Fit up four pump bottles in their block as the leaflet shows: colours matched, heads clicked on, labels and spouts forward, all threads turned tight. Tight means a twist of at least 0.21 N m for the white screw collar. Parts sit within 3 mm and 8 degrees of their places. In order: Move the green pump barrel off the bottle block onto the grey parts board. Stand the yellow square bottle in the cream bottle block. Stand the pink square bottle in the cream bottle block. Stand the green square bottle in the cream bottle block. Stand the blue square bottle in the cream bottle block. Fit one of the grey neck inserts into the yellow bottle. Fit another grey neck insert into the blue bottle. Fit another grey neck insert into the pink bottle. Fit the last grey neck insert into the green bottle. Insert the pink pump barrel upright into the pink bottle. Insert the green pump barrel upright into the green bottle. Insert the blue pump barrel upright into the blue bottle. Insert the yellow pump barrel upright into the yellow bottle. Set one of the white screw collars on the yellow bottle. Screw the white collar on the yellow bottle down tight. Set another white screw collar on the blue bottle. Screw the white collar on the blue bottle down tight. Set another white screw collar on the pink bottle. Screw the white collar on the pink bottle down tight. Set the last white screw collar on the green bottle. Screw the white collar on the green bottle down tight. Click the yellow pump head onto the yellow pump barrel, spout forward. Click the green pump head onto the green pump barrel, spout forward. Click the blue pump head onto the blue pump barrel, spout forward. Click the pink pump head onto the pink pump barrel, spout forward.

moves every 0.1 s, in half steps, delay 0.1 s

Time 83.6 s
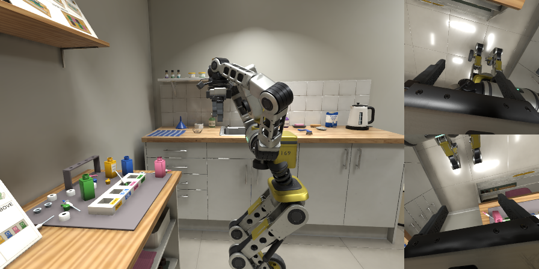C510 R517534543500600500489500401110e548499605 L520533491500600500511500599110e562510441

hold
R500496500 L500496500
R500488500e500488500 L500488500e500488500
R500476500e500474500 L500476500e500474500
R500466500e499462502 L500466500e500464500
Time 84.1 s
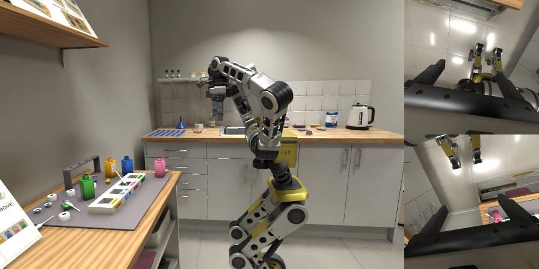C510 R517532543500600500489500401110e548499605 L520531491500600500511500599110e562509441

R500456500e500458500 L500456500e500458500
R500446500e500456496 L500446500e500454504
R500450500e499458497 L500450500e500456504
R500458500e500460500 L500458500e500458500
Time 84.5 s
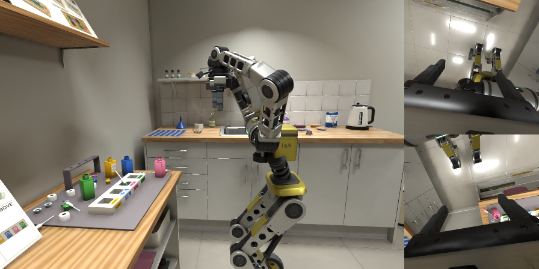C510 R517522543500600500489500401110e548490604 L520521491500600500511500599110e562500442

R500460500e500458500 L500460500e500460500
R500458500e500458500 L500458500e500458500
R500458500e500458500 L500458500e500458500
R500458500e500458500 L500458500e500458500
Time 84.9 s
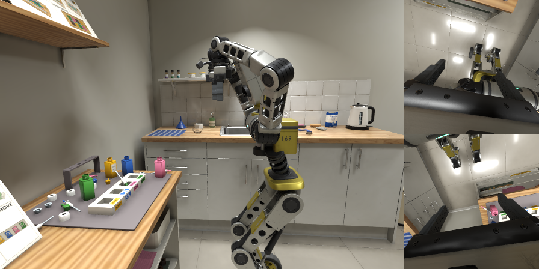C510 R517513543500600500489500401110e548481604 L520512491500600500511500599110e562491442

R500460500e500458500 L500460500e501460498
R500460500e500458500 L500460500e501460498
R500458500e500458500 L500458500e500458500
R500458500e500458500 L500458500e500458500
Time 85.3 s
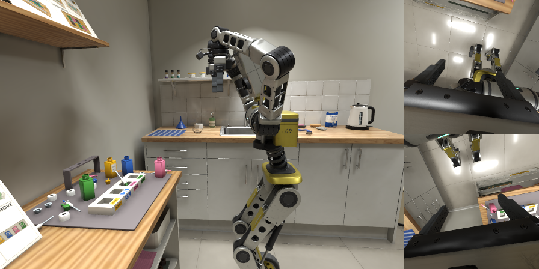C510 R517504543500600500489500401110e548472604 L520503491500600500511500599110e562482442

R500460500e500458500 L500460500e500458500
R500460500e500458500 L500460500e500458500
R500458500e499458502 L500458500e500458500
R500460500e499458502 L500462500e499460497
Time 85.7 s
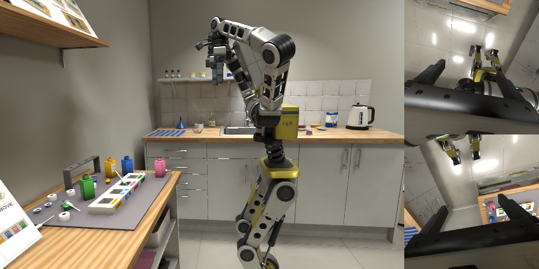C510 R517495543500600500489500401110e549463604 L520494491500600500511500599110e562473442

R499470502e500458504 L500470500e500462496
R500482500e500470504 L500480500e500474496
R500492500
hold
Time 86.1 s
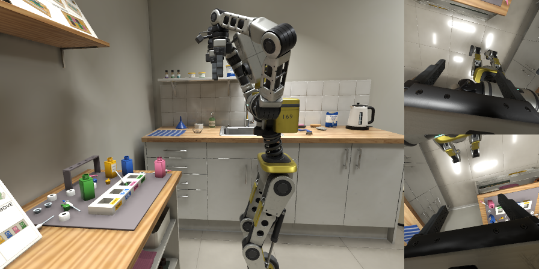C510 R517490543500600500489500401110e548455605 L520489491500600500511500599110e562465441

hold
hold
hold
B500500501
B500500505
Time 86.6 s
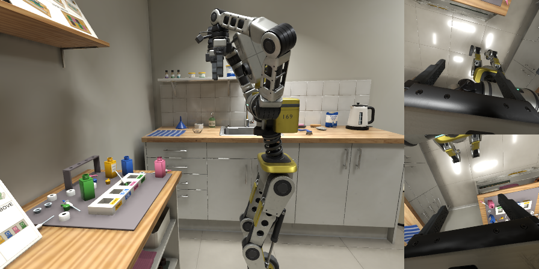C510 R517490543500600500489500401110e548455605 L520489491500600500511500599110e562465441

B500500511
B500500517
B500500522
L501500498 B500500527
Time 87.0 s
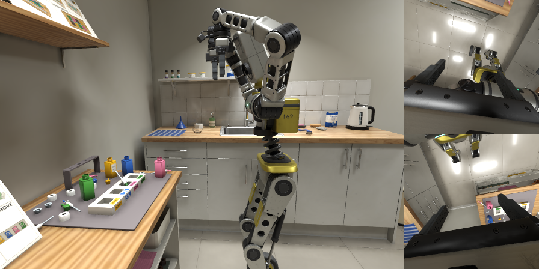C510 R517490540500600500493500400110e547455604 L522489488500600500507500600110e564465440

B500500532
R501500498 B500500537
B500500542
B500500547
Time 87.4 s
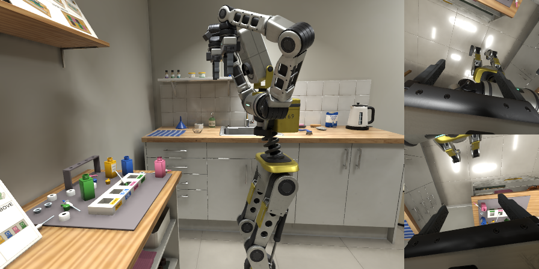C510 R518490533500600500503500400110e541455600 L528489482500600500497500600110e574465439

B500500552
B500500556
B500500560
B500500564
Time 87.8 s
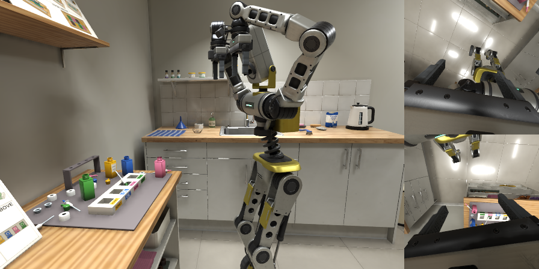C510 R520490522500600500519500402110e533455592 L538489473500600500481500598110e590465438

B500500567
B500500571
B500500574
B500500577
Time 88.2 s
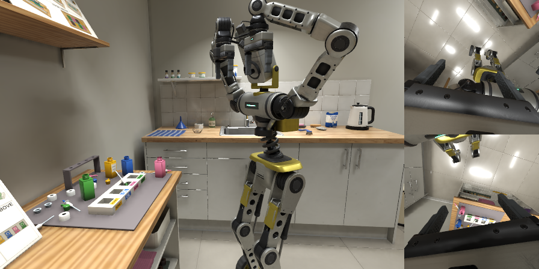C510 R526490509500600500539500408110e524455580 L553489465500600500461500592110e611465441

R501500498 B500500579
L502500501 B500500581
B500500583
B500500585
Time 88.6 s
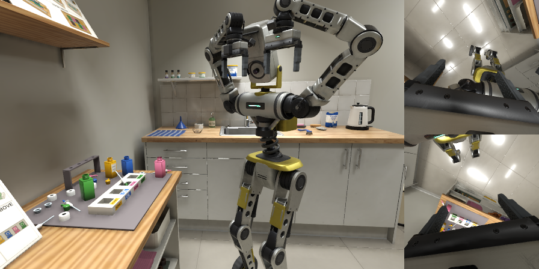C510 R536490496500600500559500420110e518455564 L573489459500600500441500580110e635465449

B500500586
B500500587
B500500587
B500500587
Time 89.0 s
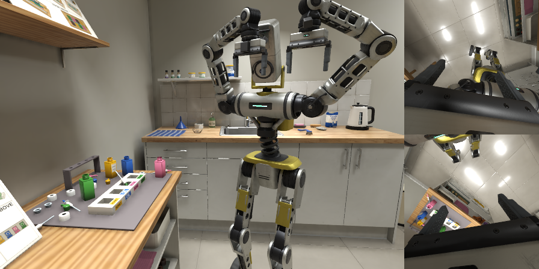C510 R550490484500600500578500437110e514455546 L595489458500600500422500563110e657465464

B500500587
B500500587
B500500586
B500500584
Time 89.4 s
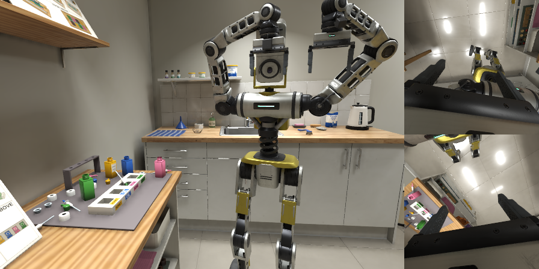C510 R566490476500600500592500460110e516455527 L617489463500600500408500540110e675465485

B500500582
B500500581
B500500579
B500500576
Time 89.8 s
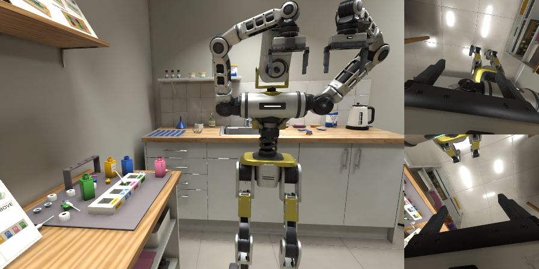C510 R583490474500600500599500483110e522455510 L636489473500600500401500517110e687465509

B500500573
B500500570
B500500567
B500500563
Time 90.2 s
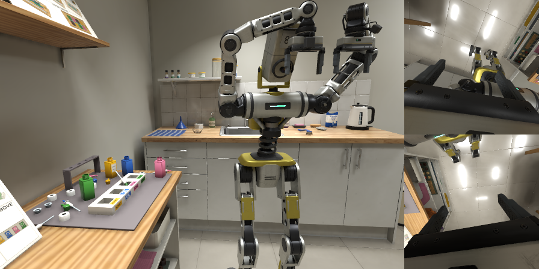C510 R598490474500600500600500505110e531455497 L650489485500600500400500495110e692465532

B500500559
R498500499 B500500554
B500500550
B500500546
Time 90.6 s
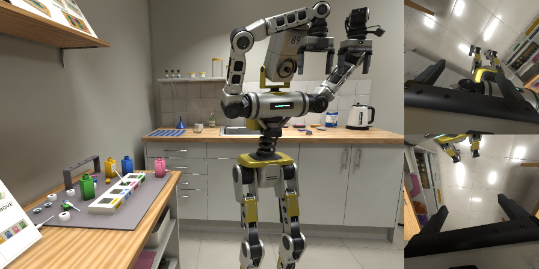C510 R610490477500600500598500522110e540455487 L659489497500600500402500478110e692465551

B500500541
L501500498 B500500536
B500500531
B500500526
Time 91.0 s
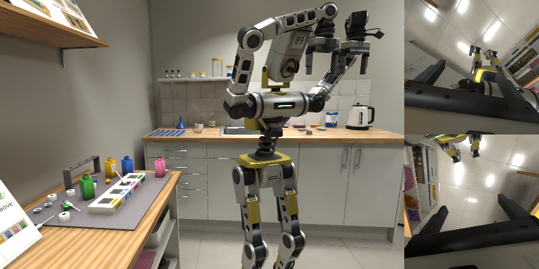C510 R618490481500600500594500533110e548455482 L664489506500600500406500466110e690465564

B500500520
B500500515
R498500499 L498500499 B500500509
hold
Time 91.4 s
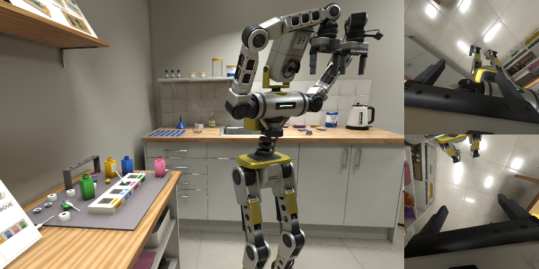C510 R621490482500600500592500539110e552455480 L666489510500600500408500461110e689465570

B502500498
B505500492
B510500485
B515500478
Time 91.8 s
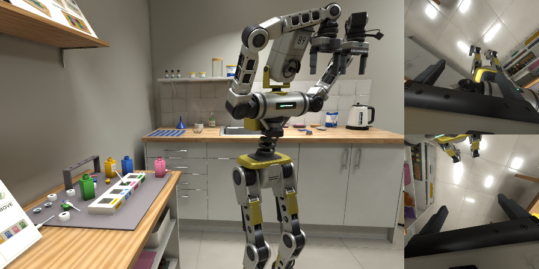C510 R621489481500600500593500538110e552455479 L666489508500600500407500462110e689465569

B519499472
R499500497 L499500497 B523499465
B527499459
L499500497 B531499454
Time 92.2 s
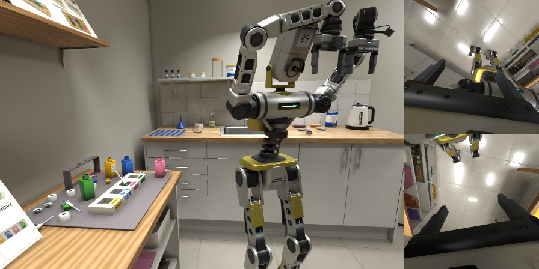C510 R618489470500600500596500529110e549455475 L665489493500600500404500471110e693465553

B534499448
B537498443
B541497438
B544497433
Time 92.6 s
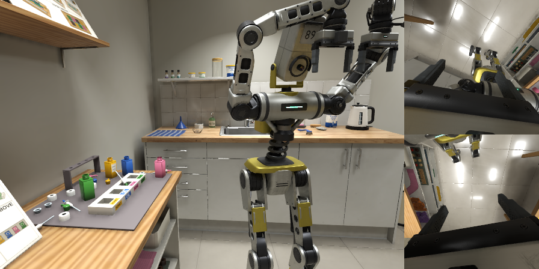C510 R611489451500600500599500513110e544455468 L661489466500600500401500487110e698465523

B546497429
L499500497 B548497426
B551497423
B553496420
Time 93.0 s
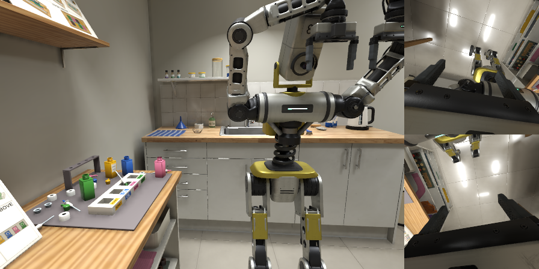C510 R596489429500600500600500492110e535455459 L648489433500600500400500508110e697465482

B554496417
B555495416
B556495415
B556496414
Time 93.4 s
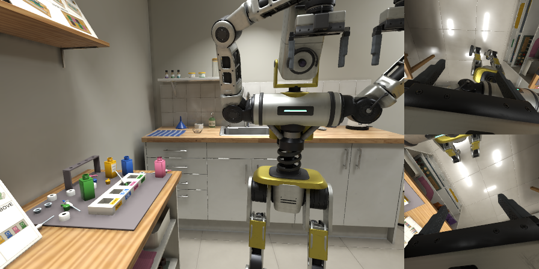C510 R574489408500600500595500467110e522455452 L626489398500600500405500533110e685465434

B556496414
B556496414
B555495415
B554496417
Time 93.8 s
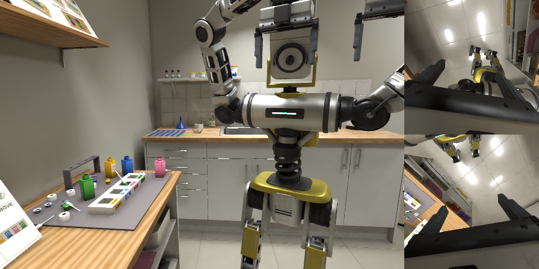C510 R546489392500600500583500444110e508455449 L594489370500600500417500556110e661465389

B553496419
B552496421
B550496424
B548497427
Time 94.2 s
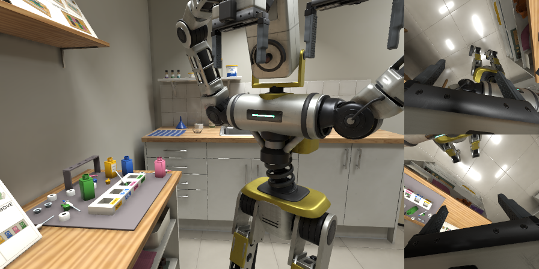C510 R517489384500600500567500426110e493455449 L558489351500600500433500574110e627465354

B545497431
B542498435
B539498440
B536498445
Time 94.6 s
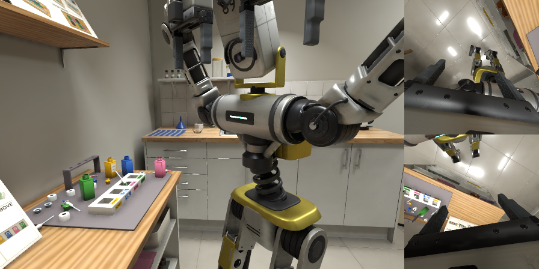C510 R492490383500600500551500414110e481455451 L525489343500600500449500586110e593465331

L502500501 B532498451
B529499456
B525500462
B521500468
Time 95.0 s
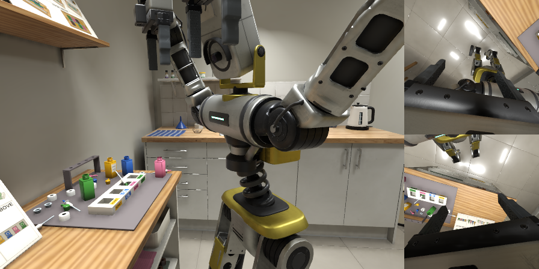C510 R475489386500600500538500408110e473455455 L502489341500600500462500592110e565465319

B516500475
B512500481
B508500488
L503500499
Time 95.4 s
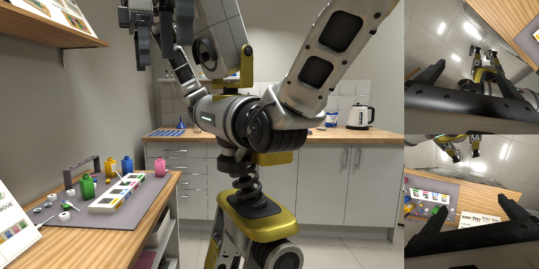C510 R466489388500600500531500405110e469455457 L490489341500600500468500595110e550465314

R501500498 L503500499
hold
hold
hold
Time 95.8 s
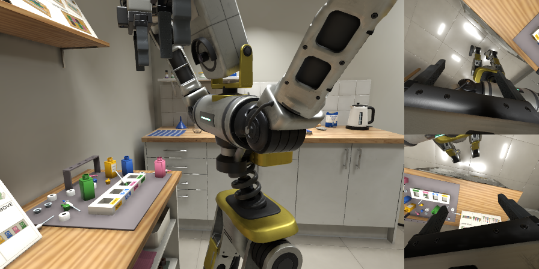C510 R466489388500600500531500405110e469455457 L490489341500600500469500595110e549465313

R490516517500504500500
R481534537499508502460
R467556562499512502460
R455570578499516502460e477514588
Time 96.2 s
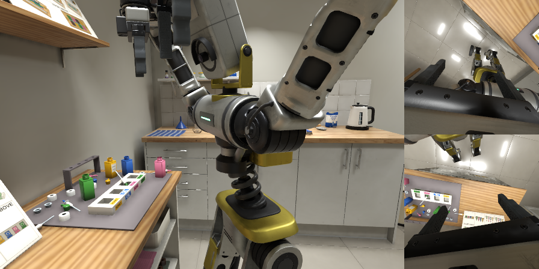C510 R463494393499600500527500404110e467455462 L490489341500600500469500595110e549465313

R453580586500520504500e467528594
R454580589500524504500e464538592
R452580588500526504460e475540589
R451580587500526504460e486540584
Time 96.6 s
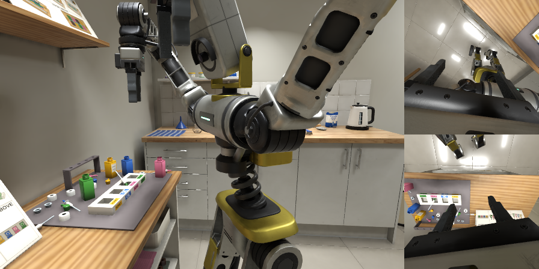C510 R453512412497600499512500401055e460461481 L490489341500600500469500595110e549465313

R453580586501526505480e486548582
R454580589501528505500e480562580
R452580588501528505500
R452580588501528505500
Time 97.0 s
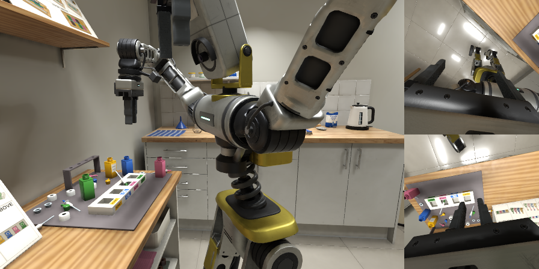C510 R443529431493600500491500400026e457472500 L490489341500600500469500595110e549465313

R453580586501528505500e495582573
R453580586501528505500
R451580587502528504500e509592565
R451580587502528504500e516594560
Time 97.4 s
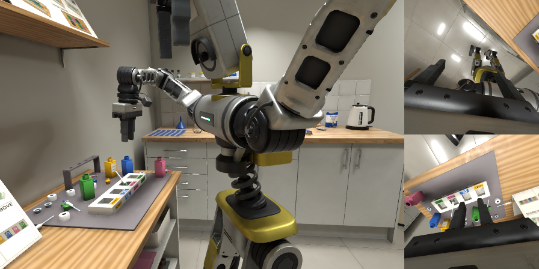C510 R433547449490599502471499404026e456489516 L490489341500600500469500595110e549465313

R451580590504528505500e524594555
R451580590503528506500e533584547
R450580589503526506500e539576541
R451580587504524505500
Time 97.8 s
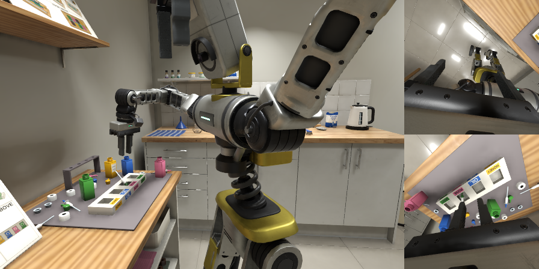C510 R423564468488599506452499412026e461509528 L490489341500600500469500595110e549465313

R451582587504522505500
R453584582502518504500
R464574563503514502500
R478558538503510502500
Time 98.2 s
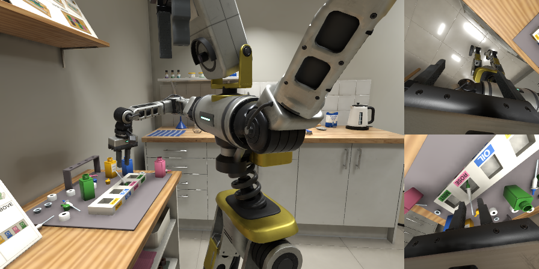C510 R414582486487599510439500420026e469520533 L490489341500600500469500595110e549465313

R487534515
R494514506
R497502501
hold
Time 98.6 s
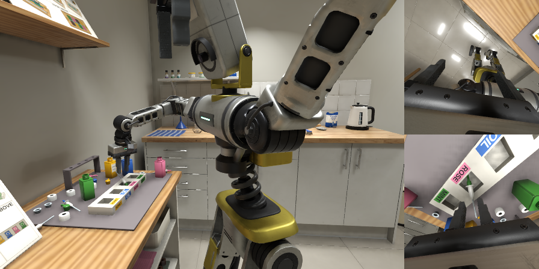C510 R412588489487598511437500422026e469521533 L490489341500600500469500595110e549465313

hold
R498514499
R497528501
R496536502
R496536502
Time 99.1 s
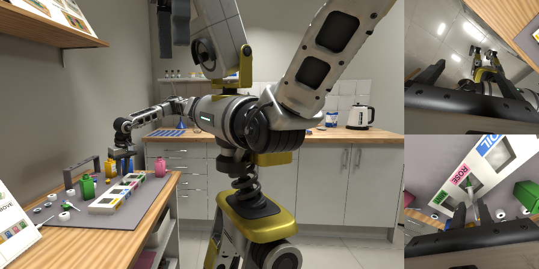C510 R412591489487598511437500422026e468520533 L490489341500600500469500595110e549465313

R496530502e497510498 Le498500499
R499524502
R501516503
R497506501
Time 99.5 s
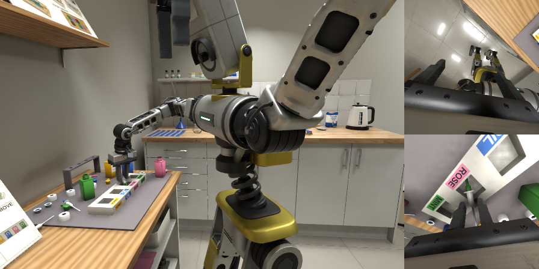C510 R411598489487598511437501422026e466522532 L490489341500600500469500595110e548465313

hold
hold
R500500500498500499474
hold
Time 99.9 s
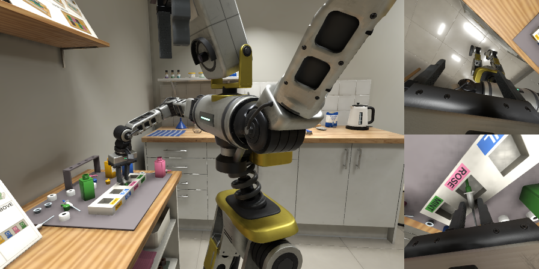C510 R411599490487598511437500422026e466522532 L490489341500600500469500595110e548465313

R500500500500502500500
hold
hold
hold
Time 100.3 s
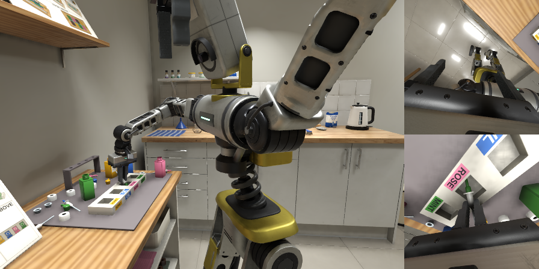C510 R411599489487599511436500423011e466522532 L490489341500600500469500595110e548465313

R498478503
R493458505498504499500
R478452499488526489500
R465462494474552476500
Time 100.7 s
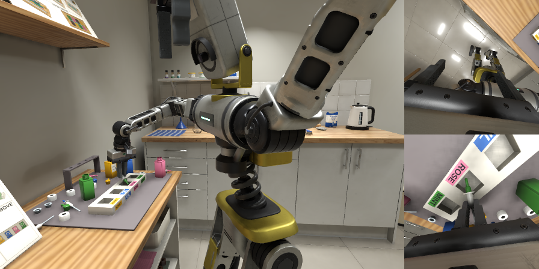C510 R410593490488599510434499425011e467522533 L490489341500600500469500595110e548465313

R454486488461570471500
R454512488453580473500
R454528488446584481500
R459534488447582488500
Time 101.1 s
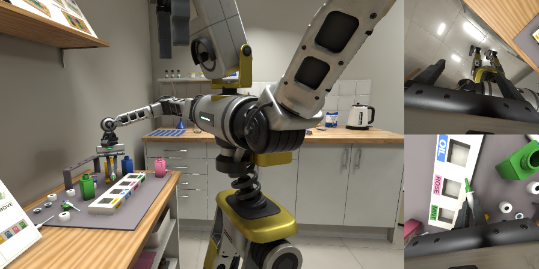C510 R400592488506598481405500469011e460520529 L490489341500600500469500595110e548465313

R470540492459564495500
R483542497472540500500
R494538499487520502500
R499532502e492500498
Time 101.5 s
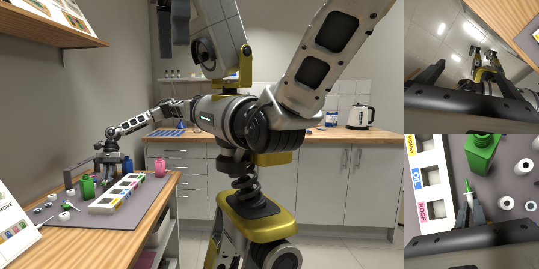C510 R395600486496589454400500510011e461523529 L490489341500600500469500595110e548465313

R500526500
R500518500
R502514501
R500508500
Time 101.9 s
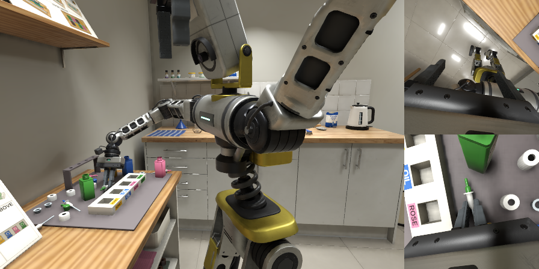C510 R395605486495589454401500511011e459524528 L490489341500600500469500595110e548465313

hold
hold
hold
R500502500498500499515
hold
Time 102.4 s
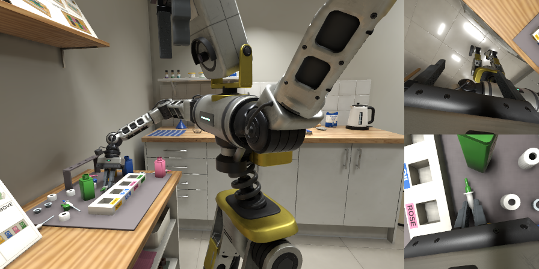C510 R394606486495589455401500511011e459524528 L490489341500600500469500595110e548465313

hold
hold
hold
hold
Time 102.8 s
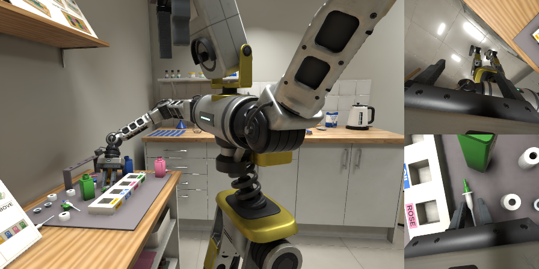C510 R394606486495589454401500511026e459524528 L490489341500600500469500595110e548465313

R501480510502500501500
R500456525504504500500
R487432550515512497500
R479422573528518495529
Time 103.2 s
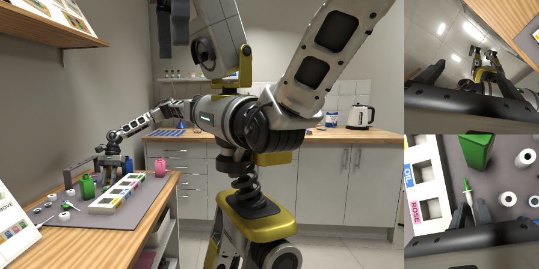C510 R394602489494589455401500512026e461523529 L490489341500600500469500595110e548465313

R473418588536522493500
R472422594540526491500
R469426595539526488500
R470434593536524489500
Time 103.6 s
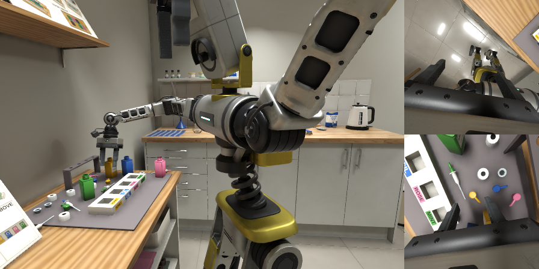C510 R389585506494597479404500527055e463520530 L490489341500600500469500595110e548465313

R477458577527518490500
R484486556517512494500e476484482
R490504529509504496500
R495504509
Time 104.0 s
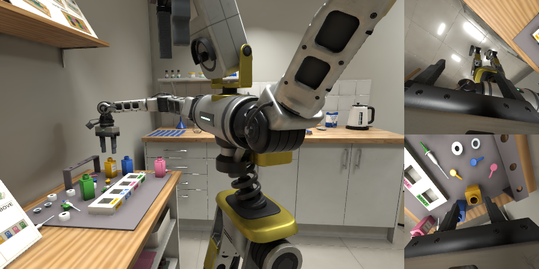C510 R385576522500600498409500540055e457517526 L490489341500600500469500595110e548465313

R499504502
hold
hold
hold
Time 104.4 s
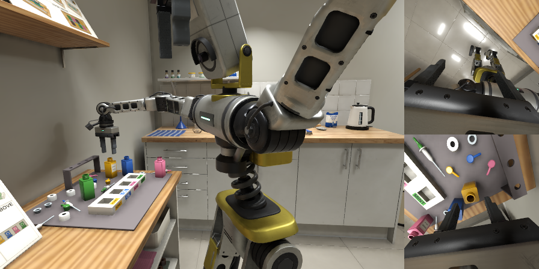C510 R384576524500600500409500540055e456516525 L490489341500600500469500595110e548465313

R501518498
R502536497
R502548497500502500500
R502550497
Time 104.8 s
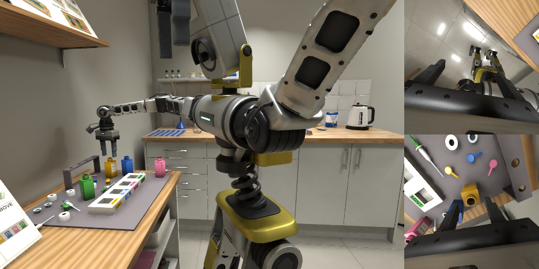C510 R384581523500600500409500541055e456517525 L490489341500600500469500595110e548465313

R501548498
R500542500
R500532500
R500524500
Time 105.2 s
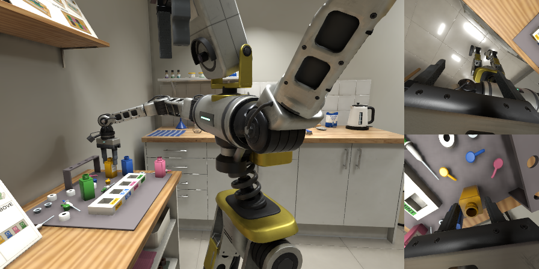C510 R385591523500600500409500541055e455519525 L490489341500600500469500595110e548465313

R500514500
R500508500
hold
hold
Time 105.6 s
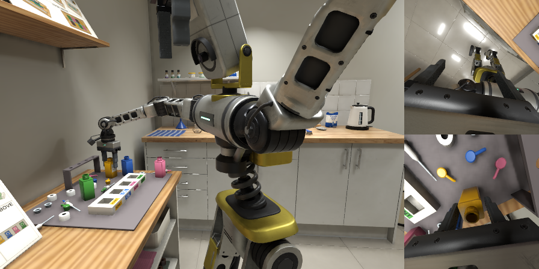C510 R385594523500600500409500541055e454520524 L490489341500600500469500595110e548465313

R500500500500500500460
R500500500500500500460
R500500500500500500460
R500500500500500500490
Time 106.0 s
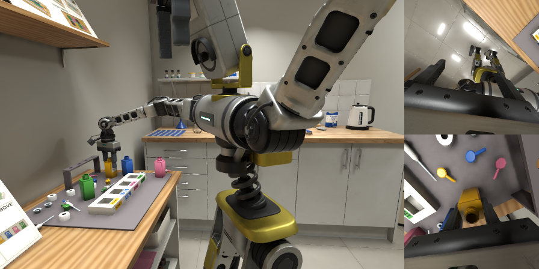C510 R385594523500600500409500541041e454520524 L490489341500600500469500595110e548465313

R500500500500500500490
R500500500500500500490
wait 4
R502478492500498500500
R508458477
R519454442500494500500
R532464408500490500500
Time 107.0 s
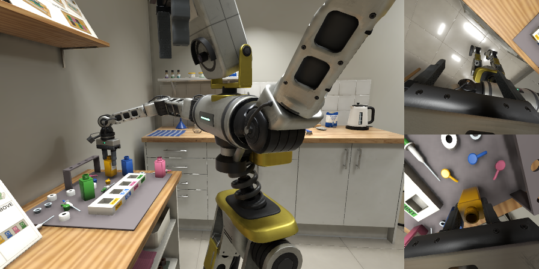C510 R385590521500600500409500540041e456519526 L490489341500600500469500595110e548465313

R537474390500488500500
R538480388501488498500e499486497
R538484388499488497500
R538484386498486499500
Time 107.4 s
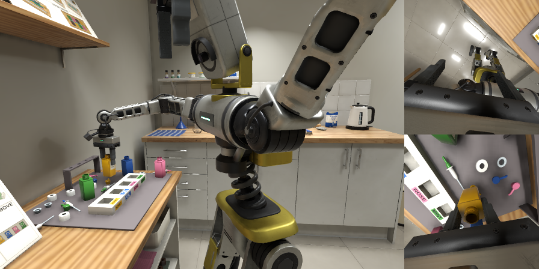C510 R393584500500600501406499533041e458517527 L490489341500600500469500595110e548465313

R539484387498486499500
R539484387500486500500
R539484387498486499500
R537484387498486499500e458478457
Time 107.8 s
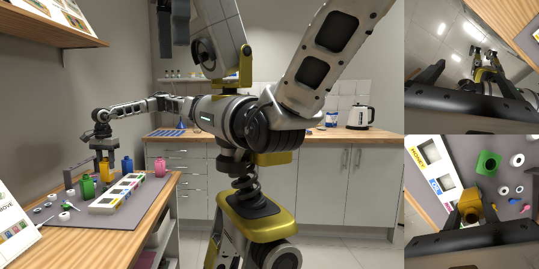C510 R401580475500600501403499523041e453515523 L490489341500600500469500595110e548465313

R537488387498488499500e454474448
R536494392500490500500
R529508417500492500500
R518520448
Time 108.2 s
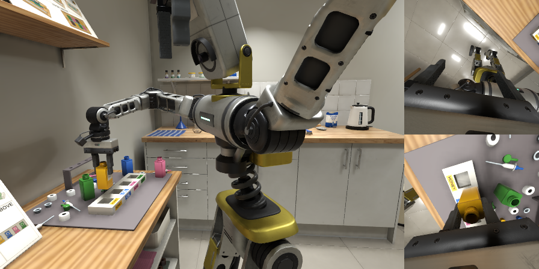C510 R408577451500600501401500514041e444510513 L490489341500600500469500595110e548465313

R508520477498498499500
R502510492
R500504500
hold
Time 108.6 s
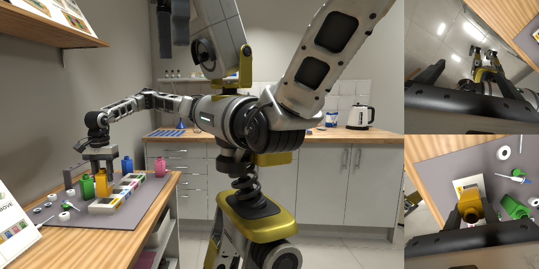C510 R411581444500600500401500512041e440511508 L490489341500600500469500595110e548465313

hold
R500500500
R500500500501500498500
R498508496508500491500
R494518494512500484500
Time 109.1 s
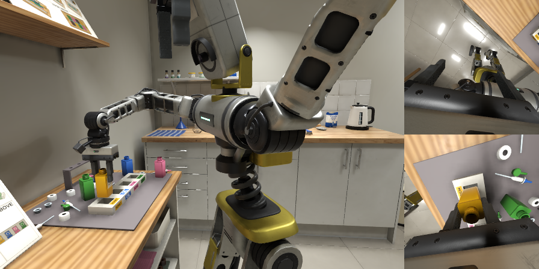C510 R411581444501600501401501512041e440511508 L490489341500600500469500595110e548465313

R493522496514500483500
R495518497511500488500
R498514499506500494500
R498510499
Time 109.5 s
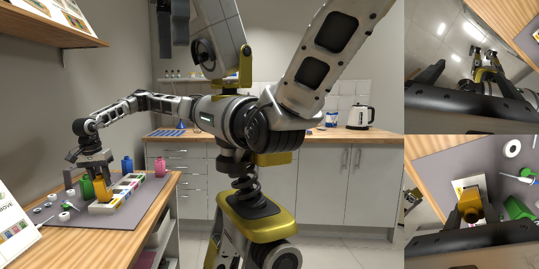C510 R410585443512599510401511512041e435512500 L490489341500600500469500595110e548465313

R496506495
R492502493
hold
R498502499496500502500
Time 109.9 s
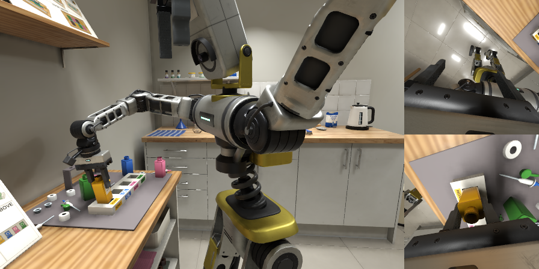C510 R409587443513599510402512513041e434513499 L490489341500600500469500595110e548465313

R502504501492498509500
R505506503488498514500
R506510506487500515500
R506512506488500514500
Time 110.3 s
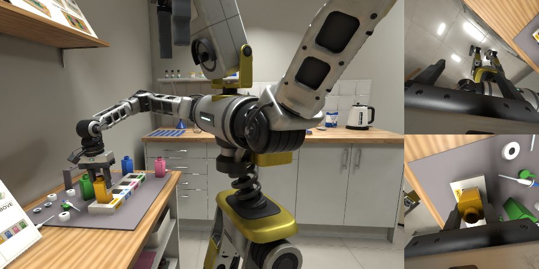C510 R410587443506600505401506512041e436513502 L490489341500600500469500595110e548465313

hold
R502502501
R500500500500500500500
hold
R500502500
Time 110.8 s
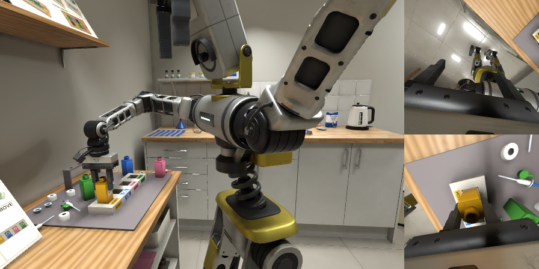C510 R411589444502600501401501512041e439514507 L490489341500600500469500595110e548465313

R502508501499500502500
R502514501498500503500
R502514501
R502512501
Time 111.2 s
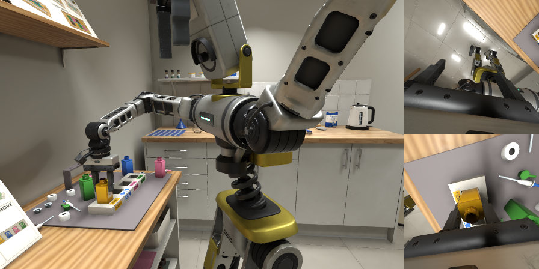C510 R411591444500600500401500511041e439515507 L490489341500600500469500595110e548465313

R500510500
R500506500500500500514
hold
hold
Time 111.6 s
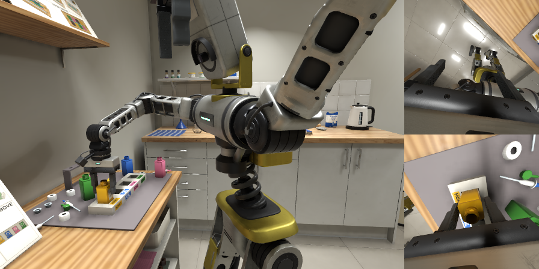C510 R411592444500600500401500512055e439515507 L490489341500600500469500595110e548465313

hold
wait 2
R500472500e503482502
R502444508500498500500
R517436542500482500500
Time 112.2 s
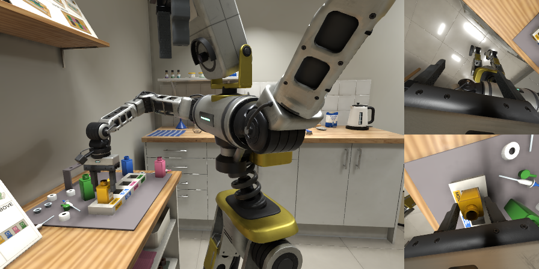C510 R411588444500600500401500511055e439514507 L490489341500600500469500595110e548465313

R537446581500464500500
R548462606500450500500
R552478615500440500500
R553486618501434498500
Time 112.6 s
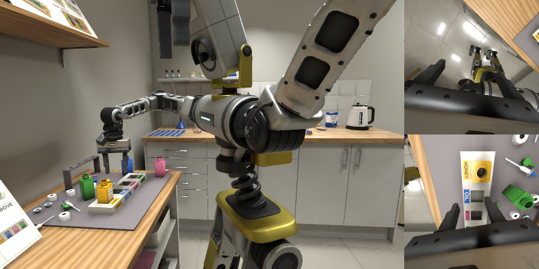C510 R419578462499600499401499483055e452513522 L490489341500600500469500595110e548465313

R552486619503432499500
R552486619503430499500
R552486619503428499500
R554488620501430498500e624566520
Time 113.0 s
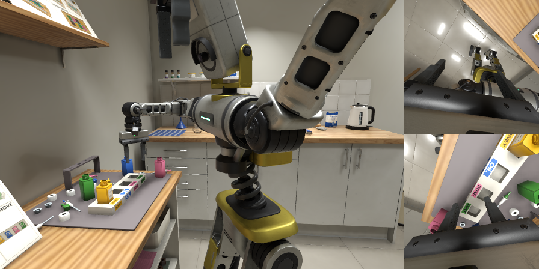C510 R430575487500600499422499438055e478524537 L490489341500600500469500595110e548465313

R554490620501432498500e621554509
R555492618501438498500e616518502
R554496616503444499500e609478498
R540508592503458499500e583466496
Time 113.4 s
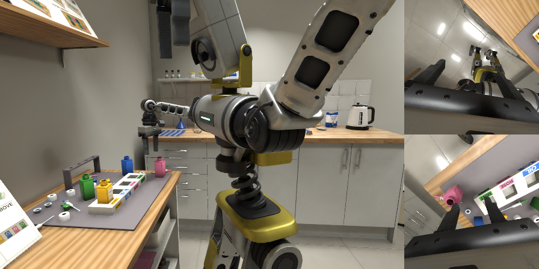C510 R442573512500600499459499409055e504534539 L490489341500600500469500595110e548465313

R525520560503474499500e549470495
R511520529e524480498
R503512511e507492499
R499504502502500501500
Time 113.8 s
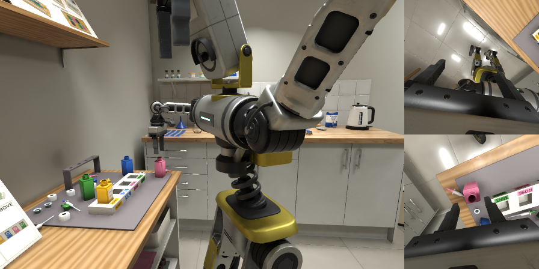C510 R447576523500600500475500403055e516528538 L490489341500600500469500595110e548465313

hold
hold
hold
R500518500
R501536498500502500500
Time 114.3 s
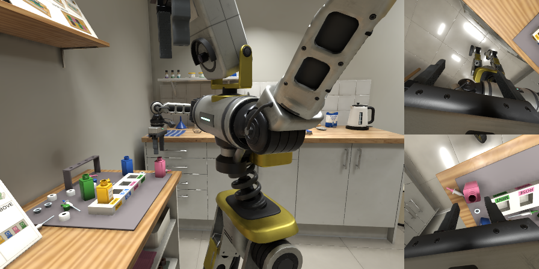C510 R446576523500600500475500403055e517528538 L490489341500600500469500595110e548466313

R501548498
R501550498e498502499
R500548500e498508499
R500542500
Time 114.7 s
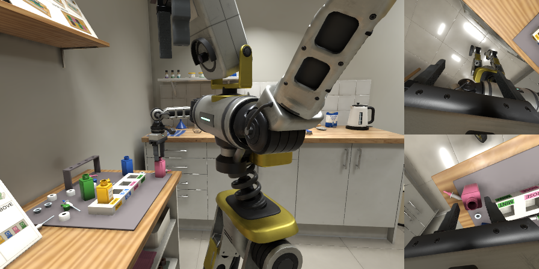C510 R447586522500600500474500403055e517528538 L490489341500600500469500595110e548465313

R500532500
R500522500
R500514500
R500508500
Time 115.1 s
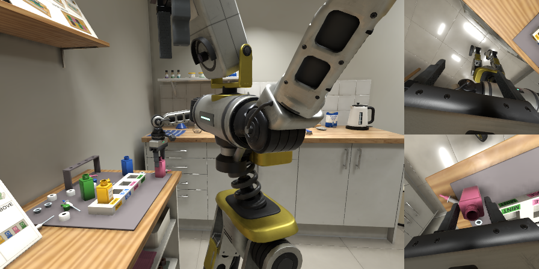C510 R447593522500600500474500403055e516528538 L490489341500600500469500595110e549465313

hold
hold
R500500500498500499460
R500500500498500499460
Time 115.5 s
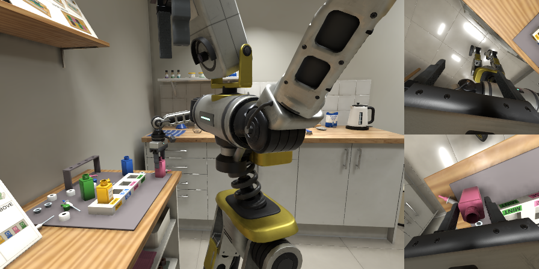C510 R447594522500600500474500403055e516528538 L490489341500600500469500595110e549465313

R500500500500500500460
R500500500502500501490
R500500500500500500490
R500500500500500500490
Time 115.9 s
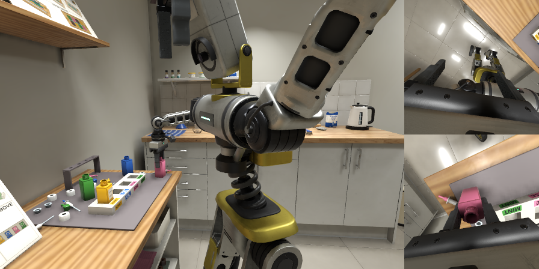C510 R447594522500600500474500403041e516528538 L490489341500600500469500595110e549465313

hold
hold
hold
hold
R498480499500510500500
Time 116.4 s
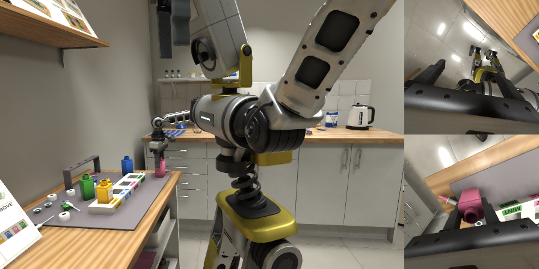C510 R447594522500600500474500403041e516528538 L490489341500600500469500595110e549465313

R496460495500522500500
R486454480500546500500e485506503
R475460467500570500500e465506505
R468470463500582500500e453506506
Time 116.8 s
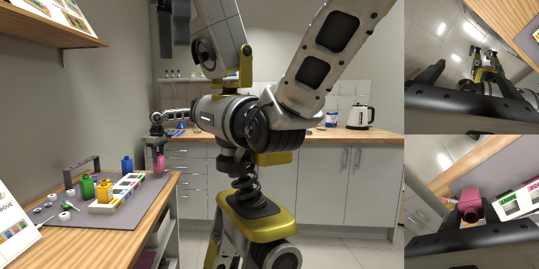C510 R444586520500600500451500413042e515528539 L490489341500600500469500595110e548465313

R471478463498584499500
R471484463498584499500
R471488463500584500500
R471490465500584500500e458498501
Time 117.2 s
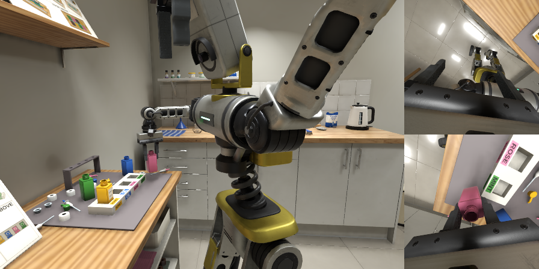C510 R438582512501600500409500458041e505528540 L490489341500600500469500595110e548465313

R473490466500582500500e459502500
R473490466500582500500e459498500
R471492465500584500500
R471494465499584502500
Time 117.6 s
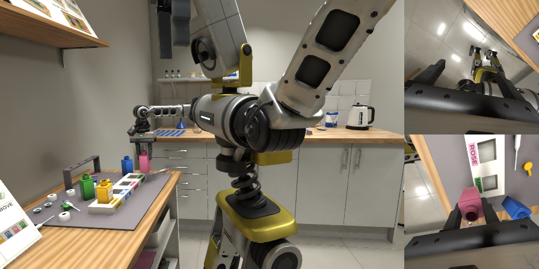C510 R432580504501600500402501517041e496527540 L490489341500600500469500595110e549465313

R471494465499584502500
R473492466500584500500
R472492464500584500500
R471494463500584500500
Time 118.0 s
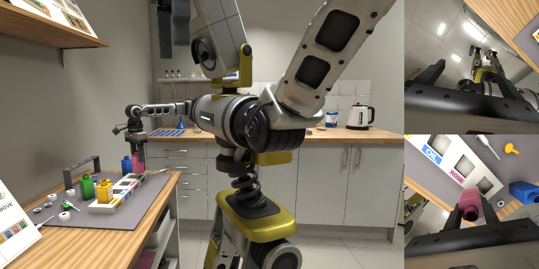C510 R426578497500600500430500572041e486525539 L490489341500600500469500595110e549465313

R468494459500584500500
R465496457500584500500
R465502457500580500500
R473512466500564500500
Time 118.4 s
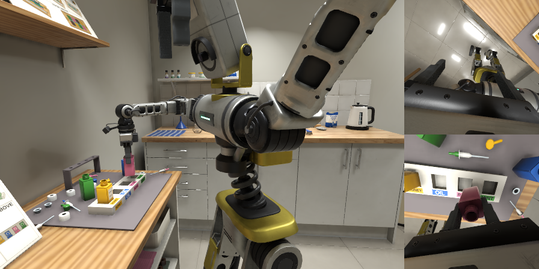C510 R419577488500600500484500599041e475522536 L490489341500600500469500595110e549465313

R483520477500542500500
R493516489499522502500
R497510498
hold
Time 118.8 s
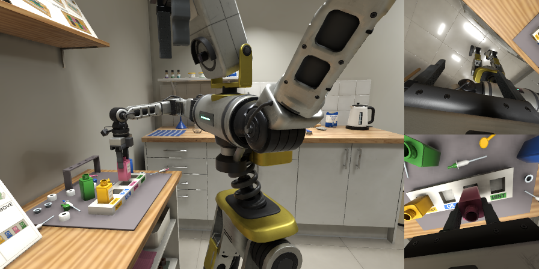C510 R415581484500600500512500599041e468521533 L490489341500600500469500595110e549465313

hold
hold
R499504502492500491500
R495508504483500486500
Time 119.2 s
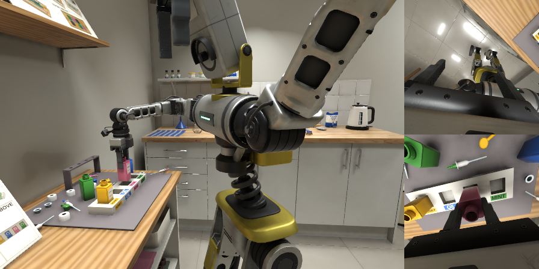C510 R415581484500600499512501599041e468521533 L490489341500600500469500595110e549465313

R493514505483500486500
R494516506487500490500
R498514503494500494500
R499510502
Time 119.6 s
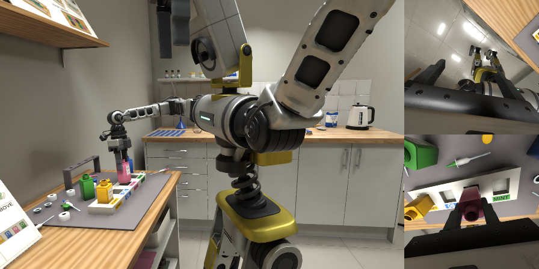C510 R414584485510599488512511599041e468521533 L490489341500600500469500595110e549465313

R496506502
R494502506
R497502505
R499502502501500503500
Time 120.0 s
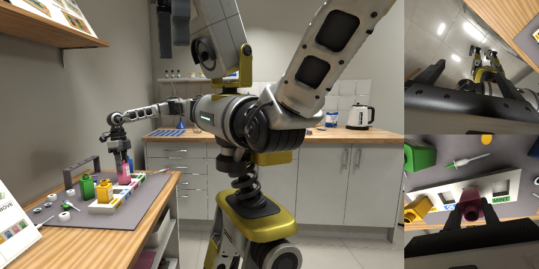C510 R414585486511599487512511599041e467522533 L490489341500600500469500595110e549465313

R501504498508500507500
R504508493515500511500
R507510492516500512500
R506512494512500511500
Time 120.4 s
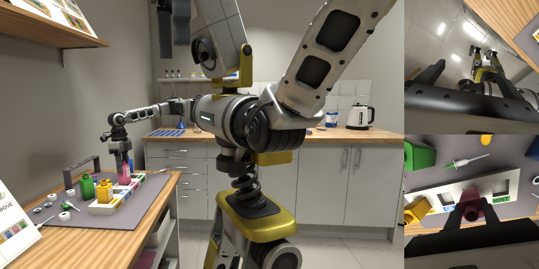C510 R415586485505600494512505599041e467522533 L490489341500600500469500595110e549465313

R505508496508500507500
hold
hold
hold
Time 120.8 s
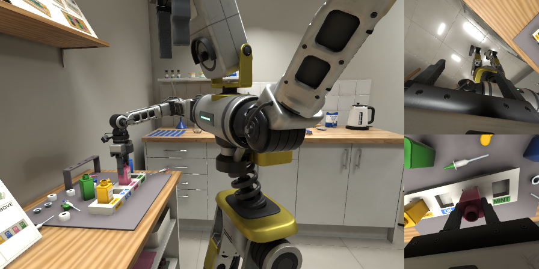C510 R415587484501600499512501599041e467522533 L490489341500600500469500595110e549465313

R501506498
R501514498502500501500
R501516498
R500512500502500501500
R500508500
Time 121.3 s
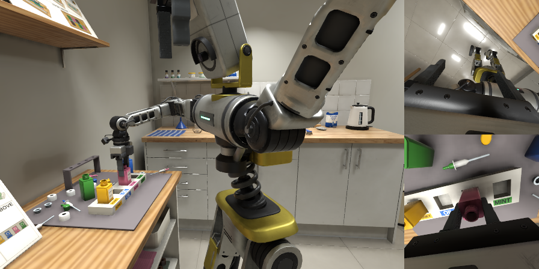C510 R415590484501600500512500599041e467522532 L490489341500600500469500595110e549465313

R500506500500500500514
hold
hold
hold
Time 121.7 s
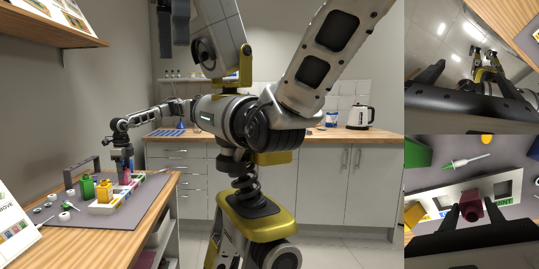C510 R415591484501600500512500599055e467522532 L490489341500600500469500595110e549465313

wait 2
R500476500
R495450497500502500500
R472436484500516500500
R444438468500532500500e448478470 Le500502500
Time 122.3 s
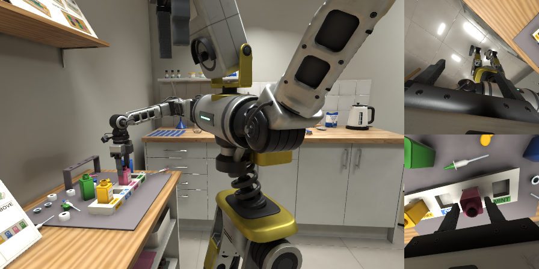C510 R415586484501600500512500599055e467522532 L490489341500600500469500595110e549465313

R421452453500544500500
R408464448502554501500
R405478444500556500500
R406486447500554500500
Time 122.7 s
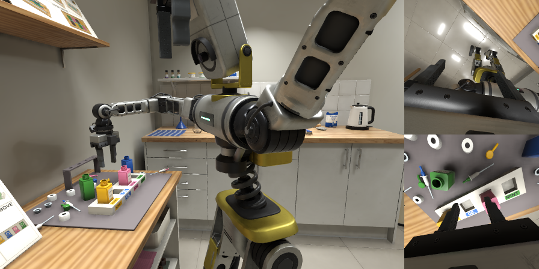C510 R400575475501600500542499591055e453517523 L490489341500600500469500595110e548465313

R429502459500540500500
R455518474501524503500
R478518490501510503500
R492512498
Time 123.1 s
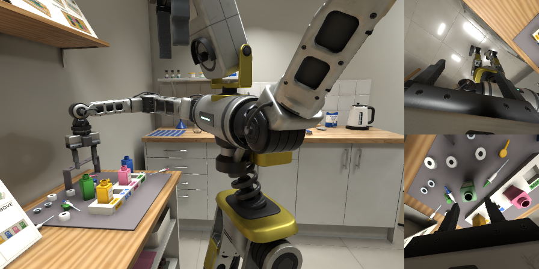C510 R384575466501600500567499574055e441516510 L490489341500600500469500595110e548465313

hold
hold
hold
R501518498e502500501
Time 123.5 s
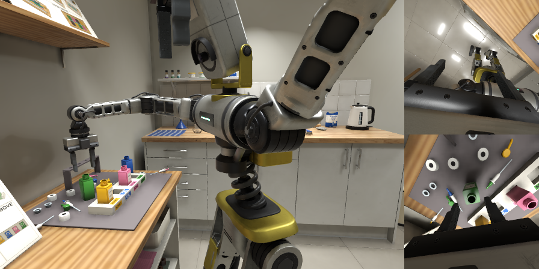C510 R383576466500600500568499574055e440516509 L490489341500600500469500595110e548465313

R501536498e500506500
R501548498500502500500e500514500
R498550499e498512496
R500548500e498512496
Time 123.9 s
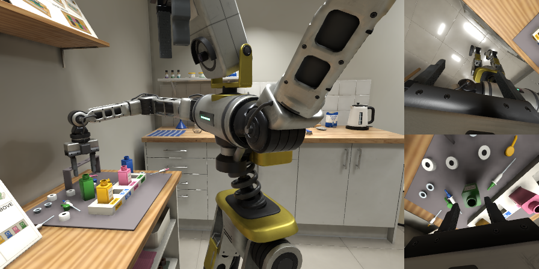C510 R383583465500600500568500573055e440518509 L490489341500600500469500595110e548465313

R500542500e500516500
R502534501e500516500
R500524500e500510500
R500514500e498506499
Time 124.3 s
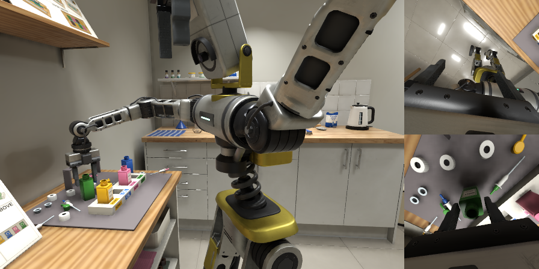C510 R383592465500600500568500573055e439521508 L490489341500600500469500595110e548465313

R500508500
hold
hold
R498500499497500501460
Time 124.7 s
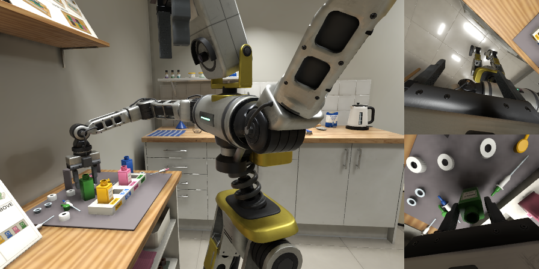C510 R383594465500600500568499573055e439522508 L490489341500600500469500595110e548465313

R500500500497500501460
R500500500500500500460
R500500500501500498490
R500500500500500500490
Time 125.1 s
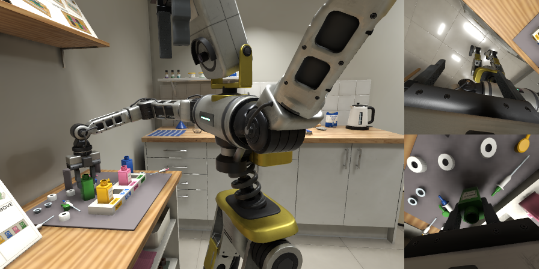C510 R383594465500600499568500573041e439522508 L490489341500600500469500595110e548465313

R500500500500500500490
hold
hold
hold
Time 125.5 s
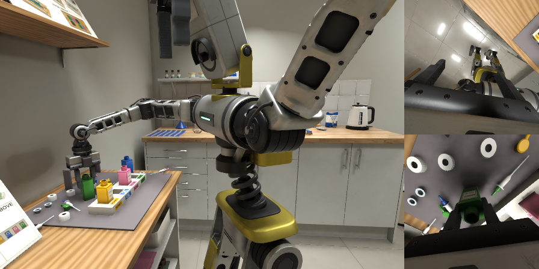C510 R383594465500600500568500573041e439522508 L490489341500600500469500595110e548465313

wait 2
R500474500500490500500
R500448500500476500500
R500426500500450500500
R502420501500428500500
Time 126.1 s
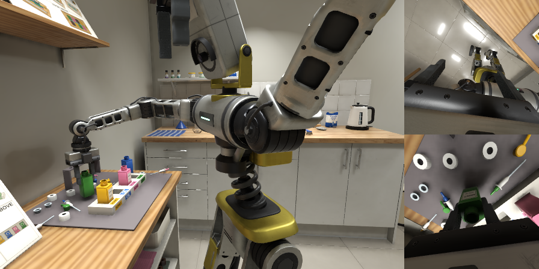C510 R383589465500600500562500578041e439520509 L490489341500600500469500595110e548465313

R504420505500416500500
R508426509500414500500e510474510
R513432517500412500500e514474515
R519440523500412500500
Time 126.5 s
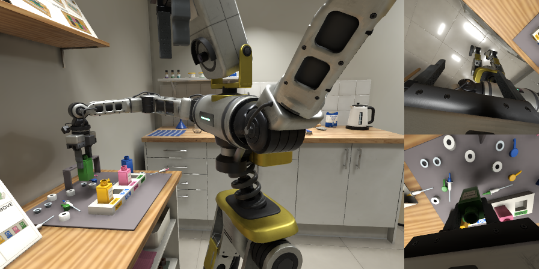C510 R384572466500600500509500600041e441515511 L490489341500600500469500595110e548465313

R525450528500412500500
R531460534500414500500
R535472540500414500500
R537480544500412500500
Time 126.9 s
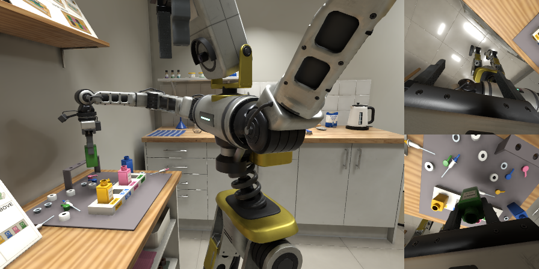C510 R390561472500600500447500585041e446513516 L490489341500600500469500595110e548465313

R539488545500412500500
R540492543501414498500
R540496543501414498500
R541500546500412500500
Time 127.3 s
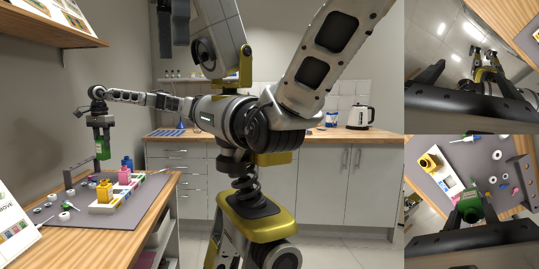C510 R398558482500600499407500536041e455515524 L490489341500600500469500595110e548465313

R541504546500412500500
R542506547500412500500
R541514546500414500500
R541522546500414500500
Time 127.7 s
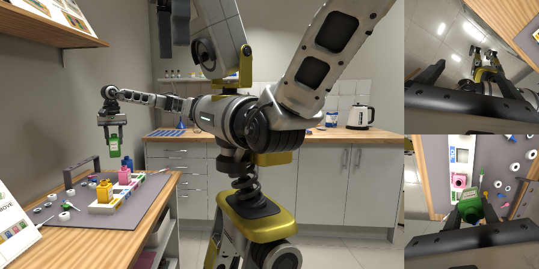C510 R407558491500600499404500472041e465518531 L490489341500600500469500595110e548465313

R538534542502412501500
R534546538502412501500
R527562529501412498500
R519572523501416498500e532516509 Le498500499
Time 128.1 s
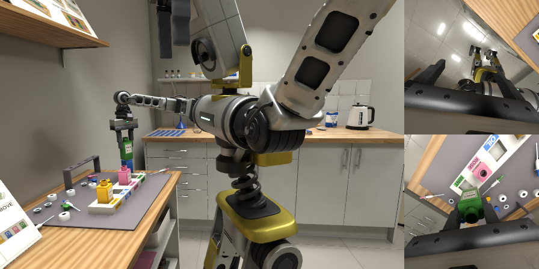C510 R415565500499600500440499420041e477522536 L490489341500600500469500595110e548465313

R513568514500434500500
R504552505500456500500
R502534501500478500500
R500514500
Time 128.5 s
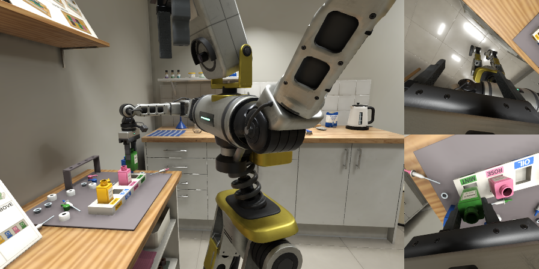C510 R418579504500600500485500401041e481524538 L490489341500600500469500595110e548465313

R500504500
hold
hold
hold
R502508504492500509500
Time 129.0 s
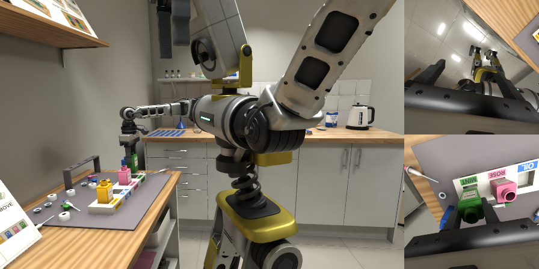C510 R418581504500600500488500401041e482524538 L490489341500600500469500595110e548466313

R504518505487500518500
R506520506487500518500
R504518505490500513500
R502514501493500508500
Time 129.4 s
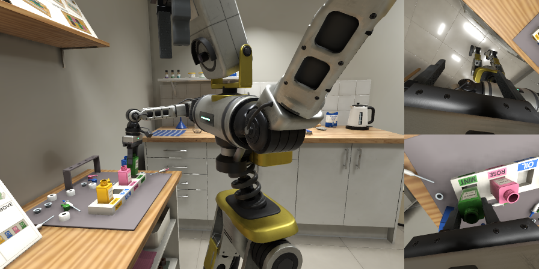C510 R419584505490599493488492401041e489526539 L490489341500600500469500595110e548466313

R502510501
R505506503
R508502507
R505500503
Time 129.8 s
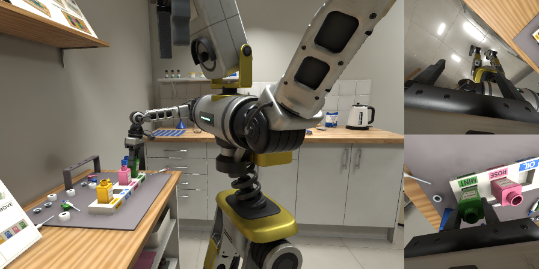C510 R419586505487599490489489401041e492526540 L490489341500600500469500595110e548466313

R502502501502500497500
R497504498508500491500
R493508496511500485500
R494510494513500485500
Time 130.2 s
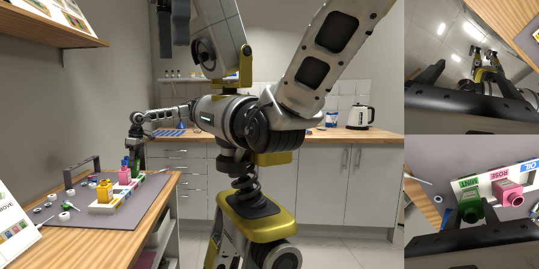C510 R419587505489599492489490401041e491526540 L490489341500600500469500595110e548465313

R494510494511500488500
R495508497507500492500
hold
hold
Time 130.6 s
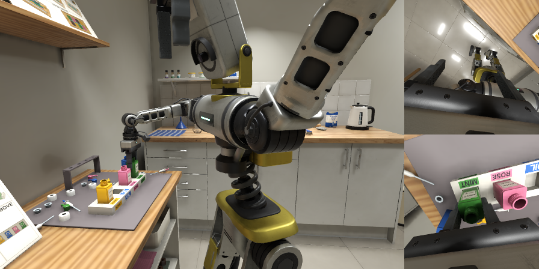C510 R418589504498600499488499401041e482524538 L490489341500600500469500595110e548466313

R500498500
R500500500
R498506499501500498500
R498514499
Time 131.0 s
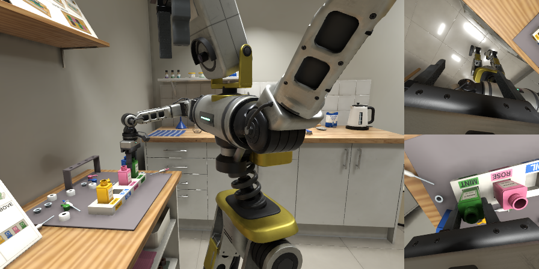C510 R418589504499600499488499401041e482524538 L490489341500600500469500595110e548466313

R498516499501500498500
R500514500
R500508500
R500504500500500500514
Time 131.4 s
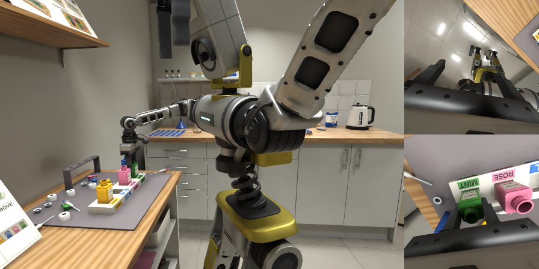C510 R418592504500600500488500401041e480524538 L490489341500600500469500595110e548465313

hold
hold
hold
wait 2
R500472500
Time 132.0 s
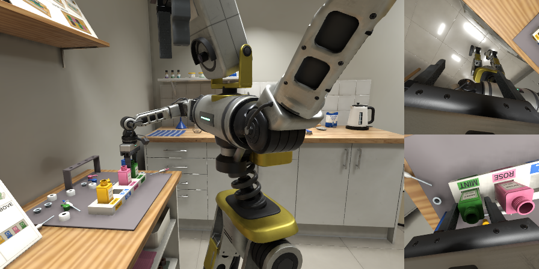C510 R418592504500600500488500401055e480524538 L490489341500600500469500595110e548465313

R500446500500506500500
R497444505500532500500
R492458514500562500500
R489474519500582500500
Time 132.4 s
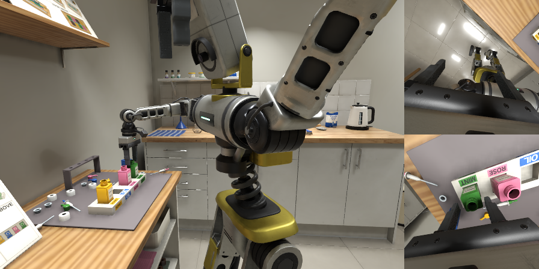C510 R417583505500600500473500404055e481524538 L490489341500600500469500595110e548465313

R488482521500588500500
R488486521500588500500e498504496
R488490521500588500500e497504498
R488490521500588500500e497502498
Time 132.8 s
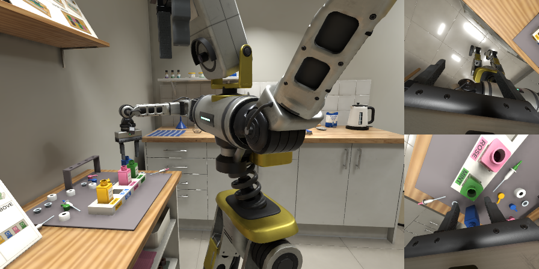C510 R415579509500600500420500440055e481524538 L490489341500600500469500595110e548466313

R487490518500588500500e495500497
R489492519500588500500
R489492519500588500500
R489494519500588500500
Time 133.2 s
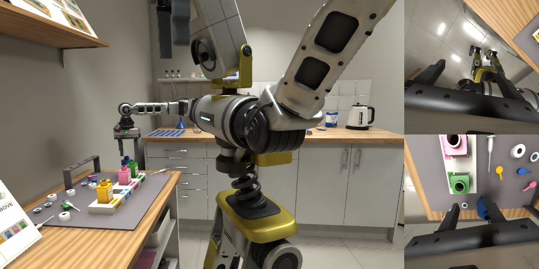C510 R412577513500600500400500501055e480524538 L490489341500600500469500595110e548466313

R489494519500588500500
R489492519500588500500
R489492519500588500500
R489494519500588500500
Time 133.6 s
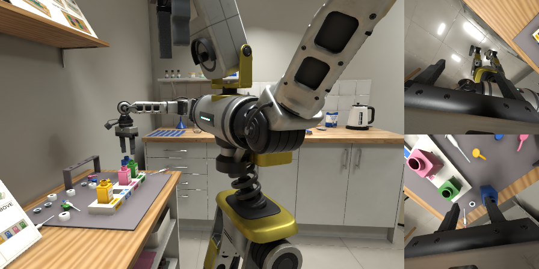C510 R410575517501600500421501562055e479523537 L490489341500600500469500595110e548466313

R489494519502588501500
R488494521502588501500
R488494521500588500500
R487496523500588500500
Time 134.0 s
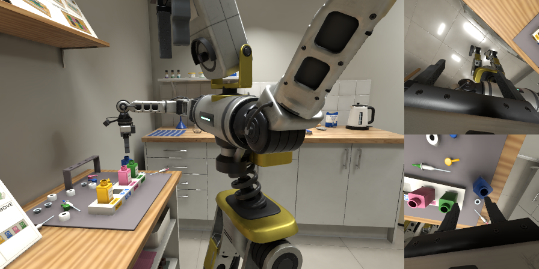C510 R407574522500600500475500597055e478523537 L490489341500600500469500595110e548466313

R487496523500588500500
R486498524500588500500
R486502524500586500500
R487510518502568501500
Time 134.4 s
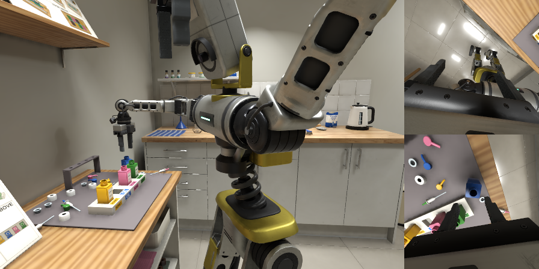C510 R405573527500600500539500592055e476522536 L490489341500600500469500595110e548466313

R493518512502544501500
R497516505500522500500
R499508502
R500504500
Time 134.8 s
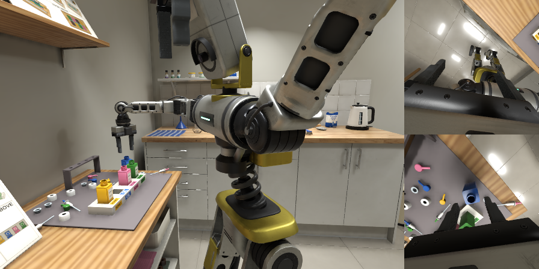C510 R403576529500600500564500577055e475522536 L490489341500600500469500595110e548466313

hold
hold
hold
R500498500500522500500
R498498499500546500500
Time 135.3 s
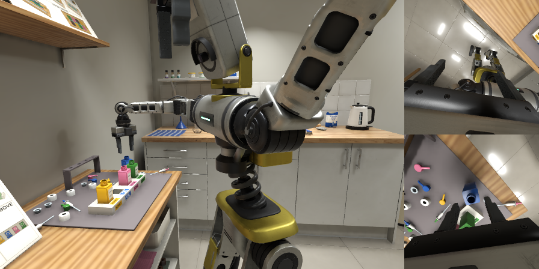C510 R403576529500600500564500577055e475522536 L490489341500600500469500595110e548466313

R498498499500566500500
R499496497500576500500
R501496498500582500500
R500496500500584500500
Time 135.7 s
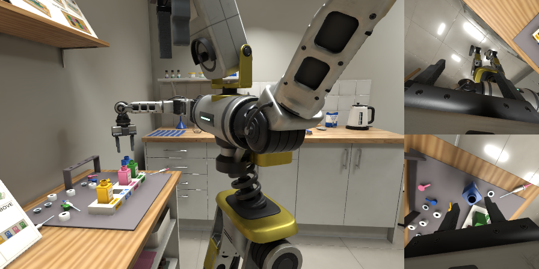C510 R403576529500600500591500542055e475522536 L490489341500600500469500595110e548466313

R500496500500584500500
R501496498500582500500
R501496498500582500500
R500498500500580500500
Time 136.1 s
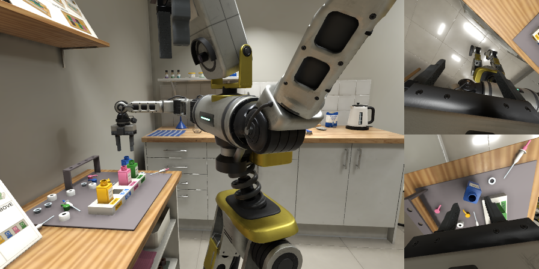C510 R403575529500600500598500482055e475522536 L490489341500600500469500595110e548466313

R500504500500562500500
R500508500500542500500
R501508498500522500500
R500506500
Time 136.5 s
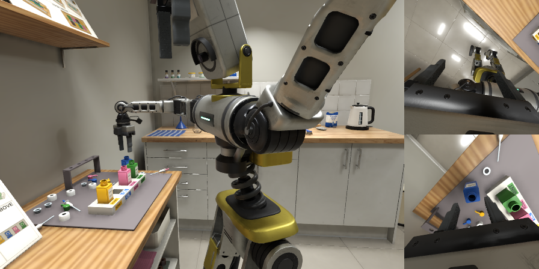C510 R403576529500600500580500440055e475522536 L490489341500600500469500595110e548466313

R500504500
hold
hold
hold
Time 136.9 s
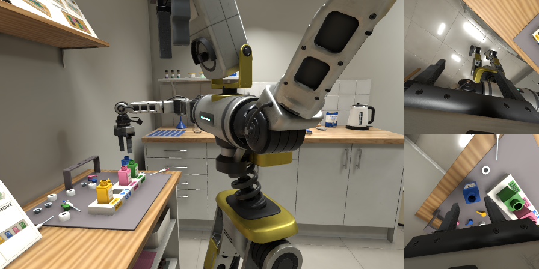C510 R403576528500600500578500437055e475522536 L490489341500600500469500595110e548466313

R500518500
R501536503
R501548503
R500548500
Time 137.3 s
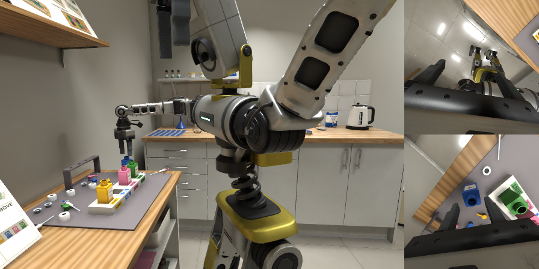C510 R403581529500600500578500437055e475522536 L490489341500600500469500595110e548466313

R500546500
R500542500
R500534500
R500524500
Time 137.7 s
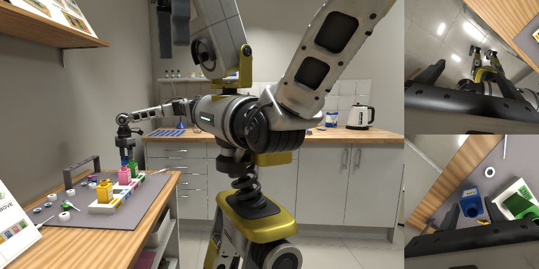C510 R403591529500600500578500437055e474523536 L490489341500600500469500595110e548466313

R500514500
R500508500
hold
hold
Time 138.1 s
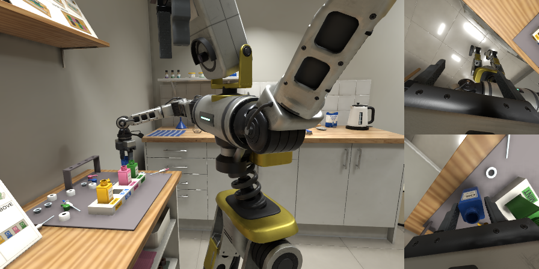C510 R403594529500600500578500437055e474523535 L490489341500600500469500595110e548466313

R500500500500502500460
R500500500500502500460
R500500500500500500460
R500500500500500500490
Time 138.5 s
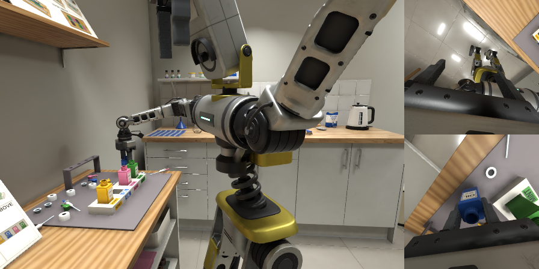C510 R403594529500600500577500437041e474523535 L490489341500600500469500595110e548466313

R500500500500500500490
R500500500500500500490
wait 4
R500476500500490500500
R500452500500478500500
R500436500500452500500
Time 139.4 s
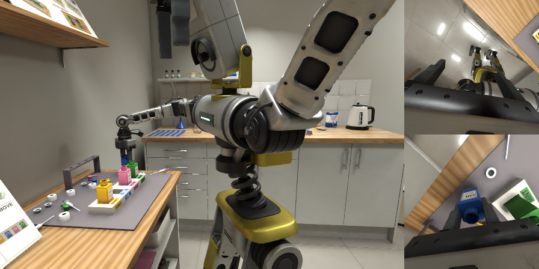C510 R403591529500600500581500441041e474523535 L490489341500600500469500595110e548466313

R499430497501428498500
R499430497501416498500
R501436494500416500500
R501440489500416500500
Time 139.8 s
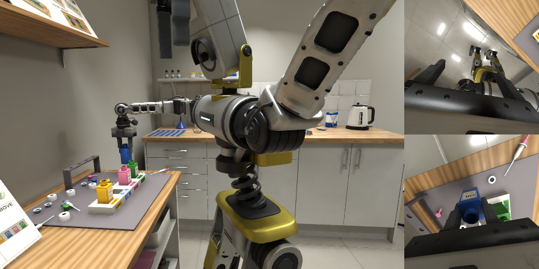C510 R403576528500600500599500489041e475522536 L490489341500600500469500595110e548466313

R503444483500414500500
R503450474500414500500
R503456470500414500500
R505464464500414500500
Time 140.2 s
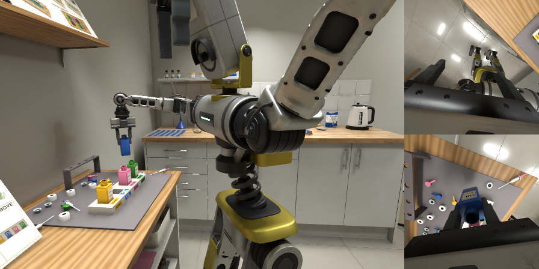C510 R404565524500600500587500550041e475521536 L490489341500600500469500595110e548466313

R506472457500416500500
R508478454501416498500
R508484454499414497500
R506490453498414499500
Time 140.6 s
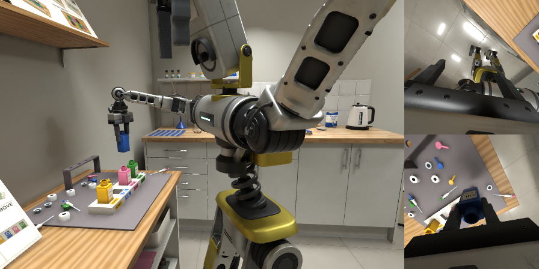C510 R405559515500600501540499592041e473521535 L490489341500600500469500595110e548466313

R507494451500416500500
R509496452500416500500
R509498452498416499500
R507500451498416499500
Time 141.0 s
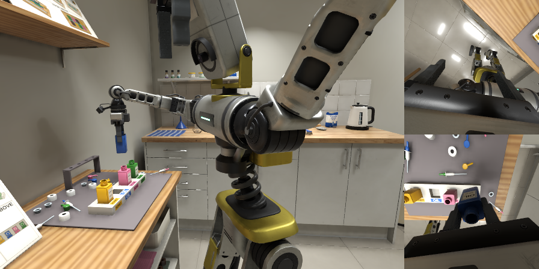C510 R407557505500600500478500598041e471521534 L490489341500600500469500595110e548466313

R507500451500414500500
R507500451500414500500
R507500451498416499500e484494491 Le500500500
R507500451498416499500e484492491
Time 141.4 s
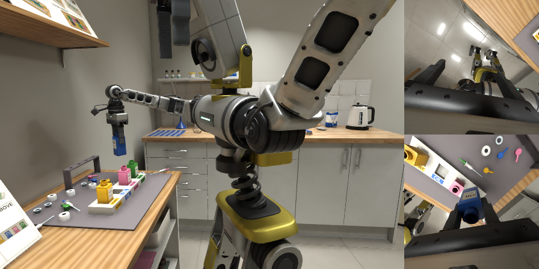C510 R409557494500600500424500565041e467521533 L490489341500600500469500595110e548466313

R507498451499416502500
R508502449500416500500
R508504449500414500500
R508508449500414500500
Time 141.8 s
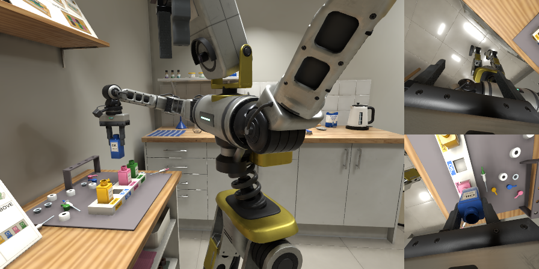C510 R410558483500600500400500509041e463520530 L490489341500600500469500595110e548466313

R509512448498416499500
R508520449498416499500
R507528451500414500500
R507538456500414500500e481504485
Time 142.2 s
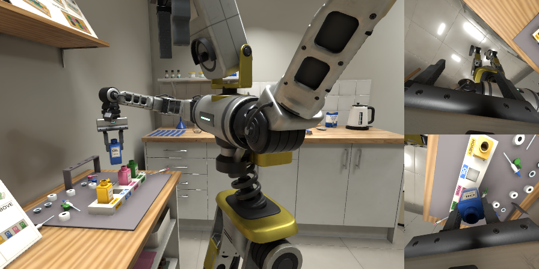C510 R412561472500600500415500448041e458520527 L490489341500600500469500595110e548466313

R506546462500416500500e484506488
R504558472500416500500e489510491
R504564481498418499500e492512493
R502558488497436501500
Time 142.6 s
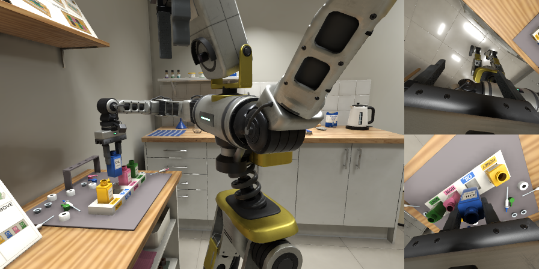C510 R413572465501600500462501407041e454522524 L490489341500600500469500595110e548466313

R500548496499458502500
R500530500500480500500
R500512500500494500500
hold
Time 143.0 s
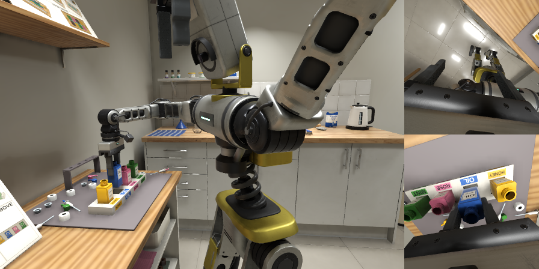C510 R413581464501600500488500401041e454524524 L490489341500600500469500595110e548466313

R500500500
R500500500500500500500
hold
R500502500499500502500
R502510504492500509500
R506518506487500518500
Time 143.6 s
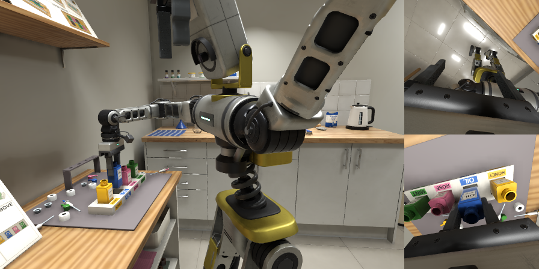C510 R413581464500600499488499401041e454524524 L490489341500600500469500595110e548466313

R506520506487500518500
R504518505490500513500
R503514502494500506500
R502510501
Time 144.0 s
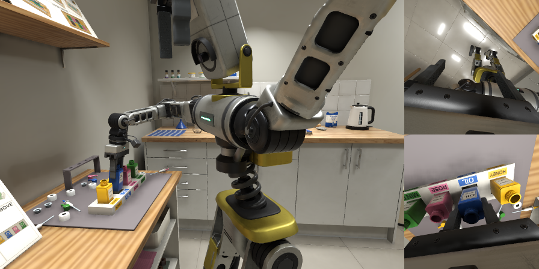C510 R414585465488599491489490401041e461524529 L490489341500600500469500595110e548466313

R503504502
R507502504
hold
R502502501501500498500
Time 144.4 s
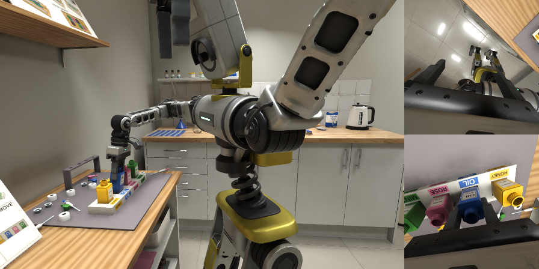C510 R415586465487599490489489401041e463524530 L490489341500600500469500595110e548466313

R498504499507500492500
R495508497511500485500
R491512495513500485500
R493512496512498486500
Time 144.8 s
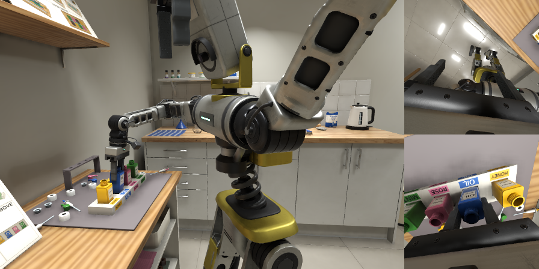C510 R414587465492599493488493401041e459525528 L490489341500600500469500595110e548466313

R495508497507500492500
hold
R500500500
hold
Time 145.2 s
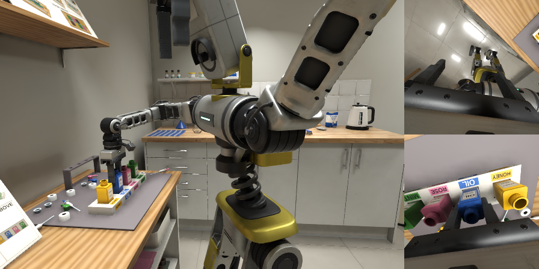C510 R413589464499600499488499401041e454526524 L490489341500600500469500595110e548466313

R500500500
R498506499501498498500
R498514499504498498500
R498516499
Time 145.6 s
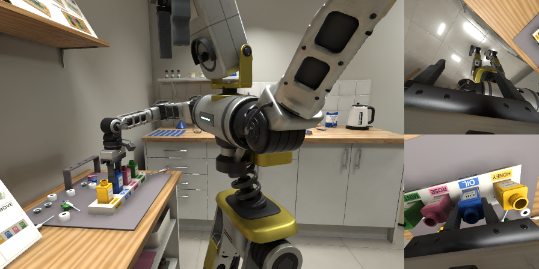C510 R413589464499600499489499401041e454526524 L490489341500600500469500595110e548466313

R500514500
R500508500
R500506500500500500514
hold
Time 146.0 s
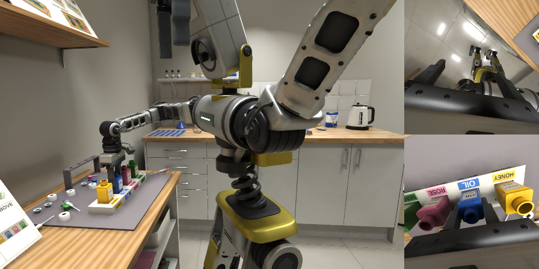C510 R413592464500600500489500401041e453527523 L490489341500600500469500595110e548466313

hold
hold
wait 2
R500474500
R494450499
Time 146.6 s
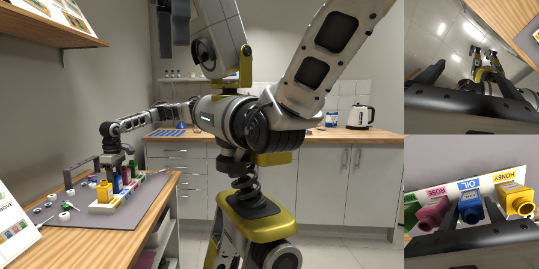C510 R413592464500600500489500401055e453527523 L490489341500600500469500595110e548466313

R461450492
R425466483498504499480
R404488478500522496500e446498446
R403504480499544493500e445500439
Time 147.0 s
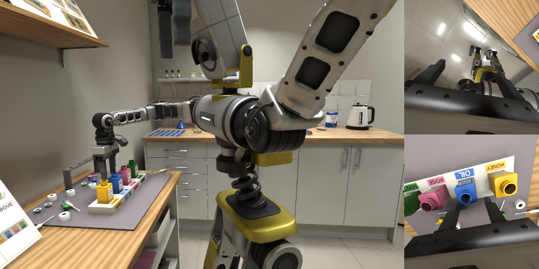C510 R405583462500600500488500401055e449526520 L490489341500600500469500595110e548466313

R414512481498564492500e453502441
R427512483495576493500e460508445
R433510485495582493500
R436512487492582493500
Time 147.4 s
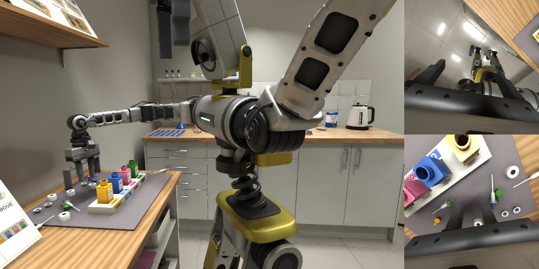C510 R387585458506600497448500415035e438526507 L490489341500600500469500595110e548466313

R438512488491582495500
R440512489490582494500
R441514487489582496500
R439514486489582499500
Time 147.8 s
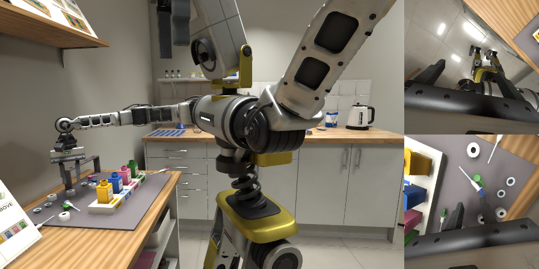C510 R373587456507599486408501460035e433529497 L490489341500600500469500595110e548466313

R434516486490582501500
R434522486489578503500
R447530488492560502500
R464532491494540503500
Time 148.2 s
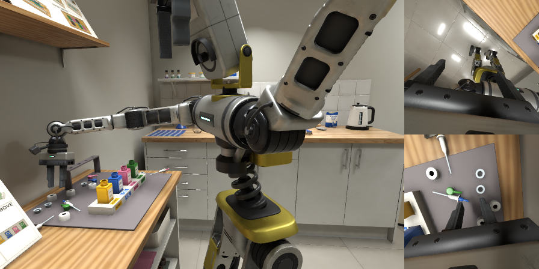C510 R360590452496597477402501518035e430531488 L490489341500600500469500595110e548466313

R481522494498520503500
R492512498
R498504499
R500502500500500500500
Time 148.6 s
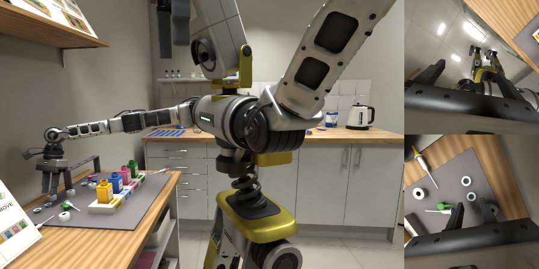C510 R355595451491597476407500537035e429534484 L490489341500600500469500595110e548466313

hold
hold
R499512497
R499526493
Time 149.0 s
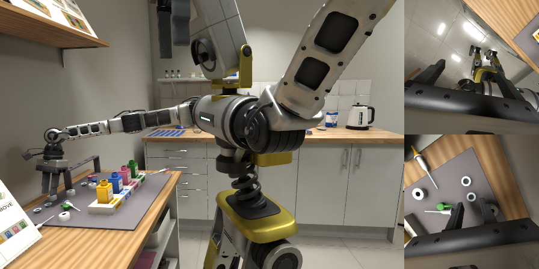C510 R355596451491597476407500537035e429534483 L490489341500600500469500595110e548466313

R499536490
R498534492
R498530492
R499522495
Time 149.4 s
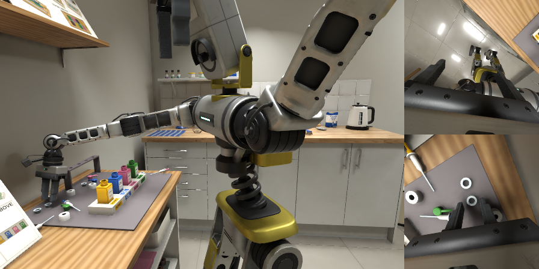C510 R355602449491597476407500537035e429537480 L490489341500600500469500595110e548466313

R498514496
R498508499
hold
R500500500
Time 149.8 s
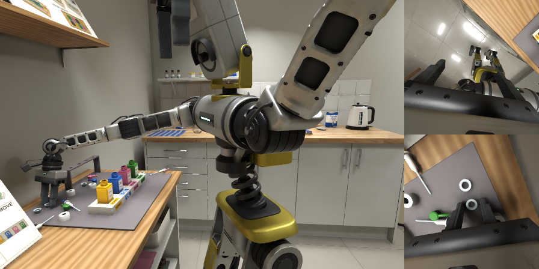C510 R354605448491597476407500536035e428538476 L490489341500600500469500595110e548466313

hold
R500500500500500500465
R500500500
hold
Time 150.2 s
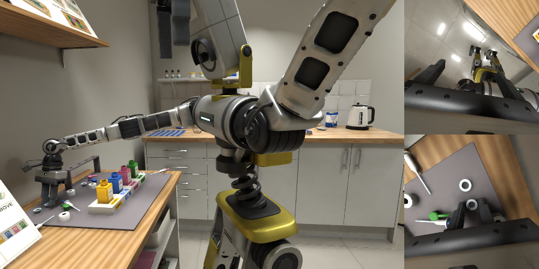C510 R354605448491597476407500537023e429538477 L490489341500600500469500595110e548466313

hold
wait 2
R505478503
R513456505
R535448504
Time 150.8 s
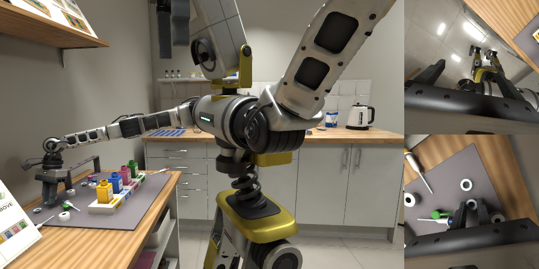C510 R355602449491597476407500537023e429538478 L490489341500600500469500595110e548466313

R554452498
R567450495
R580448493
R590446491
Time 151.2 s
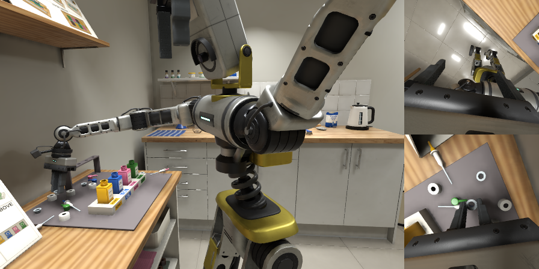C510 R367592448490597476407499537023e433533496 L490489341500600500469500595110e548466313

R595444490
R597444491e535468557
R597444491e534470549
R597446491
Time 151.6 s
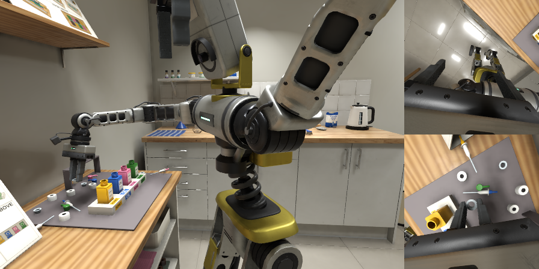C510 R387580446490597476407499537023e441527511 L490489341500600500469500595110e548466313

R597448491
R592458492
R570482494
R544502495
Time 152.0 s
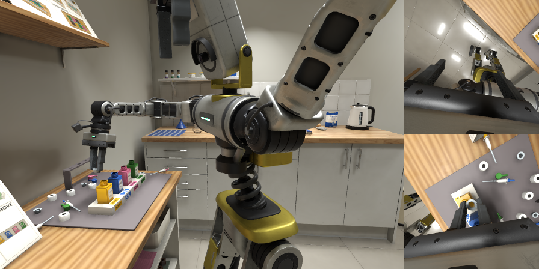C510 R407570445490597476407499537023e448523519 L490489341500600500469500595110e548466313

R521508496
R505506499
hold
hold
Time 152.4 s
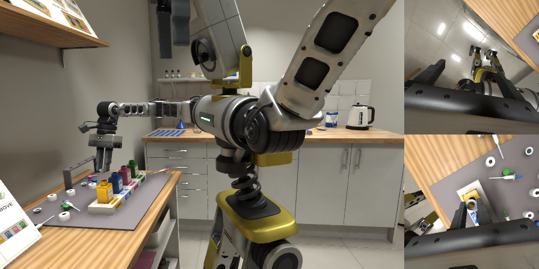C510 R411571444491597476407500537023e450523521 L490489341500600500469500595110e548466313

R500510500
R501520498
R501526498499500502500
R500526500
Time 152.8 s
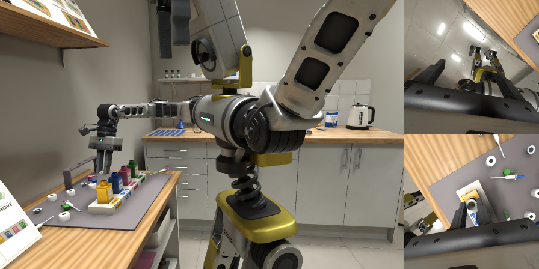C510 R411574444491597476407500537023e450524521 L490489341500600500469500595110e548466313

R500524500
R500518500
R500514500
R500510500
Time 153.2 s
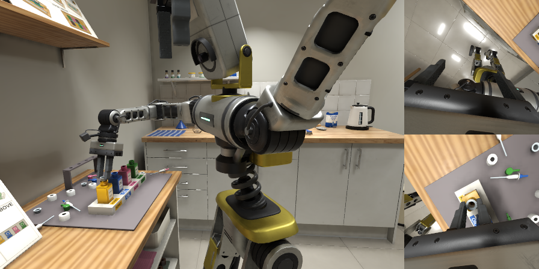C510 R411579444490596476407500537023e450526521 L490489341500600500469500595110e548466313

R500506500
hold
hold
R500500500500500500512
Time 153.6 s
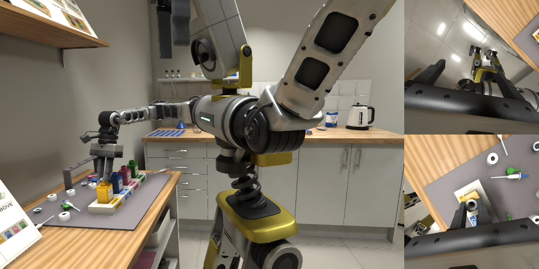C510 R411580444490596476407500537023e450526521 L490489341500600500469500595110e548466313

hold
hold
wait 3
R487484499500504500500
R467472497500514500500
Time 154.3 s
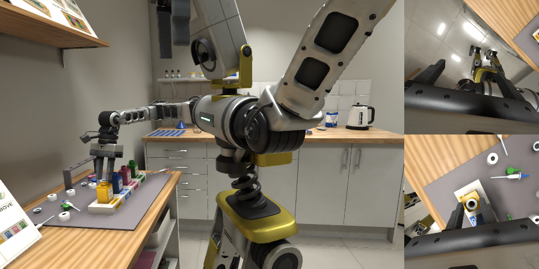C510 R411580444490596476407500537035e450526521 L490489341500600500469500595110e548466313

R428482493500532500500
R393502490500548500500
R378514488500558500500e448500438
R375520489500566500500
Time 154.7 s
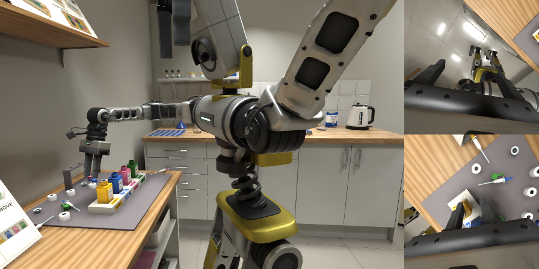C510 R397577443485596478417500556035e444526515 L490489341500600500469500595110e548466313

R375522489500568500500
R377528490500568500500
R384540489502564501500
R397552492501558503500
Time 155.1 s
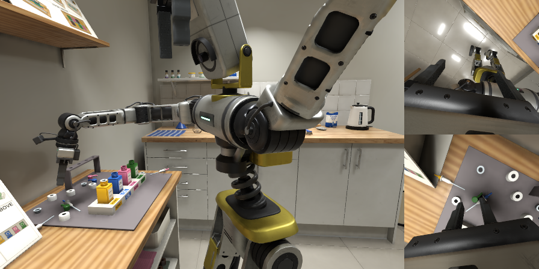C510 R370581440478597487453501588035e434527498 L490489341500600500469500595110e548466313

R428558493501542503500
R460558498501528503500
R482540499501514503500
R495520501
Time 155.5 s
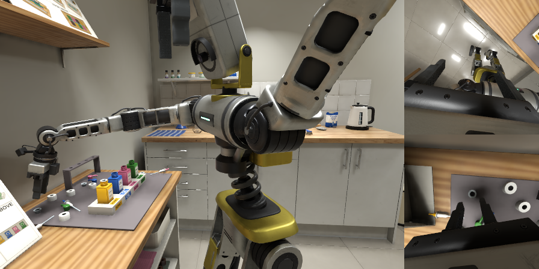C510 R354593439475597495483500599035e428532481 L490489341500600500469500595110e548466313

R497506501
R500502500
hold
hold
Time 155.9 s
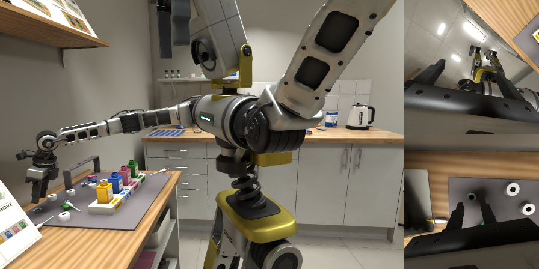C510 R354595439474597496485500599035e428533480 L490489341500600500469500595110e548466313

R496514500
R494528499
R492536498
R491534500
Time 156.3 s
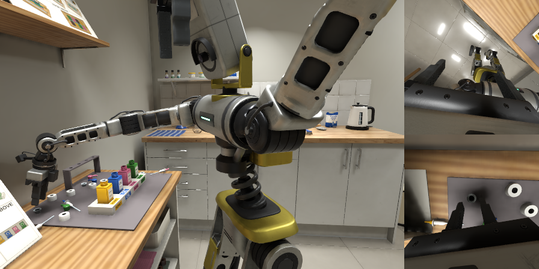C510 R353598439474597496485500599035e428535478 L490489341500600500469500595110e548466313

R492528498
R494522499
R497514498
R498508499
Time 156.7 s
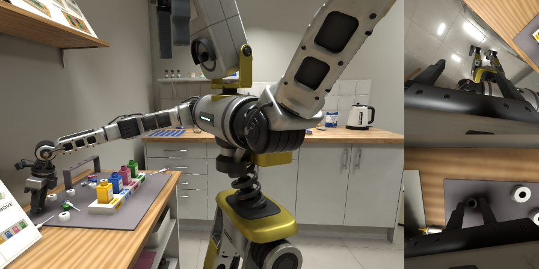C510 R351604439474597496485500599035e428538474 L490489341500600500469500595110e548466313

hold
hold
R500500500500500500465
hold
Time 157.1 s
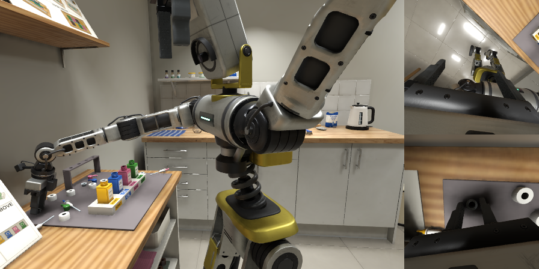C510 R351605439474597496485500599035e428538473 L490489341500600500469500595110e548466313

hold
hold
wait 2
R511476504500498500500
R525452509500494500500
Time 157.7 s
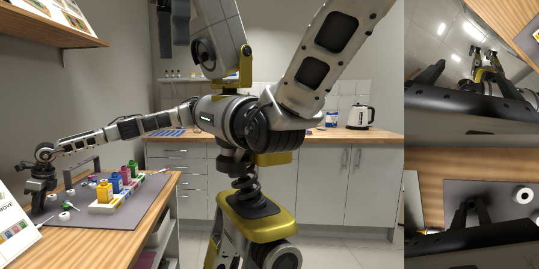C510 R351605439474597496485500599023e428538473 L490489341500600500469500595110e548466313

R547442522500484500500
R568444530501476498500
R585446537501470498500
R596444538499464497500
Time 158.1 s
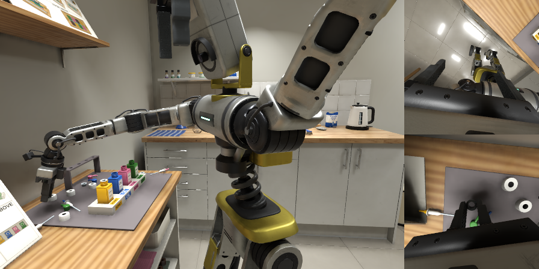C510 R360595442474596494475500597023e431533490 L490489341500600500469500595110e548466313

R603444542499458497500
R603444545501456498500
R603446545501456498500
R603446542499456497500
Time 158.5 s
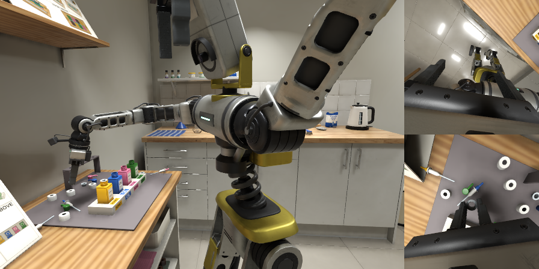C510 R381583451477596487448499586023e442528512 L490489341500600500469500595110e548466313

R604448543499460497500
R604450543501462498500
R591466538501470498500
R566492526499480497500
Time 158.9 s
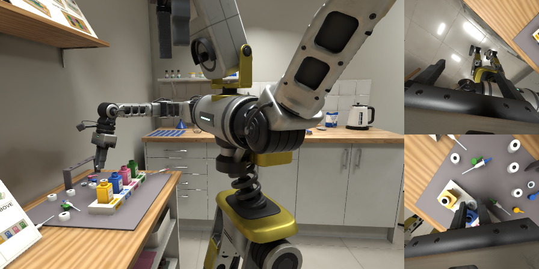C510 R404572460482597481426499567023e458523527 L490489341500600500469500595110e548466313

R538508515499488497500
R515510506
R501506503
hold
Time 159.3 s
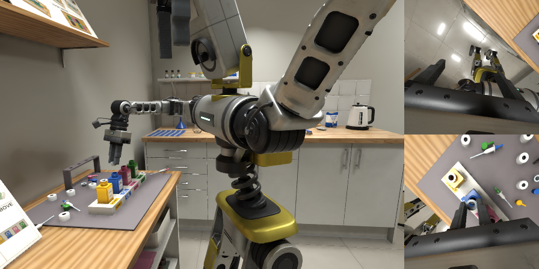C510 R413571464485597479419500559023e466522532 L490489341500600500469500595110e548466313

hold
R500502500
R500510500499500502500
R500520500
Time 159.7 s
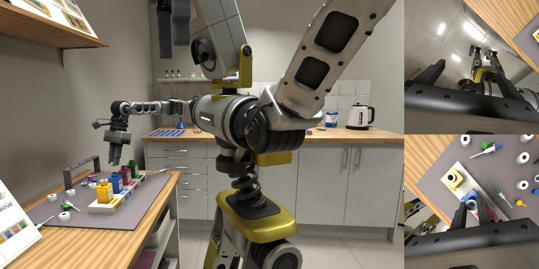C510 R413572464485597479419500559023e466523532 L490489341500600500469500595110e548466313

R500524500
R501526498
R500522500
R500518500
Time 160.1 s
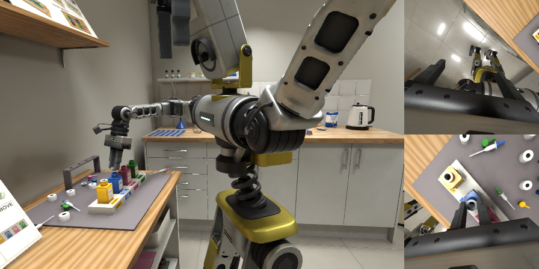C510 R413577464485597479419500559023e466523532 L490489341500600500469500595110e548466313

R500514500
R500510500
R500506500
hold
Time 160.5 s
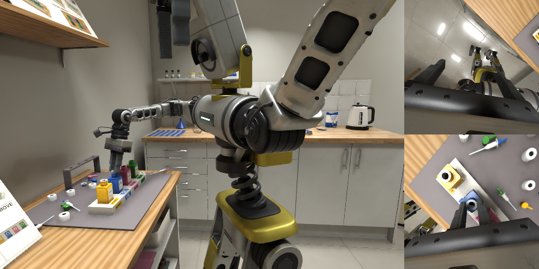C510 R413580464485596479419500559023e466524532 L490489341500600500469500595110e548466313

hold
hold
R500500500500500500512
hold
hold
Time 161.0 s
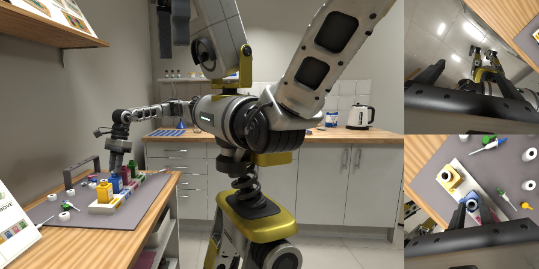C510 R413580464485596479419500559035e466524532 L490489341500600500469500595110e548466313

hold
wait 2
R489484507500506500500
R473472519500514500500
R441480540500530500500
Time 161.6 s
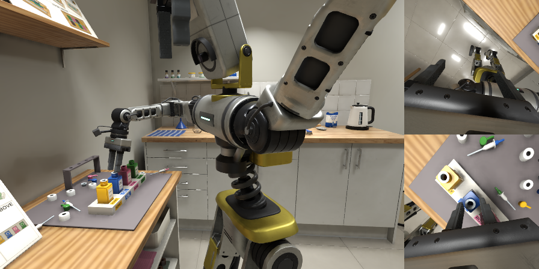C510 R411578465484596479421500562035e466523532 L490489341500600500469500595110e548466313

R414500559500548500500
R399514569500560500500
R397520572500566500500e467502481
R398524571502568501500e459502475
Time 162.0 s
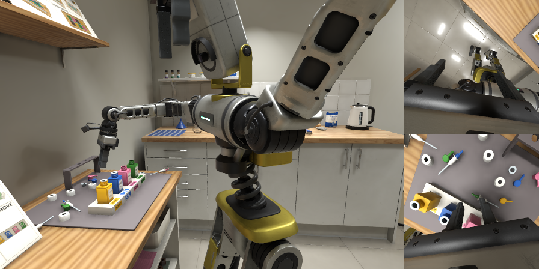C510 R393578477478597486448501586035e463524530 L490489341500600500469500595110e548466313

R398526571502568501500e455502470
R402540566502566501500e451514461
R413552561501560503500e450518458
R442562541502542501500
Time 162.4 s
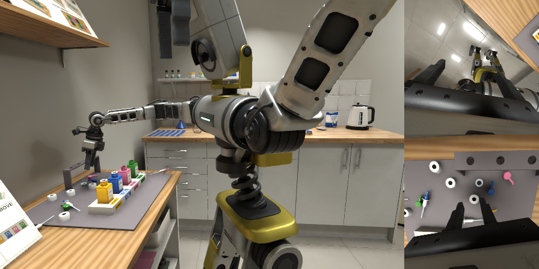C510 R372585492475597498495501600035e453525523 L490489341500600500469500595110e548466313

R468556523502526501500
R486538508
R495518501501504503500
hold
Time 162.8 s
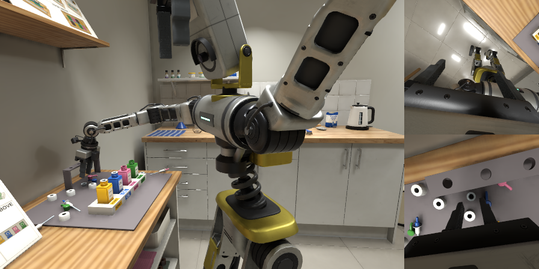C510 R366595497475597503511500599035e447529518 L490489341500600500469500595110e548466313

R500500500500500500500
hold
R500500500
R500502500
R497514501
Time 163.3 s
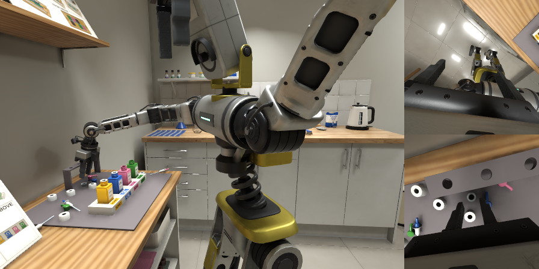C510 R366595496474597503511500599035e447529517 L490489341500600500469500595110e548466313

R494528499
R491534500
R489534499
R493530501
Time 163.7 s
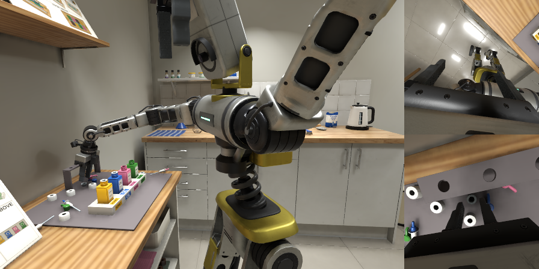C510 R364600496474597503511500599035e446531516 L490489341500600500469500595110e548466313

R496524500
R497514501
R497508501
hold
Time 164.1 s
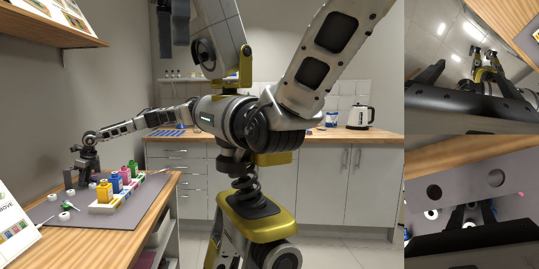C510 R363605497474597503511500599035e444533514 L490489341500600500469500595110e548466313

hold
R500498500500500500465
hold
hold
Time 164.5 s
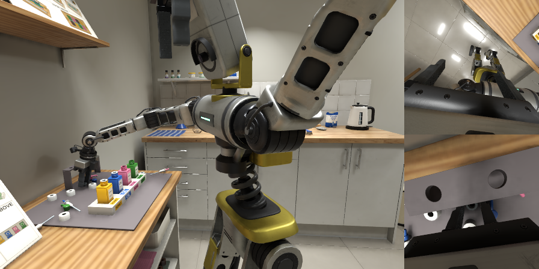C510 R363606496474597503511500599033e444533514 L490489341500600500469500595110e548466313

hold
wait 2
R511476497500496500500
R526450494500490500500
R555432488500478500500
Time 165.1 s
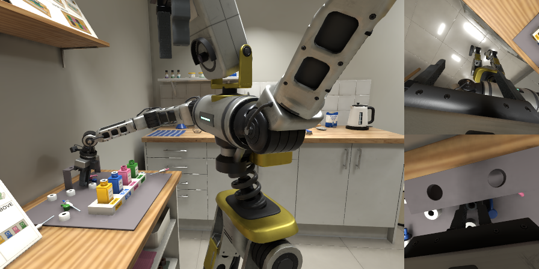C510 R364604496474597503510500599023e445532515 L490489341500600500469500595110e548466313

R583428480500466500500
R600428479500456500500
R605430477499450497500
R606434475499448497500
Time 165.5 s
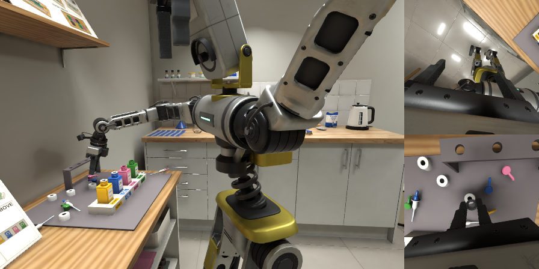C510 R379589493473596497487499599023e458526527 L490489341500600500469500595110e548466313

R605434473499448497500
R607436474499450497500
R604444474499454497500
R584470479499466497500
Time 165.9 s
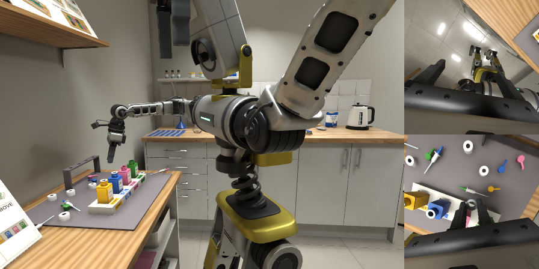C510 R402574487477596488452499588023e474522535 L490489341500600500469500595110e548466313

R557494484499480497500
R530506492498490499500
R510506499
R500504500
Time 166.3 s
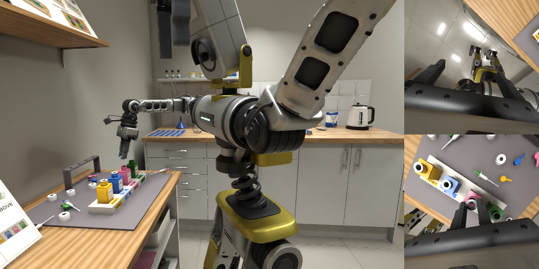C510 R415571484480597484438500578023e482520538 L490489341500600500469500595110e548466313

hold
hold
hold
R502510501
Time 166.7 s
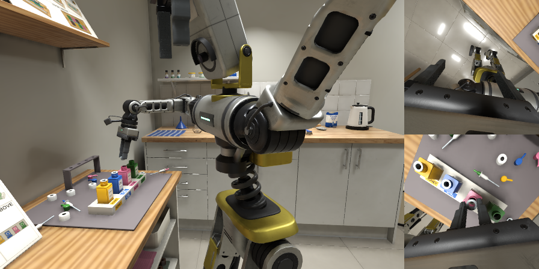C510 R415571484480596483437500578023e483520538 L490489341500600500469500595110e548466313

R500520500
R500526500
R500526500
R500522500
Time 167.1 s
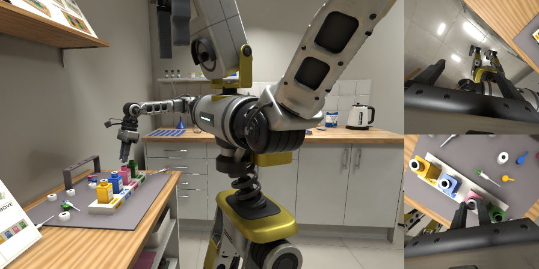C510 R415575484480596483437500578023e483520538 L490489341500600500469500595110e548466313

R500518500
R500514500
R500510500
hold
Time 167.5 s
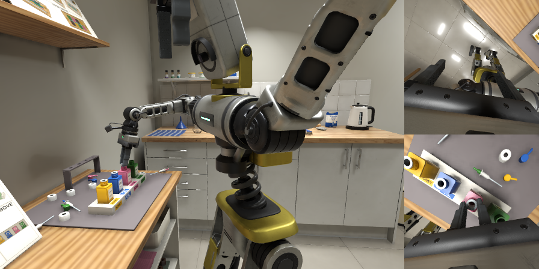C510 R415579484480596483437500578023e482520538 L490489341500600500469500595110e548466313

R500502500
hold
hold
R500500500500500500513
hold
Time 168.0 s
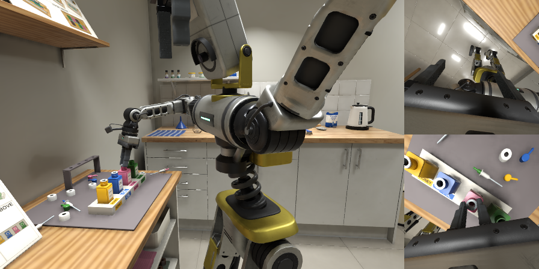C510 R415580484480596483437500578024e482520538 L490489341500600500469500595110e548466313

hold
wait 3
R501484510501504498500
R504470525502512497500
R508472560505530496500e532500509
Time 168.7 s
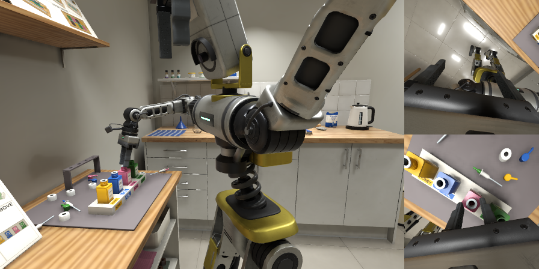C510 R415579484480597484438500579036e483520538 L490489341500600500469500595110e548466313

R512486592508548491500e543500509
R516498610506560485500e542498508
R516506613505566482500
R514516609504570484500
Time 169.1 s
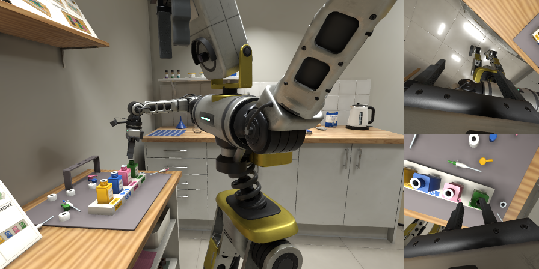C510 R418575502483598494466500594036e491520540 L490489341500600500469500595110e548466313

R514530605503570483500
R513556590501564482500
R511574570499558486500
R505574540499542490500
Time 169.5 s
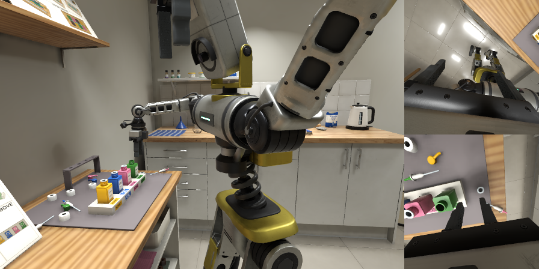C510 R421582524495600501516500599036e494518540 L490489341500600500469500595110e548466313

R503560515499524495500
R501536503499510497500
R500514500
hold
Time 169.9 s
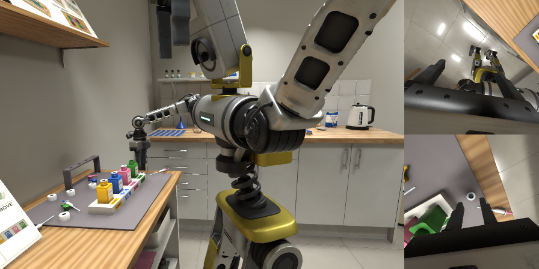C510 R422595529501600500537500593036e490518540 L490489341500600500469500595110e548466313

hold
hold
R498514499
R498528499
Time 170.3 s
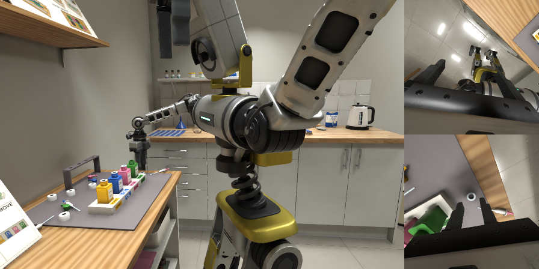C510 R422595529500600500537500593036e490518540 L490489341500600500469500595110e548465313

R498536499
R500536500
R500532500
R500524500
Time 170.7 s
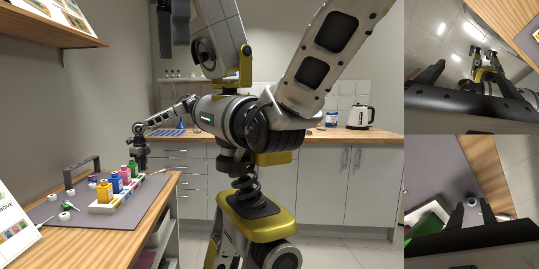C510 R422603529501600500537500593036e487519539 L490489341500600500469500595110e548465313

R500514500
R498506499
R500502500
hold
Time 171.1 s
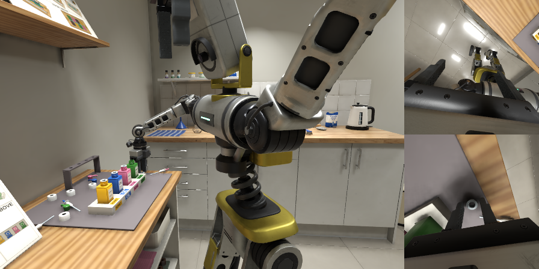C510 R422605529500600500537500593036e486519539 L490489341500600500469500595110e548465313

R500500500500500500465
hold
hold
hold
hold
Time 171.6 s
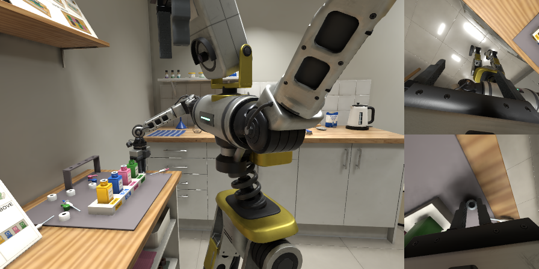C510 R422605529500600500537500593023e486519539 L490489341500600500469500595110e548465313

hold
R500474500500494500500e516502504
R499444497500484500500e525502505
R498414487500460500500
R496398475500436500500
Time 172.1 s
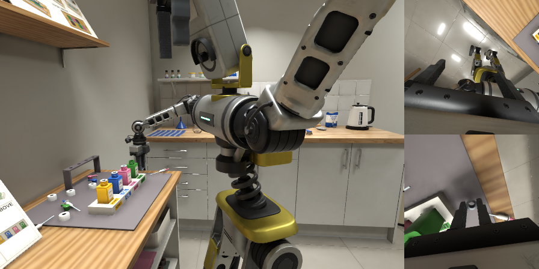C510 R421597528500600500528500596023e488520539 L490489341500600500469500595110e548465313

R494400458500422500500
R492410440500418500500
R489422422501416498500
R488434412501422498500
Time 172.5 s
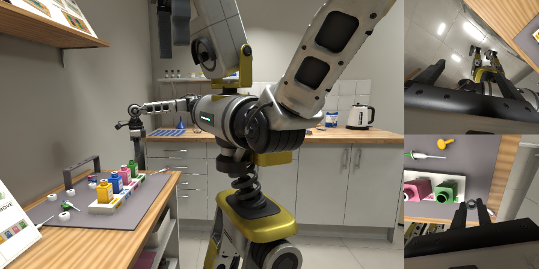C510 R420577518499600500472499596023e490519540 L490489341500600500469500595110e548465313

R490466425498442499500
R493494448498464499500
R497508473498482499500
R498508492
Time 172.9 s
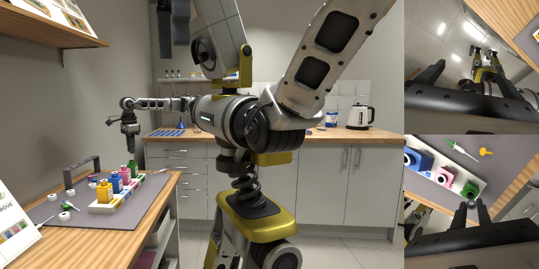C510 R418571504500600500438500578023e482520538 L490489341500600500469500595110e548465313

R498504499500500500500
hold
R500500500
hold
R500502500
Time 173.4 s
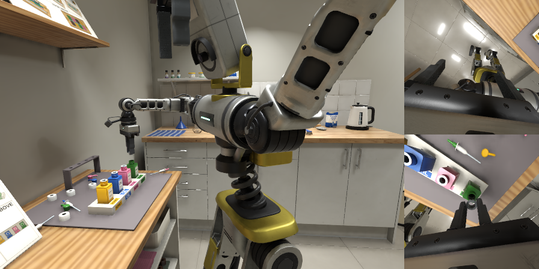C510 R418571504500600500437500578023e481520538 L490489341500600500469500595110e548465313

R500510500
R500520500
R500526500
R500526500
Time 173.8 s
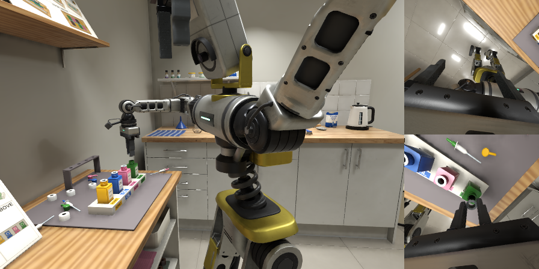C510 R418574504500600500437500578023e481520538 L490489341500600500469500595110e548465313

R500522500
R498518499
R498512499
R500510500
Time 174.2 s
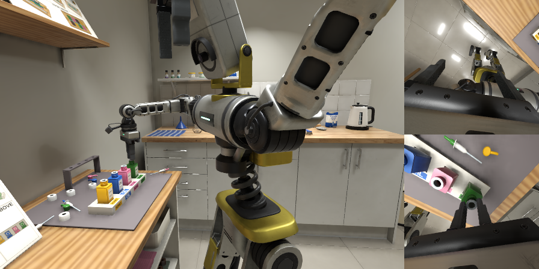C510 R418579504500600500437500578023e481520538 L490489341500600500469500595110e548465313

R500508500
R500506500
hold
hold
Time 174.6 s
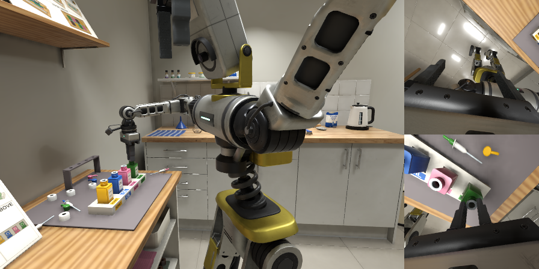C510 R417580504500600500437500578023e481520538 L490489341500600500469500595110e548465313

hold
R500500500500500500512
hold
hold
hold
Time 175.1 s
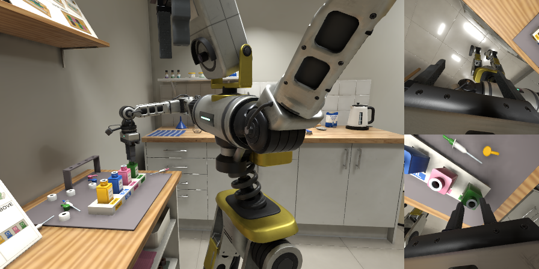C510 R417580504500600500437500578035e481520538 L490489341500600500469500595110e548465313

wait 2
R509486512499500502500
R521476528495498504500e544496511
R546492556489496512500e592494516
R566518582485496519490e635490513
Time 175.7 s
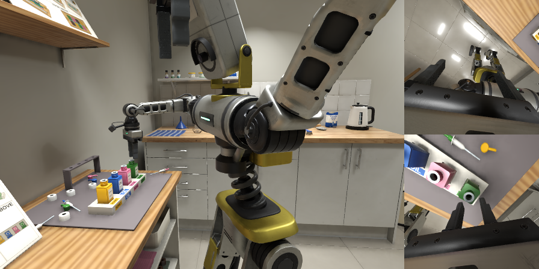C510 R420577508497600498436500577035e485519539 L490489341500600500469500595110e548466313

R575532595480494523500e650488500
R575536595479494525500e641500486
R575538595479494525500e621518477
R574540593477494524500e603532473
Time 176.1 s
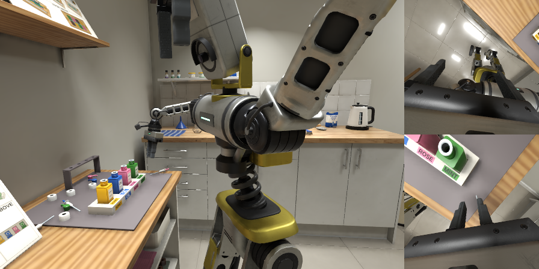C510 R437584527481597483434500575025e515518539 L490489341500600500469500595110e548466313

R574544593477494524500e579548471
R570546588481494521500e550554478
R551546564487494515500
R528542536492496509500
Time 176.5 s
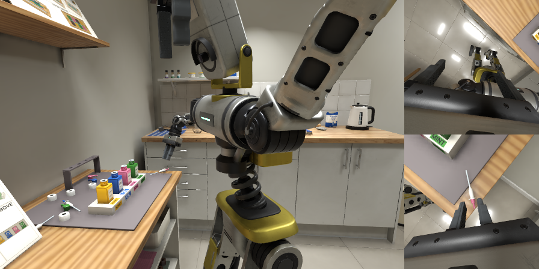C510 R452594546466588467431500572025e532527533 L490489341500600500469500595110e548466313

R510528515
R501514503
hold
hold
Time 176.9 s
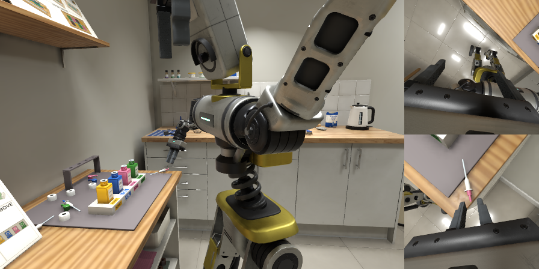C510 R454599549464586465430500571025e533532532 L490489341500600500469500595110e548466313

hold
R495510493
R493524484
R489530482500502500500
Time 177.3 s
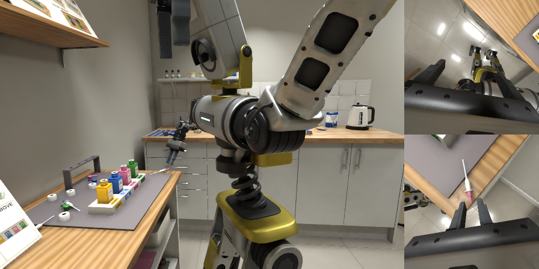C510 R453600548464587465430500571025e533532532 L490489341500600500469500595110e548466313

R488530484
R489526487
R492520491
R496512495
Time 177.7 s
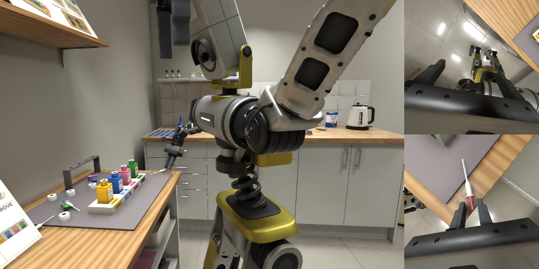C510 R451606545464587465430500572025e531534533 L490489341500600500469500595110e548466313

R498508496
hold
hold
R500500500500500500475
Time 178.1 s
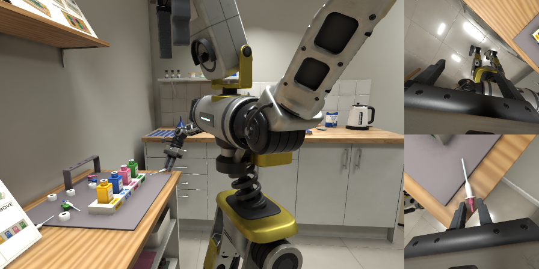C510 R450608544464587465430500572025e530535533 L490489341500600500469500595110e548466313

hold
hold
hold
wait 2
R504472505505510496500e514484496
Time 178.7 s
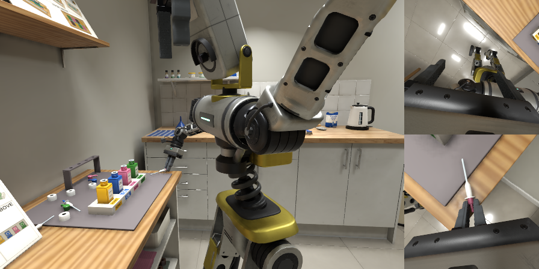C510 R450608544464587465430500572010e530535533 L490489341500600500469500595110e548466313

R508446507510522487500e517458498
R503430499516538477500e510428503
R494428487519552467500e491408508 Le502500501
R487426479520562461500e467408513
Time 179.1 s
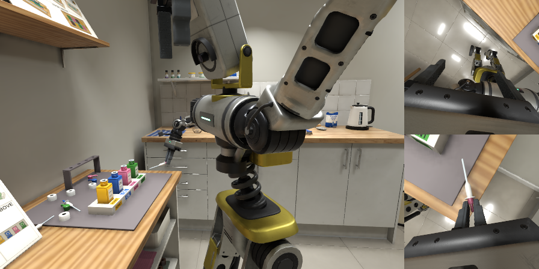C510 R451596544470593480447501585010e533526533 L490489341500600500469500595110e548466313

R484432472517568454500e436426519
R480438466513572450500e408448524
R476444457504578445500e385474524
R470446448495586440500e371498521
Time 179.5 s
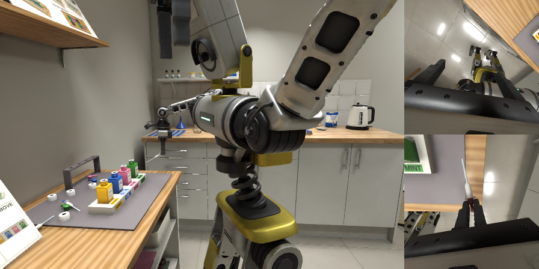C510 R447582538499600500495500600010e521510537 L490489341500600500469500595110e548466313

R466452442485588438500e369520513
R465456436476588441500e385532504
R464458434467588444500e410536497
R462458430459588451500
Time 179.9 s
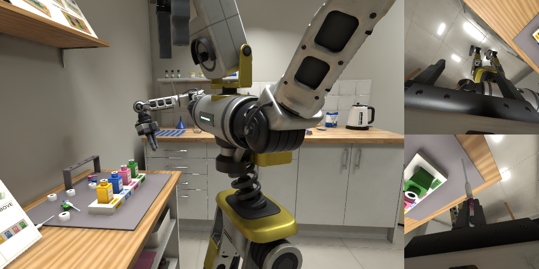C510 R440572525535590475556501583010e495512540 L490489341500600500469500595110e548465313

R459456426452588459500
R455452421447586468500
R450446414453572478500
R445442407465552489500
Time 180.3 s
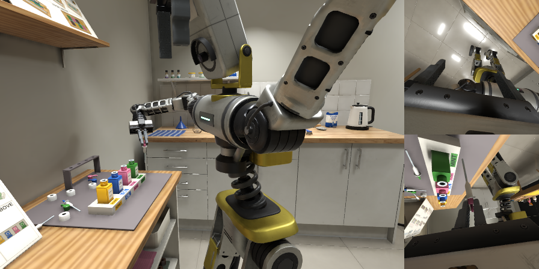C510 R431562509526562426594500533011e487516539 L490489341500600500469500595110e548465313

R442442400480528495500
R442444400
R453468416
R467494440499502502500
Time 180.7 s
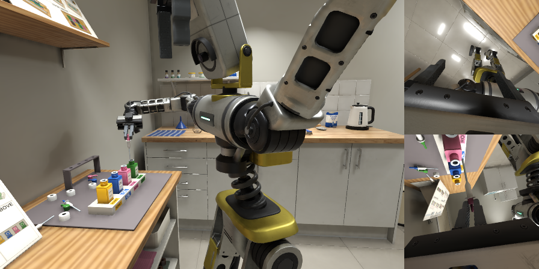C510 R419550488515551415599499516011e484517538 L490489341500600500469500595110e548465313

R483506470
R494508490
R498506499
hold
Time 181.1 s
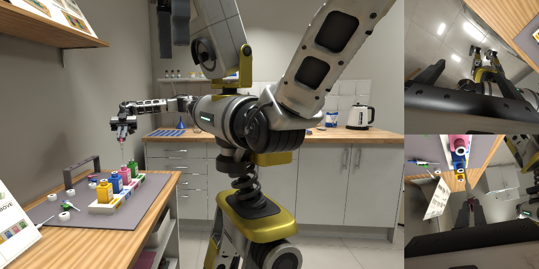C510 R416551482513551415599500515011e480519537 L490489341500600500469500595110e548465313

hold
hold
R502510501
R502524501
R500538500
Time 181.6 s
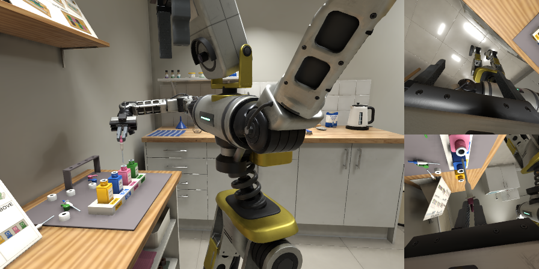C510 R416552483513551415599500515011e480519537 L490489341500600500469500595110e548465313

R500546500
R500552500
R500552500502500501500
R500548500
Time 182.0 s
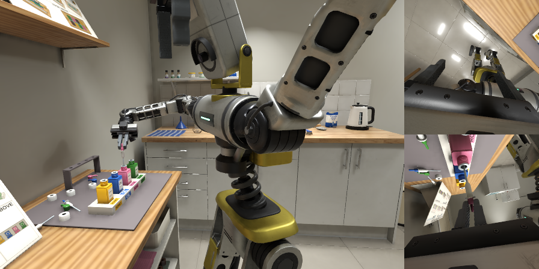C510 R416561483513551415599500516011e479519537 L490489341500600500469500595110e548465313

R500542500
R500536500
R500532500
R500528500
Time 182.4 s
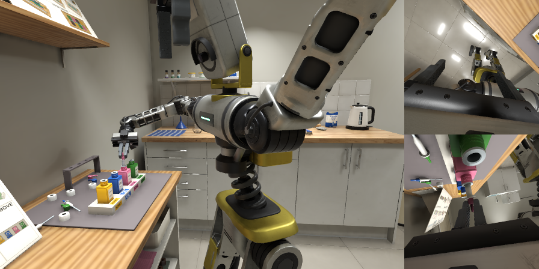C510 R416570482513551415599500516011e477521537 L490489341500600500469500595110e548465313

R500524500
R500518500
R500514500
R500508500
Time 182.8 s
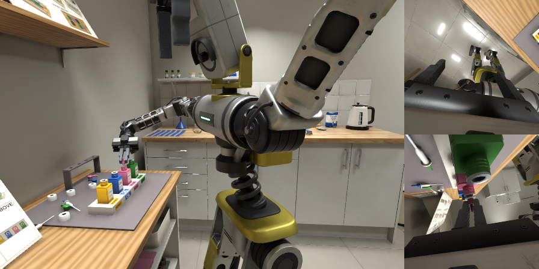C510 R416576482513551415599500516011e476522536 L490489341500600500469500595110e548465313

hold
hold
R500502500500500500514
hold
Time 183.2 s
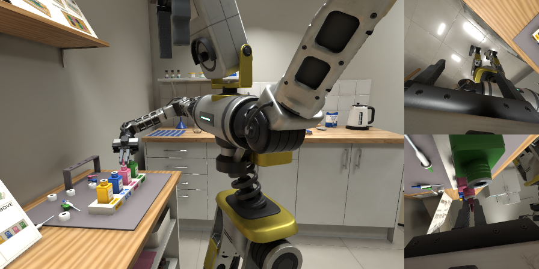C510 R416577482513551415599500516011e475522536 L490489341500600500469500595110e548465313

hold
hold
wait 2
R500478500
R494458499507502499500
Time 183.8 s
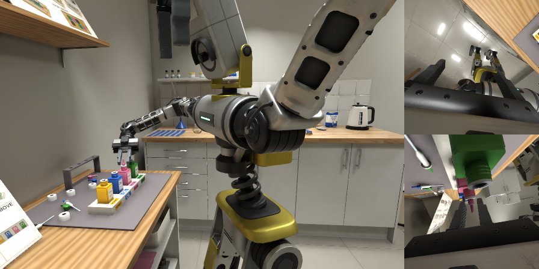C510 R416577482513551415599500516025e475522536 L490489341500600500469500595110e548465313

R476458493527506501500
R457472487547510506500
R444490484558512508500
R445502487561514507500
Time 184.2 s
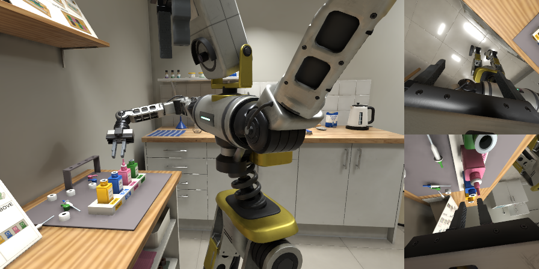C510 R409569481508571430599500510025e476521536 L490489341500600500469500595110e548465313

R450514487560516504500
R456522489561516502500
R462536490562514501500e432518461
R467548493560514500500e433516455
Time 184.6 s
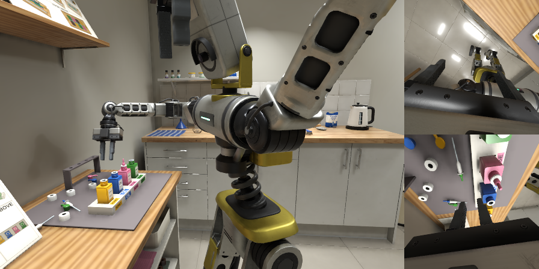C510 R399572478501594467600499500025e465525531 L490489341500600500469500595110e548465313

R475570495548512500500e445516459
R483590497538510498500e458522465
R491584500522504498500e474528473
R496566500e491520488
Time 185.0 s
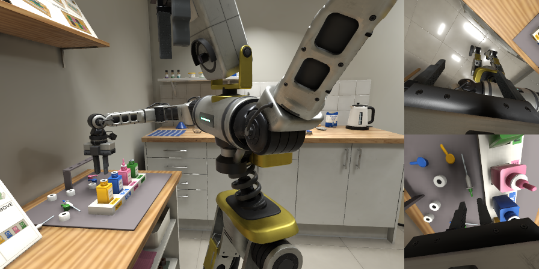C510 R394588477500600499600500491025e452529522 L490489341500600500469500595110e548466313

R500540500
R500518500
hold
hold
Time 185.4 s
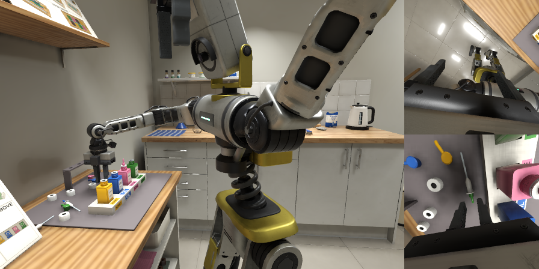C510 R394596477501600500600499492025e451532520 L490489341500600500469500595110e548465313

hold
R500514500
R501528498
R501536498
R500536500
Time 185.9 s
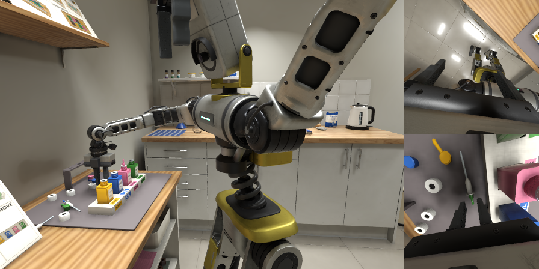C510 R394599477501600500600499492025e451533520 L490489341500600500469500595110e548465313

R500530500
R500524500
R500514500499500502500
R500508500
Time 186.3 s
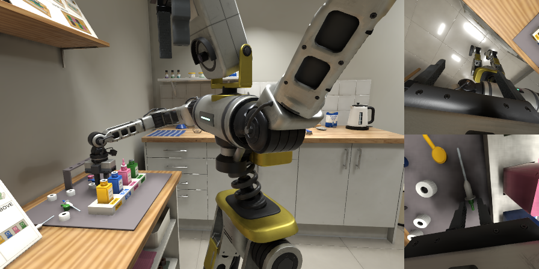C510 R394605477501600500600499492025e450535519 L490489341500600500469500595110e548465313

hold
hold
R500500500500500500475
hold
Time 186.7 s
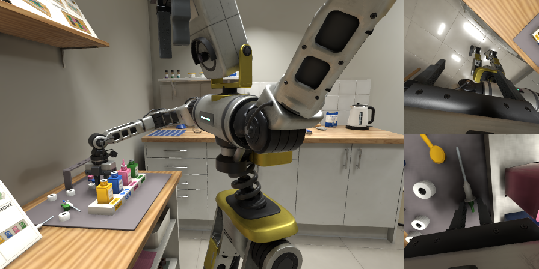C510 R394606477500600500600500492025e450535519 L490489341500600500469500595110e548465313

hold
hold
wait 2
R500476500495502501500
R501450503483504502500
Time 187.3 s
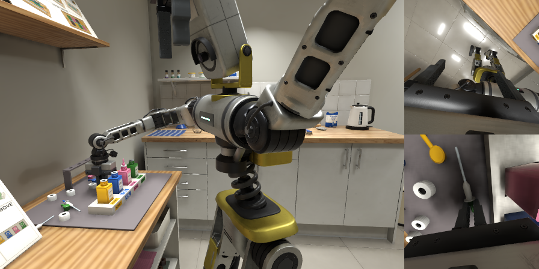C510 R394606477500600499600500492010e450535519 L490489341500600500469500595110e548465313

R504432505464506503500
R508428507449510505500
R512430511440512508500
R513436514438512508500
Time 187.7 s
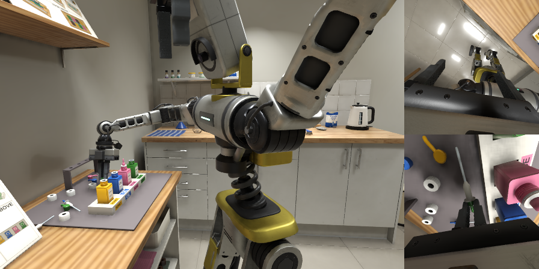C510 R395591478495596471599500486010e458530527 L490489341500600500469500595110e548465313

R514440515437512510500
R515444518438512513500
R518446522439512514500
R521448524439512514500
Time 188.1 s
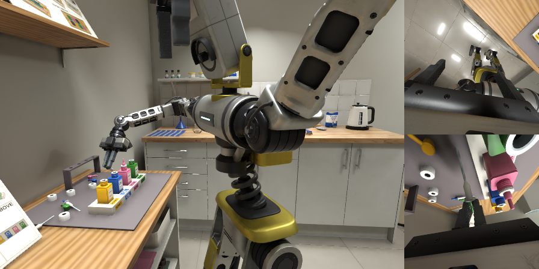C510 R399579481484572433597500477010e474522535 L490489341500600500469500595110e548465313

R525448526440512516500
R525446528439512518500e544488511
R530442533441510519500
R536434539443510518500
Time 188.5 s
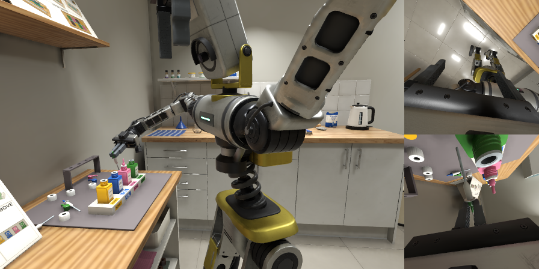C510 R404568487470535411595500468010e484517538 L490489341500600500469500595110e548465313

R545424551463508513500
R551418556482504508500
R546440549
R535472536
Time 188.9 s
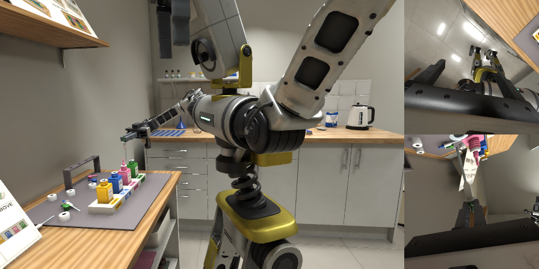C510 R414552499463511408593501463010e495512540 L490489341500600500469500595110e548465313

R517496519
R505504507
hold
R499502497
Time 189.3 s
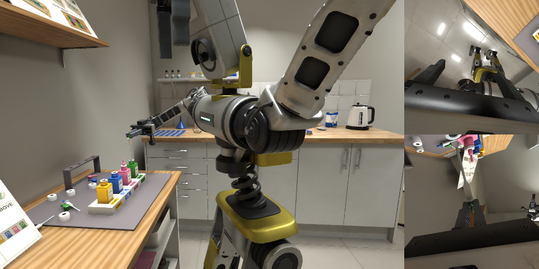C510 R417551502464511407593500463010e499510539 L490489341500600500469500595110e548465313

hold
hold
R500510500
R498520499
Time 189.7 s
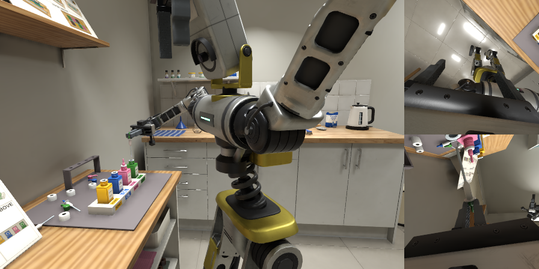C510 R417551502464511407593500463010e499510539 L490489341500600500469500595110e548465313

R498534499498500499500
R500546500
R500554500
R500554500
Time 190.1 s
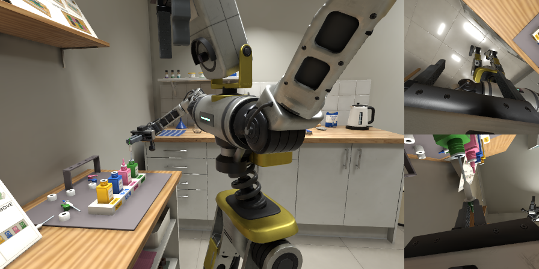C510 R417559502464510407593500464010e496512540 L490489341500600500469500595110e548465313

R500548500
R500542500
R500536500
R500532500
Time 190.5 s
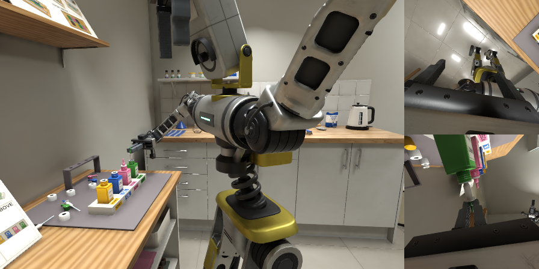C510 R417569502464510407593500464010e490516539 L490489341500600500469500595110e548465313

R500528500
R500524500
R500520500
R500514500
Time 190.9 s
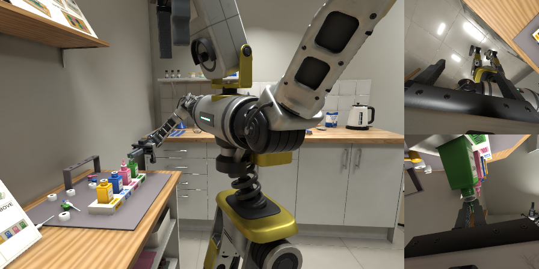C510 R417575502464510407593500464010e486518539 L490489341500600500469500595110e548465313

R500508500
hold
hold
R500502500500500500514
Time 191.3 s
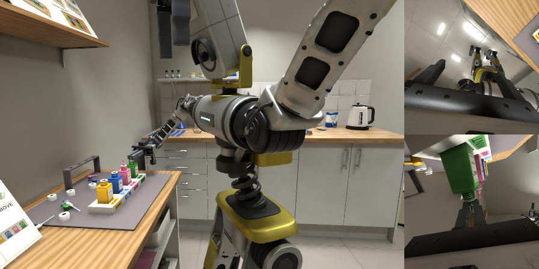C510 R417576502464510407593500464010e485519539 L490489341500600500469500595110e548465313

hold
hold
hold
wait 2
R498476499
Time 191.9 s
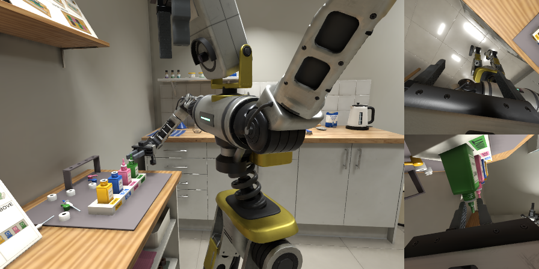C510 R417576502464510407593500464024e485519539 L490489341500600500469500595110e548465313

R492458493504496500500e529490505
R463462463519478495500
R432480434535460490500
R414500417549448491500
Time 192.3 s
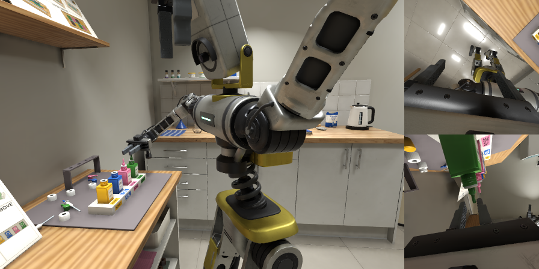C510 R412570497474520405597500474024e487518539 L490489341500600500469500595110e548466313

R412510416555442497500
R414514417558440503500
R417516420560440509500e347518397
R418516421558438515500
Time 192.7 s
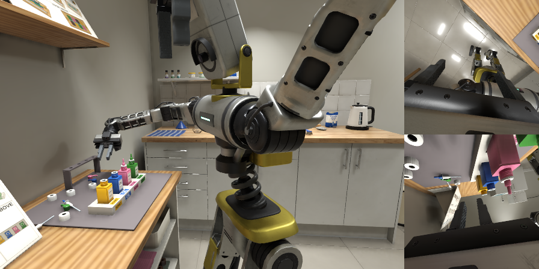C510 R393571479513556418599501517024e461528529 L490489341500600500469500595110e548466313

R419516424559438522500
R422528423553440528500
R424538427548440532500
R434562437544442536500
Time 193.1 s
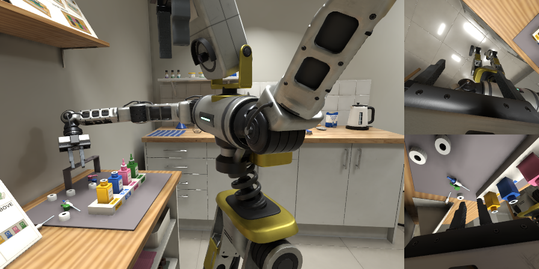C510 R376576462530586458581501558024e433525498 L490489341500600500469500595110e548466313

R446582449538444538500
R467584472526458531500
R485572489516474521500
R496548500507486511500
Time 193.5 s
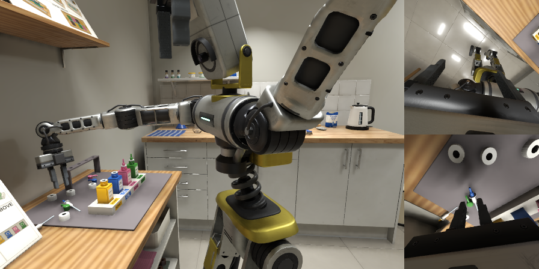C510 R367591453517598488557500582024e427527475 L490489341500600500469500595110e548466313

R500522500
hold
R501502503
hold
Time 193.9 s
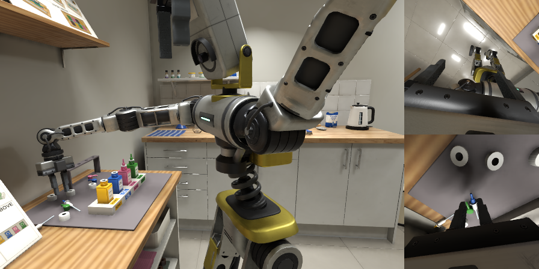C510 R366596453515598491553500585024e427530476 L490489341500600500469500595110e548466313

hold
R503514499
R505528496
R505536496
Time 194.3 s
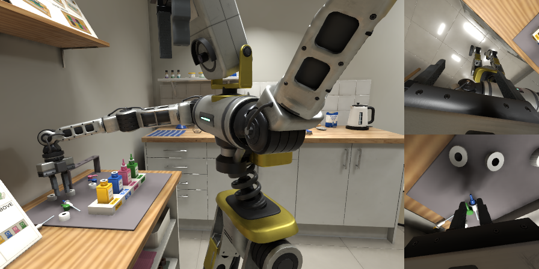C510 R367598453515598491553500585024e427530476 L490489341500600500469500595110e548466313

R505536496
R506530497
R504524498
R503516499
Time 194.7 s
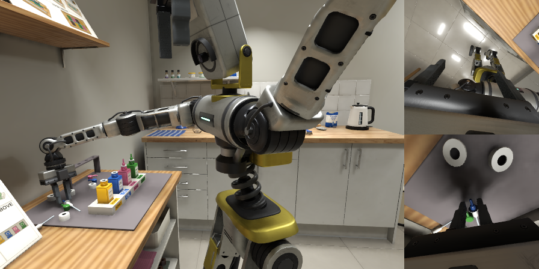C510 R368605452515598491553500585024e427534476 L490489341500600500469500595110e548466313

R501508498
hold
hold
hold
R500500500500500500476
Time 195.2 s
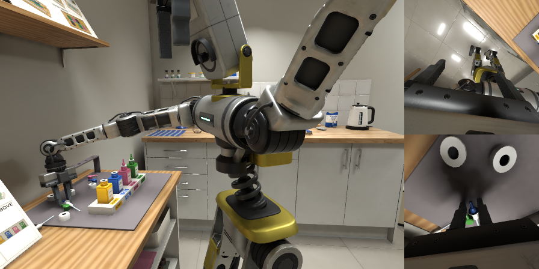C510 R368606452515598491553500585024e428535475 L490489341500600500469500595110e548466313

hold
hold
hold
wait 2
R503478506503486506500
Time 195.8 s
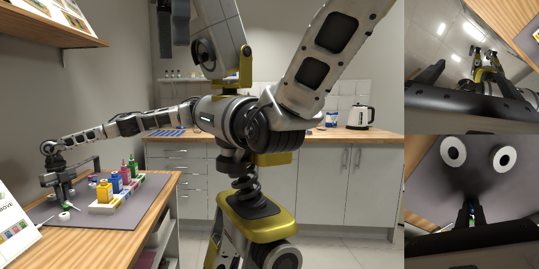C510 R368606452515598491553500585011e428535475 L490489341500600500469500595110e548466313

R509454512507472516500
R514438512508458523500
R517436507509448528500
R517432503507440532500
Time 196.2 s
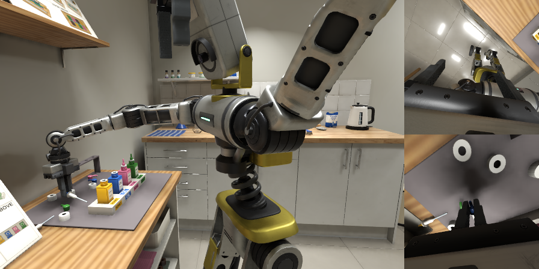C510 R370596454503600498532501595011e429528487 L490489341500600500469500595110e548466313

R524432502503432539500
R530430503499424543500
R538432506492418546500
R544434507483416546500
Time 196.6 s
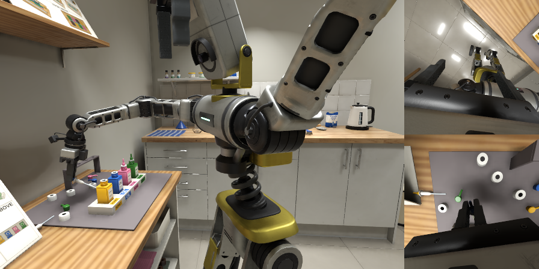C510 R375581455474596494480501598011e438520506 L490489341500600500469500595110e548466313

R551442508477418540500
R551448508473420535500
R549456507472424530500
R546462508468432523500
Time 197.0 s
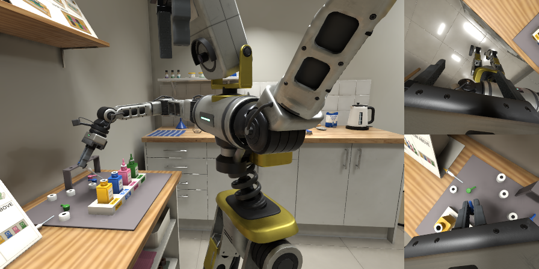C510 R386569457461582458428500569011e458521527 L490489341500600500469500595110e548466313

R544464507467436518500
R544462507464436514500
R548460509462434510500
R552456509459430507500
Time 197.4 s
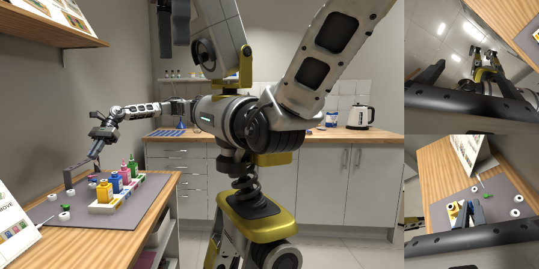C510 R396561459479563426404501528011e470522534 L490489341500600500469500595110e548466313

R563448511453422501500
R571446513452418496500
R562464512462434494500e456500477
R546486508474456492500
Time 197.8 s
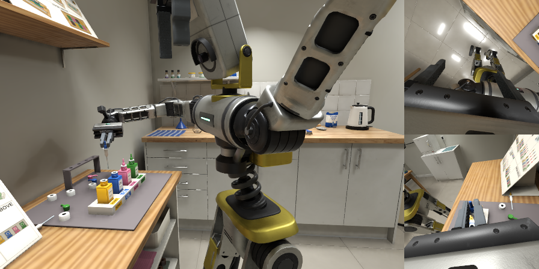C510 R409551462525536410404500473011e466523532 L490489341500600500469500595110e548466313

R526502503487476495500
R509508500
hold
hold
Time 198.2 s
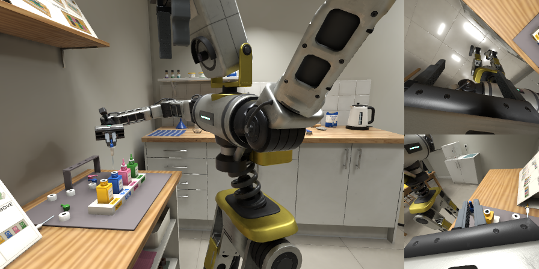C510 R414551462539527412409499459011e461523529 L490489341500600500469500595110e549465313

R500502500
R500510500503500499500
R501520498
R501534498
R501546498
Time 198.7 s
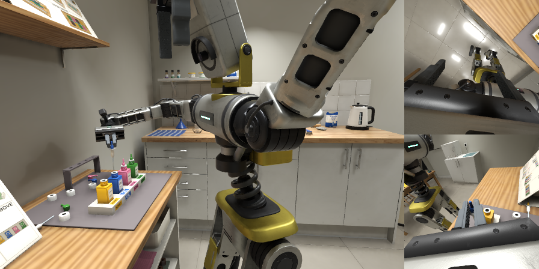C510 R414553462539528412409500459011e461524529 L490489341500600500469500595110e549465313

R500552500
R500554500
R500548500
R500542500
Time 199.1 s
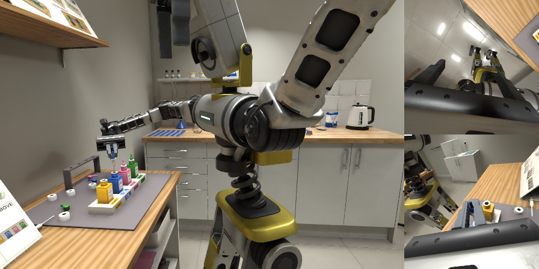C510 R414564462539528412409500459011e459526528 L490489341500600500469500595110e549465313

R500536500
R500532500
R500528500e488500493
R500524500e490500494
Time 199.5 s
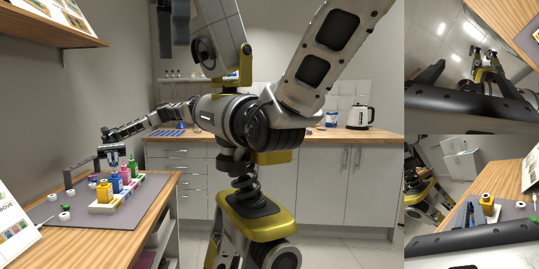C510 R414572462539528412409500459011e457528526 L490489341500600500469500595110e549465313

R498518499
R500514500
hold
R500502500
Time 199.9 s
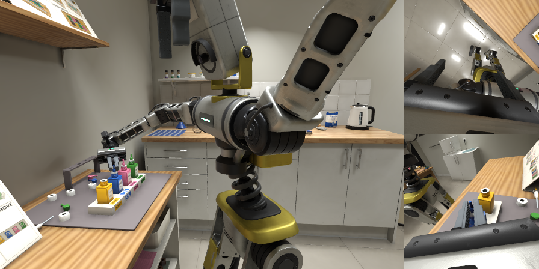C510 R414576462539528412409500459011e456529525 L490489341500600500469500595110e548466314

hold
hold
R500502500500500500514
hold
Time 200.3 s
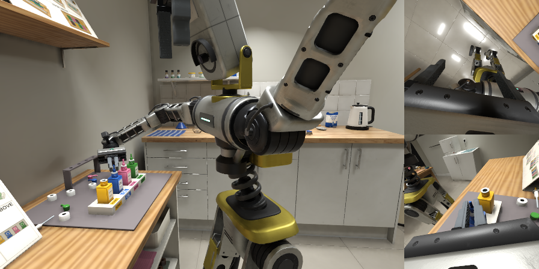C510 R414576462539528412409500459011e456529525 L490489341500600500469500595110e548466313

hold
R500500500
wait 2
R498476499
R490456490503502502500
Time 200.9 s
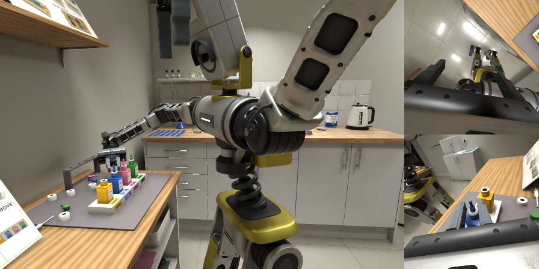C510 R414576462539528412409500459025e456529525 L490489341500600500469500595110e548466313

R458464460515510506500
R425484430525518509500
R408502411534524510500
R406514410538528510500
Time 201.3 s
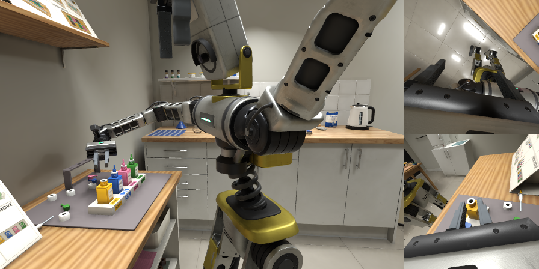C510 R403570452530541414405501468025e453527523 L490489341500600500469500595110e548466314

R405518412540530511500e445476443
R405522412541532509500e438470430
R407534413543532506500e439470413
R415554419544532504500
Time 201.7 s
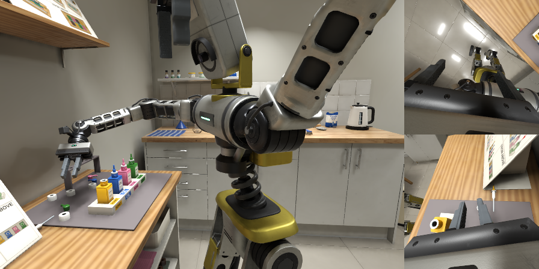C510 R383574433509566425401501489025e441522511 L490489341500600500469500595110e548465313

R430580437542530503500
R448598454536526502500
R470594472525518500500
R487574486516512500500
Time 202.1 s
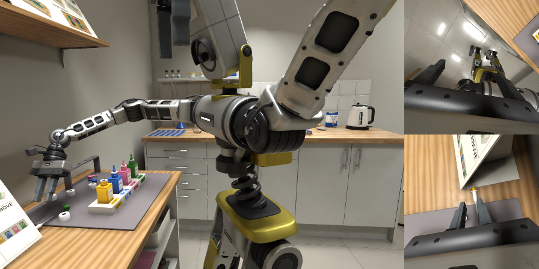C510 R370591420496584446400501508025e430521489 L490489341500600500469500595110e548465313

R496544495509506500500
R499520497
hold
hold
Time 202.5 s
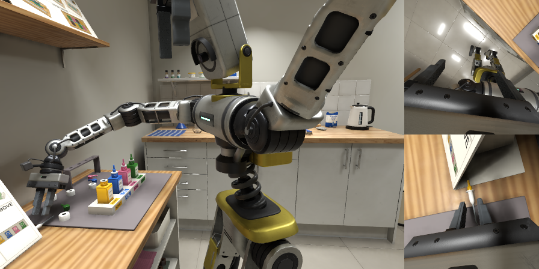C510 R369599418494587450401500512025e428525483 L490489341500600500469500595110e548465313

hold
R499512495
R500524488
R500532484
R499532481
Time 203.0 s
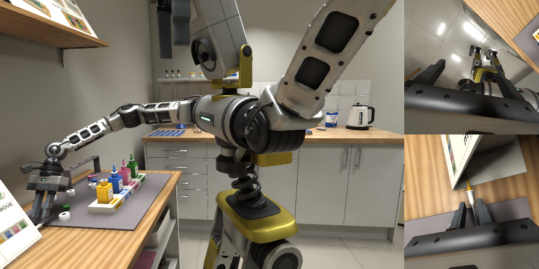C510 R369601417494587451401500512025e428527481 L490489341500600500469500595110e548465313

R499526486
R500520488
R499512493
R499508495
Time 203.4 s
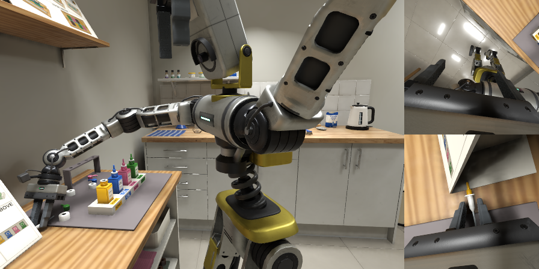C510 R368607414494587451401500512025e427531477 L490489341500600500469500595110e548465313

hold
hold
hold
R500500500500500500475
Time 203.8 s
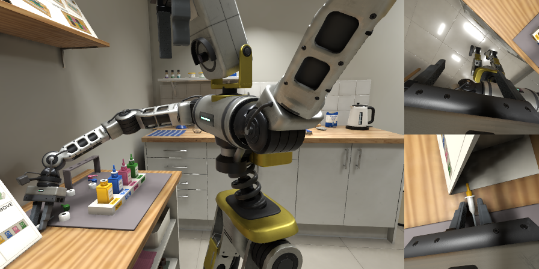C510 R368608413494587451401500512025e427532476 L490489341500600500469500595110e548465313

hold
hold
hold
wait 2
R501476514
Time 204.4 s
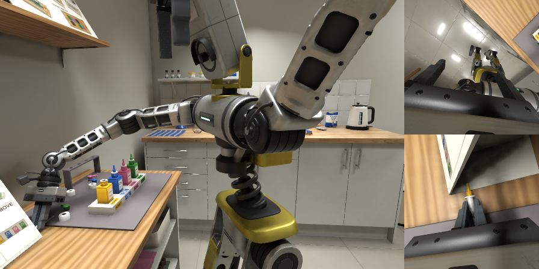C510 R368608413494587451401500512012e427532476 L490489341500600500469500595110e548465313

R506452533
R519438559497500501500e512448576
R534444582496498500500e528450601
R547464600493498501500e544468613
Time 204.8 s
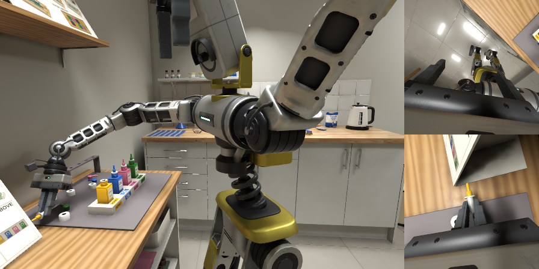C510 R371598422493586450401500512012e429525486 L490489341500600500469500595110e548466313

R555486610491498500500e556484612
R557500613491498500500e563502607
R554508607491498500500e567512593
R540522580e549514560
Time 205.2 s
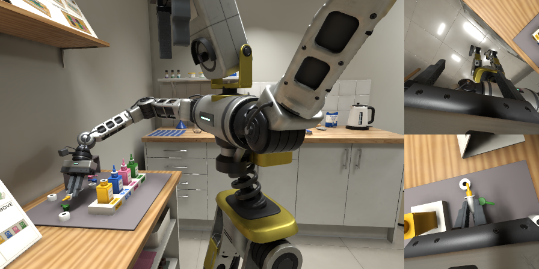C510 R382595446493583444401499511012e440520509 L490489341500600500469500595110e548465313

R525536549e524512527
R511538520
R501532505500500500500
R500522500
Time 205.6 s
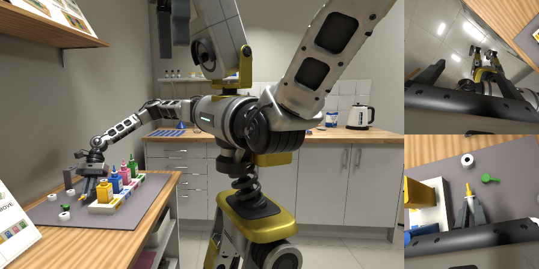C510 R387602455494582443401500511012e447523517 L490489341500600500469500595110e548466313

R500518500
R500512500
R498508499
R498504499
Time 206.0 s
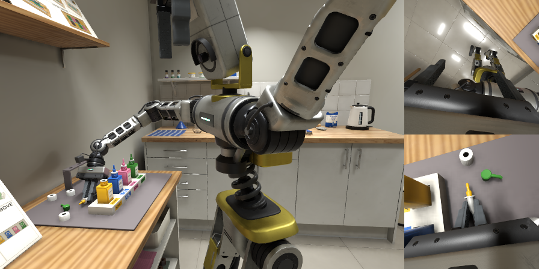C510 R387605455494582443401500511012e446525517 L490489341500600500469500595110e548466313

R500502500
hold
hold
R500500500498500499513
hold
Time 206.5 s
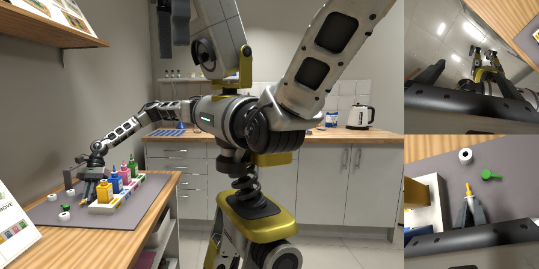C510 R387606455494582443401500511017e446525516 L490489341500600500469500595110e548466313

R500500500500500500500
R500500500
hold
hold
R501484510503500499500
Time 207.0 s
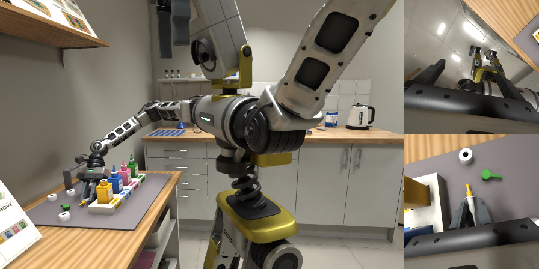C510 R387606455494582442401500511025e446525516 L490489341500600500469500595110e548466313

R501470514510500499500
R502464501527500497500
R500466484547500494500e470456464
R496472475557500493500e455460442
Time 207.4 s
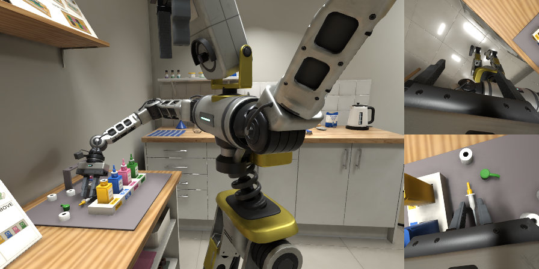C510 R388601456495587450401500511025e446521517 L490489341500600500469500595110e548466313

R496478475559500494500e449468427
R497480473558500496500e451470417
R496482470558500496500e450470398
R495484468559500494500e454484386
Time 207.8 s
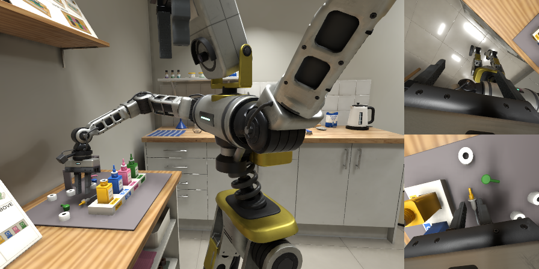C510 R387596451499599490401500511025e436514502 L490489341500600500469500595110e548465313

R495490468556500495500e461504383
R499506477542500494500e474514405
R500516488527500497500
R501516498514500499500
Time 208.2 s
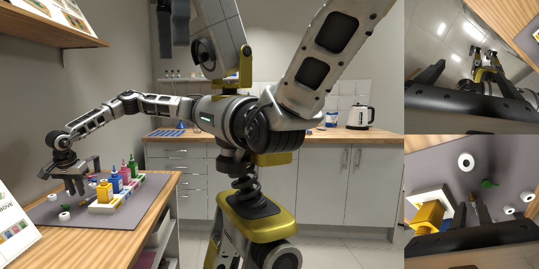C510 R386594444503596528401500511025e428513479 L490489341500600500469500595110e548465313

R500510500
R500504500
R500502500
hold
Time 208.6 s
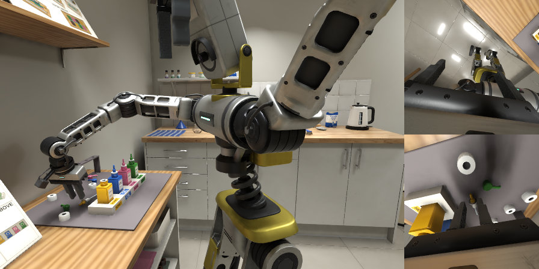C510 R386596444504594534401500511025e427515475 L490489341500600500469500595110e548465313

hold
R501514505
R501526510
R501534514
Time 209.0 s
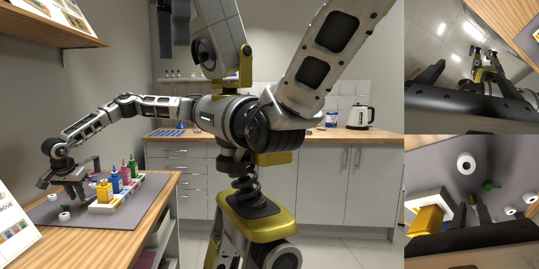C510 R386598445504594534401500511025e427515475 L490489341500600500469500595110e548465313

R502534513
R501530510
R501522507
R501514507
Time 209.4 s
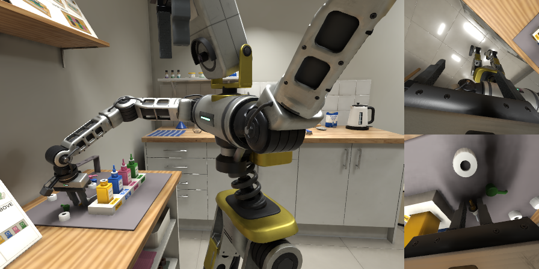C510 R386605447504594534401500511025e427519476 L490489341500600500469500595110e548465313

R500508504
hold
hold
R500500500500500500476
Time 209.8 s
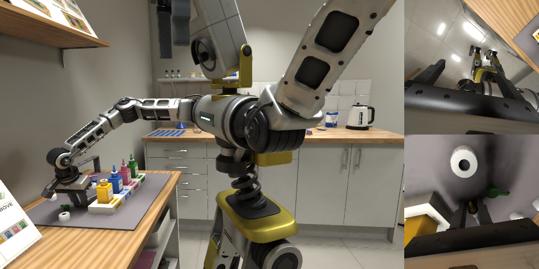C510 R386606448504594534401500511025e427520476 L490489341500600500469500595110e548465313

hold
hold
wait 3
R503474495493498501500
R506448490484492500500
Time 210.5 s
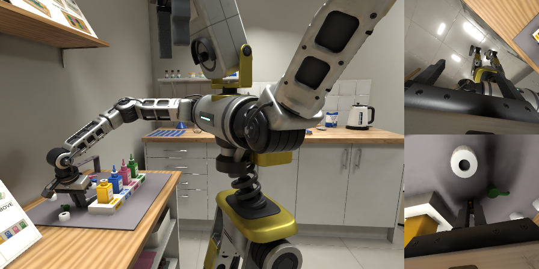C510 R386606448504594534401500511011e427520476 L490489341500600500469500595110e548465313

R517426491467482502500
R529418494450474499500
R535418495442470497500
R535424495441468494500
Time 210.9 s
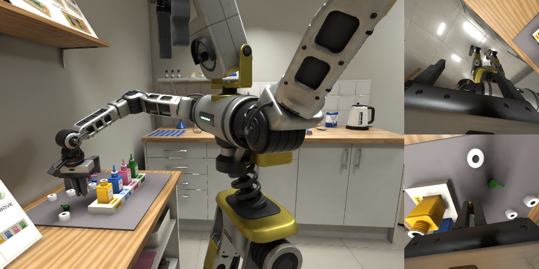C510 R390592446500599512400500499011e432512493 L490489341500600500469500595110e548465313

R532430493440468491500
R531434494441468487500
R531436494441468482500
R531434494443468479500
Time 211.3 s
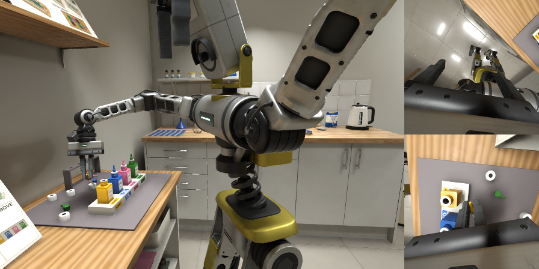C510 R397577445508595470403500475011e443514513 L490489341500600500469500595110e548465313

R532432495446468478500e515512518
R534432496448468475500e502510504
R538426494448468470500e492512493
R539426492451470470500e488514489
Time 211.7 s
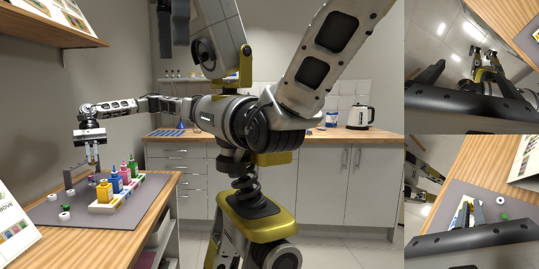C510 R404562444532573439412500453011e447517517 L490489341500600500469500595110e548466313

R533446494462476474500e490514490
R528474495476482482500e493512492
R515494497490492490500e496508495
R505502499498498496500e498504499
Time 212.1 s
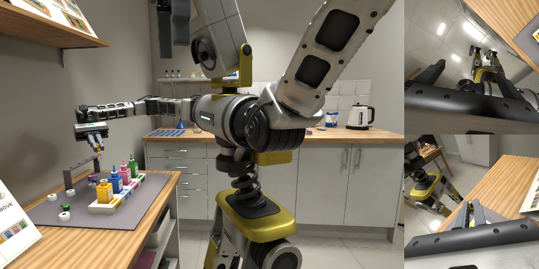C510 R411551443555546430421499438011e445519515 L490489341500600500469500595110e548465313

Re500500500
hold
R500502500
hold
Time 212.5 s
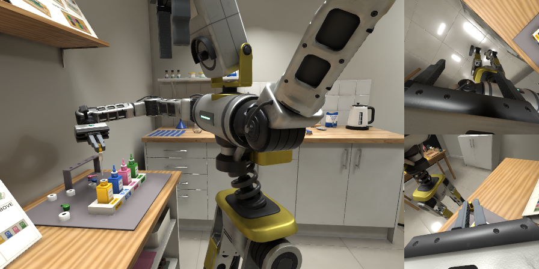C510 R412551443556544430422500437011e444520515 L490489341500600500469500595110e549465313

R500502500
R501510498
R501522498
R501536498
R501548498
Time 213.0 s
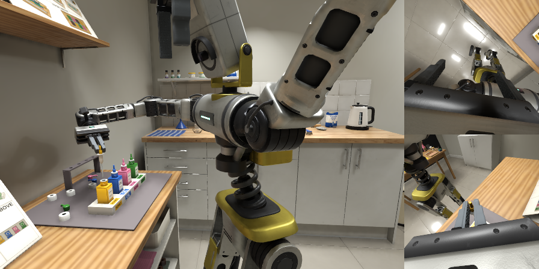C510 R412553443556544430422500437011e444521515 L490489341500600500469500595110e549465313

R500554500
R500554500
R500548500
R500542500
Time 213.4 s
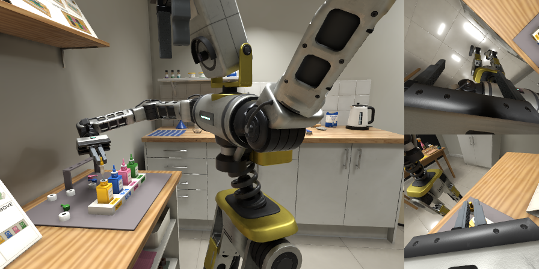C510 R412564442556544430422500437011e444524514 L490489341500600500469500595110e549465313

R500536500e496506495
R500532500e493502492
R500526500e498506496
R500524500
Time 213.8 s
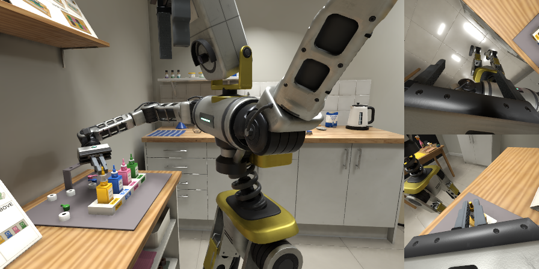C510 R412572442556544430422500437011e442527512 L490489341500600500469500595110e548466313

R500520500
R500512500
hold
hold
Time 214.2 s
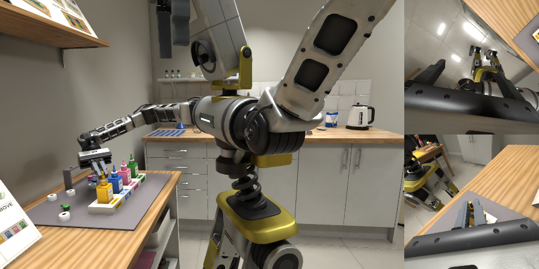C510 R412576442556544430422500438011e442528512 L490489341500600500469500595110e548466314

hold
R500502500500500500514
hold
hold
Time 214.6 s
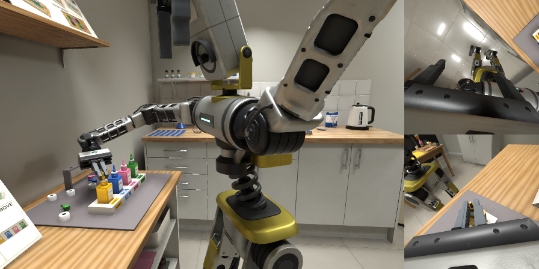C510 R412577442556544430422500438024e442528512 L490489341500600500469500595110e548466314

hold
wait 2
R500478500
R495458497503496502500
R473458487518484517500
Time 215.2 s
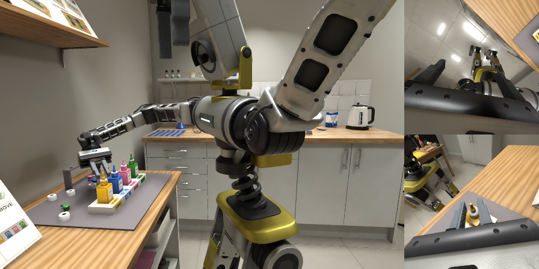C510 R412574442556544430422500437025e442528512 L490489341500600500469500595110e548466314

R452472475532468532500
R443486470537462540500
R443496470537460544519
R448502475533460547500
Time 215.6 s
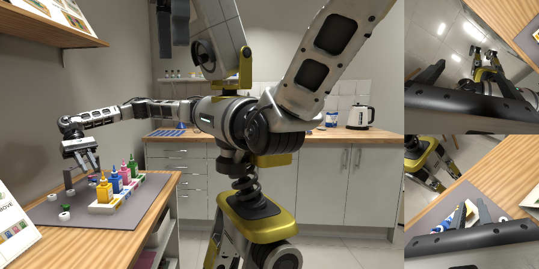C510 R402569437556570456438500422028e434521500 L490489341500600500469500595110e548466314

R449506476530460549500e480458434
R449514476525460553500e487458446
R450522474522460554500e493470459
R456538477517460556500e497484480
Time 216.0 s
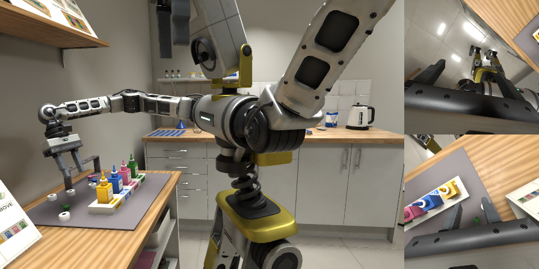C510 R391571432533593487464500407044e429512486 L490489341500600500469500595110e548465313

R459550479513462554500
R467574486508474539500
R475592488503486523500
R485588494501494510500
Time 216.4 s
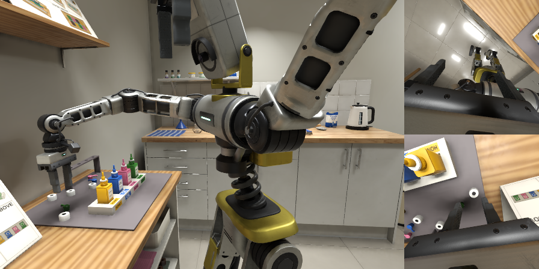C510 R383584428503600500487500401044e428511482 L490489341500600500469500595110e548465313

R493566496
R500538500
R500516500
R500504500
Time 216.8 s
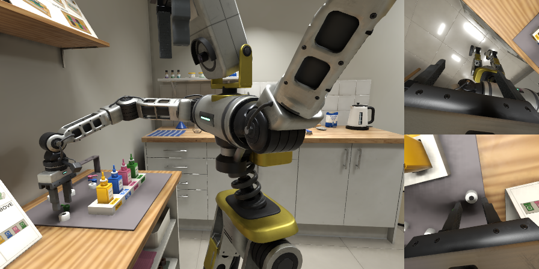C510 R382596428500600500489500401044e427518479 L490489341500600500469500595110e548465313

hold
hold
hold
R499514502
R499528502
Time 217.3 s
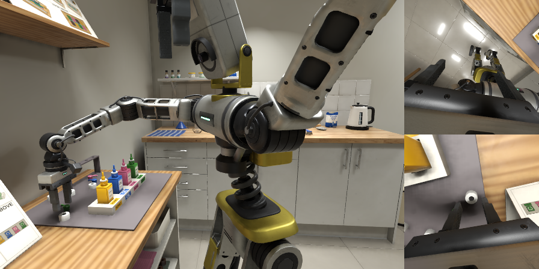C510 R382596427500600500488500401044e427519479 L490489341500600500469500595110e548465313

R501536503
R502534501
R500530500
R500524500
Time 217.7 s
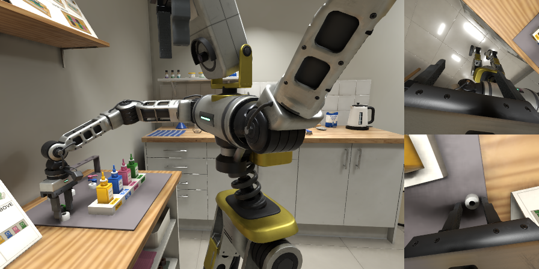C510 R382604428500600500488500401044e427522478 L490489341500600500469500595110e548465313

R500514500
R500508500
hold
hold
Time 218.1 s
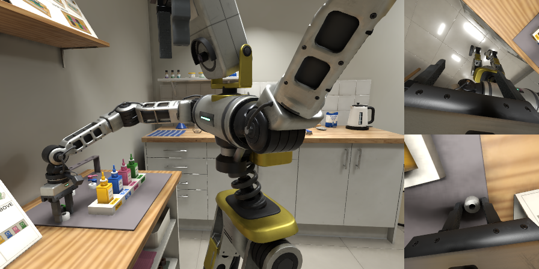C510 R382606428500600500488500401044e427524477 L490489341500600500469500595110e548465313

R501500498500500500460
R501500498500500500460
R500500500500500500460
R499500502500500500490
R500500500500500500490
R500500500500500500490
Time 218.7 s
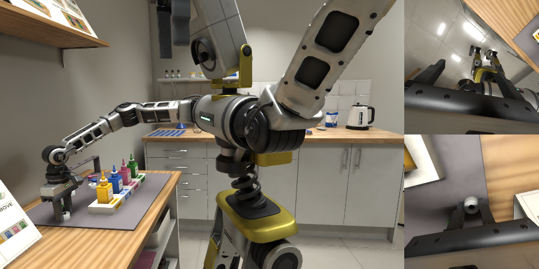C510 R382606428500600500488500401031e427524477 L490489341500600500469500595110e548465313

hold
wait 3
R500476500500496500500
R502450501500490500500
R509420505500472500500e507452527
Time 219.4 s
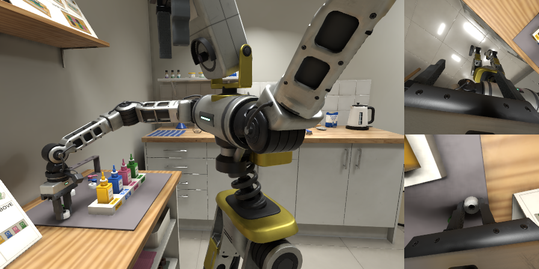C510 R382603428500600500491500400031e427523478 L490489341500600500469500595110e548465313

R519404511500452500500e510446535
R535402520500440500500e516444548
R549408528501434498500
R562418537501430498500
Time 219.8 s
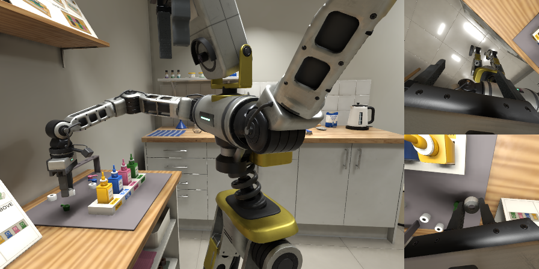C510 R388584431499600500526500404031e429513485 L490489341500600500469500595110e548465313

R570430542501430498500
R577440546501434498500
R580450546501440498500
R564474537501456498500
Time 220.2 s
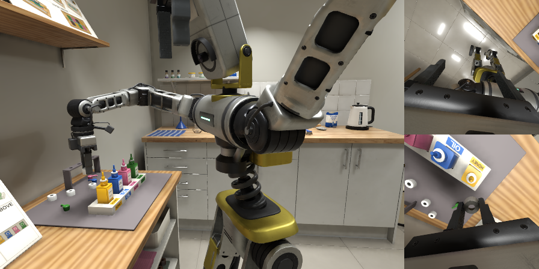C510 R403569440499600500569500428031e436506501 L490489341500600500469500595110e548465313

R543500525501474498500
R521510512501488498500
R507508504
hold
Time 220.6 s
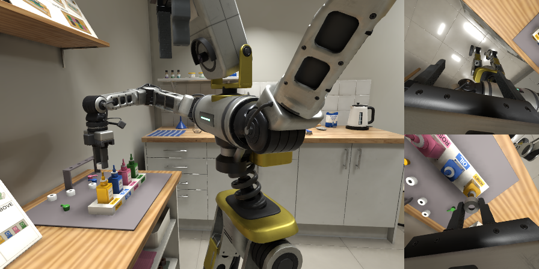C510 R411568444500600500581500441031e442507509 L490489341500600500469500595110e548465313

hold
hold
R500512500
R500522500
R500528500501500503500
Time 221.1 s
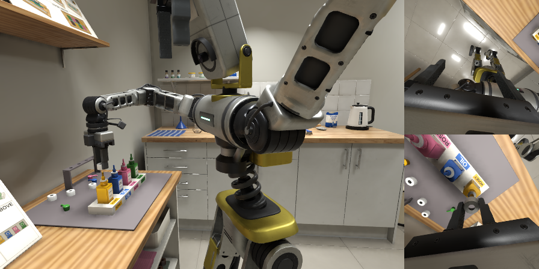C510 R411569444500600500581500441031e441507509 L490489341500600500469500595110e548465313

R500528500502500504500e498498496
R502526501507500508500e495500493
R501522498508500514500e495498493
R501522498510500515500
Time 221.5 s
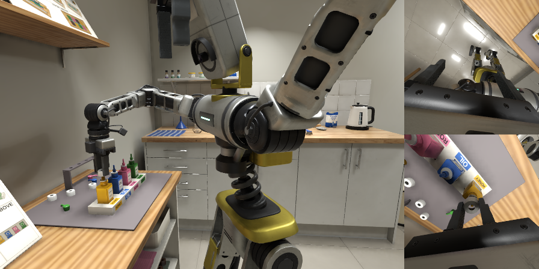C510 R411575444497600503581504441031e441508508 L490489341500600500469500595110e548465313

R501518498509500512500
R504514498
R503510499501500503500
R495506504
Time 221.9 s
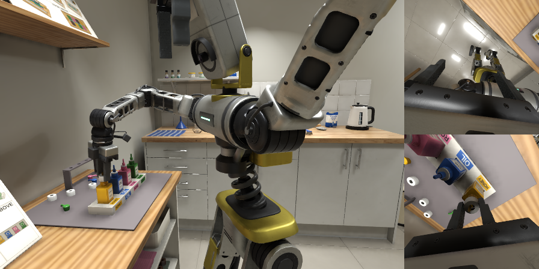C510 R411579444488599509580514442031e439508506 L490489341500600500469500595110e548465313

R492502507
R494502503497500494500
R499504502492500486500
R501504498488500484500
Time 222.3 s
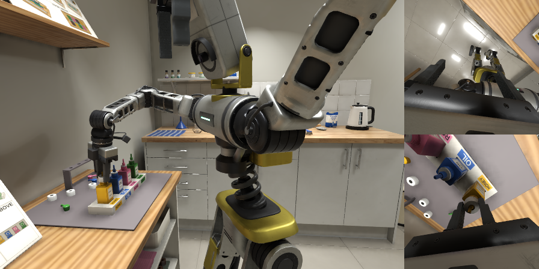C510 R410580445490599507580513442031e440509507 L490489341500600500469500595110e548465313

R503504499487500486500
R501504498492500491500
hold
R501502498
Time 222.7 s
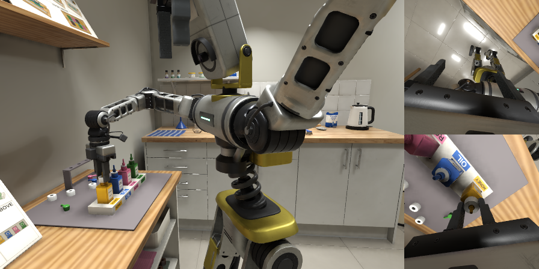C510 R410580444500600500581500441031e441511509 L490489341500600500469500595110e548465313

hold
R503502499500508500500
R503502499501546498500
R503504499499586497500
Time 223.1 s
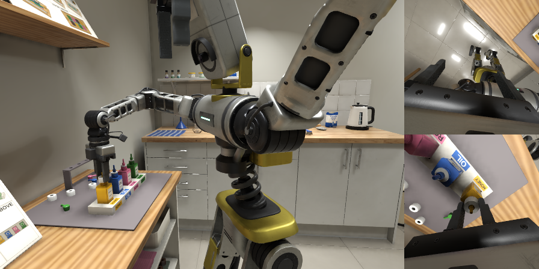C510 R411580444499600500579500439031e440510509 L490489341500600500469500595110e548465313

R501504498499606497500e499494497
R500504500498610499500
R500504500498612499500
R500504500498612499500
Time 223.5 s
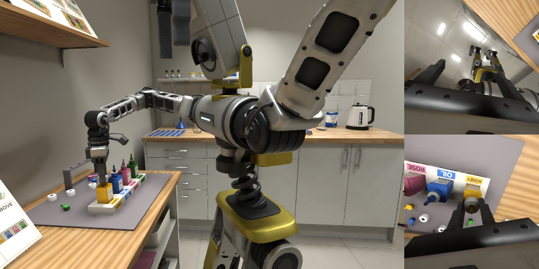C510 R411580444500600500521500402031e440510508 L490489341500600500469500595110e548466313

R500504500498612499500e499496497
R500504500500612500500
R498504499500612500500
R498504499500612500500e499496497
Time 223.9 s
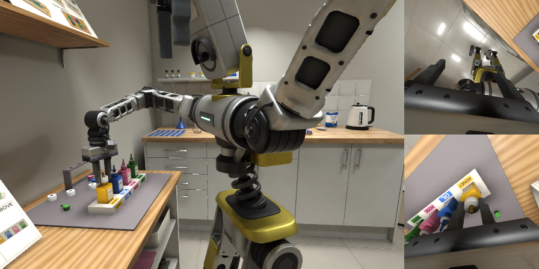C510 R411580444500600500442500419031e440509508 L490489341500600500469500595110e548465313

R498504499500612500500
R499504502499612502500
R499504502499612502500e502496501
R497504501499612502500
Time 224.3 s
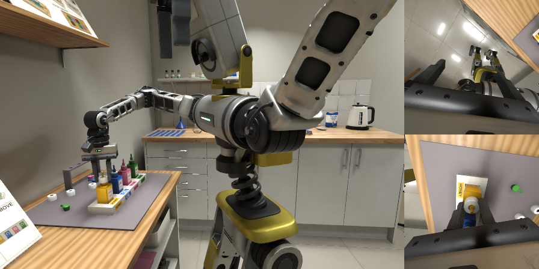C510 R411580444501600500401501487031e440509508 L490489341500600500469500595110e548466313

R497504501500612500500
R497504501500612500500e499496497
R499504502500612500500
R499504502502612501500
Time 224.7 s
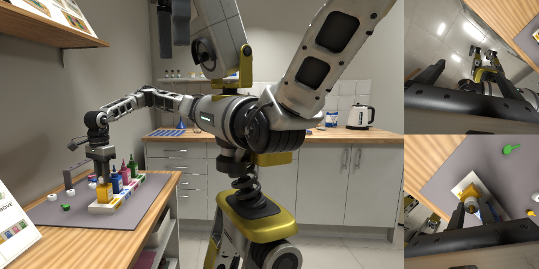C510 R411581444501600500423501564031e440508507 L490489341500600500469500595110e548465313

R499504502502612501500e502494501
R499504502502612501500
R499504502502612501500
R499504502500612500500e501490498
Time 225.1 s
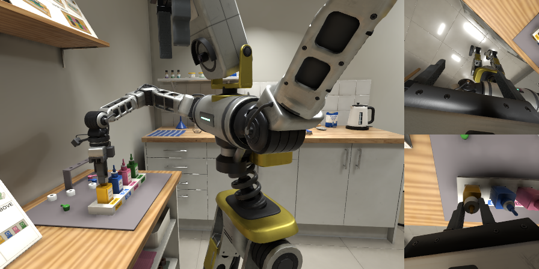C510 R411581444500600499495501600031e440507507 L490489341500600500469500595110e548466313

R499504502501612498500
R499504502501612498500
R501504503503612499500
R501504503501612498500
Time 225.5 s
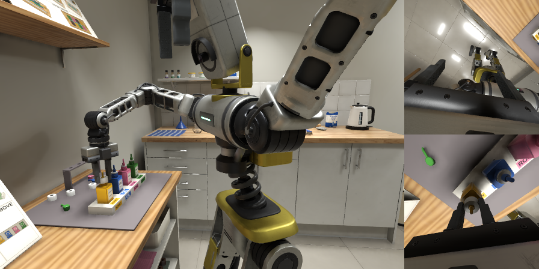C510 R411581444500600499570500571031e441505507 L490489341500600500469500595110e548465313

R502504501501612498500e500488496
R500504500501604498500
R500504500501566498500
hold
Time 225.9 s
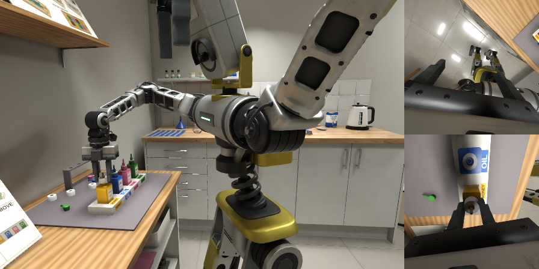C510 R411581444500600500600500498031e441504506 L490489341500600500469500595110e548465313

hold
hold
R502504501500500500510
hold
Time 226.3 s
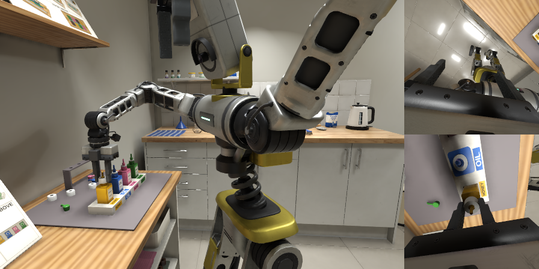C510 R411581444500600500599500488031e441503506 L490489341500600500469500595110e548465313

hold
hold
R500498500500474500500
R500496500500430500500
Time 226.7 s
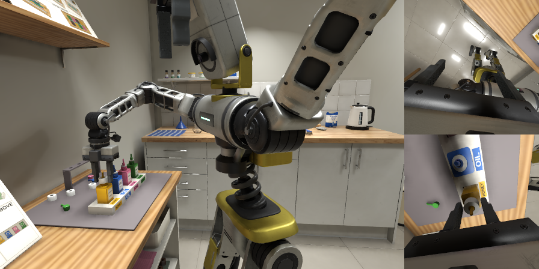C510 R411581444500600500599500489041e441504506 L490489341500600500469500595110e548465313

R499498502500400500500
R497500501500390500500
R498500499500388500500e498502499
R501498498500388500500
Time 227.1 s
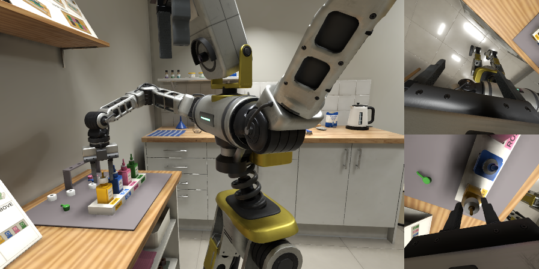C510 R411581444500600500582500558041e441506507 L490489341500600500469500595110e548465313

R500500500500388500500
R500502500500388500500
R500500500499388502500e500504500
R500500500499388502500
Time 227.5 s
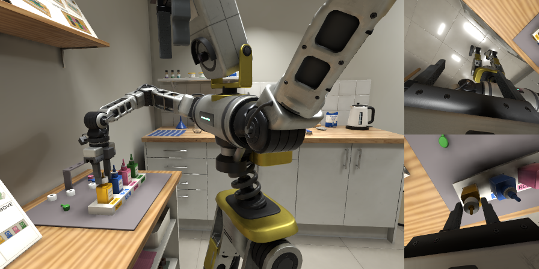C510 R411581444501600500513500599041e440507507 L490489341500600500469500595110e548465313

R500498500500388500500
R499500502500388500500e500502500
R498500499499388502500
R500500500499390502500
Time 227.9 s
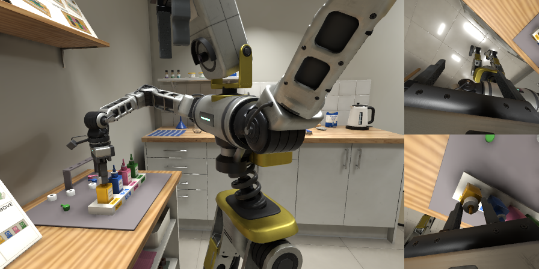C510 R411581444500600500435500576041e440507507 L490489341500600500469500595110e548465313

R500500500500390500500
R500500500500388500500e500498500
R500500500500388500500
R501500498500388500500
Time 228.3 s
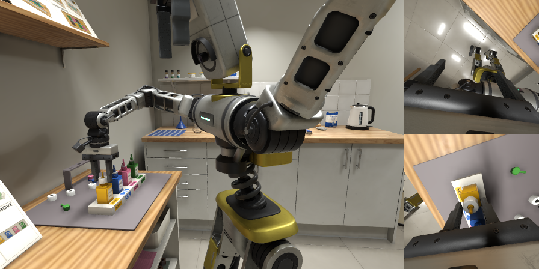C510 R410581444500600500400500505041e440508508 L490489341500600500469500595110e548465313

R500502500500388500500
R500500500500388500500
R500500500500388500500e500500500
R500500500500388500500
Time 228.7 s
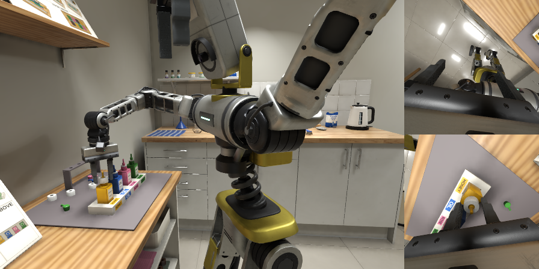C510 R411581444500600500429500430041e440510508 L490489341500600500469500595110e548465313

R500500500500388500500
R500500500500388500500
R500500500500388500500e500500500
R500500500499388502500
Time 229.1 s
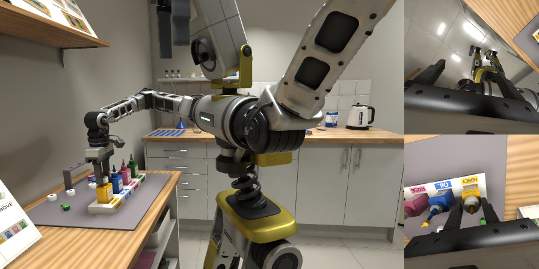C510 R411581444500600500504500400041e440510508 L490489341500600500469500595110e548465313

R500500500499388502500
R502500501500390500500e500500500
R500500500500414500460
R500500500500456500500
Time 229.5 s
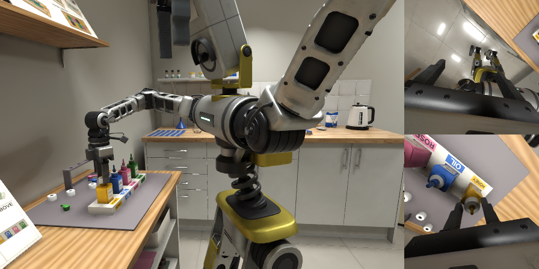C510 R411581444500600500575500434036e440511509 L490489341500600500469500595110e548466313

hold
hold
R500500500500526500500
R500502500500570500500
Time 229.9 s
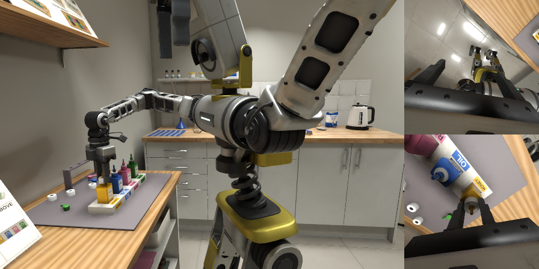C510 R411581444500600499581500441031e440511509 L490489341500600500469500595110e548466313

R500502500500600500500
R499502502500610500500e499494497
R499502502501612498500
R499502502501612498500
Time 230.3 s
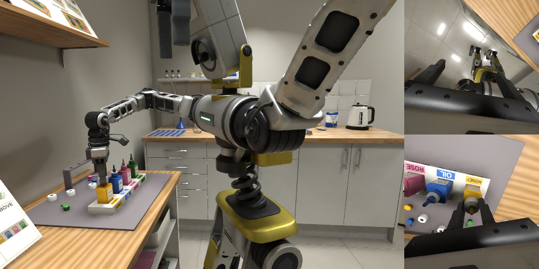C510 R411581444500600499521499402031e440510509 L490489341500600500469500595110e548465313

R500502500500612500500
R500502500500612500500e501492498
R500502500500612500500
R498502499500612500500
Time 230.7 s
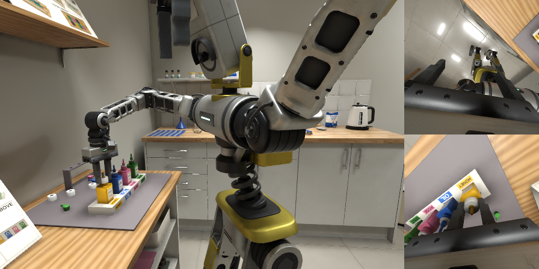C510 R411581444500600499442500418031e440510508 L490489341500600500469500595110e548465313

R499502502500612500500
R499502502500612500500e499494495
R499502502500614500500
R500502500501614498500
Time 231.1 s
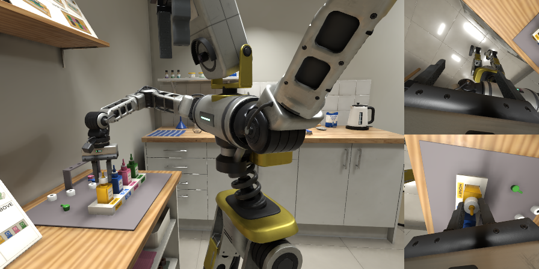C510 R411581444500600499401500487031e440509508 L490489341500600500469500595110e548465313

R500502500501612498500
R500502500500612500500e499494495
R500502500500612500500
R500502500500612500500
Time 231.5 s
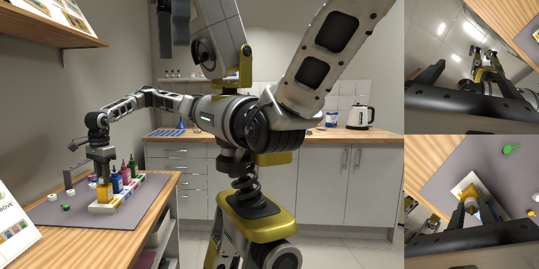C510 R411581444500600499424500565031e440508508 L490489341500600500469500595110e548465313

R499502502501612498500e499494497
R499502502501612498500
R500502500500612500500
R500502500502612501500e499494497
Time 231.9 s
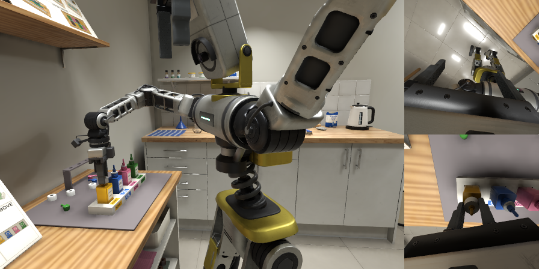C510 R411581444500600499496501600031e440507507 L490489341500600500469500595110e548465313

R500502500500612500500
R500502500500612500500
R500502500500612500500e500492496
R500502500501612498500
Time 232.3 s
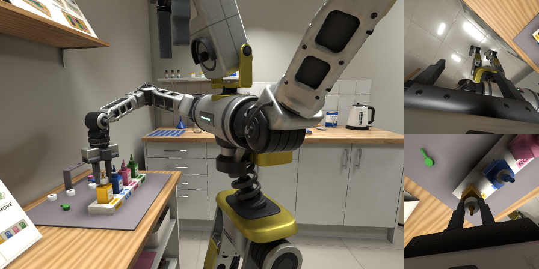C510 R411581444500600500571500571031e440506507 L490489341500600500469500595110e548465313

R500502500501612498500
R500502500500612500500
R500502500500588500500e499494497
R499502502500544500500
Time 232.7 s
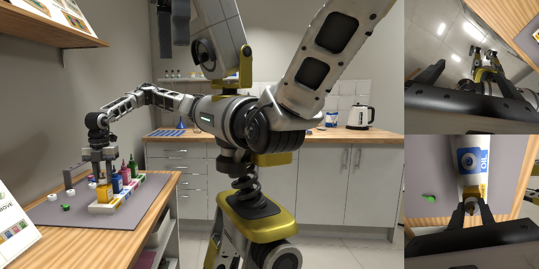C510 R411582444500600500600500498031e440505507 L490489341500600500469500595110e548466313

hold
hold
R500502500500500500500
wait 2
R498502499500498500510
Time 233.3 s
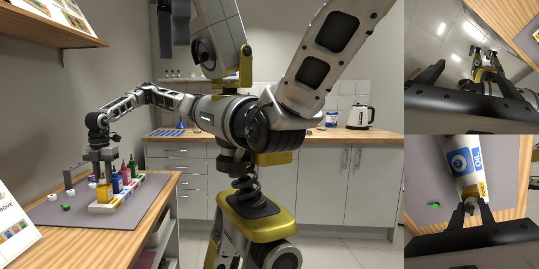C510 R411582444500600500599500486031e440504507 L490489341500600500469500595110e548465313

hold
hold
R500500500500500500500
R500498500500476500500
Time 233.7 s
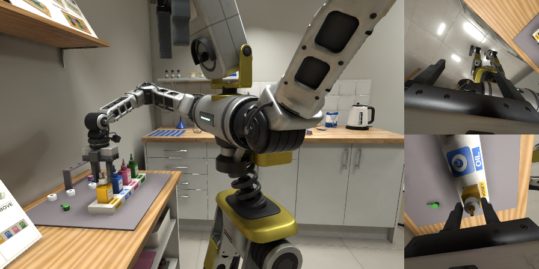C510 R411582444500600500599500487041e440505506 L490489341500600500469500595110e548465313

R500498500500432500500
R499498502500400500500e500502500
R499500502500388500500
R500500500500388500500
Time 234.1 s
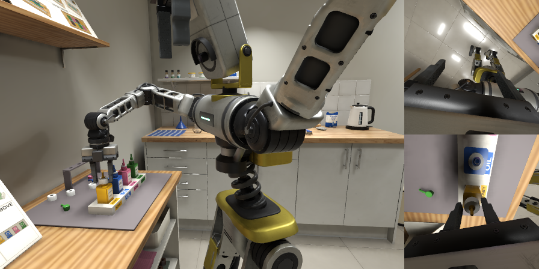C510 R411582444500600500596500529041e440505507 L490489341500600500469500595110e548465313

R500500500500388500500
R500500500499388502500e500502500
R500500500499388502500
R500500500499388502500
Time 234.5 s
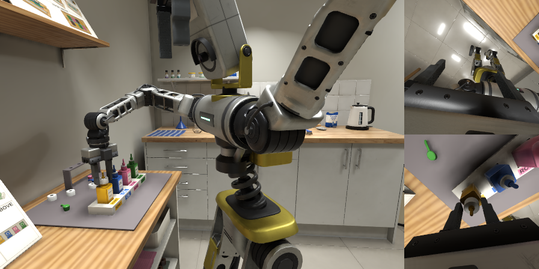C510 R411582444500600500543500590041e440506507 L490489341500600500469500595110e548465313

R500500500500388500500
R500500500500388500500e500502500
R500500500500388500500
R500500500500388500500
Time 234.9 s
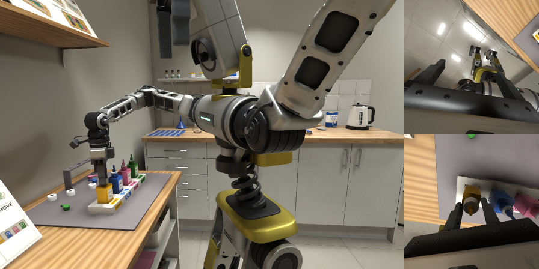C510 R411582444500600500463500593041e440508507 L490489341500600500469500595110e548466313

R500500500500388500500
R500500500499388502500e500500500
R500500500500388500500
R500500500500388500500
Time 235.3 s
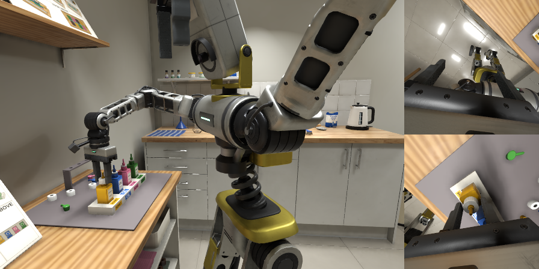C510 R411582444500600500406500535041e440508508 L490489341500600500469500595110e548465313

R500500500500388500500
R500500500500388500500e500500500
R500500500500388500500
R500500500500388500500
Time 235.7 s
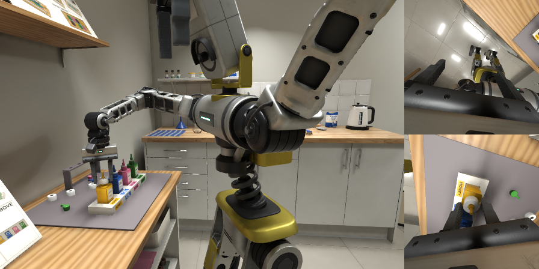C510 R411582444500600500411500455041e440509508 L490489341500600500469500595110e548465313

R500500500500388500500
R500500500500388500500e500500500
R500500500500388500500
R501500498500388500500
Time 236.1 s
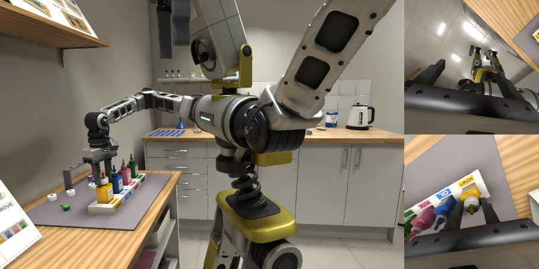C510 R411582444500600500473500404041e440510508 L490489341500600500469500595110e548465313

R500500500500388500500
R500500500500388500500e500500500
R500500500500388500500
R500500500500412500460
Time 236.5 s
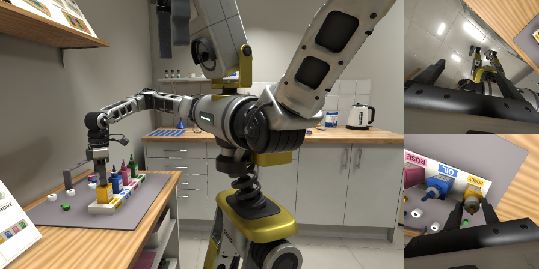C510 R411582444500600500553500415041e440511508 L490489341500600500469500595110e548465313

R500500500500456500500
hold
R500500500
R500502500500526500500
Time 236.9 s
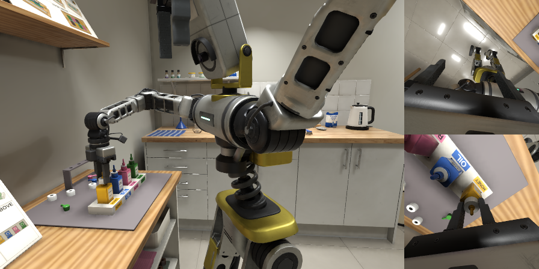C510 R411581444500600500582500443031e440511508 L490489341500600500469500595110e548465313

R500502500500568500500e499496497
R499502502500600500500
R499502502500612500500
R500502500500612500500e499496497
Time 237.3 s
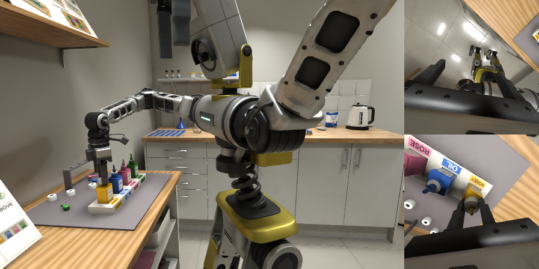C510 R411582444500600500551500414031e440511508 L490489341500600500469500595110e548465313

R500502500500612500500
R500502500500612500500
R499502502498612499500e502494501
R499502502498612499500
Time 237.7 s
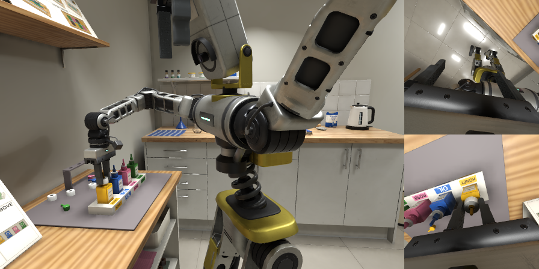C510 R411582444500600500470500404031e440510508 L490489341500600500469500595110e548465313

R500502500500612500500
R500504500500612500500
R498502499500612500500e499494497
R498502499500612500500
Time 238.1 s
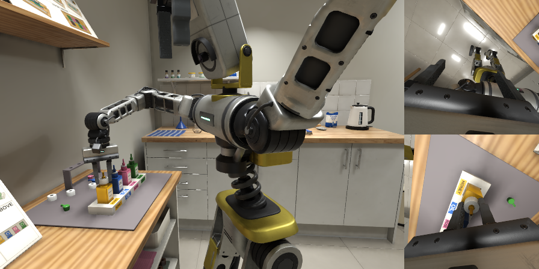C510 R411582444500600500410500457031e440510508 L490489341500600500469500595110e548465313

R498502499500612500500
R499502502500614500500
R499502502500614500500e501494498
R499502502502612501500
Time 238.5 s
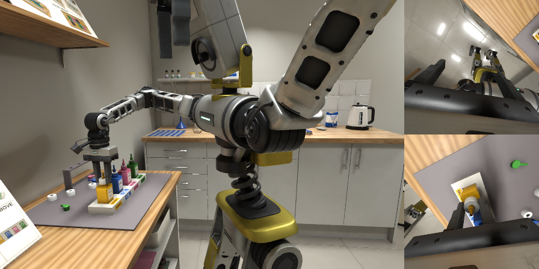C510 R411582444501600500407501538031e440509508 L490489341500600500469500595110e548465313

R500502500502612501500
R499502502502612501500
R499502502500612500500e501490498
R499502502500612500500
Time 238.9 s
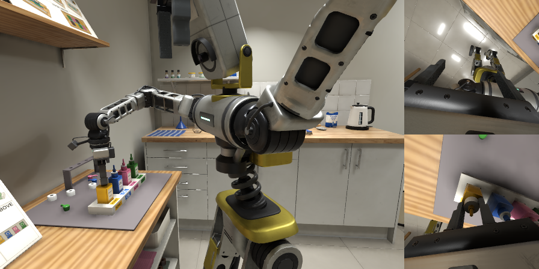C510 R411582444500600500465501594031e440508508 L490489341500600500469500595110e548466313

R499502502503612499500
R499502502503612499500
R499502502503612499500e499492495
R499502502502612501500
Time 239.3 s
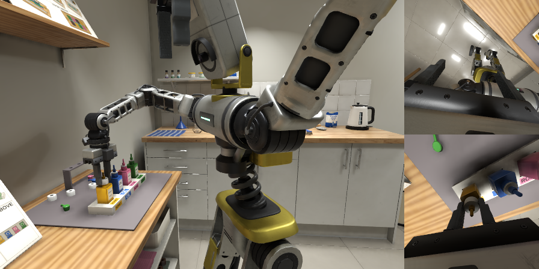C510 R411582444500600499545500589031e440507507 L490489341500600500469500595110e548465313

R499502502502612501500
R499502502501612498500
R499502502501612498500e499492495
R500502500501588498500
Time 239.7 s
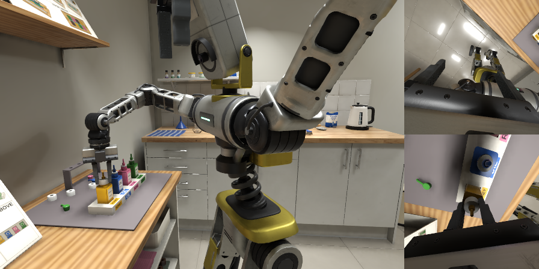C510 R411582444500600499596500527031e440506507 L490489341500600500469500595110e548466313

R500502500502544501500
hold
R500502500500502500500
hold
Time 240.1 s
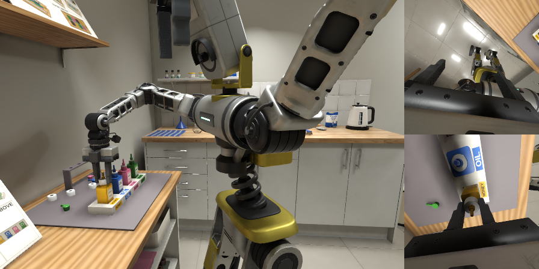C510 R411582444500600500599500487031e440505506 L490489341500600500469500595110e548465313

hold
R499502502500498500510
hold
hold
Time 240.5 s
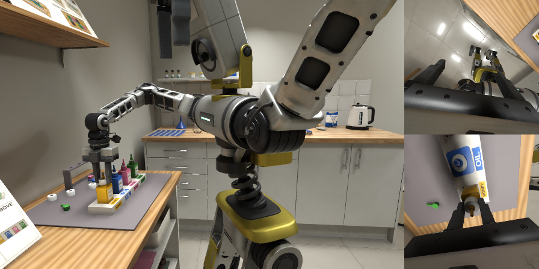C510 R411582444500600500599500487031e440505506 L490489341500600500469500595110e548465313

R500502500
hold
R501500498500500500500
R500498500500476500500
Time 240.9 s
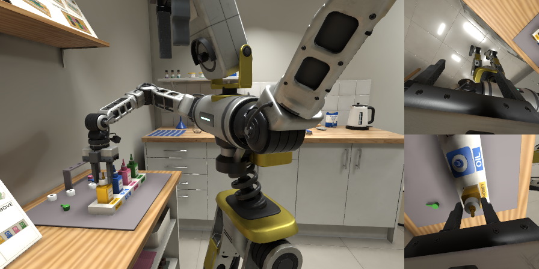C510 R411583444500600500599500487041e440505506 L490489341500600500469500595110e548466313

R500498500500434500500
R500498500500402500500
R500500500500392500500e500500500
R498500499500392500500
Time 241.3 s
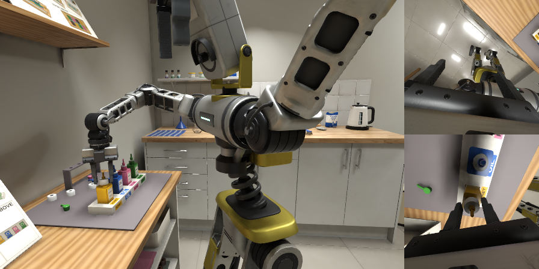C510 R411582444500600500593500538041e440506507 L490489341500600500469500595110e548466313

R498500499500392500500
R500500500499390502500
R500500500499390502500e501502503
R502500501500390500500
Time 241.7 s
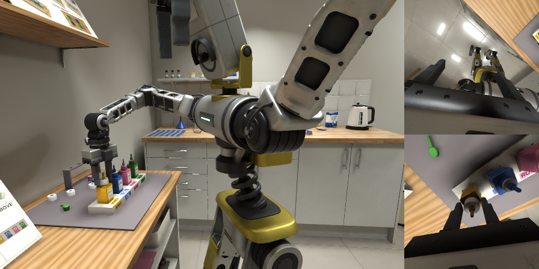C510 R411582444500600500537500593041e440507507 L490489341500600500469500595110e548466313

R500500500500392500500
R500500500500392500500
R500500500500392500500e500502500
R500500500500390500500
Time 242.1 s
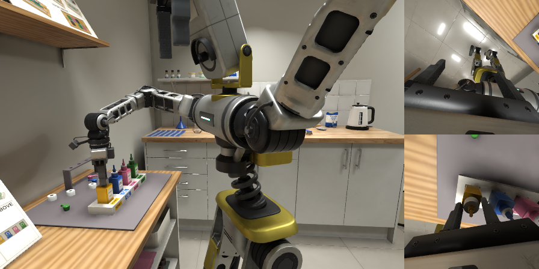C510 R411582444500600500458500591041e440508507 L490489341500600500469500595110e548465313

R500500500499390502500
R500500500499392502500e500502500
R500500500500392500500
R500500500500414500460
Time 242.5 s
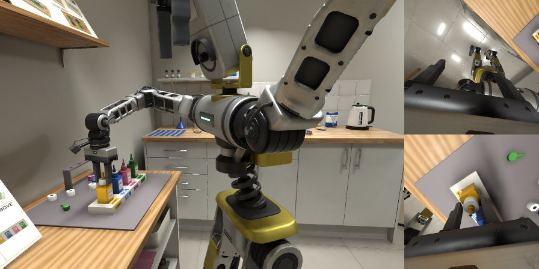C510 R411582444500600500406500533041e440509508 L490489341500600500469500595110e548465313

R500502500500458500500
R500500500
hold
R500500500500524500500
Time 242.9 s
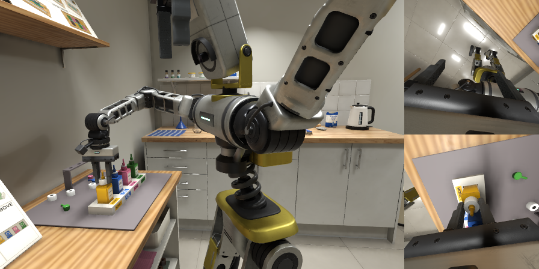C510 R411582444500600500400500505031e440509508 L490489341500600500469500595110e548465313

R500502500500564500500
R500502500500594500500e499494497
R500502500500604500500
R500502500500604500500
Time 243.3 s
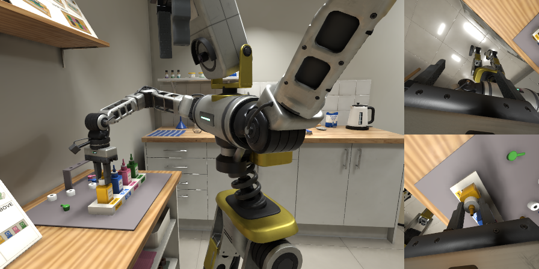C510 R411582444500600500415500552031e440509508 L490489341500600500469500595110e548465313

R499502502500604500500e501494498
R499502502500604500500
R499502502500606500500
R498502499500606500500
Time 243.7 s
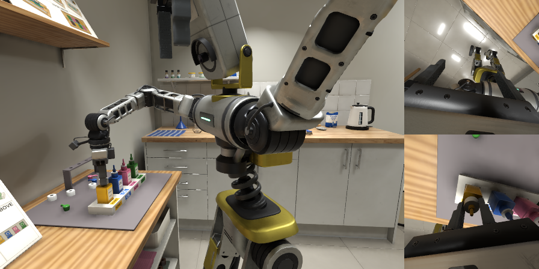C510 R411582444500600500475500597031e440508507 L490489341500600500469500595110e548466313

R498502499500604500500e499492497
R499502502500604500500
R499502502500606500500
R499502502500584500500
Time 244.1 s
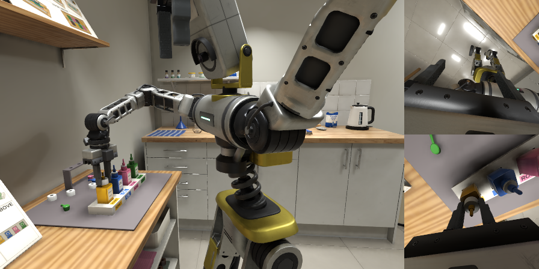C510 R411582444500600500549500587031e440507507 L490489341500600500469500595110e548465313

R500502500500542500500
R500502500500514500500
hold
hold
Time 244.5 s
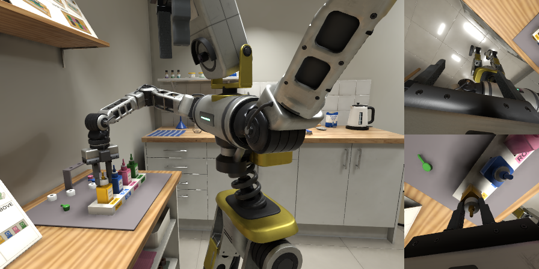C510 R411583444500600500571500571031e440507507 L490489341500600500469500595110e548465313

R500502500500504500510
hold
hold
hold
hold
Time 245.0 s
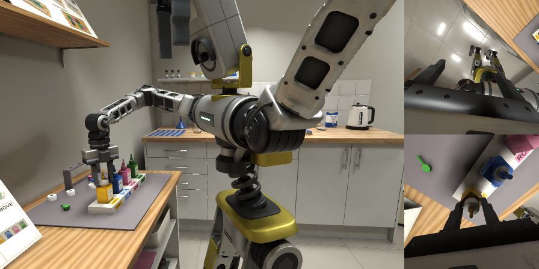C510 R411583444500600500572500570041e440507507 L490489341500600500469500595110e548465313

hold
R494476503
R481458510500498500500
R445472531500496500500e506492506
R412504553500494500500e498504499
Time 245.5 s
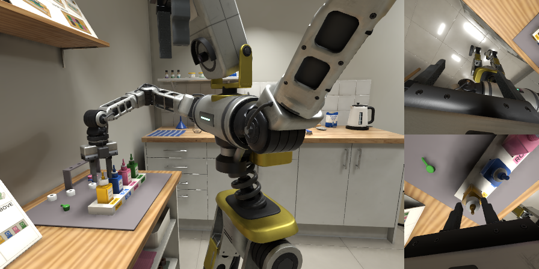C510 R409578445500600500571500570041e441506508 L490489341500600500469500595110e548465313

R395524562501490498500
R395532562500488500500
R395534562500488500500
R395536562502490501500
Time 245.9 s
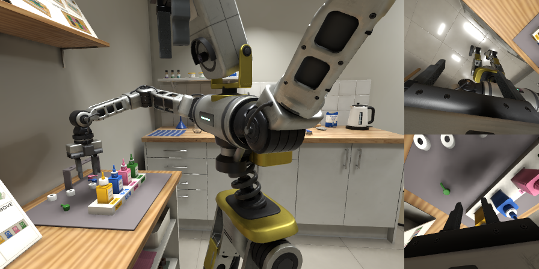C510 R389581457501600500567500574041e439508506 L490489341500600500469500595110e548465313

R403536557501492503500
R413536552501492503500
R428538542501492503500
R449542529
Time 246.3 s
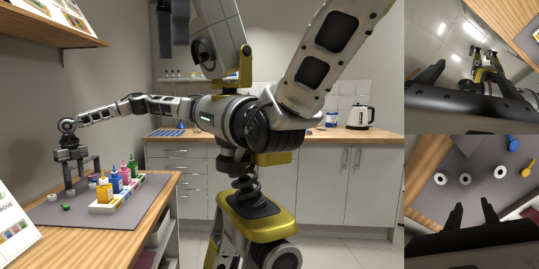C510 R368589470501600500562500579041e433516496 L490489341500600500469500595110e548465313

R471536515
R487522506500498500500
R495510501
hold
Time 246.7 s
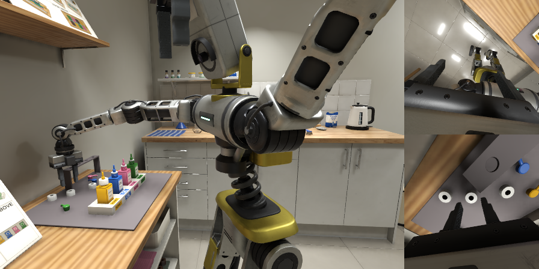C510 R361596474501600500560500580041e429523488 L490489341500600500469500595110e548465313

hold
hold
hold
R500514500
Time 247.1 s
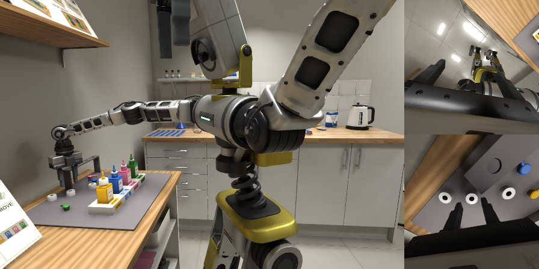C510 R361596474501600500560500580041e429524488 L490489341500600500469500595110e548465313

R501528498
R501536498
R500534500501500503500
R501530498
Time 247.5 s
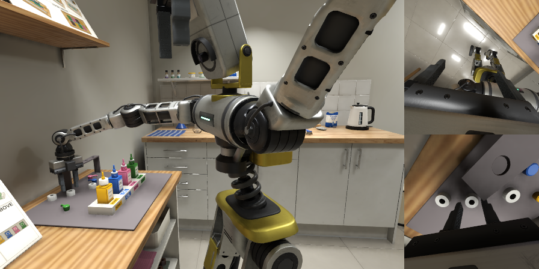C510 R361602474501600500560500580041e429526486 L490489341500600500469500595110e548465313

R500524500
R498516499
R498508499
hold
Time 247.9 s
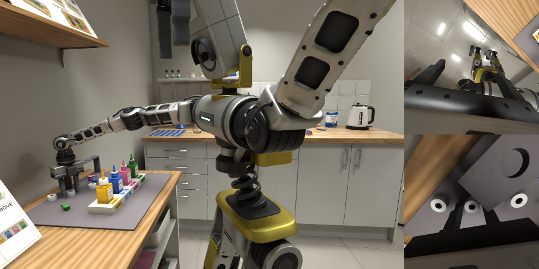C510 R361606474500600500560500580041e429529485 L490489341500600500469500595110e548465313

hold
R500500500500500500460
hold
hold
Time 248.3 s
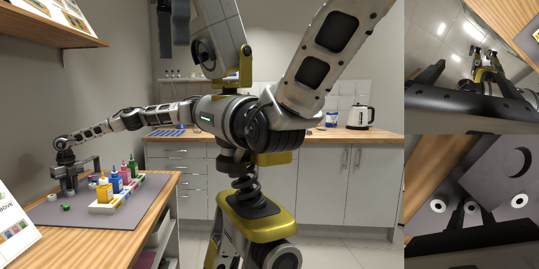C510 R361606474499600500560500580031e429530485 L490489341500600500469500595110e548465313

hold
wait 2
R504480500500490500500
R510460499500476500500
R520452497500450500500
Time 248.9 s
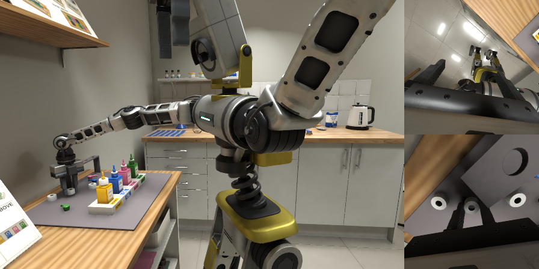C510 R361604474499600500555500583031e429528486 L490489341500600500469500595110e548465313

R531458494501426498500
R538462494501416498500
R538466494500414500500e519466543
R536472493498412499500
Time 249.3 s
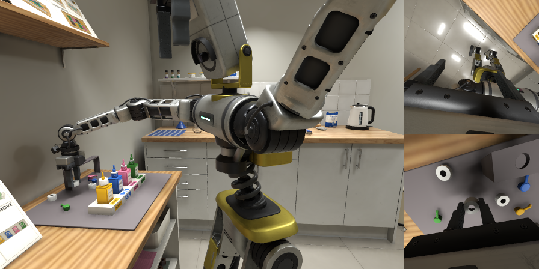C510 R368595473500600500505500600031e432521496 L490489341500600500469500595110e548465313

R534474492499412497500
R533474494501414498500
R533476494500414500500
R533478494500412500500
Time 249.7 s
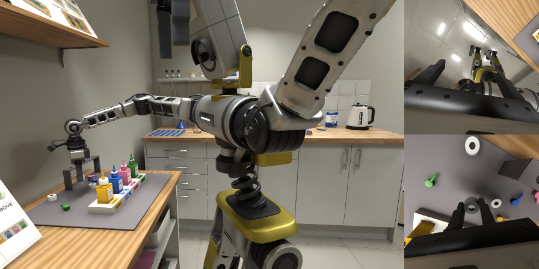C510 R375589471500600500443499582031e436516504 L490489341500600500469500595110e548465313

R531478494500412500500
R531478494501412498500
R531478494501412498500e513488517
R532476493500414500500
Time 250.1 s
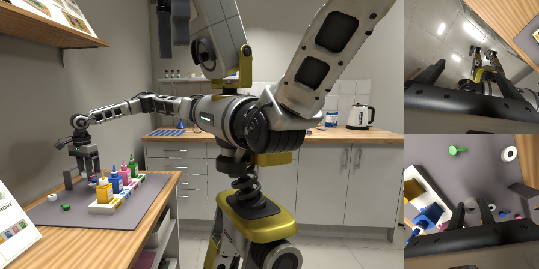C510 R382584470500600500405499531031e440515509 L490489341500600500469500595110e548465313

R532478493498414499500
R532480495501412498500
R531478494501412498500
R531478494500412500500
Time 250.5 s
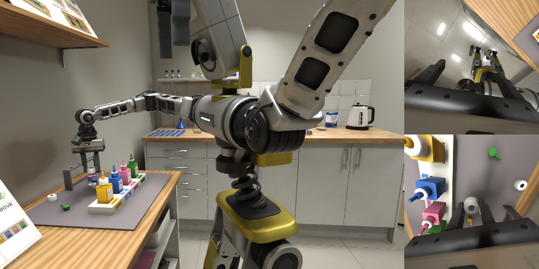C510 R389580469500600500406500467031e444513513 L490489341500600500469500595110e548466313

R531478494500412500500e514492515
R533478494500412500500
R533476494501414498500
R533478494501414498500
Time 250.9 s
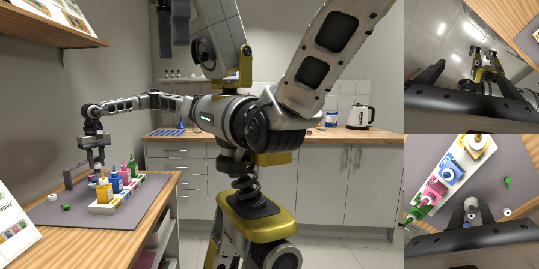C510 R396575467499600500445500416031e447512517 L490489341500600500469500595110e548465313

R534476492500412500500
R538476494500412500500
R541476493501412498500e515494513
R543476492501412498500e513492510
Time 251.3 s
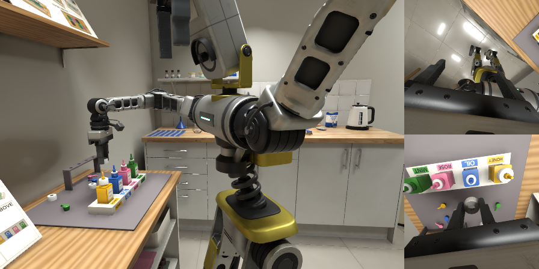C510 R404570466499600500507500400031e451513520 L490489341500600500469500595110e548465313

R544478491501416498500
R536492493500434500500
R525508496500456500500
R513512498500478500500
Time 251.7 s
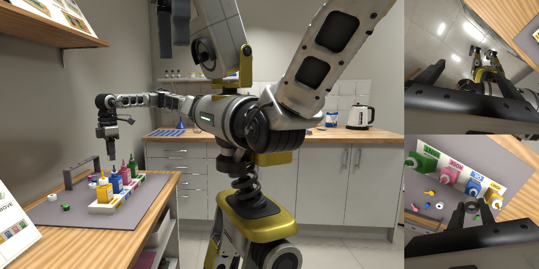C510 R412567464499600500558501419031e454512523 L490489341500600500469500595110e548465313

R505508499
hold
R500502500
hold
hold
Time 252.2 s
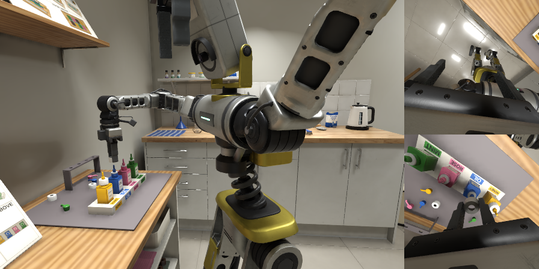C510 R413568464499600500563500422031e454513524 L490489341500600500469500595110e548465313

R500510500
R499520502499500497500
R499528502500500500500
R500528500505500503500
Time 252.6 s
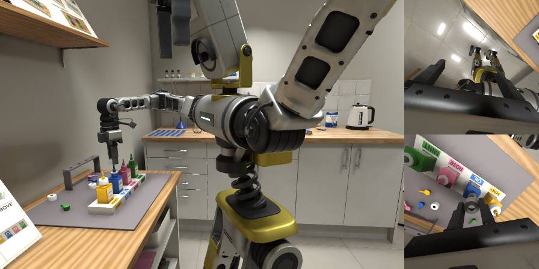C510 R413571464500600500563500422031e454513524 L490489341500600500469500595110e548465313

R503526499509500508500
R501522498513500510500
R501520498513500510500
R502518497511500509500
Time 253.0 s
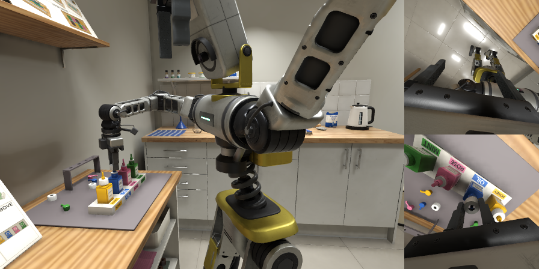C510 R413576464495600507562509422031e453514522 L490489341500600500469500595110e548465313

R501514498508500507500
R500510500
R497506505
R495504509498500499500
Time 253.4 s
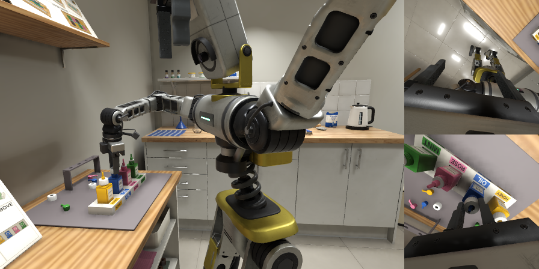C510 R413579464491599512562515423031e451514521 L490489341500600500469500595110e548465313

R497502505493500496500
R499504502489500491500
R501504498485500487500
R502504497485500487500
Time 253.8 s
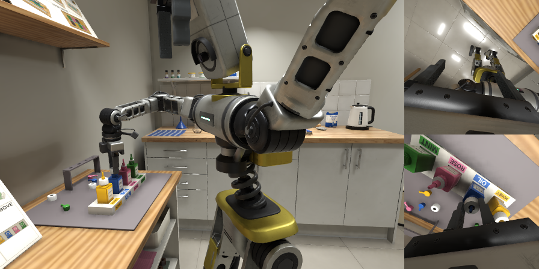C510 R413580465495600506563508422031e452515522 L490489341500600500469500595110e548465313

R501504498491500492500
R501502498497500498500
hold
hold
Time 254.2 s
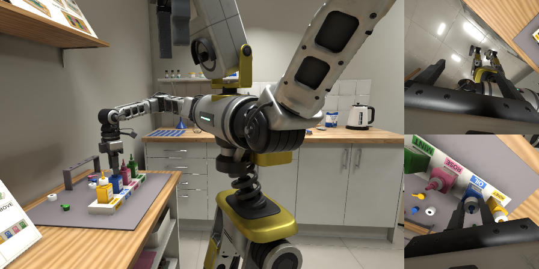C510 R413580464500600500563500422031e453516523 L490489341500600500469500595110e548465313

R500500500498544499500e502496501
R500502500498590499500
R501502498501608498500
R499502497500610500500e498494496
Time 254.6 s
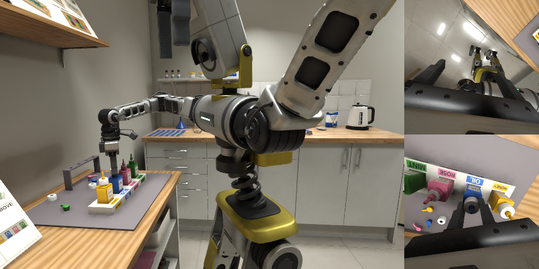C510 R413580464500600500525500403031e454516523 L490489341500600500469500595110e548465313

R499502497500610500500
R498502499500610500500
R498502499499610502500
R498502499499610502500
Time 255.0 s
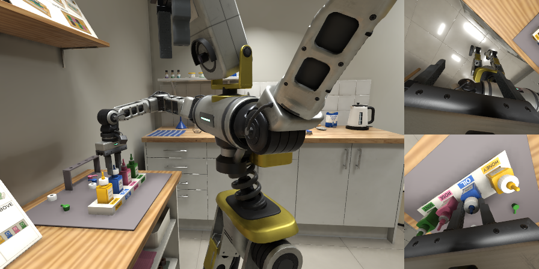C510 R413580464501600501447501415031e453515523 L490489341500600500469500595110e548466313

R498502499499610502500
R497500501499610502500e502496501
R497500501499610502500
R497502498499610502500
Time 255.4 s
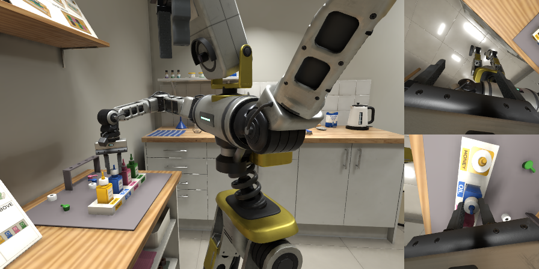C510 R413581464501600500402501480031e453515523 L490489341500600500469500595110e548465313

R497502498502610501500
R497500501502608501500
R497500501501608503500e502498501
R499502502501610503500
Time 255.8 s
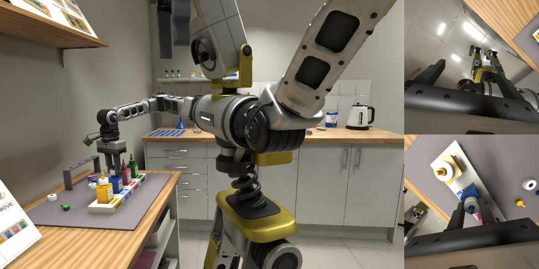C510 R413581464501600500417501556031e453516523 L490489341500600500469500595110e548465313

R499502502502610501500
R498500503502610501500e502498501
R498500503502610501500
R499502502502610501500
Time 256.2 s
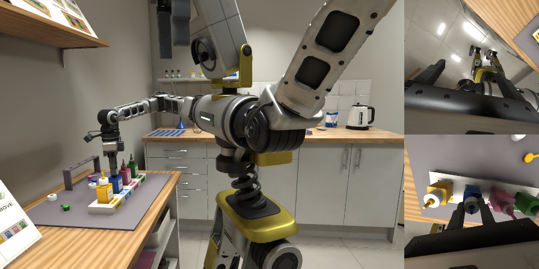C510 R413581464501600499484501599031e453515523 L490489341500600500469500595110e549465313

R499502502503610499500e500492500
R499502502503610499500
R501502503501610498500
R501502503501610498500
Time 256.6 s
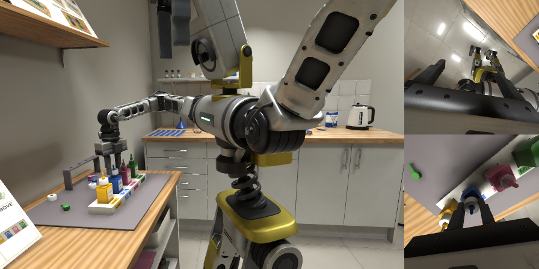C510 R413581464500600499561500579031e453515523 L490489341500600500469500595110e548466313

R502502501501610498500
R502502501503610499500
R502502501501610498500e500496500
R502502501501602498500
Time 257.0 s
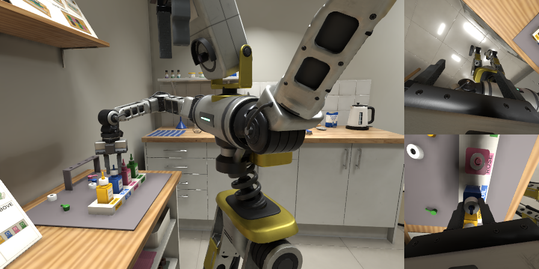C510 R413581464500600500599500510031e453516523 L490489341500600500469500595110e548466313

R502502501501564498500
R502502501501524498500
hold
hold
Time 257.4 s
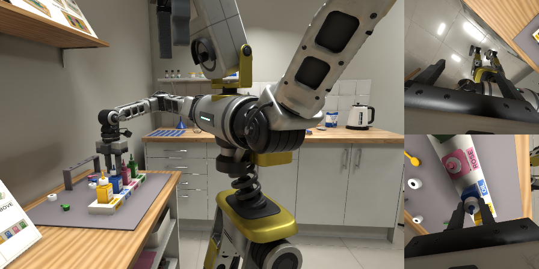C510 R413581464500600500596500472031e453515523 L490489341500600500469500595110e548465313

R502500501500500500510
hold
R500500500
hold
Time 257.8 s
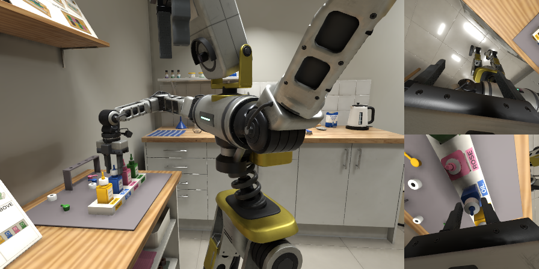C510 R413581465500600500596500472041e454515524 L490489341500600500469500595110e548465313

R499500497501492498500
R498498499500454500500
R498498499500412500500
R500498500500392500500e500498500
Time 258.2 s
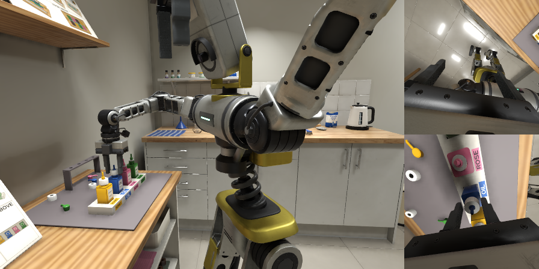C510 R413581464500600500600500494041e453515523 L490489341500600500469500595110e548465313

R500498500500388500500
R498500499500388500500
R500502500500388500500
R498500499500388500500e500496500
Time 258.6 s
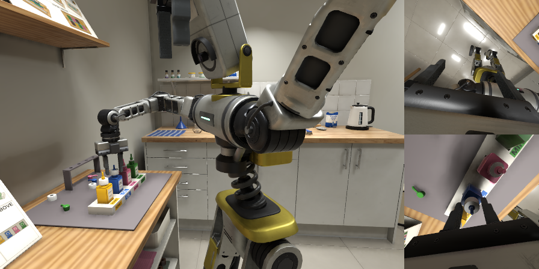C510 R413581464500600500572499569041e453515523 L490489341500600500469500595110e548465313

R500500500498388499500
R498498499498388499500
R500500500500388500500
R500500500499388502500e502496501
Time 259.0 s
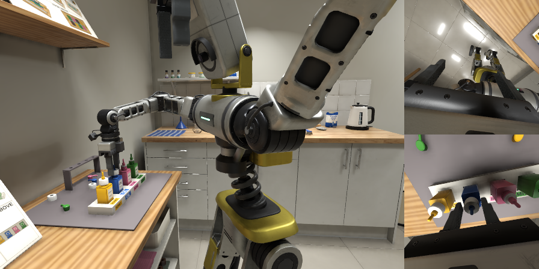C510 R413581464501600500498500600041e453515523 L490489341500600500469500595110e548465313

R501500498499388502500
R501500498500388500500
R500500500500388500500
R500500500500388500500
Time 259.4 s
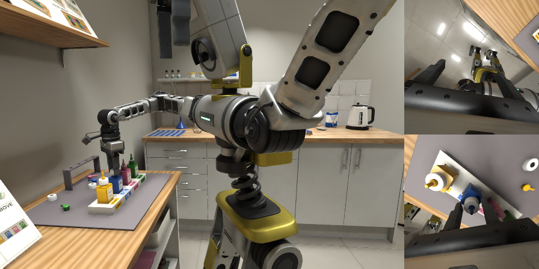C510 R413581464501600500425500566041e453515523 L490489341500600500469500595110e548465313

R500500500500388500500e500498500
R502500501500388500500
R500500500498390499500
R500500500498390499500
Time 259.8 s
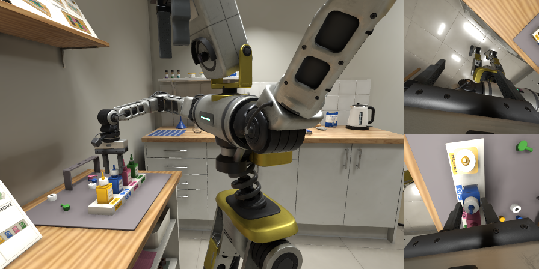C510 R413581464500600500401500489041e453515523 L490489341500600500469500595110e548465313

R500500500500388500500e500498500
R500500500500388500500
R500500500500388500500
R500500500500388500500e500500500
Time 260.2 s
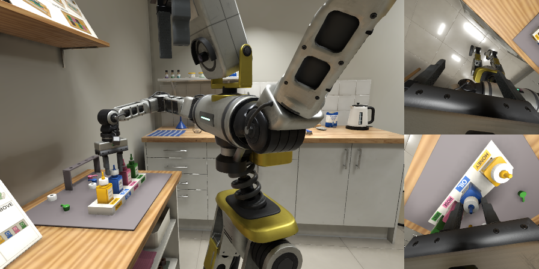C510 R413581464501600500440500420041e453516523 L490489341500600500469500595110e548465313

R502500501500388500500
R500500500500388500500
R499500502500388500500e502494501
R499500502500388500500
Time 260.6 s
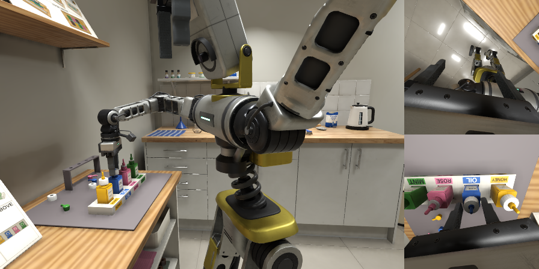C510 R413581464500600500519500402041e453516523 L490489341500600500469500595110e548465313

R500500500500396500460
R500500500500434500500
R500500500500476500500
R500500500500496500500
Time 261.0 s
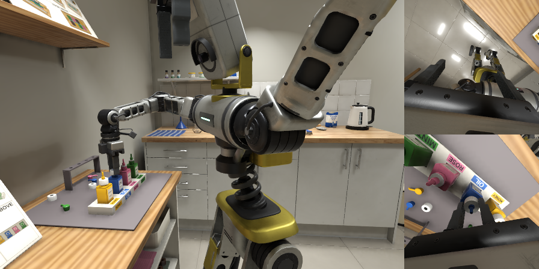C510 R413581464500600500571500430031e453516523 L490489341500600500469500595110e548466313

R500500500500508500500
R500502500500546500500
R500502500500588500500
R500502500500608500500
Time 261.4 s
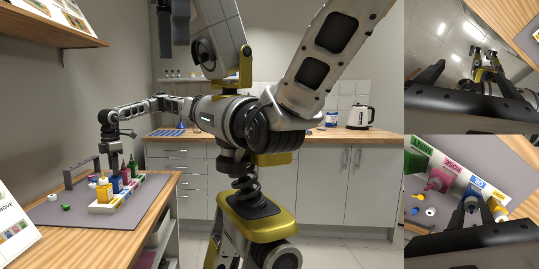C510 R413581464500600500554500416031e453516523 L490489341500600500469500595110e548466313

R500502500500612500500e500496500
R500502500500612500500
R500502500500612500500
R500502500500612500500
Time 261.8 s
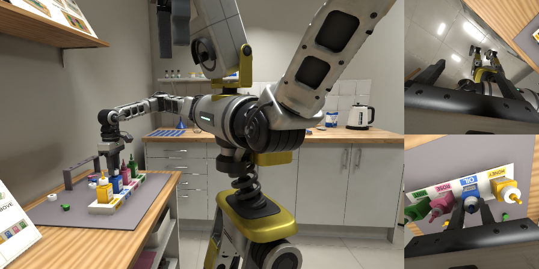C510 R413581464500600500475500403031e453515523 L490489341500600500469500595110e548465313

R499502502500612500500e502496501
R499502502500612500500
R500502500500612500500
R500502500500612500500
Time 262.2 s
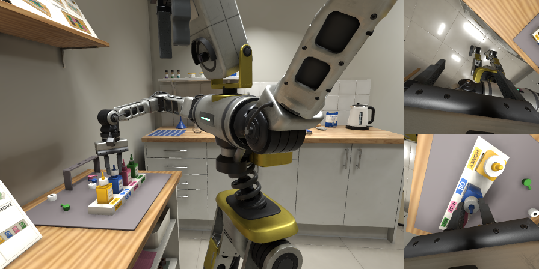C510 R413581464501600500412501453031e453515523 L490489341500600500469500595110e548466313

R500502500500612500500
R498502499502612501500e500492500
R498502499502612501500
R499502502500612500500
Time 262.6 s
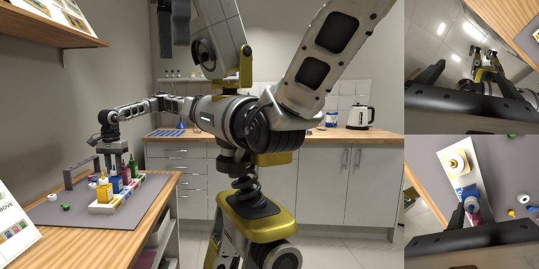C510 R413581464500600500406500533031e453515523 L490489341500600500469500595110e548466313

R499502502500612500500
R499502502500612500500
R500502500502612501500e498494496
R500502500503614499500
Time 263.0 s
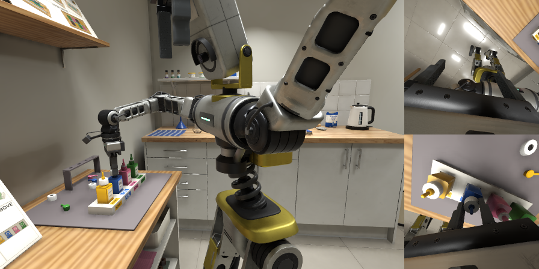C510 R413581464500600499460501592031e453516523 L490489341500600500469500595110e548466313

R497502501501612498500
R499502502500612500500
R499504502502612501500
R499504502502612501500e500494500
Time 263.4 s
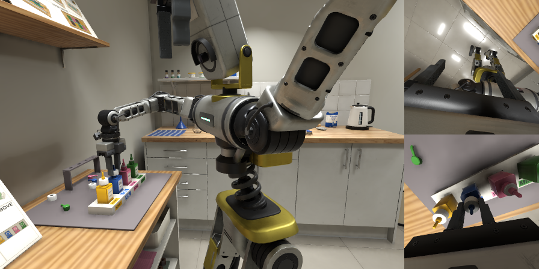C510 R413581464500600499541500591031e453515523 L490489341500600500469500595110e548466313

R499504502501612498500
R499502502501614498500
R499504502500614500500
R500504500500612500500
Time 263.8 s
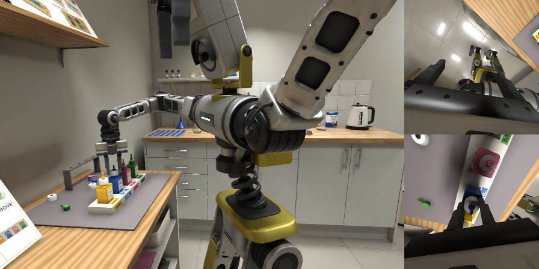C510 R413581464500600500595500531031e453515523 L490489341500600500469500595110e548465313

R500504500500604500500
R500502500501566498500
hold
R499502502500504500500
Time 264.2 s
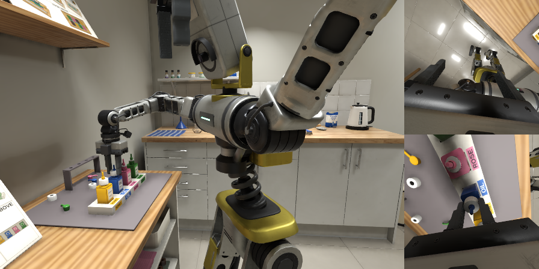C510 R413581464500600500596500472031e453516523 L490489341500600500469500595110e548465313

hold
hold
R500502500500500500510
hold
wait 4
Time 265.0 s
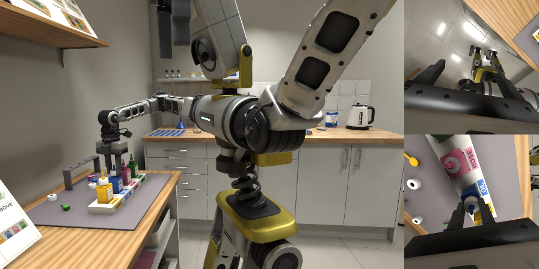C510 R413581464500600500596500471031e453516523 L490489341500600500469500595110e548465313

hold
hold
R500500500500492500500
R500500500500454500500e498494496
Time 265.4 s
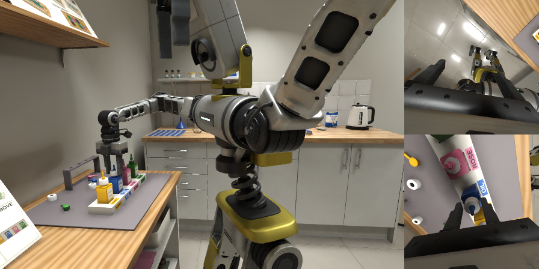C510 R413582464500600500596500471041e453516523 L490489341500600500469500595110e548465313

R500498500500412500500
R500498500500392500500
R500500500500388500500
R500500500500388500500e500496500
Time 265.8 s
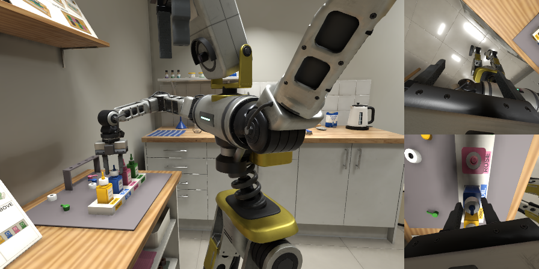C510 R413581464501600500597499524041e453515523 L490489341500600500469500595110e548465313

R500500500500388500500
R500500500499388502500
R500500500500388500500
R500500500500388500500
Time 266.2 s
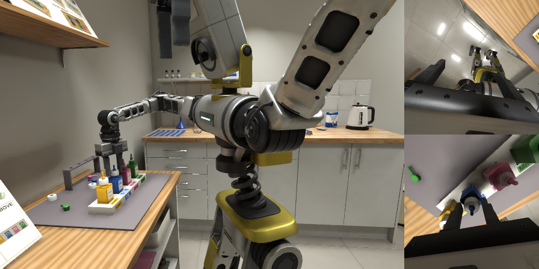C510 R413581464500600500548500588041e453515523 L490489341500600500469500595110e548465313

R500500500500388500500e502494501
R500500500500388500500
R498498499500388500500
R500500500498388499500
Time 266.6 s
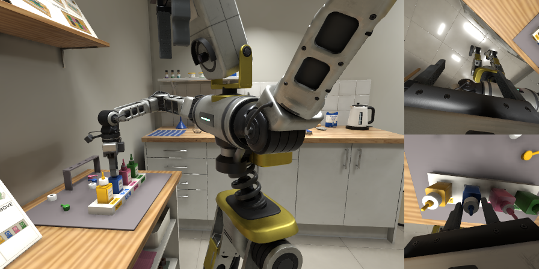C510 R413581464500600500468500595041e453515523 L490489341500600500469500595110e548466313

R500500500498388499500
R500500500500388500500e500496500
R500500500499388502500
R500500500499388502500
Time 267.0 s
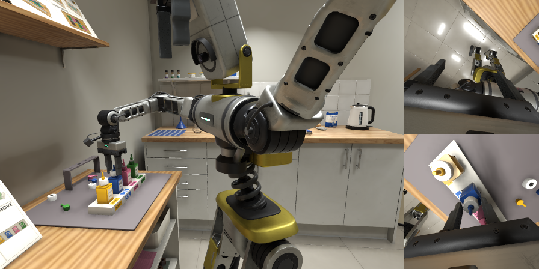C510 R413581464501600500408501540041e453515523 L490489341500600500469500595110e548466313

R500502500500388500500
R500500500500388500500
R500500500500388500500e498496496
R500500500500388500500
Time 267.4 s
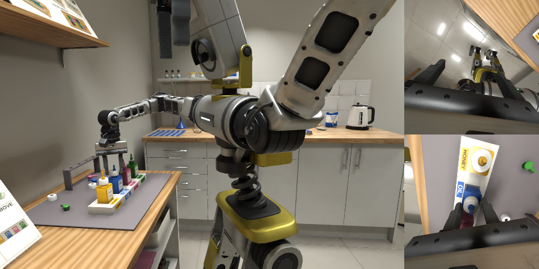C510 R413581464500600500409500459041e453516523 L490489341500600500469500595110e548466313

R500500500500388500500
R500500500500388500500
R500500500500388500500
R500500500500388500500e500496500
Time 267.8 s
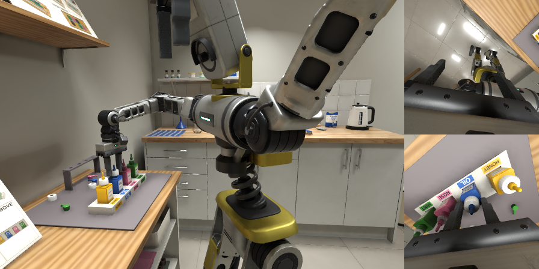C510 R413581464500600500468500405041e453516523 L490489341500600500469500595110e548465313

R500500500500388500500
R500500500500388500500
R500500500500396500460
R500500500500434500500
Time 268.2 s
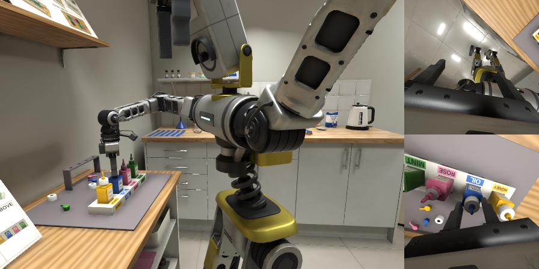C510 R413581464500600500548500412041e453516523 L490489341500600500469500595110e548465313

R500500500500476500500
R500500500500496500500
R500500500500508500500
R500502500500546500500e502492501
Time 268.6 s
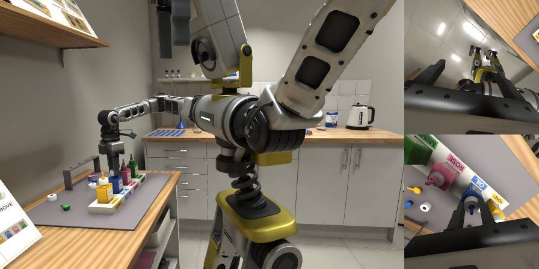C510 R413581464500600500572500430031e453516523 L490489341500600500469500595110e548465313

R500502500500588500500
R500502500500608500500
R500502500500612500500
R500502500500612500500
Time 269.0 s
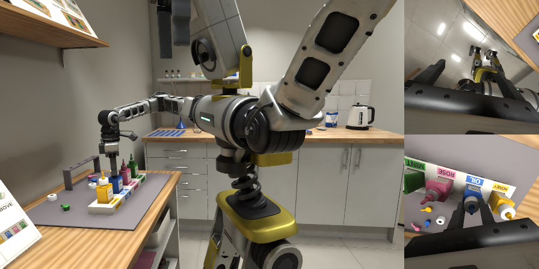C510 R413581464500600500526500404031e453516523 L490489341500600500469500595110e548466313

R500502500500612500500e500496500
R499502502500612500500
R499502502500612500500
R500502500500612500500
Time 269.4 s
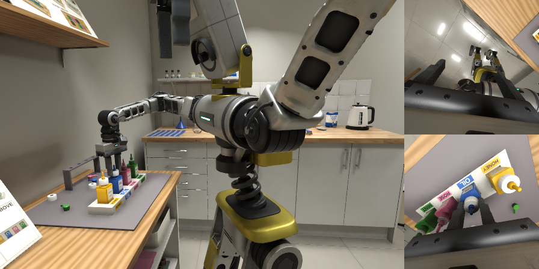C510 R413582464500600500447500415031e453515523 L490489341500600500469500595110e548465313

R500502500500612500500
R500502500500612500500e502494501
R500502500500612500500
R498502499500612500500
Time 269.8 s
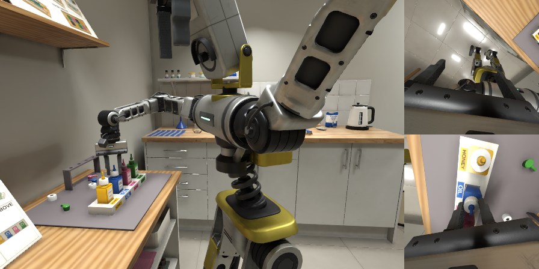C510 R413582464501600500402501482031e453516523 L490489341500600500469500595110e548465313

R497502501500612500500
R499502502500614500500
R499502502502614501500e500498500
R500502500502612501500
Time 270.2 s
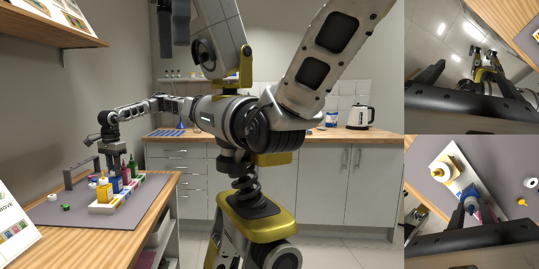C510 R413582464501600499420501560031e453516523 L490489341500600500469500595110e548466313

R498502499502612501500
R497502501502612501500
R499502502500612500500e499496497
R499502502500612500500
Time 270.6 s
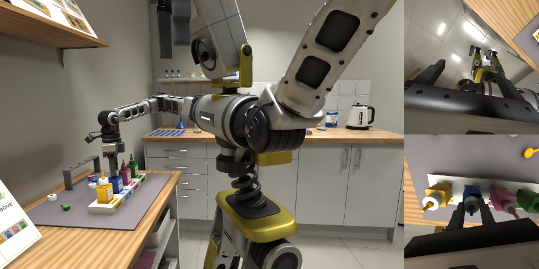C510 R413582464501600500491500600031e453516523 L490489341500600500469500595110e548465313

R499502502502612501500
R499502502502612501500
R499502502500612500500e499494497
R499502502501612498500
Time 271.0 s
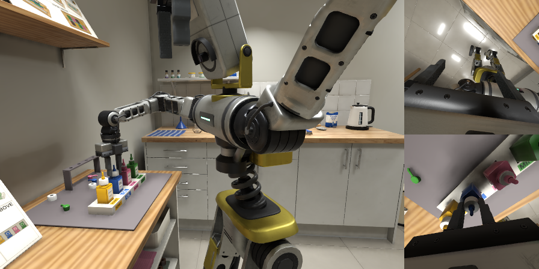C510 R413582464500600500567500574031e453516523 L490489341500600500469500595110e548465313

R499502502501612498500
R500502500503612499500
R500504500502606501500
R499502502500568500500
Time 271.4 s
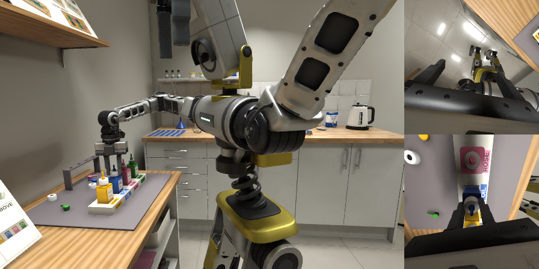C510 R413582464500600500600500501031e453515523 L490489341500600500469500595110e548466313

R499502502
hold
hold
R500502500500500500510
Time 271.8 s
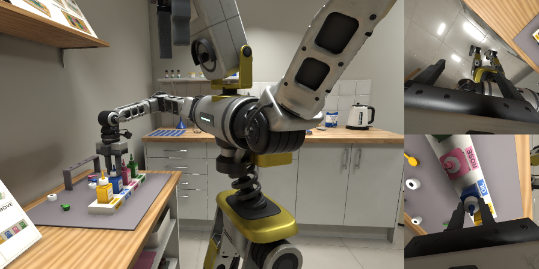C510 R413582464500600500596500471031e453516523 L490489341500600500469500595110e548466313

hold
hold
R500500500
R500500500500474500500
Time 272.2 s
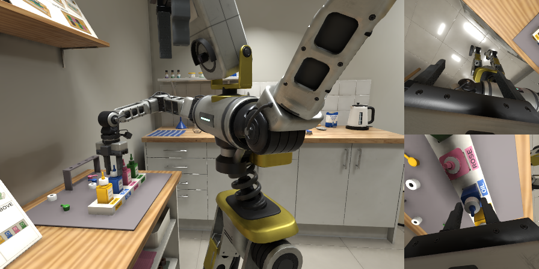C510 R413582464500600500596500471041e453516523 L490489341500600500469500595110e548466313

R500498500500430500500
R500498500500400500500e500494500
R500498500500390500500
R498500499500388500500
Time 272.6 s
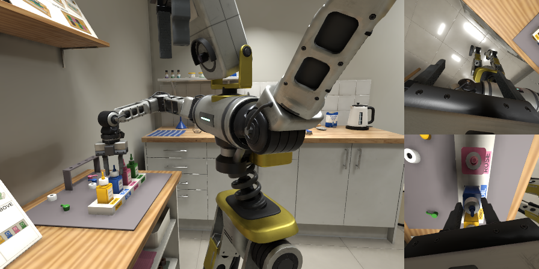C510 R413582464501600500597499524041e453515523 L490489341500600500469500595110e548466313

R500502500500388500500
R500500500499388502500
R502500501499386502500e502498501
R500500500500386500500
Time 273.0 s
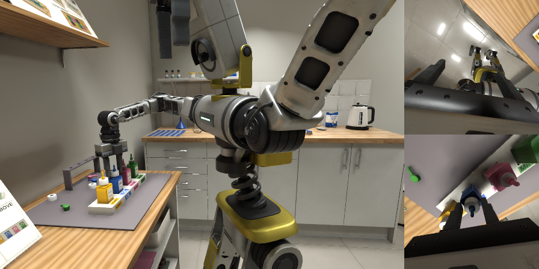C510 R413582464500600500548500588041e453516523 L490489341500600500469500595110e548466313

R500500500500388500500
R500500500500388500500
R500500500500388500500e500498500
R500500500500388500500
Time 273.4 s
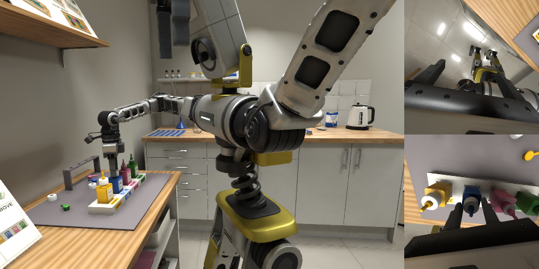C510 R413582464500600500467500594041e453516523 L490489341500600500469500595110e549465313

R500500500499388502500
R500500500498388499500
R500498500500388500500e502494501
R500500500500412500460
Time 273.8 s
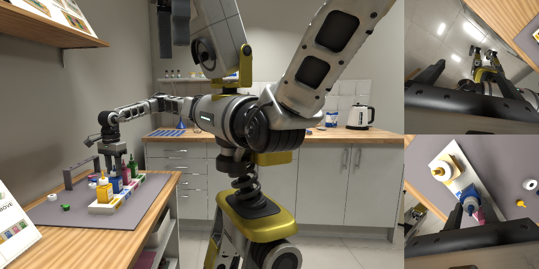C510 R413582464501600500408501539041e453516523 L490489341500600500469500595110e548465313

R500500500500456500500
R500500500
hold
R500502500500524500500
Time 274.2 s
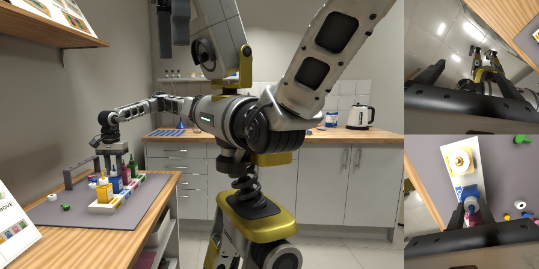C510 R413582464500600500401500511031e453515523 L490489341500600500469500595110e548466313

R500502500500568500500
R500502500500598500500
R500502500500608500500
R500502500500610500500e500496500
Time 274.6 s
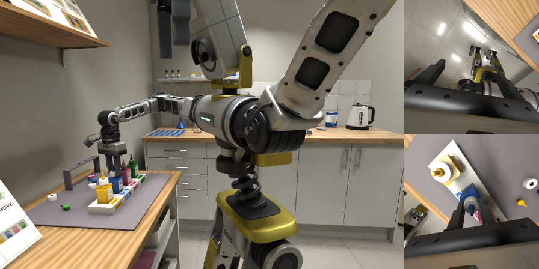C510 R413582464500600500419500559031e453516523 L490489341500600500469500595110e548466313

R500502500500610500500
R500502500500610500500
R499502502500610500500
R499502502500610500500e502496501
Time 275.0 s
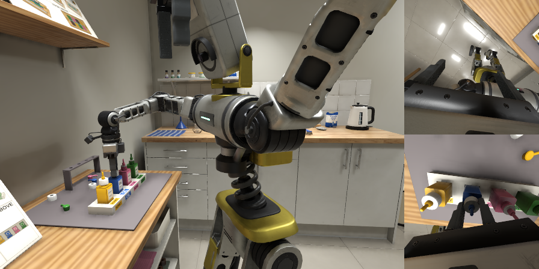C510 R413582464500600500487500599031e453516523 L490489341500600500469500595110e548465313

R497502501500610500500
R498502499500608500500
R498502499500608500500
R500502500500586500500
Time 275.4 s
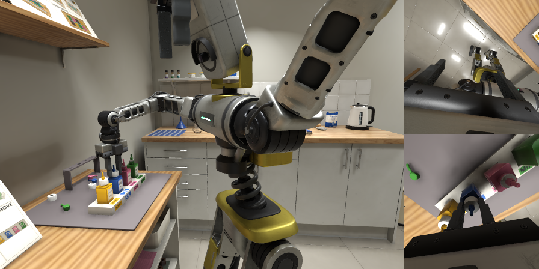C510 R413582464500600500562500579031e453515523 L490489341500600500469500595110e548465313

R500502500500546500500
hold
hold
R500502500500504500510
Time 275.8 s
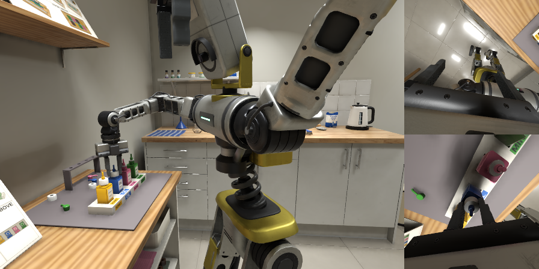C510 R413582464500600500581500558031e453516523 L490489341500600500469500595110e548465313

hold
hold
R500500500
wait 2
R496478502500494500500
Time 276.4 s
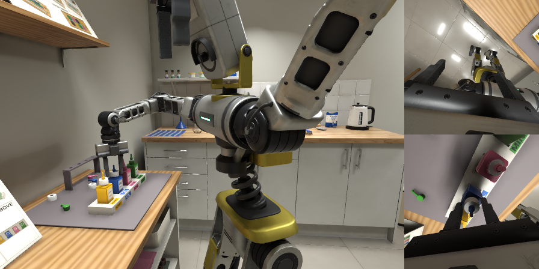C510 R413583464500600500582500557041e453516523 L490489341500600500469500595110e548465313

R489458507500484500500
R470470520500456500500e503486502
R453496533500430500500
R446512538500416500500
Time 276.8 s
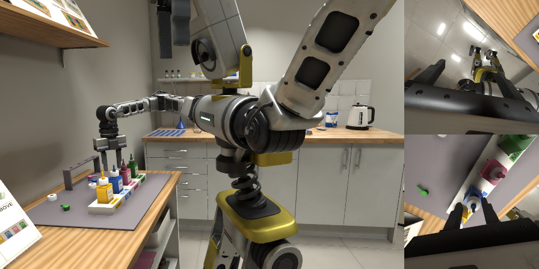C510 R410577466500600500572500569041e453514523 L490489341500600500469500595110e548465313

R450516536500414500500
R454516532499412502500
R457518531499412502500
R457518531499414502500
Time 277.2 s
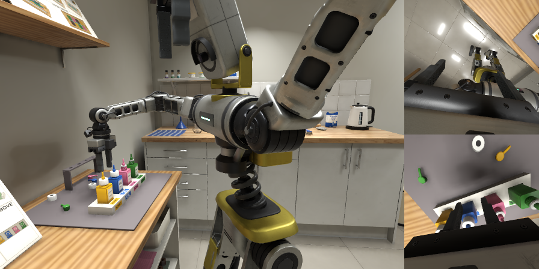C510 R399580474501600500518500598041e452515522 L490489341500600500469500595110e548465313

R458518529502414501500e488500489
R460518530502412501500e488500489
R458518529499412502500e488504489
R457522531499414502500e482504483
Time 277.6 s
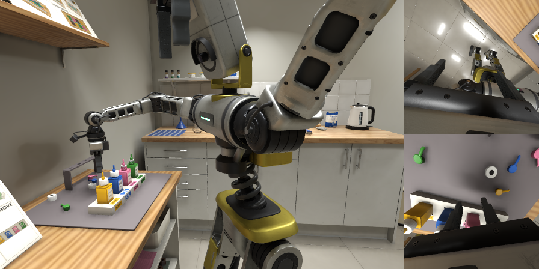C510 R390584480501600500456500590041e449516520 L490489341500600500469500595110e548465313

R457522531500414500500
R454524532500414500500
R455530534500416500500
R465536526499434502500
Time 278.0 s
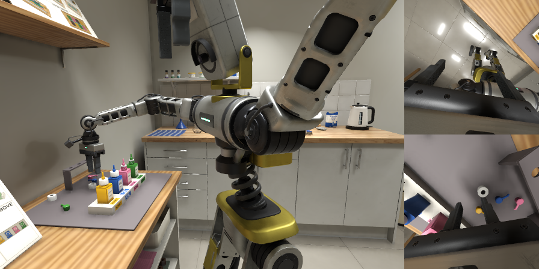C510 R381589487501600500411501546041e445518515 L490489341500600500469500595110e548466313

R477536517501456503500
R489524507502478501500
R496510502
hold
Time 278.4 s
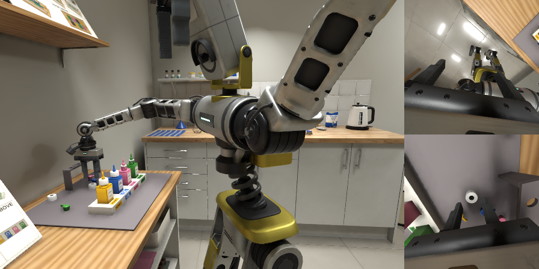C510 R376596491501600500401501512041e442521512 L490489341500600500469500595110e548466313

R500502500
hold
hold
R501514498
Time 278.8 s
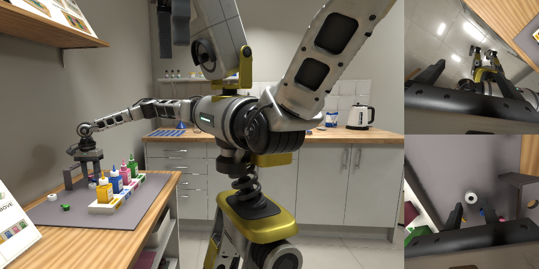C510 R375596491500600500401500512041e442521512 L490489341500600500469500595110e548466313

R503528499499498502500
R502536501
R500534500
R501530498
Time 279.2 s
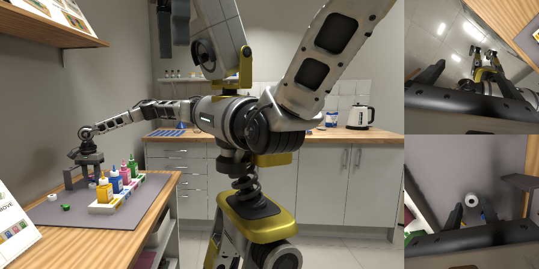C510 R376601491500600500401500511041e441523511 L490489341500600500469500595110e548466313

R500522500
R500514500
R500508500
hold
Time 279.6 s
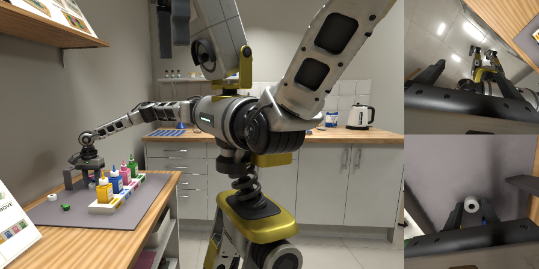C510 R376606491500600500401500511041e441525510 L490489341500600500469500595110e548466313

hold
R500500500500500500460
hold
hold
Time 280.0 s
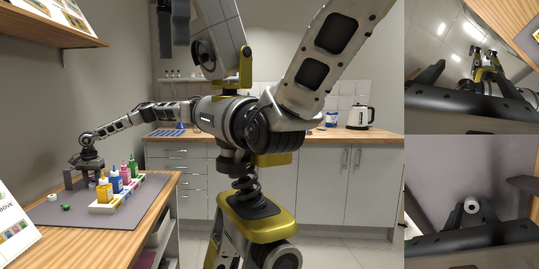C510 R376606491500600500401500511032e441526510 L490489341500600500469500595110e548466313

hold
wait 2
R504476500500492500500
R513450498500478500500
R529436494500452500500
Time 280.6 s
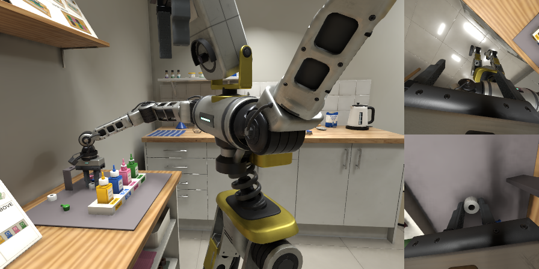C510 R376605491500600500400500509031e441525511 L490489341500600500469500595110e548466313

R546436492501428498500
R553442491501418498500e541476542
R553448491500416500500e538478535
R552452490498416499500
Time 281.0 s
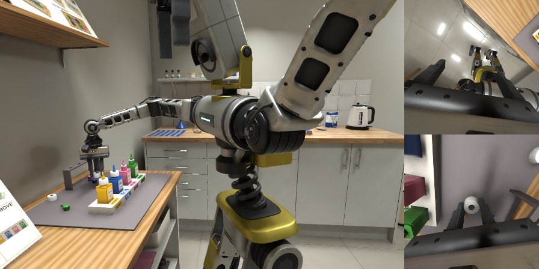C510 R385591490500600500407500463031e448520519 L490489341500600500469500595110e548465313

R552454490499416497500
R549454491501416498500
R549454491501414498500
R549454491500414500500
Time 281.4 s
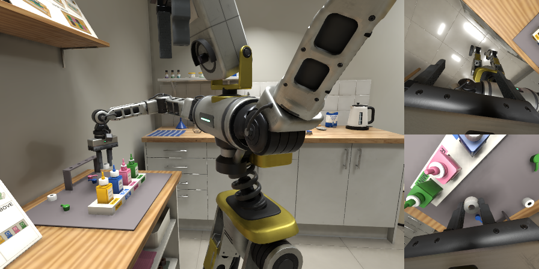C510 R395581488500600500446500416031e456518526 L490489341500600500469500595110e548466314

R553454491500416500500
R558452491501416498500
R559452490501418498500
R552470490500436500500
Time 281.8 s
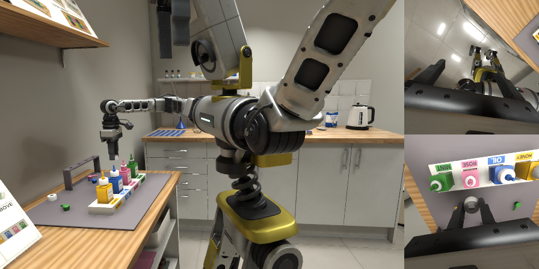C510 R407571486500600500507500400031e464519531 L490489341500600500469500595110e548466314

R539492492500458500500
R521506496499480497500
R507508499499494497500
R500504500
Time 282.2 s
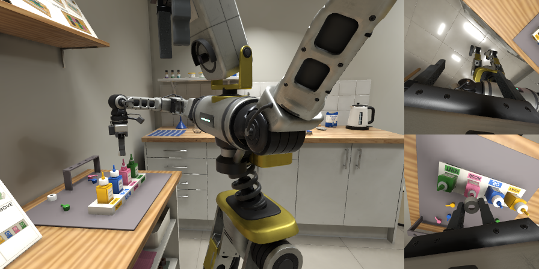C510 R415568484500600500540500409031e468520533 L490489341500600500469500595110e548466314

hold
hold
R500510500
R500522500502500501500
R500528500503500502500
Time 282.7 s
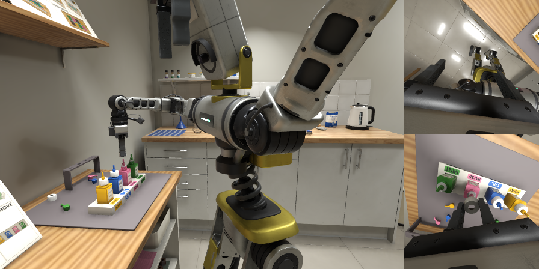C510 R415569484500600500541500409031e468520533 L490489341500600500469500595110e548466314

R500528500505500503500
R500526500510500503500
R499524497513500505500
R500520496514500508500e487492490
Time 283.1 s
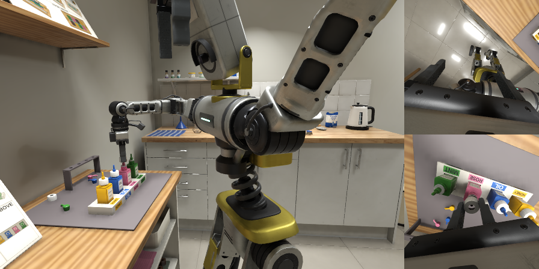C510 R415575484499600504541504409031e467521533 L490489341500600500469500595110e548466314

R502518497514500508500
R501512498509500505500
R500510500
R497506505
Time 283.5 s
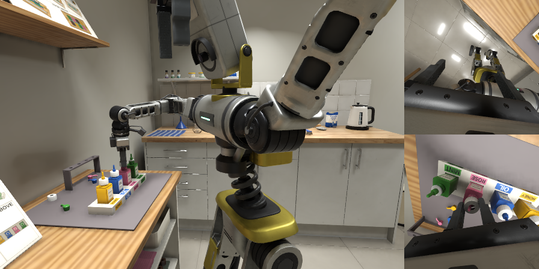C510 R416578483494599514540515410031e465520531 L490489341500600500469500595110e548465313

R497504510
R498504508493500496500
R498506503488500493500
R500508500483500493500
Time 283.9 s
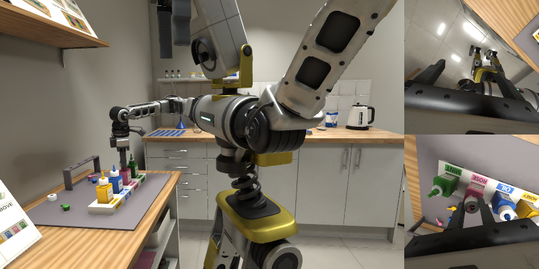C510 R415579484495599512540513409031e466520532 L490489341500600500469500595110e548465313

R501510498481500494500
R500508500487500495500
hold
hold
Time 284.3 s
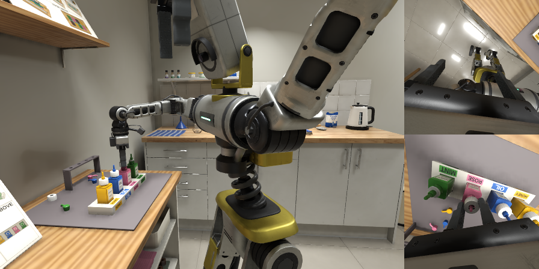C510 R415579484500600500541500409031e468521533 L490489341500600500469500595110e548465313

R499506502500546500500
R501506503500592500500
R502506501500612500500
R500506500500614500500
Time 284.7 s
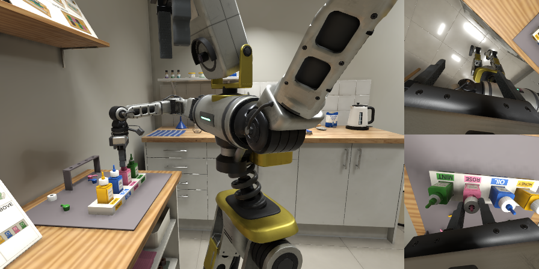C510 R415579484500600500510500400031e468521533 L490489341500600500469500595110e548465313

R500506500500612500500
R500506500500612500500
R499506502500614500500
R499506502500614500500
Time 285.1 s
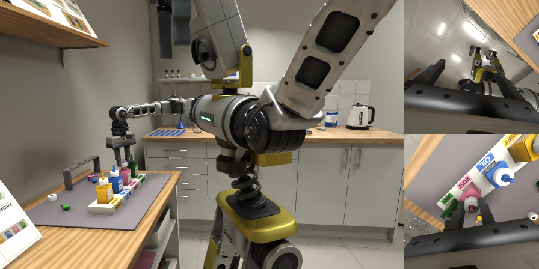C510 R415579484500600500433500425031e468521533 L490489341500600500469500595110e548465313

R499508502499614502500
R499508502499614502500
R499508502500614500500
R500508500501614498500
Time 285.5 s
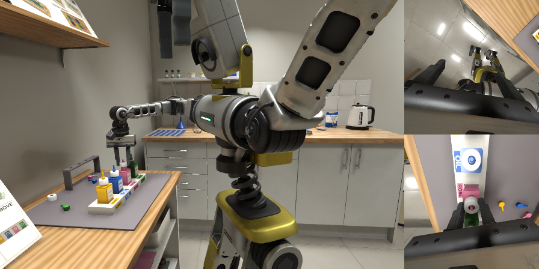C510 R415579484500600500400500499031e468521533 L490489341500600500469500595110e548465313

R500508500500612500500
R499508502500606500500
R499502502500568500500
hold
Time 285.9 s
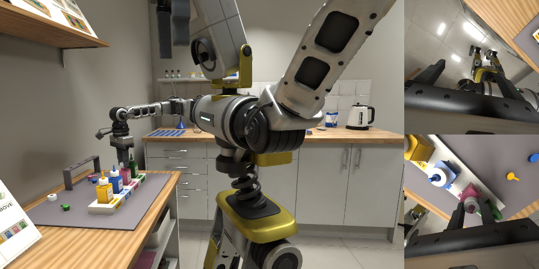C510 R415580484500600500430500572031e468522533 L490489341500600500469500595110e548465313

hold
hold
R500504500500544500500
R500504500500588500500
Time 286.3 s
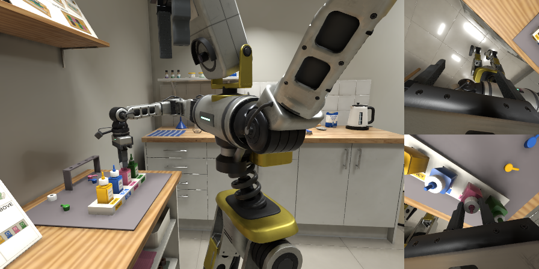C510 R415580484500600500439500579031e468522533 L490489341500600500469500595110e548465313

R499504502500604500500
R499504502500606500500
R499504502502608501500
R499504502502608501500
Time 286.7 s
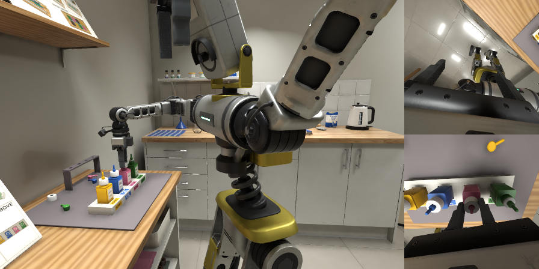C510 R415580484501600500504500600031e468522533 L490489341500600500469500595110e548465313

R499504502500606500500
R499504502500606500500
R499504502502608501500
R500504500502608501500
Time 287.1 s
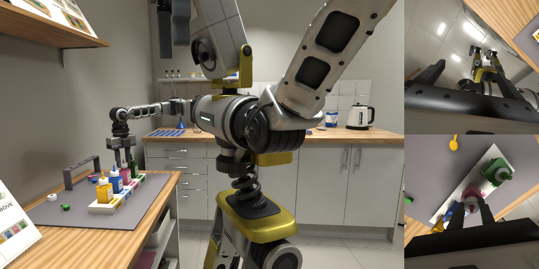C510 R415580484500600500573500568031e468522533 L490489341500600500469500595110e548465313

R500504500500606500500
R499504502500606500500
R499504502500608500500
R499504502500600500500
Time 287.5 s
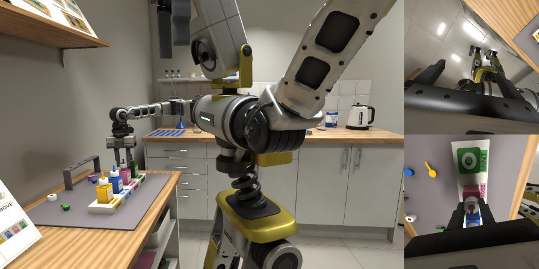C510 R415580484500600500600500496031e468522533 L490489341500600500469500595110e548465313

R499504502500564500500
hold
hold
hold
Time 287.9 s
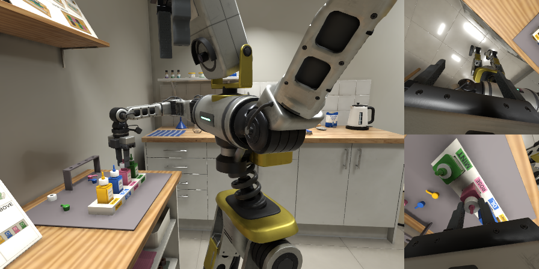C510 R415580484500600500587500451031e468522533 L490489341500600500469500595110e548465313

R500504500502500501510
hold
R500502500500500500500
R500498500
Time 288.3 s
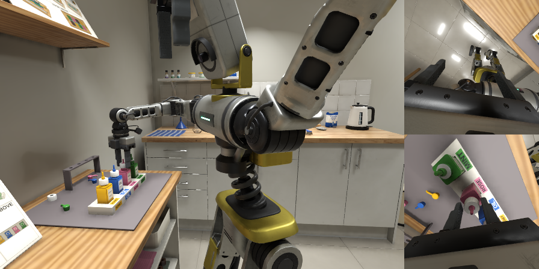C510 R415581484500600500587500450041e468522533 L490489341500600500469500595110e548465313

R500498500500476500500
R500498500500432500500
R500498500500398500500
R500498500500388500500
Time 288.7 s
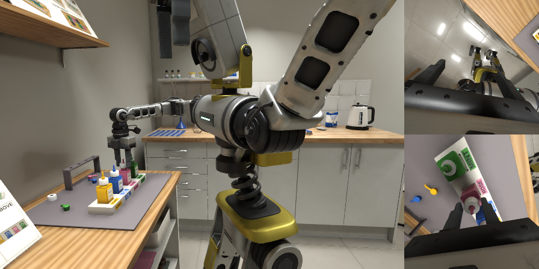C510 R415581484500600500596500471041e468522533 L490489341500600500469500595110e548465313

R500500500500388500500
R499500502500388500500
R499500502500388500500
R500500500500388500500
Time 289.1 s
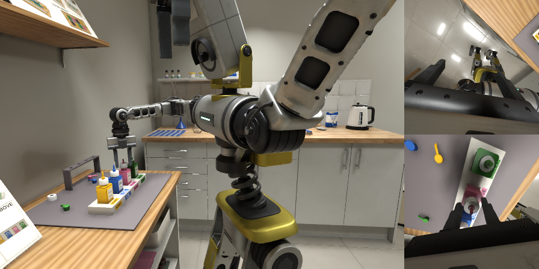C510 R415581484500600500586500551041e468523533 L490489341500600500469500595110e548465313

R500500500500388500500
R500500500500388500500
R500500500500388500500
R500500500500388500500
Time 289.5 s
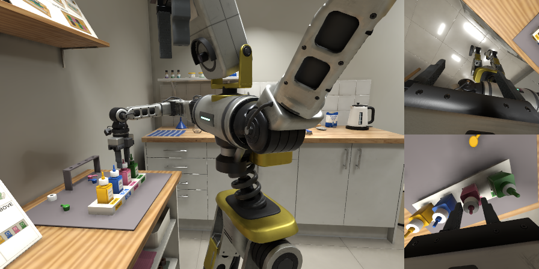C510 R415581484500600500521500598041e468523533 L490489341500600500469500595110e548465313

R500500500500388500500
R500500500500388500500
R498500499500388500500
R498500499500388500500
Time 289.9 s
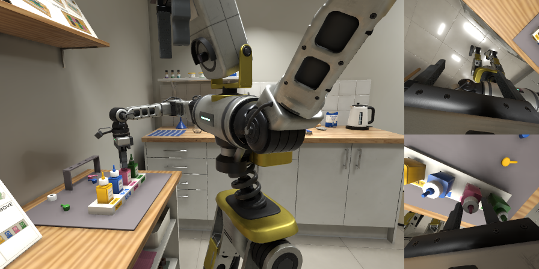C510 R415580484500600500442500581041e468523533 L490489341500600500469500595110e548465313

R500500500500388500500
R500500500500388500500
R500500500500388500500
R500500500500388500500
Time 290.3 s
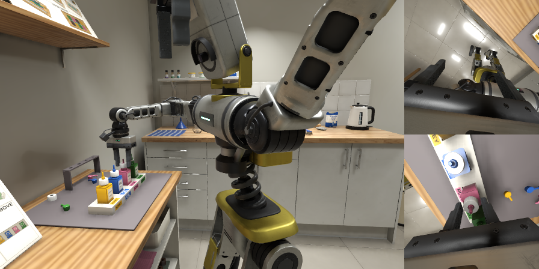C510 R415580484500600500401500512041e468523533 L490489341500600500469500595110e548465313

R500500500500388500500
R500500500500388500500
R500500500500388500500
R502500501500388500500e499494502
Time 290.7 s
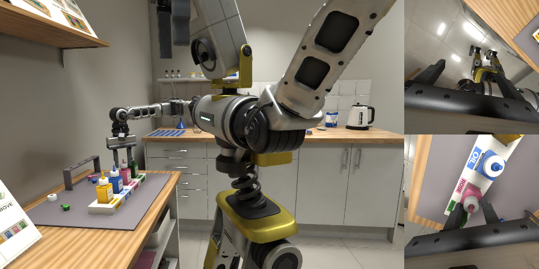C510 R415580484500600500424500435041e468523533 L490489341500600500469500595110e548465313

R500500500500388500500
R500500500500388500500
R500502500501388498500
R500500500501388498500
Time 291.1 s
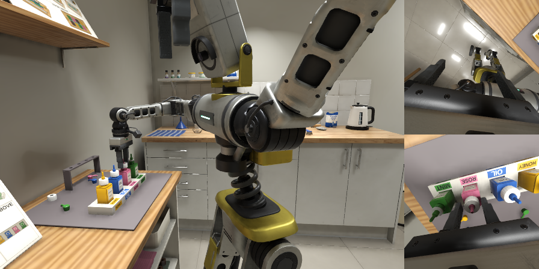C510 R415580484500600500497500400041e468522533 L490489341500600500469500595110e549465313

R500500500500414500460
R500500500500458500500
R500500500500488500500
hold
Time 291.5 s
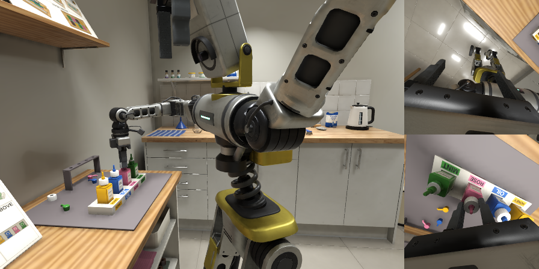C510 R415581484500600500553500416031e468523533 L490489341500600500469500595110e549465313

R500500500500526500500
R500502500500570500500
R500502500500600500500
R500502500500610500500
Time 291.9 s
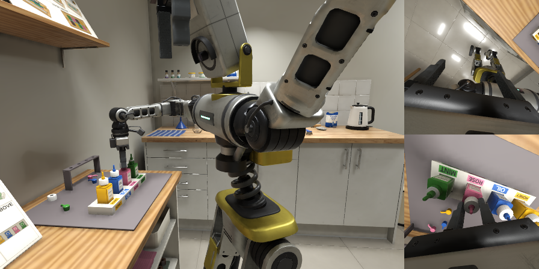C510 R415581484500600500533500406031e468523533 L490489341500600500469500595110e549465313

R500502500500612500500
R500502500500612500500
R500502500500612500500
R500502500500612500500
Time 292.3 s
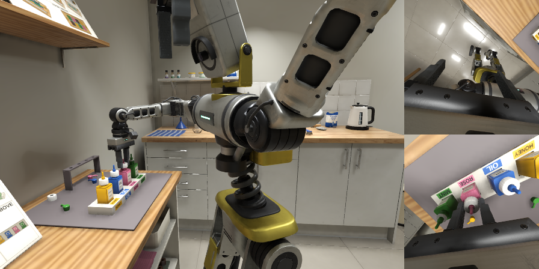C510 R415581484500600500454500411031e468523533 L490489341500600500469500595110e549465313

R500502500500612500500
R500502500499612502500
R499502502501612503500
R497502501500612500500
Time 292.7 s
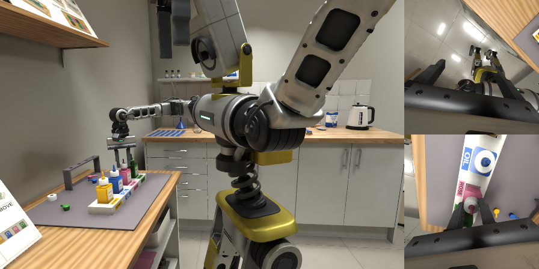C510 R416581484500600500404500474031e468523533 L490489341500600500469500595110e549465313

R497502501500614500500
R497502501502614501500
R499502502502612501500
R499502502501612503500e502492501 Le500502500
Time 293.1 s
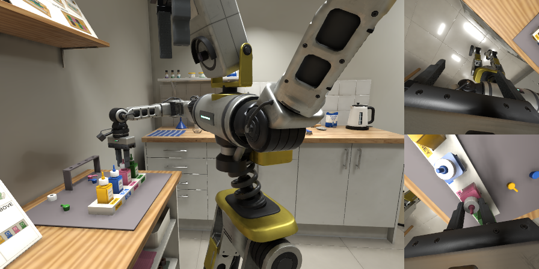C510 R415581484501600500416501554031e468523533 L490489341500600500469500595110e549465313

R499502502502612501500
R499502502502618501500
R499502502502616501500
R499502502502612501500
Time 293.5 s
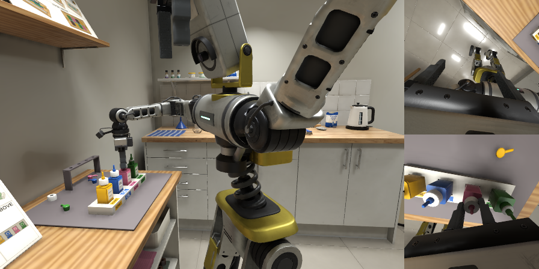C510 R415581484501600500482501598031e468522533 L490489341500600500469500595110e548465313

R499502502502612501500
R499502502502612501500
R499502502500612500500
R499502502501612498500
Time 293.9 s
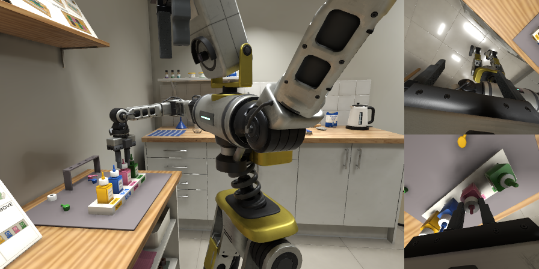C510 R415581484500600500561500580031e468523533 L490489341500600500469500595110e548465313

R499502502501612498500
R500502500500612500500
R500502500502612501500
R500502500500612500500
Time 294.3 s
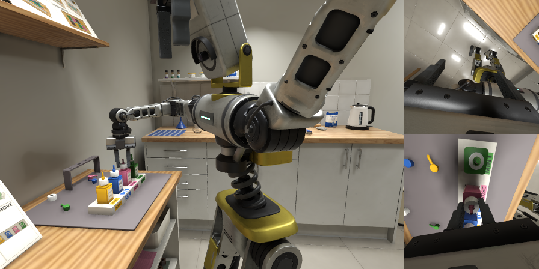C510 R415581484500600500600500509031e468523533 L490489341500600500469500595110e548465313

R500502500500588500500
R500502500500544500500
hold
hold
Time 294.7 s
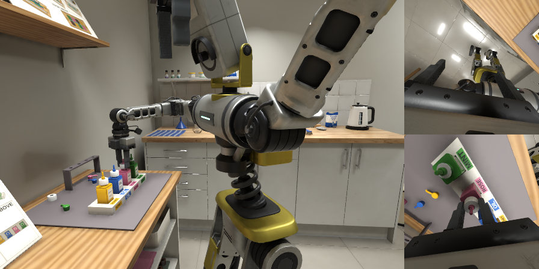C510 R415581484500600500587500451031e468523533 L490489341500600500469500595110e548465313

R499502502500500500510
hold
hold
hold
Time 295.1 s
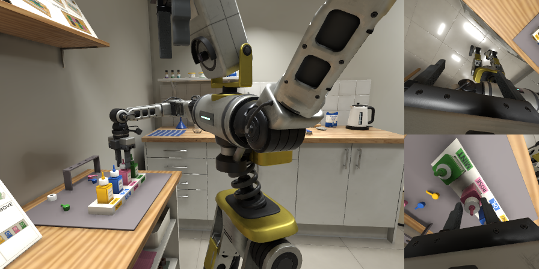C510 R415582484500600500587500450041e468523533 L490489341500600500469500595110e548465313

R501498498500492500500
R501498498500454500500
R500498500500412500500
R500498500500392500500
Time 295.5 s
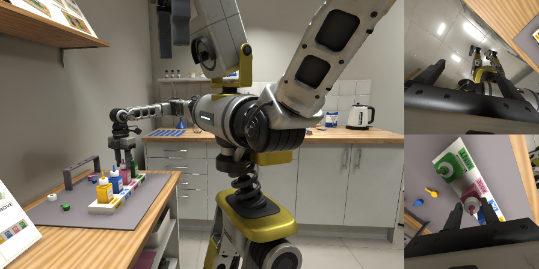C510 R415581484500600500593500463041e468523533 L490489341500600500469500595110e548465313

R500500500500388500500
R500500500500388500500
R500500500500388500500
R500500500500388500500
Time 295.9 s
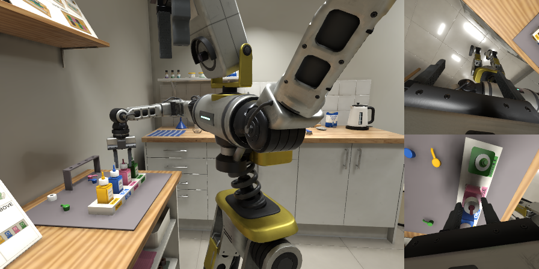C510 R415581484500600500591500542041e468523533 L490489341500600500469500595110e548465313

R500500500500388500500
R500500500500388500500
R500500500502388501500
R500500500502388501500
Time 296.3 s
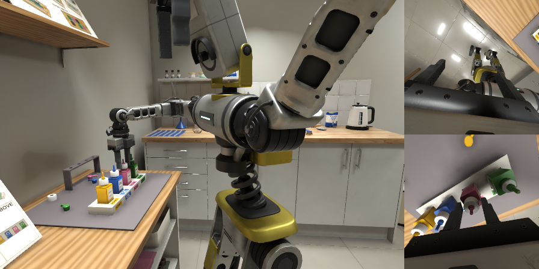C510 R415581484500600500530500595041e468523533 L490489341500600500469500595110e548465313

R500500500500388500500
R500500500500388500500
R500500500500388500500
R500500500500388500500
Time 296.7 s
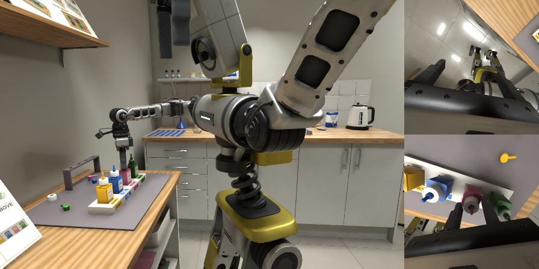C510 R415581484500600500450500587041e468523533 L490489341500600500469500595110e548465313

R500500500500388500500
R500500500500388500500
R500500500500388500500
R500500500500388500500
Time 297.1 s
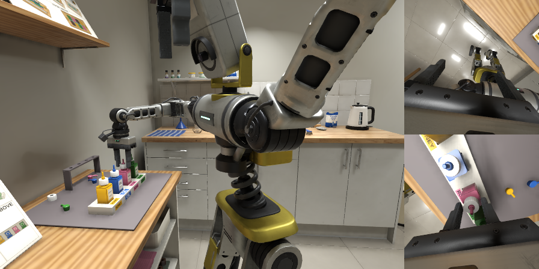C510 R415581484500600500402500522041e468524533 L490489341500600500469500595110e548465313

R500500500500388500500
R500500500500388500500
R500500500500388500500
R500500500500388500500
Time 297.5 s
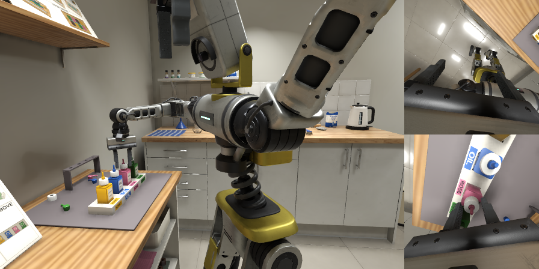C510 R415581484500600500418500443041e468524533 L490489341500600500469500595110e548465313

R499500502500388500500
R499500502500388500500
R500500500500388500500
R500500500502388501500e498494499
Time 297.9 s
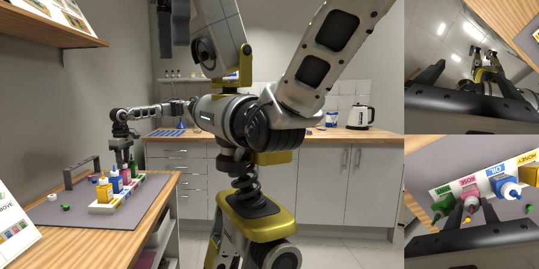C510 R415581484500600500487500401041e468524533 L490489341500600500469500595110e548465313

R500500500502394501460
R501502498500434500500
R501502498500476500500
hold
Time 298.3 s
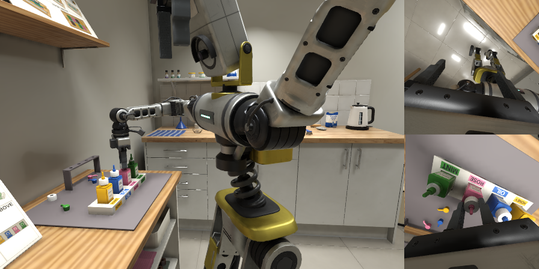C510 R415581484500600500553500415031e468523533 L490489341500600500469500595110e549464313

R500502500501508498500
R500502500498546499500
R500504500498588499500
R502504501498610499500
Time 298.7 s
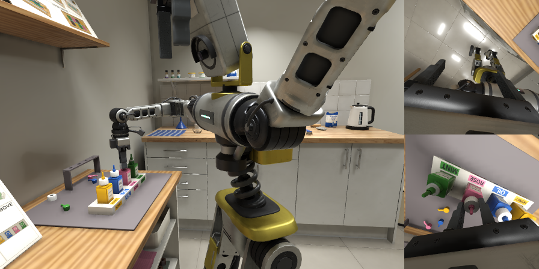C510 R415581484499600500543500410031e468523533 L490489341500600500469500595110e549465313

R500504500498614499500
R500504500498614499500
R500504500500614500500
R500504500500614500500
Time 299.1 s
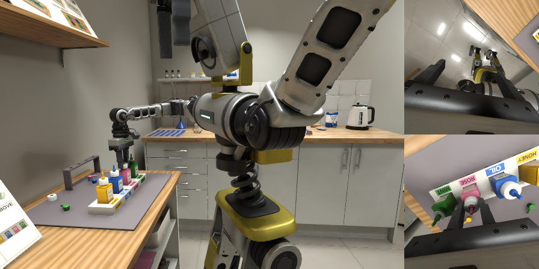C510 R415581484500600500464500407031e468523533 L490489341500600500469500595110e549465313

R500504500500614500500
R500504500499614502500
R498504499499614502500
R497504501499614502500
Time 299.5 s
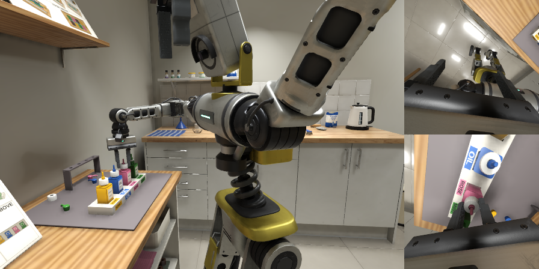C510 R416581484500600501407501463031e468524533 L490489341500600500469500595110e549465313

R497504501499614502500
R497504501499614502500
R497504501499614502500
R499504502501614503500
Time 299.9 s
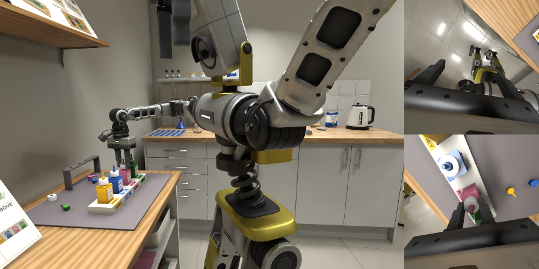C510 R416581484501600500410501543031e468524533 L490489341500600500469500595110e549465313

R499504502502614501500
R499504502502616501500
R499504502502616501500
R499504502502614501500
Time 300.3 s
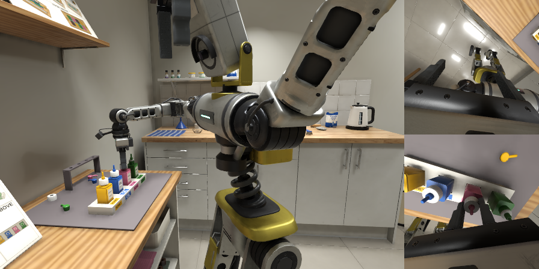C510 R415582484500600500471501596031e468524533 L490489341500600500469500595110e549465313

R498504503502614501500
R498504503500614500500
R499504502500614500500e497500501
R499504502503614499500
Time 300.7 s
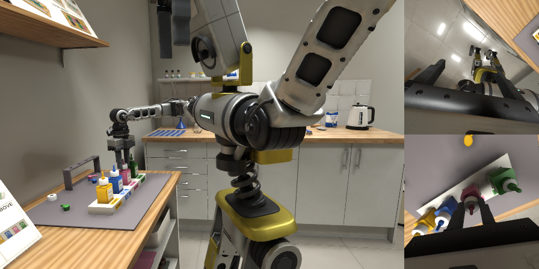C510 R415582484500600499551501586031e468524533 L490489341500600500469500595110e549465313

R499504502501614498500
R499504502500614500500
R501504503500614500500e499498502
R501504503501614498500
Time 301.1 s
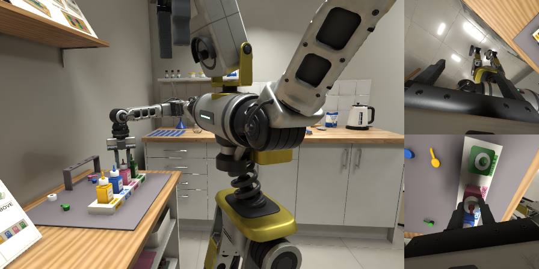C510 R415582484500600500598500521031e468524533 L490489341500600500469500595110e549465313

R499504502501608498500
R499504502501570498500
hold
hold
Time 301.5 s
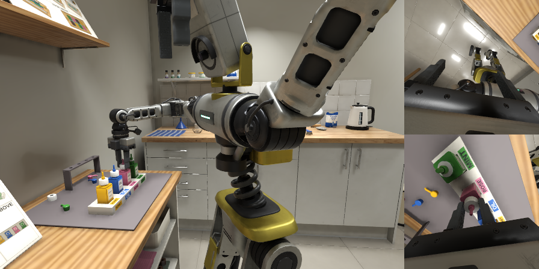C510 R415582484500600500588500453031e468524533 L490489341500600500469500595110e549465313

R502502501500502500500
hold
hold
R499502502500500500510
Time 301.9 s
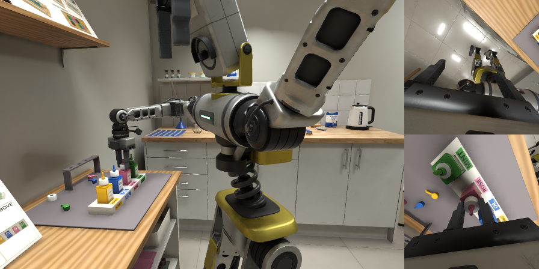C510 R415582484500600500587500451031e468524533 L490489341500600500469500595110e549465313

hold
R500502500
hold
R500500500500492500500
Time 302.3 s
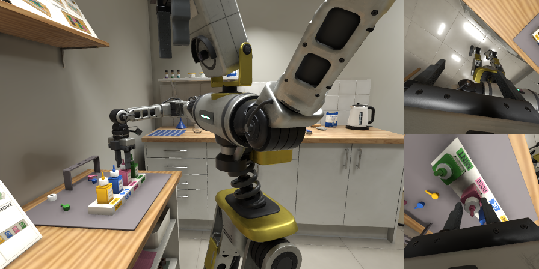C510 R415582484500600500587500451041e468524533 L490489341500600500469500595110e549465313

R500498500500454500500
R500498500500414500500
R500498500500392500500
R500500500500388500500
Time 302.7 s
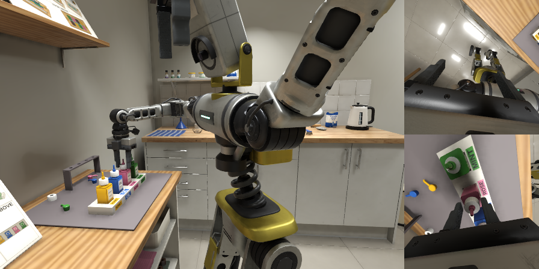C510 R415582484500600500598500482041e468524533 L490489341500600500469500595110e549465313

R500500500500388500500
R500500500500388500500
R500500500500388500500
R500500500502388501500
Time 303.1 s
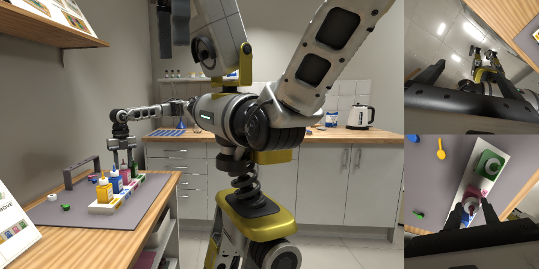C510 R415582484500600500580500560041e468524533 L490489341500600500469500595110e549465313

R500500500502388501500
R500500500500388500500
R500500500500388500500
R500500500500388500500
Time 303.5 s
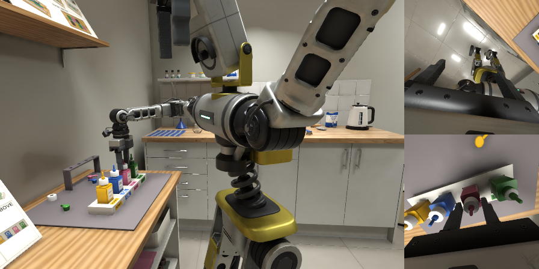C510 R415582484500600500510500600041e468524533 L490489341500600500469500595110e549465313

R500500500500388500500
R500500500500388500500
R500500500500388500500
R500500500500388500500
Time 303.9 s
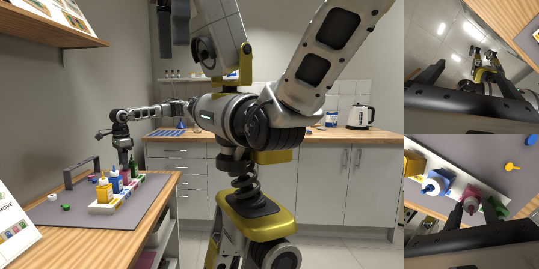C510 R415582484500600500433500574041e468524533 L490489341500600500469500595110e549465313

R500500500500388500500
R500500500500388500500
R500500500500388500500
R500500500500388500500
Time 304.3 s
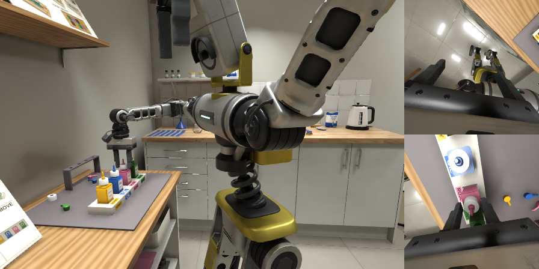C510 R415582484500600500400500501041e468524533 L490489341500600500469500595110e549465313

R500500500500388500500
R500500500500388500500
R500500500500388500500
R500500500500388500500
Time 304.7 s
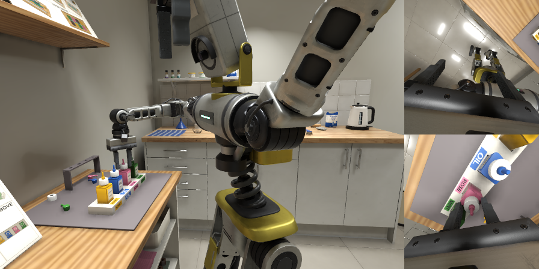C510 R415582484500600500432500427041e468524533 L490489341500600500469500595110e549465313

R500500500500388500500
R500500500500396500460
R500500500500434500500
hold
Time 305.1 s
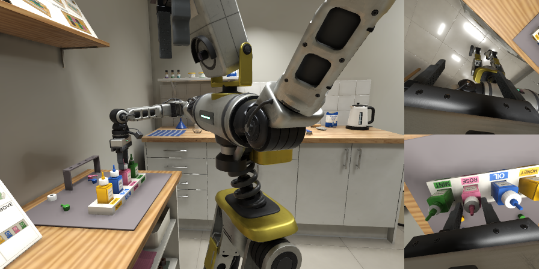C510 R415582484500600500506500400041e468524533 L490489341500600500469500595110e549465313

hold
R500500500500508500500
R500502500500546500500
R500502500500586500500
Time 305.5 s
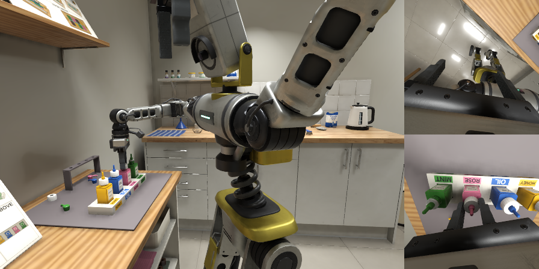C510 R415582484500600500514500401031e468525533 L490489341500600500469500595110e549465313

R500502500500606500500
R500502500500610500500e496496500
R499502502500610500500
R499502502500610500500
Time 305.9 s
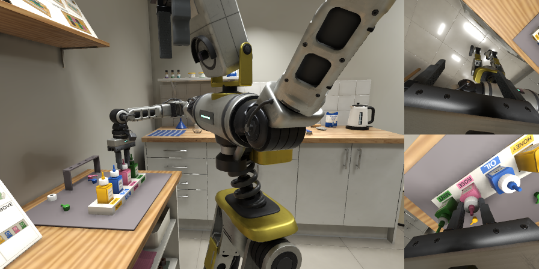C510 R415582484500600500446500416031e468524533 L490489341500600500469500595110e549465313

R499502502500610500500
R500502500500610500500
R500502500500612500500
R500502500500612500500
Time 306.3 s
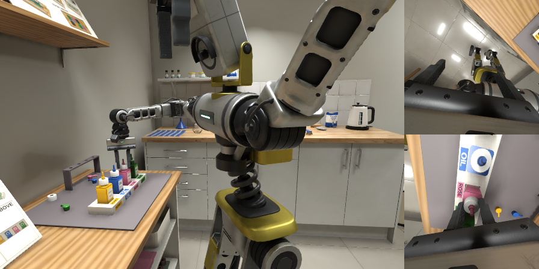C510 R415582484500600500402500481031e468524533 L490489341500600500469500595110e549465313

R499502502500610500500
R499502502500610500500
R499502502500610500500
R499502502502610501500
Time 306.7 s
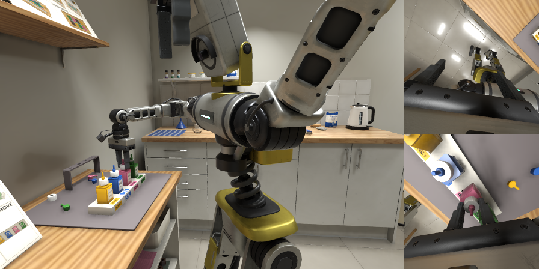C510 R415582484500600500419501559031e468524533 L490489341500600500469500595110e549465313

R499502502502610501500
R499502502502612501500
R499502502500612500500
R499502502500610500500
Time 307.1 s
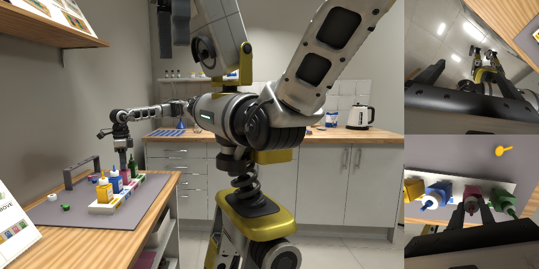C510 R415582484500600500487500599031e468524533 L490489341500600500469500595110e549465313

R499502502502610501500
R499502502502610501500
R499502502500610500500
R499502502500604500500
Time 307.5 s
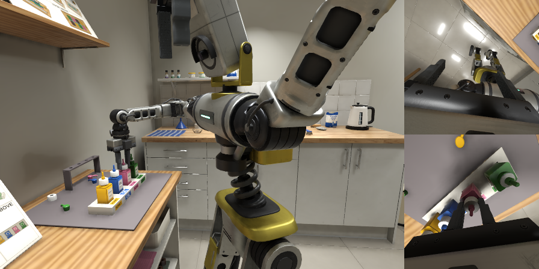C510 R415582484500600500563500577031e469525533 L490489341500600500469500595110e549465313

R500502500501566498500
hold
R499502502500504500500
hold
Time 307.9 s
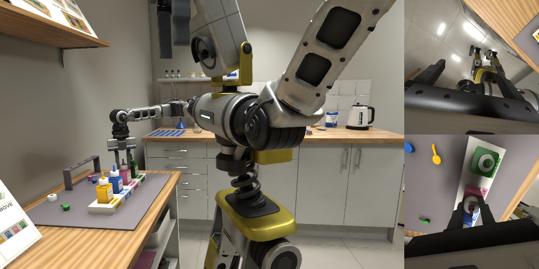C510 R415582484500600500592500538031e468525533 L490489341500600500469500595110e549465313

hold
R500502500502534501500
R500502500502568501500
R500502500500582500500
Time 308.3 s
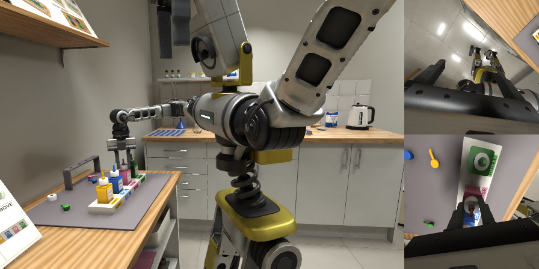C510 R415582484500600500597500523031e468525533 L490489341500600500469500595110e549465313

R500502500498578499500
R498502499500550500500
R498500499500520500500
hold
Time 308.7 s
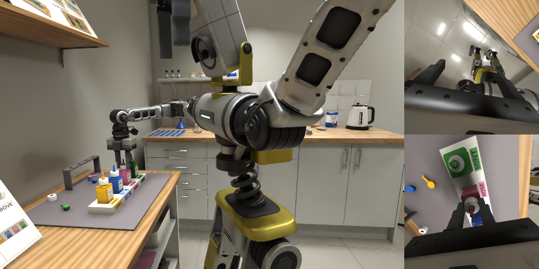C510 R416582484500600500598500481031e468525533 L490489341500600500469500595110e549465313

hold
R498500499500502500510
hold
hold
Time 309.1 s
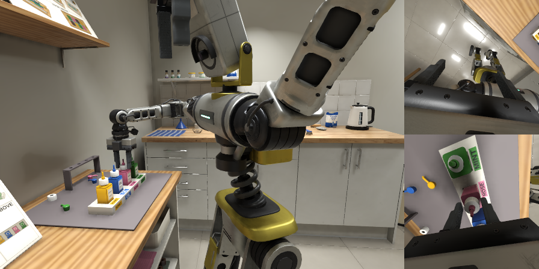C510 R415582484500600500598500480041e468525533 L490489341500600500469500595110e549465313

hold
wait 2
R500474500
R494446499
R471424490
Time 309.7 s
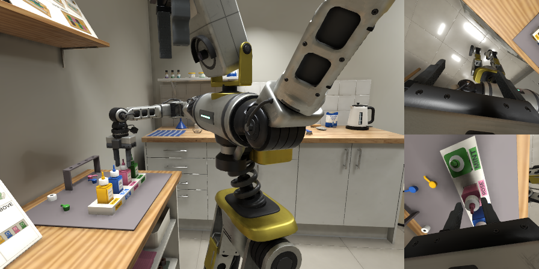C510 R415579484500600500598500479041e468525533 L490489341500600500469500595110e549465313

R440420480
R411440470503492499500
R394468465505480499500e403526420
R387490461512458500500e408490415
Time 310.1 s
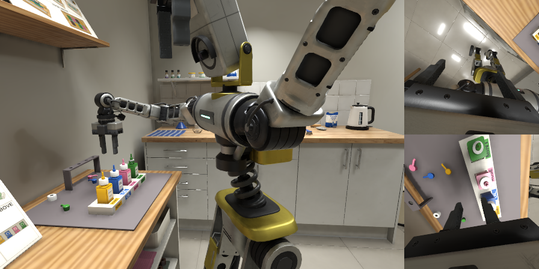C510 R401565479501600501599500483041e456530525 L490489341500600500469500595110e549465313

R385498460517436503500e418466414
R386500462520422505500e430468412
R386504465523416508500
R393514466523414513500
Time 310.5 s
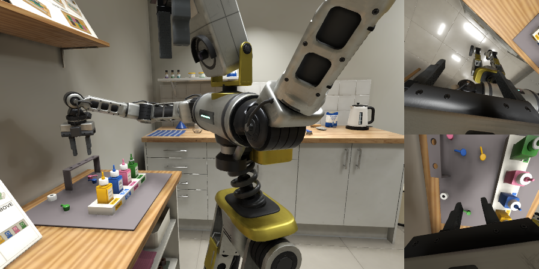C510 R377564471497599512595499530041e438526506 L490489341500600500469500595110e549465313

R400528469519414515500
R414556474518414517500
R430582478516414521500
R455606486511416520500
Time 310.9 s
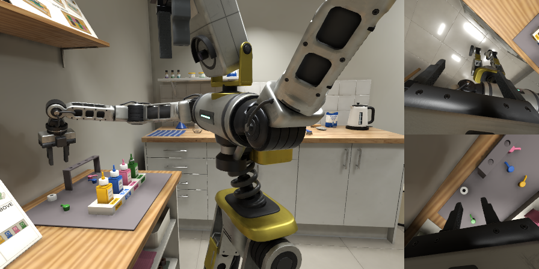C510 R357572465477596517560500580041e431526493 L490489341500600500469500595110e549465313

R475614495507424520500
R489600499504444516500
R494574499503464511500
R496542500501482505500
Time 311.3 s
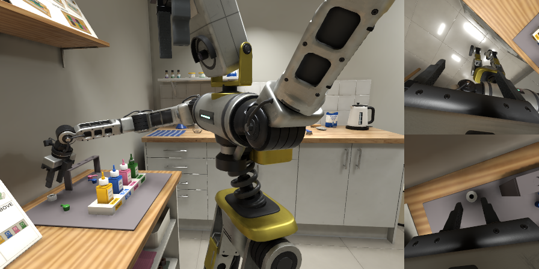C510 R352593463460591507517500599041e435535497 L490489341500600500469500595110e549465313

R499518502499494502500
R499506502
hold
hold
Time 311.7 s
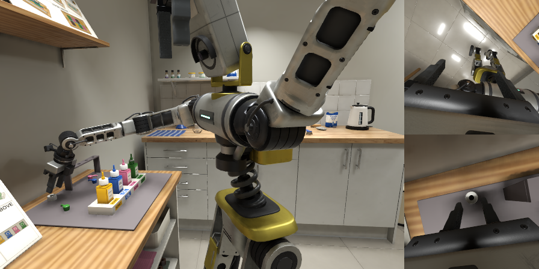C510 R351597464458591505512500599041e436538498 L490489341500600500469500595110e549465313

hold
R496512500
R490526501
R486534501
R485532503
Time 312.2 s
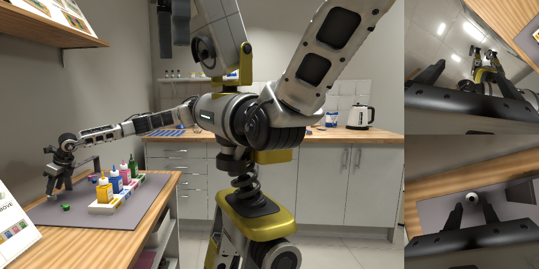C510 R350599463458591505512500599041e435539496 L490489341500600500469500595110e549465313

R488526500
R492520502
R495514501
hold
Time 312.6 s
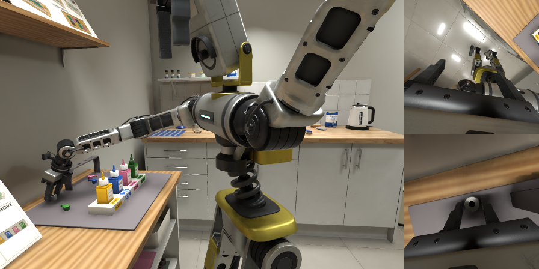C510 R348605464458591505511500599041e434541493 L490489341500600500469500595110e549465313

R498502499
R498500499500500500460
hold
hold
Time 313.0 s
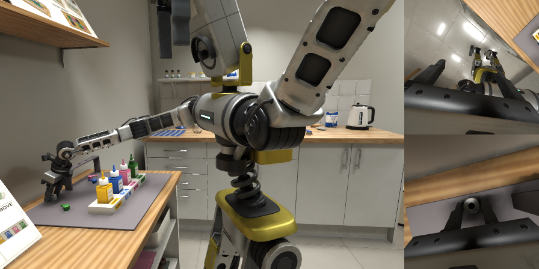C510 R347606464458591505512500599030e434542492 L490489341500600500469500595110e549465313

hold
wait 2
R512478502500492500500
R529454510500482500500
R555440529500458500500
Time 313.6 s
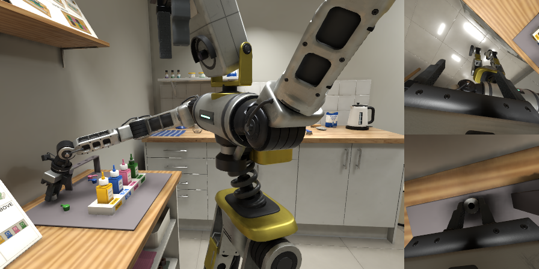C510 R348605464458591504509500600031e434541494 L490489341500600500469500595110e549465313

R578440545500434500500
R589444550498420499500
R590450549499414497500
R583456547499412497500
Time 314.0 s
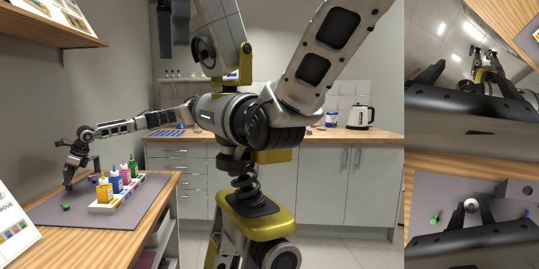C510 R363592472459590487468499595031e447534516 L490489341500600500469500595110e549465313

R580458546498412499500
R578458545498412499500
R578460545500412500500
R576460544500412500500
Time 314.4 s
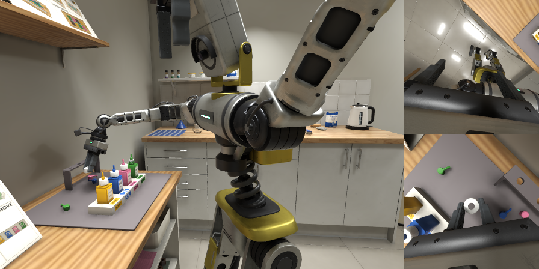C510 R380583482476591465418500557031e460528528 L490489341500600500469500595110e549465313

R578458545499412497500
R582456547499414497500
R585456548500414500500
R590456551500414500500
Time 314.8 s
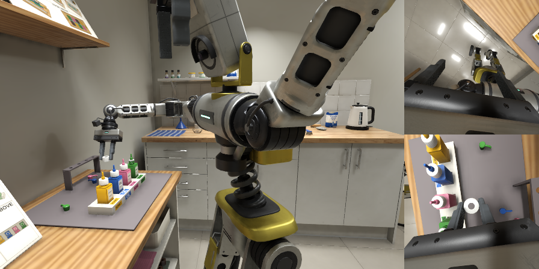C510 R397574491501591458400500497031e466524532 L490489341500600500469500595110e549465313

R592460552501418498500
R575478543499438497500
R552500530499460497500
R528512516499480497500
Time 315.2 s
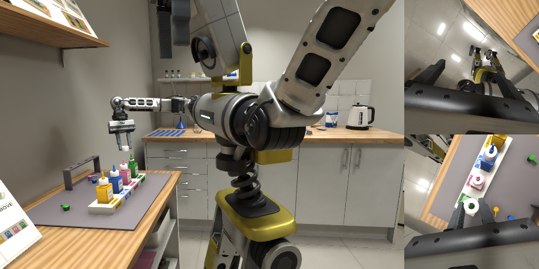C510 R415566501523591465417499445031e473520535 L490489341500600500469500595110e549465313

hold
R500504500
hold
hold
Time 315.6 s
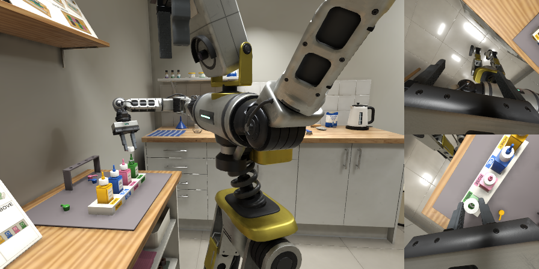C510 R418568503527590467422500437031e474519536 L490489341500600500469500595110e549465313

hold
R500510500502500501500
R499522502
R499526502503500499500
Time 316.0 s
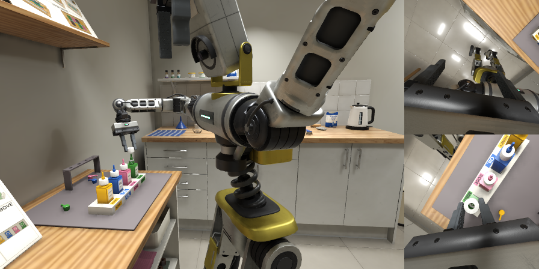C510 R418569503526591467422500437031e474519536 L490489341500600500469500595110e549465313

R500526500505500496500
R499526497507500492500
R498524499509500489500
R498522499511500488500
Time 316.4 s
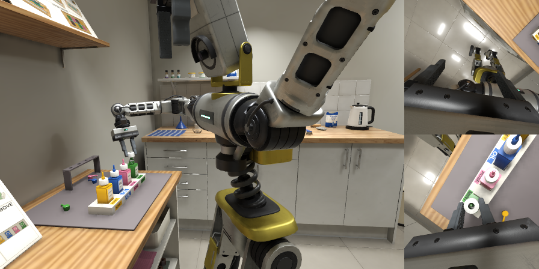C510 R418575503530591471422506437031e472521535 L490489341500600500469500595110e549465313

R497518498511500488500
R498514499507500492500
R500510500
R505506503
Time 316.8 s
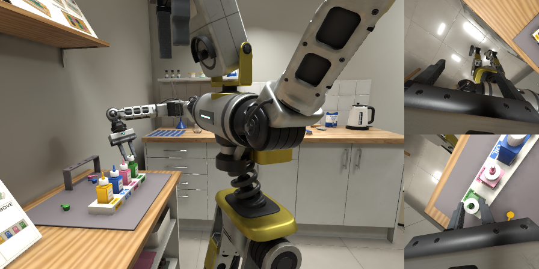C510 R418578503537590476423515438031e468524533 L490489341500600500469500595110e549465313

R508504507
R504502505494500506500
R502502501490500510500
R500504500488500514500
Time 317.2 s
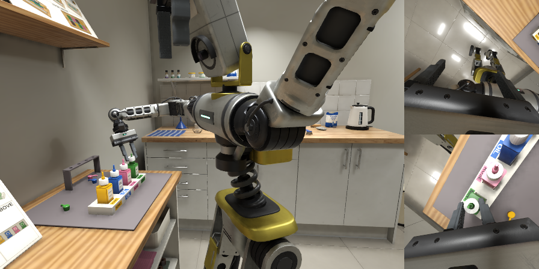C510 R418579503534590474423511438031e469523534 L490489341500600500469500595110e549465313

R497504498488500516500
hold
R498502499498500503500
R498502499
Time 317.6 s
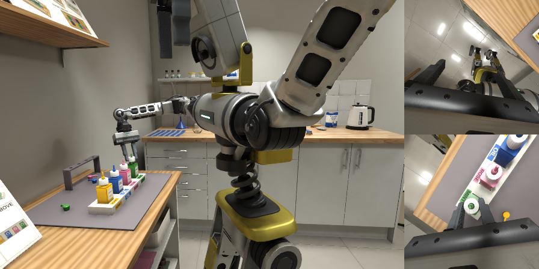C510 R418580503527591468422501437031e474520535 L490489341500600500469500595110e549465313

hold
R498502499499500502510
hold
hold
hold
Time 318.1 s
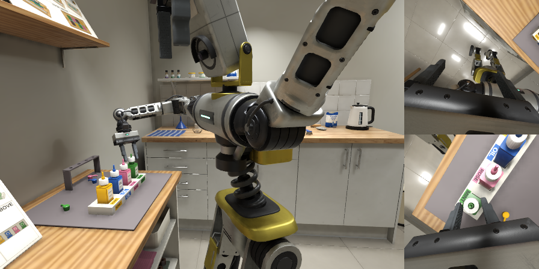C510 R418580503526591468422500437041e474520535 L490489341500600500469500595110e549465313

R502498501502500501500
R499500502513500510500
R499500502523500520500
R499500502527500525500
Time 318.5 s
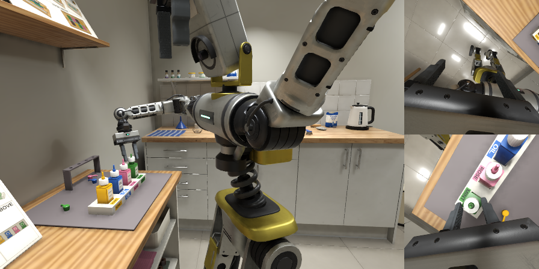C510 R418580503522594474422500437041e475520536 L490489341500600500469500595110e549465313

R499500502530500524500
R499500502530500524500
R497498501528500523500
R499498502517500514500
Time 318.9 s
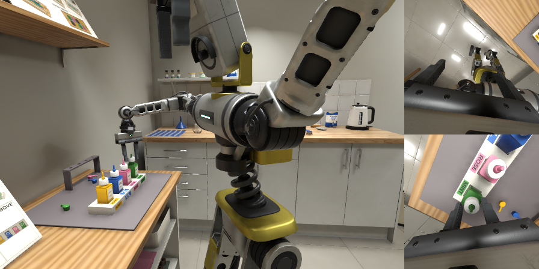C510 R418580504504600495422500437041e480516537 L490489341500600500469500595110e549465313

hold
hold
hold
R500500500500456500500
R500500500500410500500
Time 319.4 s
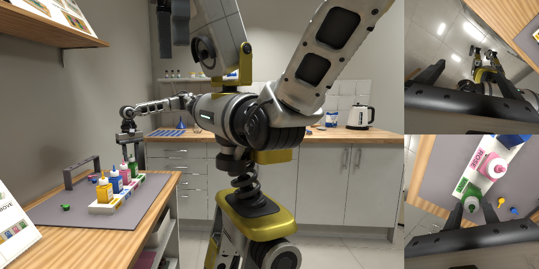C510 R418580504500600500422500437041e481515538 L490489341500600500469500595110e549465313

R500500500500392500500
R500500500500392500500e499508502
R500500500500390500500
R500500500500398500460
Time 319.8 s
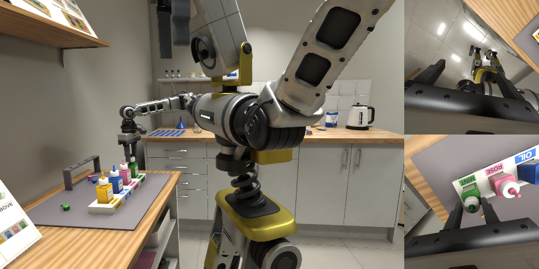C510 R418580504500600500483500402041e481516538 L490489341500600500469500595110e549465313

R500502500500436500500
R500500500500476500500
hold
R499500502500508500500
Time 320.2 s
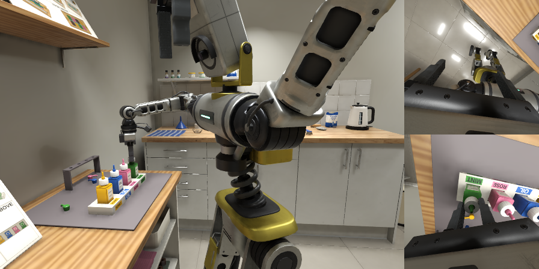C510 R418580504500600500531500405031e481516538 L490489341500600500469500595110e549465313

R499502502500546500500
R500504500500588500500
R500504500500608500500
R500504500500612500500
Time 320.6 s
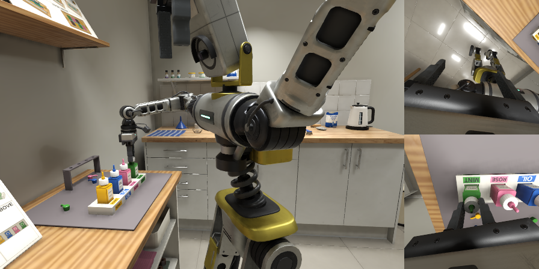C510 R418580504500600500499500400031e481516538 L490489341500600500469500595110e549465313

R500504500500612500500
R499504502500612500500
R499504502500612500500
R499504502500614500500
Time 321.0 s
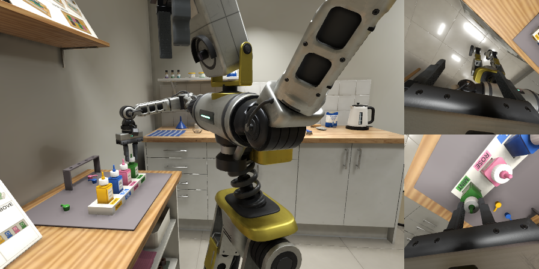C510 R418580504500600500426500433031e481516538 L490489341500600500469500595110e549465313

R500504500500614500500
R499504502500612500500
R499504502500612500500
R499504502500612500500e499508502
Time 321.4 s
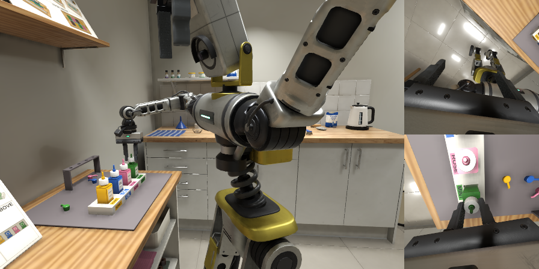C510 R418580504500600500400500509031e481515538 L490489341500600500469500595110e549465313

R500504500502612501500
R500504500502612501500
R502504501500614500500
R501504503500614500500
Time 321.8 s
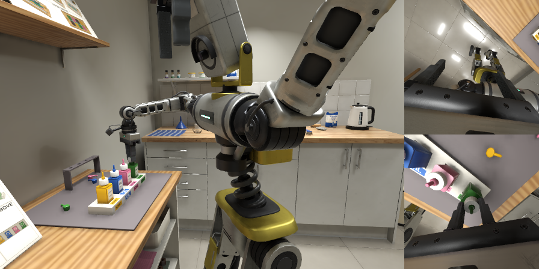C510 R418580504500600500439500579031e481516538 L490489341500600500469500595110e549465313

R499504502500612500500
R500504500501612498500
R500504500501612498500
R502504501500612500500
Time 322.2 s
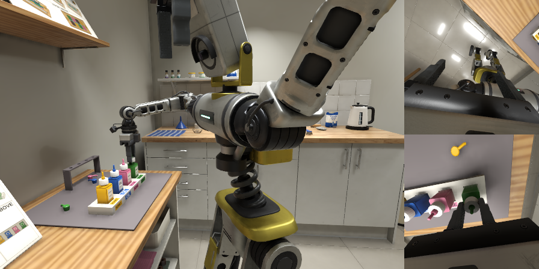C510 R418580504500600500518500598031e481516538 L490489341500600500469500595110e549465313

R502504501500612500500
R500504500500614500500
R500504500501614498500
R500504500500612500500
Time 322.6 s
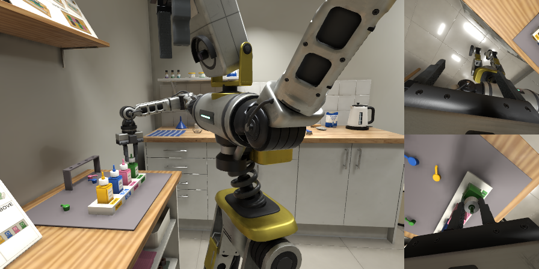C510 R418580504500600500585500553031e481515538 L490489341500600500469500595110e549465313

R500504500500612500500
R500504500500612500500e499508502
R500504500500612500500
R500504500500604500500
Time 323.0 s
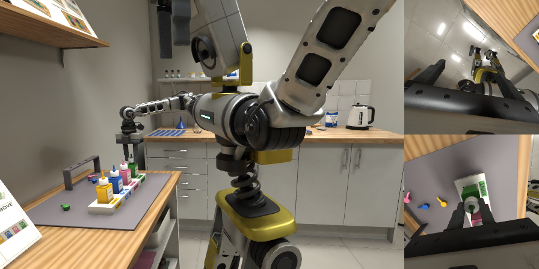C510 R418581504500600500597500474031e481516538 L490489341500600500469500595110e549465313

R500504500500566500500
R500502500500526500500
hold
hold
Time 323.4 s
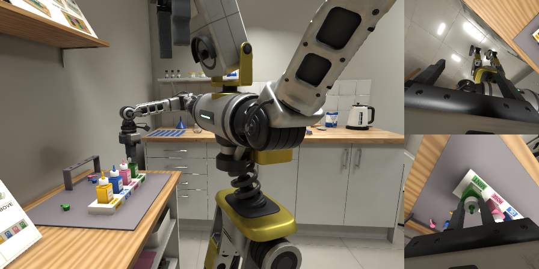C510 R418581504500600500572500430031e481516538 L490489341500600500469500595110e549465313

R500502500500500500510
hold
R500502500500492500500
R500500500500454500500
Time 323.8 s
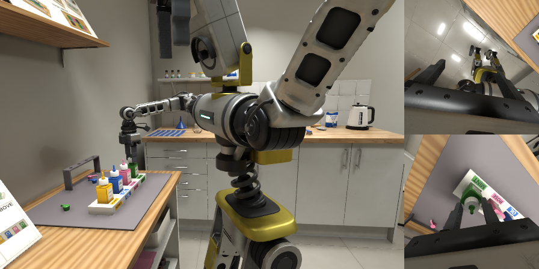C510 R418581504500600500572500430041e481516538 L490489341500600500469500595110e549465313

R500498500500412500500
R500498500500392500500
R500498500500388500500
R500498500500388500500
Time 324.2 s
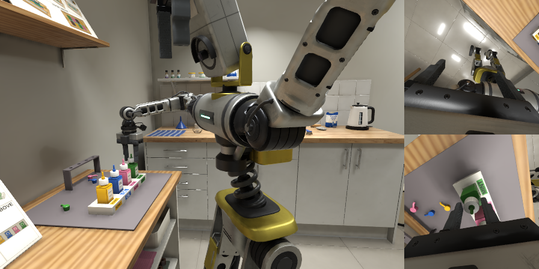C510 R418581504500600500597500477041e481516538 L490489341500600500469500595110e549465313

R500500500500388500500
R500500500500388500500
R500500500500388500500
R500500500500388500500
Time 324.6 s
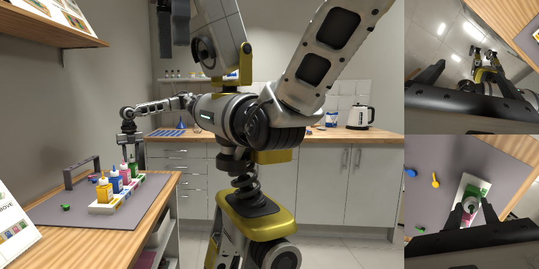C510 R418581504500600500583500556041e481515538 L490489341500600500469500595110e549465313

R500500500500388500500
R500500500500388500500
R500500500500388500500e501508503
R500500500500388500500
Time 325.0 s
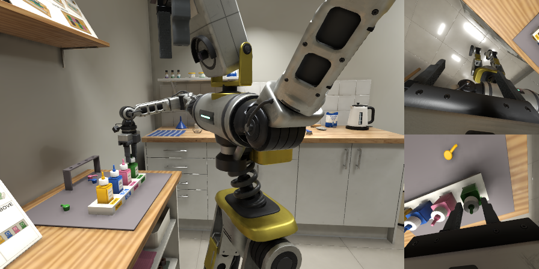C510 R418581504500600500515500599041e481515538 L490489341500600500469500595110e549465313

R498500499500388500500
R500502500500388500500
R500500500500388500500
R500500500500388500500
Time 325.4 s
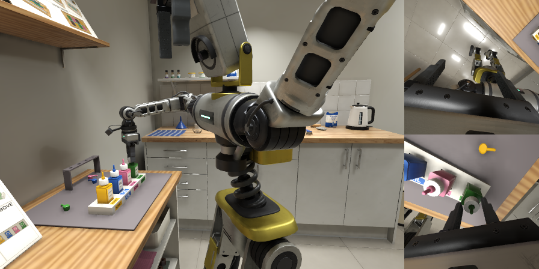C510 R418581504500600500437500578041e481516538 L490489341500600500469500595110e549465313

R500500500500388500500
R499500502500388500500
R499500502500388500500
R500500500500388500500
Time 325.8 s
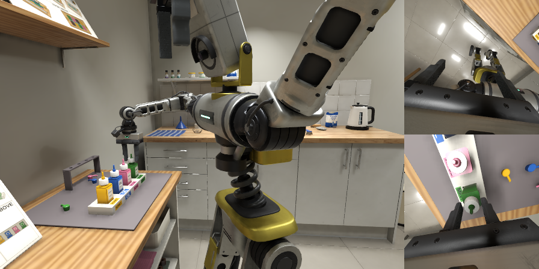C510 R418581504500600500400500506041e481516538 L490489341500600500469500595110e549465313

R500500500500388500500
R500500500500388500500
R500500500500388500500
R500500500500388500500
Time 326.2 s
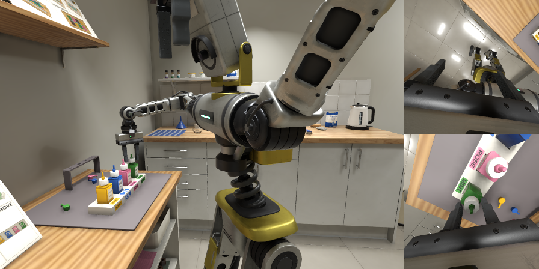C510 R418581504500600500428500431041e481515538 L490489341500600500469500595110e549465313

R500500500500388500500
R500500500500388500500e499508502
R500500500500394500460
R500500500500434500500
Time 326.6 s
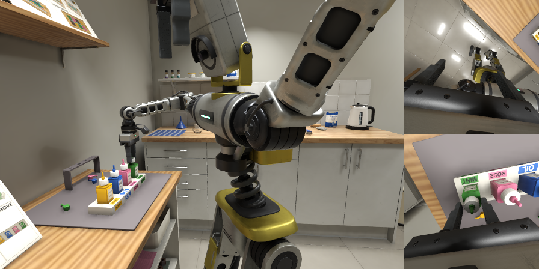C510 R418581504500600500502500400041e481516538 L490489341500600500469500595110e549465313

R500500500501476498500
R500500500
R500500500502508501500
R502502501502546501500
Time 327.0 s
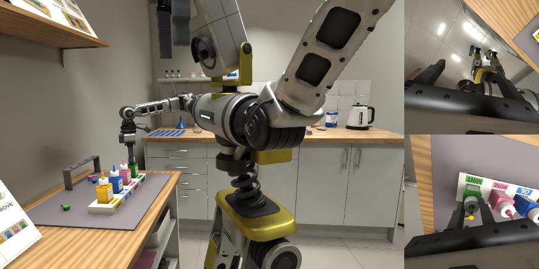C510 R418581504500600500532500405031e481516538 L490489341500600500469500595110e549465313

R500502500500588500500
R499502502500608500500
R500502500500612500500
R502502501500612500500
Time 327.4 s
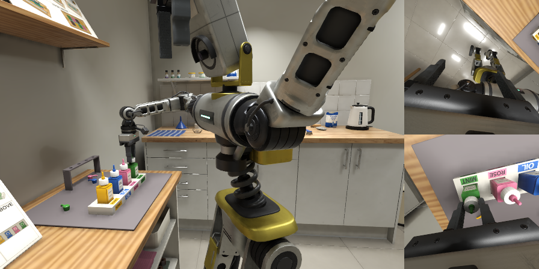C510 R418581504500600500479500402031e481516538 L490489341500600500469500595110e549465313

R500502500500612500500
R500502500500612500500
R500502500500612500500
R500502500500612500500
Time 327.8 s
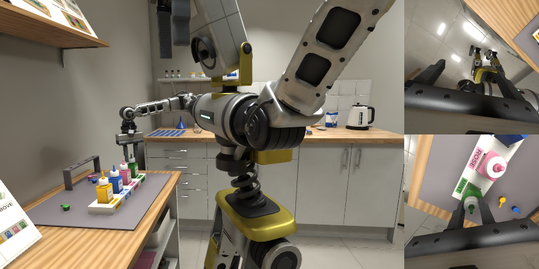C510 R418581504500600501414500449031e481516538 L490489341500600500469500595110e549465313

R500502500500612500500
R500502500499612502500
R500502500499612502500e501508503
R500502500500612500500
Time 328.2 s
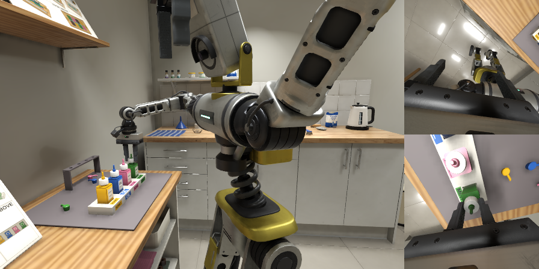C510 R418581504500600500404500529031e481515537 L490489341500600500469500595110e549465313

R499502502500612500500
R499502502500612500500
R499502502500612500500
R500502500502612501500
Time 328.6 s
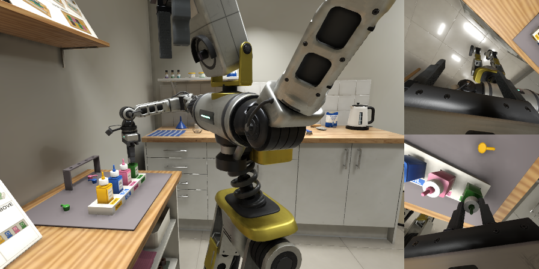C510 R418581504500600500457500590031e481516538 L490489341500600500469500595110e549465313

R500502500502612501500
R499502502500612500500
R499502502500614500500
R499502502502614501500
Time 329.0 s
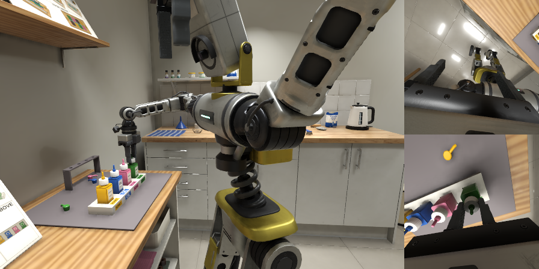C510 R418581504500600500537500593031e481516538 L490489341500600500469500595110e549465313

R499502502502612501500
R499502502500612500500
R499502502500612500500
R499502502502612501500
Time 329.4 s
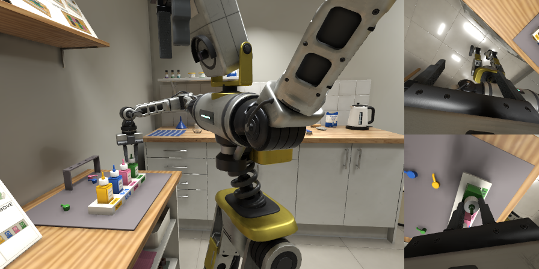C510 R418581504500600499594500535031e481516538 L490489341500600500469500595110e549465313

R499502502502612501500
R499502502500612500500
R499502502500604500500
R499502502500566500500
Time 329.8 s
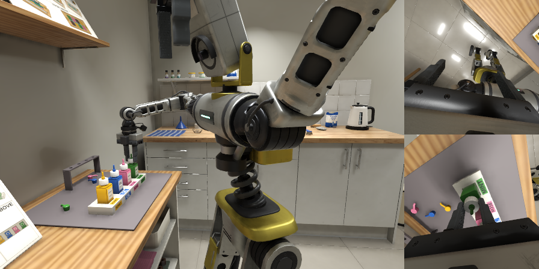C510 R418581504500600500589500455031e481515538 L490489341500600500469500595110e549465313

R500502500500526500500
hold
hold
R499502502501498498510
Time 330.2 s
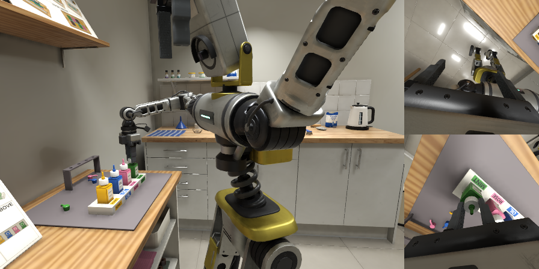C510 R418581504500600500572500430031e481515538 L490489341500600500469500595110e549465313

hold
R500502500500500500500
hold
R501500498500492500500e501508503
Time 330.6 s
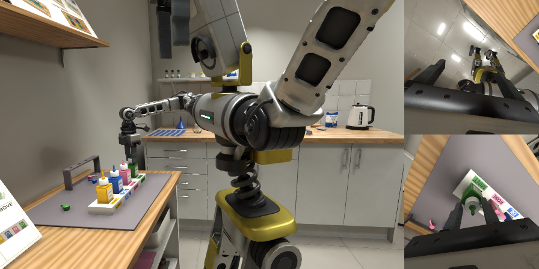C510 R418582504500600500572500431041e480515537 L490489341500600500469500595110e549465313

R500498500500454500500
R498498499499412502500
R500500500500392500500
R500498500502388501500
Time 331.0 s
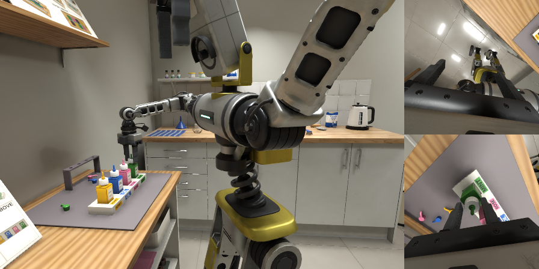C510 R418581504500600500591500458041e481516538 L490489341500600500469500595110e549464313

R500498500500388500500
R500500500500388500500
R500502500500388500500
R500500500500388500500
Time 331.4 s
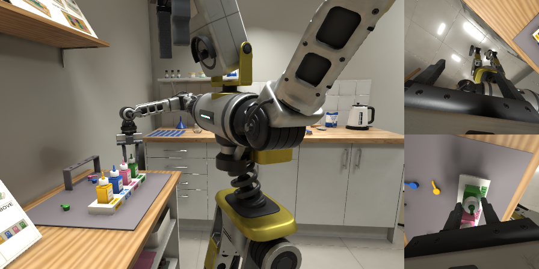C510 R418581504500600500592500538041e481516538 L490489341500600500469500595110e549465313

R500500500500388500500
R500500500500390500500
R500500500500388500500
R500500500500388500500
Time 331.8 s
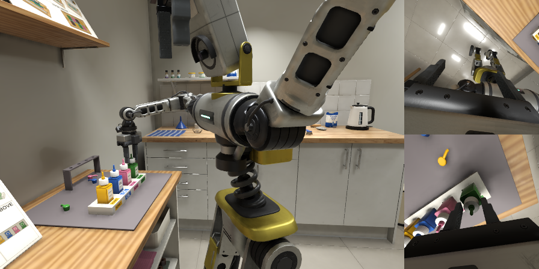C510 R418581504500600500535500594041e480516537 L490489341500600500469500595110e549465313

R500500500500388500500
R500500500500388500500e501508503
R500500500500388500500
R498500499500388500500
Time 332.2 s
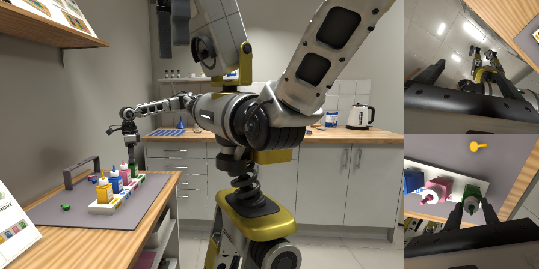C510 R418581504500600500454500589041e481516538 L490489341500600500469500595110e549465313

R502500501500388500500
R500500500500388500500
R500500500500388500500
R500500500500388500500
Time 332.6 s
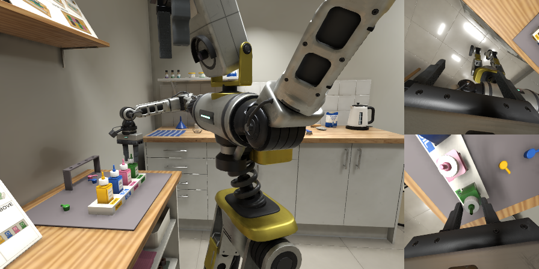C510 R418581504500600500404500526041e481516538 L490489341500600500469500595110e549465313

R500500500500388500500
R500500500500388500500
R500500500500388500500
R499500502501388498500
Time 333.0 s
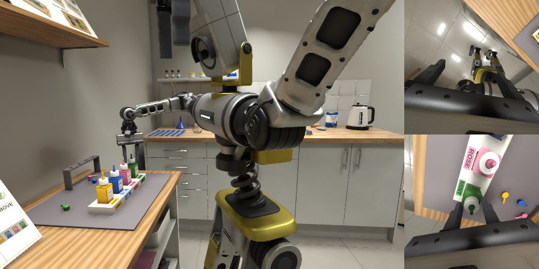C510 R418581504500600500416500447041e481516538 L490489341500600500469500595110e549465313

R499500502501388498500
R500500500500388500500
R500500500500388500500
R500500500500396500460
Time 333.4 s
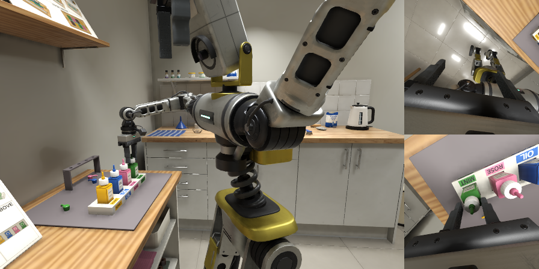C510 R418581504500600500482500402041e481515538 L490489341500600500469500595110e549465313

R500500500500434500500
hold
hold
R500500500500508500500
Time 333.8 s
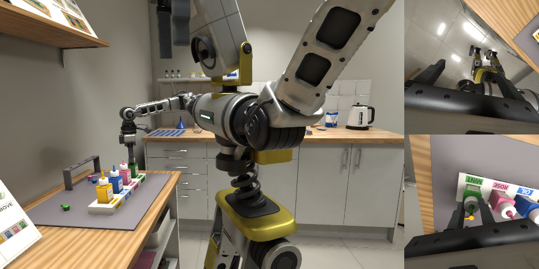C510 R418581504500600500532500405031e481515538 L490489341500600500469500595110e549465313

R500502500500546500500e499508502
R500502500500588500500
R500502500500608500500
R500502500500612500500
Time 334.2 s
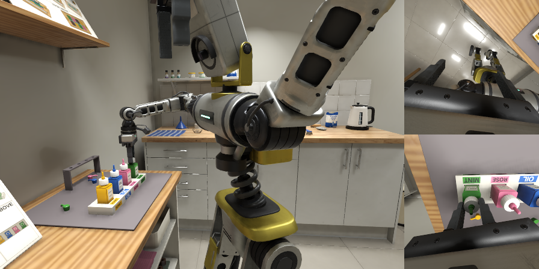C510 R418581504500600500499500400031e481516538 L490489341500600500469500595110e549465313

R500502500500612500500
R500502500500612500500
R500502500500612500500
R500502500500612500500
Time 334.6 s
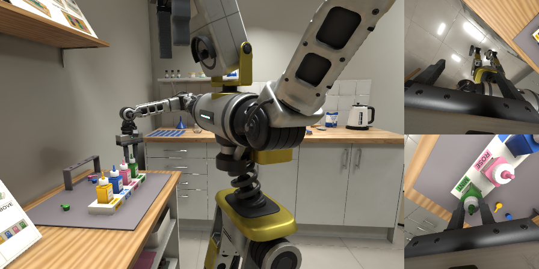C510 R418581504500600500426500433031e481516538 L490489341500600500469500595110e549465313

R500502500500612500500
R500502500500612500500
R500502500500612500500
R499502502499612502500
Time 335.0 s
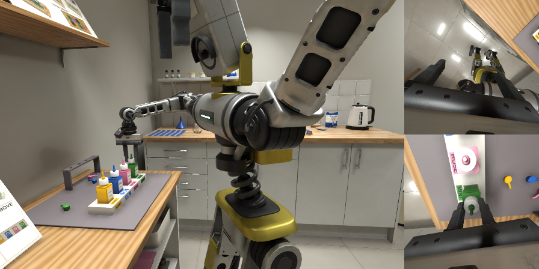C510 R418582504500600500400500509031e480516537 L490489341500600500469500595110e549465313

R499502502499612502500
R499502502500612500500e499508502
R499502502502612501500
R499502502502612501500
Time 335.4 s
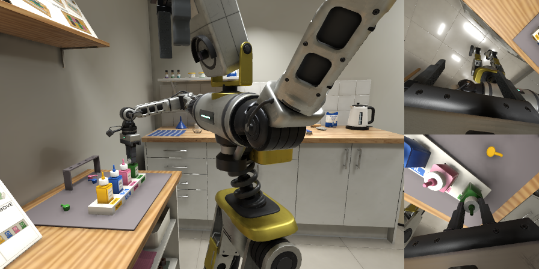C510 R418582504500600499439501579031e481516538 L490489341500600500469500595110e549465313

R499502502502614501500
R499502502500614500500
R499502502502612501500
R499502502502612501500
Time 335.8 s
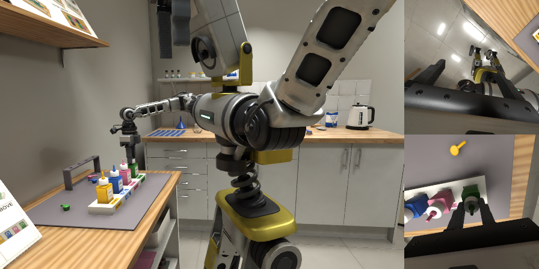C510 R418582504500600499518501598031e481516538 L490489341500600500469500595110e549465313

R499502502500612500500
R499502502500612500500
R499502502501612498500
R499502502503612499500
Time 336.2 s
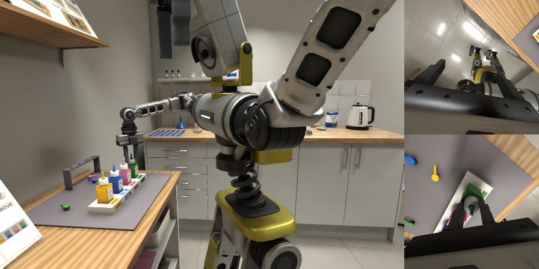C510 R418582504500600499584500554031e481516538 L490489341500600500469500595110e549465313

R499502502502612501500
R501502503500612500500
R499502502500612500500
R500502500501606498500e499506502
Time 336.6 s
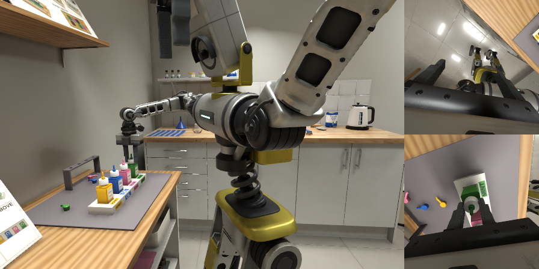C510 R418582504500600500597500474031e481515538 L490489341500600500469500595110e549465313

R500502500501566498500
R500502500500524500500
hold
hold
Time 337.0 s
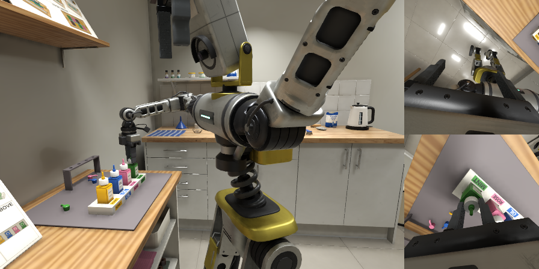C510 R418582504500600500572500431031e481516538 L490489341500600500469500595110e549465313

R500502500500500500510
hold
hold
hold
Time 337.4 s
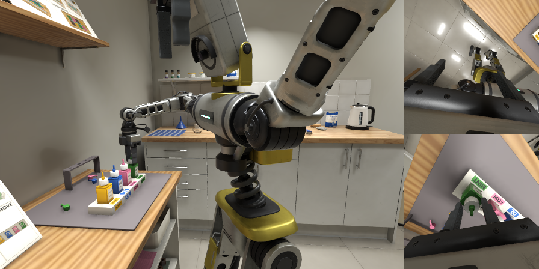C510 R418582504500600500572500430041e481516538 L490489341500600500469500595110e549465313

R500500500500492500500
R500498500500456500500
R500498500500416500500
R500498500500396500500
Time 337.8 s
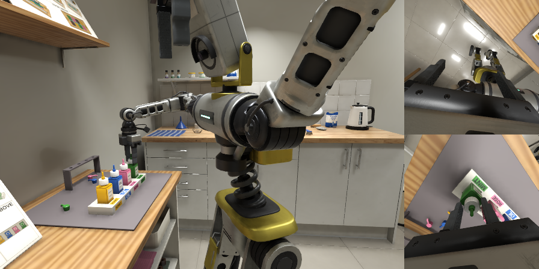C510 R418582504500600500581500441041e481516538 L490489341500600500469500595110e549465313

R500500500500392500500
R500500500502392501500
R500500500502392501500
R500500500500392500500
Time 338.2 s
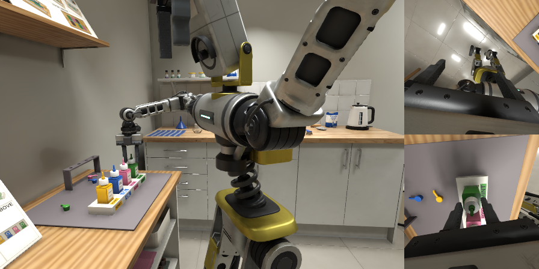C510 R418582504500600500599500515041e481516537 L490489341500600500469500595110e549465313

R500500500500392500500
R499500502500392500500
R500500500500392500500e501508503
R500500500500392500500
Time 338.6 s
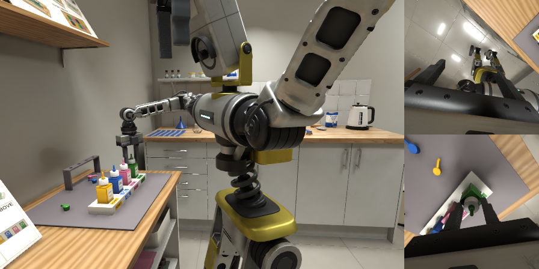C510 R418582504500600500558500581041e480515537 L490489341500600500469500595110e549465313

R500500500500392500500
R500500500500392500500
R500500500500392500500
R500500500500392500500
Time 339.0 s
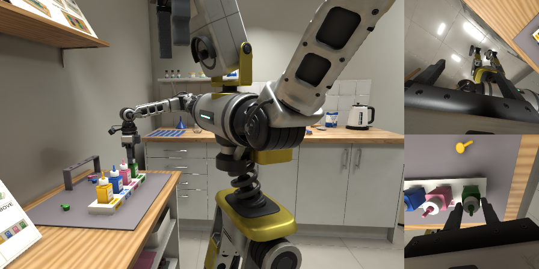C510 R418582504500600500483500598041e481516538 L490489341500600500469500595110e549465313

R500500500500400500460
R500500500500436500500
hold
hold
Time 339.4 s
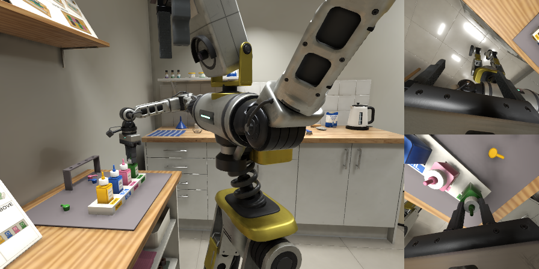C510 R418582504500600500425500567031e481516538 L490489341500600500469500595110e549465313

R500500500500508500500
R500502500500542500500
R500502500500580500500
R500502500500600500500
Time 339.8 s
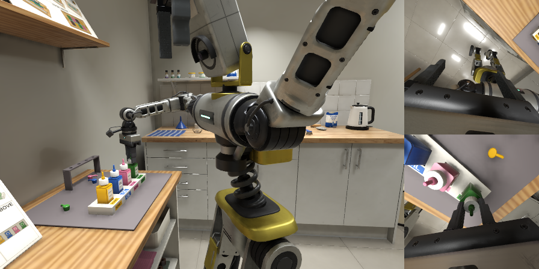C510 R418582504500600500433500574031e481516538 L490489341500600500469500595110e549465313

R500502500500604500500
R499502502500604500500
R499502502500604500500
R499502502500604500500
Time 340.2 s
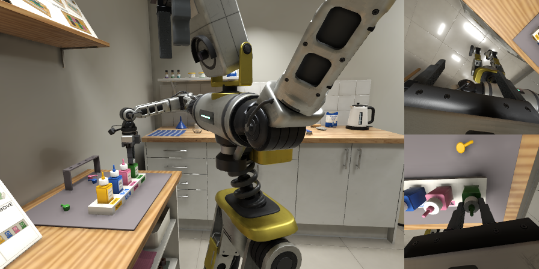C510 R418582504500600500502500600031e480516537 L490489341500600500469500595110e549465313

R500502500500604500500
R499502502500604500500e501508503
R499502502502604501500
R497502501502604501500
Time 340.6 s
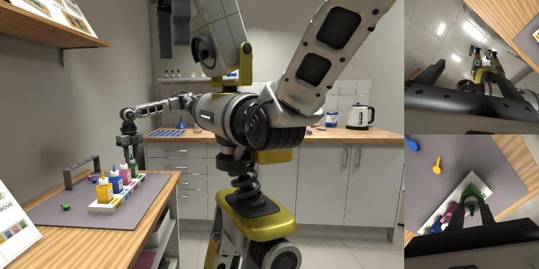C510 R418582504500600500571500571031e481516538 L490489341500600500469500595110e549465313

R499502502502596501500
R499502502500562500500
R500502500500526500500
hold
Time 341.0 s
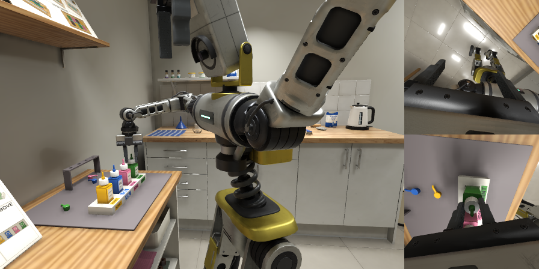C510 R418582504500600500599500517031e481516538 L490489341500600500469500595110e549465313

hold
R500502500500504500510
hold
hold
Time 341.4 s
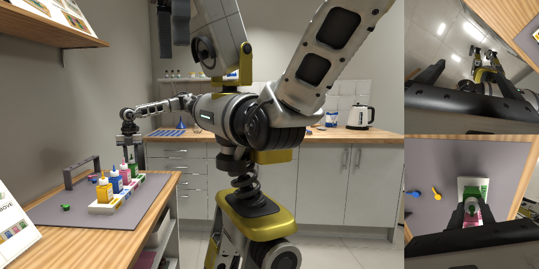C510 R418582504500600501599500514041e480516538 L490489341500600500469500595110e549465313

hold
hold
hold
R498472499
R494444499500498500500
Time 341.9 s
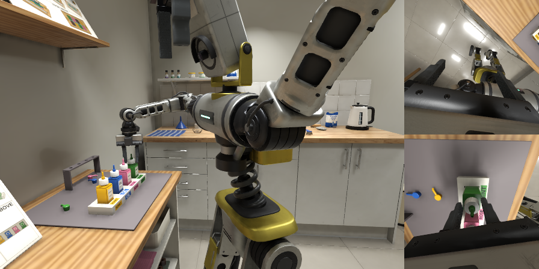C510 R418582504500600500599500513041e480516538 L490489341500600500469500595110e549465313

R474420497500496500500
R446416494500494500492
R413444492500490500500
R393486490500490500500
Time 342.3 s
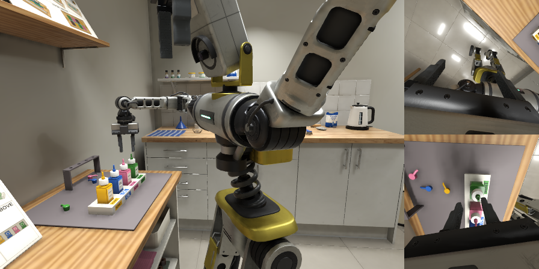C510 R412567503500600500599500515039e476518536 L490489341500600500469500595110e549465313

R400538489500490500500
R422580492500490500500
R452608496502490501500
R476618498502490501500
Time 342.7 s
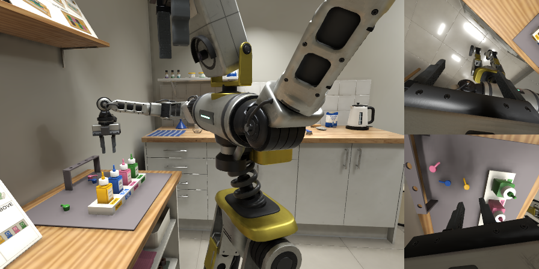C510 R392573502501600499597500523033e459527527 L490489341500600500469500595110e549465313

R491600500e497520494
R499574502e501510498
R499542502501498503500
R500518500
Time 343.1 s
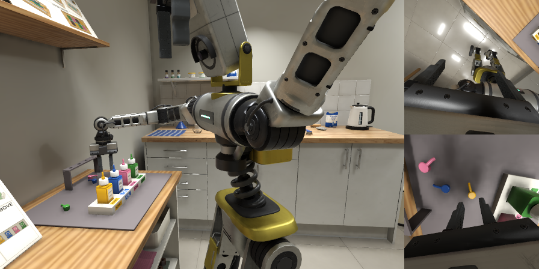C510 R389593501500600500596500527033e457532525 L490489341500600500469500595110e549464313

R500504500
hold
hold
hold
R500514500
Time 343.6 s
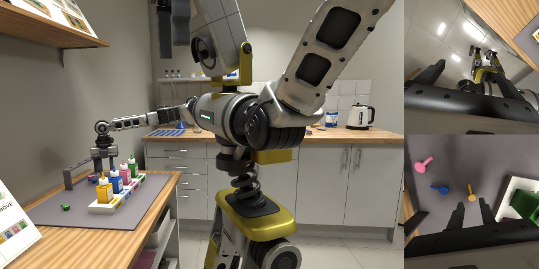C510 R389595501500600500596500528033e457532525 L490489341500600500469500595110e549465313

R500528500
R500536500499498497500
R500536500
R500532500500500500500
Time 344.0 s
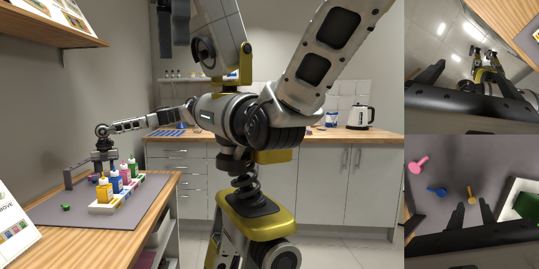C510 R389600501500600500596500528033e456534524 L490489341500600500469500595110e549465313

R500524500
R499514502
R500508500
hold
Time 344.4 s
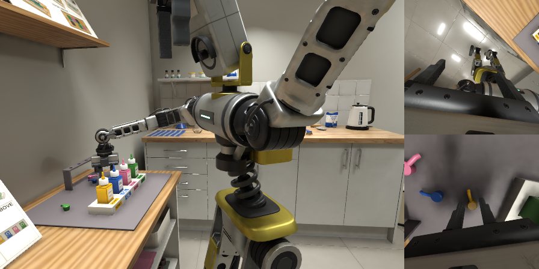C510 R389605502500600500596500528033e456535523 L490489341500600500469500595110e549465313

hold
R500500500500500500467
hold
hold
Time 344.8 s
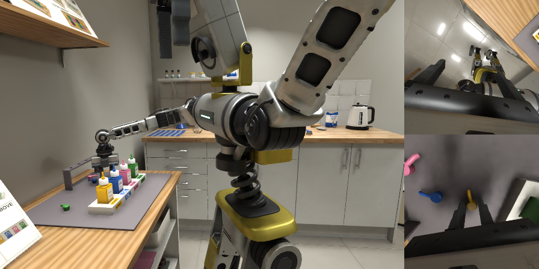C510 R389606501500600500596500528020e456536523 L490489341500600500469500595110e549465313

hold
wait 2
R502480497500492500500
R505460491500478500500
R509450480500452500500
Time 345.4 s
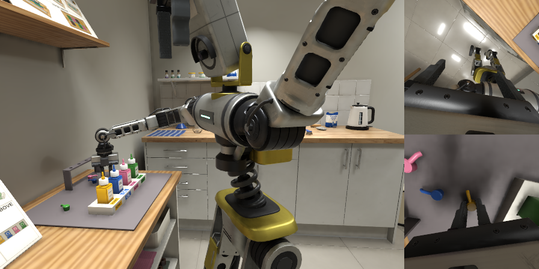C510 R389603501500600500595500532020e456535524 L490489341500600500469500595110e549465313

R514454464500428500500
R515460458500418500500
R515466458498416499500
R516470461498416499500
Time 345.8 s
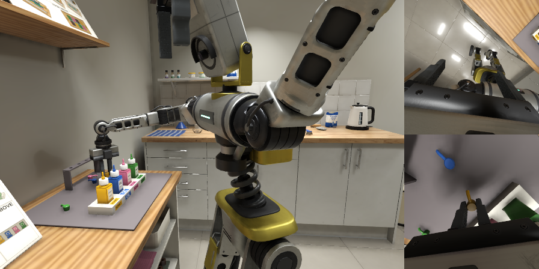C510 R392594494500600500566500575020e457532525 L490489341500600500469500595110e549465313

R516472461500416500500
R515472462500416500500
R514474464500416500500
R514474464498416499500
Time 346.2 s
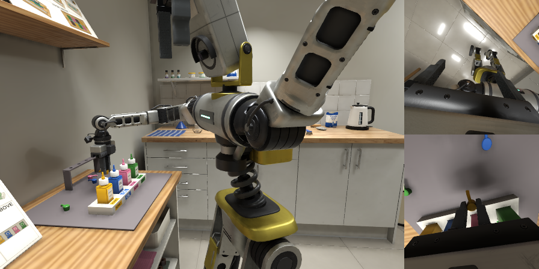C510 R395588485500600500509500600020e456532524 L490489341500600500469500595110e549465313

R514476464500416500500
R514476464500416500500
R513476466500416500500
R513476466498416499500e487492490
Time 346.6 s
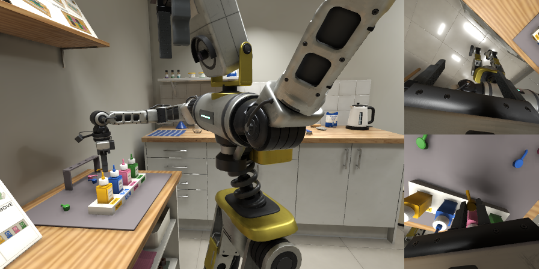C510 R398582478500600500449500586020e454531523 L490489341500600500469500595110e549465313

R514478467500416500500e487492490
R513476466500414500500e487494490
R513476466500414500500
R513476466498416499500
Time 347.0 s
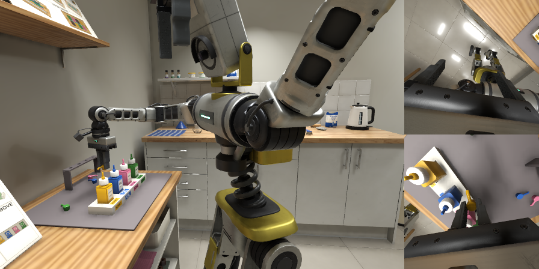C510 R401577470500600500408500539020e452530521 L490489341500600500469500595110e549465313

R514476467500416500500
R514476464500416500500
R514476464500416500500
R515474462500416500500
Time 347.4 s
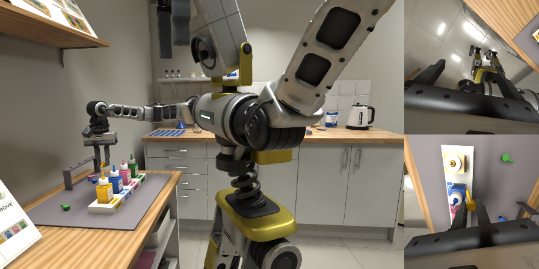C510 R404572463500600500403500478020e449530519 L490489341500600500469500595110e549465313

R515474462500416500500
R517474459501416498500
R518474457501416498500
R518472453500416500500
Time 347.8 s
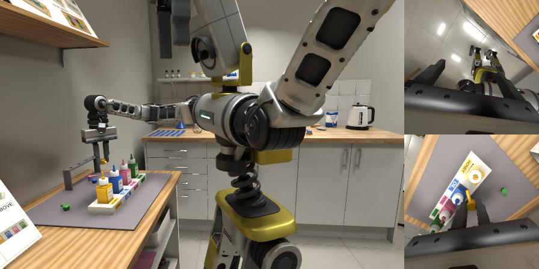C510 R407566454500600500434500425020e444529514 L490489341500600500469500595110e549465313

R518476453498420499500e479476476
R516490461498436499500e486478485
R511506472500458500500
R506512485500478500500
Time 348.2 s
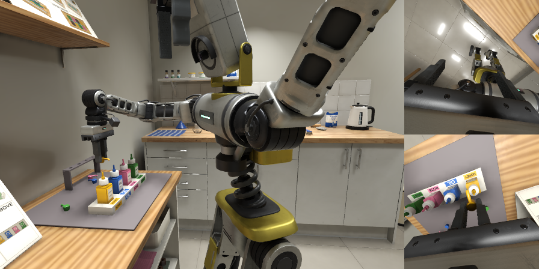C510 R410563445501600500481500402020e440526509 L490489341500600500469500595110e549465313

R502510497
hold
hold
hold
R498508499500504500500
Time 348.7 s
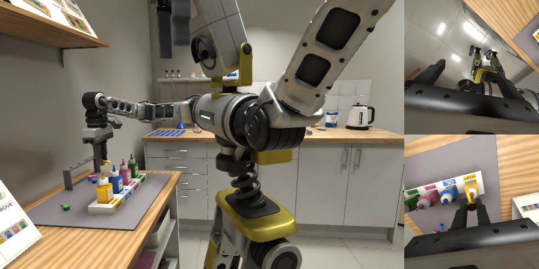C510 R411564444501600500487500401020e439527508 L490489341500600500469500595110e549465313

R500516500500506500500
R500520500
R500522500499502502500
R500520500
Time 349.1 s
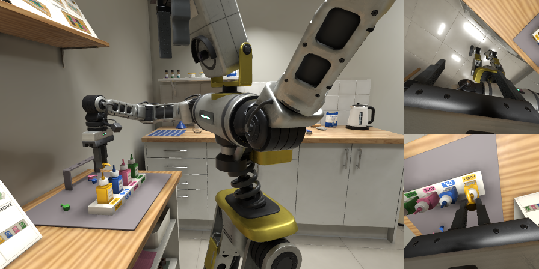C510 R411568444500600500484500401020e440528508 L490489341500600500469500595110e549465313

R500516500500502500500
R500512500
R500510500
R500508500
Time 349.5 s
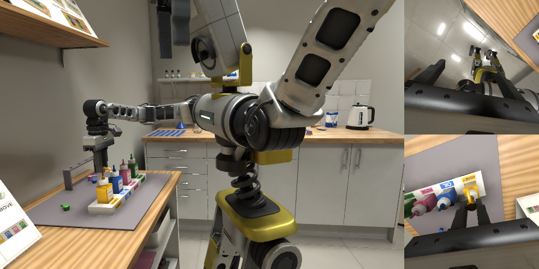C510 R411571444500600500483500401020e440529509 L490489341500600500469500595110e549465313

R500508500
R499508502
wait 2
R500512500
R500518500
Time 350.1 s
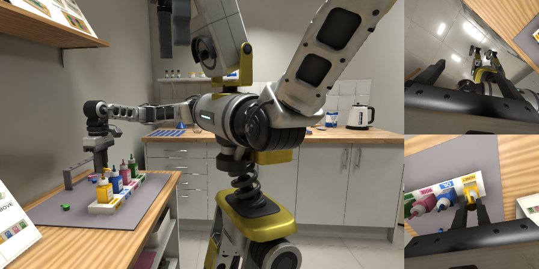C510 R411572444500600500483500401020e440529509 L490489341500600500469500595110e549465313

R499522502
R499524502
R499522502
R502520501
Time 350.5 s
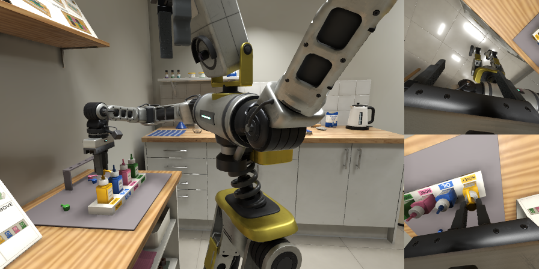C510 R411573444500600500483499401020e440530509 L490489341500600500469500595110e549465313

hold
hold
R499514502
R499508502
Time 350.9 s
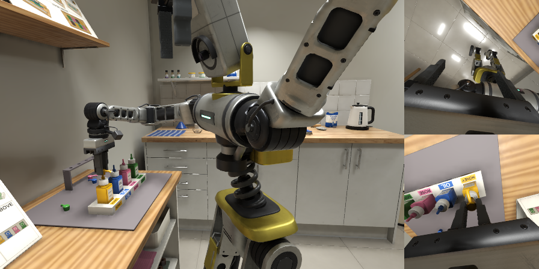C510 R411573444499600499483499401020e440530509 L490489341500600500469500595110e549465313

R499504502
R500500500
hold
R500500500
hold
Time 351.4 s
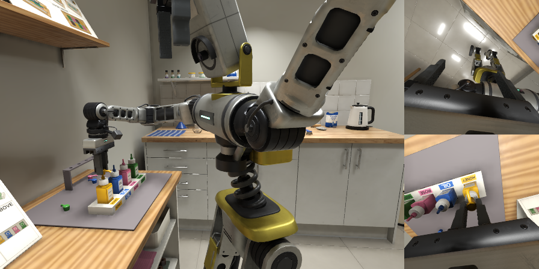C510 R411573444500600500483500401020e440530509 L490489341500600500469500595110e549465313

hold
R500496500
R500492500
R500490500
R500490500
hold
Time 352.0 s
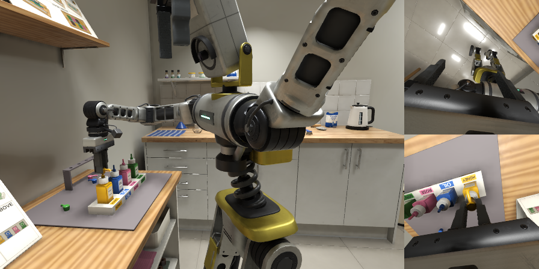C510 R411572444500600500483500401020e440530509 L490489341500600500469500595110e549465313

hold
hold
R500504500
R500508500
R500510500
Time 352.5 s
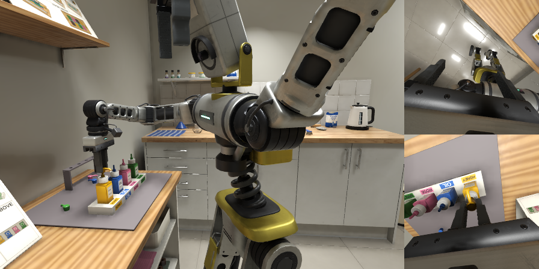C510 R411571444500600500483500401020e440529509 L490489341500600500469500595110e549465313

R500508500500500500513
R500506500
hold
hold
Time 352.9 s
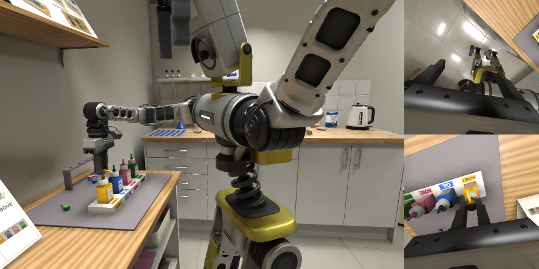C510 R411573444500600500483500401020e440530509 L490489341500600500469500595110e549465313

hold
hold
hold
hold
R493482501
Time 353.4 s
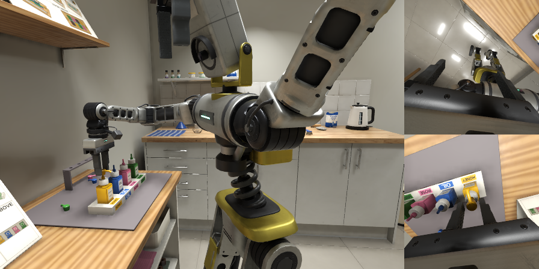C510 R411573444500600500483500401033e440530509 L490489341500600500469500595110e549465313

R479468500500504500500
R442490497500512500500
R407524493500520500500
R391548493500526500500
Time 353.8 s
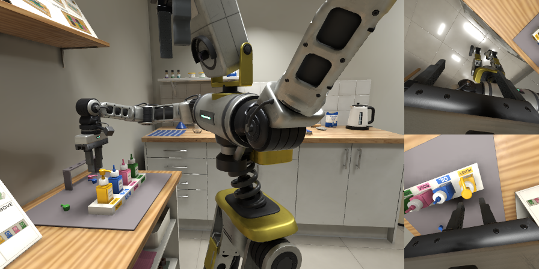C510 R402571444500600500478500403033e438529506 L490489341500600500469500595110e549465313

R393558494500528500500
R402572495501528503500
R415580495501524503500
R444578498501518503500
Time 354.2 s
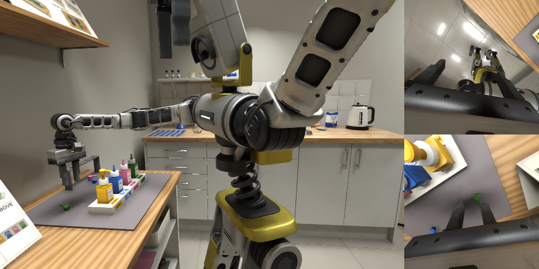C510 R380584443501600500458500409033e433533494 L490489341500600500469500595110e549465313

R473564499501512503500
R491538500
R497518501
hold
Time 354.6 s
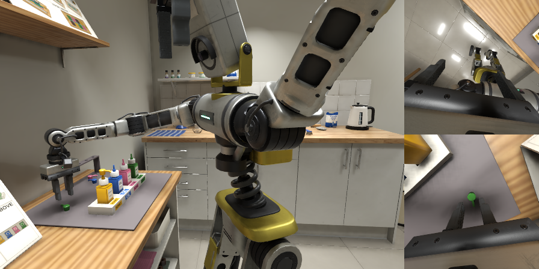C510 R375595443500600500452500412033e431537488 L490489341500600500469500595110e549465313

hold
hold
R502514501498502499500
R503528499498504499500
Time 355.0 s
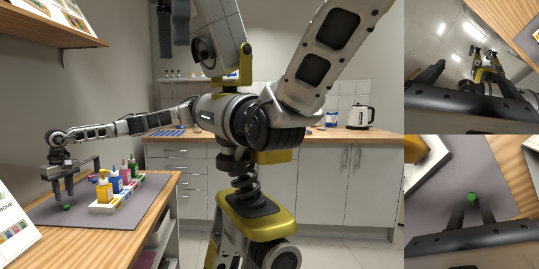C510 R375596442500600500452500412033e431538488 L490489341500600500469500595110e549465313

R503536499
R501536498500502500500
R501530498
R500524500
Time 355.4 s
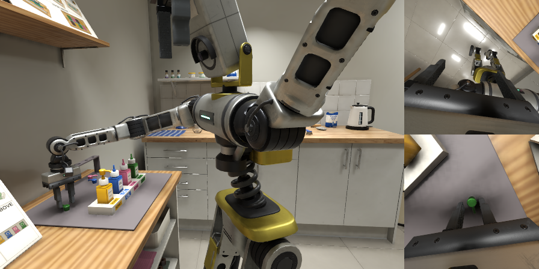C510 R375603442500600500450500413033e432540487 L490489341500600500469500595110e549465313

R500514500
R500508500
hold
hold
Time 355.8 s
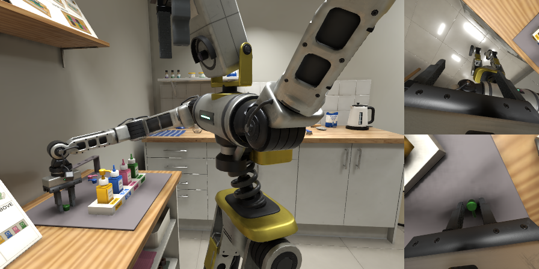C510 R375606442500600499450500413033e432542486 L490489341500600500469500595110e549465313

R500500500500500500467
hold
hold
hold
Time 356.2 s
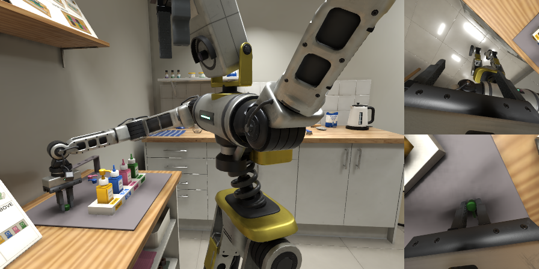C510 R375606442500600499450500413020e432542486 L490489341500600500469500595110e549465313

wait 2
R503476506500508500500
R511450518500522500500
R527436541500548500500
R543440561501572498500
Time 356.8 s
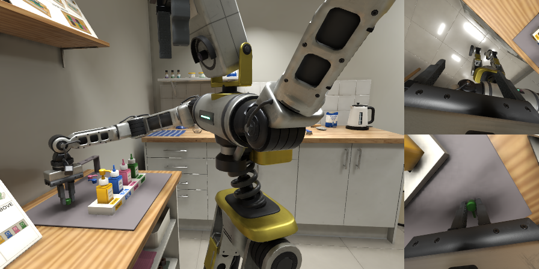C510 R377599445500600499440499420020e432540489 L490489341500600500469500595110e549465313

R548446569501584498500
R546454568499586497500
R544458564498586499500
R543462561501586498500
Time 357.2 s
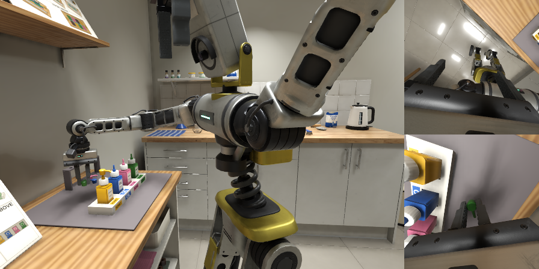C510 R387588459500600499405500469020e439536506 L490489341500600500469500595110e549465313

R542462560501586498500
R540462559501586498500
R538464558500586500500
R539464557498584499500
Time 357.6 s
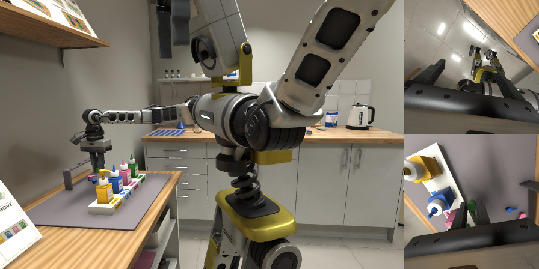C510 R396579472500600500405500531020e449532518 L490489341500600500469500595110e549465313

R541462558499584497500
R542460560501586498500
R542460563501586498500
R544460564500586500500
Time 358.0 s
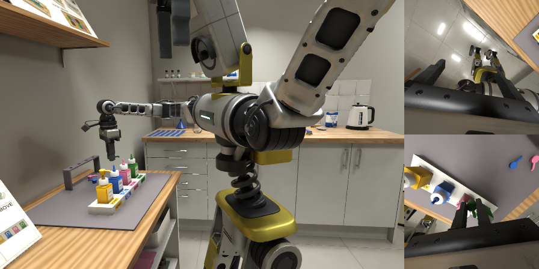C510 R405571485500600500442500582020e459526528 L490489341500600500469500595110e549465313

R548458569500586500500
R551462573501582498500
R542480563501564498500
R530500545500542500500
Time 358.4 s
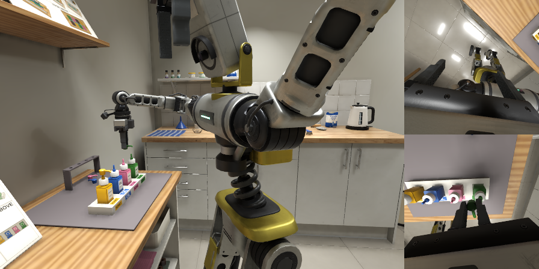C510 R415563500500600500499500600020e474519536 L490489341500600500469500595110e549465313

R515510522500522500500
R505508507
hold
hold
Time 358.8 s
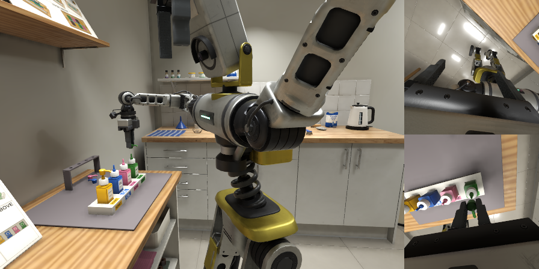C510 R418564504500600500514500599020e481516538 L490489341500600500469500595110e549465313

hold
R498508499
R498516499
R498522499
R500522500
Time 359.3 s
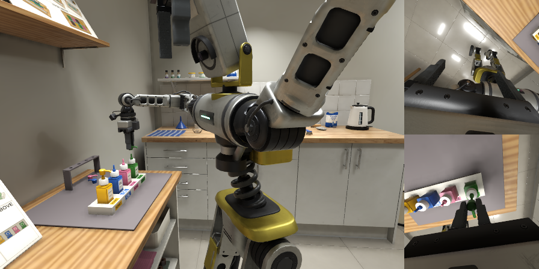C510 R418567504500600500513500599020e481516538 L490489341500600500469500595110e549465313

R500520500
R500516500
R500512500
R500510500
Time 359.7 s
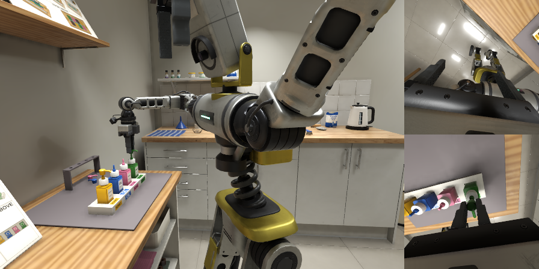C510 R418571504500600500513500599020e481516538 L490489341500600500469500595110e549465313

R500508500
R500508500
R498508499
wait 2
R500512500
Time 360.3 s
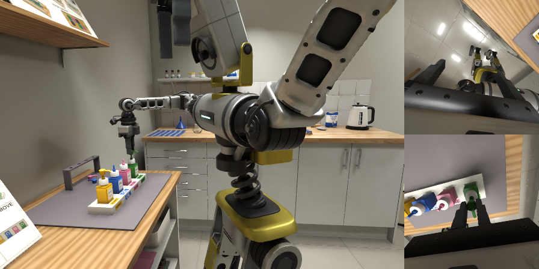C510 R418571504500600500513500599020e481516538 L490489341500600500469500595110e549465313

R500518500
R498522499
R498524499
R498520499
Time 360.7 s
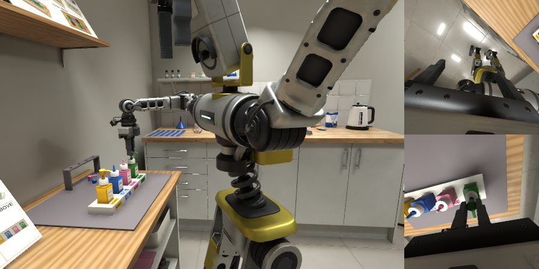C510 R418573504500600500513500599020e481516538 L490489341500600500469500595110e549465313

R500520500
hold
hold
R498514499
R498508499
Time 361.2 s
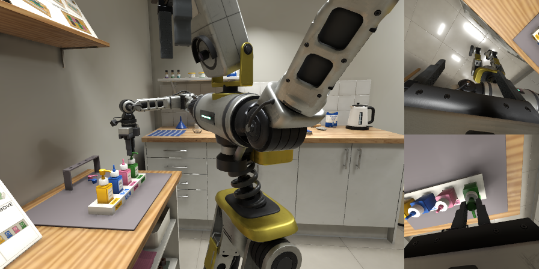C510 R418573504499600500514500599020e481516538 L490489341500600500469500595110e549465313

R498504499
R498500499
hold
hold
R500500500
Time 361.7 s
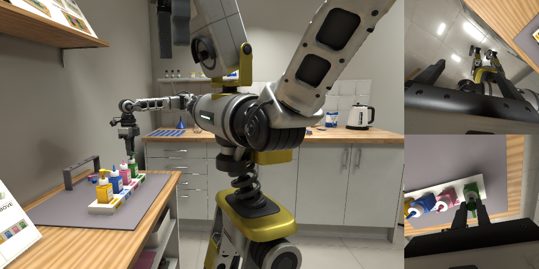C510 R417573504500600500513500599020e481516538 L490489341500600500469500595110e549465313

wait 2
R500496500
R500494500
R500490500
R500490500
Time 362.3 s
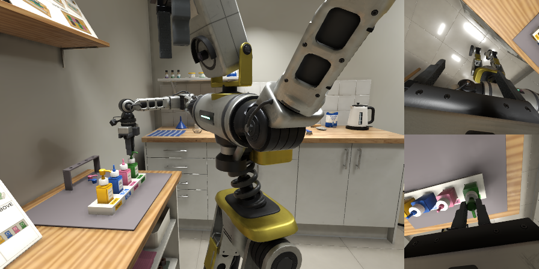C510 R418572504500600500513500599020e481516538 L490489341500600500469500595110e549465313

hold
R500498500
hold
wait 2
R500504500
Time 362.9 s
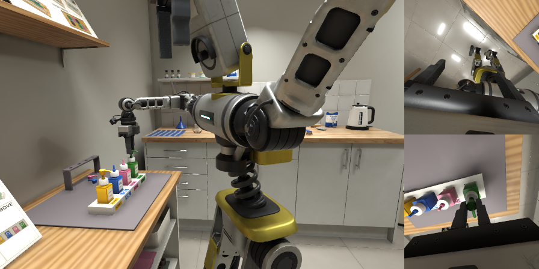C510 R418571504500600500513500599020e481516538 L490489341500600500469500595110e549465313

R500510500
R500510500
R500508500500500500513
hold
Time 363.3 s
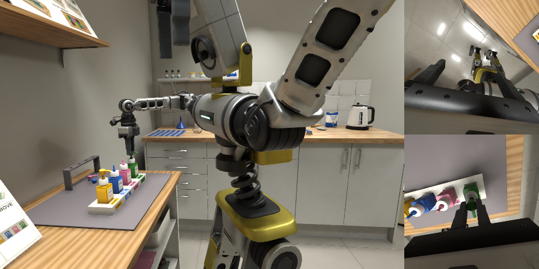C510 R418573504500600500513500599026e481516538 L490489341500600500469500595110e549465313

R500502500
hold
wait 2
R496484500
R486472501
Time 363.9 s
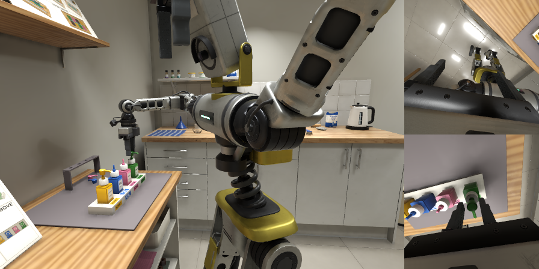C510 R418573504500600500513500599033e481516538 L490489341500600500469500595110e549465313

R451488502500502500500
R414518502500504500500
R398540502500506500500
R400550503500506500500e422538460
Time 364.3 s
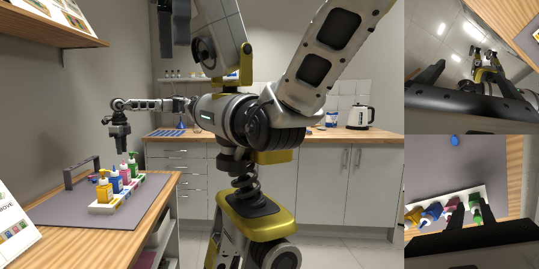C510 R405572504500600500515500599033e473520535 L490489341500600500469500595110e549465313

R402552502500506500500e426532453
R401552504502506501500e422528444
R401558504502506501500e425534434
R408558503501504503500
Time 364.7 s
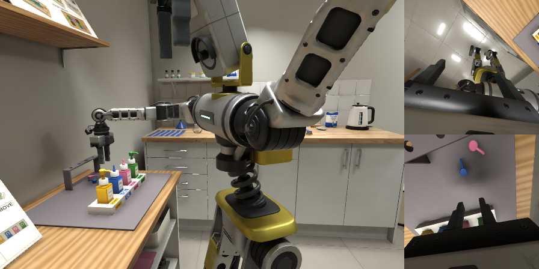C510 R384584505501600499520500598033e455528525 L490489341500600500469500595110e549465313

R435556502501502503500
R462548502
R483530502502502501500
R494514503502502501500
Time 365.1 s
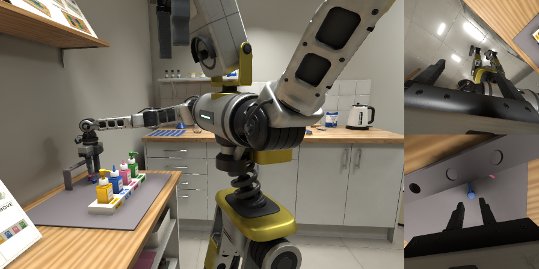C510 R372594505501600499521500598033e444534512 L490489341500600500469500595110e549465313

R497504501
hold
hold
hold
R499514502
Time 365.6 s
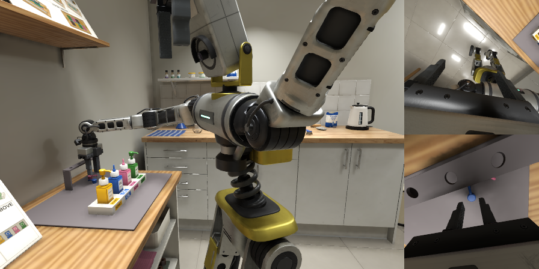C510 R371595505500600500522500598033e443534511 L490489341500600500469500595110e549465313

R497528501500502500500
R498536499
R498536499
R500532500500502500500
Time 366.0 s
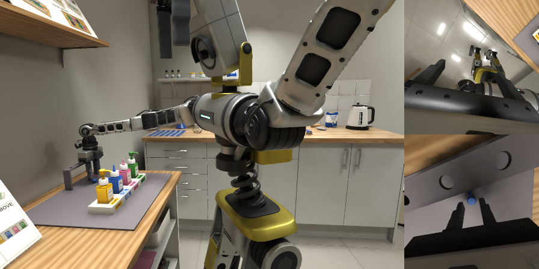C510 R371600505500600500523500597033e442536510 L490489341500600500469500595110e549465313

R500524500
R500514500
R500508500
hold
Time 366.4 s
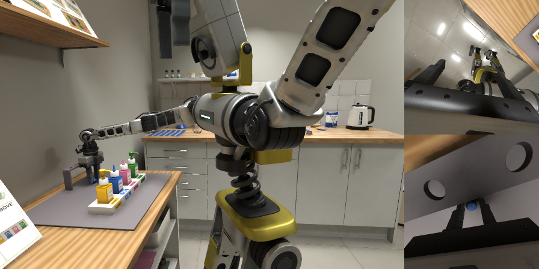C510 R371606505501600500524500597033e442538508 L490489341500600500469500595110e549465313

hold
R500500500500500500467
hold
hold
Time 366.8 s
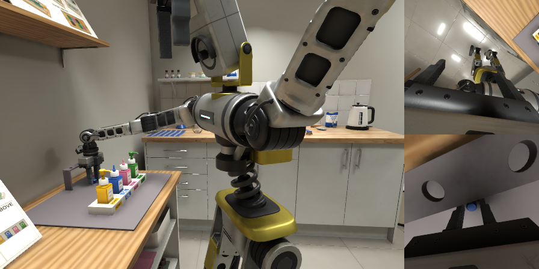C510 R371606505501600500524500597028e442539508 L490489341500600500469500595110e549465313

hold
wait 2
R502478497500492500500
R508456491499478502500
R521444480499454502500
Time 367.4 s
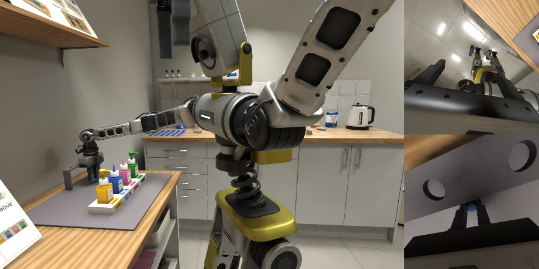C510 R371605505501600500522500598020e442538509 L490489341500600500469500595110e549465313

R534446469500432500500
R539452464501420498500
R539460464501418498500
R537464463500418500500
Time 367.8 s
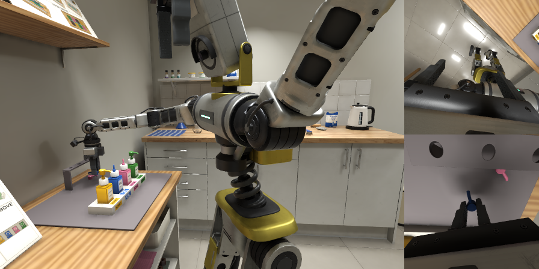C510 R377593499500600500477500597020e447533516 L490489341500600500469500595110e549465313

R536466465498418499500
R535468467499418497500
R532470468501418498500
R532470468500418500500
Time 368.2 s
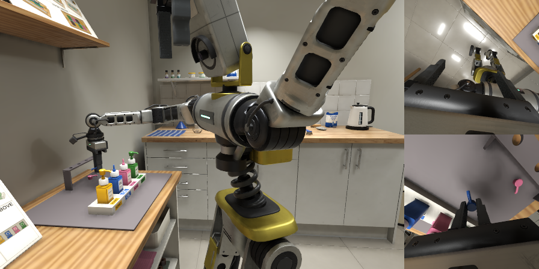C510 R385586492500600500425500566020e451531521 L490489341500600500469500595110e549465313

R531468469498420499500
R531468469498420499500
R532470468500418500500
R534470469500418500500
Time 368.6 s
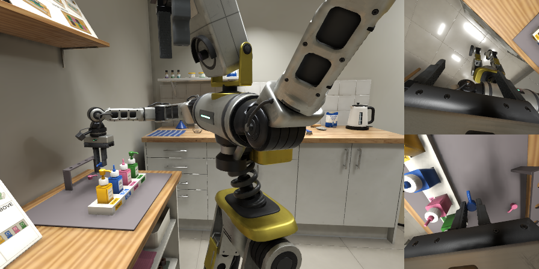C510 R392579485500600500401500512020e453529523 L490489341500600500469500595110e549465313

R534470469501418498500
R532468468501418498500
R533468466500418500500
R536468465500418500500e501484503
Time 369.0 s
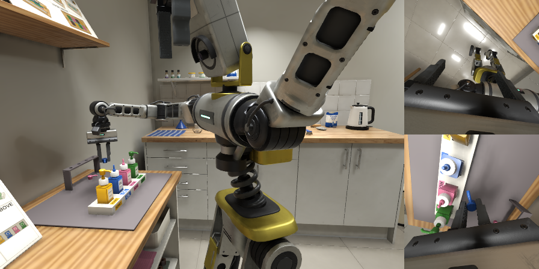C510 R399572478500600500412500452020e454527524 L490489341500600500469500595110e549465313

R539466464500418500500e497486498
R542464459499418497500
R545468457499422497500
R537486463500440500500
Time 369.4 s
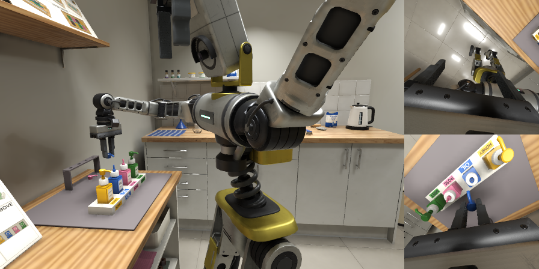C510 R407565470500600500455500410020e453525523 L490489341500600500469500595110e549465313

R526504475500460500500
R511510488500480500500
R505508496
hold
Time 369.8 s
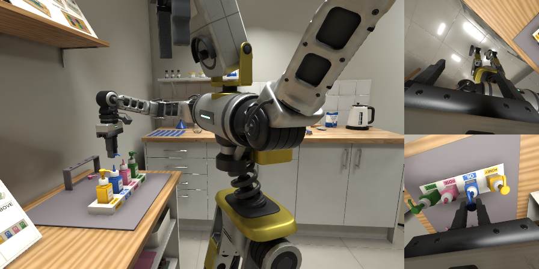C510 R413564464500600500487500401020e452525523 L490489341500600500469500595110e549465313

hold
hold
R499508502
R499518502
R500522500500502500500
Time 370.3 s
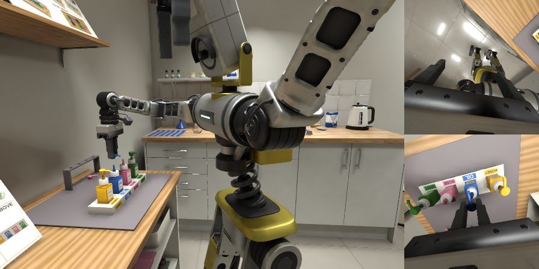C510 R413565464500600500487500401020e453526523 L490489341500600500469500595110e549465313

R501522498
R500520500
R500518500
R500512500
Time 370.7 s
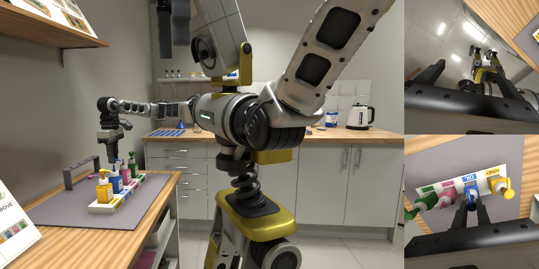C510 R413570464500600500486500401020e453527523 L490489341500600500469500595110e549465313

R500510500
R500508500
R500510500
hold
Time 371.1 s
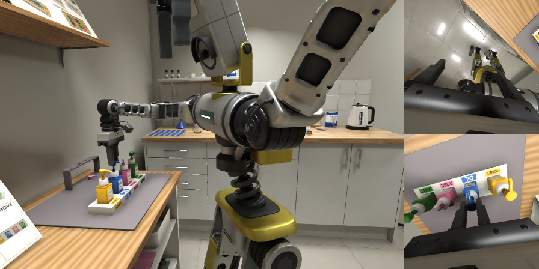C510 R413571464499600500486500401020e453527523 L490489341500600500469500595110e549465313

hold
R499514502
R499518502
R499522502
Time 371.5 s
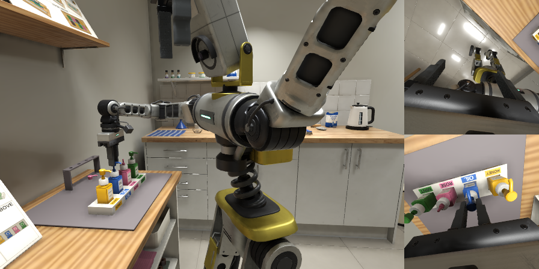C510 R413572464499600500486500401020e454527523 L490489341500600500469500595110e549465313

R497524501
R497520501
R499520502
hold
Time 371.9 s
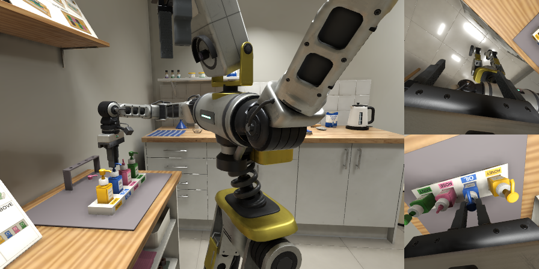C510 R413573464499600500486500401020e454527523 L491489341500600500469500595110e549465313

hold
R499514502
R499508502
R499504502
R499500502
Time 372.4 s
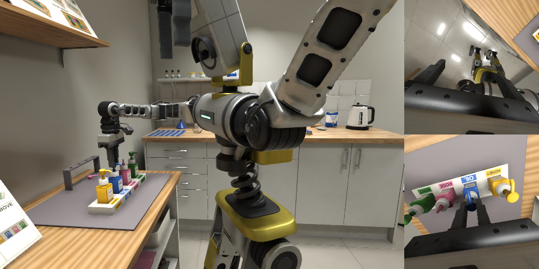C510 R413573464499600500486500401020e454528523 L490489341500600500469500595110e549465313

hold
hold
R498498499
R500494500
R500490500
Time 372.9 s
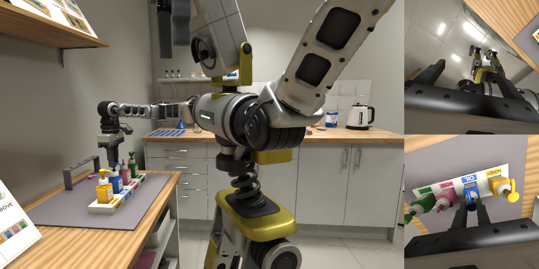C510 R413573464500600500486500401020e454527523 L490489341500600500469500595110e549465313

R500490500
hold
R500498500
R500498500
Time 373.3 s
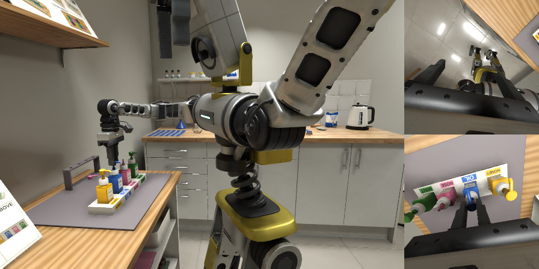C510 R413571464500600500486500401020e453527523 L490489341500600500469500595110e549465313

hold
hold
R500506500
R500510500
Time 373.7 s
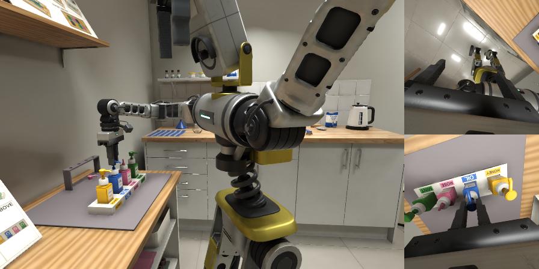C510 R413571464500600500486500401020e453527523 L490489341500600500469500595110e549465313

R500510500
R500508500500500500513
hold
hold
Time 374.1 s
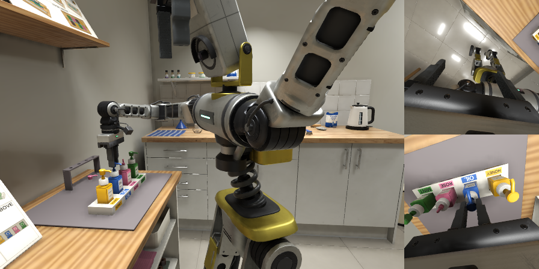C510 R413573464500600500486500401020e453528523 L490489341500600500469500595110e549465313

hold
hold
hold
hold
hold
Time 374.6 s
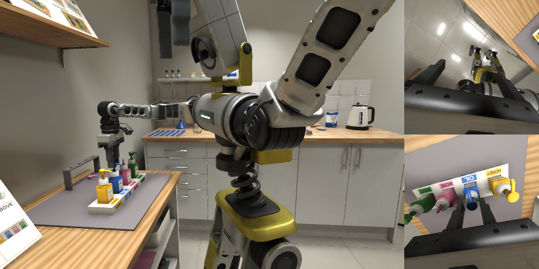C510 R413573464500600500486500401033e454528523 L490489341500600500469500595110e549465313

hold
hold
R497482505499504497500
R490466513500514496500
R472474537497542489500
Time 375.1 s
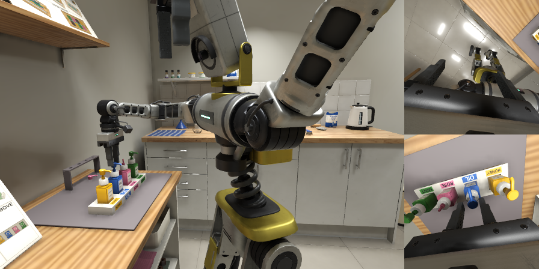C510 R413571465501600500484500401033e453527523 L490489341500600500469500595110e549465313

R456496560494570483500
R451512569490582481500
R455518567488584484500
R458518561487584486500
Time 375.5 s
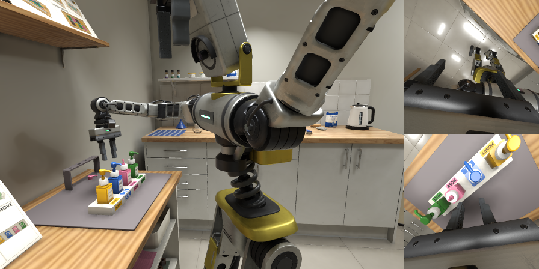C510 R404570477511599491438500422033e455527524 L490489341500600500469500595110e549465313

R460518558484584488500
R462518554481582489500
R462518554481582494500
R461518552480584498500
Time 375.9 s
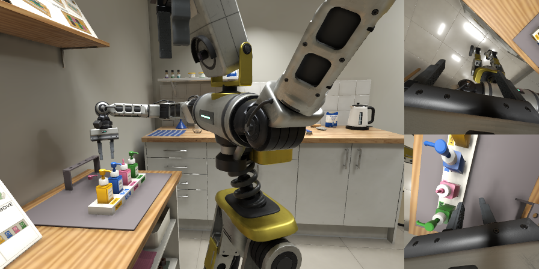C510 R396574489509596472404501473033e459527527 L490489341500600500469500595110e549465313

R463518553479584500500
R462516554479582504500
R462518554480582507500
R461518556481584510500
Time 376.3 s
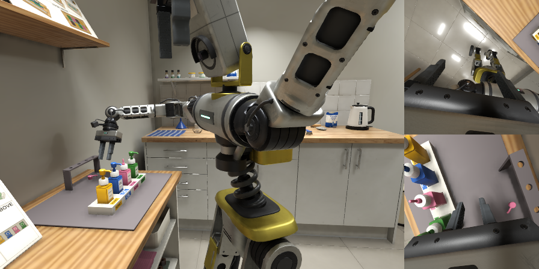C510 R387578501485590459406500534033e466525532 L490489341500600500469500595110e549465313

R458520557483584513500
R456524560486584517500
R454530561487580518500
R450548552491568516500
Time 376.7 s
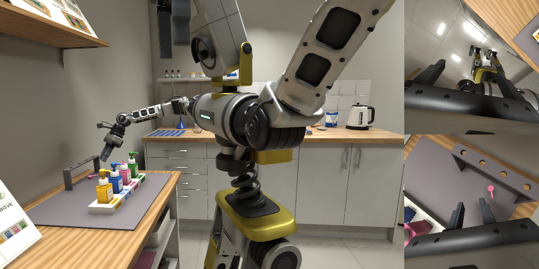C510 R378583514453582468444500583033e474521535 L490489341500600500469500595110e549465313

R446564534495554513500
R450564511498530508500
R460550493
R475532491
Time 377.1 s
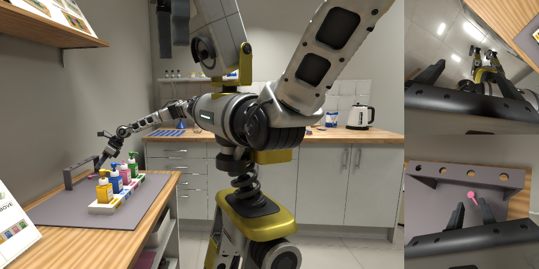C510 R368595520438577482473501596033e470525534 L490489341500600500469500595110e549465313

R489514496e488502493
Re495496497
hold
hold
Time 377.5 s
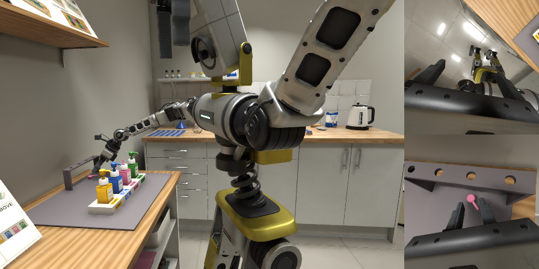C510 R365597519438577483473500596033e466528532 L490489341500600500469500595110e549465313

hold
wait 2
R491512495
R483522493
R480528491
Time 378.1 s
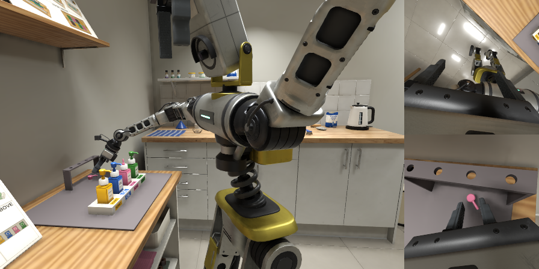C510 R365598519438577483473500596033e466529531 L490489341500600500469500595110e549465313

R479526493
R482524495
R486518497
R492512498
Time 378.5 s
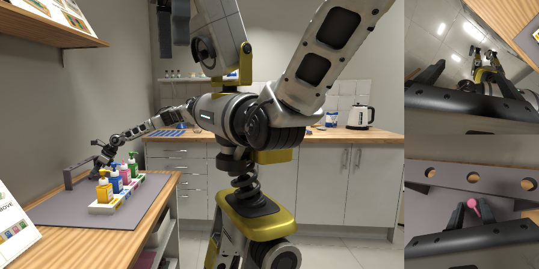C510 R361604517438577482473500596033e461533528 L490489341500600500469500595110e549465313

R496506500
hold
hold
R500500500500498500467
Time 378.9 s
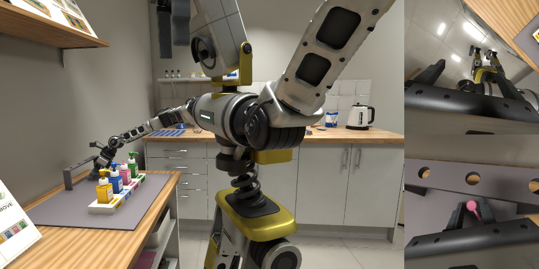C510 R359606517438577482473500596033e460535526 L490489341500600500469500595110e549465313

hold
R500500500500500500500
hold
hold
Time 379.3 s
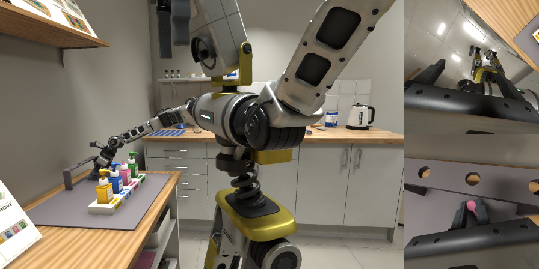C510 R359606517439577482472500596020e460535526 L490489341500600500469500595110e549465313

hold
R514478499500504500500
R530456496500510500500
R540448486500516500500
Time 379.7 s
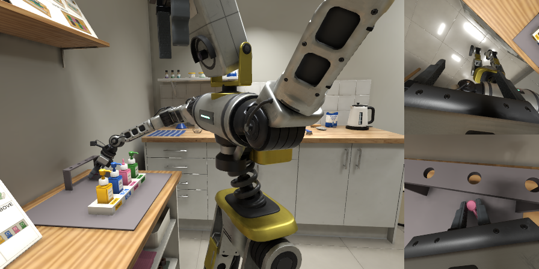C510 R361603517438577484475500597020e461533528 L490489341500600500469500595110e549465313

R545454473500522500500
R548456468498528499500
R554454466498534499500
R560450463498540499500
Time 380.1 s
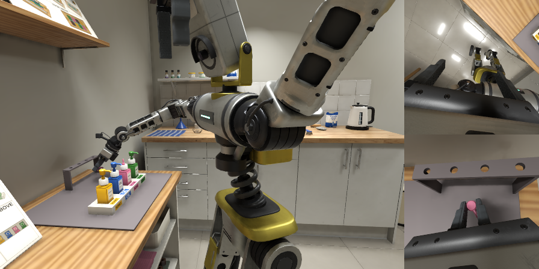C510 R371592511436577495492500600020e470525534 L490489341500600500469500595110e549465313

R565446459500544500500
R573440452500550500500
R583434448500552500500
R588432447500548500500
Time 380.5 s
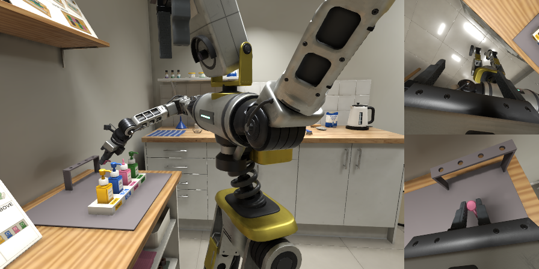C510 R386580502438576516525500597020e475520536 L490489341500600500469500595110e549465313

R588432447501538498500
R589436445499522497500
R588444447
R570468457501502498500
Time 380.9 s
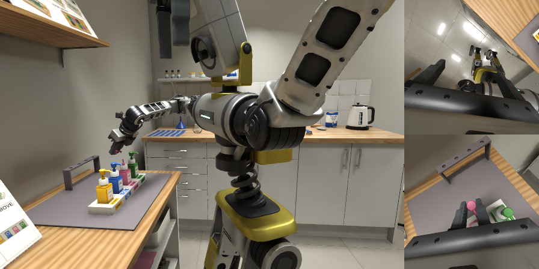C510 R405565490442576529546501589020e474520536 L490489341500600500469500595110e549465313

R549494470
R523508483
R507508495
hold
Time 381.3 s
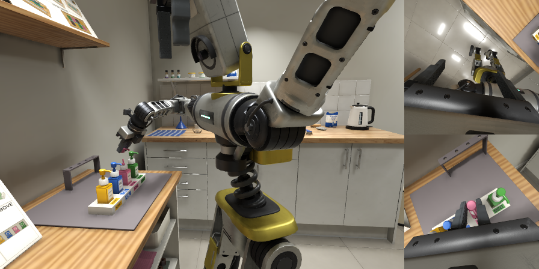C510 R414564485443576530546500589020e473520535 L490489341500600500469500595110e549465313

R500502500
hold
hold
R500510500
R500518500498498499500
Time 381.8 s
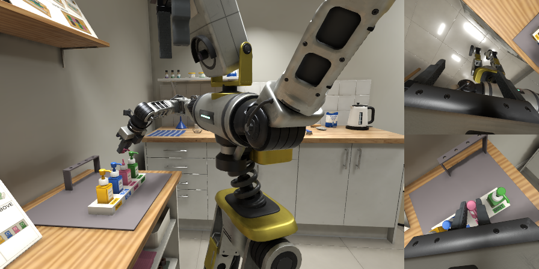C510 R414564485443576530546500589020e473520535 L490489341500600500469500595110e549465313

R500522500
R500522500500498500500
R500520500
R498516499
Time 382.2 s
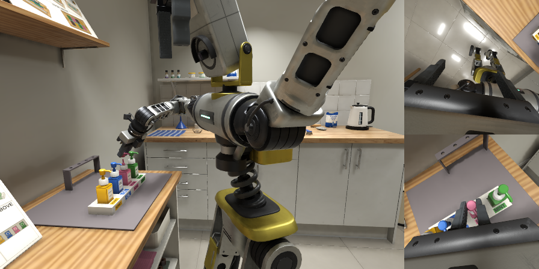C510 R414569485443577529545500589020e473521535 L490489341500600500469500595110e549465313

R498512499
R500510500
R502510501
R500510500
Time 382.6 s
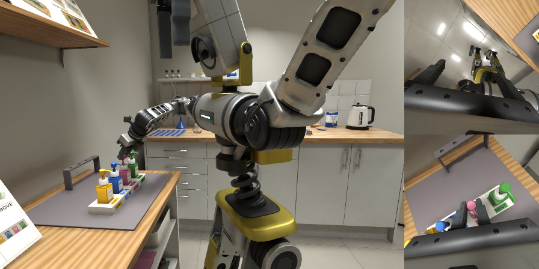C510 R414571484443577529545500589020e473521535 L490489341500600500469500595110e549465313

R500508500
hold
hold
R500514500
R500518500
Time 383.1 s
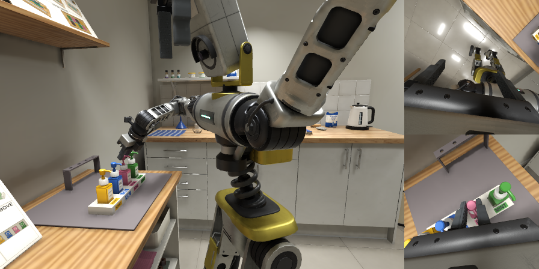C510 R414571484442576529545500589020e473521535 L490489341500600500469500595110e549465313

R500522500
R499524502
R499522502
R500522500
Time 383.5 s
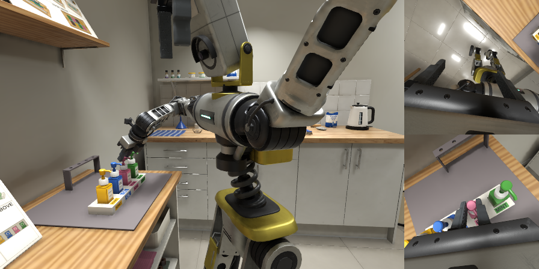C510 R414573484442576529545500589020e472522535 L490489341500600500469500595110e549465313

hold
R499520502
R499516502
R500510500
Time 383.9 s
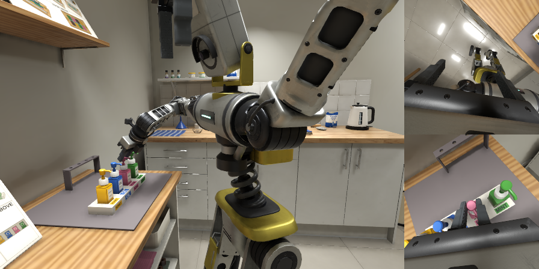C510 R414573484441575530545500589020e472522535 L490489341500600500469500595110e549465313

R500504500
R499502502
R499500502
hold
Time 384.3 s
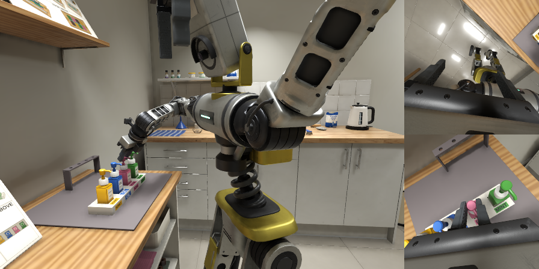C510 R414573484443577529545500589020e473521535 L490489341500600500469500595110e549465313

hold
R500498500
R500494500
R500490500
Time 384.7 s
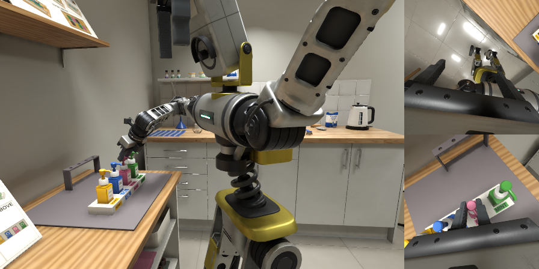C510 R414572485443577529545500589020e473521535 L490489341500600500469500595110e549465313

R500490500
R500494500
hold
hold
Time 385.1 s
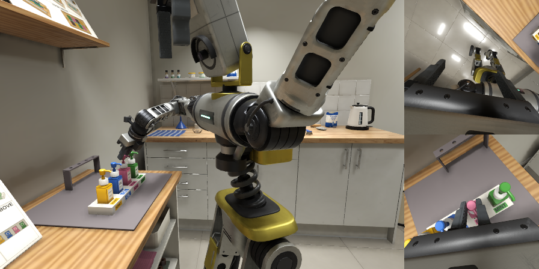C510 R414571485443577529545500589020e473521535 L490489341500600500469500595110e549465313

R500504500
R500508500
R500510500
R500508500500500500513
hold
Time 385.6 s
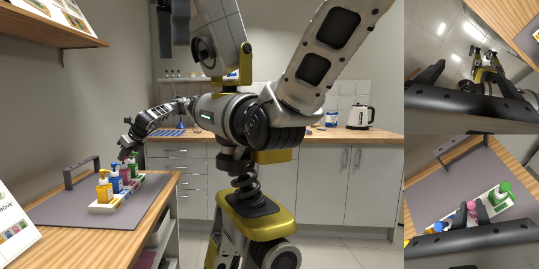C510 R414572485443577529545500589020e473521535 L490489341500600500469500595110e549465313

R500502500
hold
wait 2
R501484498499500497500
R501470498497496494500
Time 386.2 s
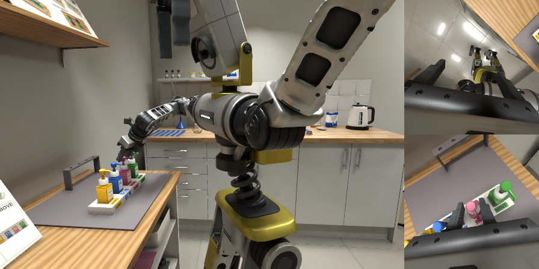C510 R414573485443577529545500589033e473521535 L490489341500600500469500595110e549465313

R500470500491488476500
R502478501484478459500
R503482499481474452500
R503484499482474451500
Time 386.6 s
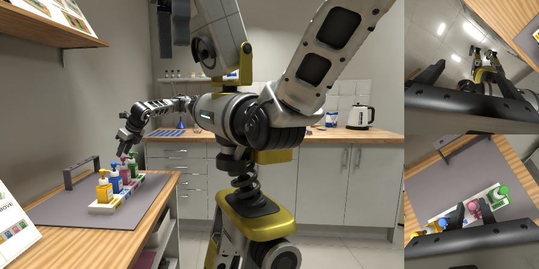C510 R414567484455587519537499593033e476519536 L490489341500600500469500595110e549465313

R504486498484472447500
R505486496488472449500
R504494498492480461500
R503502499497488473500
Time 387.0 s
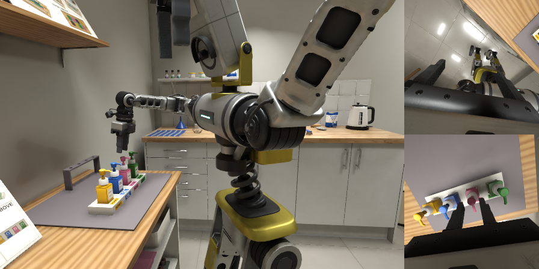C510 R415564484488599502518500598033e471520534 L490489341500600500469500595110e549465313

R503506499499494486500
R501506498
hold
hold
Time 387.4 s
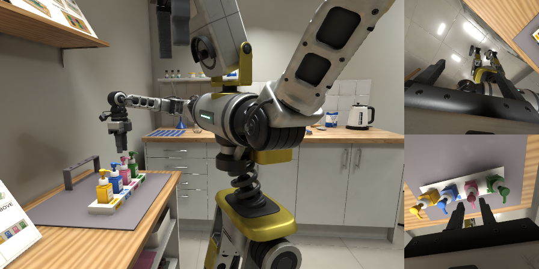C510 R415564484501600500512500599033e467522532 L490489341500600500469500595110e549465313

hold
R499514502
R497526501
R498530499
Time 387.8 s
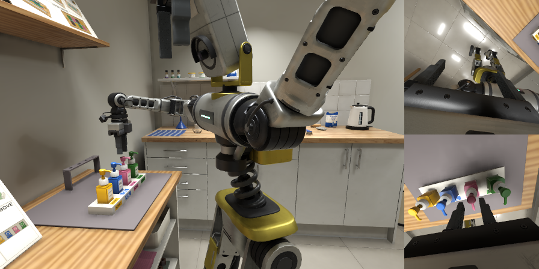C510 R415566484501600500512500599033e467522533 L490489341500600500469500595110e549465313

R501528498501500503500
R500522500
R500516500500500500500
R500510500
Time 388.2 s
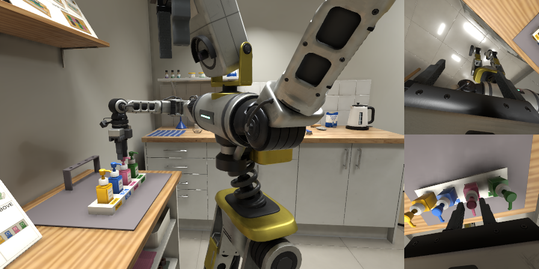C510 R415572484500600500512500599033e468522533 L490489341500600500469500595110e549465313

R500506500
hold
hold
R500500500500500500467
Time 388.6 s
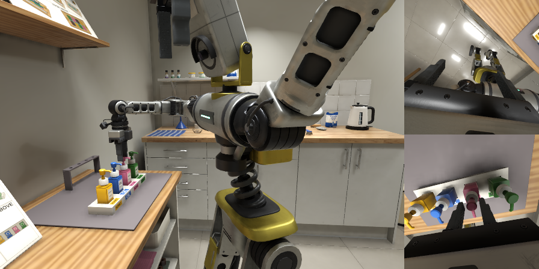C510 R415573484500600500512500599033e468523533 L490489341500600500469500595110e549465313

hold
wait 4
R500504500
R500508500
R500512500
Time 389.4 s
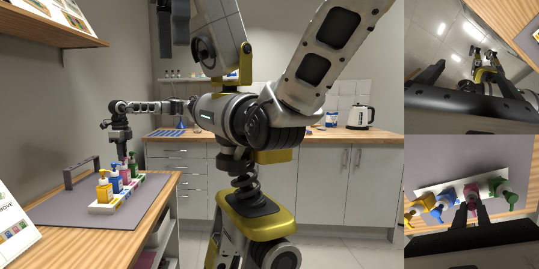C510 R415573484500600500512500599020e468523533 L490489341500600500469500595110e549465313

R500518500
R500520500
R500524500
hold
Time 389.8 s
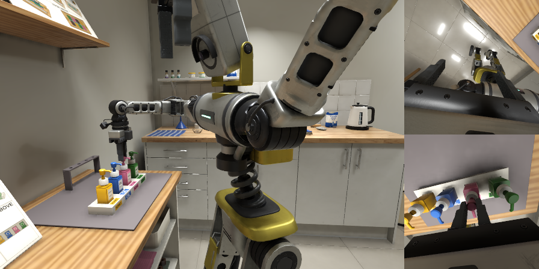C510 R415573484499600500512500599020e468523533 L491489341500600500469500595110e549464313

R500522500
R500516500
R500510500
R500506500
R500502500
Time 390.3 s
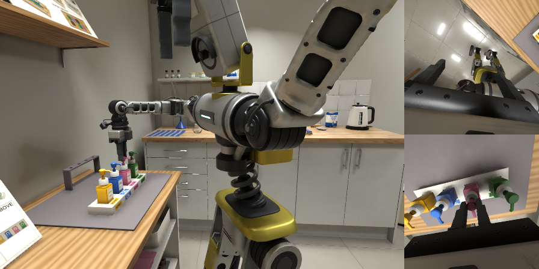C510 R415573484500600500512500599020e468523533 L490489341500600500469500595110e549465313

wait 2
R500498500
R500494500
R500492500
R500490500
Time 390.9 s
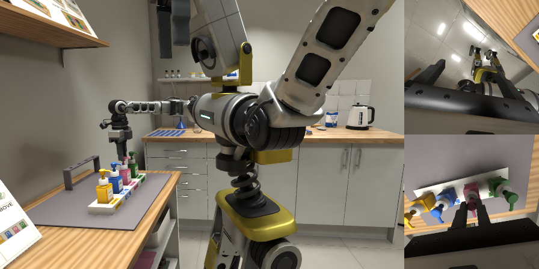C510 R415572484500600500512500599020e468523533 L490489341500600500469500595110e549465313

hold
hold
hold
R500504500
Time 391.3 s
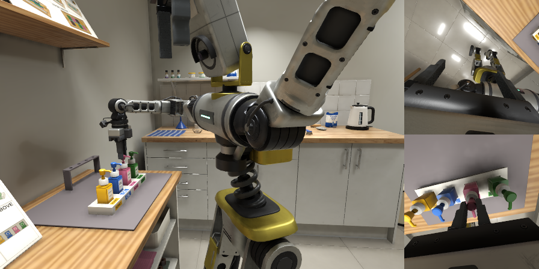C510 R415571484500600500512500599020e468523533 L490489341500600500469500595110e549465313

R500508500
R500510500
R500508500500500500513
hold
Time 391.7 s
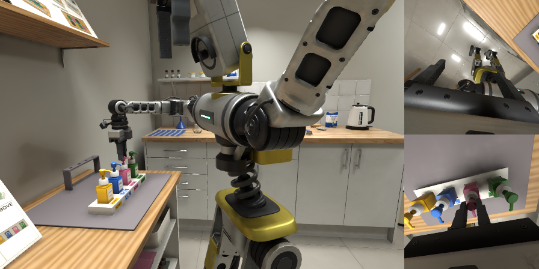C510 R415573484500600500512500599020e468523533 L490489341500600500469500595110e549465313

R500502500
hold
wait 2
R500480500
R504458500
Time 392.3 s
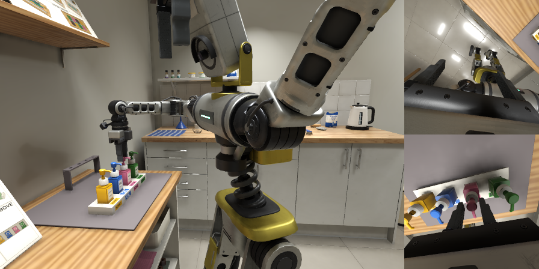C510 R415573484500600500512500599033e468523533 L490489341500600500469500595110e549465313

R524436498
R549424495500500500540
R571424492500500500540
R587432492500500500540
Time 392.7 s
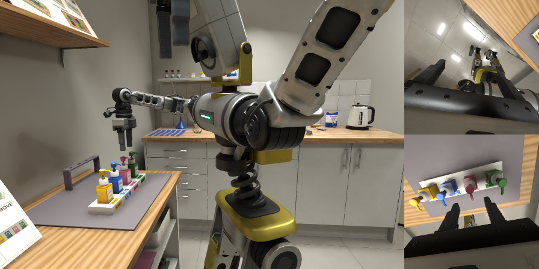C510 R422559483500600500512500599069e470521534 L490489341500600500469500595110e549465313

R595440492500500500537
R595448492e536490514
R580466493e529498510
R559484494
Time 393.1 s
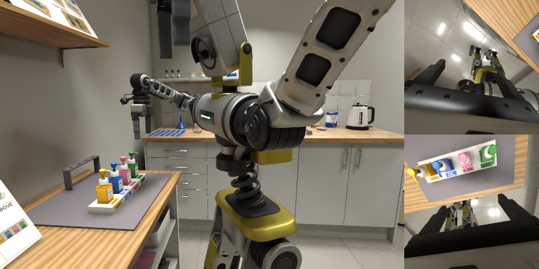C510 R442546481498600500512500599110e479517537 L490489341500600500469500595110e549465313

R532494495
R513498498
hold
hold
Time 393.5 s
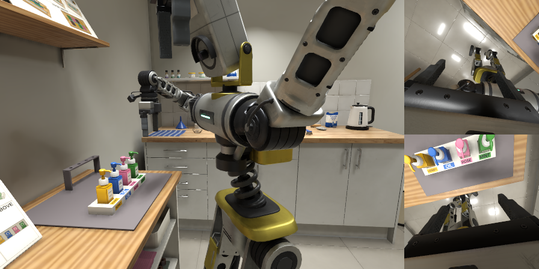C510 R448545480499600500512500599110e482517538 L490489341500600500469500595110e549465313

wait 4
R500498500
hold
hold
hold
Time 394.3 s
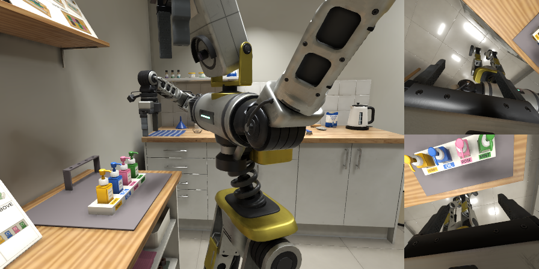C510 R448545480500600500512500599110e482517538 L490489341500600500469500595110e549465313

hold
hold
hold
hold
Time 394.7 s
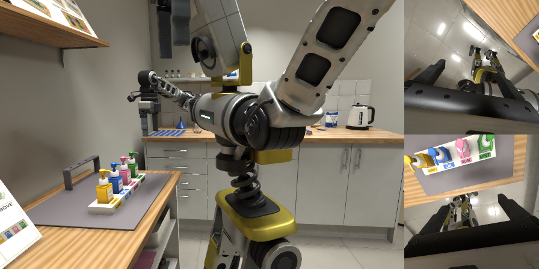C510 R447545480499600500512500599110e482517538 L490489341500600500469500595110e549465313

hold
hold
hold
hold
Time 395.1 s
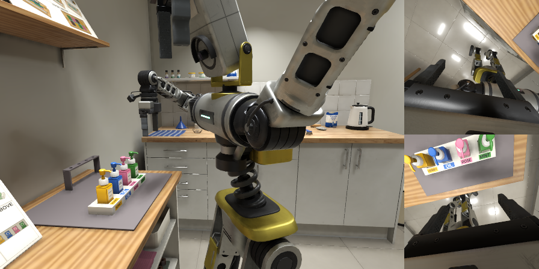C510 R447545480499600500512500599110e482517538 L490489341500600500469500595110e549465313

done
